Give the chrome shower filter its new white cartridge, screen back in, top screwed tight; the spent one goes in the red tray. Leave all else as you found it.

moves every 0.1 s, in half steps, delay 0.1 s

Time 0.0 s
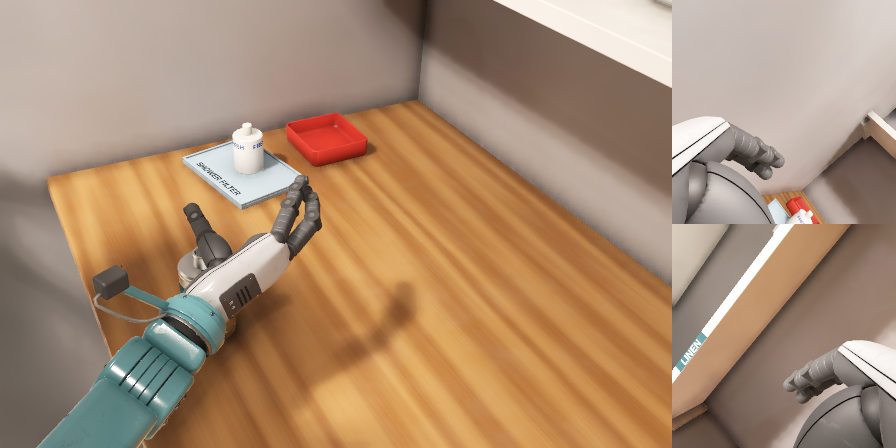C535 R480607414488484598597479508096t515488623i521606624m504606625e437610300 L377604452600497497497501400096t515512623i521394624m504394625e274600384

hold
B501498495
B502493483
B504486467
B505479453
B506474441
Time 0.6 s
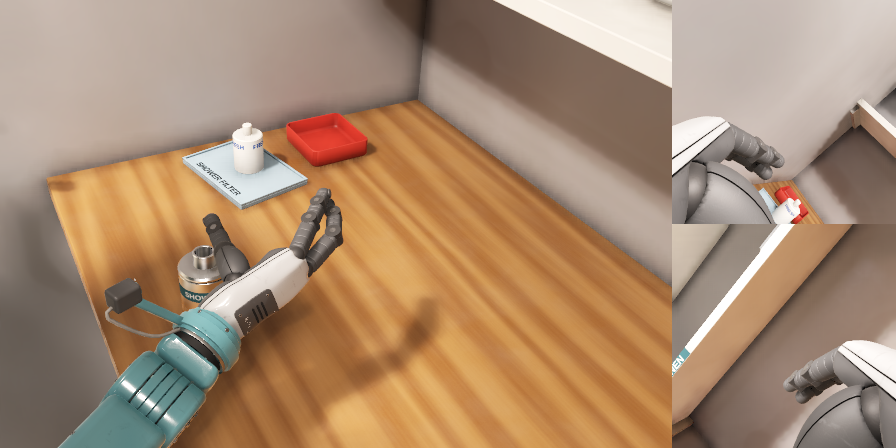C535 R490607403497484599598479499096t515488623i521606624m504606625e438610294 L392605451599497488488501401096t515512623i521394624m504394625e283600392

B507471434
B507470431
B506471434
B506473440
B505478450
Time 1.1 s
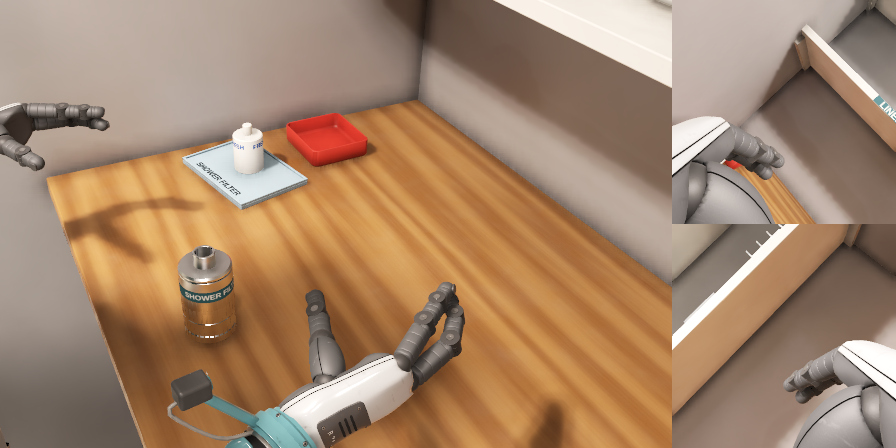C535 R516607368522484596595479475096t515488623i521606624m504606625e437610275 L432604438593497464464501407096t515512623i521394624m504394625e312600409

B504485464
B502492480
hold
hold
hold
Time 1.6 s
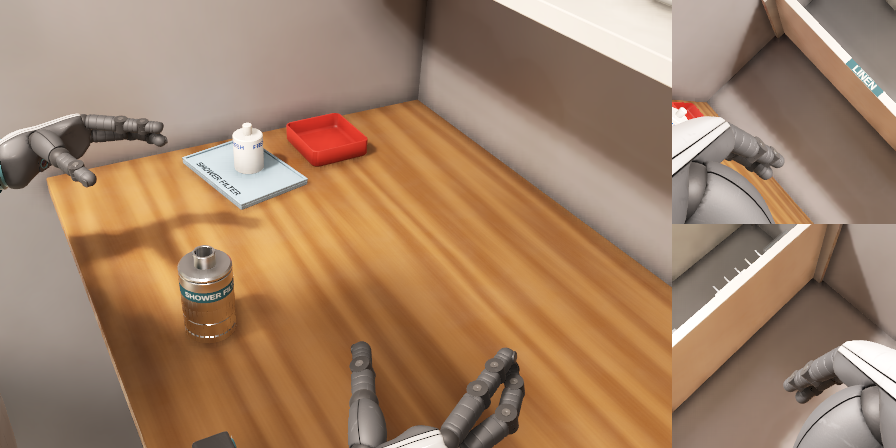C535 R521607357529484595592479469096t515488623i521606624m504606625e436610270 L442604433590497457457501410096t515512623i521394624m504394625e321600412

hold
hold
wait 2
R500496500 L500496500
R500484500e501484498 L500484500e498484504
R500466500e502468496 L500466500e498464506
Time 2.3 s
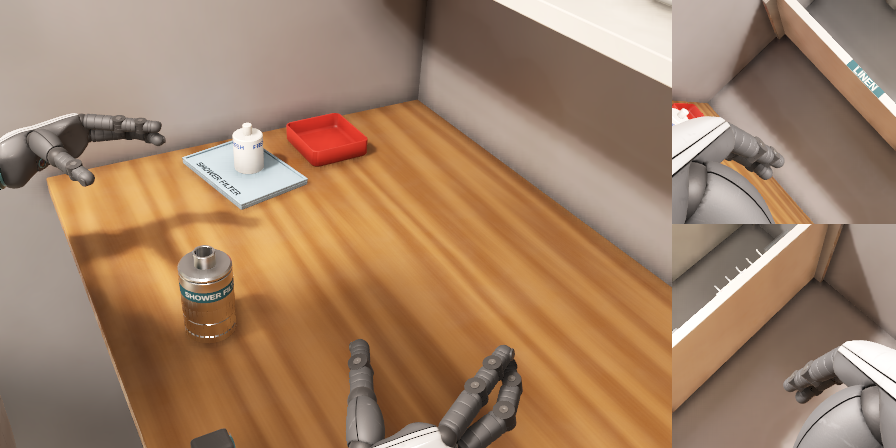C535 R521606357529484595592479469096t515488623i521606624m504606625e436609270 L442604433590497457457501410096t515512623i521394624m504394625e320599413

R498452499e501458498 L498452499e498454506
R500448500e498458499 L498448499e498456504
R500452500e498460499 L500452500e498458504
R500458500e500460500 L502458501e500458504
R500468500e504460500 L500468500e500458504
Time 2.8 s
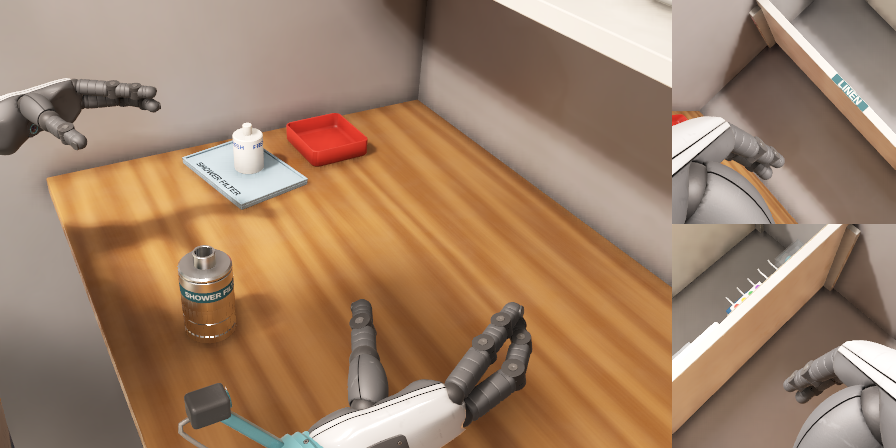C535 R521594357529484595592479468096t515488623i521606624m504606625e436598270 L442591433590497457457501410096t515512623i521394624m504394625e320587414

R500482500e507470499 L500484500e500468504
hold
hold
hold
R500500500
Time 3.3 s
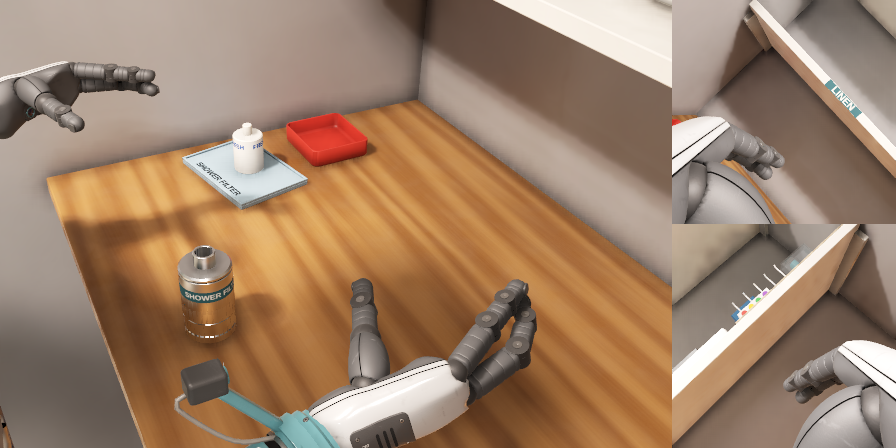C535 R521591357529484595592479469096t515488623i521606624m504606625e437594270 L442588433590497457457501410096t515512623i521394624m504394625e320583414

Rt500501501i500499501m500498500 Lt500499500i500501500m500502500
R494508508496494500500t500505501i500495501m500495500 L503502497503500508500t500493501i500507501m500507500
R487518521492484499500i500494501m500495500 L509506493508502516500t500492501m500503500
R479528530487476499500t500506501i500494501m500495500 L515510489514502525500t500482503i500514502m500508500
R474536537484470498500t500503501i500498500m500499500 L521514487518502531500t500496500i500503500m500503500
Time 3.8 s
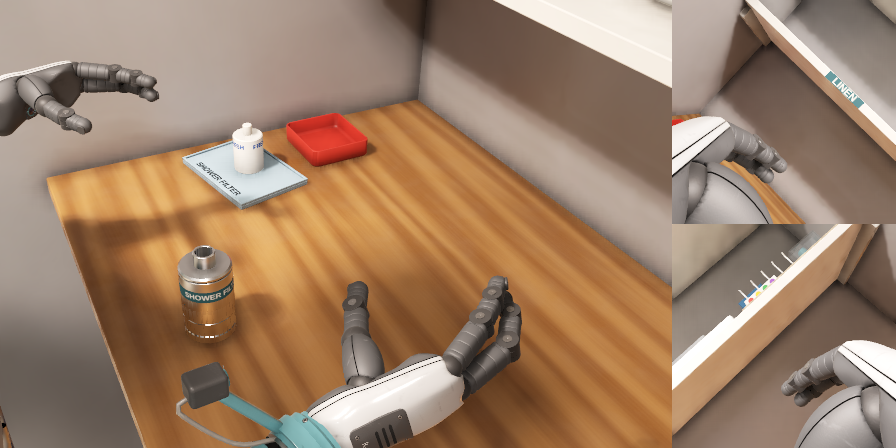C535 R518594361519489598595477479091t515493624i521599626m504601625e442593266 L444590432590509456456501410086t515502625i521404626m504399625e321584413

R472540542481468499500t500511502i500495501m500497500 L523516486519502534500i500501500m500505500
R471538544481466499500t500501500i500499500m500499500 L523516486520502536500t500490500i500506500m500504500
R471538544481466499500t500505501i500496501m500497500 L521516485520502536500t500502500i500499500m500502500
R472540542481466499500t500517501i500488501m500493500 L521516485518502535500
R472540542481468499500t500499500i500501500m500499500 L523516486518502535500i500496499
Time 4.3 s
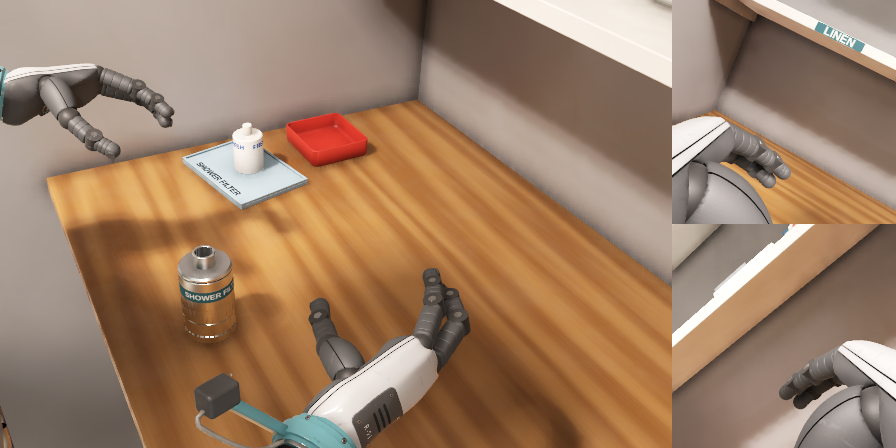C535 R509606373489506599596475512075t515504626i521592627m504596625e461589263 L450596428580544460454502411079t515499625i521406626m504405625e330591409

R472540542482468497500t500493498i500505499m500501500 L523516486518502535500
R471540544482466497500 L522516483519502534500
R471538544481466499500i500503499 L522516483519502534500
R471538544481468499500 L524516484518502535500
R470540546481468499500 L526518485518502535500
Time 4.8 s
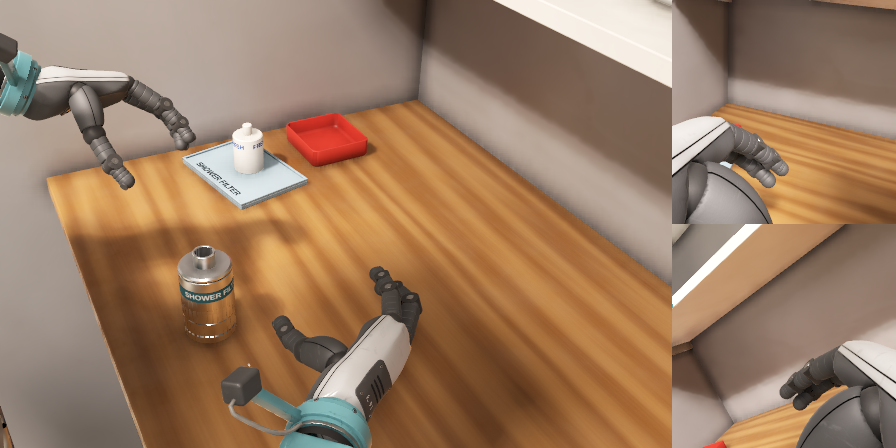C535 R500617384461522589587478543085t515497624i521597625m504597625e480584269 L455601424561572469452503412082t515502625i521405625m504405625e346597411

R472540547481466499500 L524518484518504535500
R472538547481466499500 L525518482518504535500
R470540546481468499500 L525520482518502535500
R468540545481468499500 L525520482518502535500
R468540545482466497500 L527518483518502535500e580490522
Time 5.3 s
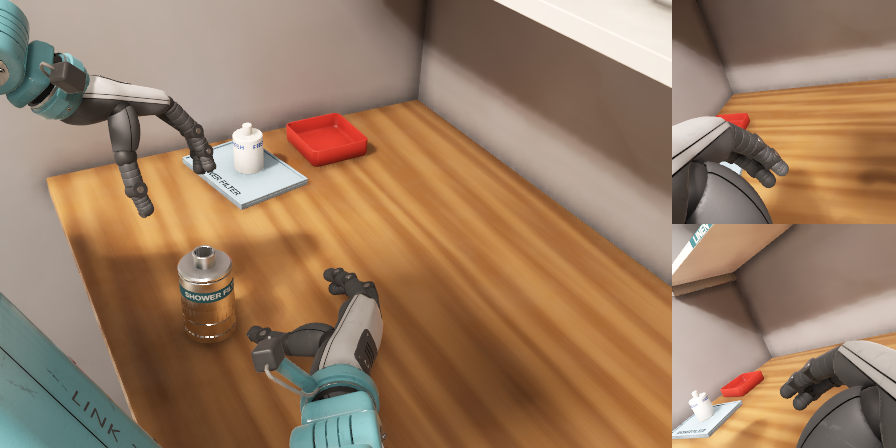C535 R492628396437535569570487570085t515497624i521597625m504597625e497578286 L460607420534592482449502414082t515502625i521405625m504405625e367599412

R469540548482466497500 L527518483518502535500e578482532
R469540548482468497500 L526520485519502534500
R470538546482468497500 L524522484517502533500
R474530537484474498500 L519518486515502528500
R482522527488482497500 L515512491511502520500
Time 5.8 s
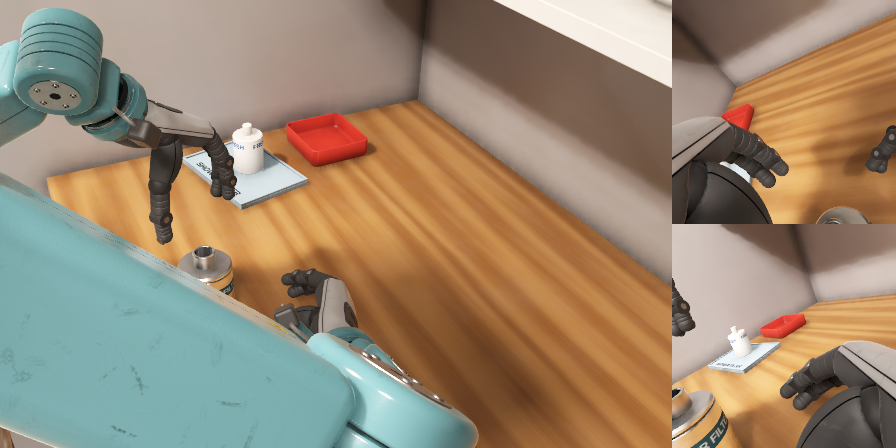C535 R484638407422545543547497588085t515497624i521597625m504597625e504573311 L466613417505600497448500415082t515502625i521405625m504405625e386595414

R489512515494490500500 L509506495506502511500
R496504505
hold
hold
hold
hold
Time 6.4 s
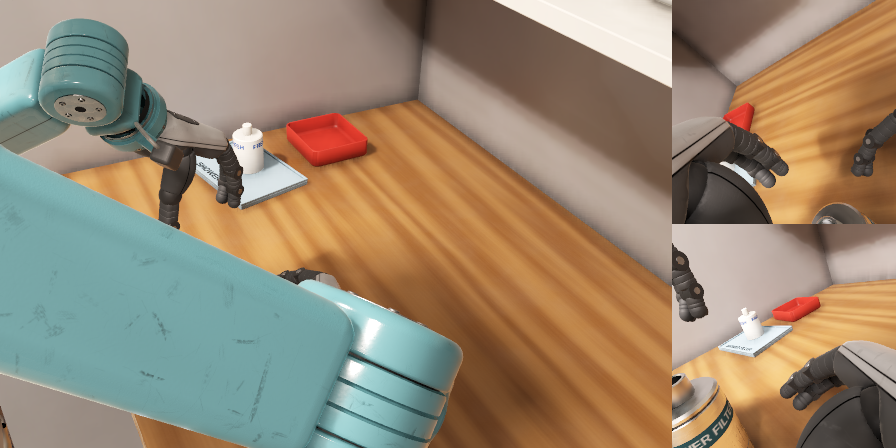C535 R482640409420547538543500590085t515497624i521597625m504597625e503572316 L467613416500600500447500415082t515502625i521405625m504405625e389594414

R497500501
R497502501
hold
hold
hold
R479514504t500506500i500496500m500495500 L502516496500512500500t500497499i500505500m500504500
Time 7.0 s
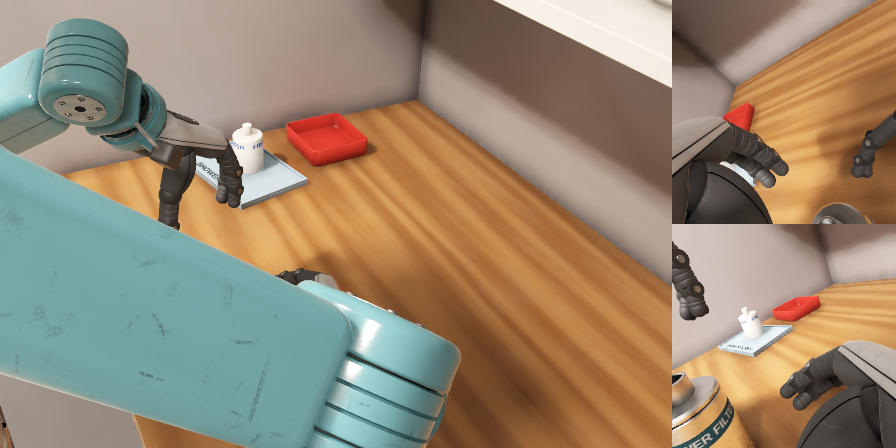C535 R482640409420547538543500590085t515497624i521597625m504597625e503572316 L467613416500600500446500416082t515501625i521405625m504405625e389594414

R457528510i500495500 L503532493500524500500i500506500m500505500
R448528516t500506500i500495500m500495500 L501544492500532500500t500496500m500505500
R453518515t500506500i500495500m500495500 L501550492500538500500t500496500i500503500m500502500
R456510517t500506500i500495500m500495500 L501556492500540500500t500486501i500509501m500505500
R461504516t500506500i500495500m500495500 L500556494498538499500t500499500i500500501m500501500
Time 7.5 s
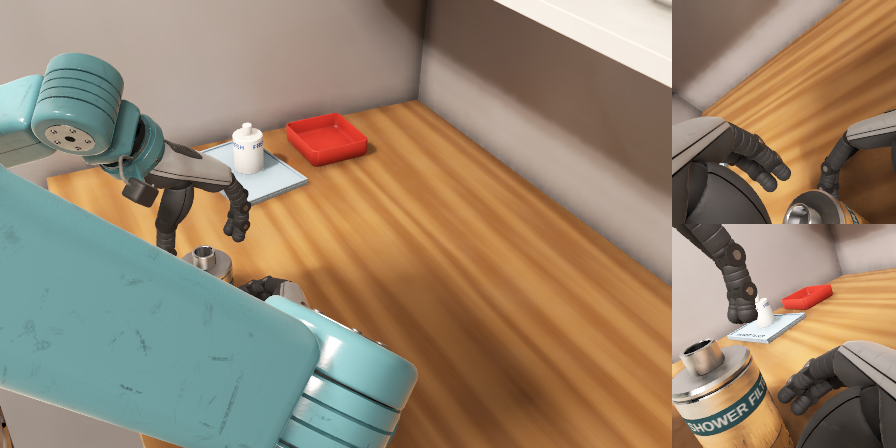C535 R469645413420546538543500590066t515507624i521588625m504589625e497578319 L467626414500600500422500437063t515491625i521415626m504412625e380595418

R476502512t500505500i500495500m500495500 L500546496498538499500i500497500e472494532
Rt500505500i500495500m500495500 L501532498500542500500e477488540
Rt500505500i500495500m500495500 L500516500500566500500t500502500e476472564
Rt500504500i500495500m500495500 L498506499498594499500
Rt500504500i501500500m499500500 L497500501498608499500
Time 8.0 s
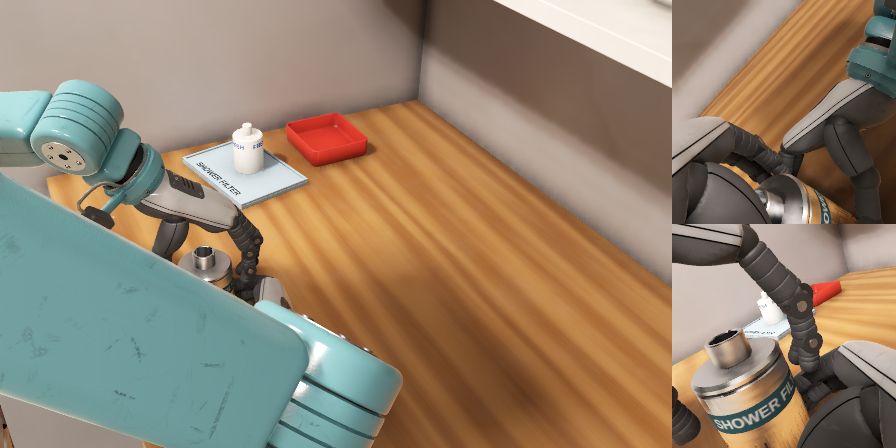C535 R467646414420547538543500590055t515512624i521582625m504582625e496579320 L467633413499600500400500493070t515496625i521410625m504411625e374589432

Rt500512499i500493499m500497499 L497498501498610499500
Rt502525496i499484498m500492498 L499496502498608499500
Rt503535491i499477496m501487497 L499496502498606499500
L499498502498606499500
Rt503535490i499476495m500486497 L500498500500608500500
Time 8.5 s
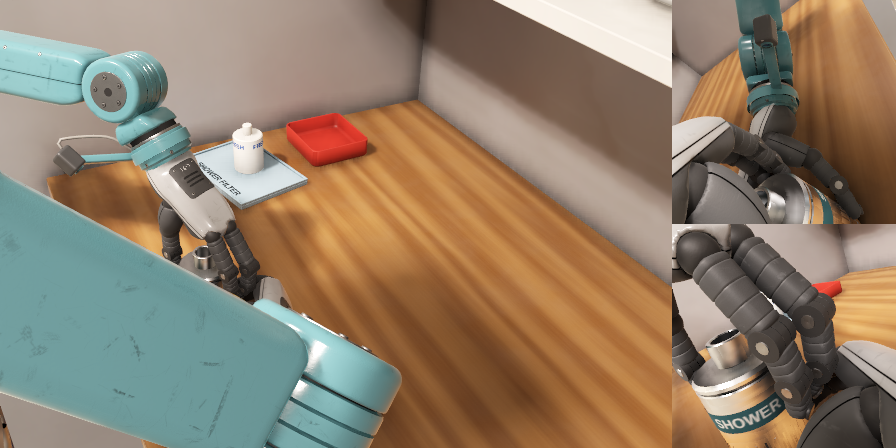C535 R467646414420547538543500590051t515515624i521581625m504582625e496579320 L466632414500600501431500572070t515496625i521410625m504411625e383574447

Rm500486498 L501498498500610500500
L501498498499610502500
L500498500499610502500
L500498500500612500500
L499498502500612500500
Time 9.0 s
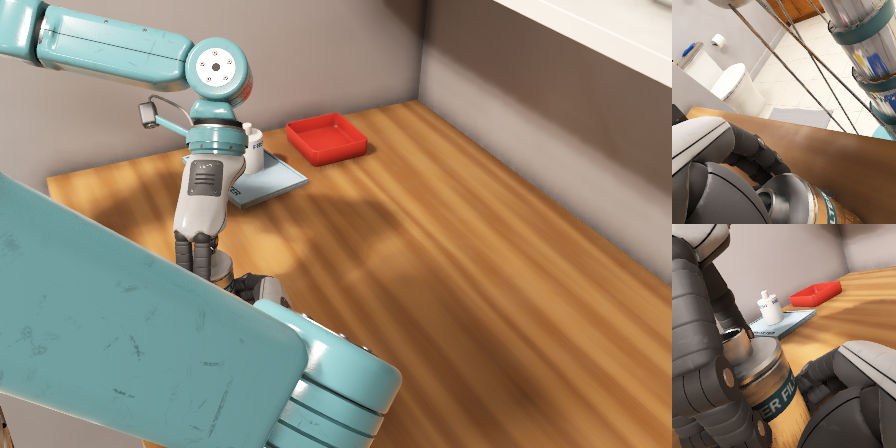C535 R467646414420547538543500590051t515515624i521581625m504582625e496579320 L466632414501600499533500594070t515496625i521410625m504411625e408567439

L500500500500612500500
L502500501502612501500e586458421
L501500503502612501500
L502498505503606499500
L500500500502596501500
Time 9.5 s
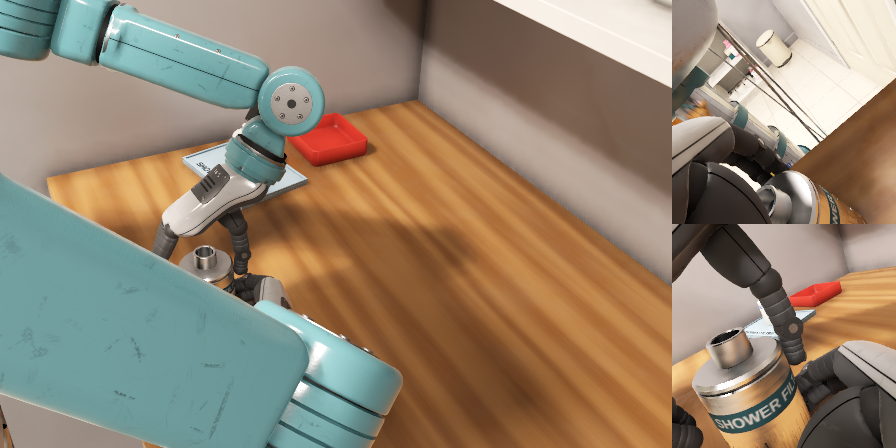C535 R467646414420547538543500590051t515515624i521581625m504582625e496579320 L466632414500600499594500534070t515496625i521410625m504411625e427558420

L502500501502570501500
L502500501502540501500
hold
L500500500500504500500
hold
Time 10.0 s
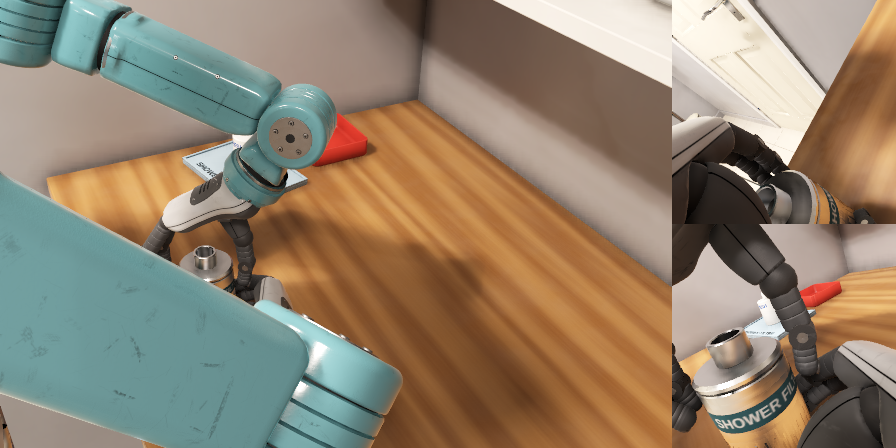C535 R467646414420547538543500590051t515515624i521581625m504582625e496579320 L467632414500600500600500499070t515496625i521410625m504411625e428558418

hold
R500502500t503541487i499472494m501484496 Lt500496500i500504500m500504500
Rt504546483i499468492m501482496 L501500503501498498500i500505500m500505500
Rt504547483 Lt500496500i500505500m500505500
R500502500497500501500t504548482i499468492 L502500501500496500500t500496500i500505500m500505500
Li500505500m500505500
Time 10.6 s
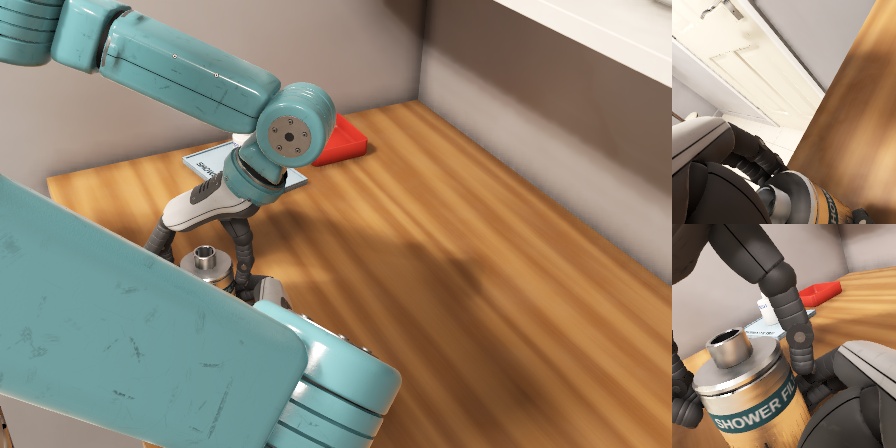C535 R467646414420547538543500590050t515515624i521580625m504581625e496579320 L467632415500600500600500500061t515492625i521416625m504416625e428558418

Lt500496500i500505500m500505500
R500502500500500500500 L500500500500498500500t500501500i500505500m500505500
L500500500500494500500t500492499i500505499m500502499
L500500500500484500500t501473495i499516497m500508498
R499502497500502500500 L500500500500472500500t503455487i499527493m500514496
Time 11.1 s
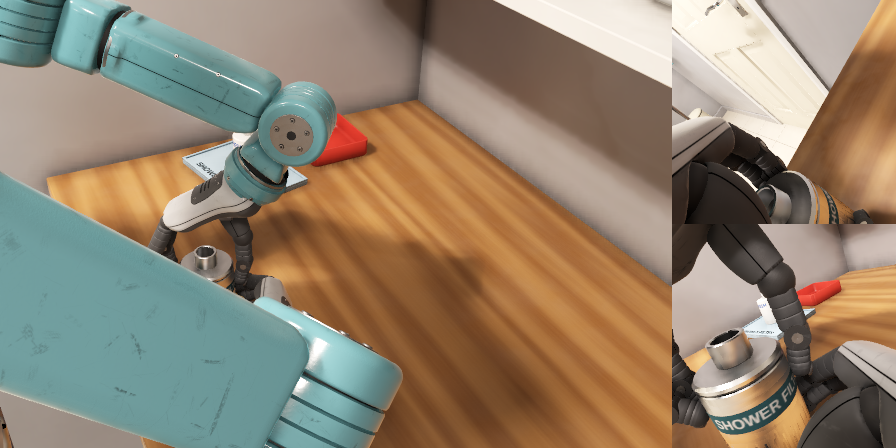C535 R467646414420547538543500590050t515515624i521580625m504581625e496579320 L467632415500600500600500504054t515489624i521420625m504420625e428558418

L500500500500454500500t505452484i499530492m500516495
R501502498500504500500 L499500497500438500500t507451483i499533491m500520495
R500502500500506500500 L499500497500418500500t511452483
R500504500500508500500 L499500497500402500500t512451483
R500504500500508500500 L499502497498394499500t513451483e438522578
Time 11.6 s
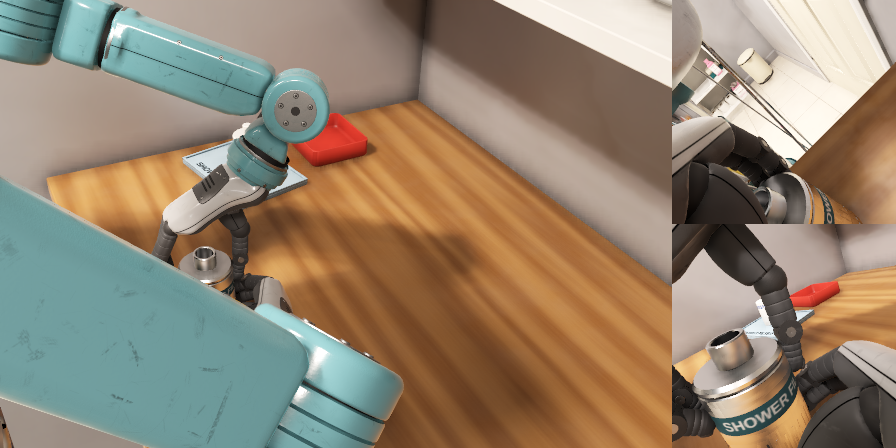C535 R467646414421547540546500589050t514515624i521580625m504581625e496579318 L467632414500600501578500563051t513487624i523422625m504421625e423561425

R500502500500508500500 L499502497498392499500
R498502499500508500500 L499502497500392500500
R500502500500508500500 L498502499499392502500
R500502500500508500500 L498502499497392501500
R500502500500506500500 L498502499498394499500e399524545
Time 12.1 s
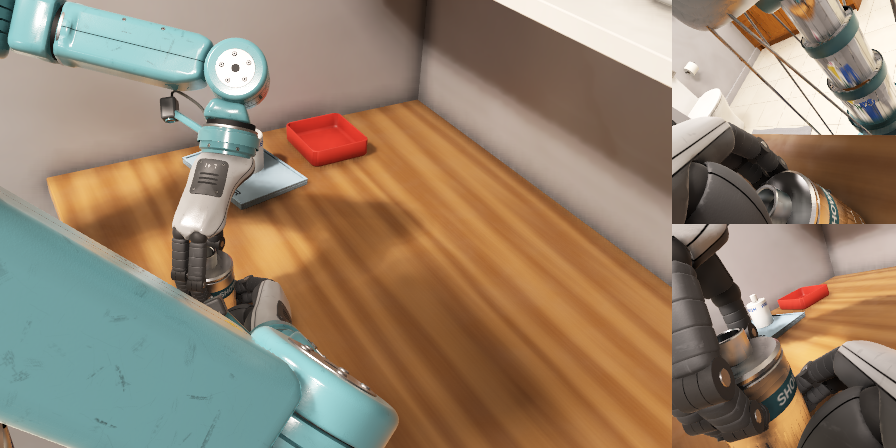C535 R467646414424547545551500586050t515515624i521580625m504581625e495581315 L467632414500600500491500600051t517488625i522422625m504422625e400569443

R500502500500506500500 L498502499500394500500t505450482m501517495
R501502498500508500500 L499502497500394500500
R501502498500508500500 L500502496498396499500e422536500
R501502498500506500500 L499502497498398499500e434550477
R500502500500506500500 L501502498500396500500
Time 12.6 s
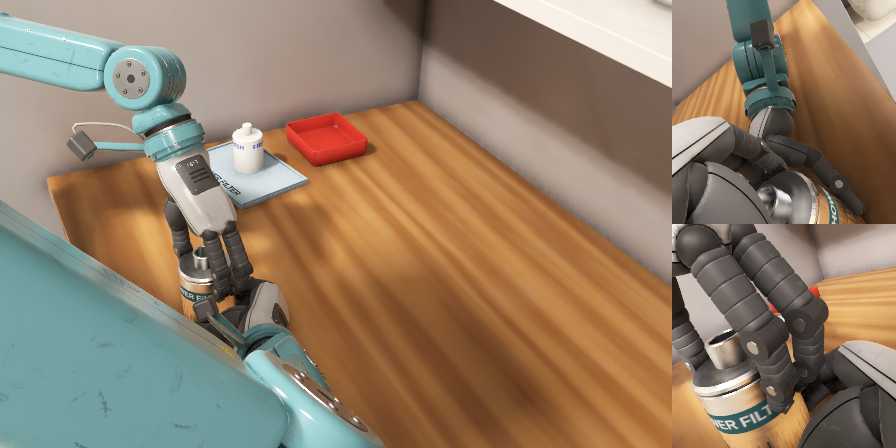C535 R467646414426547548555500584050t515515624i521580625m504581625e493583312 L467632414500600500419500558051t517488625i522422625m504422625e379576446

R500502500500508500500 L501502498502394501500
R500502500500508500500 L502502496503394499500
R502502501500506500500 L503502499501392498500
R500502500500506500500 L503502499501392498500
R500502500500506500500t506548482 L503502499502392501500
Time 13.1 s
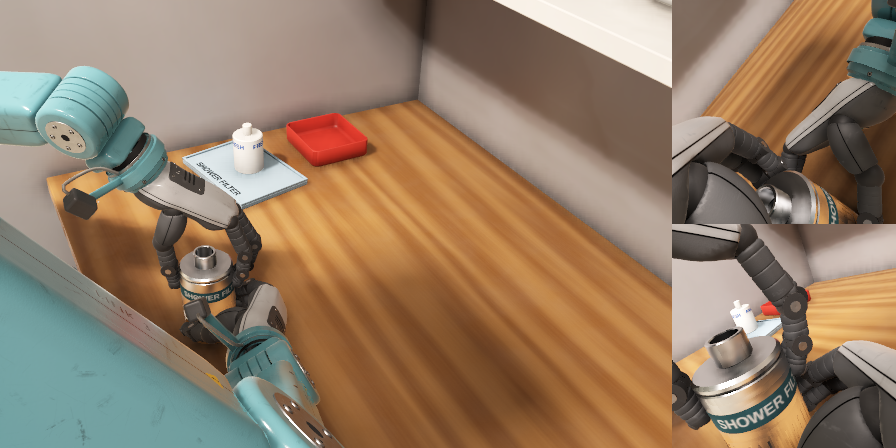C535 R467646414429547553560500580050t515515624i521580625m504581625e491585309 L467632414500600499409500458051t517488625i522422625m504422625e376592428

R500502500500506500500 L503500499502392501500e556530411
R500502500500508500500 L502500501502392501500
R498502499500508500500 L500500500502394501500e575504418
R498502499500506500500 L499500497501398503500e581486445
L501500498503432503500
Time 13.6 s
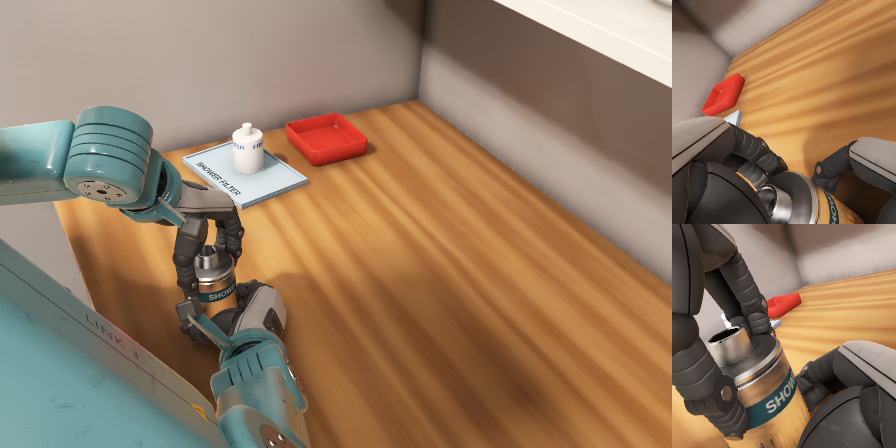C535 R467646414432547556564500577050t515515624i521580625m504581625e488588306 L467632415501600499474499403050t517487625i522422625m504422625e392595407

L501500498504472502500t504451482e528490494
hold
hold
L501500498499502502500t503459488i498526493m500515496
Rt505544484i499471493m500483496 Lt501484498i499510499m500506499e503496510
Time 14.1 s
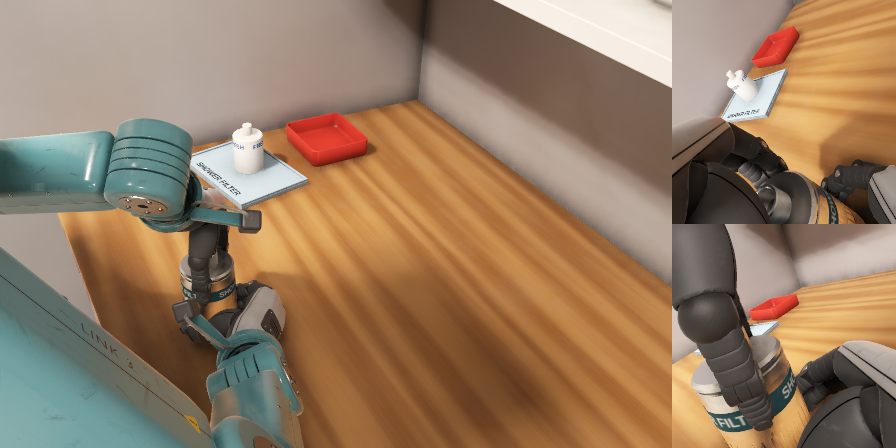C535 R468646414432547557564500577050t515515624i521580625m504581625e488588306 L467632415500600500495500400050t516487624i522422625m504422625e396594407

Rt504542486i499473494m500485497 L500500500500502500500t500501500i501500500m500499500
Rt504540487i499474494 L500500500500502500500t500501500i501499500e502494516
Rt504538488i499475495m501486497 L501500498500504500500t500501500i500499500m500499500
R497502501499500502500t503537489i499476495 L502500501500506500500t500501500i500499500m500498500
L500502500500516500500t500504500i500496500m500496500
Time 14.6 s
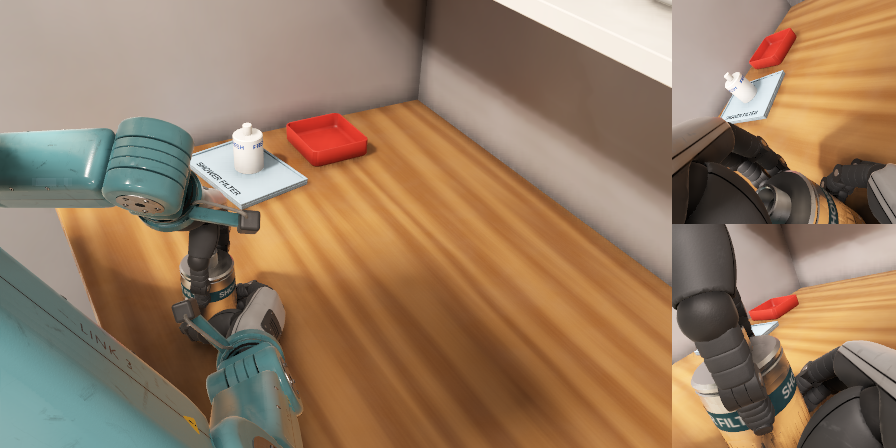C535 R468646414432547557564500576051t516515624i521580625m504581625e487588306 L468631414500600500492500400057t517491625i522419625m504419626e396593410

Rt503536490m500487498 L500500500500532500500t499509499i499489500m500489500
R500502500500496500500i499477496 L500500500500564500500t499505500i499492500m500492500
R500502500500494500500t503535490 L500500500500594500500t499501500i499497500m500497500
R499502502499494502500 L498502499500608500500t499498500i500502500m500502500
R499502502499494502500 L499500497500612500500t500497500
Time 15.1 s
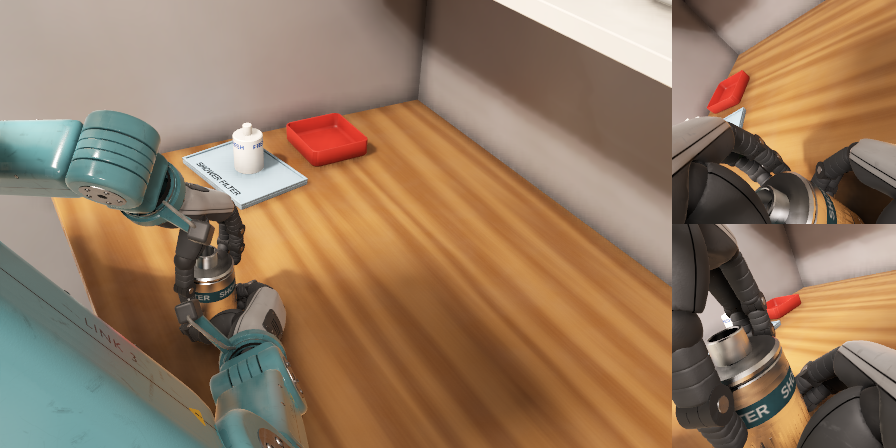C535 R468646414431547555562500578051t516515624i521581625m504581625e489587308 L468632414500600500442500418071t516496624i521411626m504411626e384592424

R499502502500492500500 L499498497498614499500t500498500i500502500
R499502502500492500500 L498500499498614499500
R499502502497494501500 L497500501498614499500
R499502502497494501500 L497500501498612499500
R500502500499494502500 L499498502498604499500
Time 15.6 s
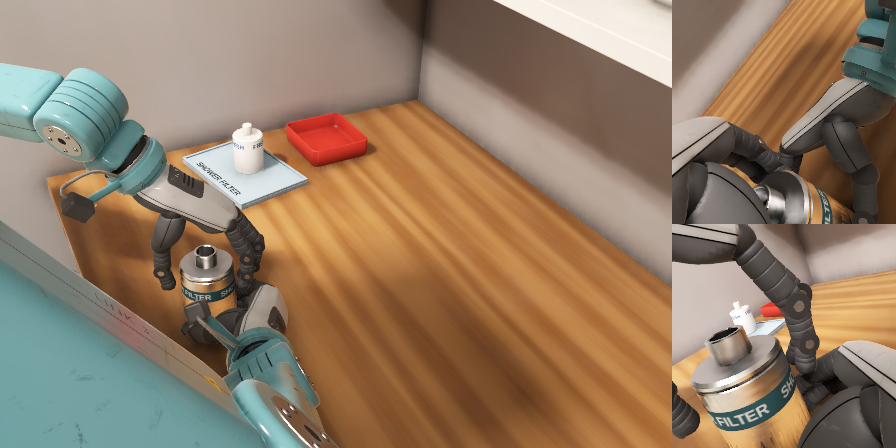C535 R467646414428547551558500581051t516515624i521581625m504581625e492585311 L467632413499600501400499508067t515494624i521413626m504412626e377577446

R500502500499494502500 L500498504497594501500
R499502502499494502500 L502498505497590501500
R499502502500494500500 L503498503498592499500
R499502502500494500500 L502498501498596499500
R500502500497494501500 L500498500500604500500
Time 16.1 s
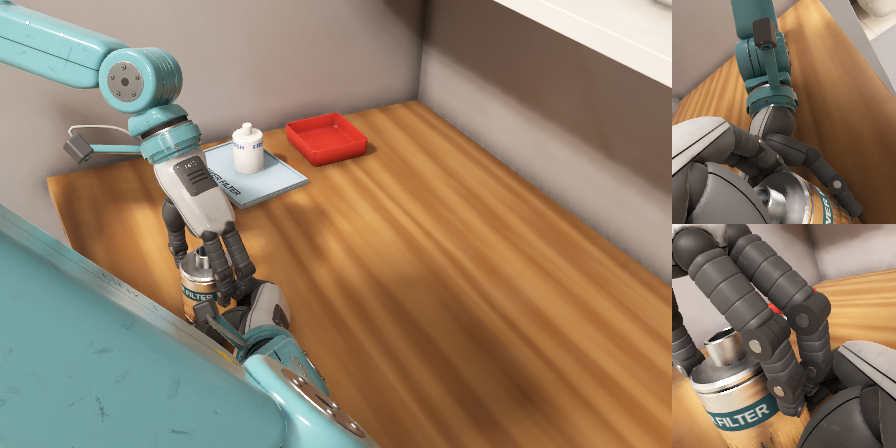C535 R468646414426547548554499584051t516515624i521581625m504581625e494583313 L467632414500600501441499581067t515494624i521413626m504412626e390566450

R500502500497492501500 L500498500498610499500
R497502501499492502500t502534491 L501498503498612499500
R497502501499494502500 L499500502500614500500
R497502501500494500500 L499500502502614501500
R497502501498492499500 L501500503502614501500
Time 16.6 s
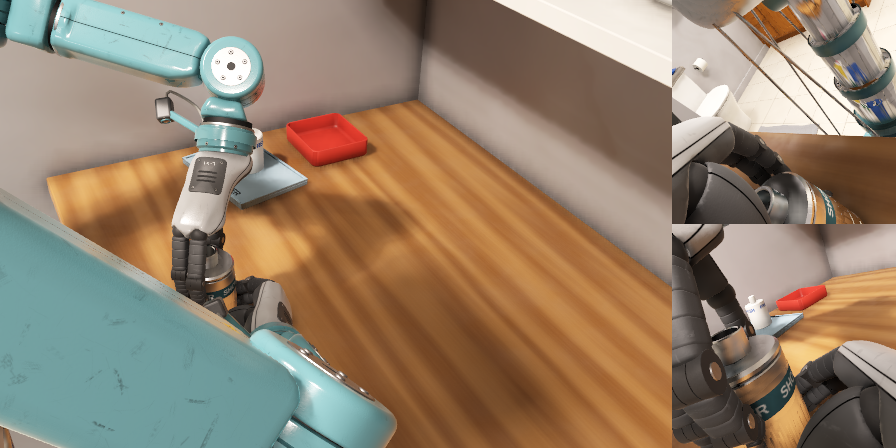C535 R468646414423546544549500587051t516515624i521580625m504581625e495581316 L466632414501600499537501593067t515494624i521413626m504412626e415562435

R497502501497492501500 L501500503503614499500
R499502502499492502500 L501500503503614499500
R497502501500494500500 L501500503504614500500e541480441
R498502499498494499500 L503498503504602502500
L501500503502562501500
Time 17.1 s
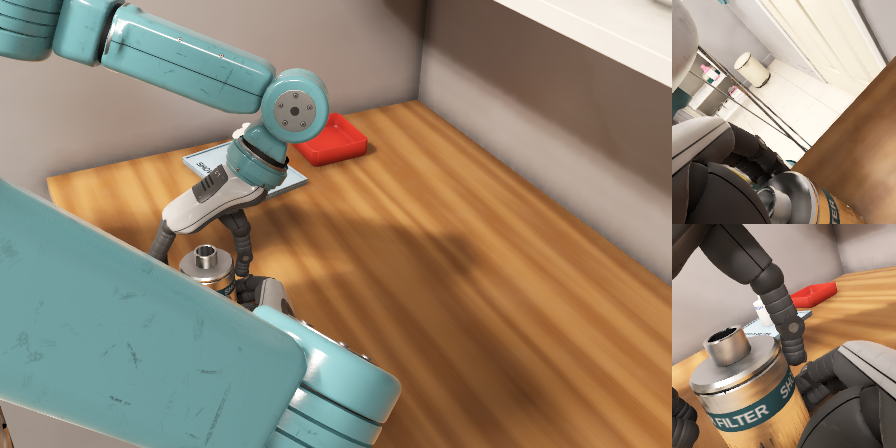C535 R468646414421547540545500590051t516515624i521580625m504581625e496579319 L467632414500600499599500517067t515494624i521413626m504412626e428556418

L501502503500522500500
hold
L500500500
hold
hold
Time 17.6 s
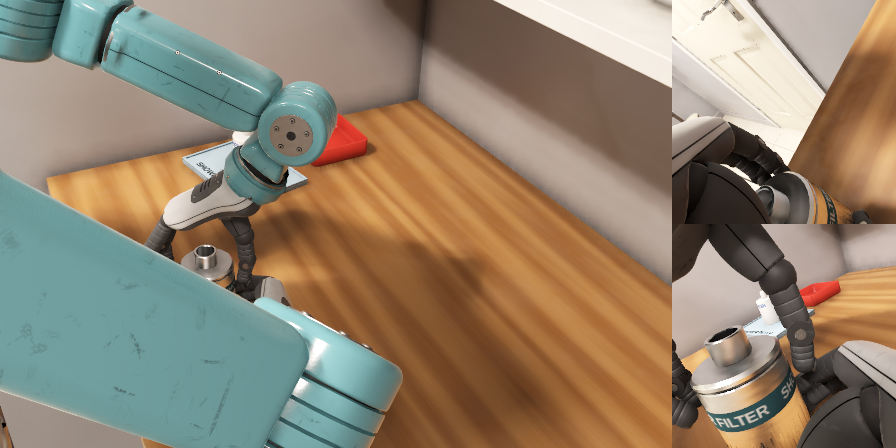C535 R468646414420547538543500590051t516515624i521580625m504581625e496578320 L467632415500600500600500499067t515494624i521413626m504412626e429556418

Lt500497500i500503500m500503500
Lt500495500i500504500m500505500
L500500500500498500500t500495500i500504500m500505500
Lt500495500i500505500m500505500
L500500500500498500500t499500500i500505500m500505500
L500500500500494500500i500501500m500501500
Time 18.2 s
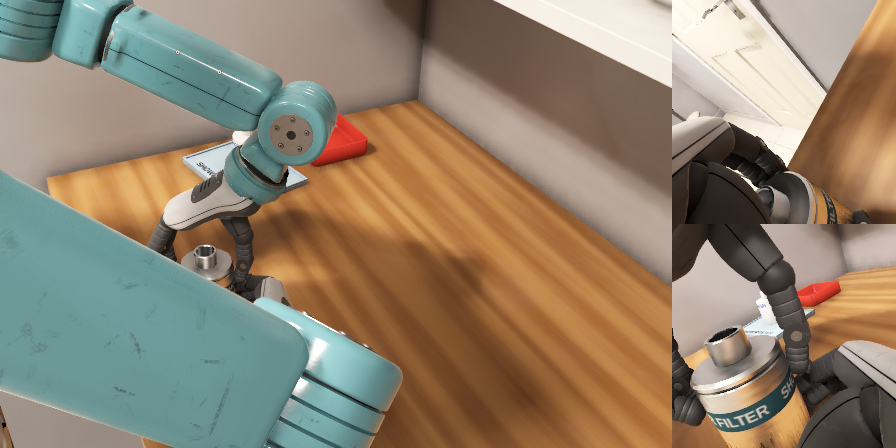C535 R468646414420547538543500590051t516515624i521580625m504581625e496578320 L467632415500600500600500501056t515490624i521419626m504419626e429556418

Rt501535491i499478496 L500500500500480500500t500490499i500504499m500502499
R498502499499502502500 L500500500500462500500t502476497i499512498m500506498
R498502499499504502500 L498500499500432500500t503465492i499521496m500511497
R498502499500506500500 L498500499500404500500
R498502499500506500500 L498500499500390500500t503465491i499523495m501514497e456512571
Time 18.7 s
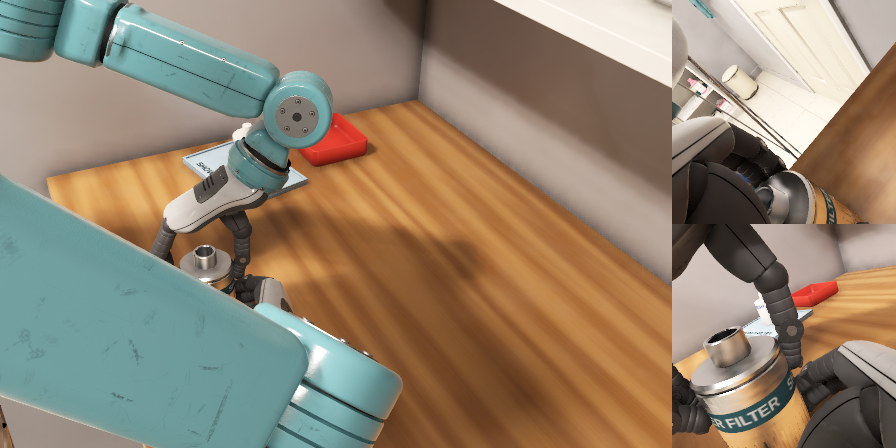C535 R467646414421547540545500589051t515514624i521580625m504581625e496579318 L467632415500600500588500547052t515487624i522420625m503420625e426558422

R500502500500506500500 L499500497500388500500t503466492
R500502500500506500500 L499500497500388500500t503469493i499522496m501513498
R500502500500506500500 L499500497500388500500t503473495i499517497m501510498
R498502499500508500500 L499500497498388499500t502479497i498513499m500508499e398524575
R498502499500508500500 L501500498498388499500t502485498i498510499m500506499
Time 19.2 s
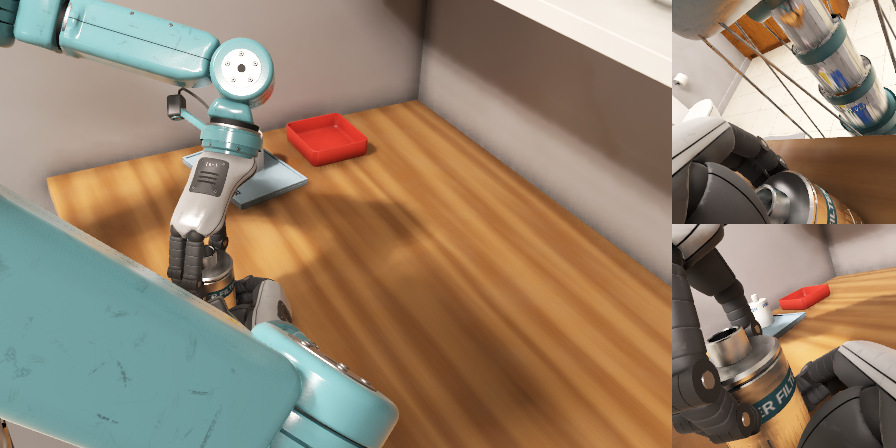C535 R467646414424547545551500586051t515515624i521580625m504581625e495581315 L467631414500600501496499600052t515488624i522420625m504421625e405564443

R498502499500506500500 L501502498498390499500t502488499i499507499m500505499
R500502500499506502500 L500502500500392500500t501490499i499507499m501504499
R498502499499506502500 L500502500500398500500t501485498i499510499m501505499
R500502500500506500500 L500502500498406499500t502476496i499515498m501509498
R501502498500506500500 L501502498498410499500t503465492i499522496m500512497e450528495
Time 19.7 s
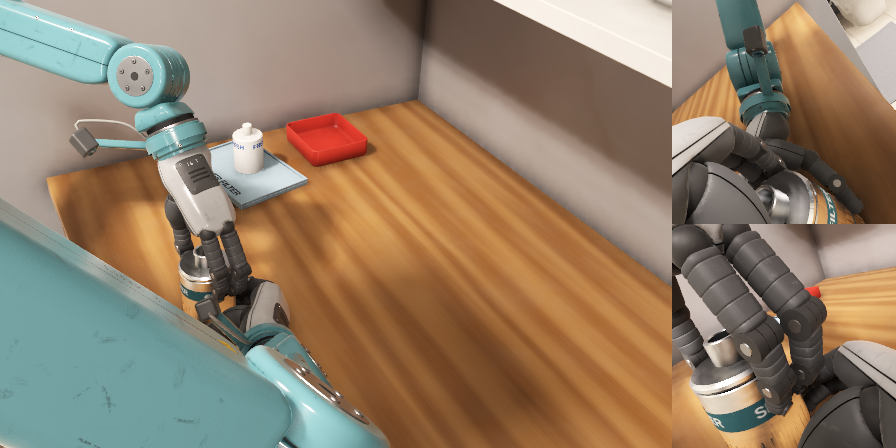C535 R467646414426547548554500584051t514515624i521580625m504581625e494583313 L467631414500600501423500564053t516488624i521420625m504421625e384567452

R501502498500506500500 L501502498499408502500t503464491i499523495m500513497
R501502498500506500500 L501502498499406502500t503465492
R501502498500508500500 L503500499500398500500t503468493i499521496m501512498
R501502498500508500500 L502500501500390500500t503472494i499518497m501511498
R500502500500508500500 L504500502500386500500t502477496i499515498m501509498
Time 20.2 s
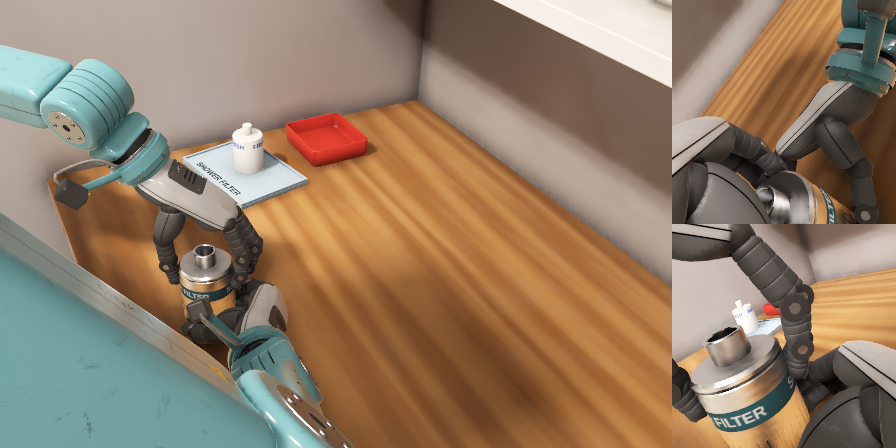C535 R467646414428547552559500581051t514515624i521580625m504581625e491585310 L467631414500600499402500481052t515487624i522421625m503421625e377582441

R500502500500506500500 L504500502502386501500t502482498i499511499m501507499
R500502500500506500500 L502500501502386501500t502485498i499509499m501506499e557546404
R499502497500508500500 L501500503502386501500t502487499i499508499m501505499
R499502497500508500500t503535490 L499500502501386503500t502486499
R499502497500506500500 L500500500501394503500t502480497i499512498m501507498
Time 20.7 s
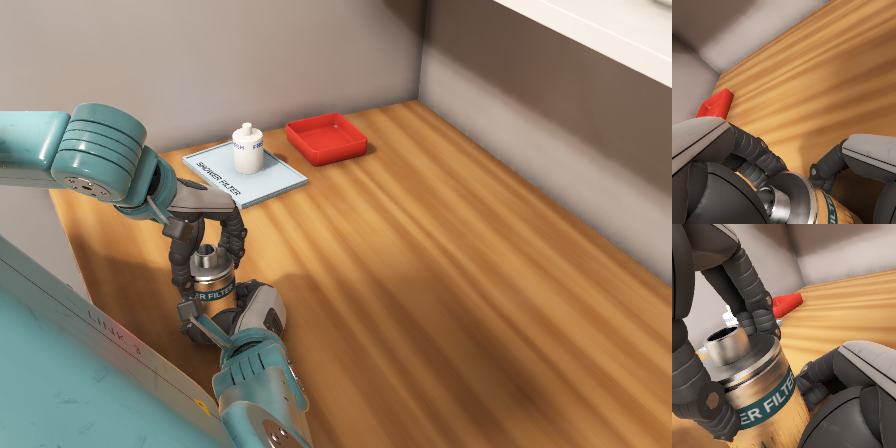C535 R467646414432547556563500577051t515515624i521581626m504582626e488588307 L468631415501600499465500406053t515489624i521421625m504421625e390593416

L499500497501432503500t503470494i499517497m501509498e552496448
L499500497501474503500t503466493i499519497m500511498
Lt503467493i499520496
R500502500 Lt503469494i499519497
Lt502477496i499514498m501508498
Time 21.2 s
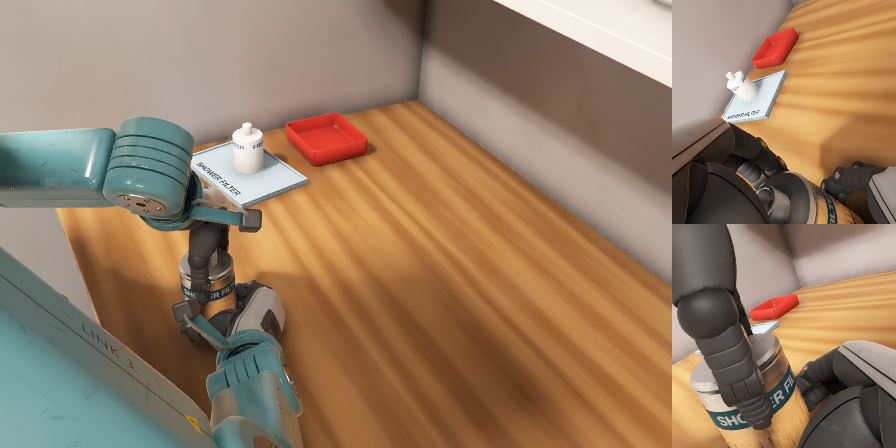C535 R467646414432547557564500577051t515515624i521581626m504582626e488588306 L468631414500600500495500400052t515488624i522421625m503421625e396593409

Lt501492500i499505500m500503500
L500500500500504500500t500501500i500499500m500499500
L500500500500514500500t500501500i500499500m500499500
L501502498500532500500t500501500i500498500m500498500
R500502500500496500500 L501502498500564500500t499502500i500498500m500498500
R500502500500494500500 L499500497500596500500t499505500i500495500m500494500
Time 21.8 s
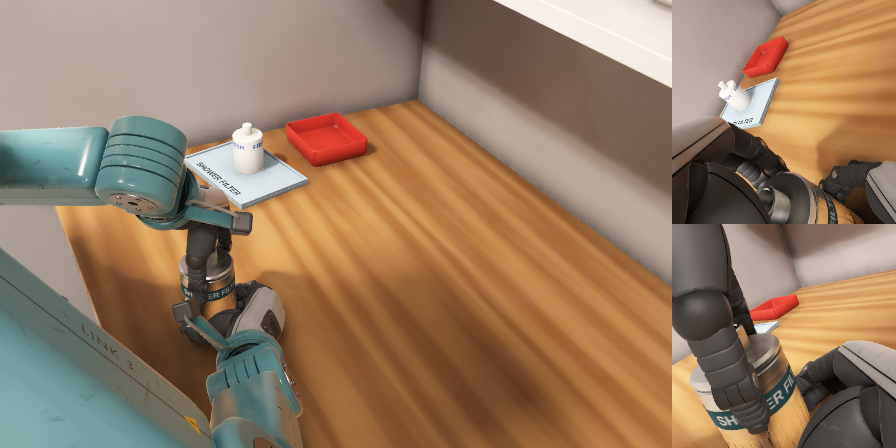C535 R467646414432547557564500577051t515515624i521581626m504582626e488588307 L468631414500600500478500403057t516490625i522419626m503419626e391593415

R501502503499494502500 L498500499499610502500i500494500m501493500e433478596
R501502503499494502500 L498500499497614501500t500502500m501495500
R499502502500494500500 L500500500498614499500i499498500
R500502500500494500500 L499500497498614499500e462442593
R500502500498492499500 L499500497498614499500
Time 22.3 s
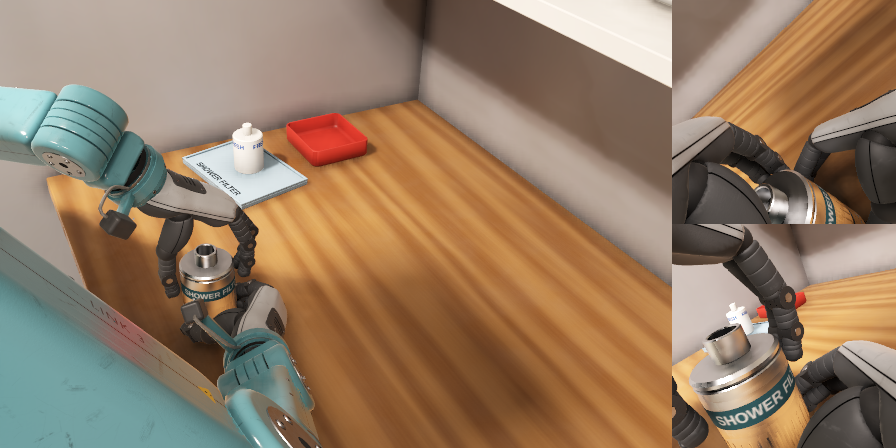C535 R467646414429547553560500580051t515515624i521581626m504581625e491586309 L467632414500600501406500466067t515494625i521413626m504412626e377584439

R499502502497492501500 L497500501497612501500
R499502502499494502500 L498498504498604499500
R500502500500494500500 L500496504498594499500
R500502500500494500500 L500498504498590499500
R499502502500494500500 L503498503497590501500
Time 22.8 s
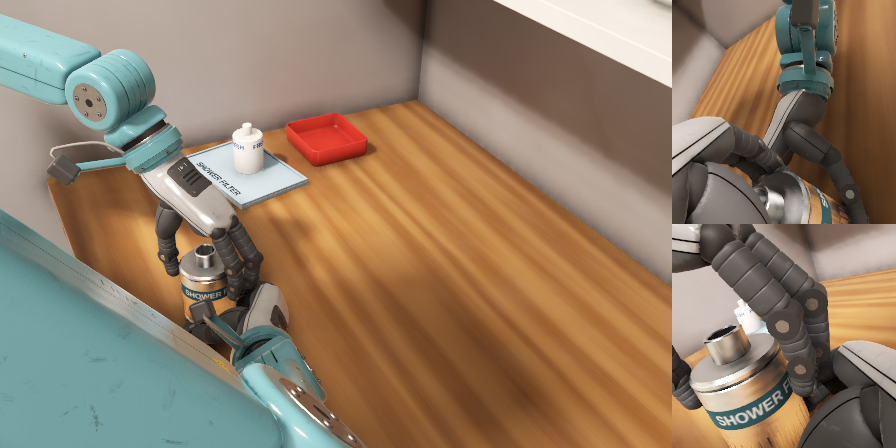C535 R467646414426547549555500583051t515515624i521581626m504582625e493583312 L466631414500600501417499556067t515494625i521413626m504412626e383567452

R499502502499494502500 L501498503497592501500
R500502500497494501500 L500498500498600499500
R500502500498494499500 L500498500498610499500e591484462
R499502502500494500500 L502498501500614500500
R499502502499492502500 L502498501500614500500
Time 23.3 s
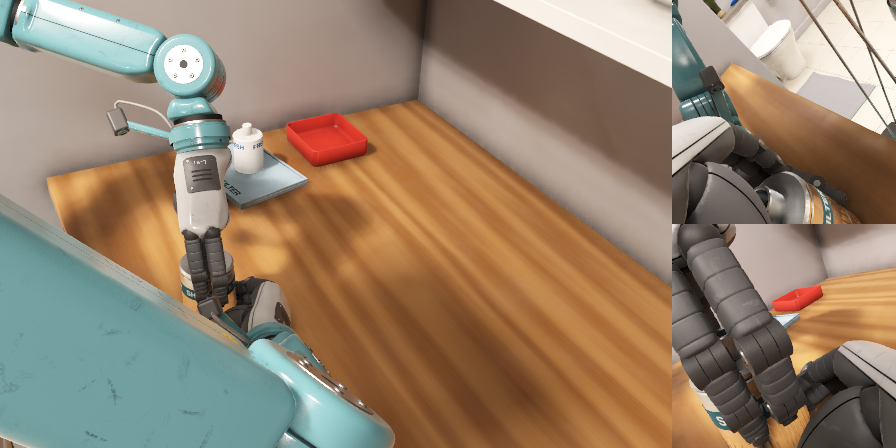C535 R467646414424547545551500586051t515515624i521580626m504581625e495581315 L466631414500600500494500600067t515494625i521413626m504412626e404563445

R499502502499492502500 L500500500500614500500
R499502502500492500500 L498500504502614501500
R499502502500494500500 L500500504503614499500
R499502502498494499500 L501500503503614499500
R498502499498492499500 L503500503503614499500e544480436
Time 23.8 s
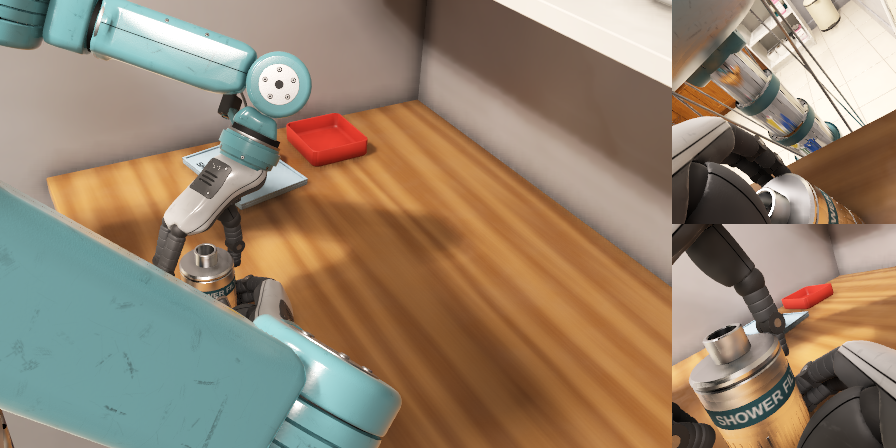C535 R468646414422547541546500589051t515515624i521580626m504581625e496579318 L466631414501600499588500548067t515494625i521413626m504412626e425558424

R498502499 L503500503504606502500
R499502502499496502500 L503500503504568502500
L500502500502528501500
hold
R498502499
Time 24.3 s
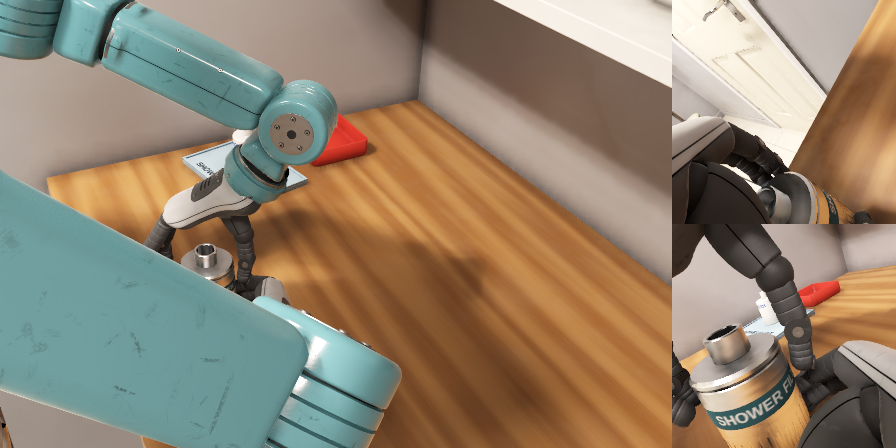C535 R468646414420546538543500590051t515515624i521580626m504581625e496578320 L467631415500600500600500498067t515494625i521413626m504412626e429556418

Lt500498500i500502500m500503500
L500500500500498500500t500492500i500507500m500505500
Lt500490500i500509500
L500500500500496500500t500501500i500504500m500505500
Li500504500m500506500
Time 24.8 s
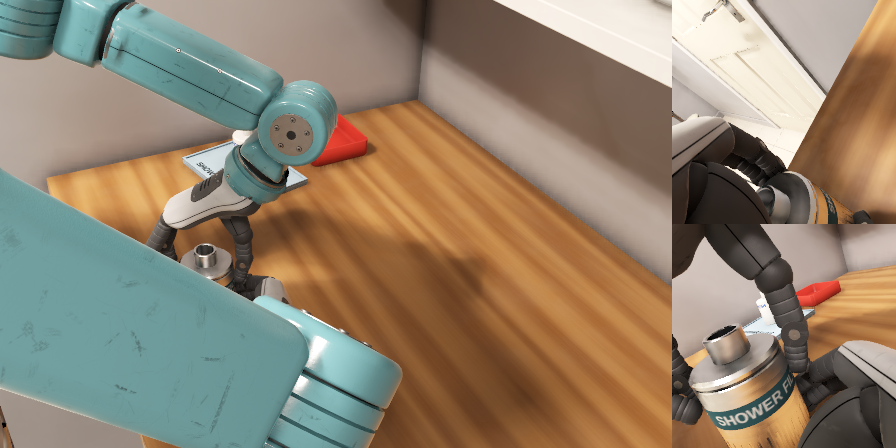C535 R467646414420546538543500590051t515515624i521581626m504582625e496578320 L467631415500600500600500500057t515490625i521419626m504417626e429556418

Lt500494499i500504499m500502499
L500500500498494499500t501479497i500512498m500504498
L500500500500480500500t502467494i500519496m500508497
R498502499500502500500 L500500500500462500500t502466493i499522496m500510498
R498502499500504500500 L498500499500432500500t503465492i499524495m500513498
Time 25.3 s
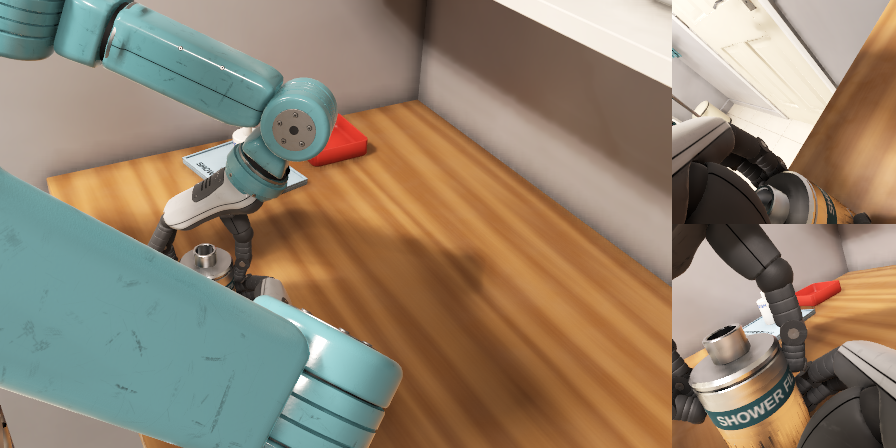C535 R467646414420546539544500590051t515515624i521581626m504582625e496579320 L467631415500600500599500515052t515488624i522422625m504421625e429556418

R500502500498506499500 L498500499501404498500
R500502500498506499500 L498500499500390500500t503467493i499523495m500512498
R498502499500506500500 L499500497500388500500t503471494i499519496m500510498e435520586
R498502499499508502500 L501500498500388500500t503476496i499515497m500507498
R498502499499508502500 L501500498500388500500t502482498i499512498m500505499
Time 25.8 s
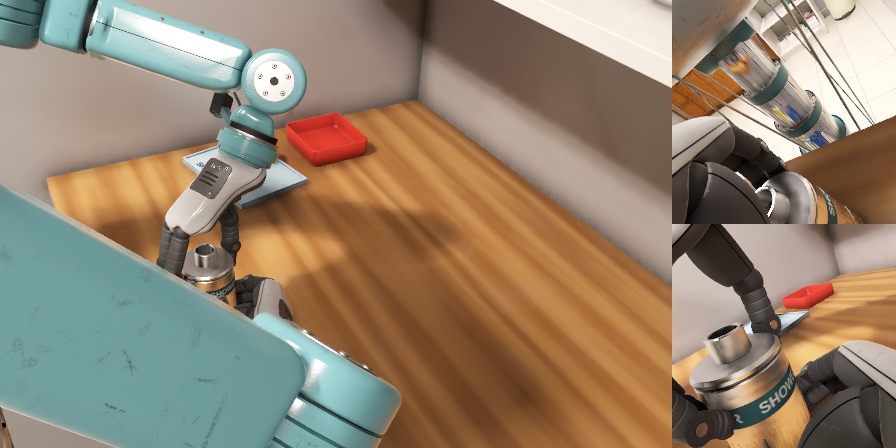C535 R467646414423547543549500587051t515515624i521581626m504582626e496580317 L467631414500600501536500593052t515489624i522422625m504421625e415561436

R498502499500506500500 L500500500500388500500t502486499i499509499m500503500
R498502499500506500500t504534491i499477495m501487497 L500500500498388499500t501487499i499508499e397520561
R498502499500508500500 L500502500498390499500t501485498i499510499m501505499
R501502498500508500500 L500502500500392500500t502479497i499514498m501507498
R499502497500506500500 L501502498500400500500t502472495i499519497m500509498
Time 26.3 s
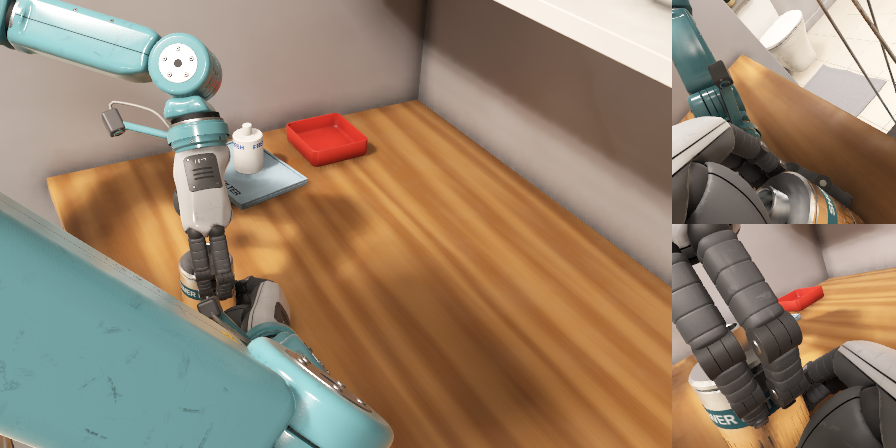C535 R467646414425547547553500585051t515515624i521580625m505582625e494582314 L467631414500600500449500586053t515489624i521421625m504421625e390566450

R501502498499506502500 L501502498500406500500t503469494i499521496m500510498e440518510
R501502498499506502500 L501502498500410500500
R501502498500506500500 L501502498500408500500t503471494i499520496
R501500498500506500500 L501502498500406500500t503472495i499518496m501509498
R501500498500506500500 L503500499500398500500t503475496i499516497m501508498
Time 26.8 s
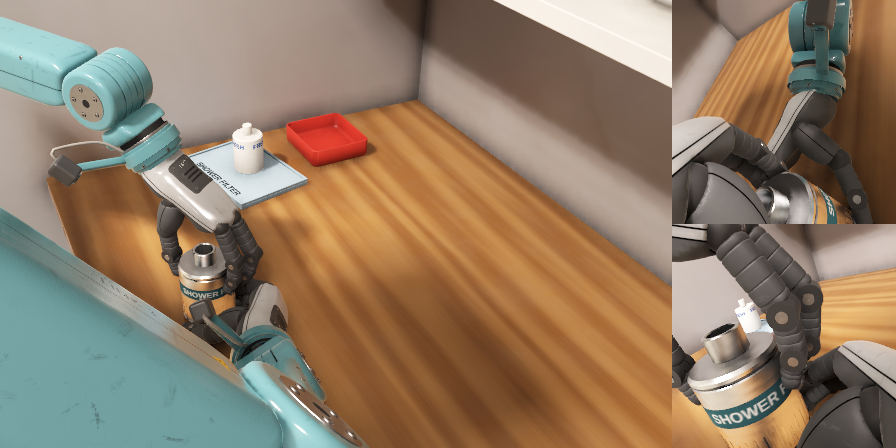C535 R467646414427547550557500582051t516515624i521580625m505581625e492584311 L467631414500600500402500520052t515488624i521422625m504421625e378574448

R501502498500506500500 L502500501502390501500t503477497i499515498m500507499
R500502500500506500500 L502500501502386501500t503479497i499514498
R500500500500508500500 L502500501500386500500t502481498i499513498m500506499
R500500500500508500500 L502502501500386500500t502482498i499513498e554544405
R501502498499506502500 L502500501501386503500t502483498
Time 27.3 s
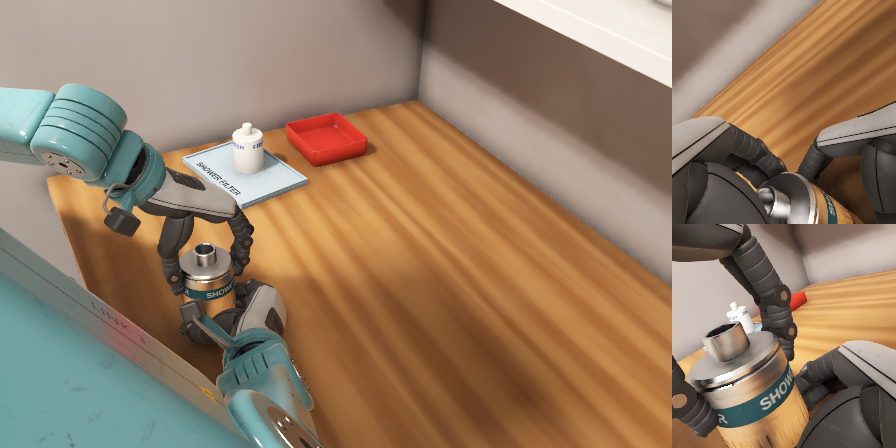C535 R467646414430547554562500579051t516515624i521580625m505581625e490587308 L468631414501600499431500428053t515489625i521422626m504421625e383591427

R500502500499506502500 L500500500501388503500t502481498
R500502500500506500500 L498500499501394503500t502479497i500514498
L499500497501432503500t502478497
Lm501507499
R500500500 L499500497501496503500
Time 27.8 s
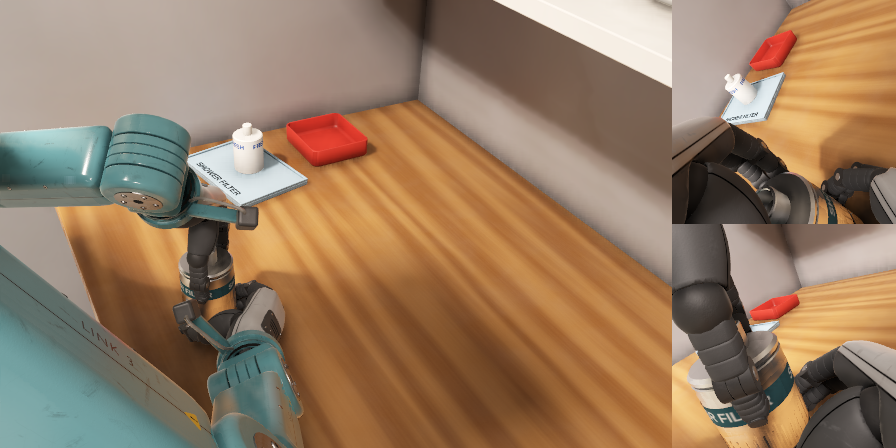C535 R467646414432547557564500577051t516515624i521580625m505581625e488588307 L468631415501600500495500400052t515489624i522422626m504421625e396593409

hold
hold
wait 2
Lt501489499i499507499m500504499
L501500498500504500500t500501500i500501500m500501500
L501500498500516500500i500499500m500499500e492500519
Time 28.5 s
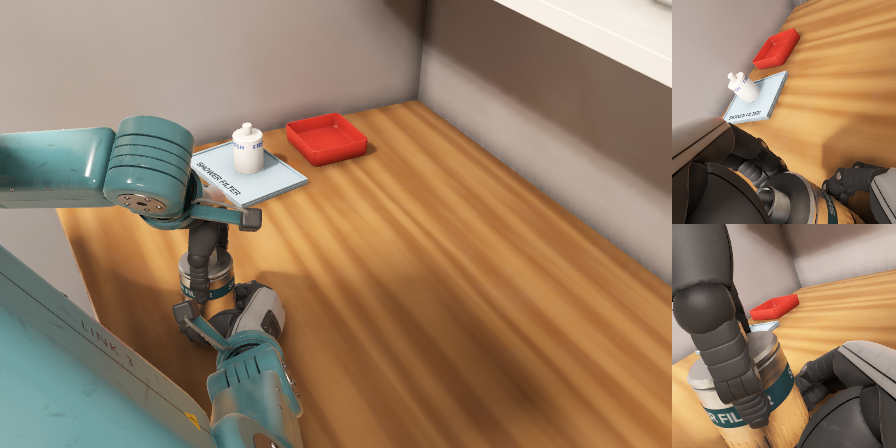C535 R467646414432547557564500577051t516515624i521580625m505581625e488588306 L468631415500600501494501400054t515489624i522421626m504420626e396593409

L501500498498532499500t500502500i500499500m500498500
R500502500499498502500 L500502500498564499500t500502500i500498500m500498500
R500502500500494500500 L500502500499594502500t500503500i500498500m500498500
R499500502500494500500 L498500499500610500500t500505500i500492500m500494500e433478594
R499500502499494502500 L499500497500614500500t500503500i500494500
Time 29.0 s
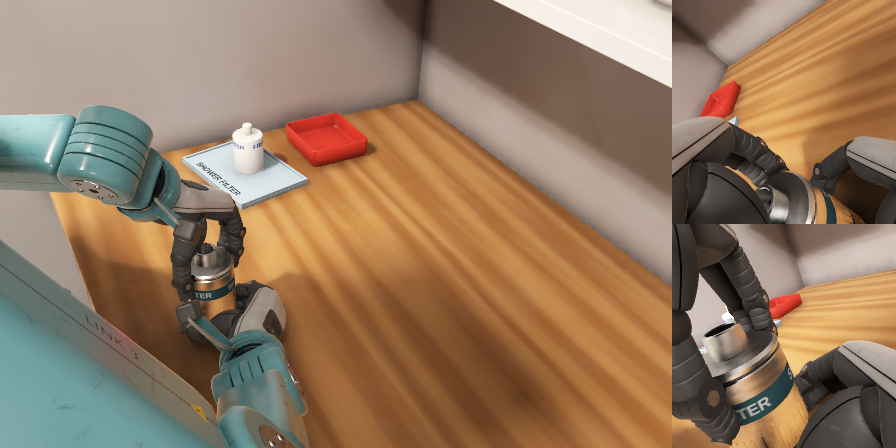C535 R467646414431547555562500578051t516515624i521580625m505581625e489587308 L468631414500600500435500424062t515493625i522416626m504416626e385591425

R499500502499492502500 L498500499498614499500t500501500
R499502502500492500500 L500500500498612499500e464440593
R499500502500494500500 L500498500498612499500t500499500i499500500
R500500500498494499500 L497500501497612501500
R500500500497494501500 L498498504498604499500
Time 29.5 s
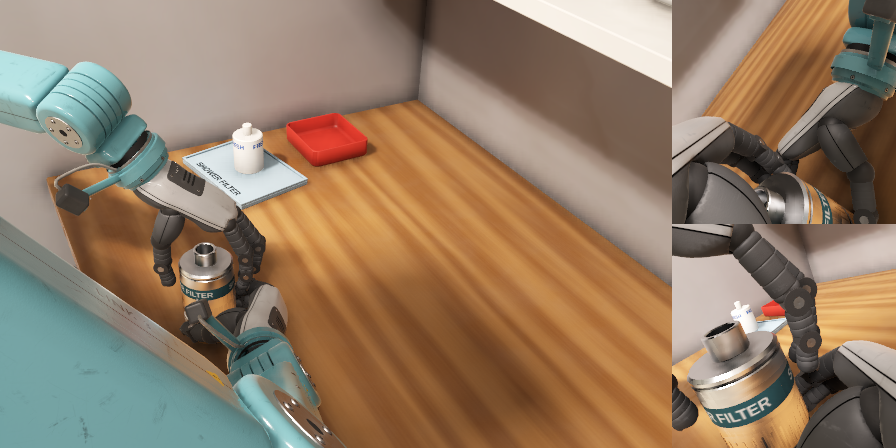C535 R467646414428547551557500582051t516515624i521580625m505581625e492584311 L467631413499600501401499517067t515494625i521412626m504413626e378576447

R500502500499494502500 L500498506498594499500
R500502500500494500500 L500498504498590499500
R499500502500494500500 L503498503498590499500
L503498503500592500500
R499500502499494502500 L499498502500600500500
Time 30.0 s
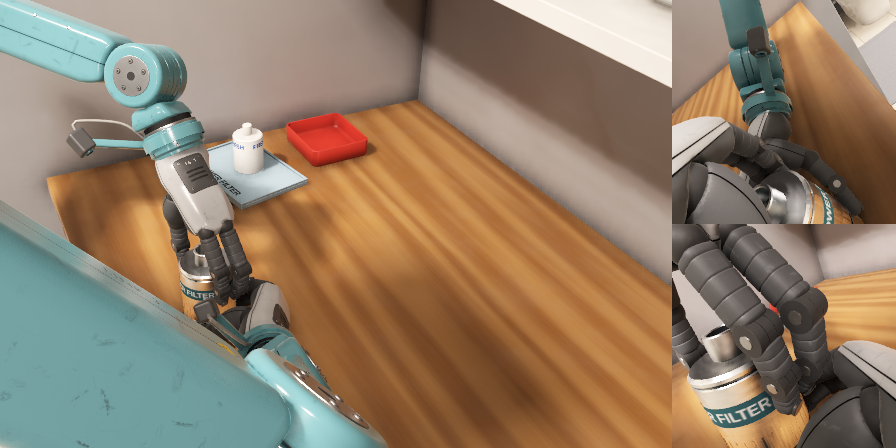C535 R467646414425547547554500584051t516515624i521580625m505581625e494582313 L467631414500600501447499585067t515494625i521412626m504413626e390565452

R500500500500494500500 L500498500498610499500
R499500502500494500500 L500498500498614499500
R499502502500494500500 L500498500500614500500
R499500502499492502500 L499500502502614501500e605470424
R499500502497492501500 L501502503502614501500
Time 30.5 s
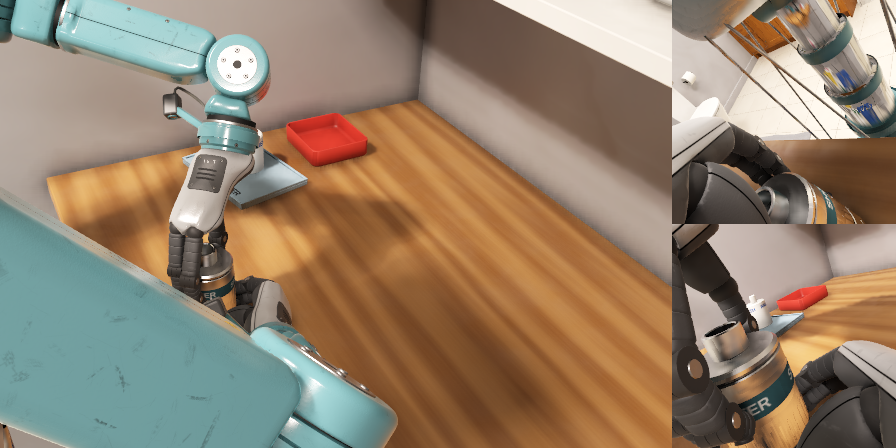C535 R467646414423546543549500587051t516515624i521580625m505581625e495580317 L466631414501600499544501590067t515494625i521412626m504413626e414561437

R499500502498494499500 L503500503502614501500
R500502500500494500500 L501500503504614500500
R500502500500494500500 L501498503504614500500
R499500502500494500500 L500500504502606501500
L501500503502568501500
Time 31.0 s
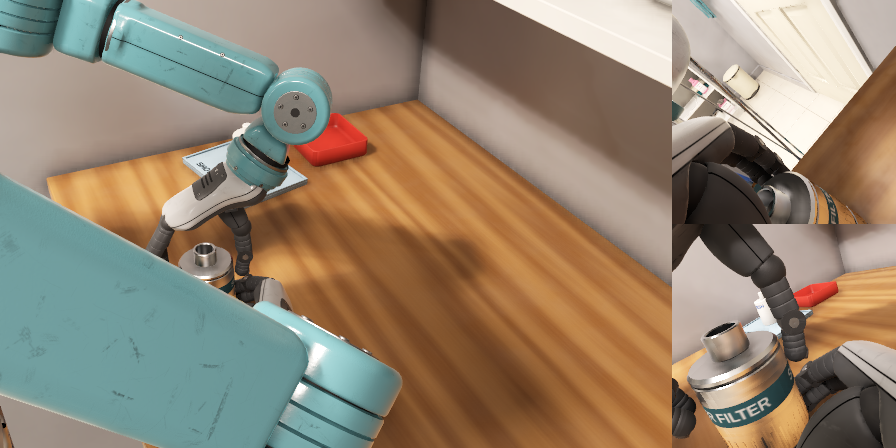C535 R467646414420547539543500590051t516514624i521580625m505581625e496578320 L467631415500600499600500504066t515494625i521412626m504413626e428556419

hold
hold
L499502502500500500500
hold
L500500500
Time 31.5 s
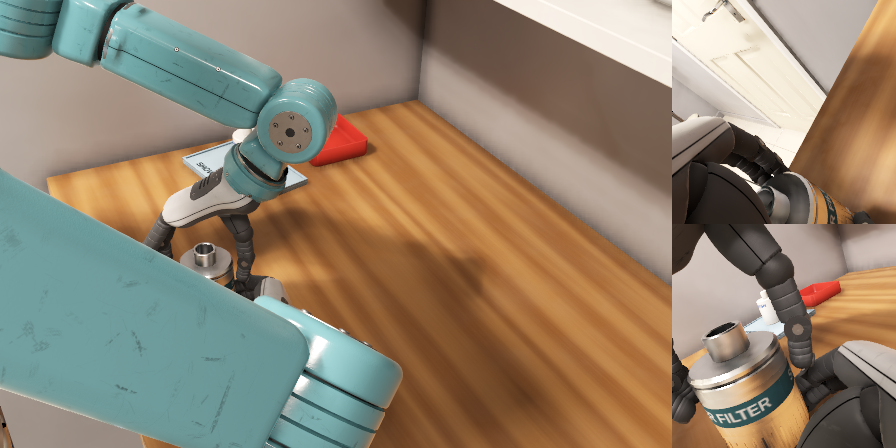C535 R467646414420547538543500590051t516514624i521580625m505581625e496578320 L467631415500600500600500499066t515494625i521412626m504413626e428556419

Rt501535491i499478496 Lt500498500i500501500m500503500
Lt500492500i500507500m500505500
L500500500500498500500t500496500i500510500m500505500
Lt500496500i500503500m500505500
R500502500 L500500500500498500500t500502500i500500499m500505500
L500500500500498500500t501488499i500507499m500503499
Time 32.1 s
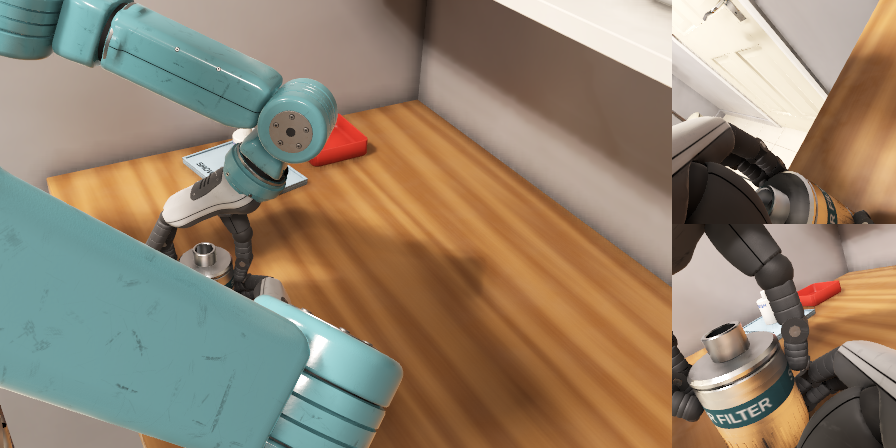C535 R467646414420547538543500590051t515514624i521580625m505581625e496578320 L467631415500600500600500500057t515491625i521419625m504420626e428556419

L500500500500494500500t502475496i500516498m500506498
L500500500500480500500t503465492i500522496m500510497
R500502500500502500500 L500500500500462500500
R501502498500504500500 L498500499500430500500t503465491i499524495m500513497
R501502498500506500500 L498500499500404500500
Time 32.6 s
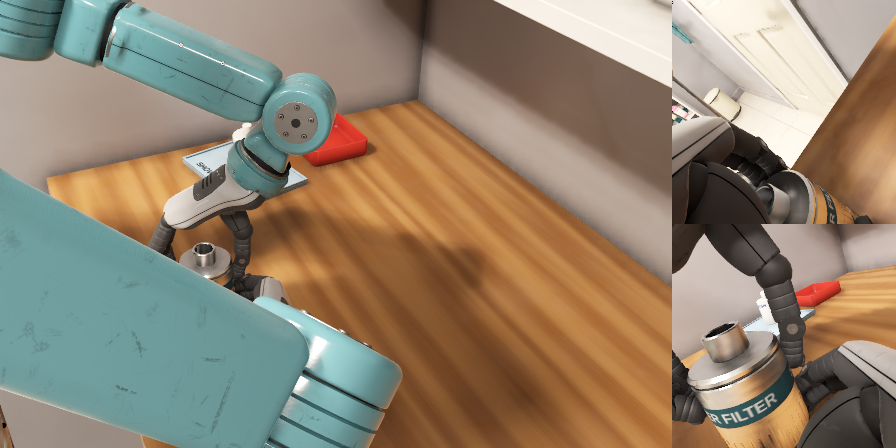C535 R467646414421547539544500590051t515514624i521580625m505581625e496579320 L467631415500600500596500529052t515487624i522420625m504420625e427557420

R500502500500506500500 L498500499500392500500t503468493i499522496m500512498e454512570
R500502500500508500500 L498500499500388500500t503473495i499519497m500510498
R500502500500508500500 L499500497500388500500t502478497i499515498m500507499
R501502498500508500500 L499500497498388499500t502484498i499512499m500505499e403526583
R501502498500506500500 L501500498499386497500t502487499i499509499m500504499
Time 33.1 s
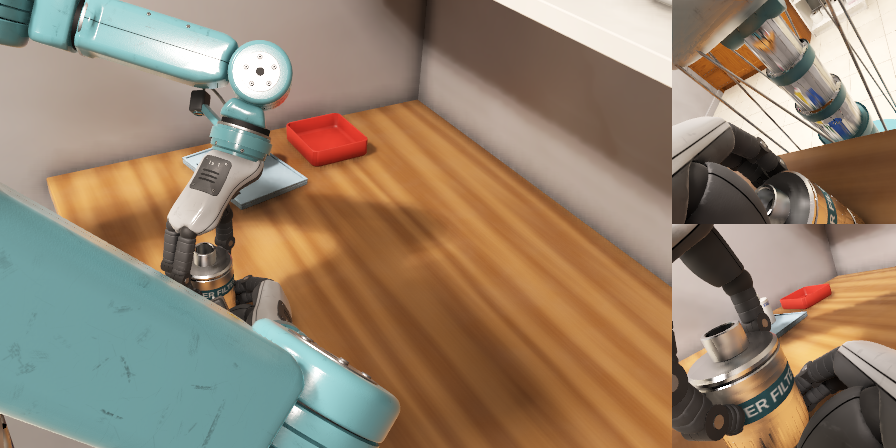C535 R467646414423547544550500587051t515515624i521580625m505581625e495581316 L467631414500600500517500599053t514488624i521420625m504420625e410562440

R500502500500506500500 L501502498500386500500t502488499i499508499
R498502499500508500500 L501502498500388500500t502483498i499511498m500506499
R499502497500508500500 L500502500501390498500t503473495i499517497m500508498
R501502498500506500500 L500502500501396498500t504465492i499523496m500511498
R500502500500506500500 L500502500499404497500t504464491i499523495
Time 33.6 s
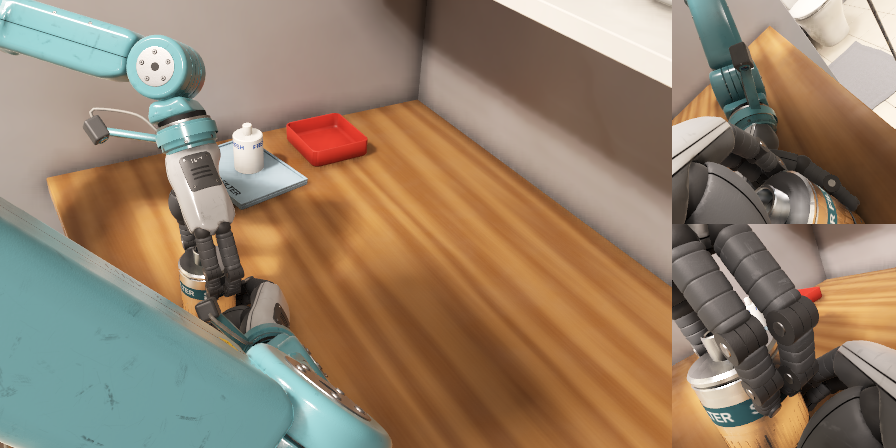C535 R467646414425547547554500584051t515515624i521580625m505581625e494582313 L467631414499600501433499575052t515488624i521421625m504421625e386567452

R501502498500506500500 L501502498499410497500t503466492
R501502498500506500500 L502502496500410500500t503468493i500522496
R501502498500506500500 L502500496500406500500t502472494i500519496m501509498
R501502498500506500500 L503500499501398498500t502476496i500516498m501507499
R498502499500508500500 L503498499501390498500t502481497i499513498m501506499
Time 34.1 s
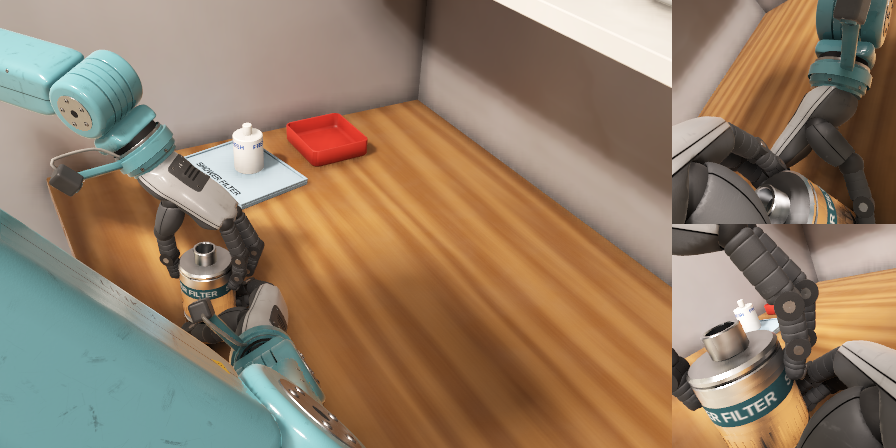C535 R467646414428547551558500582051t515515624i521580625m505581625e492584311 L467630414500600499401500489052t515488624i522421625m504420625e377578445

R500502500500508500500 L502498501502386501500t502484498i499511499m500505499
R501502498500508500500t503535491 L502496501502386501500t502486499i499510499m500505499
R501502498500506500500 L502496501502388501500t502485498i499511499
R501502498500506500500 L502494501502388501500t502477497i499515498m500507499
R499502497500508500500 L502494501502386501500t503470494i499519496m500509498e575514406
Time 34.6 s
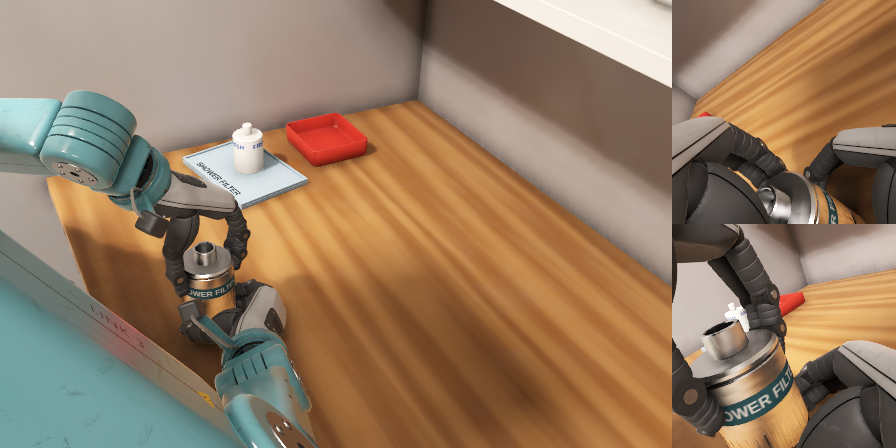C535 R467646414431547555562500578051t516515624i521580625m505581625e489587308 L468630415500600499449499414053t515489624i521421625m504421625e387592421

L501494498502398501500t503468493i499521496m500510498
R500502500500504500500 L499496497502438501500
L499498497502478501500t502470494i500519496m501509498
Lt502472495i500518497m501508498
Lt502475496i500517498m501507499
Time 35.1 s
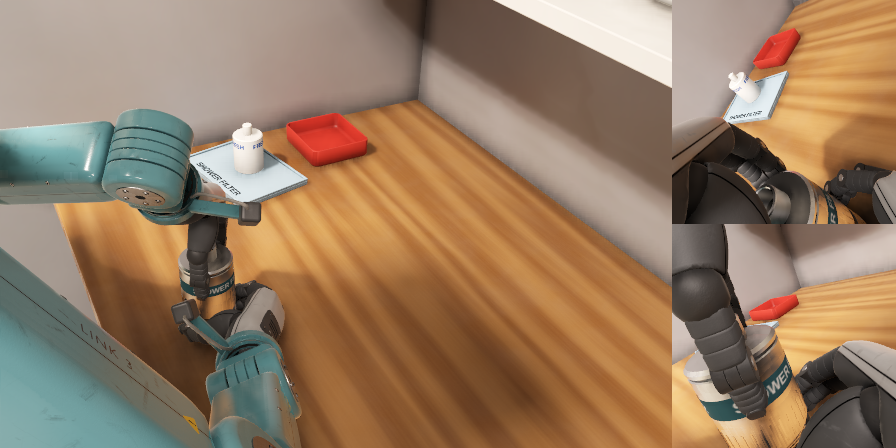C535 R467646414433547557565500576051t516515624i521580625m505581625e487588306 L467630414500600500495500400052t516488624i521421625m504421625e396592410

Lt501480497i499513498m500506499e505496509
L503498499t501483498i499512498m500505499e512484535
Lt501484498i499511498m500505499e521468558
Lt501483498i500512498e525458566
Lt501478497i500515498m501507499e528452563
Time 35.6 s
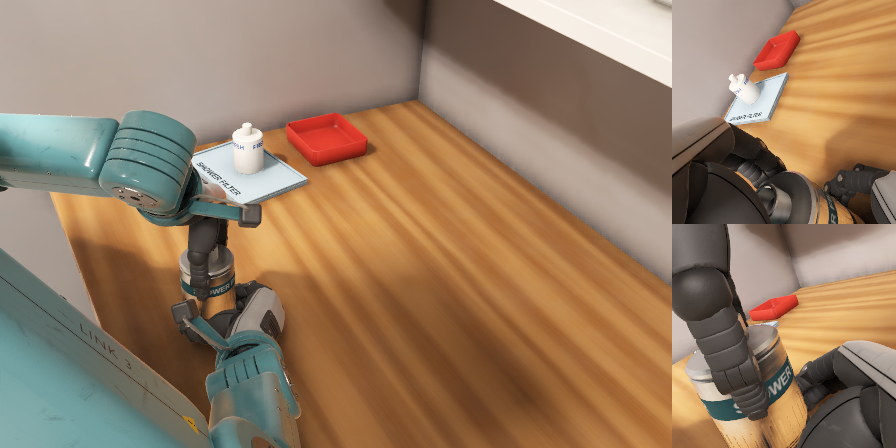C535 R467646414433547557565500576051t516515624i521580625m505581625e487588306 L468629414500600500495500400053t516488624i521420625m504421626e400587419

Lt502473495i499518497m501508498e530448558
Lt502472495i499519497m500509498e533444552
Le535440547
Lt502473495i499518497m500508498e537434541
Le540430534
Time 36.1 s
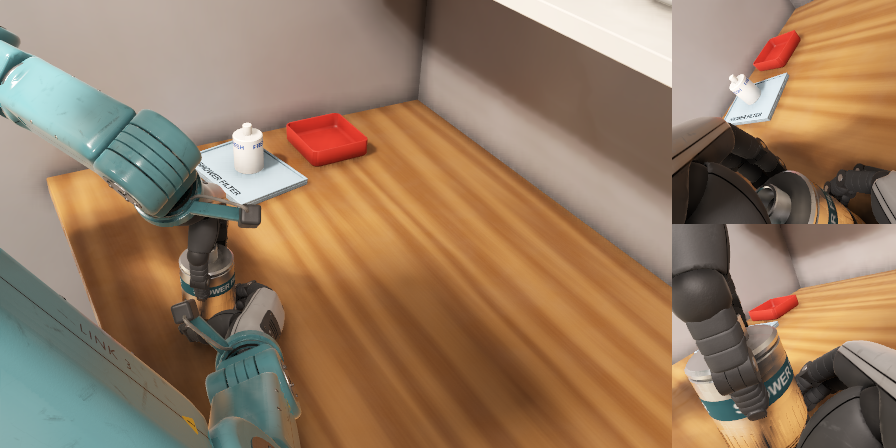C535 R467646414433547557565500576051t516515624i521580625m505581625e487589306 L468630414501600500495500400052t515488624i521421625m504421625e409572433

Lt501474495i500517497e541426526
Le543424517
L499488502t501475496m501507499e537428511
L499468502e523442512
L500450500e510460513
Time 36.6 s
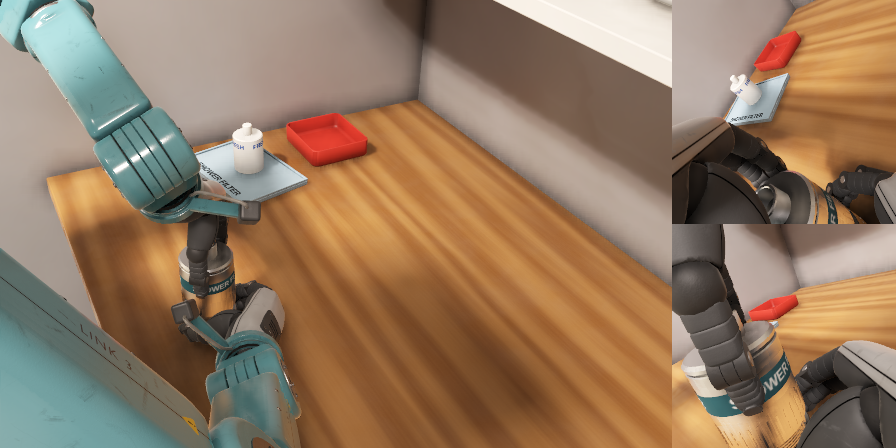C535 R467646414433547557565500576051t516515624i521580625m505581625e487588306 L468627415501600500495500400052t515488624i521421625m504421626e418553437

L500444500t502477496i499516497e503470514
L489450511
L469466528t502478497i499515498
L449484546
L432500561e438488557
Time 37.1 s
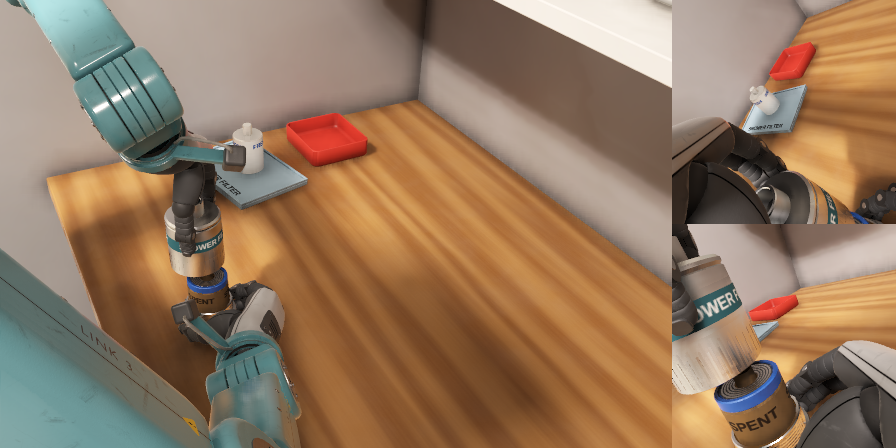C535 R467646414433547557565500576051t516515624i521580625m505581625e487589306 L460616421501600500495500400053t515488624i521421625m505421626e413548445

L424512568e429488557
L424518568t502476496i499516497e424490553
L442540552e438506535
L469572528e465538505
L490586509
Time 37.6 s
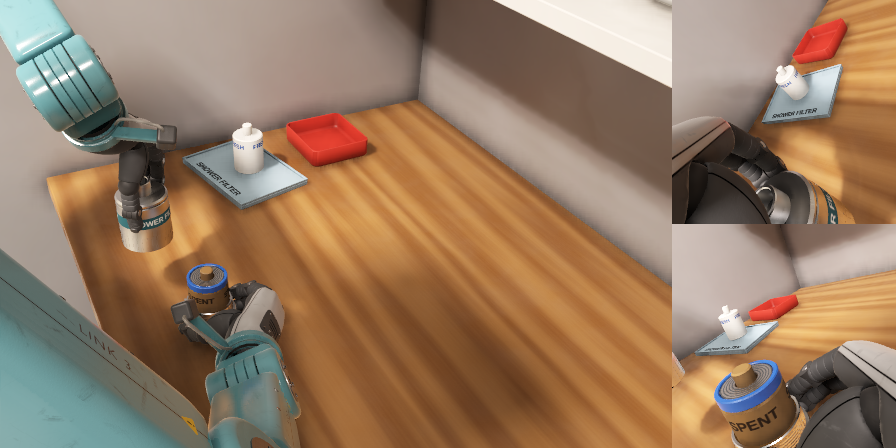C535 R467646414433547557565500576051t516515624i521580625m505581625e487589306 L446626434501600500495500400052t515488624i521421625m505421626e397549456

L499574502
L501556498
L500540500
L500524500
L500510500
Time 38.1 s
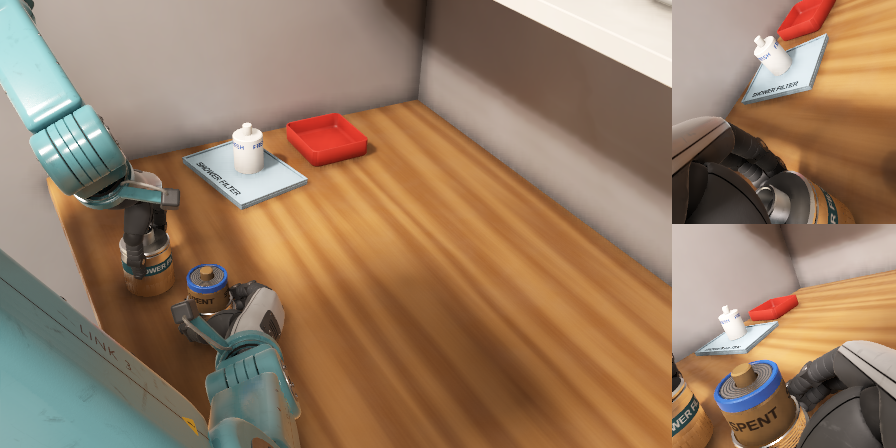C535 R467646414433547557565500576051t516515624i521580625m505581625e487589306 L446639434500600500495500400052t515488624i521421625m505421626e397557452

hold
hold
L500500500
hold
hold
hold
L500500500
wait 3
L500502500t502483498i499511499m500505499
L497504501500502500500t500495500i500503500m500502500
Lt500501500i500499500m500499500
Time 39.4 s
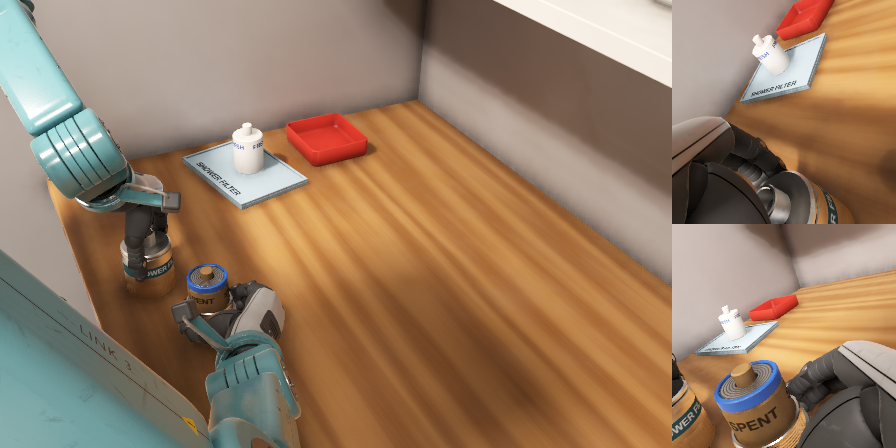C535 R467646414433547557565500576051t516515624i521580625m505581625e487589306 L446639434500600500494500400053t516489625i521420625m504421626e397558452

Lt500501500i500499500m500498500
Lt500501500i500498500m500498500
L500498500t500502500i500498500m500497500
L502470501t500505500i500494500m500494500
L504438500t500504500m500494500
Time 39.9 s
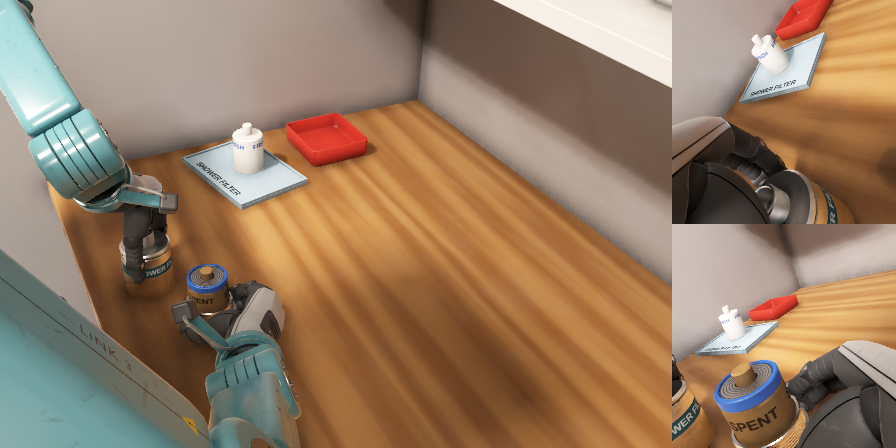C535 R467646414433547557565500576051t516515624i521580625m505581625e487589306 L446638434500600500494500400061t515492625i521416625m504416626e397557453

L513420490t500502500e510460513
L524422479e524462504
L547448459e548484479
L565480442e568506455
L576498432t500499500e576516441
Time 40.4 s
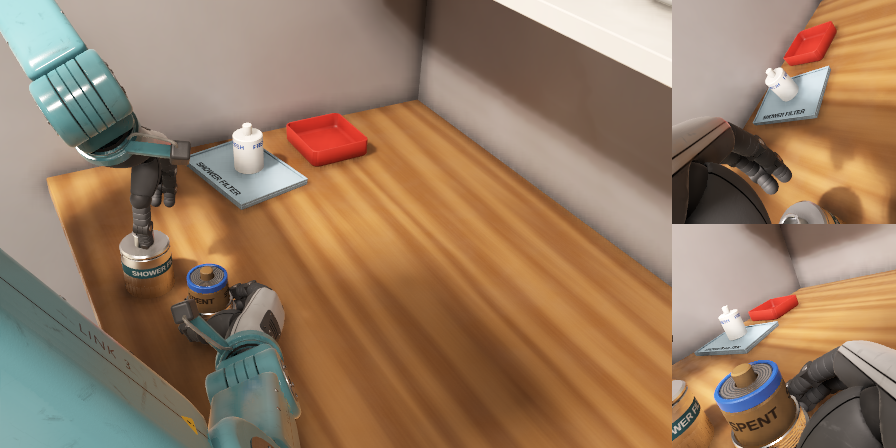C535 R467646414433547557565500576051t516515624i521580625m505581625e487589306 L457622424500600500494500400067t515494625i521413625m504412626e406551450

L575504433e571516436
L557512450
L537518468
L518516483
hold
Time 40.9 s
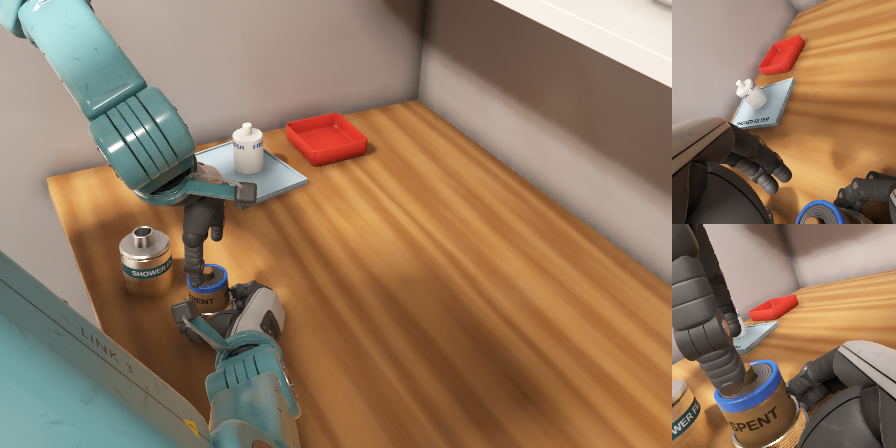C535 R467646414433547557565500576051t516515624i521580625m505581625e487589306 L467625414500600500494500400066t515494625i521413625m504412626e417555438

hold
hold
hold
L500512500t500498500i500503500m500503500
L500522500t500495500i500505500m500505500
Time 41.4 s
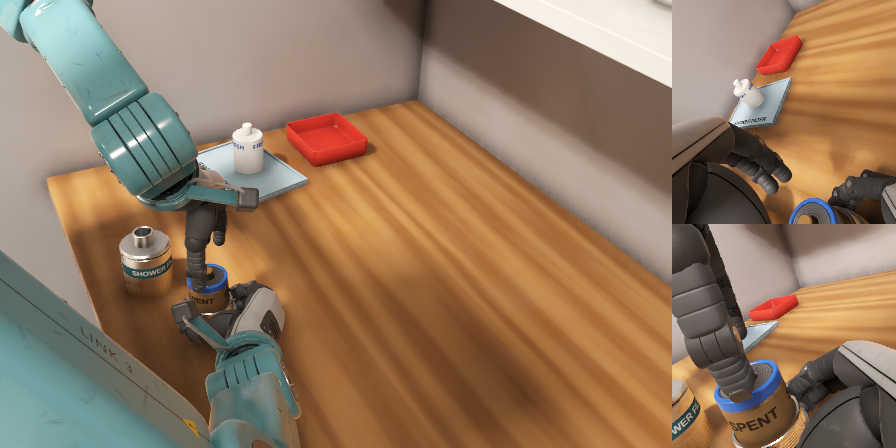C535 R467646414433547557565500576051t516515624i521580625m505581625e487589306 L467627414500600500494500400064t515493625i521414625m504414626e417555438

L500526500m500505500
L498524499t500496500i500505500m500505500
Lt500496500i500505500m500505500
L500506500t500496500i500505500m500505500
Lt500496500i500505500m500506500
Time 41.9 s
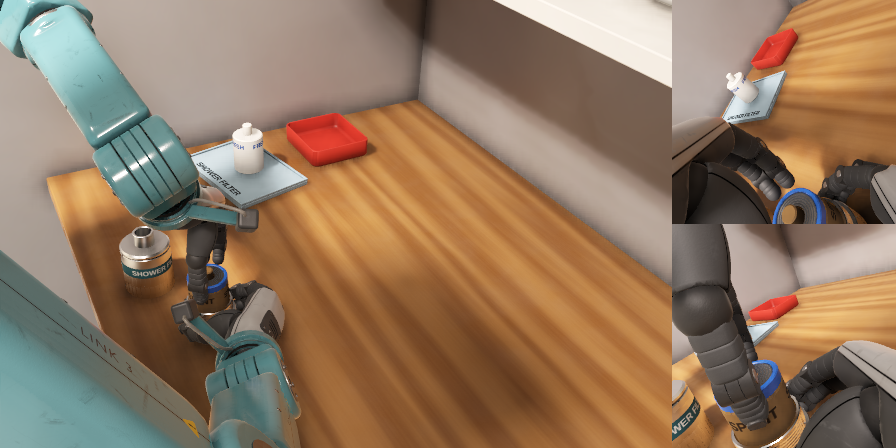C535 R467646414433547557565500576051t516515624i521580625m505581625e487589306 L467631414500600500494500400049t516486625i521422625m504422626e417558436

Lt500496500i500505500m500506500
Lt500496500i500505500m500506500
Lt500496500i500505500m500506500
Lt500496500i500502500m500506500
Lt500496499i500503499m500502499
Lt500488498i500507498m500503498
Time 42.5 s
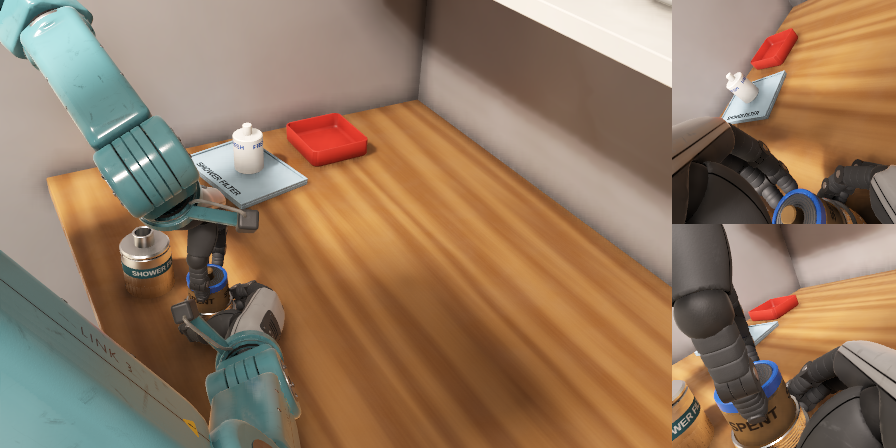C535 R467646414433547557565500576051t516515624i521580625m505581625e487589306 L467631414500600500494500400040t516483625i521427626m504429626e417558436

Lt501481496i500512497m500506497
Lt501480496
Lt501480496i499513497m500508498
L500496500
L502480501
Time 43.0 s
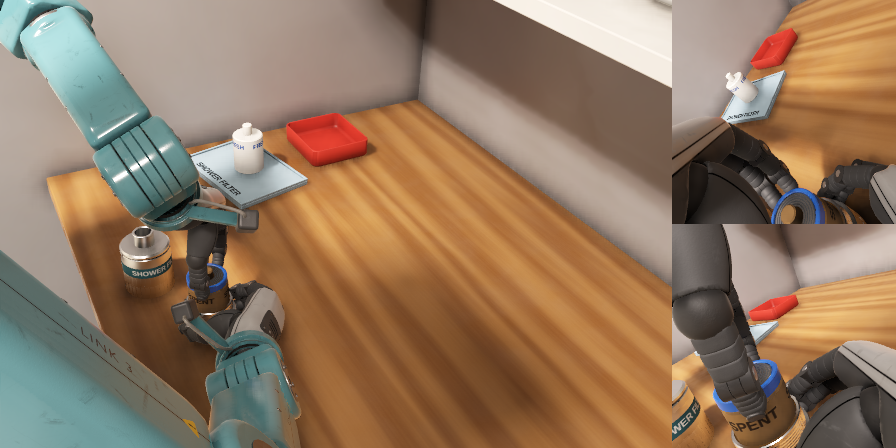C535 R467646414433547557565500576051t516515624i521580625m505581625e487589306 L467631414500600500494500400038t515481624i521428625m504429625e417558436

L498466504
L488464514e494476521
L471472529e479476535
L449486546e456482549
L432498561e437488559
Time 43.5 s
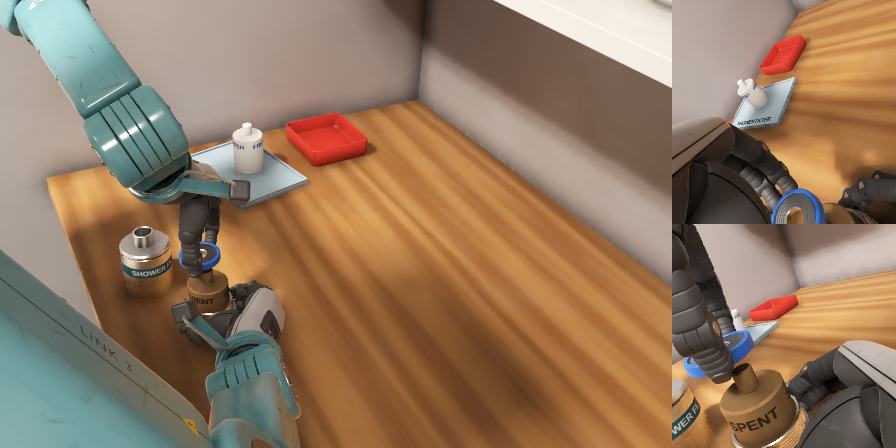C535 R467646414433547557565500576051t516515624i521580625m505581625e487589306 L463624418500600500494500400038t515481624i521428625m504429625e412553444

L428502565e431486558
L431504563e431486552
L449508546e447492534
L467516528e467500517
L486522514
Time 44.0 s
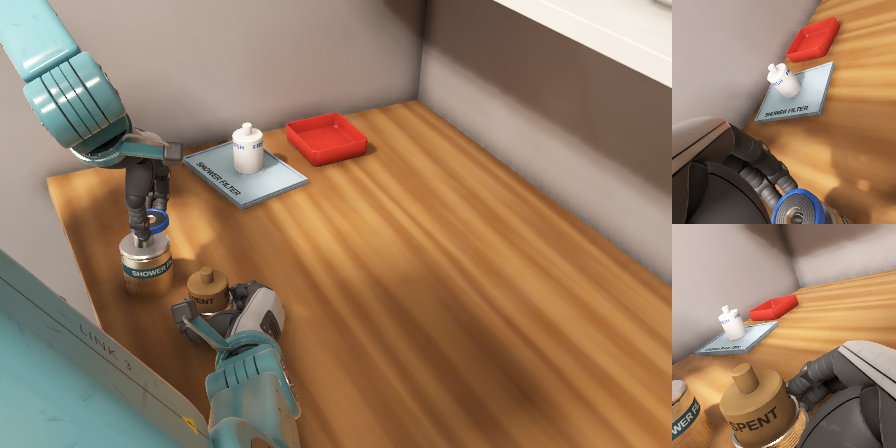C535 R467646414433547557565500576051t516515624i521580625m505581625e487589306 L446625433501600500494500400038t515481624i521428625m504429625e397550455

L496526505
L500518500
Rt502535490m500488498
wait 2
Lt501490498i500506499m500504499
Lt500499500i500501500m500501500
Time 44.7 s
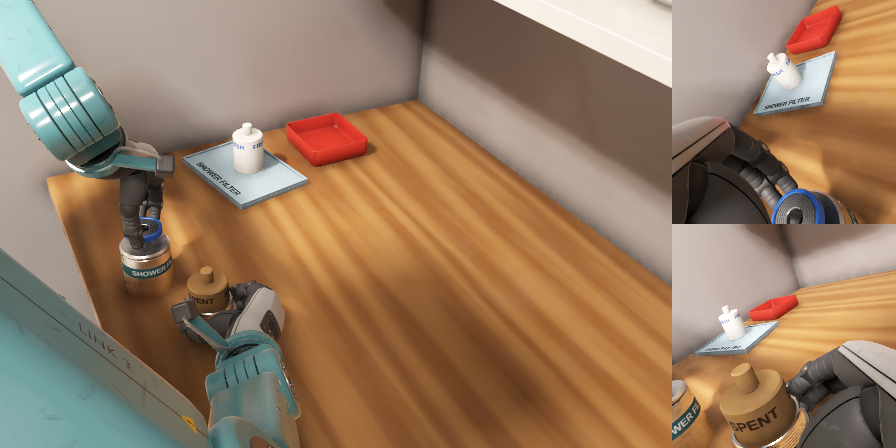C535 R467646414433547557565500576051t516515624i521580625m505581625e487589306 L446629434500600500494500400041t515483624i521427625m504428626e396552455

Lt500501500i500499500m500499500
Lt500501500i500498500m500498500
Lt500501500i500498500m500497500
Lt500502500i500497500m500497500
Lt500508500i500492500m500490500
L500498500t500508500i500490500m500489500
L500484500
L502468501500498500500
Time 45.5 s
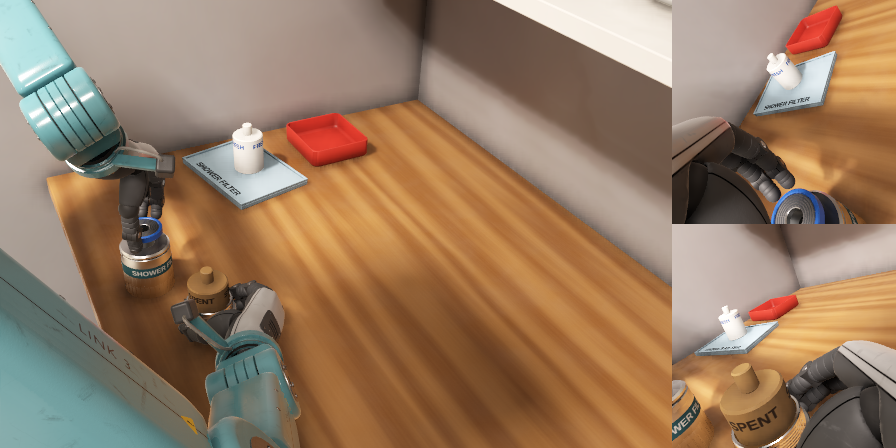C535 R467646414433547557565500576051t516515624i521580625m505581625e487589306 L446628434500600500494500400058t515490624i521417625m503417626e396552455

L506460492501496492500i500498500
L512460481501494483500
L516468472501490477500e510498497
L521480465501488470500m501500500
L522492462502488468500
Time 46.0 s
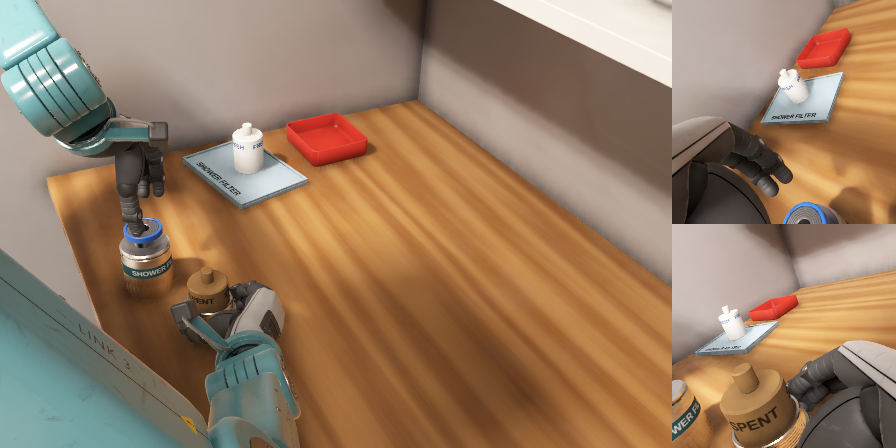C535 R467646414433547557565500576051t516515624i521580625m505581625e487589306 L449619430514599501500501400062t515492624i521415625m504415626e398551455

L522502462502488468500
L522508462503488467500
L522512462503488467500
L522522462502488468500
L523530464501488470500e506556459
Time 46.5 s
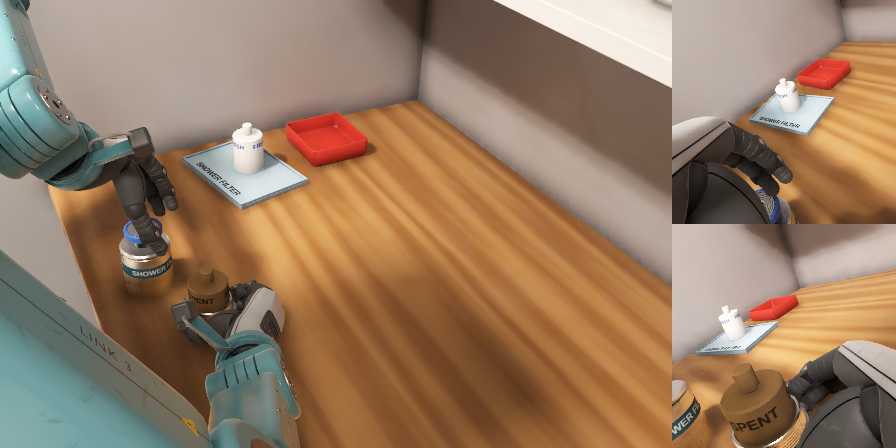C535 R467646414433547557565500576051t516515624i521580625m505581625e487589306 L456620419542591506511501401063t515492624i521415625m504415626e402561448

L519532469502490473500e493562460
L514526476502494479500e484556465
L508516486501496487500e487534479
hold
L500502500500500500500
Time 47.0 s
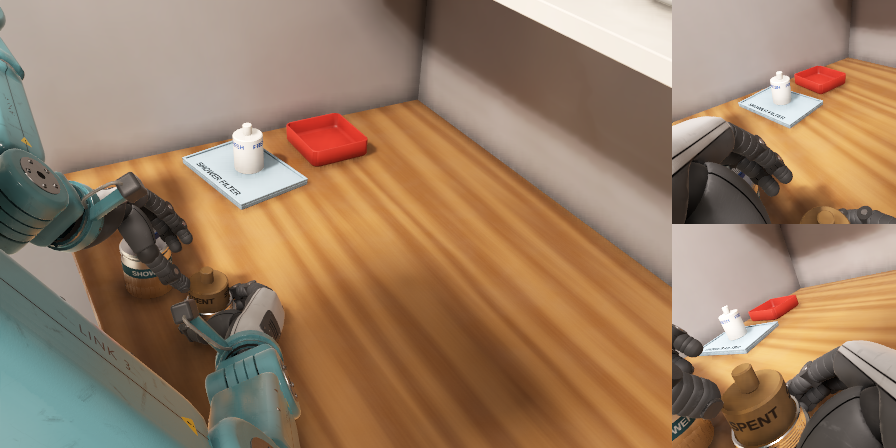C535 R467646414433547557565500576051t516515624i521580625m505581625e487589306 L460626413557581510518500402063t515492624i521415625m504415626e400572440

hold
L502502501t500497500i500503500m500503500
L512518503t500495500i500506500m500505500e495514491
L523534503t500495500m500505500e491528481
L527542502t500495500i500505500m500505500e491532475
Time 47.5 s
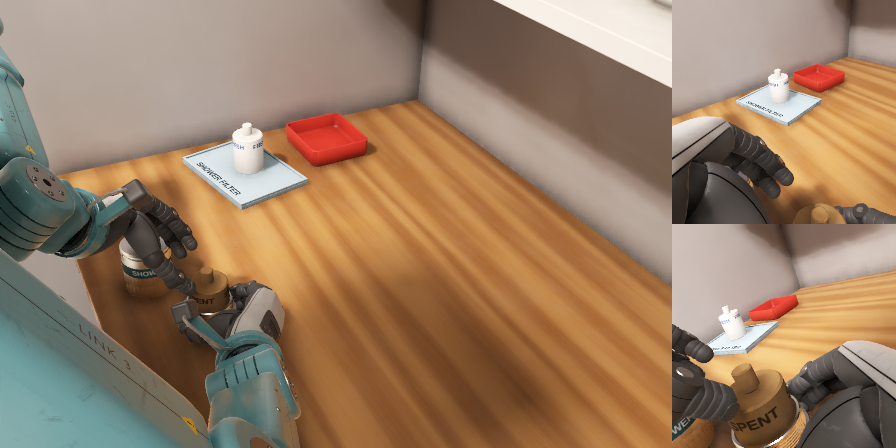C535 R467646414433547557565500576051t516515624i521580625m505581625e487589306 L463630414557582510518500402054t515488624i521420625m504419626e399575438

L525538502t500496500i500505500m500505500e493528475
L516524502t500496500i500505500m500505500e493518484
Lt500496500i500505500m500505500
Lt500496500i500505500m500505500
Lt500496500i500499500m500502500
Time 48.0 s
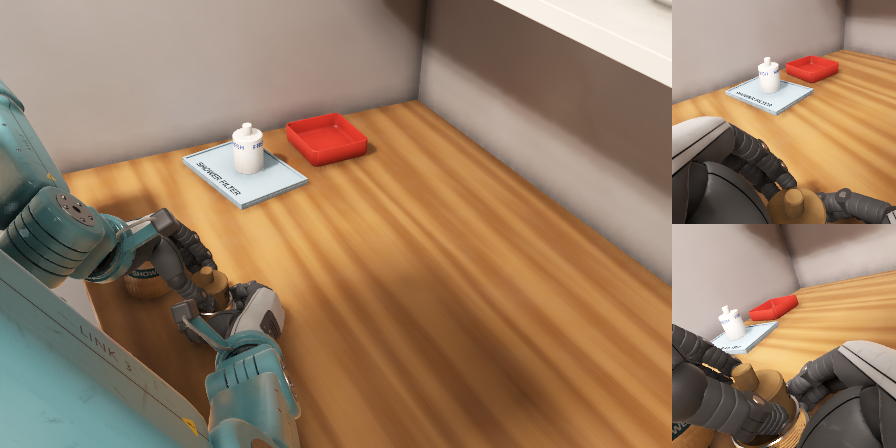C535 R467646414433547557565500576051t516515624i521580625m505581625e487589306 L466635414557582510518500402042t515483625i521426625m505426626e398579435

Lt500495499i500503499m500502499
Lt501481496i499513497m500507497
Lt502469491i499522495m500512496
Lt503466489i499524494m500513496
Lt503465489i499524493m500514496
Li499524493
L501498498
L501490498t504465488
L500480500e493502501
L502464501e487506501
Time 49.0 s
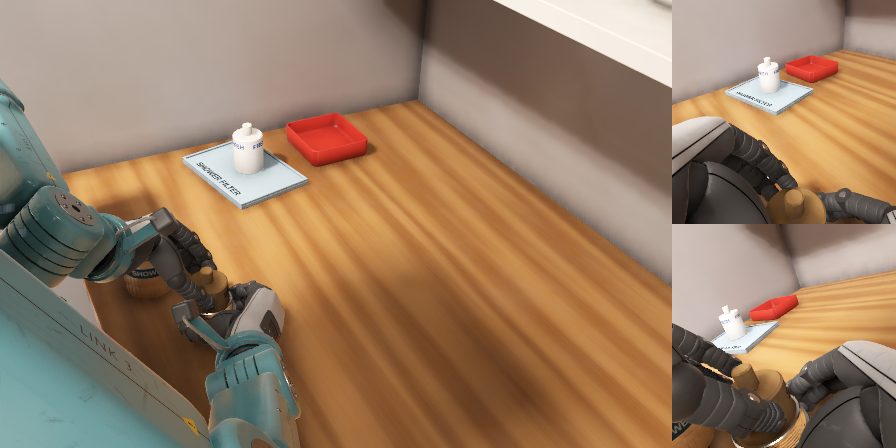C535 R467646414433547557565500576051t516515624i521580625m505581625e487589306 L466634414557582510518500402038t514480624i521427625m504427625e397579435

Rt500535490 L500454500e486506503
L500448500e487506501
R501504498 L498444499e489506500
L497460501e494504500
L499490502e497502501
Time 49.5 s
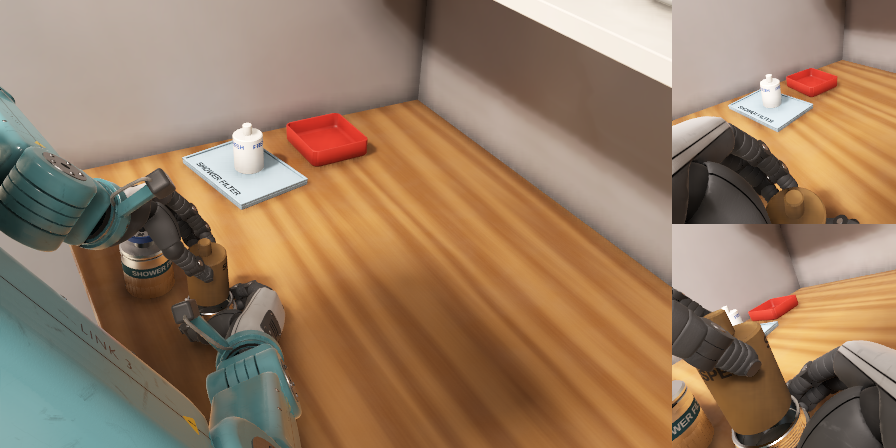C535 R467646414433547557565500576051t515515624i521580625m505581625e487589306 L466622414557582510518500402038t515480624i521427625m504427625e394580435

L502506501
hold
hold
R500502500499500502500t501526494i499483497m500491499 L501496529500498500500e481504505
R497502501t500509499i500494500m500497500 L502492557500496500500e463510511
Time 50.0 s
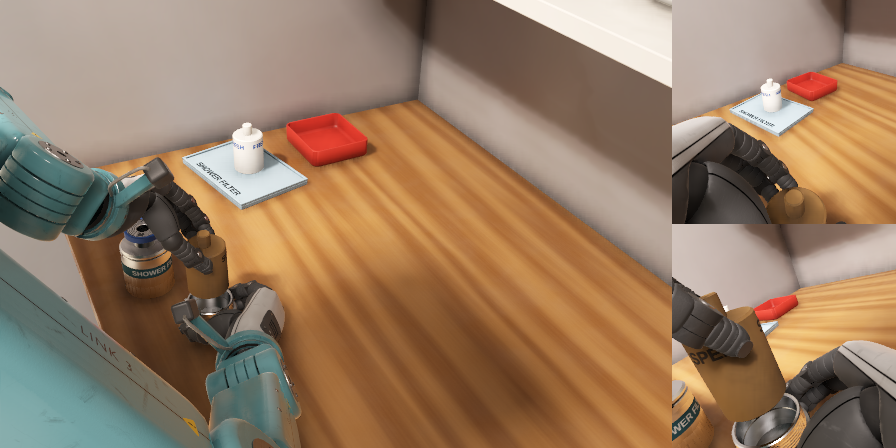C535 R467646414433547557565500576051t515515624i521580625m505582625e487589306 L466622414557582510518500402038t515480624i521427625m504428625e393581435

Rt500499500i500501500m500501500 L502490585500492500500e457504519
Rt500499500i500501500m500501500 L504490597500492500500e466488531
R500500500t500499500i500502500m500502500 L505488604500492500500e473476539
R503498499t500498500i500502500m500502500 L505486604501490498500e478472538
R516494487t500494500i500505500m500505500 L505486604501490498500e482472534
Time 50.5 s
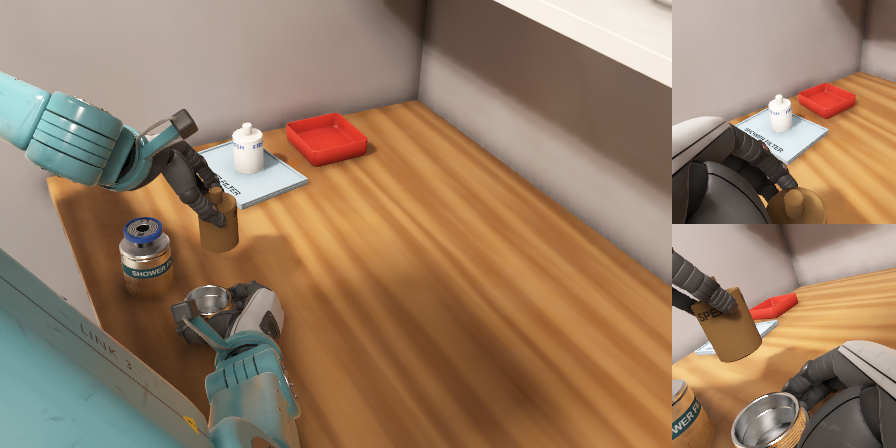C535 R467646414432547557565501576057t516512624i522583626m505584626e488589306 L468619441556582515526500403038t515480624i521427625m504428625e384578443

R532486474t500488500i499510500m500510500 L506486602500490500500e485472531
R549474460501500498500t500486500i499514500m500514500 L504488601500492500500e489472528
R556460454t500489500 L506486602500492500500
R552440457t500495500i500504500m500505500 L504486601502490501500
R542426465m500499500 L503486603502490501500
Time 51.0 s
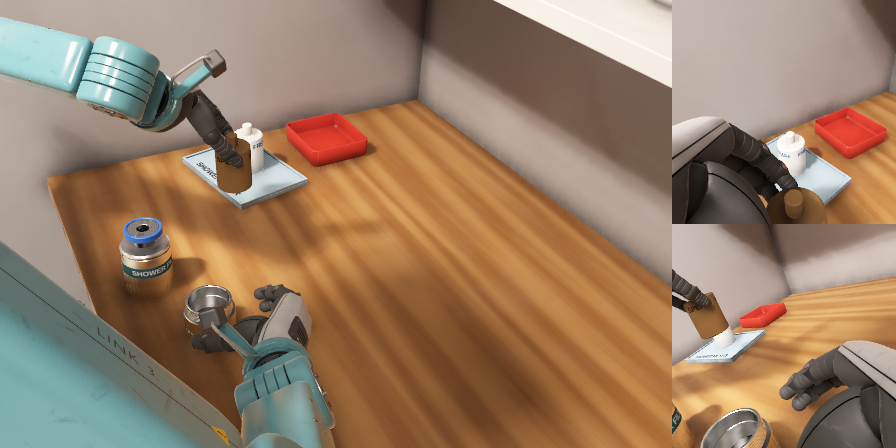C535 R478639405433547557565500576087t515496624i521598626m505599626e497580296 L469616466555582518533499406038t515480624i521427625m504428625e382571450

R536420469i500499500 L503486603500492500500
R533422472 L506486602500492500500e508472516
R527432476 L504486601501490498500e515472515
R520450482 L504486601501490498500
R511474489 L504488601500490500500
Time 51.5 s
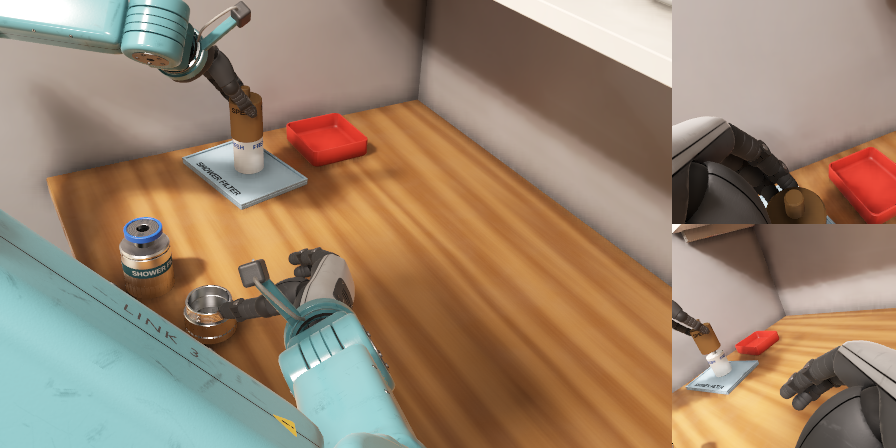C535 R486620397433547557565500576086t515496624i521597626m505597626e507567286 L471613493553582523541499409038t515480624i521427625m504428625e384564454

R503490497 L506486596500492500500
L504490575502494501500
L501492555502494501500
L502496527
L501498509
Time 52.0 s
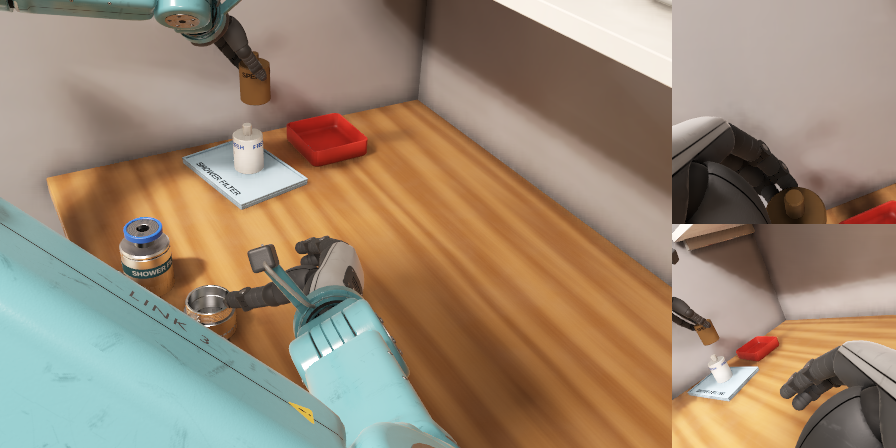C535 R487618397433547557565500576086t515496624i521597626m505597626e507566286 L472610513551582526546500411038t515480624i521427625m504427625e391560454

hold
hold
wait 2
R502500501
R503500499
hold
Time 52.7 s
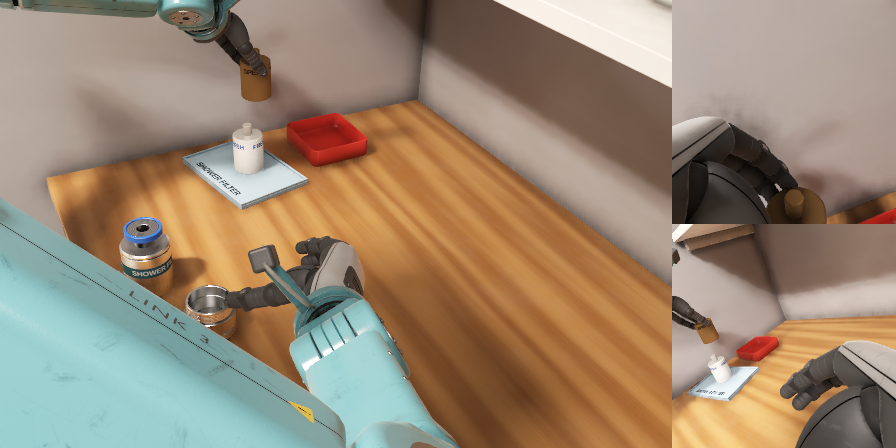C535 R487618397433547557565500576086t515496624i521597626m505597626e507566286 L472610514551582527547500411038t515480624i521427625m504428625e391560454

hold
hold
B502504496
B506514485
B512529471
B518541459
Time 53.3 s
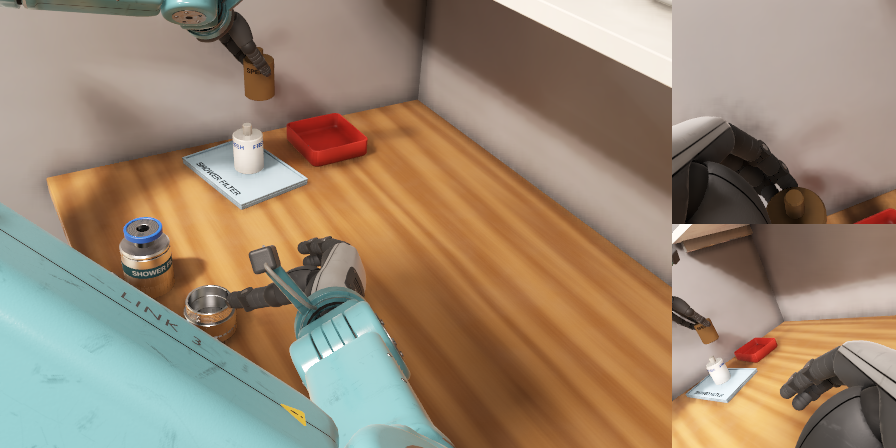C535 R488618398435547560568500573086t515496624i521597626m505597626e503565287 L478610515552582525542500409038t515480624i521427625m504428625e394560460

B522548452
B522548451
B519543456
B515533467
B508519481
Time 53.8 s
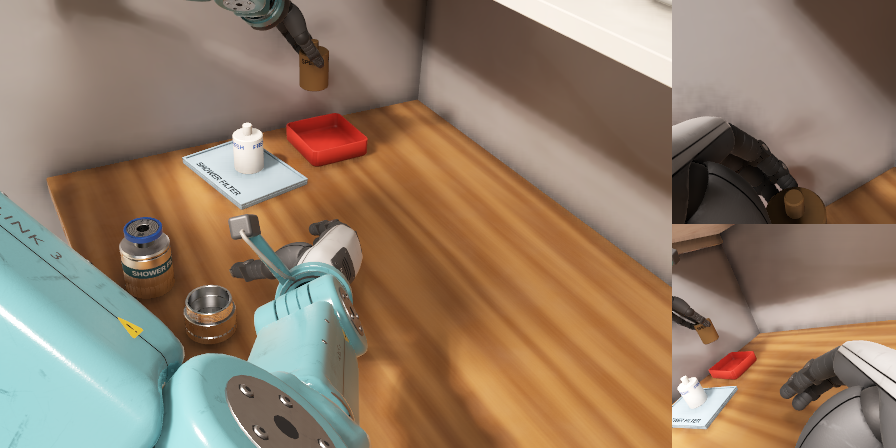C535 R489618408445547569579500562086t515496624i521597626m505597626e486565296 L497611526555582516528500404038t515480624i521427625m504428625e407560484

hold
hold
hold
hold
hold
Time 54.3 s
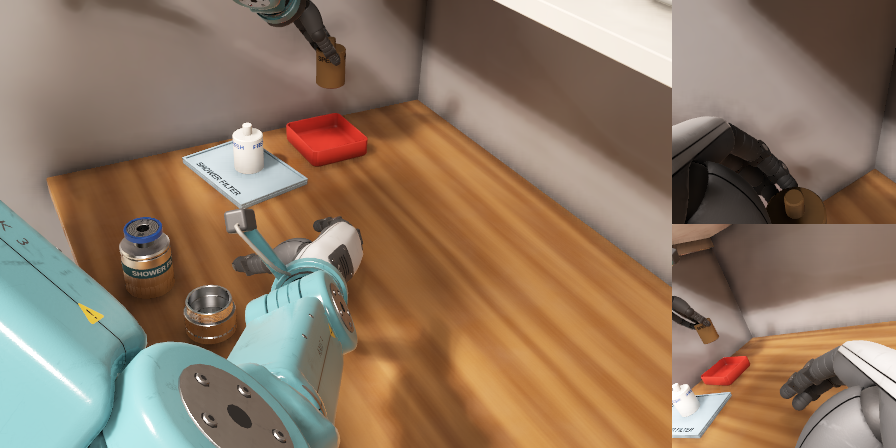C535 R490618408447547570580500560086t515496624i521597626m505597626e485565296 L500610526556582515526500403038t515480624i521427625m504428625e408560485

hold
hold
L499528493
L497560490
L497584486
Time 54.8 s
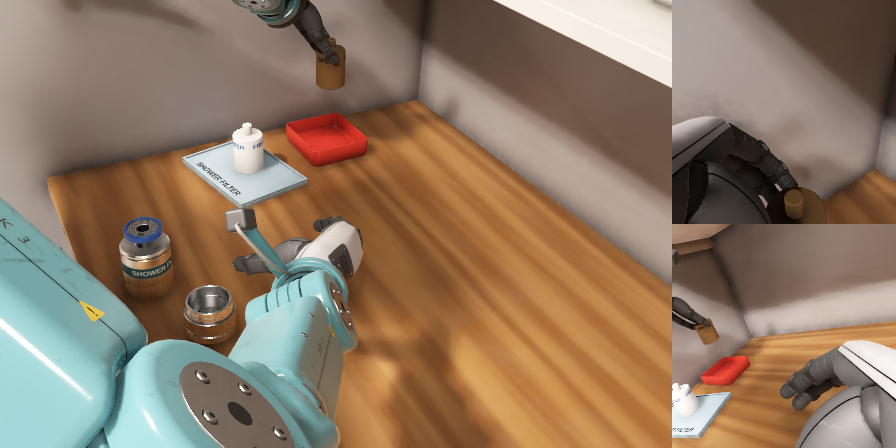C535 R489618409447547570580500560086t515496624i521597626m505597626e485565296 L500614526555582515526500403038t515480624i521427625m504428625e409563483

L500588485
L498582488
L500566496
L500548500
L500532500
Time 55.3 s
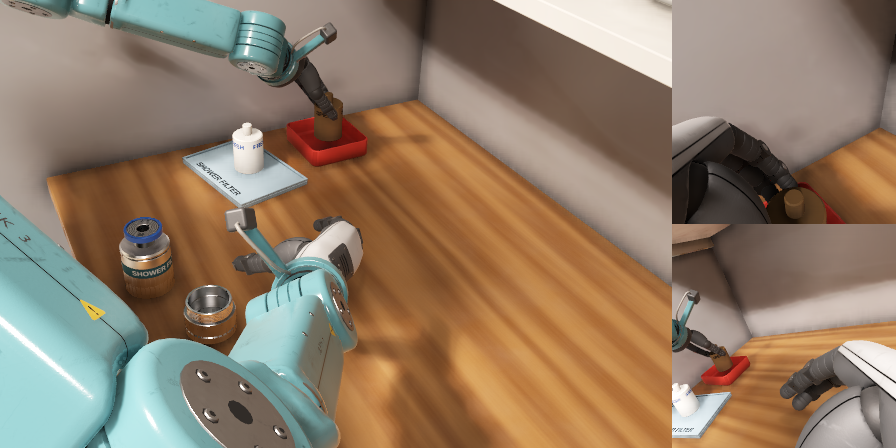C535 R490618409447547570580500560086t515496624i521597626m505597626e485565296 L499635523555582515526500403038t515480624i521427625m504428625e415569473

L500516500
L498506499500498500500
hold
hold
L500500500500500500500
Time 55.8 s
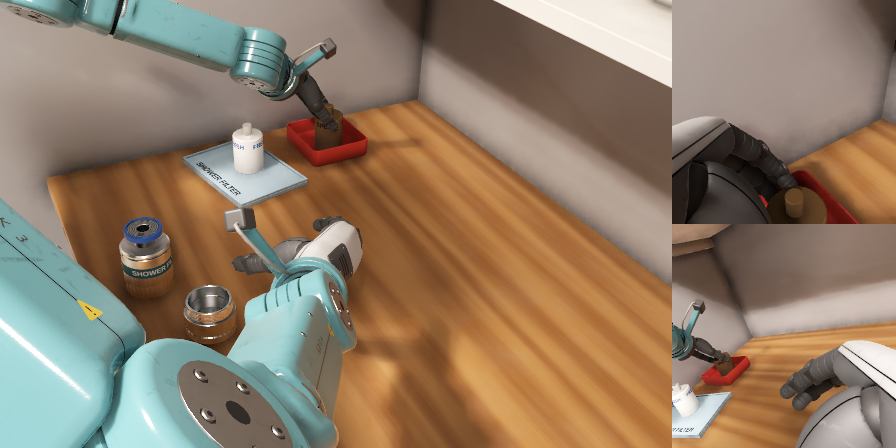C535 R489618409447547570580500560086t515496624i521597626m505597626e485565296 L499637523556581516527500404038t516480624i522427625m504428625e416569471

hold
hold
hold
L500500500
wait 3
Lt503466489m501512497
L500504500t501483497i499511498m500506499
L498506499t500501500i500499500m499500500
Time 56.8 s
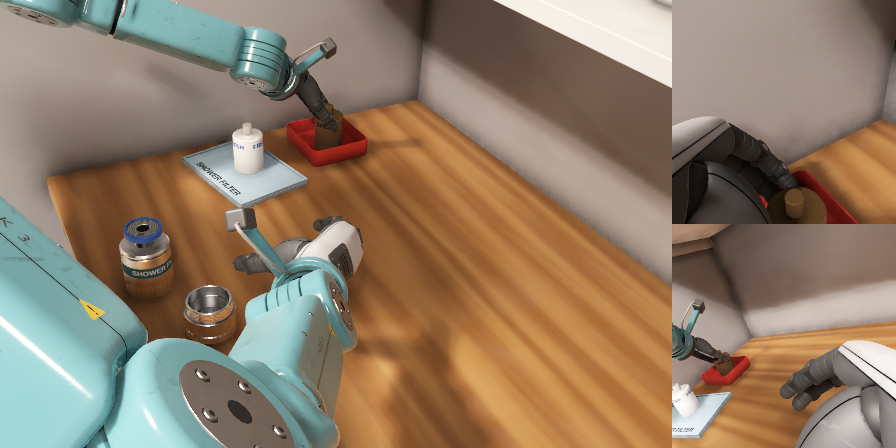C535 R489618409447547570580500560086t515496624i521597626m505597626e485565296 L499637523556581516527500404038t516480624i521427625m504428625e416569471

L498506499m500499500
Lt500501500i500498500m500498500
Lt500501500i500498500m500498500
Lt500503500i500497500m500497500
Lt499509500i500492500m500492500
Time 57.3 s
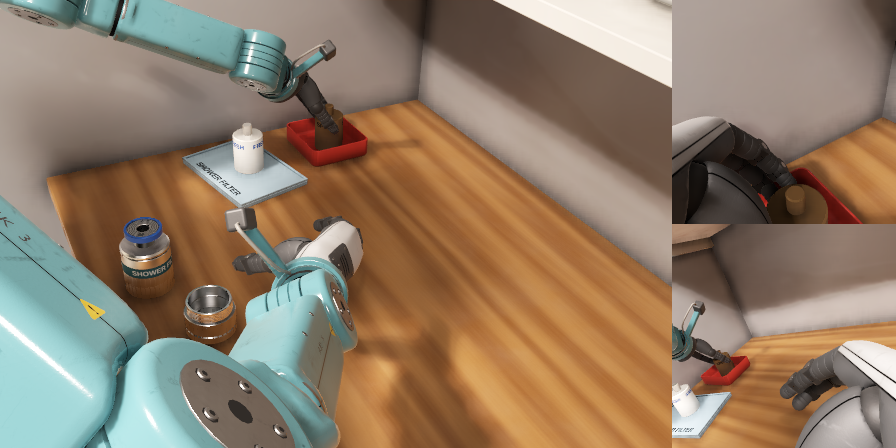C535 R490618409447547570580500560086t515496624i521597626m505597626e485565296 L499638523556581515526500404045t516483625i522423625m504424626e416569471

L500496500499498502500t499512500i500487500m500487500
L495478496499488502500t499512500i500488500m500488500
L489454491498478504500t500507500i500493500
L476440479498468506500
L466436467498464506500
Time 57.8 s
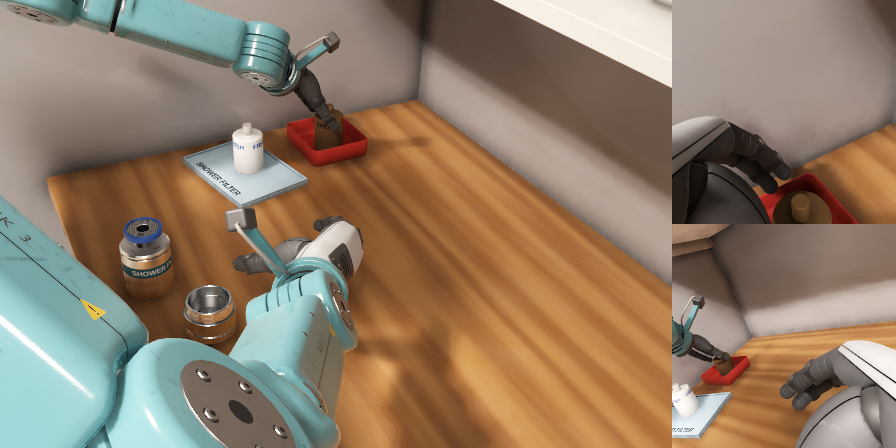C535 R489618409447547570580500560086t515496624i521597626m505597626e485565296 L496630521551583522540500408072t515497625i522410626m504410626e414568474

L463448459498470506500
L465462460498476504500
L478480474499486502500
L490494492499494502500
L498500499
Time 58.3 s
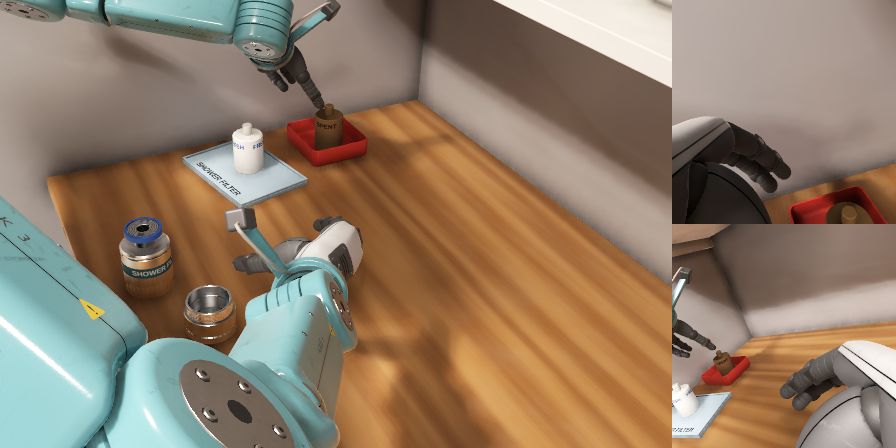C535 R489618409447547570580500560086t515496624i521597626m505597626e485565296 L489621514544584530556500417073t515497625i522410626m504410626e411569476

hold
B500499501
B497492508
B491478522
B486463536
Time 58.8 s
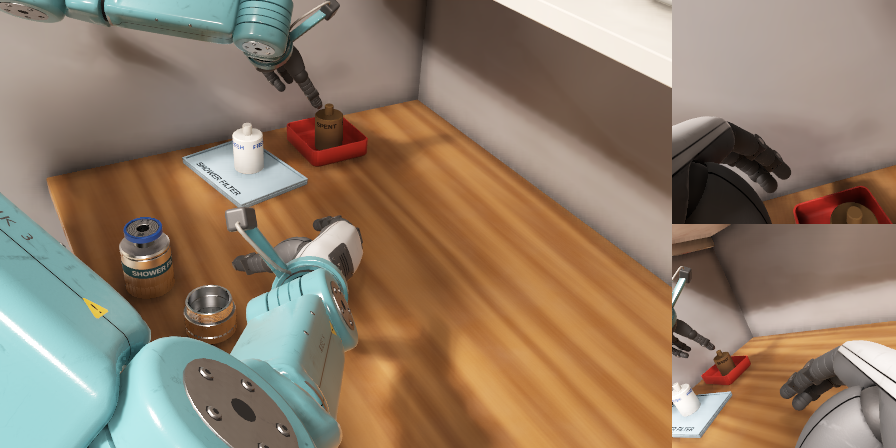C535 R489618408445547569578500563086t515496624i521597626m505597626e488565295 L485622514543585531558500419073t515497625i522410626m504410626e409569473

B483453546
B483450549
B484453547
B486461539
B490474526
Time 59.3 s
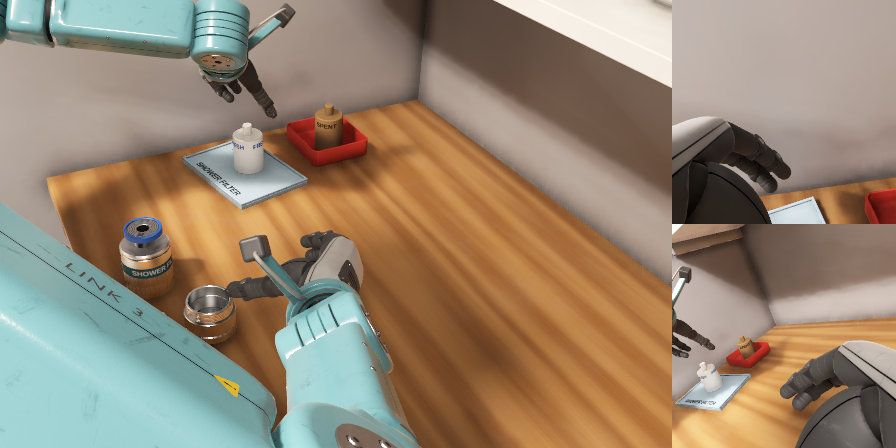C535 R488618398435547559567500574086t515496624i521597626m505597626e505565287 L468621502537585537570500429073t515497625i522410626m504410626e397569448

B496489511
hold
hold
hold
hold
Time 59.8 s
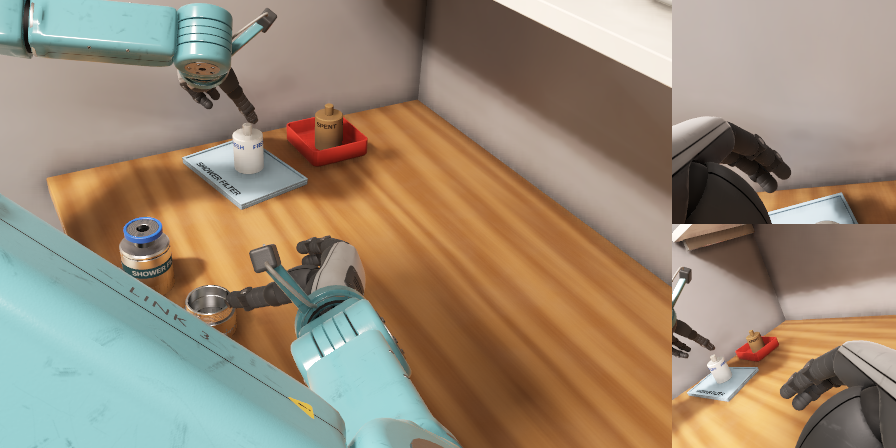C535 R487618397433547557565500576086t515496624i521597626m505597626e507565286 L464621500536585538573500431073t515497625i522410626m504410626e396569446

hold
hold
hold
R491528507 L500518496504504495500t500496500i500504500m500505500
R481556514 L500538494508506490500
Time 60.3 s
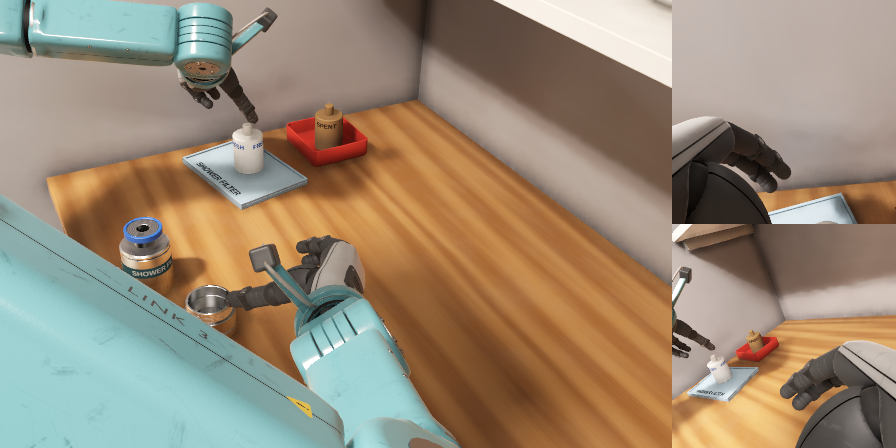C535 R487620397433547557565500576086t515496624i521597626m505597626e507567287 L464622499538584539572500431071t515497625i522410626m504411626e396570445

R475576520 L507554505i500504500m500505500
R474582522 L520556519503502497500t500497500i500505500m500505500
R477574519 L525550523t500497500m500505500
R483558515 L520538519t500497500i500505500m500505500
R491532507 L511522511t500496500i500505500m500506500
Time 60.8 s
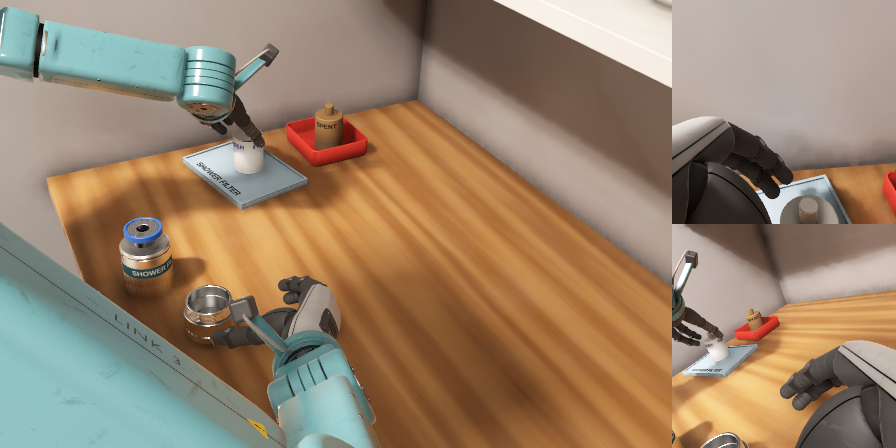C535 R481638402433547557565500576086t515496624i521597626m505597626e498579296 L469635503541581541570500429058t515492625i521418626m504420626e405571438

Li500505500m500506500
R500500500 L500500500t500496500i500505500m500506500
R500500500 Lt500496500i500505500m500506500
Lt500496500i500505500m500506500
Lt500496500i500506500m500501500
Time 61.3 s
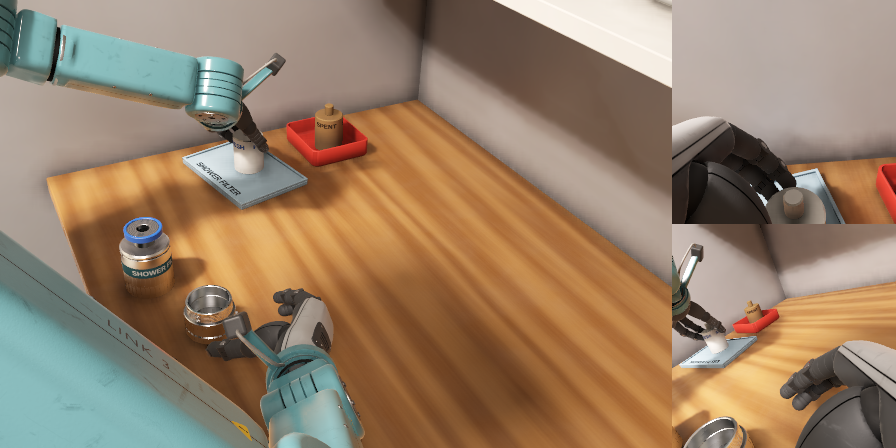C535 R481640403433547557565500576086t515496624i521597626m505597626e497580296 L469636503541581541570500429045t515487625i521425626m504428626e407570437

Lt500495500i500506500
Lt499500500i500506500m500499499
Lt500494499i499504499m500504499
Lt501480497i499512497m500509498
Lt503468492i499519494m500512497
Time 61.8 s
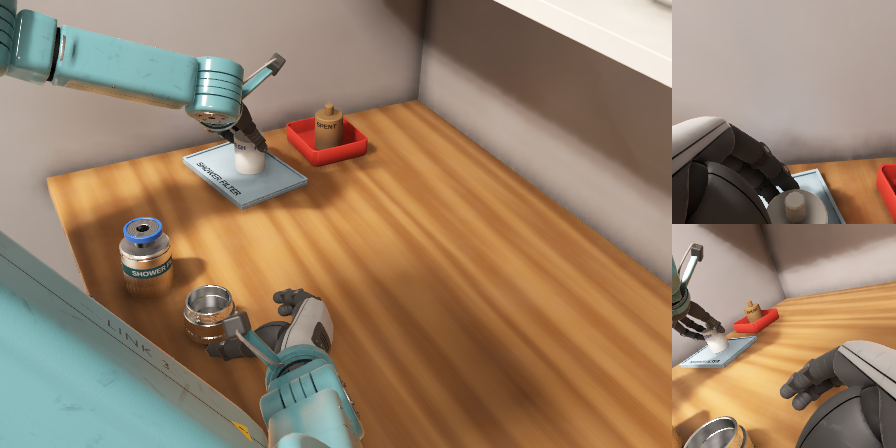C535 R481640403433547557565500576086t515496624i521597626m505597626e497580296 L469636503541581541570500429040t515485625i521430626m504429625e407570437

Lt503465490i499521493m501512496
Lt503464489i499523492m501514495
hold
R497502503t500503500i500499500m500498500 L500496500
R481516516t500505500i500496500m500496500 L500476494500502500500
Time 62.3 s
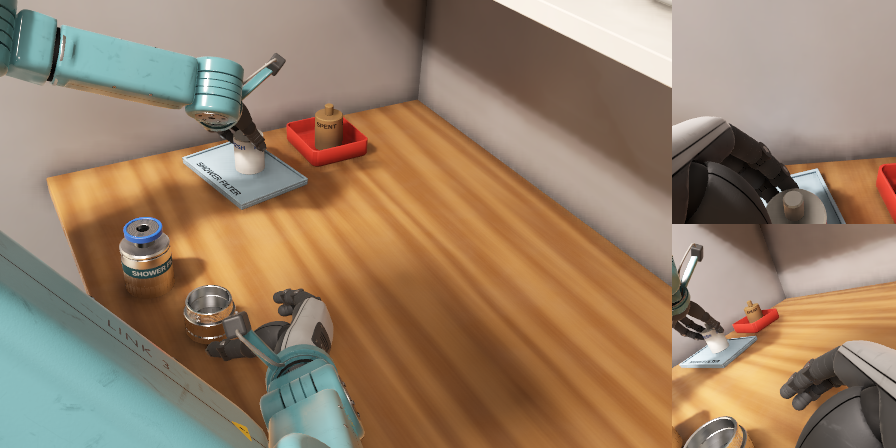C535 R481640403433547557565500576086t515496624i521597626m505597626e497580297 L469636503541581541570500429038t516483625i521431625m504430625e407570437

R464528531m500496500 L499456480500504500500
R455526536t499504500i500497500m500496500 L498462447500510500500
R458518533t499505500i500497500m500495500 L495478412500516500500e435524521
R462512530i500497500 L496488393500522500500
R466506529t500504500i500497500m500495500 L498490389500522500500
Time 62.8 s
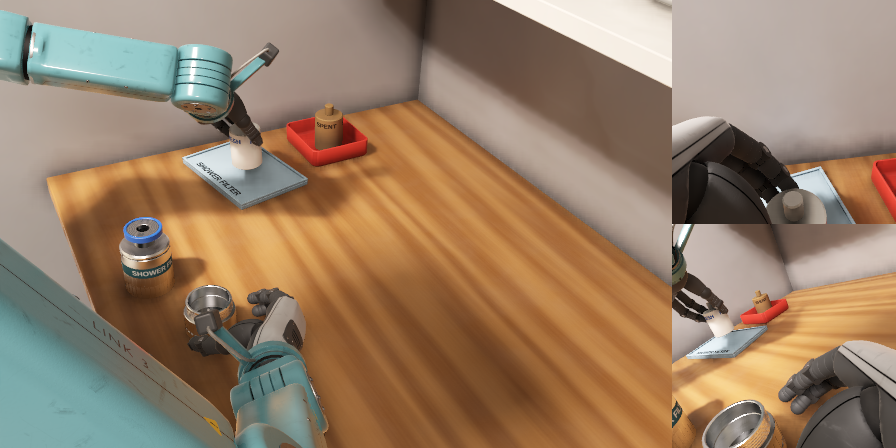C535 R470645411433547557565500576071t515504625i521591626m505590626e490587304 L468628487546581536562500422038t516483625i521431625m504430625e392575443

R478504517t500504500i500497500m500495500 L497492391498522499500
Rt500504500i500497500m500495500 L497492391498522499500
R500500500t500504500i500497500m500495500 L498492389499522502500e482516491
Rt500504500i500497500m499495500 L498492389499522502500e489514489
Rt500504500i500497500m499495500 L497492391500522500500e493516484
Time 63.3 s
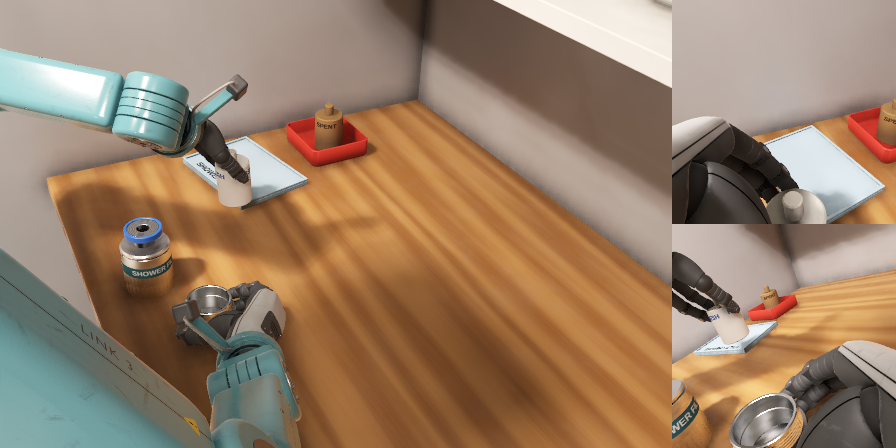C535 R468646413433547557565500576060t515510625i521587626m504583626e488588306 L468626457552582526545500411038t516483625i521431625m504430625e385580441

Rt500504500i500496500m500500499 L497492391500520500500e498518480
Rt500499500i500496500 L497490391500520500500e505516478
Ri500496500 L499490392500522500500
Ri500496500 L499490392500522500500
Ri501500500 L498492395498520499500e504530454
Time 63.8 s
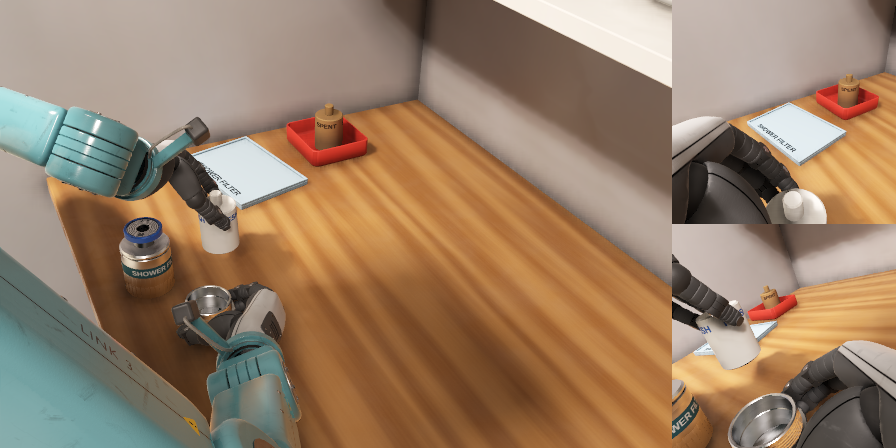C535 R468646413433547557565500576057t515510625i521582626m504583625e488588306 L467623431556581517529500404038t516483625i521431625m504430625e386585434

Rt501513499i500493499m500496500 L498502415498516499500e495534448
Rt502526496i500485498m500492499 L499510439500512500500e490530455
Rt503535492i499478496m500489498 L500508468500508500500e494518474
L500504489
Rt503534491i499476495m500486497
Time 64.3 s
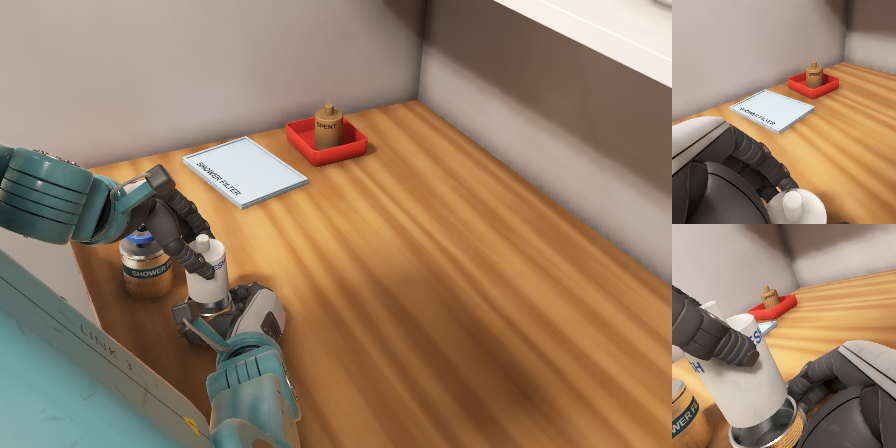C535 R468646413433547557565500576052t515514624i521580625m504581625e488589306 L466624414557581510518500402038t516483625i521431625m504430625e385591425

hold
hold
hold
L501504503500500504500
L500510504501500507500
L501512503500500506500
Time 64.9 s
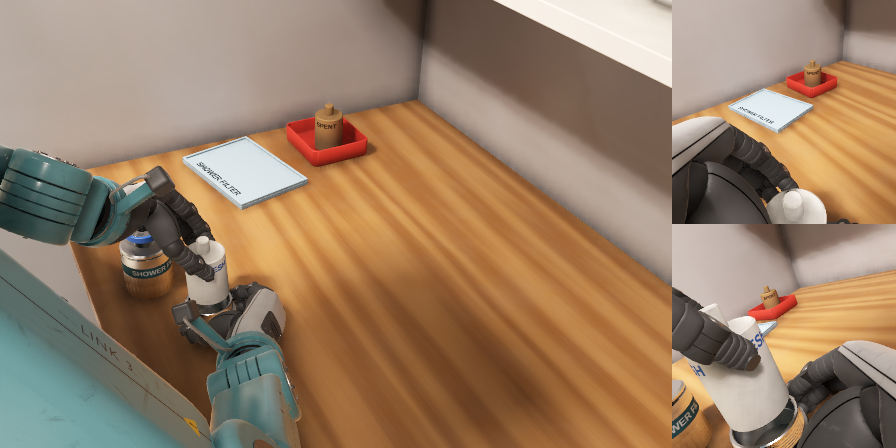C535 R468646413433547557565500576051t515514624i521580625m504580625e488589306 L466625415556582510518500402038t516483625i521431625m504430625e385591425

L502512501
L500514500
L500516500
L500518500
L498522499t501465489
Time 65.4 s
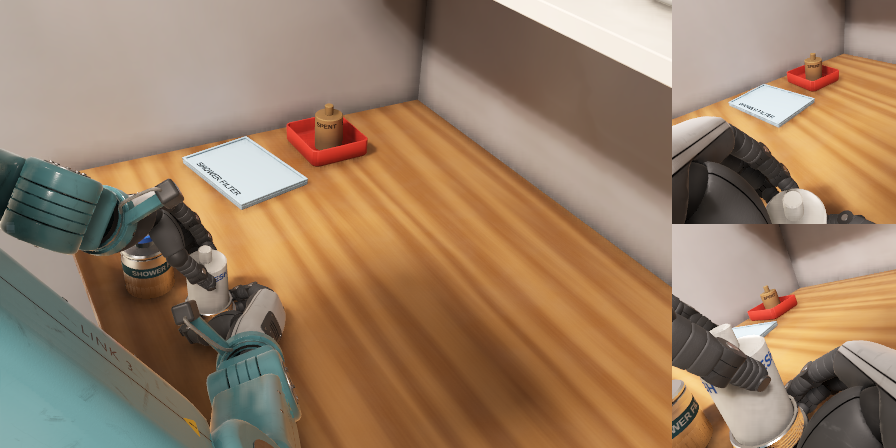C535 R468646413433547557565500576051t515514624i521580625m504580625e488589306 L467628415554583510518500402037t516483625i521431625m504430625e385592424

L498526499
Rt502534491 L500526500
L498528499
L498528499
L498526499
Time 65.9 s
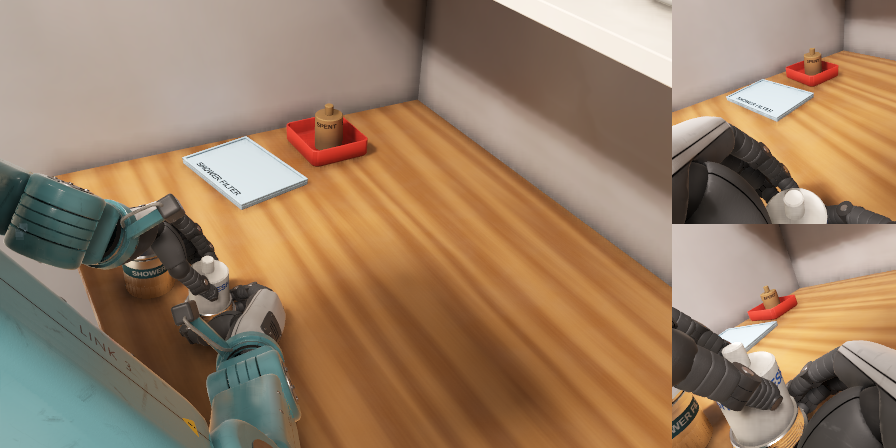C535 R468646413433547557565500576051t515514624i521580625m504580625e488589306 L467633415555583510518500402037t516483624i521431625m504430625e384593423

L498526499e501500498
L498526499e503500499
L500524500
L500522500
L500524500t502465489
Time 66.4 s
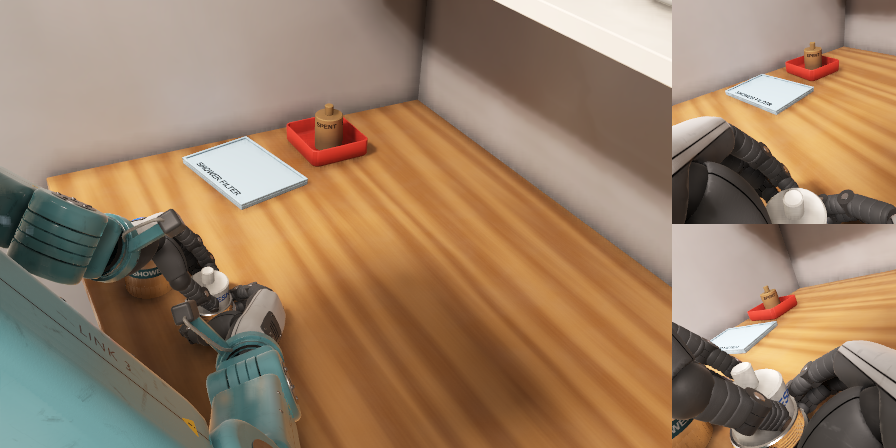C535 R468646413433547557565500576051t515514624i521580625m504581625e488588306 L467636415555583510518500402037t516483624i521431625m504431625e384593423

hold
L498518499
L500512500
L500504500
L500502500
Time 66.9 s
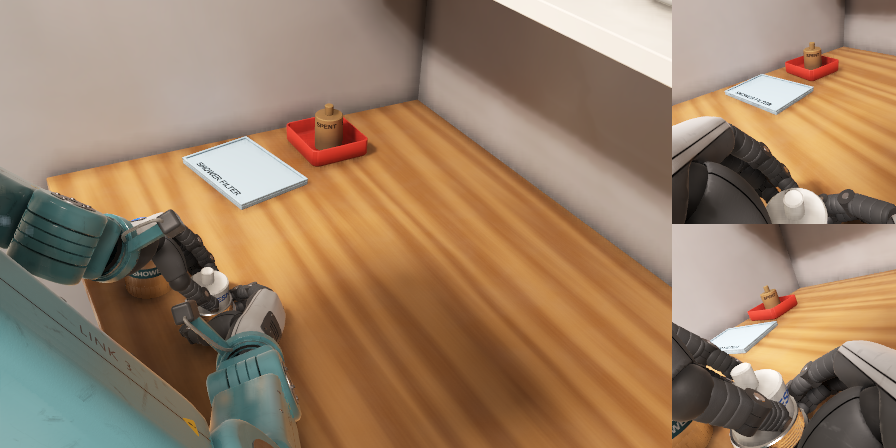C535 R468646413433547557565500576051t515514624i521580625m504581625e488589306 L466636415555583510518500402037t517483624i521431625m504431625e384593423

L500504500
hold
hold
L500500500
hold
hold
hold
L500500500
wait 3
L500502500t501474494i499516495m500509497
L500504500t500492499i500505499m500503499
L500506500t500501500i500499500m500499500
L500506500500500500500t500501500i500499500m500499500
Lt500501500i500498500m500498500
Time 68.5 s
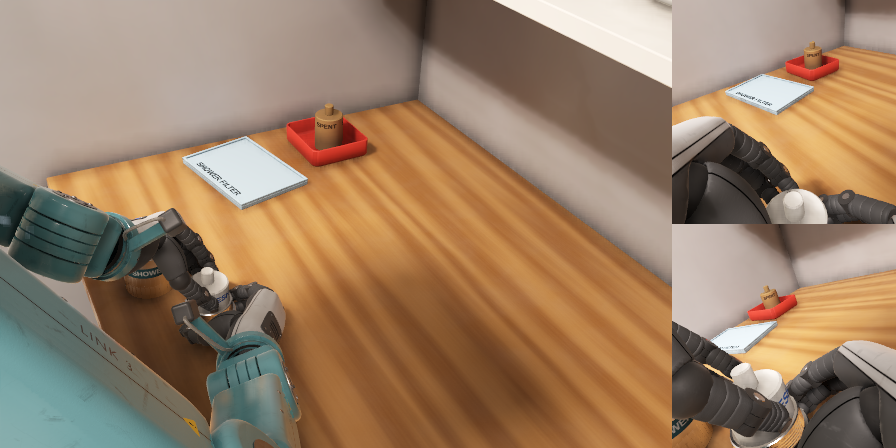C535 R468646413433547557565500576051t515514624i521580625m504580625e488589306 L466636415554583510518500402041t517486624i521430625m504430625e384593423

L498496499t500501500i500498500m500498500
L484470498t499504500i500493500m500492500
L468442498499500502500t499508500i500488500m500488500
L462432513499506513500t499506500i500488500m500488500e488486534
L466438529498510525500t499502500e497476544
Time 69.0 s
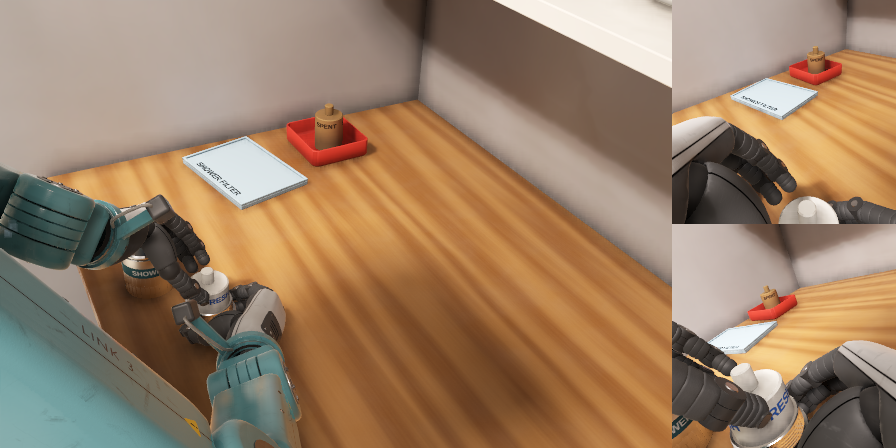C535 R468646413433547557565500576051t515514624i521580625m504580625e488589306 L462628414553584509517500402057t516492624i521420625m504419625e381592427

L470454542497512533500e501472546
L471470544498514536500e500472541
L474480541498514536500e489494515
L475486540497514533500e472536452
L471500540496514535500e468550426
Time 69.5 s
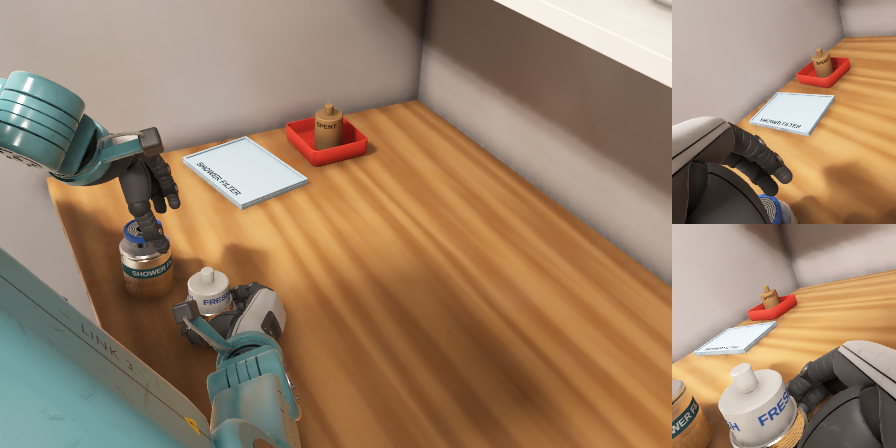C535 R468646413433547557565500576051t515514624i521580625m504580625e488589306 L453618426524597502503501400063t515492624i521415625m504415625e379590430

L467512545498514536500e478538437
L475522540500512530500e490518468
L482530527500508522500e494504493
L490522513499504513500
L496510505
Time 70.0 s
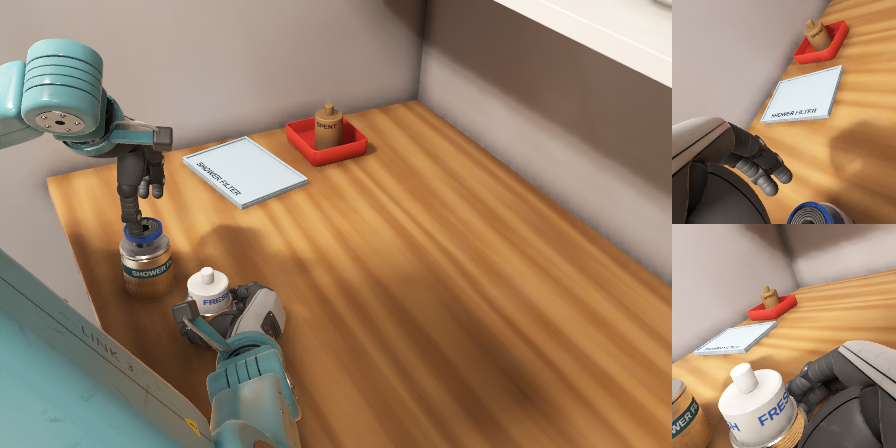C535 R468646413433547557565500576051t515514624i521580625m504580625e488589306 L446623434501600499495500400063t515492624i521415625m504415625e375595423

hold
hold
L501520498t500497500i500502500m500502500
L501536498t500493500i500505500m500505500
L501530498i500505500
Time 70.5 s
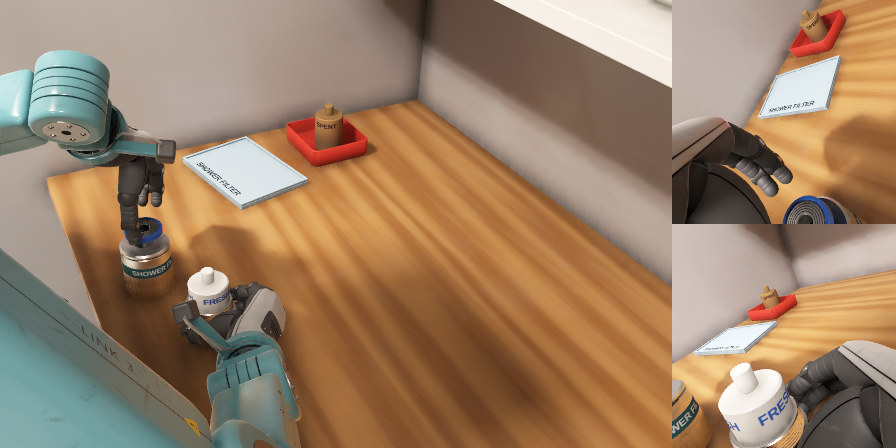C535 R468646413433547557565500576051t515514624i521580625m504580625e488589306 L446628434500600499495499400058t515489624i521417625m504417625e374595422

Lt500495500i500505500m500505500
Lt500496500i500505500m500505500
Lt500496500i500505500m500505500
Lt500496500i500505500m500505500
Lt500496500i500505500m500505500
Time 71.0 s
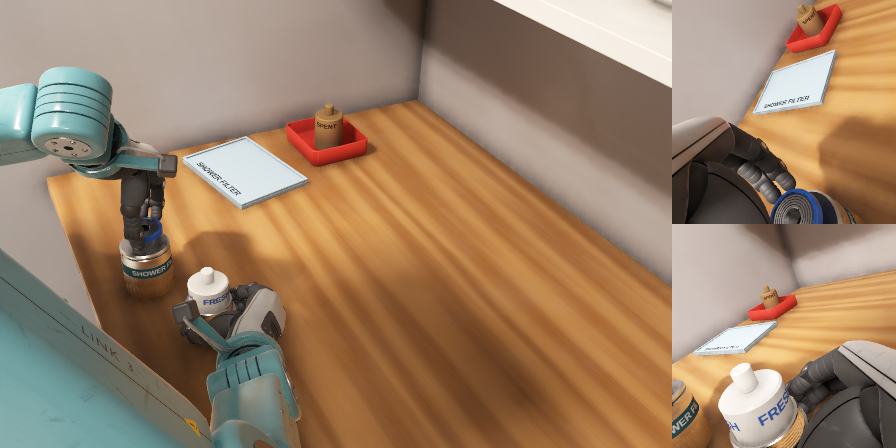C535 R468646413433547557565500576051t515514624i521580625m504580625e488589306 L446629434500600499494499400043t516482624i521425625m504425625e374596421

Lt500496500i500505500m500505500
Lt499500500i499500500m501500500
Lt500493499i500503500m500501500
Lt501485497i500508498m500503499
Lt502480495i500512497m500506498
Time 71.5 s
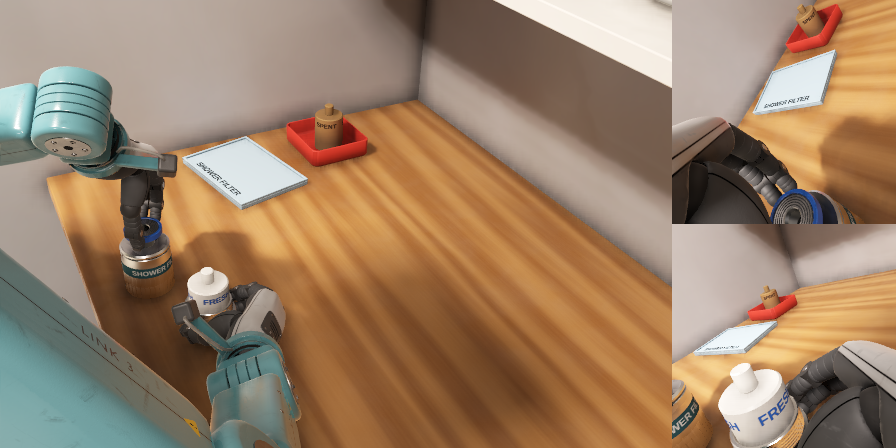C535 R468646413433547557565500576051t515514624i521580625m504580625e488589306 L446629434500600499494499400039t515480624i521427625m504426625e374596421

Lm500507498
Lt501481496i499514497m501508498
L501500498e505482535
Le510466565
Le515456575
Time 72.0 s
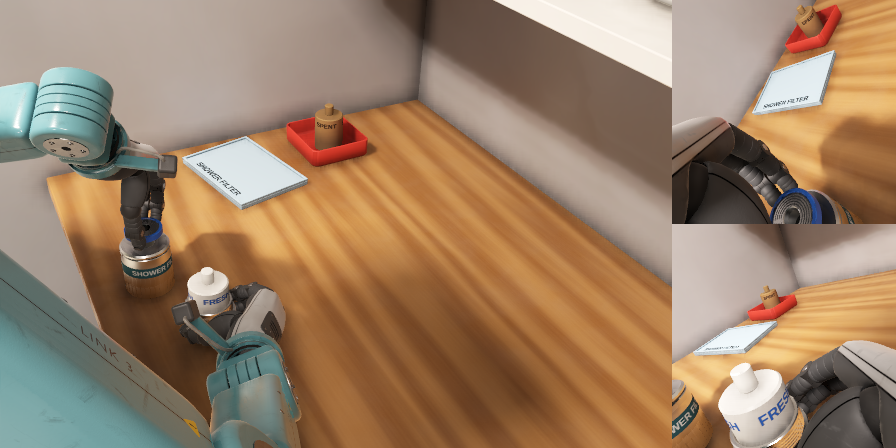C535 R468646413433547557565500576051t515514624i521580625m504580625e488589306 L446629434500600500494500400038t515480624i521428625m504427625e375592428

Le519452570
Le521448565
Le526444558
Le528442553
Le532440548
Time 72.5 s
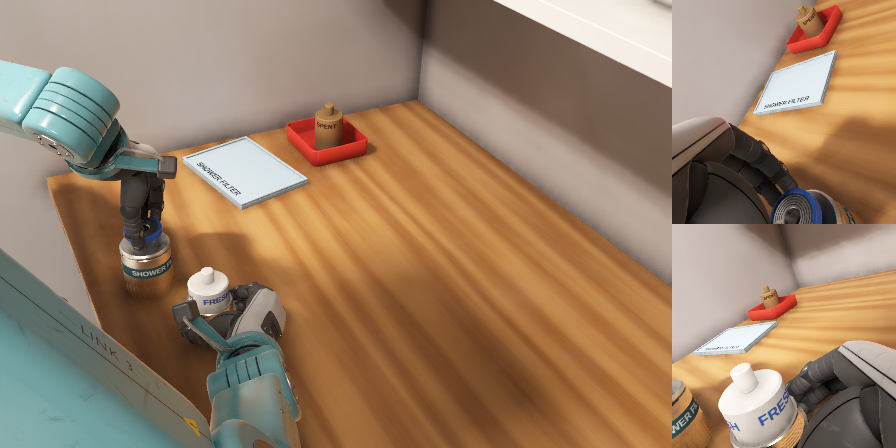C535 R468646413433547557565500576051t515514624i521580625m504580625e488588306 L446629434500600500494500400038t515480624i521428625m504427625e381578444

Le535438542
Le539436537
Le541432532
Le543430526
Le546428519
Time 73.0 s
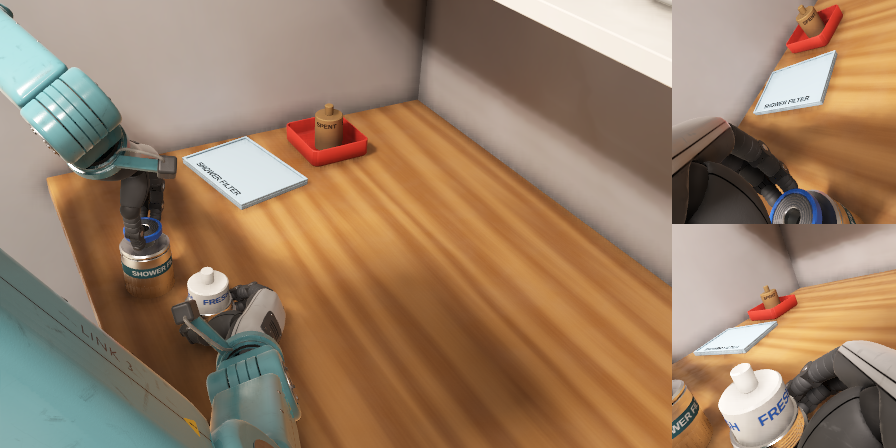C535 R468646413433547557565500576051t515514624i521580625m504580625e488589306 L446629434501600500495500400038t515480624i521428625m504427625e391561454

Lt502480495i499512497m500507498e549428512
Rt501534492m501486497 L500494500e547430506
L503478499e531448504
L513464490e522468498
L535466467e541484480
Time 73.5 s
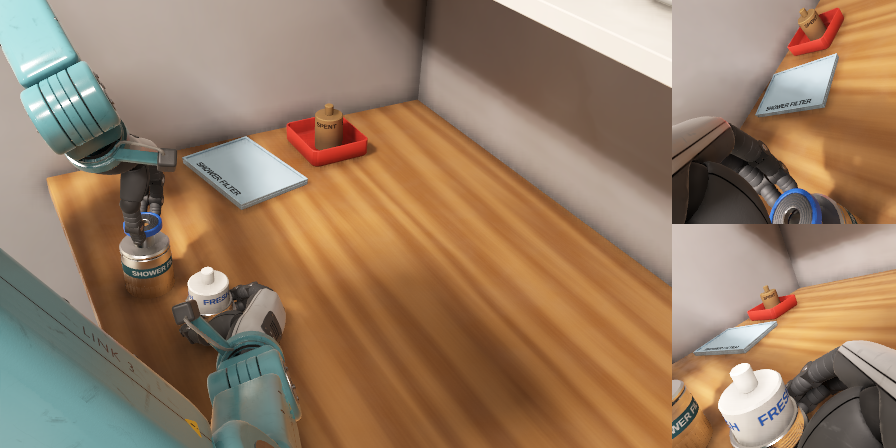C535 R468646413433547557565500576051t514514624i521580625m504580625e488589306 L447625433500600500495500400037t516480624i521428625m504427625e401546455

L559472446e566490460
R500500500 L575476433e577498445
L577478432e573502439
L566482440
L547486454
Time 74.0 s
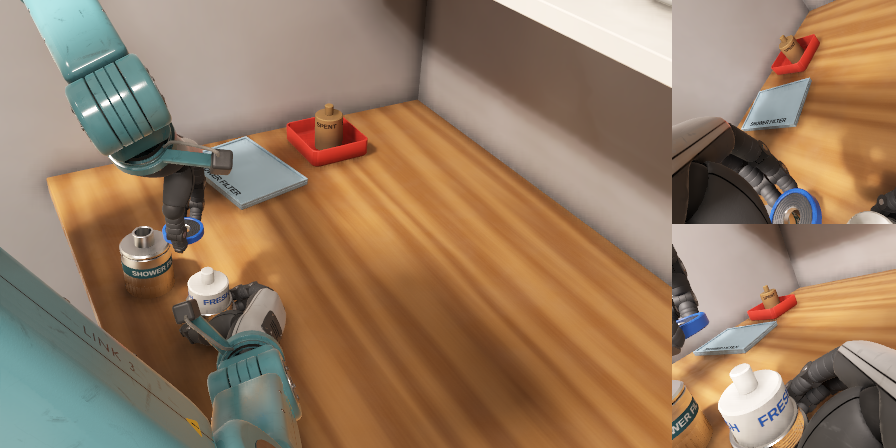C535 R468646413433547557565500576051t514514624i521580625m504580625e488589306 L464619417500600500495500400037t516480624i521428625m504427625e418545442

L525494476
L509498493
hold
L500500500
L500502500
L500516500497500501500
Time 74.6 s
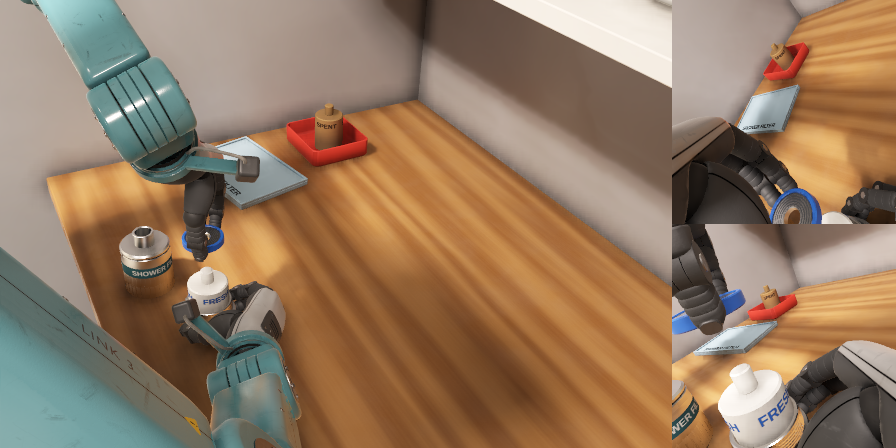C535 R468646414433547557565500576051t514514624i521580625m504580625e488589306 L468618414500600499495499400037t516480624i521428625m504427625e420546439

L502528501495500502500
L502532501
L501530498
Rt503535491 L501524498
L500516500
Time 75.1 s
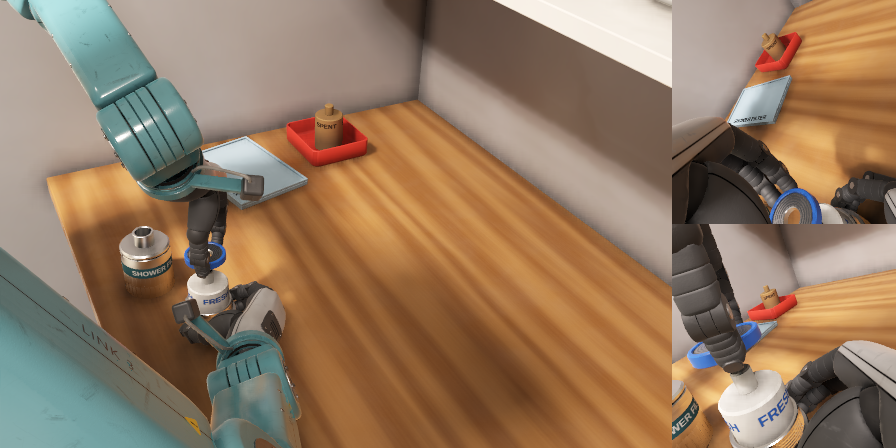C535 R468646413433547557565500576051t514514624i521580625m504580625e488589306 L468625414499600497494497400037t516480624i521428625m504427625e420550438

L500512500
L500510500
L500510500
L500512500e504500495
L500516500
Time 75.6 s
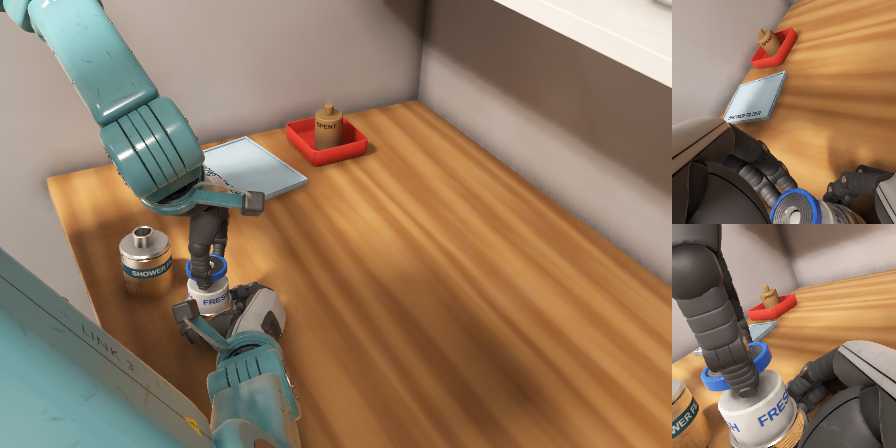C535 R468646413433547557565500576051t514514624i521580625m504580625e488589306 L468629414499600497494497400037t516480624i521428625m504427625e420551437

L502514501
L500512500
L500510500
hold
L501504498
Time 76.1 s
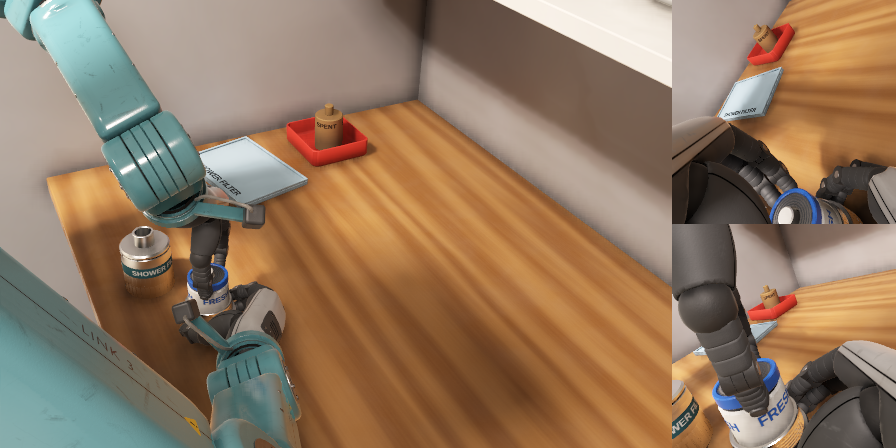C535 R468646413433547557565500576051t514514624i521580625m504580625e488589306 L468631414499600497495497400037t516480624i521428625m504427625e420552436

hold
L500502500
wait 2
Lt501486498i500509499m500505499
L500502500500502500500t500496500i500503500m500502500
Lt500501500i500499500m500499500
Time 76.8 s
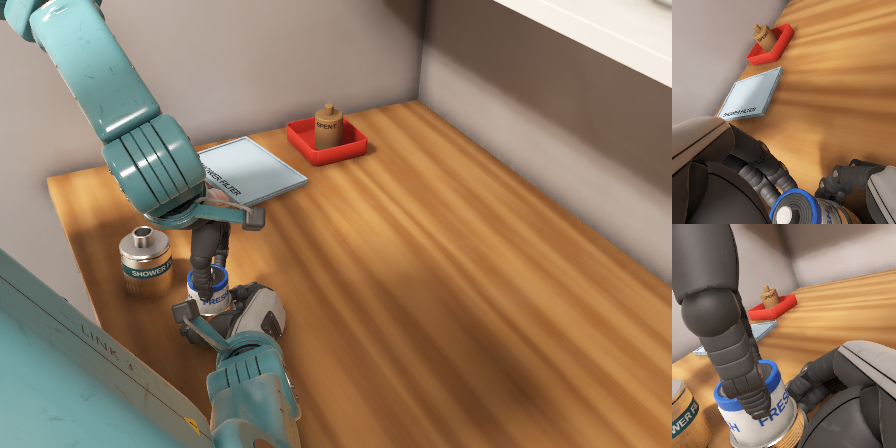C535 R468646413433547557565500576051t514514624i521580625m504580625e488589306 L468631414499600497494497400038t515480624i521428625m504427625e420553436

L498502499500500500500t500501500m500498500
Lt500501500i500498500m500498500
Lt500502500i500498500m500497500
Lt500506500i500493500m500494500
L500496500t500511500i500488500m500489500
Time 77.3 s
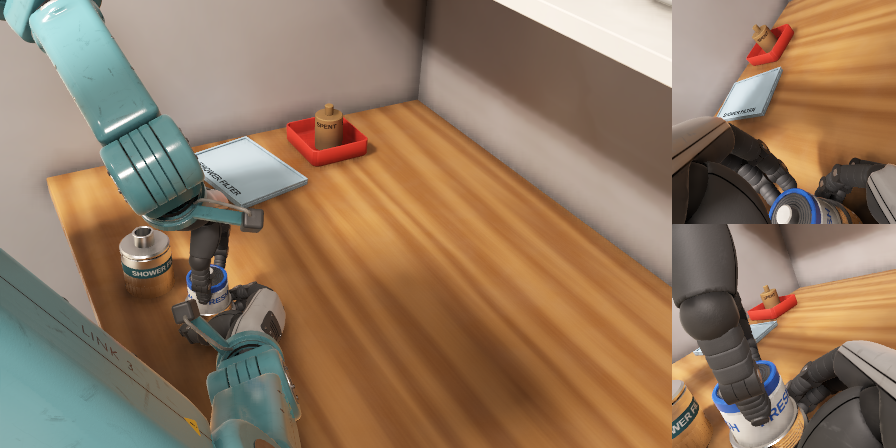C535 R468646413433547557565500576051t514514624i521580625m504580625e488589306 L468632414499600498494498400044t515483624i521425625m503424625e420553436

L496470505t500514500i500484500m501485500
L485446515
L458456539
L434482560502500501500m500498500e446474562
L421498571503500499500e435476564
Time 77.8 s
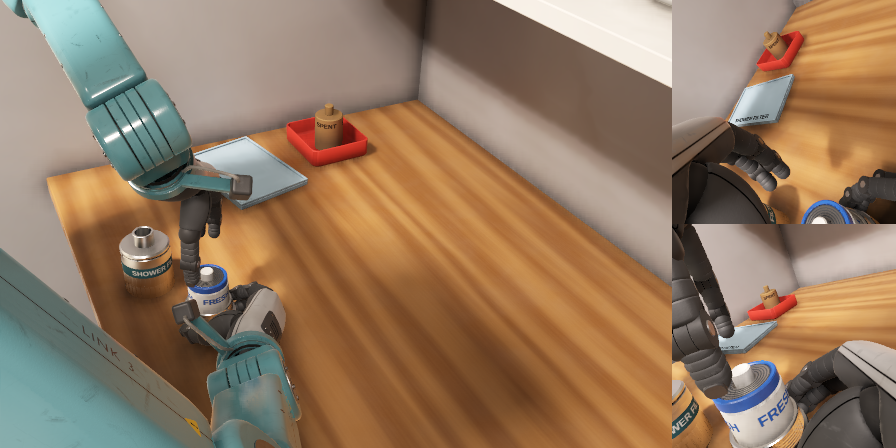C535 R468646413433547557565500576051t514514624i521580625m504580625e488588306 L462624419500600498494498400075t515498624i521408625m504408625e413547446

L422502570503500499500e430480560
L438510557e441492543
L456518538e463502522
L479514520502498501500
L494506504
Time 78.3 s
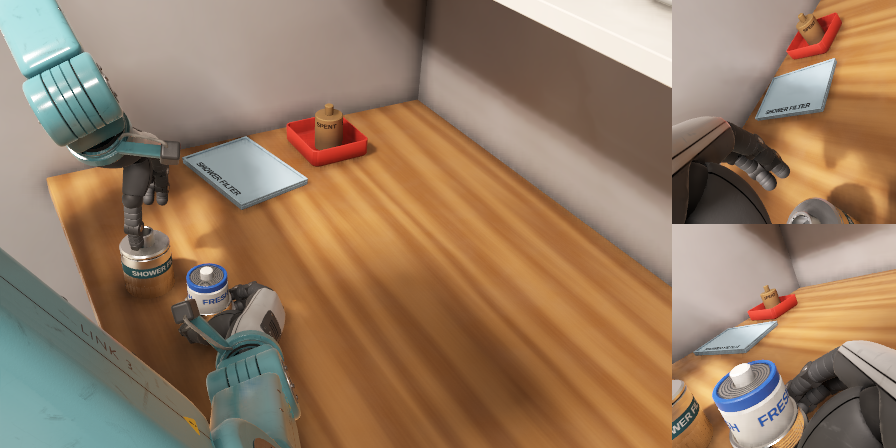C535 R468646414433547557565500576051t514514624i521580625m504580625e488589306 L446626434500600499494499400076t515499624i521408625m504408625e401545456

hold
hold
L500518500t500497500i500503500m500503500
L500536500t500492500i500509500m500508500
L498544499t500488500i500512500m500512500
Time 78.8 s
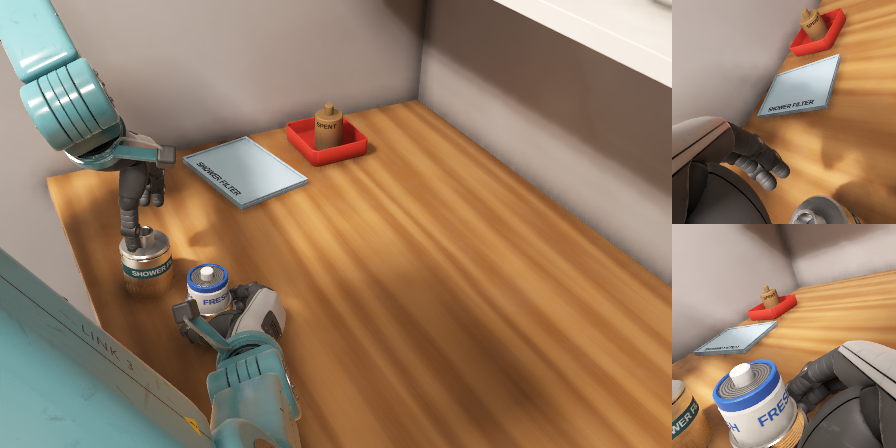C535 R468646413433547557565500576051t514514624i521580625m504580625e488589306 L446629434500600500495500400073t515497624i521410625m504410625e401547455

L500544500t500488500i500511500m500511500
L500542500t500496500i500502500m500501500
L500538500t501492500i500504500m500501500
L500526500t501490499i500505499
Lt501489499i500507499m500504499
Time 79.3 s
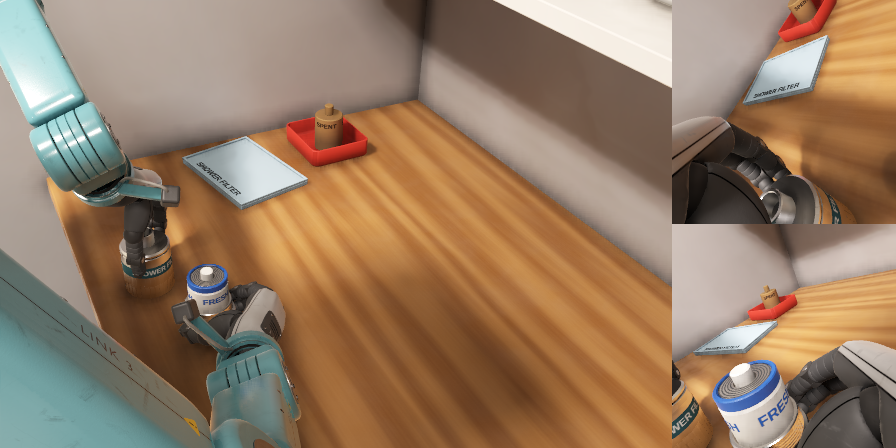C535 R468646413433547557565500576051t514514624i521580625m504580625e488589306 L446640434500600500495500400055t515488625i521419625m504418625e401553452

Lt501488499i500508499m500505499
Lt501486498i499509499
Lt501485498i499510499
Lt501484498m500505499
Lt501483498i500511499
hold
L499496502t502481498i500512499m500506499e504492500
L499468502500496500500e503478508
L502434501500490500500t502479497i499514498m500507499e501464513
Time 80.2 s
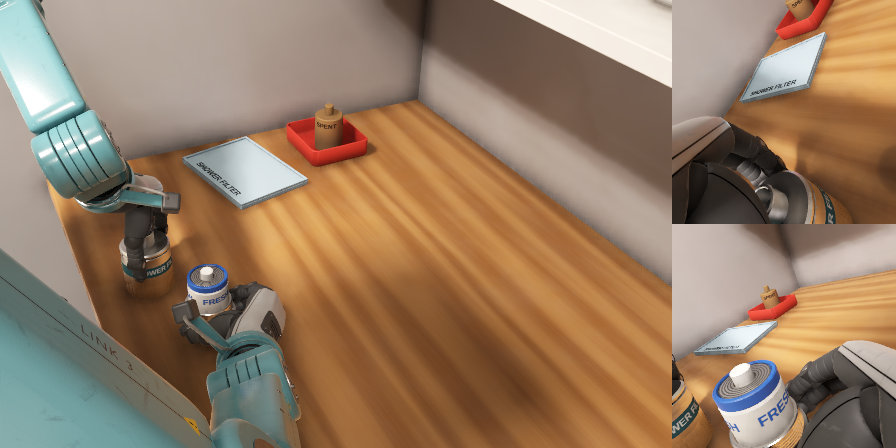C535 R468646413433547557565500576051t514514624i521580625m504580625e488588306 L446639434500600500495500400053t515487624i521420625m504419625e402552453

L503406497500484500500e499454517
L510400491500480500500t502477496i499516498m501508499e509454510
L534424469499478502500e539476484
L561454445499478502500t502475496i500517498e568498455
L578478430502478501500t502474495m500509498e581514434
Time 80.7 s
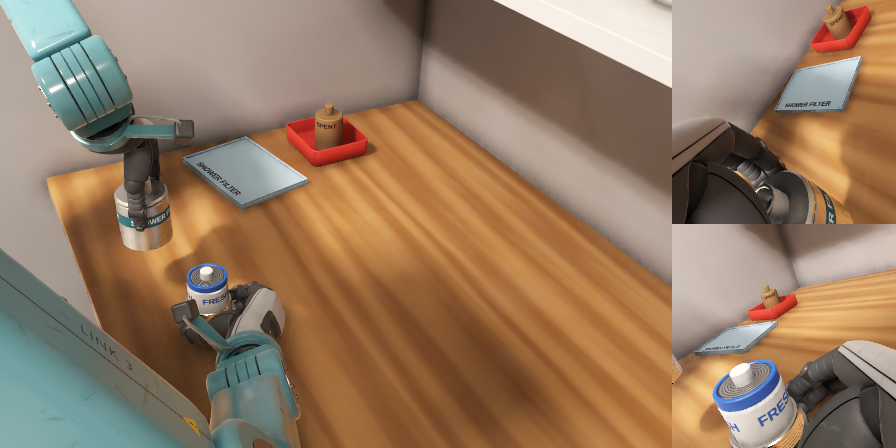C535 R467646414433547557565500576051t515514624i521580625m504580625e488589306 L450618430500600499511499401053t515487624i521420625m504420625e409544451

L579490429502480501500t502473495i499518497e579518424
L564500440500484500500t502472494i499519497e560516432
L546504456498488499500e542512446
Rt504535491 L525504476t502470494i499520497m501510498
Lt502469493i499521496
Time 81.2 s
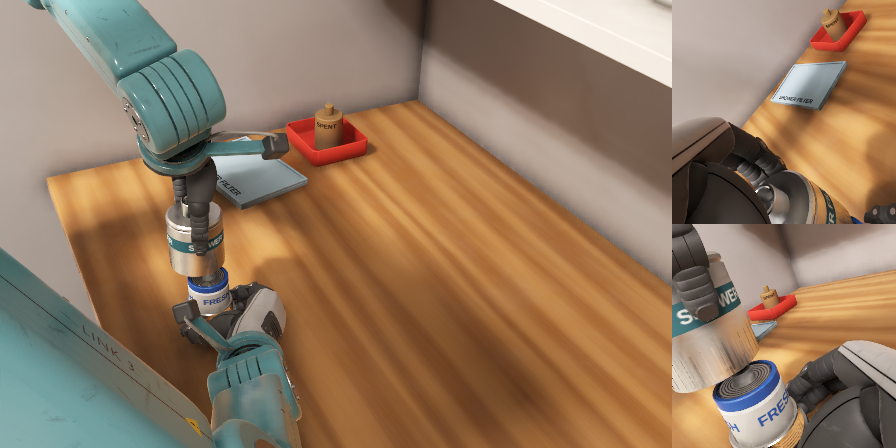C535 R468646413433547557565500576051t515514624i521580625m504580625e488588306 L467617415500600499526500403052t515487624i521420625m504420625e423548435

L500500500501500498500
hold
L500500500t502470493
Lt502472494i499519497
R500500500 L501504498t502473495m500509498
L502512496499500497500t502474495i499518497
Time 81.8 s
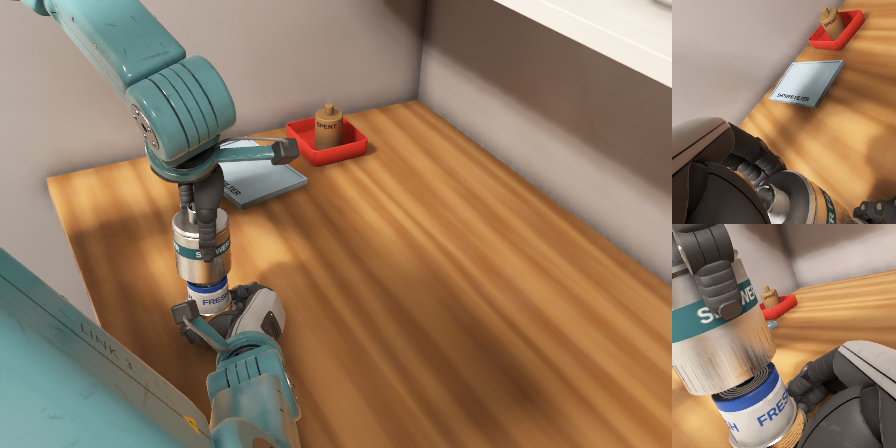C535 R468646413433547557565500576051t515513624i521580625m504580625e487588306 L467617414500600500526500404052t515487624i521420625m504420625e423548435

L502524496t501475495i500517497m500508498
L501532498501500498500t501476495i500516497
L500536500t501476496
L500536500
L500530500t502473495i499518497m501509498
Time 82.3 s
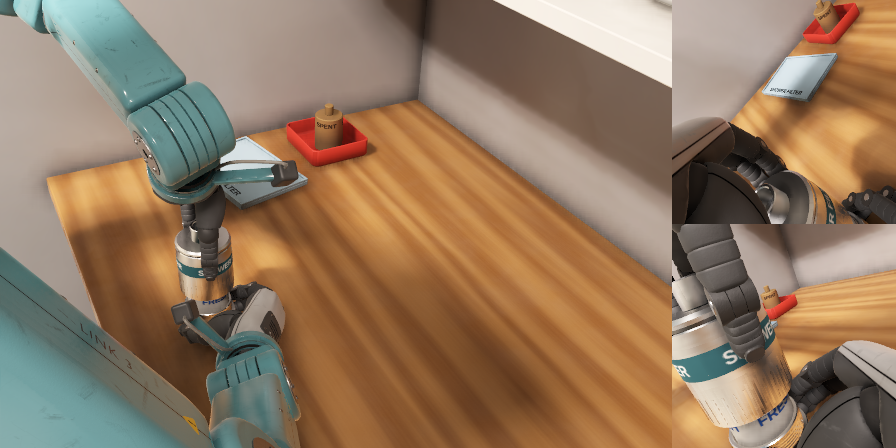C535 R468646413433547557565500576051t515513624i521580625m504580625e487588306 L468625414502600500526499404052t515487624i521420625m504420625e422553433

L500520500t502472494
L500516500t502470494i499519497
L500512500
L500510500t502469493i499520496m500510498
L500508500
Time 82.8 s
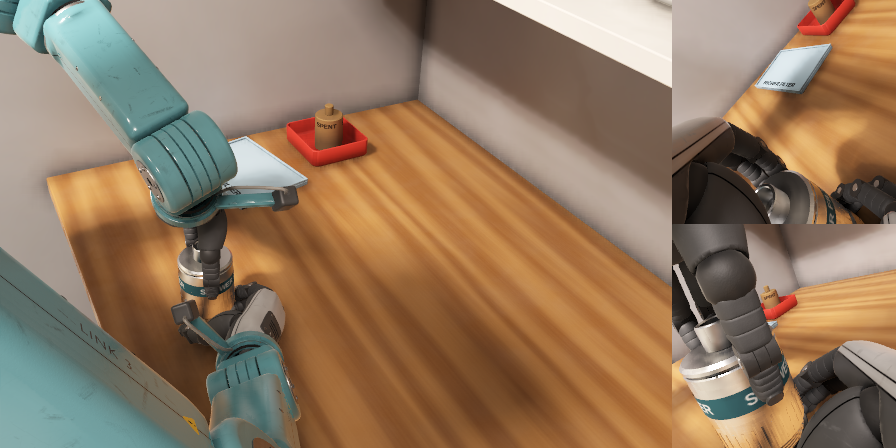C535 R468646413433547557565500576051t515513624i521580625m504580625e487588306 L468630414502600500526500404052t515487624i521420625m504420625e422555432

L501506498
L501502498
Lt503471494i499519497
hold
L500502500500502500500t503475495i499517497m501508498
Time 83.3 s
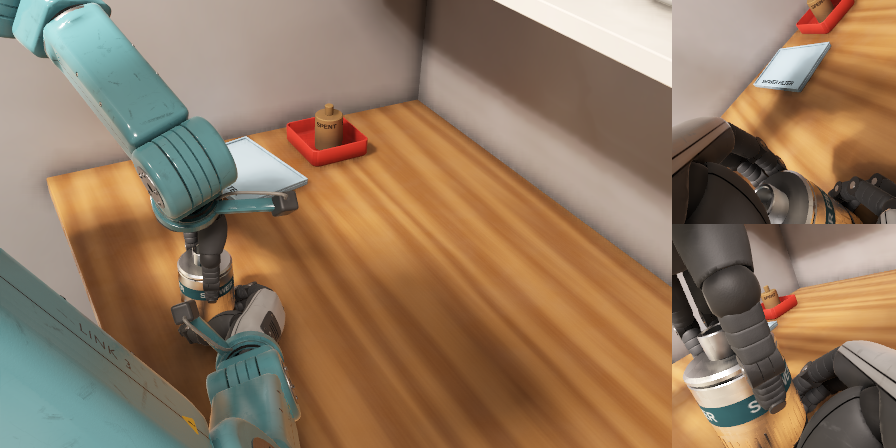C535 R468646413433547557565500576051t515513624i521580625m504580625e487588306 L467630414502600500526500404052t515487624i521420625m504420625e422555431

R500500500500498500500 L500502500499516502500t502477496i500515498
R502500501500496500500 L501502503499534502500t502479497i500514498m501507499e498484514
R501500503500492500500 L501504503501560503500t502480497
R501500503500490500500 L501504503501582503500
R499500502500488500500 L500504500500594500500t502478497e464486552
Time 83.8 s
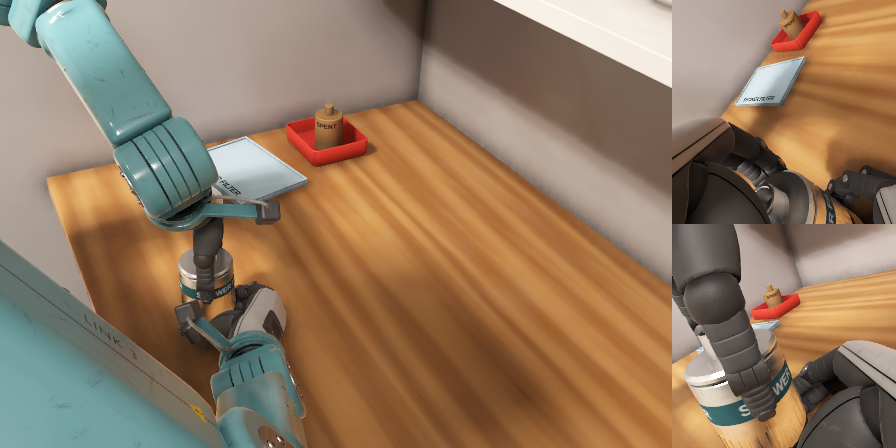C535 R468646413431547555562500579051t516513624i521579625m504580625e490586308 L468631414500600500495500400053t515487624i521420625m504420625e420551437

R499500502500488500500t502535491 L500504500500596500500t502473495i499517497m500508498e446500558
R498500504500488500500 L499504502500596500500t502470494i499519497m500509498e437504559
R498500504499488502500 L499504502500596500500t502469493
R498500504499488502500 L499502502500596500500
R499500502500488500500 L500502500500598500500t502470494e464452541
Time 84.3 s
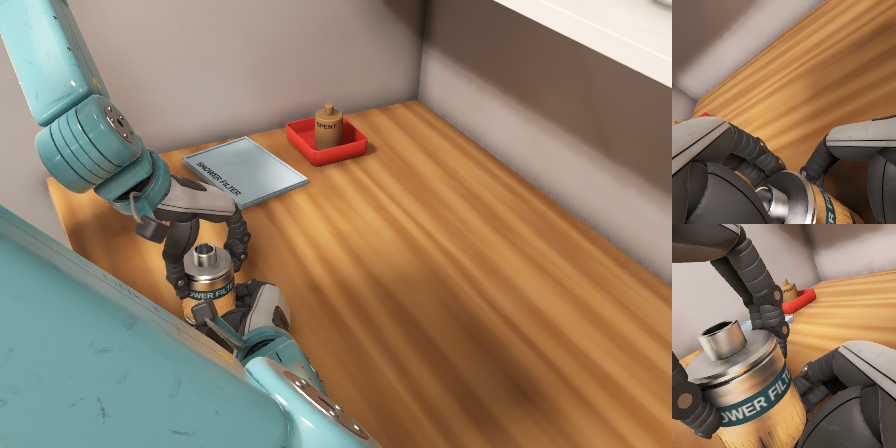C535 R468646414425547547553500585051t515513624i521579625m504580625e495582314 L468631413500600500416500446052t515487624i521420625m504420625e407547451

R499500502500488500500 L498504499500598500500
R498500504500488500500 L497504501500596500500t502473494i500518497
R498500504500488500500 L497504501498596499500t501475496i500516498m501507499
R498500504500488500500 L499504502498590499500t501476496i499515498
L499502502500558500500t501477496i499514498
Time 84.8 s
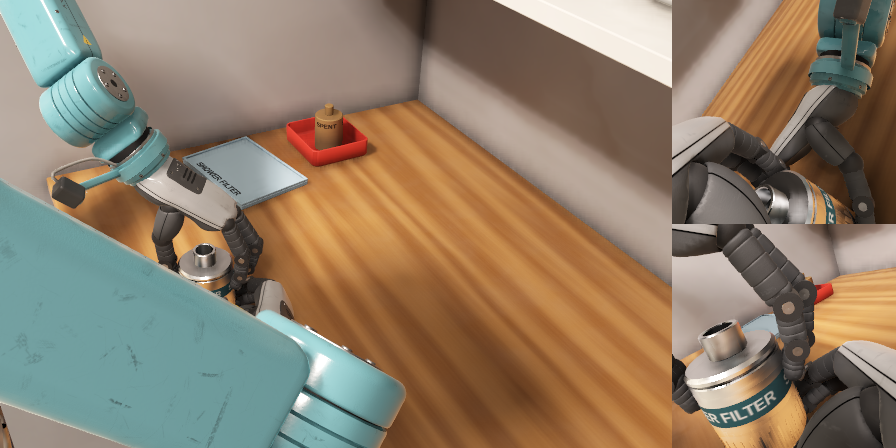C535 R468646414421547540545500589051t515513624i521579625m504580625e497578320 L467631413500600500402500521052t515487624i521420625m504420625e404534456

Lt501478496m500506499
L500502500500504500500
Lt501475496i500515498m500507499
L500498500t502473495i500517497m501508498
Rt501535491
L500500500
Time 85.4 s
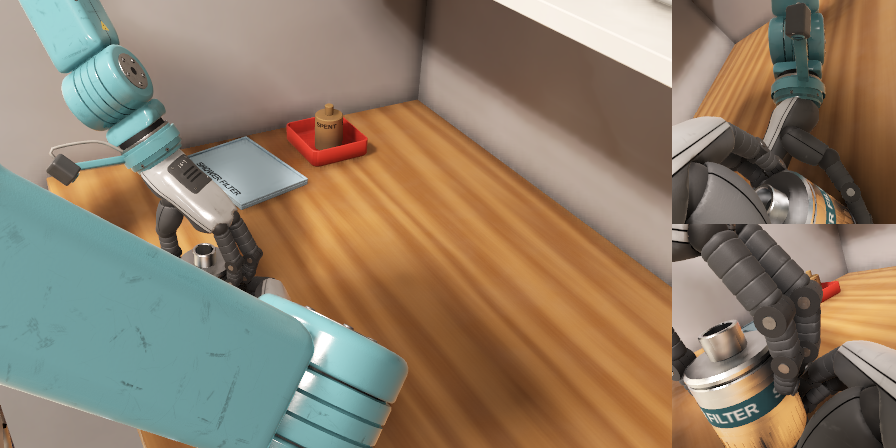C535 R468646414421547538543500590051t515513624i521579625m504580625e497578320 L467631413500600500407500538052t515487624i521420625m504420625e405531455

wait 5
Lt501474496i499516498
L500502500t500487499i499508500m500504500
L502504501500496500500t501500500i500499500m500499500
R500500500500502500500 L502504501500486500500t500501500
R498500499500506500500 L500504500500470500500t500501500i500498500m500498500
R498500499500510500500 L502502501500442500500t500501500i500498500m500498500
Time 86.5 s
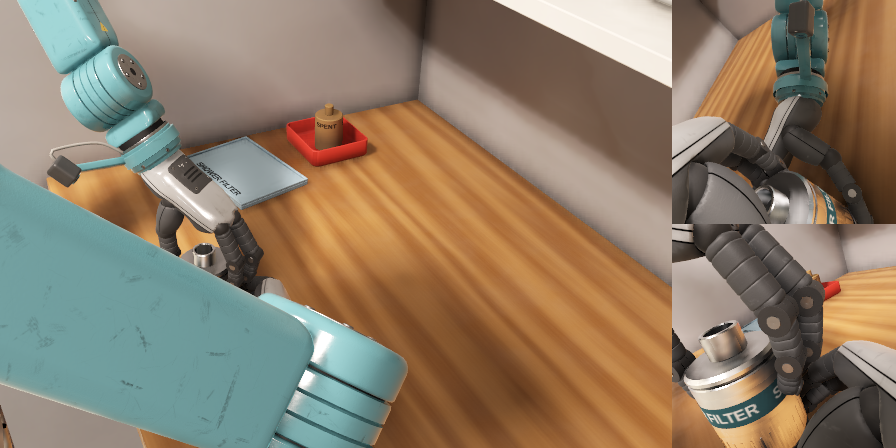C535 R468646414421547539544500590051t515513624i521579625m504580625e497578319 L467631413500600500405500531056t515490624i521419625m504419625e404534456

R499500497500514500500 L502502501500418500500t501502500i500497500m500496500e481564499
R499500497500516500500 L501500503500406500500t501505500i500495500m500495500
R499500497502516501500 L502500501501404498500t500504500e515560474
R499500497502516501500 L502500501503402499500t500502500i500497500m500497500
R499500497500516500500 L502500501502404501500e539552453
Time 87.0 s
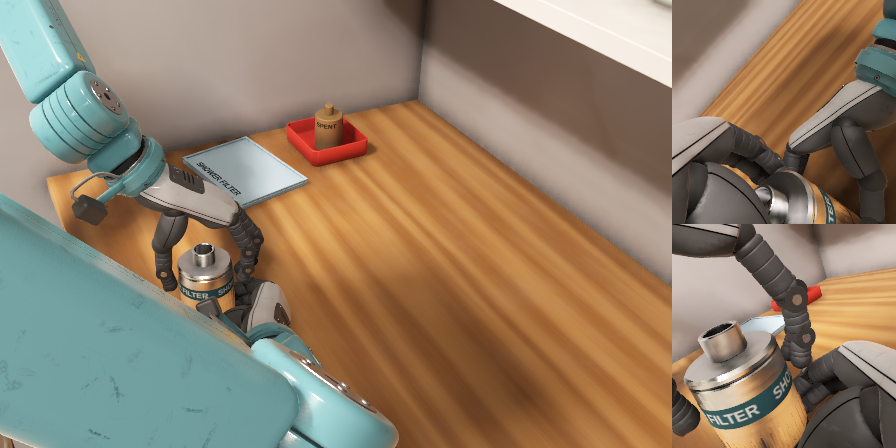C535 R468646414426547549555500583051t514513624i521579625m504580625e493583312 L467631413500600499410500456066t515495624i521414625m504414625e404551452

R496500498500516500500 L501500503502404501500t500499500
R498500499500516500500 L499500502502410501500e538542449
L498500499502442501500
R501500498
hold
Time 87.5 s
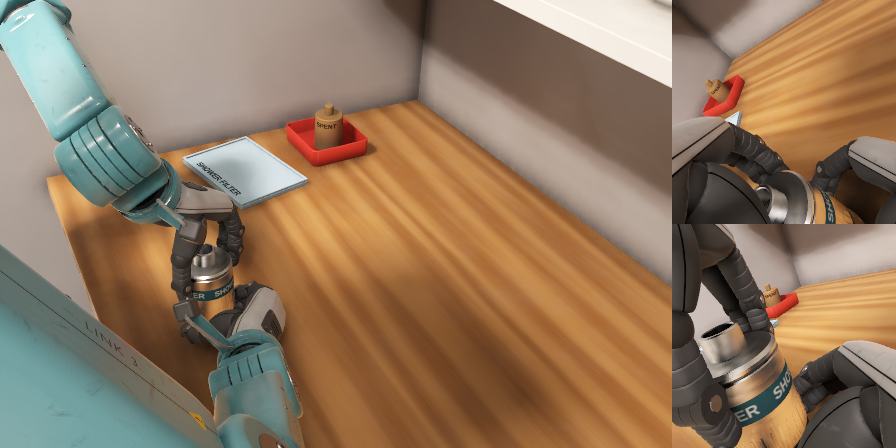C535 R468646413432547556564500577051t514513624i521579625m504580625e488588306 L467631414500600500459500409066t515494624i521413625m504413625e411559442

hold
Le488516497
L503500499e469546492
Le457568484
Le453574477
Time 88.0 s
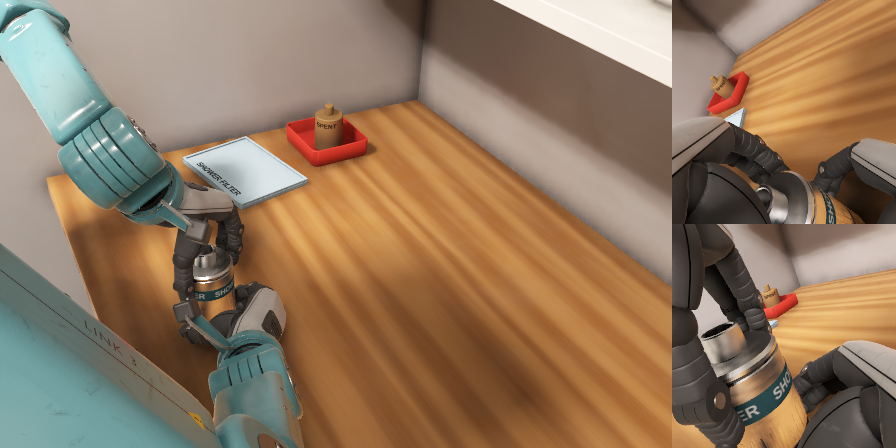C535 R468646413432547557564500577051t514513624i521579625m504580625e488588306 L468631414500600500459500409066t515494624i521413625m504413625e406567440

L500500500501500498500e454572470
Le456568460
Le459566453
Le462560445
Le464556440
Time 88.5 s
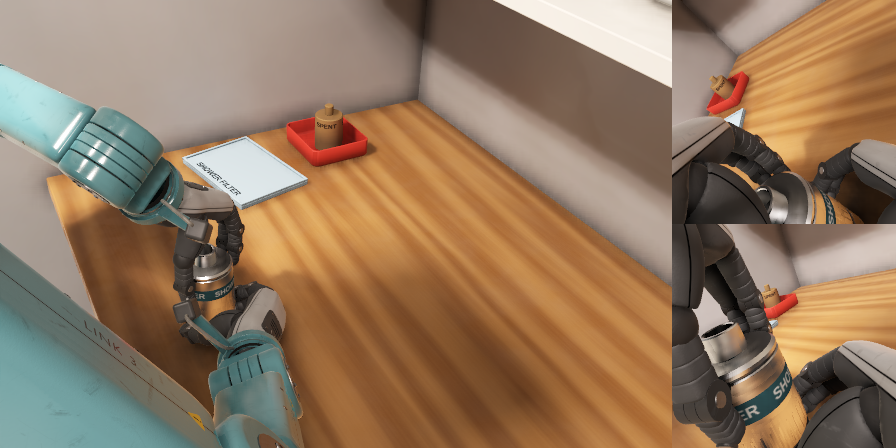C535 R468646413432547557564500577051t514513624i521579625m504580625e488588306 L468631414500600500459500409066t515494624i521413625m504413625e395585430

Le466550434
Le471546428
Rt503535491m500487496 Le474540420
Le481530430
L500502500
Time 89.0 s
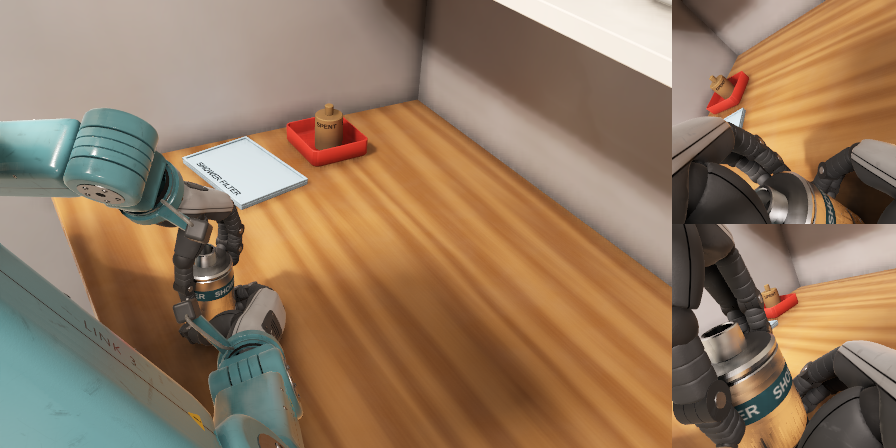C535 R468646413432547556564500577051t514513624i521579625m504580625e488588306 L468631414500600500459500409066t515494624i521413625m504412625e388596411

hold
L499500502500500500500
hold
Lt500499500i500501500m500501500
Lt500495500i500505500m500505500
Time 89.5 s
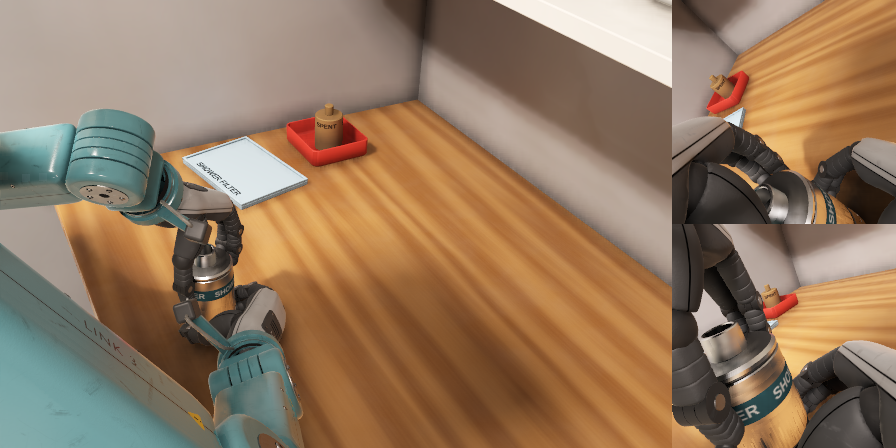C535 R468646413432547557564500577051t514513624i521579625m504580624e488588306 L467631414500600500459500409065t515493624i521414625m504413625e387596410

hold
L501500498500502500500t500495500i500505500m500505500
L500500500500504500500t499500500i500505500m500505500
Lt500499500i500501500m500501500
L500500500500502500500t500488499i499506499m500502499
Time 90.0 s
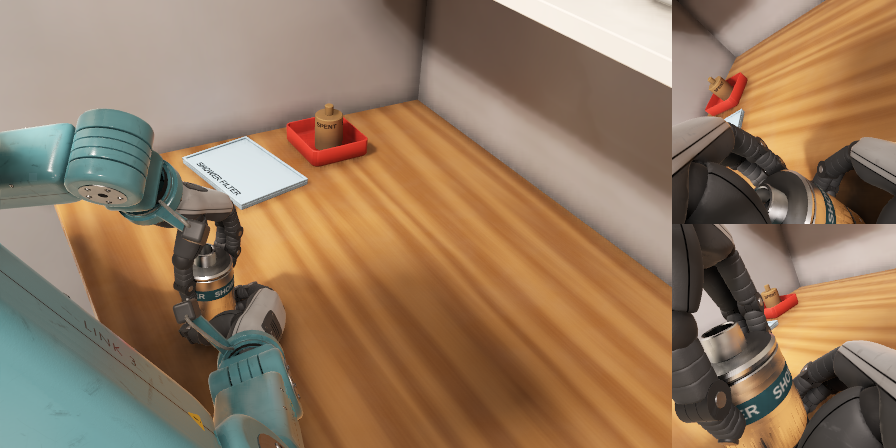C535 R468646413432547557564500577051t514513624i521579625m504580624e488588306 L467631414500600500457500410056t515491624i521420625m504419625e387596411

L501500498500512500500t501474496i499514498m500506499
L501500498500528500500t502465492i499521496m500510498
R499500502500496500500 L500500500500556500500m500510498
R499500502500494500500 L500500500500586500500t502465491i500524495m500513497
R499500502500494500500 L500500500498604499500t502466492i500523495
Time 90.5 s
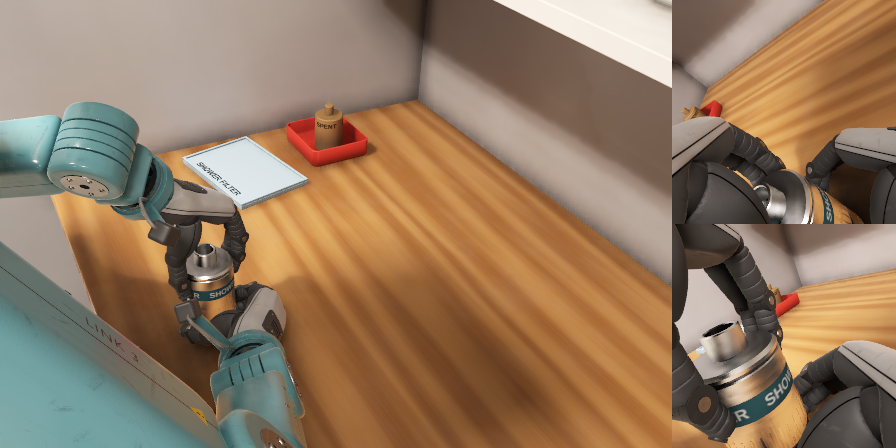C535 R468646413431547555563500578051t515513624i521579625m504580624e490587307 L467631414499600500426500433052t516487624i521421625m504420625e380595419

R500502500500494500500 L498500499498610499500t502469493i500521496m501512498
R500500500500492500500 L499500497498610499500t501473494i499518497m501509498e474444600
R502500501500492500500 L498500499498610499500t501478496i499514498m501507499
R501500503500492500500 L498500499498608499500t500483498i499510499m500505499
R502500501500494500500 L497500501498606499500t500486498i500508499
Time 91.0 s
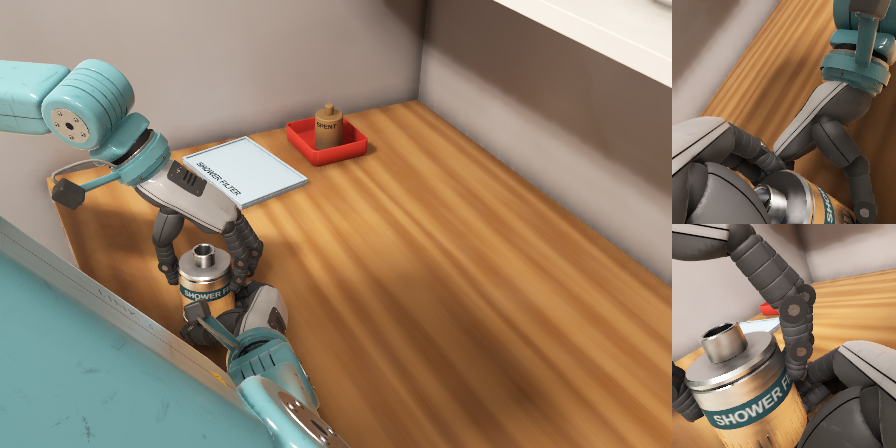C535 R468646413428547551558500582051t515513624i521579625m504580624e493584311 L467631413500600501403499525052t515488624i521421625m504420625e376581443

R502500501500494500500 L499500502498604499500t500487499
R502500501500494500500 L499500502498602499500t500484498i500510499
R501500503500492500500 L499500502500604500500t501476496i499516498m501509499
R502500501500492500500 L499500502500608500500t502468493i499521496m501511498
R502500501500492500500 L499500502500610500500t502466492i499522495m501512497
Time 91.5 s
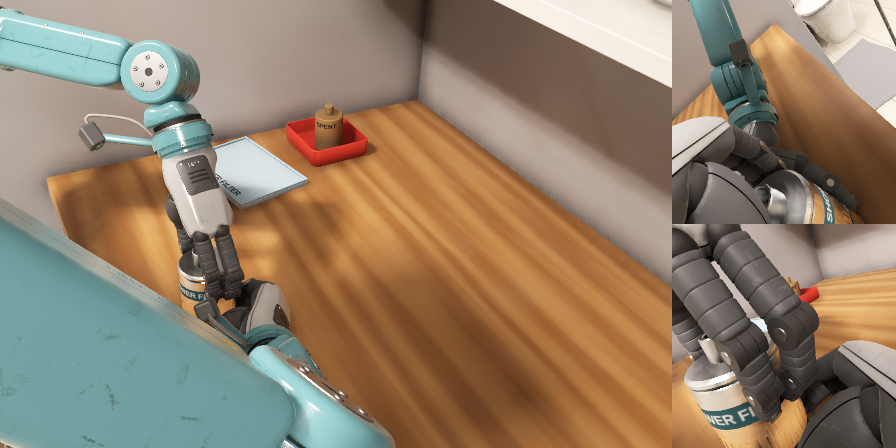C535 R468646414425547547553500585051t515513624i521579625m504580624e495582314 L467631414500600500464500593052t516487624i521421625m504420625e392570447

R500500500500492500500 L499500502500610500500t501467493i500521496
R500500500500494500500 L499500502499608502500t501470494i500520497m500511498
R500500500500494500500 L499500502502608501500t501472495i499517497m500509498
R500500500500492500500 L500500500502610501500t501476496i499515498m500508499
R499500502500492500500 L500500500502610501500t501480497i499512498m500507499e586460423
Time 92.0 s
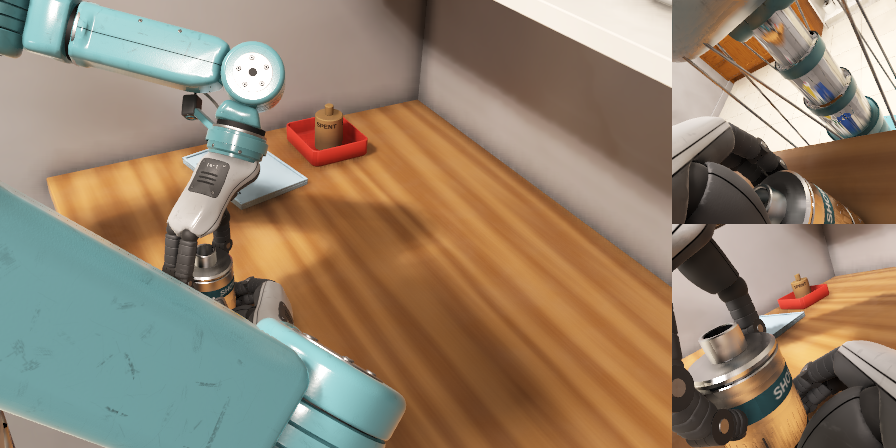C535 R468646414422547542548500588051t515513624i521579625m504580624e496579318 L466632414500600499558500582052t515488624i521421625m504420625e417563432

R499500502500492500500 L502500501502610501500t501482498i500511499m500506499
R499500502500492500500 L501500503501610498500t500483498i499510499
R500500500 L502500501500586500500
L502500501502544501500t500479497i499513498m501507498
Lt500476496i500515497m501508498
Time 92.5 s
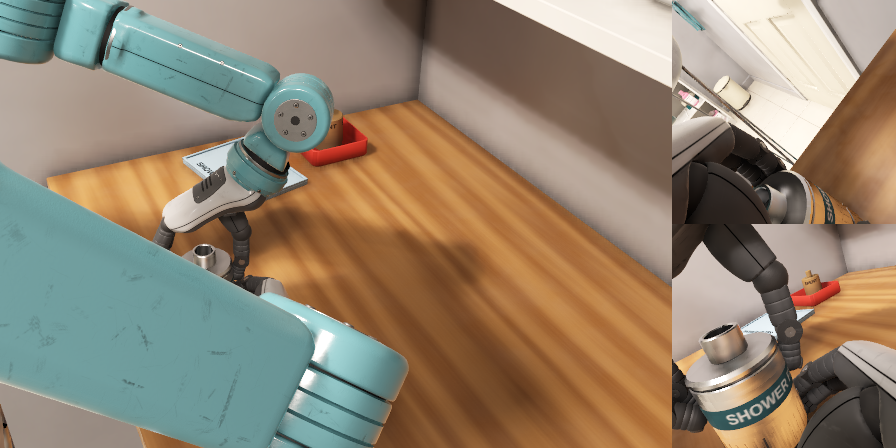C535 R468646414420547538543500590051t515513624i521579625m504580624e497578320 L467632414500600499598500517052t516488624i521421626m504420625e428558419

Lt500475495i500516497
Lt500474495m500509498
Lt500487499i499508499m500504499
L500500500500498500500t501500500i499500500m500501500
L500500500500490500500t500501500i500499500m500499500
L500500500500478500500t500502500i500499500m500499500
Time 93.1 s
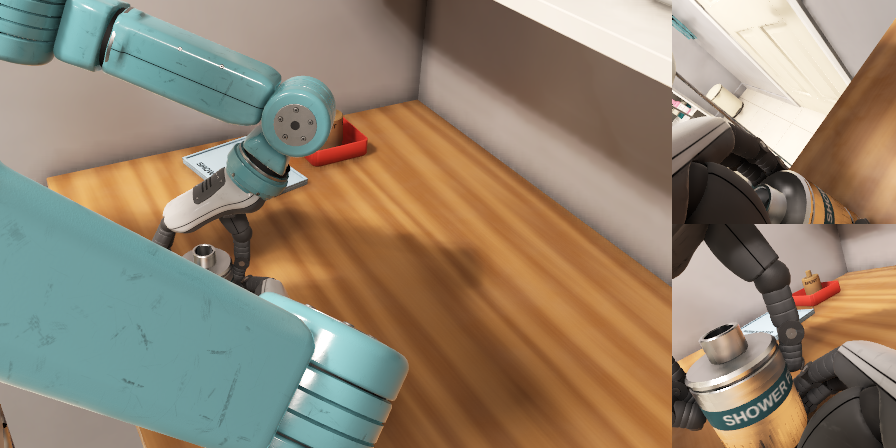C535 R468646414420547538543500590051t515513624i521579625m504580624e497578320 L467632414500600500598500520055t515489624i521419625m504419625e428558419

R500500500500502500500 L500500500500454500500t500502500i500498500m500498500
R500500500500504500500 L499500497500422500500t501503500i500498500m500498500
R500500500500506500500 L499500497500402500500t500505500i500493500m500494500
R500500500500508500500 L498500499500394500500t500503500i500495500m500495500e435522579
R500500500500508500500 L498500499500392500500
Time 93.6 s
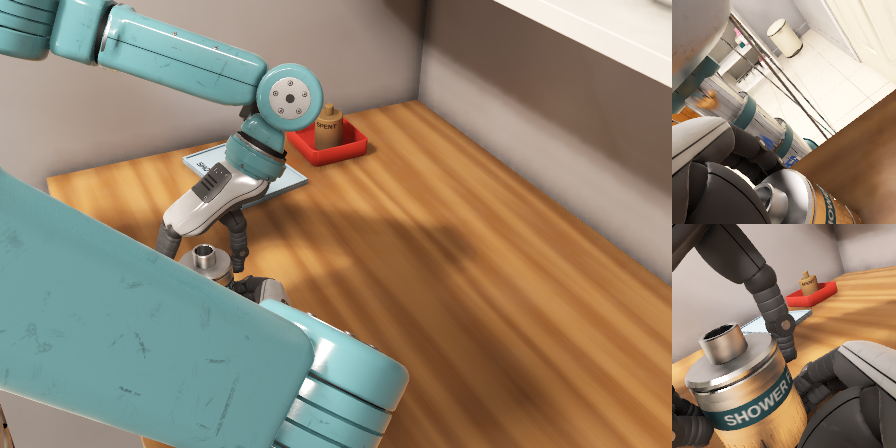C535 R468646414422547541546500589051t515513624i521579625m504580624e497579318 L467632414500600500570500571064t515493624i521414626m504414625e419562431

R499500497500506500500 L498500499498392499500
R499500497500506500500 L499500497498392499500
R498500499500506500500 L501502498498394499500e399526556
R500500500500506500500 L501500498498394499500
R500500500500506500500 L501500498500392500500
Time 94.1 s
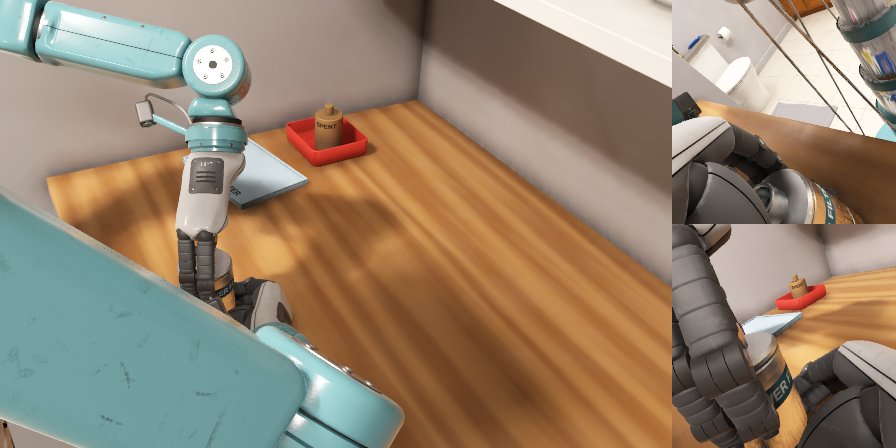C535 R468646414424547545551500586051t515513624i521579625m504580624e496581315 L467632414500600500480500598066t515494624i521413625m504412625e395569447

R501500498500506500500 L500500496500394500500
R501500498500506500500 L500500496499400497500e428528503
R501500498500506500500 L502502496499402497500
R498500499500506500500 L503502499498400499500
R498500499500506500500 L503500499500398500500
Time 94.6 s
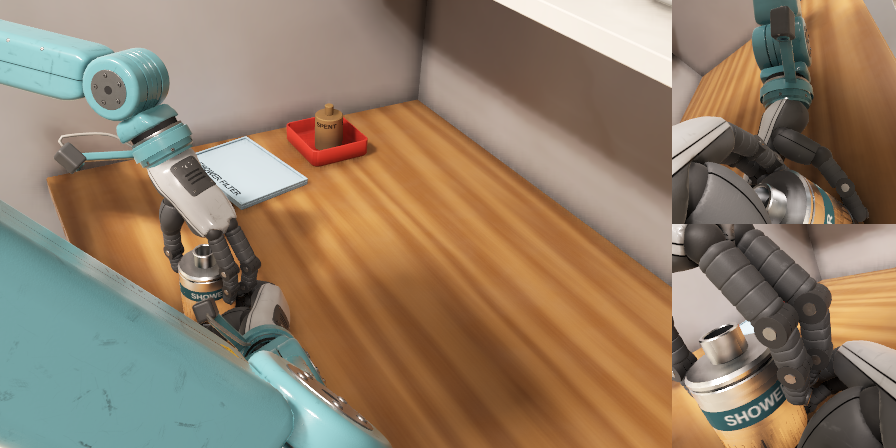C535 R468646413427547549556500583051t515513624i521579625m504580624e494583312 L467632413500600500409500542066t515494624i521413625m504412625e377577447

R500500500500506500500 L503500499500394500500
R501500498500506500500 L504500502500392500500
R501500498500506500500 L503500503502390501500
R500500500500506500500 L501500503502390501500
R498500499500506500500 L500500500502392501500
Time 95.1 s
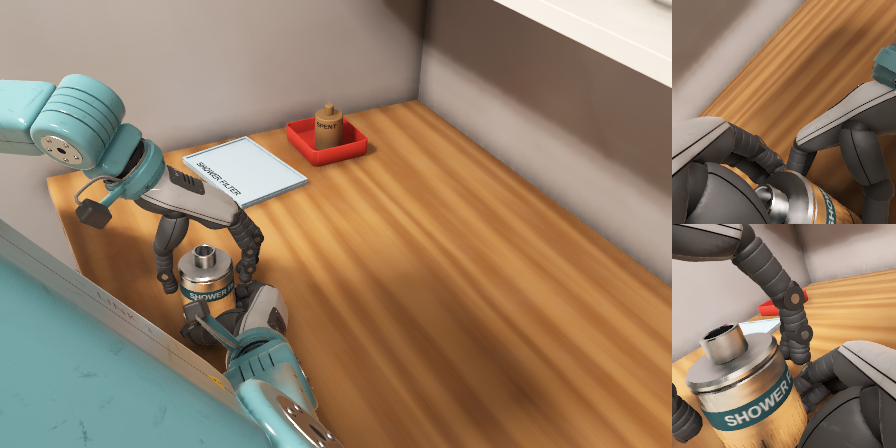C535 R468646413430547553560500580051t515513624i521579625m504580624e491586309 L468631414500600499414500450066t515494624i521413625m504412625e379593426

R498500499502506501500 L500502500501392503500e563522405
R498500499502506501500 L500502500501392503500
R500500500500506500500 L498502499501404503500e571496432
L499502497501444503500
hold
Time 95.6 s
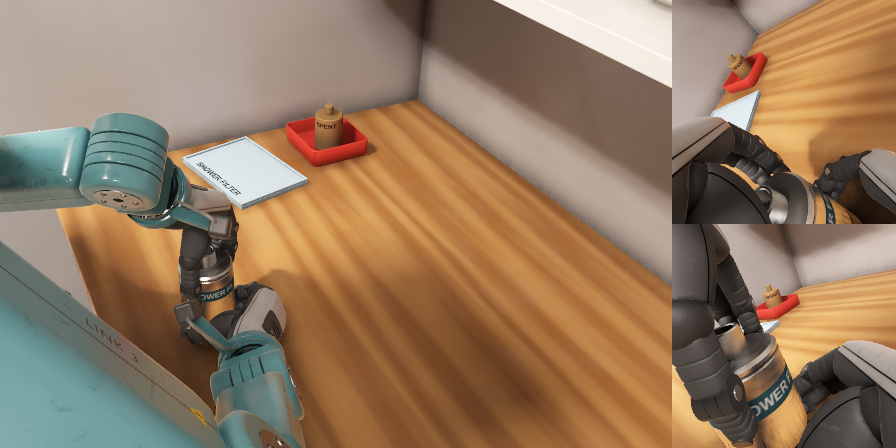C535 R468646413433547557564500577051t515513624i521579625m504580624e488588306 L468632414501600499486499401066t515494624i521413625m504412625e394595407

L498500499
hold
hold
Lt500496500i500504500m500504500
Lt500495500i500505500m500505500e504494512
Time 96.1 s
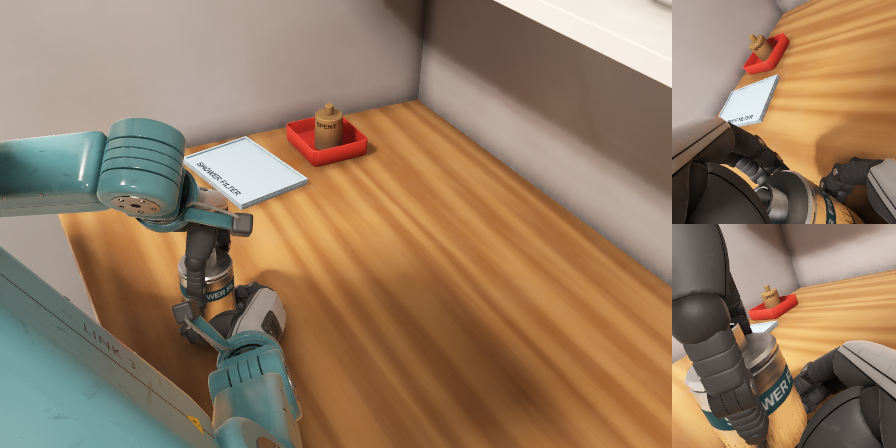C535 R468646413433547557564500576051t515513624i521579625m504580624e488588306 L467632414500600500489500401065t515493624i521414625m504413625e394595407

L500500500500502500500t500495500i500505500m500505500
Lt500495500i500505500m500505500e503494519
L500500500500504500500t500501500i500505500m500505500
Rt501535491i500478496m500488498 L500500500500506500500t500492500i500505500m500502500
L500500500500518500500t501478497i500512498m500505498
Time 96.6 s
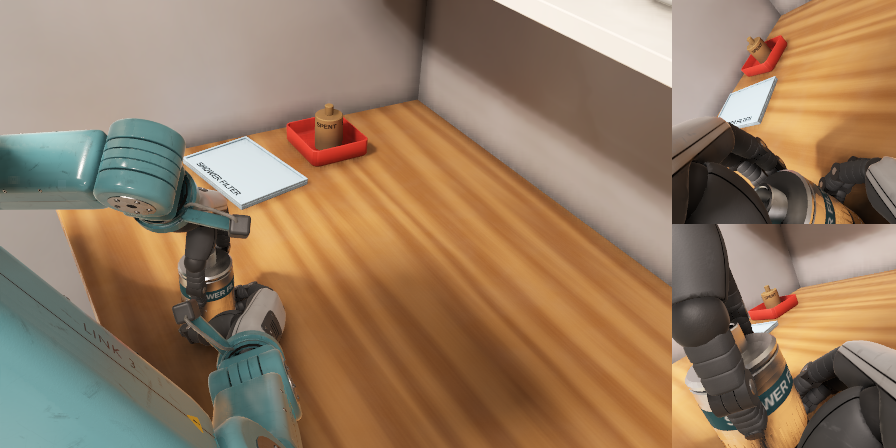C535 R468646414433547557564500576051t515513624i521579625m504580624e488588306 L467632414500600500485500401054t516489625i521420626m504420626e394594410

R500500500500498500500 L501500498500534500500t502466493i499519497m500509498
R500500500500496500500 L501500498500564500500t501467492i499521496m501510497
R500500500500494500500 L500500500500590500500t501465491i499524495m501513497
R499500502500494500500 L500500500500604500500
R500500500500494500500 L500500500500608500500t502468492i500522495
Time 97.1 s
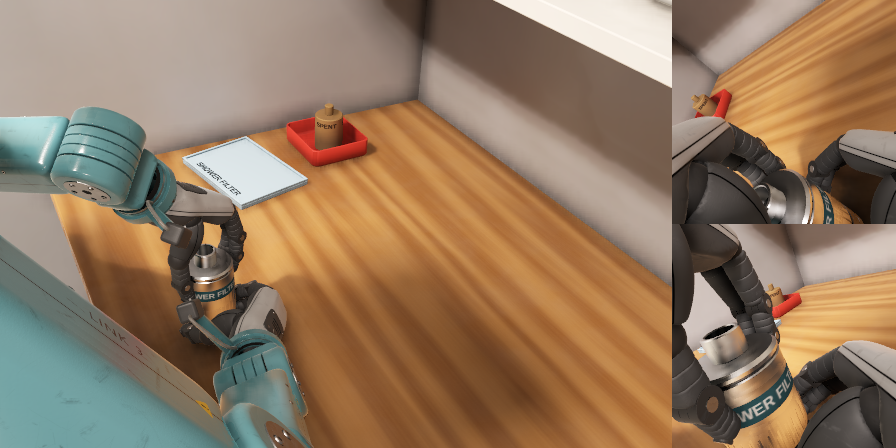C535 R468646414430547554562500579051t514514624i521580625m504580625e490587308 L467632414500600500424500435051t515487624i521421625m504420625e383592424

R500500500500494500500 L501500498498608499500t501472494i500519497m500511498
R500500500500492500500 L499500497498606499500t501477496i499515498m500508499
R500500500500492500500 L499500497498606499500t501481497i499512498m500507499
R502502501500494500500 L498502499498606499500t501485498i499510499m501505499
R502502501500494500500 L498502499498602499500t501487499i500509499
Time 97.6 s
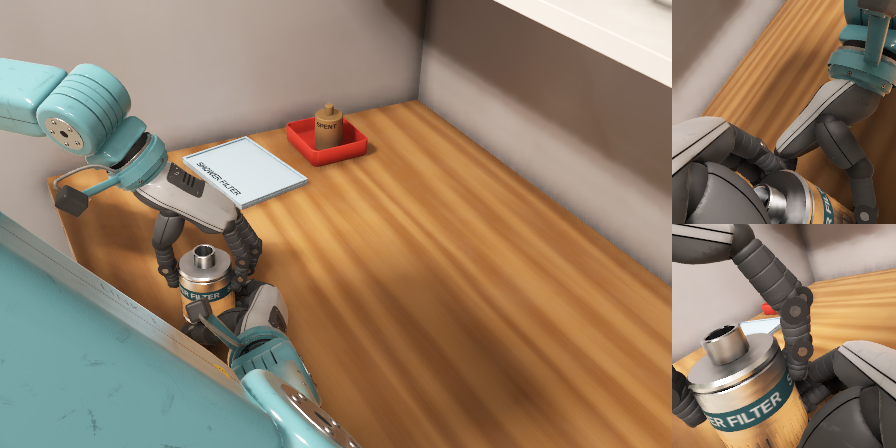C535 R468646414428547550557501582051t514513624i521579625m504580625e493584311 L467632413500600501401500517052t515488624i521421625m504420625e377579445

R502500501500494500500 L499500502497596501500t501484498i500510499m501506499
R502500501500494500500 L499500502499592502500t501477497i500514498m500508499
R502500501500494500500 L499500502500592500500t502469494i499519497m500511498
R502500501501494498500 L500500500500596500500t502467493i499521496
R500500500501494498500 L500500500500602500500t501469493i499520496
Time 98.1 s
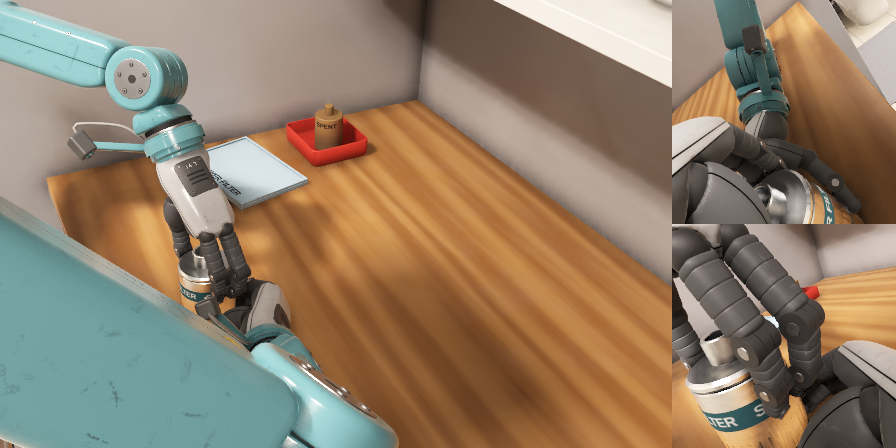C535 R468646414425547547553500585051t514513624i521579625m504580625e495581314 L467632414500600501448499585052t516487624i521421625m504420625e389567451

R500500500500494500500 L500500500500606500500t501470494
R500500500502494501500 L500500500499608502500t501472495i499518497m501510498
R500500500502494501500 L500500500499608502500t500475495i499517497m501509498
R499500502500492500500 L500500500499608502500t500478496i499515498m501508498
R499500502500492500500 L499500502502608501500t500480497i500513498m501507499
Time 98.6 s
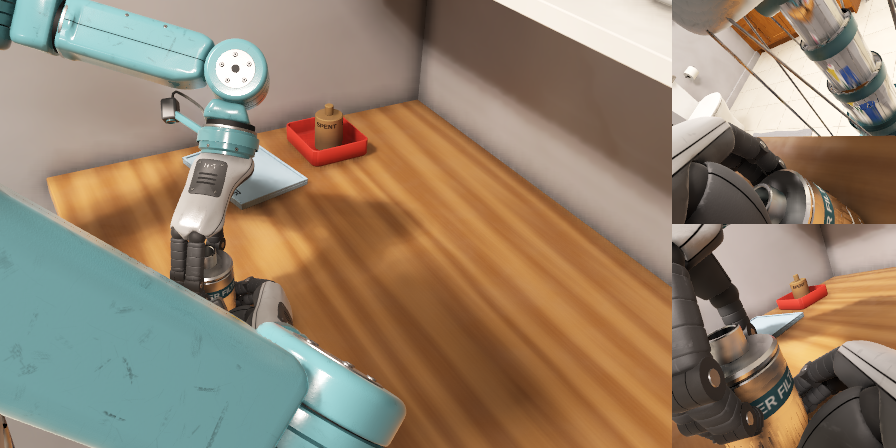C535 R468646414423547543548500587051t514513624i521579625m504580625e497579317 L467632414501600499540500592052t516487624i521421625m504420625e413563437

R499500502500494500500 L499500502502608501500
R499500502500494500500 L500500500502608501500t500479497
R500500500500492500500 L500500500502608501500i499514498m500508498
L500500500502588501500e530484458
L500500500502548501500t500478496i499515498
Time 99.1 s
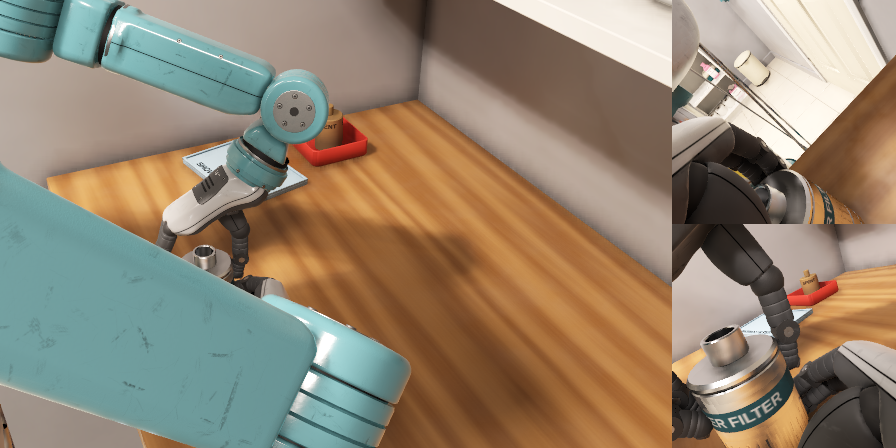C535 R468646414420547538544500590051t514514624i521579625m504580625e497578320 L467632414501600499597500523052t516487625i521421625m504420625e428558420

Lt500477496
Lt501476496
Lt501475496i499516498m501509499
Lt500486498i500509499m500505499
Rt503535491m501487497 Lt500499500i500501500m500501500
L498500499500492500500t500501500i500499500m500499500
L500500500500480500500t500501500i500498500m500498500
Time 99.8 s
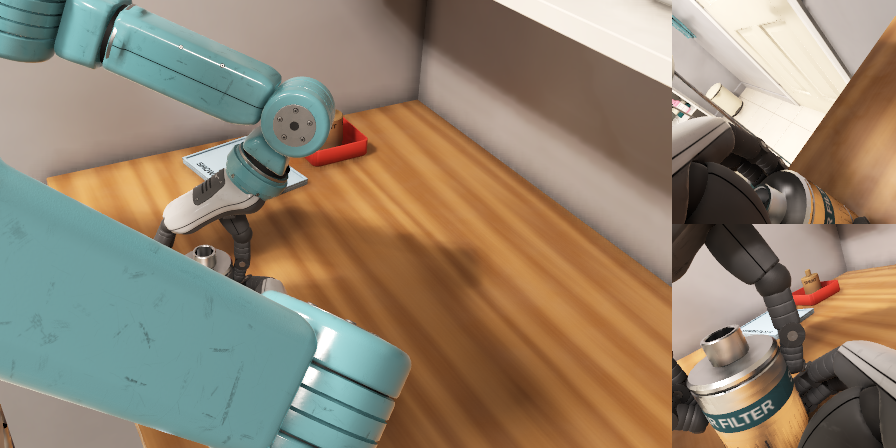C535 R468646414421547538544500590051t514514624i522579625m504580625e497578320 L467632414500600500598500518054t516489624i522420626m504420625e428557420

R500500500500502500500 L500500500500456500500t500501500i500498500m500498500
R500500500500504500500 L499500497500426500500t500502500i500497500m500497500
R498500499502506501500 L498500499500402500500t500505500i500493500m500494500
R500500500503506499500 L498500499500394500500i499494500m500495500
R498500499501506498500 L498500499500392500500t500502500i499497500e425522582
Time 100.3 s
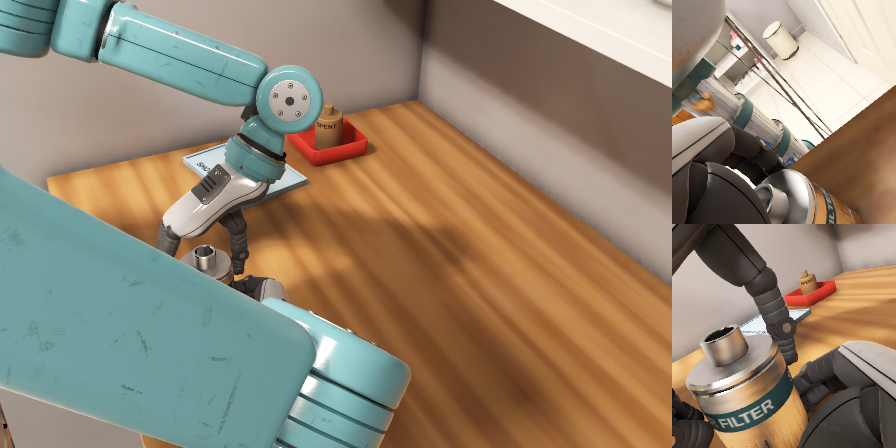C535 R468646414422547541546500589051t515514624i522579625m505580625e497579318 L467632414500600501571499570064t515493624i522414626m504414626e420561431

R499500497500506500500 L499500497498392499500
R501500498500506500500 L499500497498392499500
R501500498500506500500 L501500498498394499500
R498500499500506500500 L501500498498394499500e404516549
R498500499502506501500 L501500498498392499500
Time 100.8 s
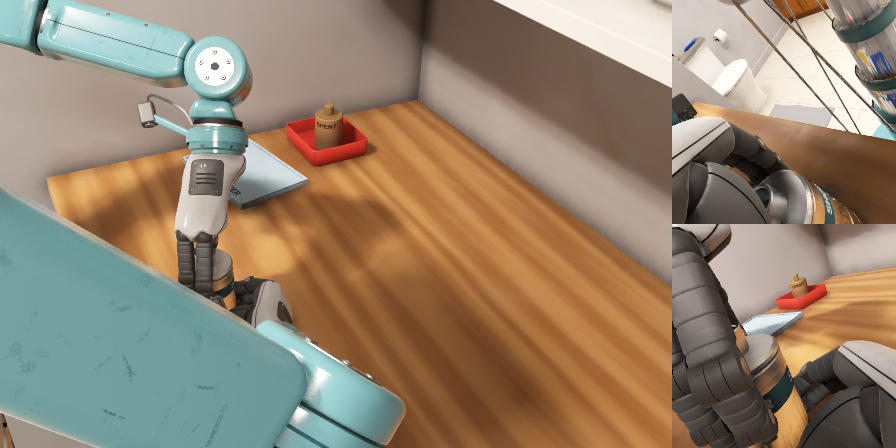C535 R468646414424547545551500586051t515514624i522579625m505580625e496581315 L467632414500600501472499596067t515494624i521412626m504413625e396567448

R499500497502506501500 L500500496498396499500e417518524
R501500498500506500500 L500500496499402497500e424538501
R501500498500506500500 L502500496501404498500
R501500498500506500500 L503500497500402500500
R501500498500506500500 L503500499498398499500e465560453
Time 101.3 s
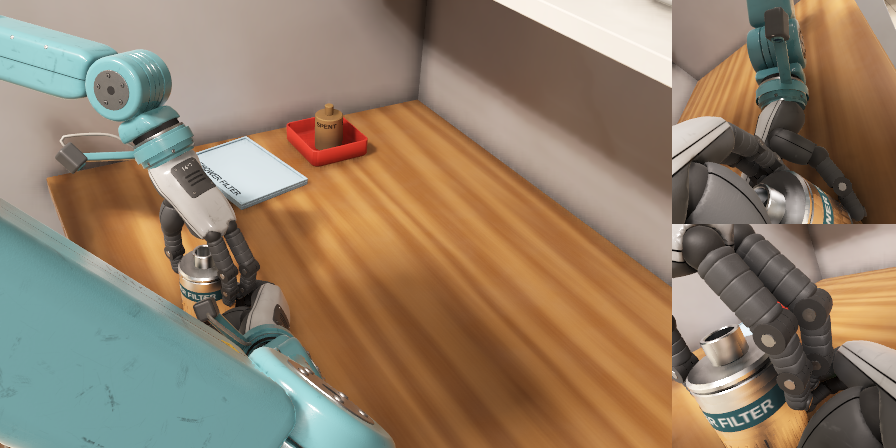C535 R468646414427547549556500583051t515514624i522579625m505580625e494583312 L467632413500600501411499545067t515494624i521412626m504413625e378575448

R498500499500506500500 L503500499500396500500
R498500499503506499500 L504500502500392500500
R498500499502506501500 L504500502503392499500
R500500500500506500500 L501500503502392501500
R501500498500506500500 L501500503502392501500
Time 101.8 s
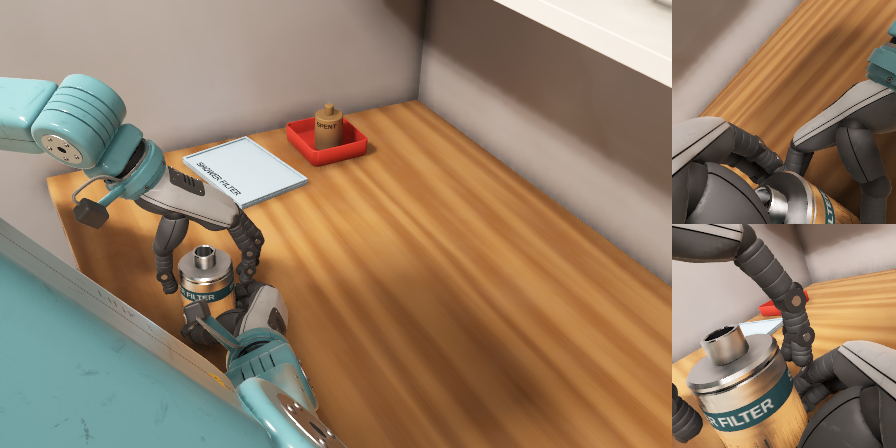C535 R468646414429547553560500580051t515514624i522579625m505580625e491586309 L468632414500600499411500454067t515494624i521412626m504413625e379592428

R501500498500508500500 L500502500502390501500e563526405
R498500499 L500502500501392503500
R498500499500506500500 L500500500501400503500e574498425
L499502497501436503500
Rt504535491 L499500497501474503500
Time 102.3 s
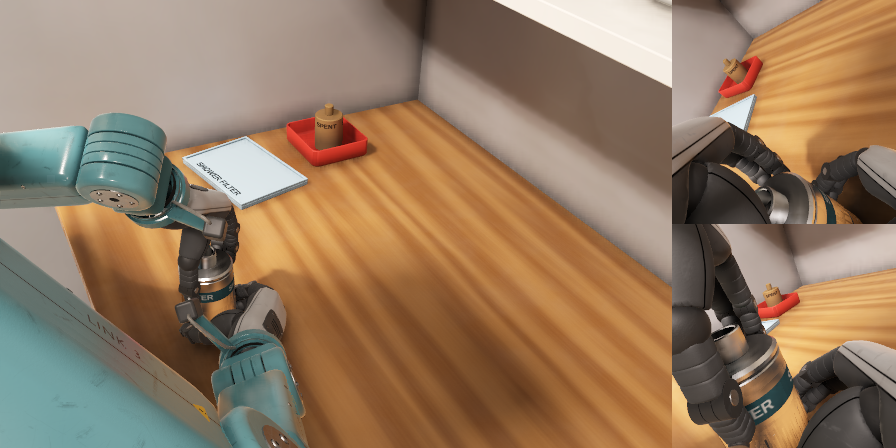C535 R468646413432547557564501576051t515514624i522579625m505580625e488588306 L468632414501600499484500401067t515494624i521412626m504413625e394595408

hold
hold
L501500498500502500500t500497500i500502500m500503500
L501500498500504500500t500495500i500507500m500505500
Lt500495500i500509500m500505500
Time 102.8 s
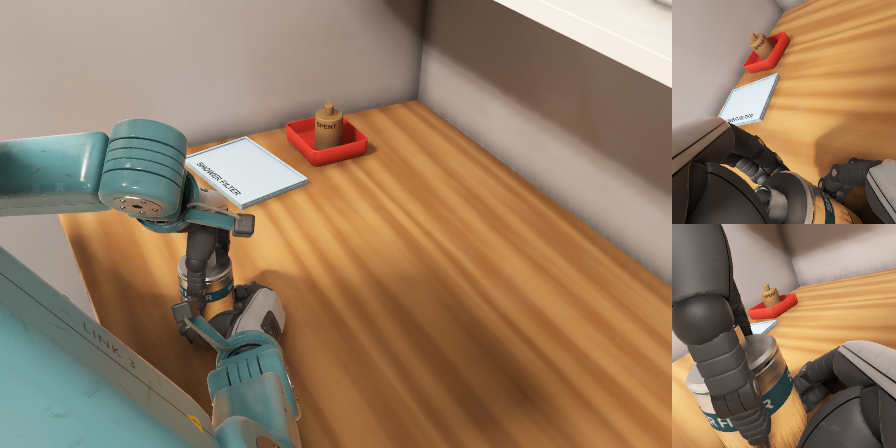C535 R468646413433547557565500576051t515513624i522579625m505580625e488588306 L468632414500600500489500401064t515493624i521414626m504414626e394595407

L500502500500502500500t500495500i500504500m500505500
L500500500500502500500t500496500i500504500m500505500
L500500500500506500500t500494500i500504500m500502500
L500500500500518500500t501481498i500513498m500505499
R500500500500498500500 L501500498500534500500t502468494i500520496m500509498e478500532
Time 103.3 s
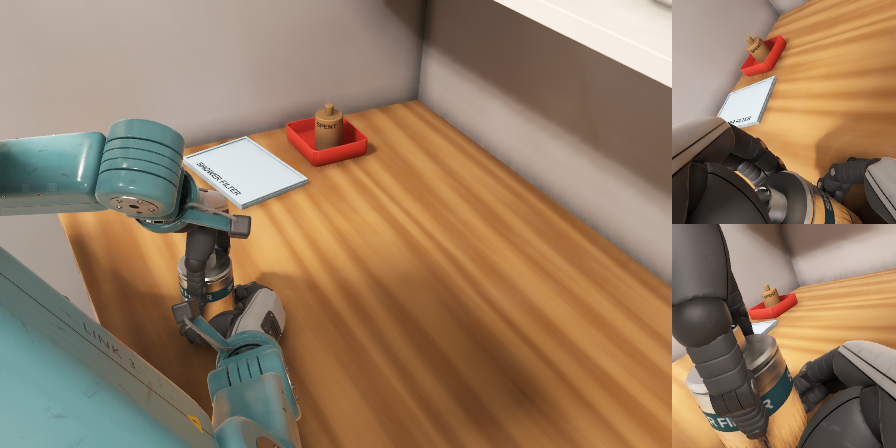C535 R468646413433547557565500576051t515513624i522579625m505580625e488588306 L468632414500600500485500401055t516489625i521420626m504419626e393595408

R500500500500496500500 L500502500500564500500t502466492i500522495m501510497
R502500501500494500500 L500502500500592500500t502465491i499524495m501513497
R502500501500494500500 L498500499500604500500i499524495e437480591
R502500501500494500500 L498500499500606500500t502467492i499523495m500512497
R500500500500492500500 L498500499500606500500t501471494i499520496m500510498
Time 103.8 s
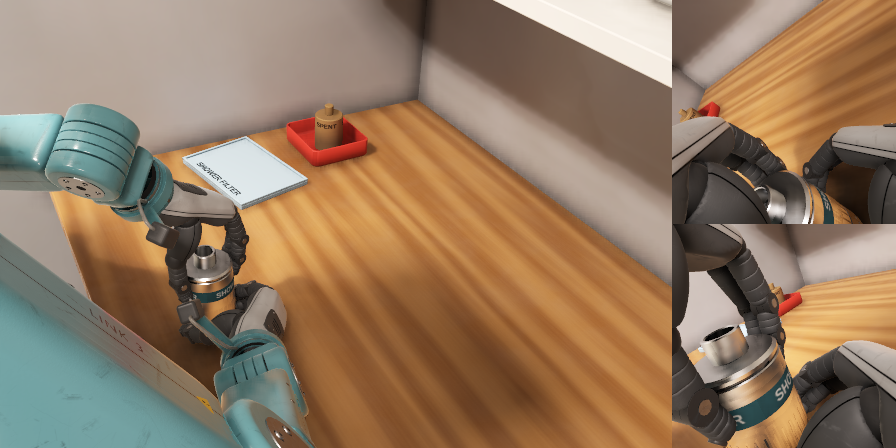C535 R468646414431547554562500579051t516513624i522579625m505580625e491586308 L467632414500600500424500435051t516487624i521421625m504420625e380591428

R500500500500492500500 L498502499500608500500t501477496i500516497m500508498
R500500500500494500500 L498502499498608499500t500482497i500513498m501506499e488434588
R502500501500494500500 L498502499498606499500t500486498i500510499m501505499
R502500501500494500500 L497502501497600501500t500488499i499508499m501504499
R502500501500494500500 L499500502497596501500t501485498i499510499m500505499
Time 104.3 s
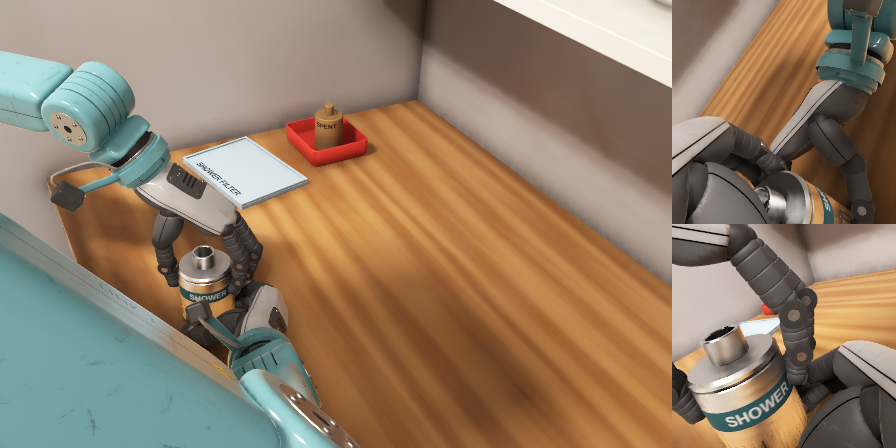C535 R468646414428547550557500582051t516513624i522579625m505580624e494583312 L467632413500600501403500526053t515488624i521421625m504420625e378575448

R502500501500494500500 L499502502498592499500t502477497i499515498m500508499
R502500501500494500500 L499502502500592500500t502467493i500521496m500511498
R500498500499494502500 L499500502500596500500t502465492i500522495
R500500500499494502500 L501500503500602500500t501467493
R502500501500494500500 L501500503500606500500t501469494i499520496
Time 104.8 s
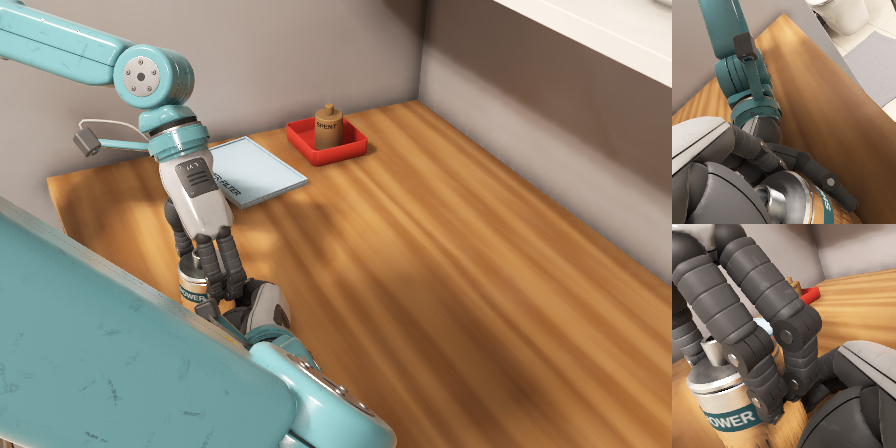C535 R468646414425547546553500585051t516513624i522579625m505580624e495581315 L466632414500600500456500590051t516487624i522421625m504421625e393567449

R502500501500494500500 L502502501500608500500t501473495i499518497m500509498
R500500500500494500500 L500502500499608502500t500477496i499515497m500507498
R499500502500492500500 L500500500501608503500t500481497i499513498m501506499
R499500502500492500500 L499500502502608501500t500483498i499511499m501505499
R499498502500494500500 L500500500502608501500
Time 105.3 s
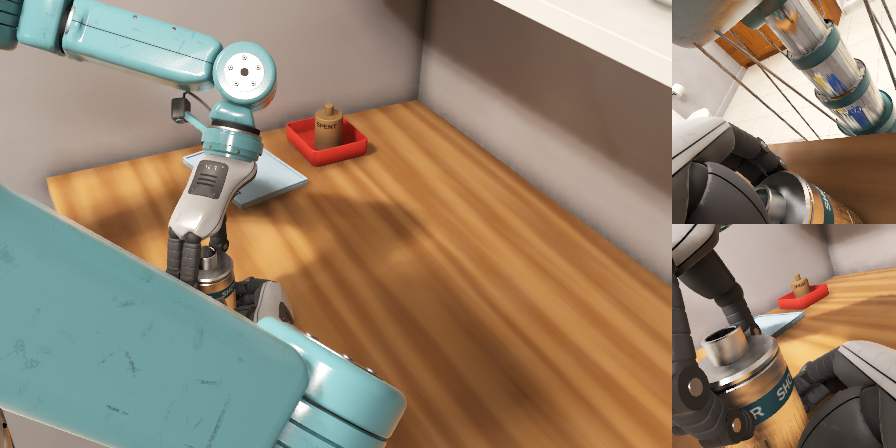C535 R468646414422547542548500588051t516513624i522579625m505580624e497579318 L466632414501600500549500587052t516488624i521421625m504420625e418562433

R497500501500494500500 L500500500502608501500t500480497i499513498m500507499
R497500501500494500500 L502500501502608501500t500476496i499516497m500508498e550478430
R499500502500494500500 L502500501502588501500t500473495i499518497m500509498
L500500500502548501500
Rt501535491
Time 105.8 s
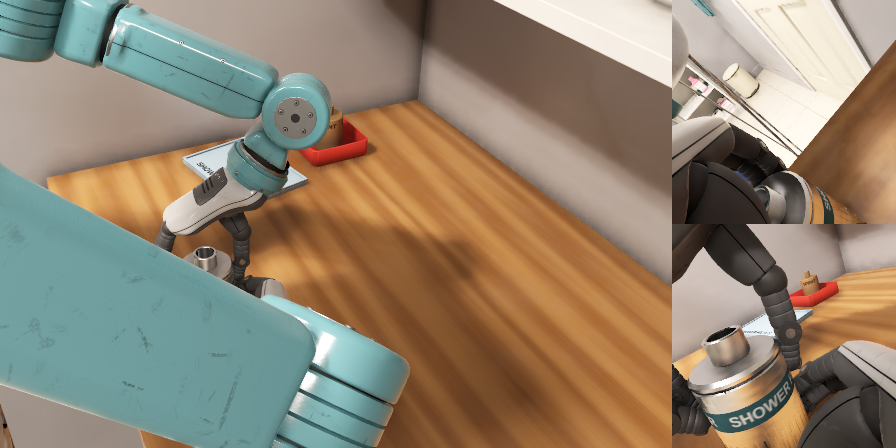C535 R468646414421547538543500590051t516513624i522579625m505580624e497578321 L467632414501600499598500520052t516488624i521421625m504421625e428557419

hold
L501500498t501474495i499517497
hold
Lt501475496i499516497m501508498
Lt500486499i500509499m500505499
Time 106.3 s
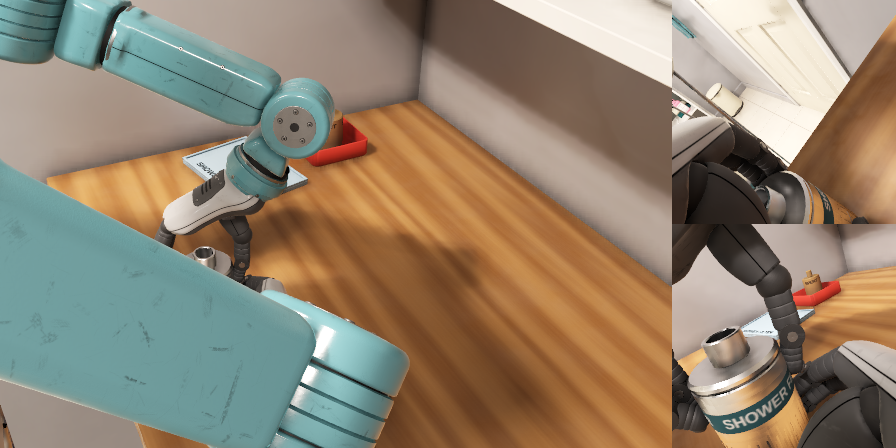C535 R468646414421547538543500590051t515513624i522579625m505580624e497578321 L467632414500600500599500517052t516488624i521421625m504421625e428557419

Lt500499500i500501500m500501500
L501500498500492500500t500501500i500499500m500499500
L500500500500480500500t500501500i500498500m500498500
R497500501500502500500 L500500500500456500500t500501500i500498500m500498500
R498500499500506500500 L498500499500424500500t500502500i500498500m500497500
R498500499500506500500 L498502499500402500500t500505500i500493500m500494500
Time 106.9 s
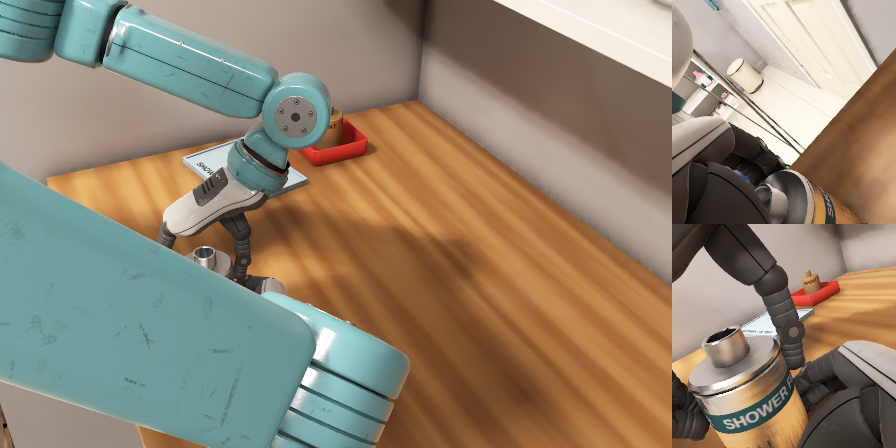C535 R468646414421547539545500589051t515513624i522579625m505580624e497578320 L467632414500600500588500547058t516491624i521418626m504418625e426559423

R500500500500506500500 L498500499500392500500t500504500e441516582
R500500500500506500500 L498500499500390500500t499502500i500496500m500497500
R500500500500508500500 L498500499498392499500
R501500498502506501500 L501500498498392499500
R499500497502506501500 L501500498498390499500e400520560
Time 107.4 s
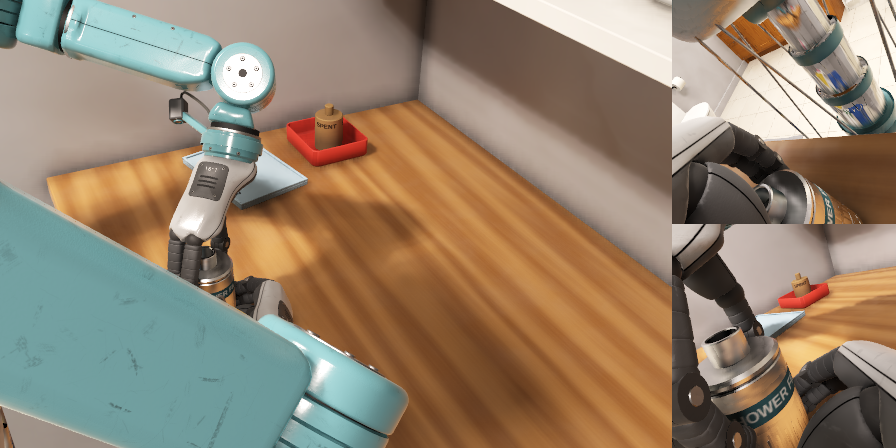C535 R468646414423547544550500587051t515513624i522579625m505580624e496580316 L467632414500600501509499600067t515494624i521412626m504413625e406565443

R498500499500506500500 L501500498498392499500
R498500499500506500500 L499500497498398499500
R498500499500506500500 L499500497500400500500
R501500498500506500500 L500500496498402499500e426540500
R501500498500506500500 L502500494498402499500e428574466
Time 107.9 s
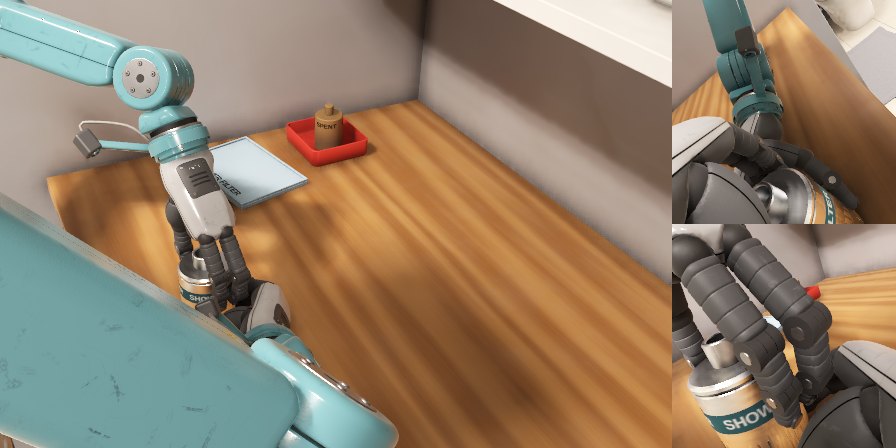C535 R468646414426547548555500584051t515513624i522579626m505580624e495582313 L467632413499600500420500560067t515494624i521412626m504413625e384570451

R500500500502506501500 L501500498500398500500e440580447
R500500500502506501500 L503500503500396500500
R498500499500506500500 L503500503501394498500
R500500500500508500500 L504500502503392499500
R498500499500508500500 L502500501502390501500
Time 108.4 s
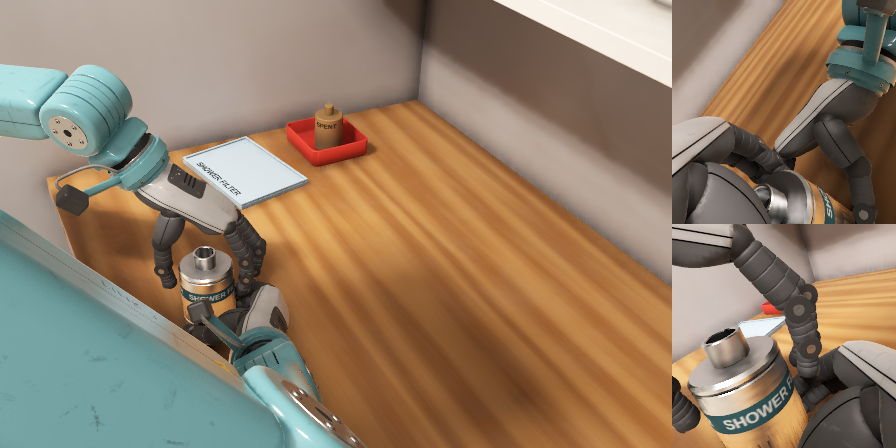C535 R468646414429547552559501581051t515513624i522579625m505580624e492584310 L467632413500600499402500479067t515494624i521412626m504413625e375588434

R498500499500506500500t504535491 L502500501502394501500
L500502500502428501500
hold
L498502499501494503500
hold
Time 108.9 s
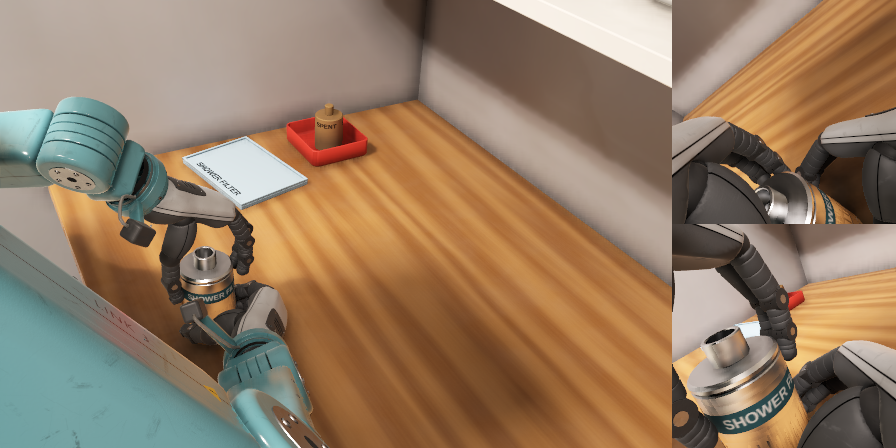C535 R468646414430547554561501579051t515513624i522579625m505580624e491586309 L467632414500600500426500433067t515494624i521412626m504413625e380595420

hold
hold
hold
L500500500500502500500t500495500i500504500m500505500
Li500510500
L500500500500502500500t500495500i500505500m500505500
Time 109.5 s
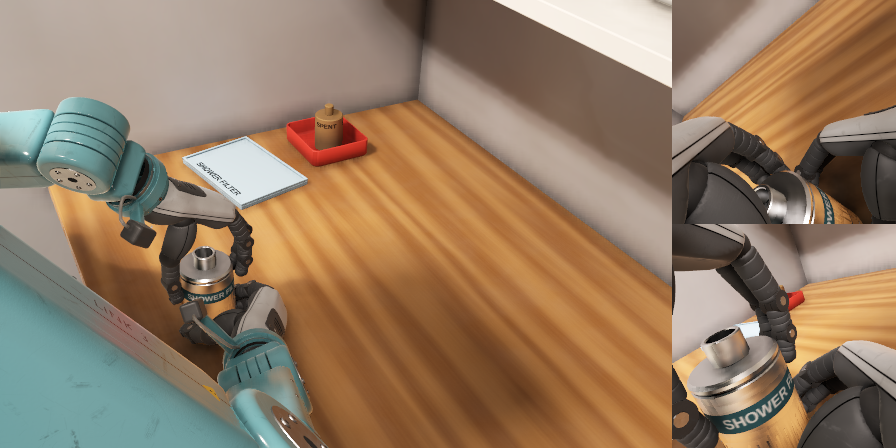C535 R468646414430547554561500579051t515513624i522579625m505580624e491586309 L467632414500600500425500434060t515491624i521417626m504416625e380595420

L500502500500502500500t500496500i500505500m500505500
L500502500500504500500t500499500i500501500m500501500
L499500502500506500500t501487499i499509499m500503499
L500500500500516500500t502474496i499517497m500507498
R500500500500498500500 L500500500500534500500t502466492i499523495m500511497
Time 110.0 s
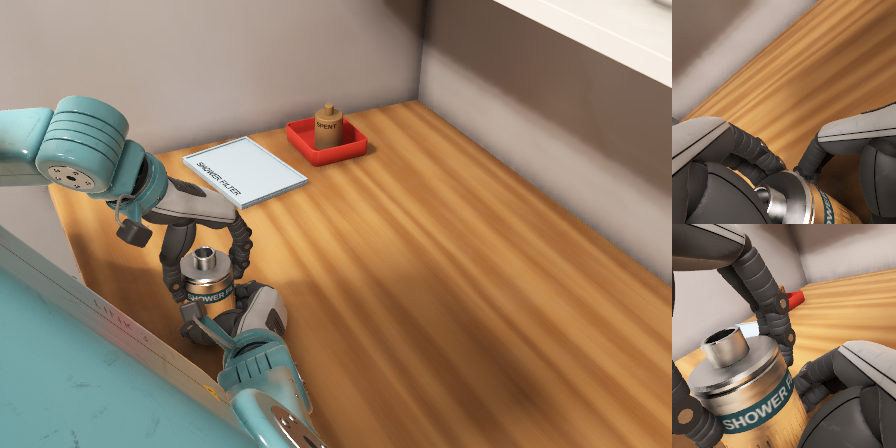C535 R468646414430547554561500579051t515513624i522579625m505580624e491586309 L467632413500600500419500441053t516488624i521421625m504420625e379594422

R500500500500496500500 L500500500500566500500e475472566
R502500501500494500500 L498500499500592500500t502465492i500524495m501513498
R502500501500494500500 L497500501498604499500
R502500501500494500500 L500500500498608499500t501468493i499523496m501511498
R502500501500494500500 L498502499498606499500t501473495i499518497m500509498
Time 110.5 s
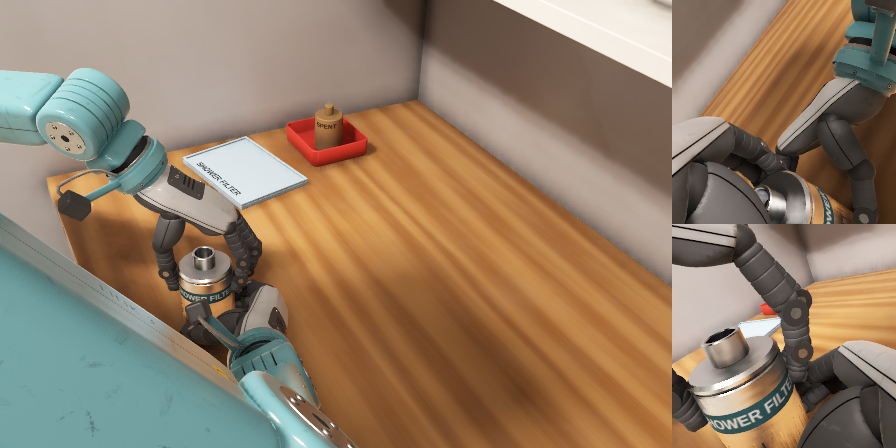C535 R468646413428547551558500582051t516513624i522579625m505580624e493584311 L467632413500600500401500513052t515488624i522422625m504421625e375583441

R502500501500494500500 L497502501498604499500t500479497i499513498m500506499
R501500503500494500500 L498502504500600500500t500485498i500510498m500504499
R502500501500494500500 L501502503500598500500t500488499i500508499m500503500
R500500500500494500500 L499500502499602502500
R500500500500492500500 L499500502499606502500t500481497i499513498m500506499
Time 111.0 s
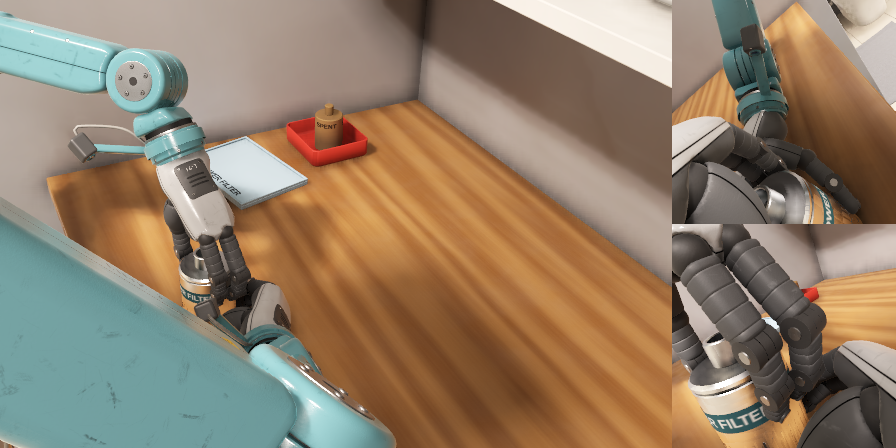C535 R468646414425547547553500585051t516513624i522579625m505580624e495582314 L467632413500600501450499586053t516489624i522421625m504420625e389571448

L499500502498596499500t501470494i499519497m501510498
R500500500500494500500 L500500500498580499500t501465492i499523495m501512497
L500500500500552500500i499524495
L501500498501524503500t501468493i499522496
Lt500470494i499521496m500511498
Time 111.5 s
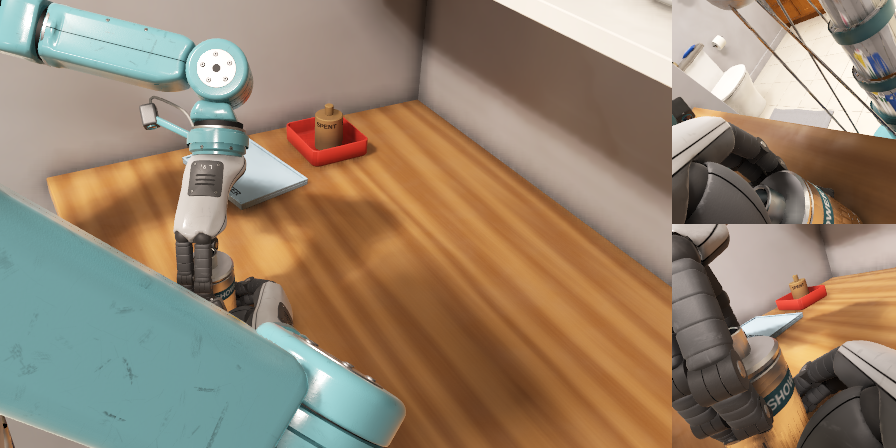C535 R468646414424547544550500587051t516513624i522579625m505580624e496580316 L466632414500600500506500600052t516488624i521421625m504421625e404567442

L500500500500502500500t499473495i499518497m500509498
L500500500t499477496i499516498m500507499
Rt501535491i498477495 Lt498480497i500513498m501506499
Lt498483498i500512498
Rt502544486i499472493m500485497 Lt498476496i500517497m501508498
Rt504548483i499468491m500483496 L500500500500502500500t500460489i499526493m500514496
Rt504549482 Lt502450482i499533490m500517495
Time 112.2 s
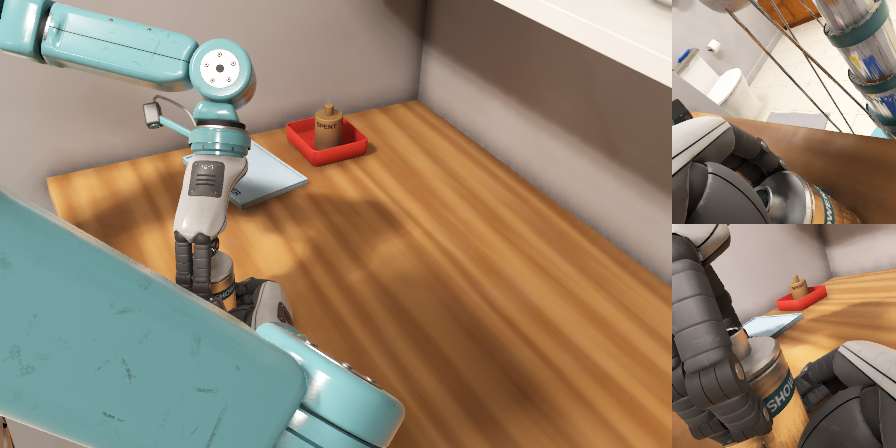C535 R468646414424547544550500587051t516514624i521579625m504580624e496580316 L466632414500600500506500600052t516488624i522422625m504421625e404567442

L500500500500504500500t502450482
Ri500468491 L501500498500508500500t502450482i498533490m501518495
R500500500499498502500 L501500498500518500500
L501500498500526500500
L501500498500530500500
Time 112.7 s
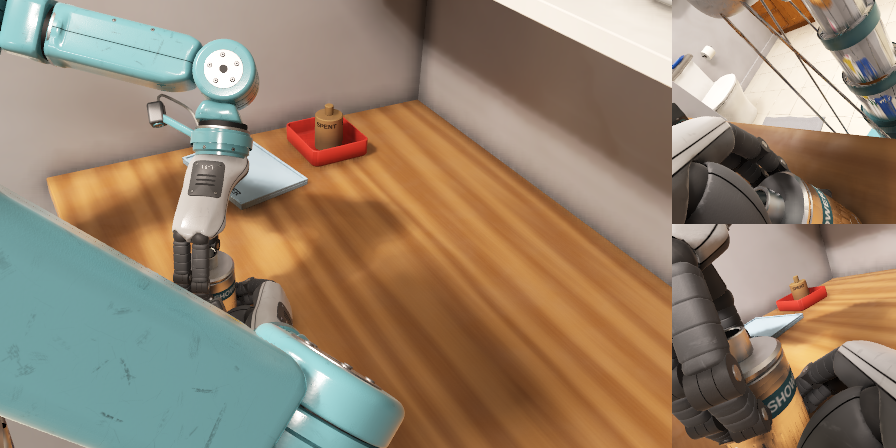C535 R468646414424547544550499587050t516514624i520579625m504580624e496580316 L466632414500600500515500599051t516487625i522422625m503421625e407566440

R499502502500498500500 L500500500500532500500
R499502502500496500500t503548482m501482496 L500500500500532500500
L501500498500532500500
R498500499497496501500 L501500498500534500500
R498500499 L501500498500532500500
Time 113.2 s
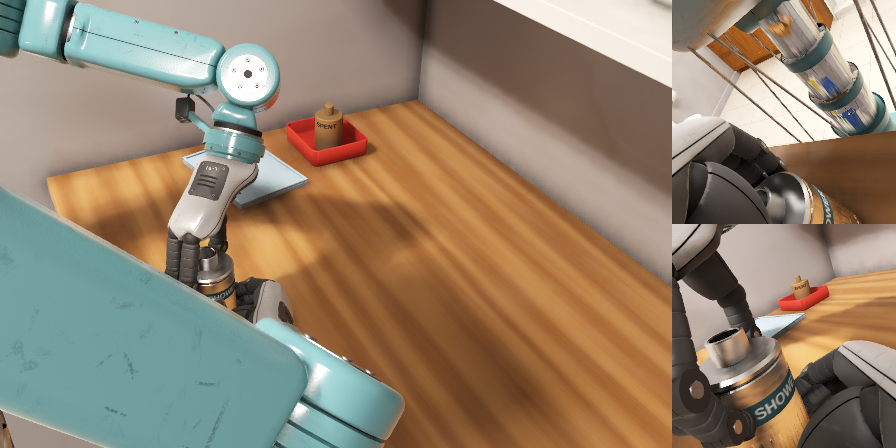C535 R468646414423547544549499587050t516513624i520579625m504579624e496580317 L466632414500600500540500592050t519487625i521422625m502422625e414564435

L500500500500524500500t498450481
L500500500500516500500
R498500499500496500500t502549482m501483496 L500500500500512500500
L500500500500512500500t495451482i500534490
L498500499500514500500
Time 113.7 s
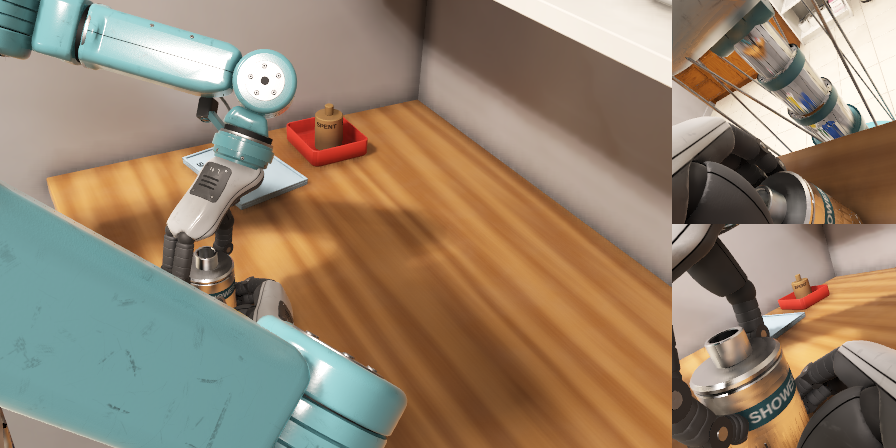C535 R468646414423547543549499587050t516514624i520579625m504579624e496580317 L467633414500600500553500585049t521486624i520422625m502422625e417563432

R500500500500500500500 L500500500500498500500t493451481m503517495
hold
Rt500549481 L500500500500500500500t492451481
hold
hold
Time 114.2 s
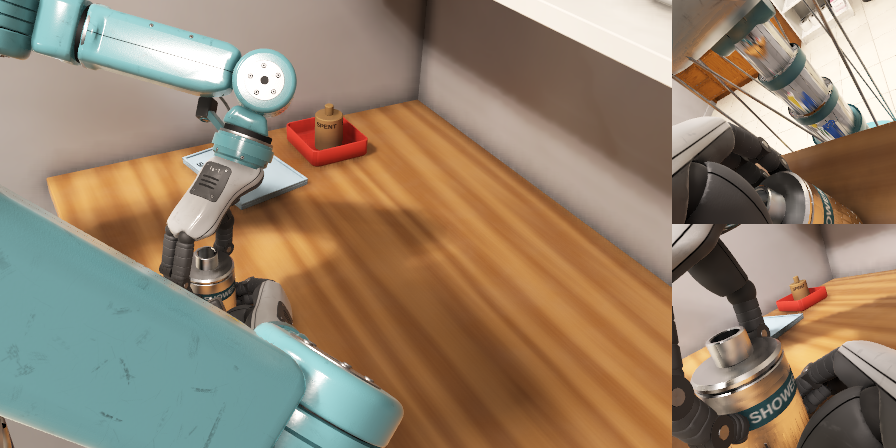C535 R468646414424548544550499587050t516513624i520579625m504579624e496580316 L467632414500600500552500586049t519486624i523423625m502422625e416563433

Rt499541488i501474494m501487497 Lt496460488i497526493m502515496
Rt499516498i500490499m501495500 Lt496484498i499510499m501506499
Rt500499500i499500500m500500501 Lt500501500i501500500m500499500
Rt500499500i499501500m500501500 Li501499500
Rt500499500i500502500m500501500 Lt499501500i500499500m500498500
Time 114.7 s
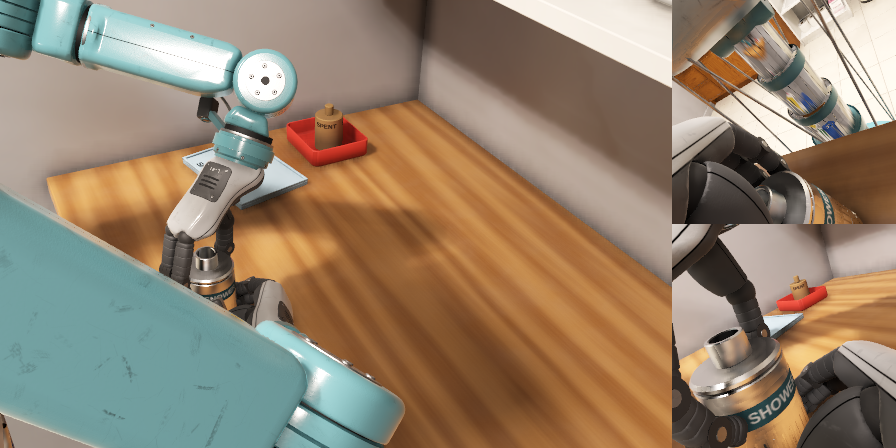C535 R468646414424548544549499587055t516510625i520581625m504581625e496580317 L467633414500600500553500585054t520489625i523420626m502420625e417563433

Rt500499500i500502500m500502500 L500496500t498501500i500499500m500498500
Rt500496499i500505500m500505500 L500472500t498504500i500496500m500495500
R503498497t499491499i500510500m500512500 L497442501t497509499i499490500m501490500
R522494488t499488499i501514500m500515500 L488424504500498500500t496512499i498486500m502486500
R544488477t499490500i501512500m500513500 L476420505500492500500t497511500i498487500m502487500
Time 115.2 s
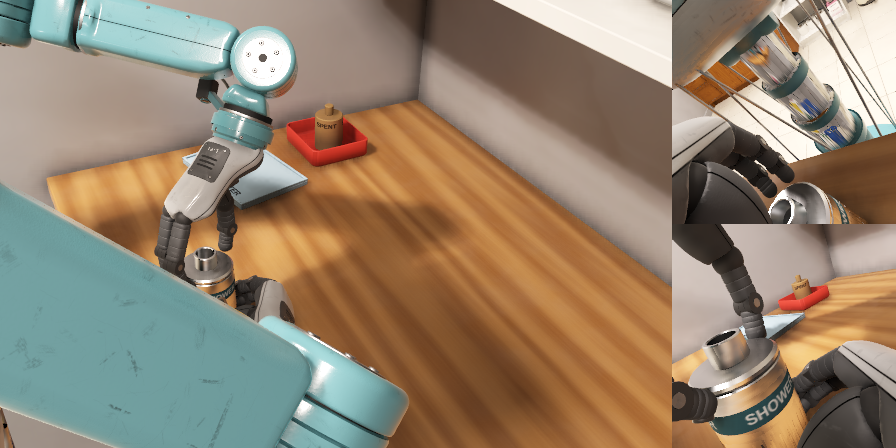C535 R471645412423547543549499587079t515500624i520594626m504595625e497579316 L465620414501600500552500585078t516500624i522407626m503407626e414561438

R565472464i501506500m500506501 L450434512500482500500t498506500i499494499m501493499
R573456459t500498501i501501500m500501501 L430454519499476502500m501499500e411496569
R564446466m500498500 L428472518497476501500
R547450476t500501500i500499500 L445480512497480501500t500499500
R525470486 L470490505
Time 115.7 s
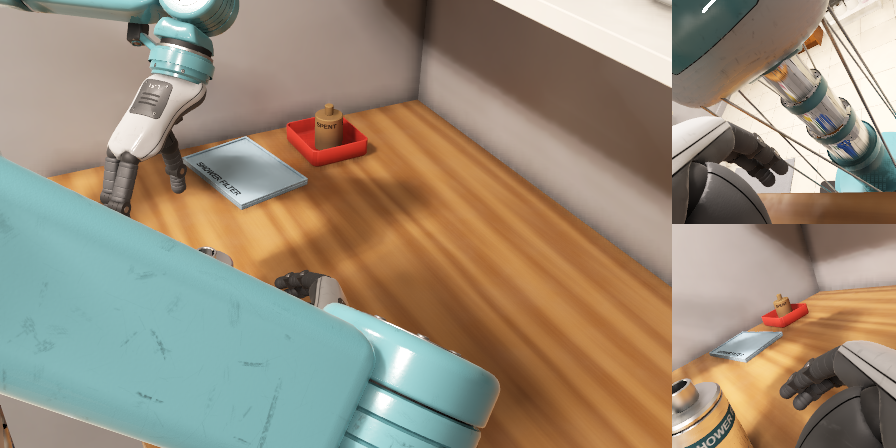C535 R486634404423548543549499587085t515497624i521596626m504597625e508568308 L450610418501600500536500593084t515503624i521404625m504404625e395560453

R509490495
hold
hold
L499500502
hold
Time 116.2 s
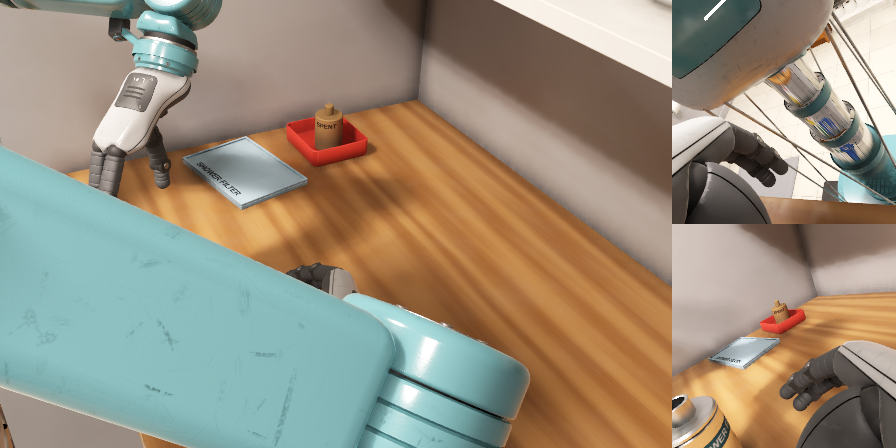C535 R486633403423547543549499587084t515497624i521596626m504597625e509567307 L450610418500600499536500593084t515502624i521404625m504404625e393560454

hold
hold
hold
hold
hold
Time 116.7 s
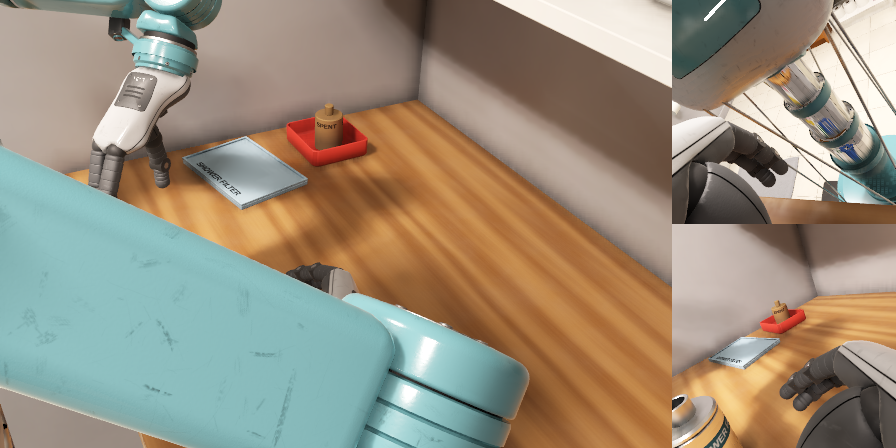C535 R486633403423547543549499587084t515497624i521596626m504597625e509567307 L450610418500600499536500593084t515502624i521404625m504404625e393560454

hold
hold
hold
hold
hold
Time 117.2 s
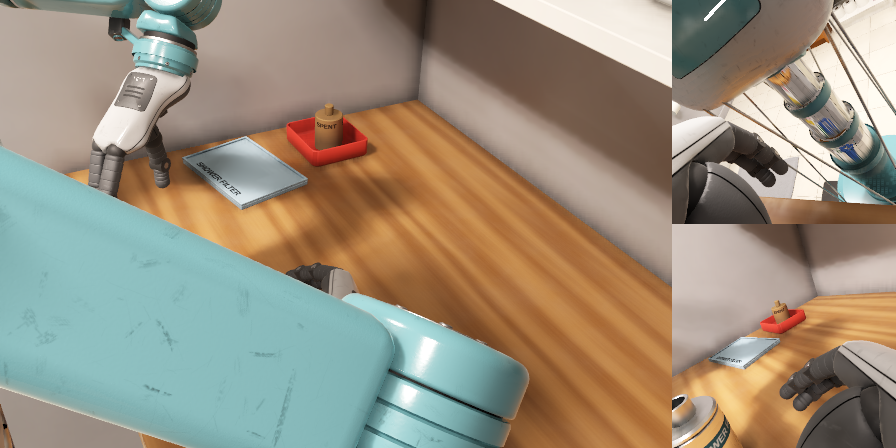C535 R486633403423547543549499587084t515497624i521596626m504597625e509567307 L450610418500600499536500593084t515502624i521404625m504404625e393560454

done
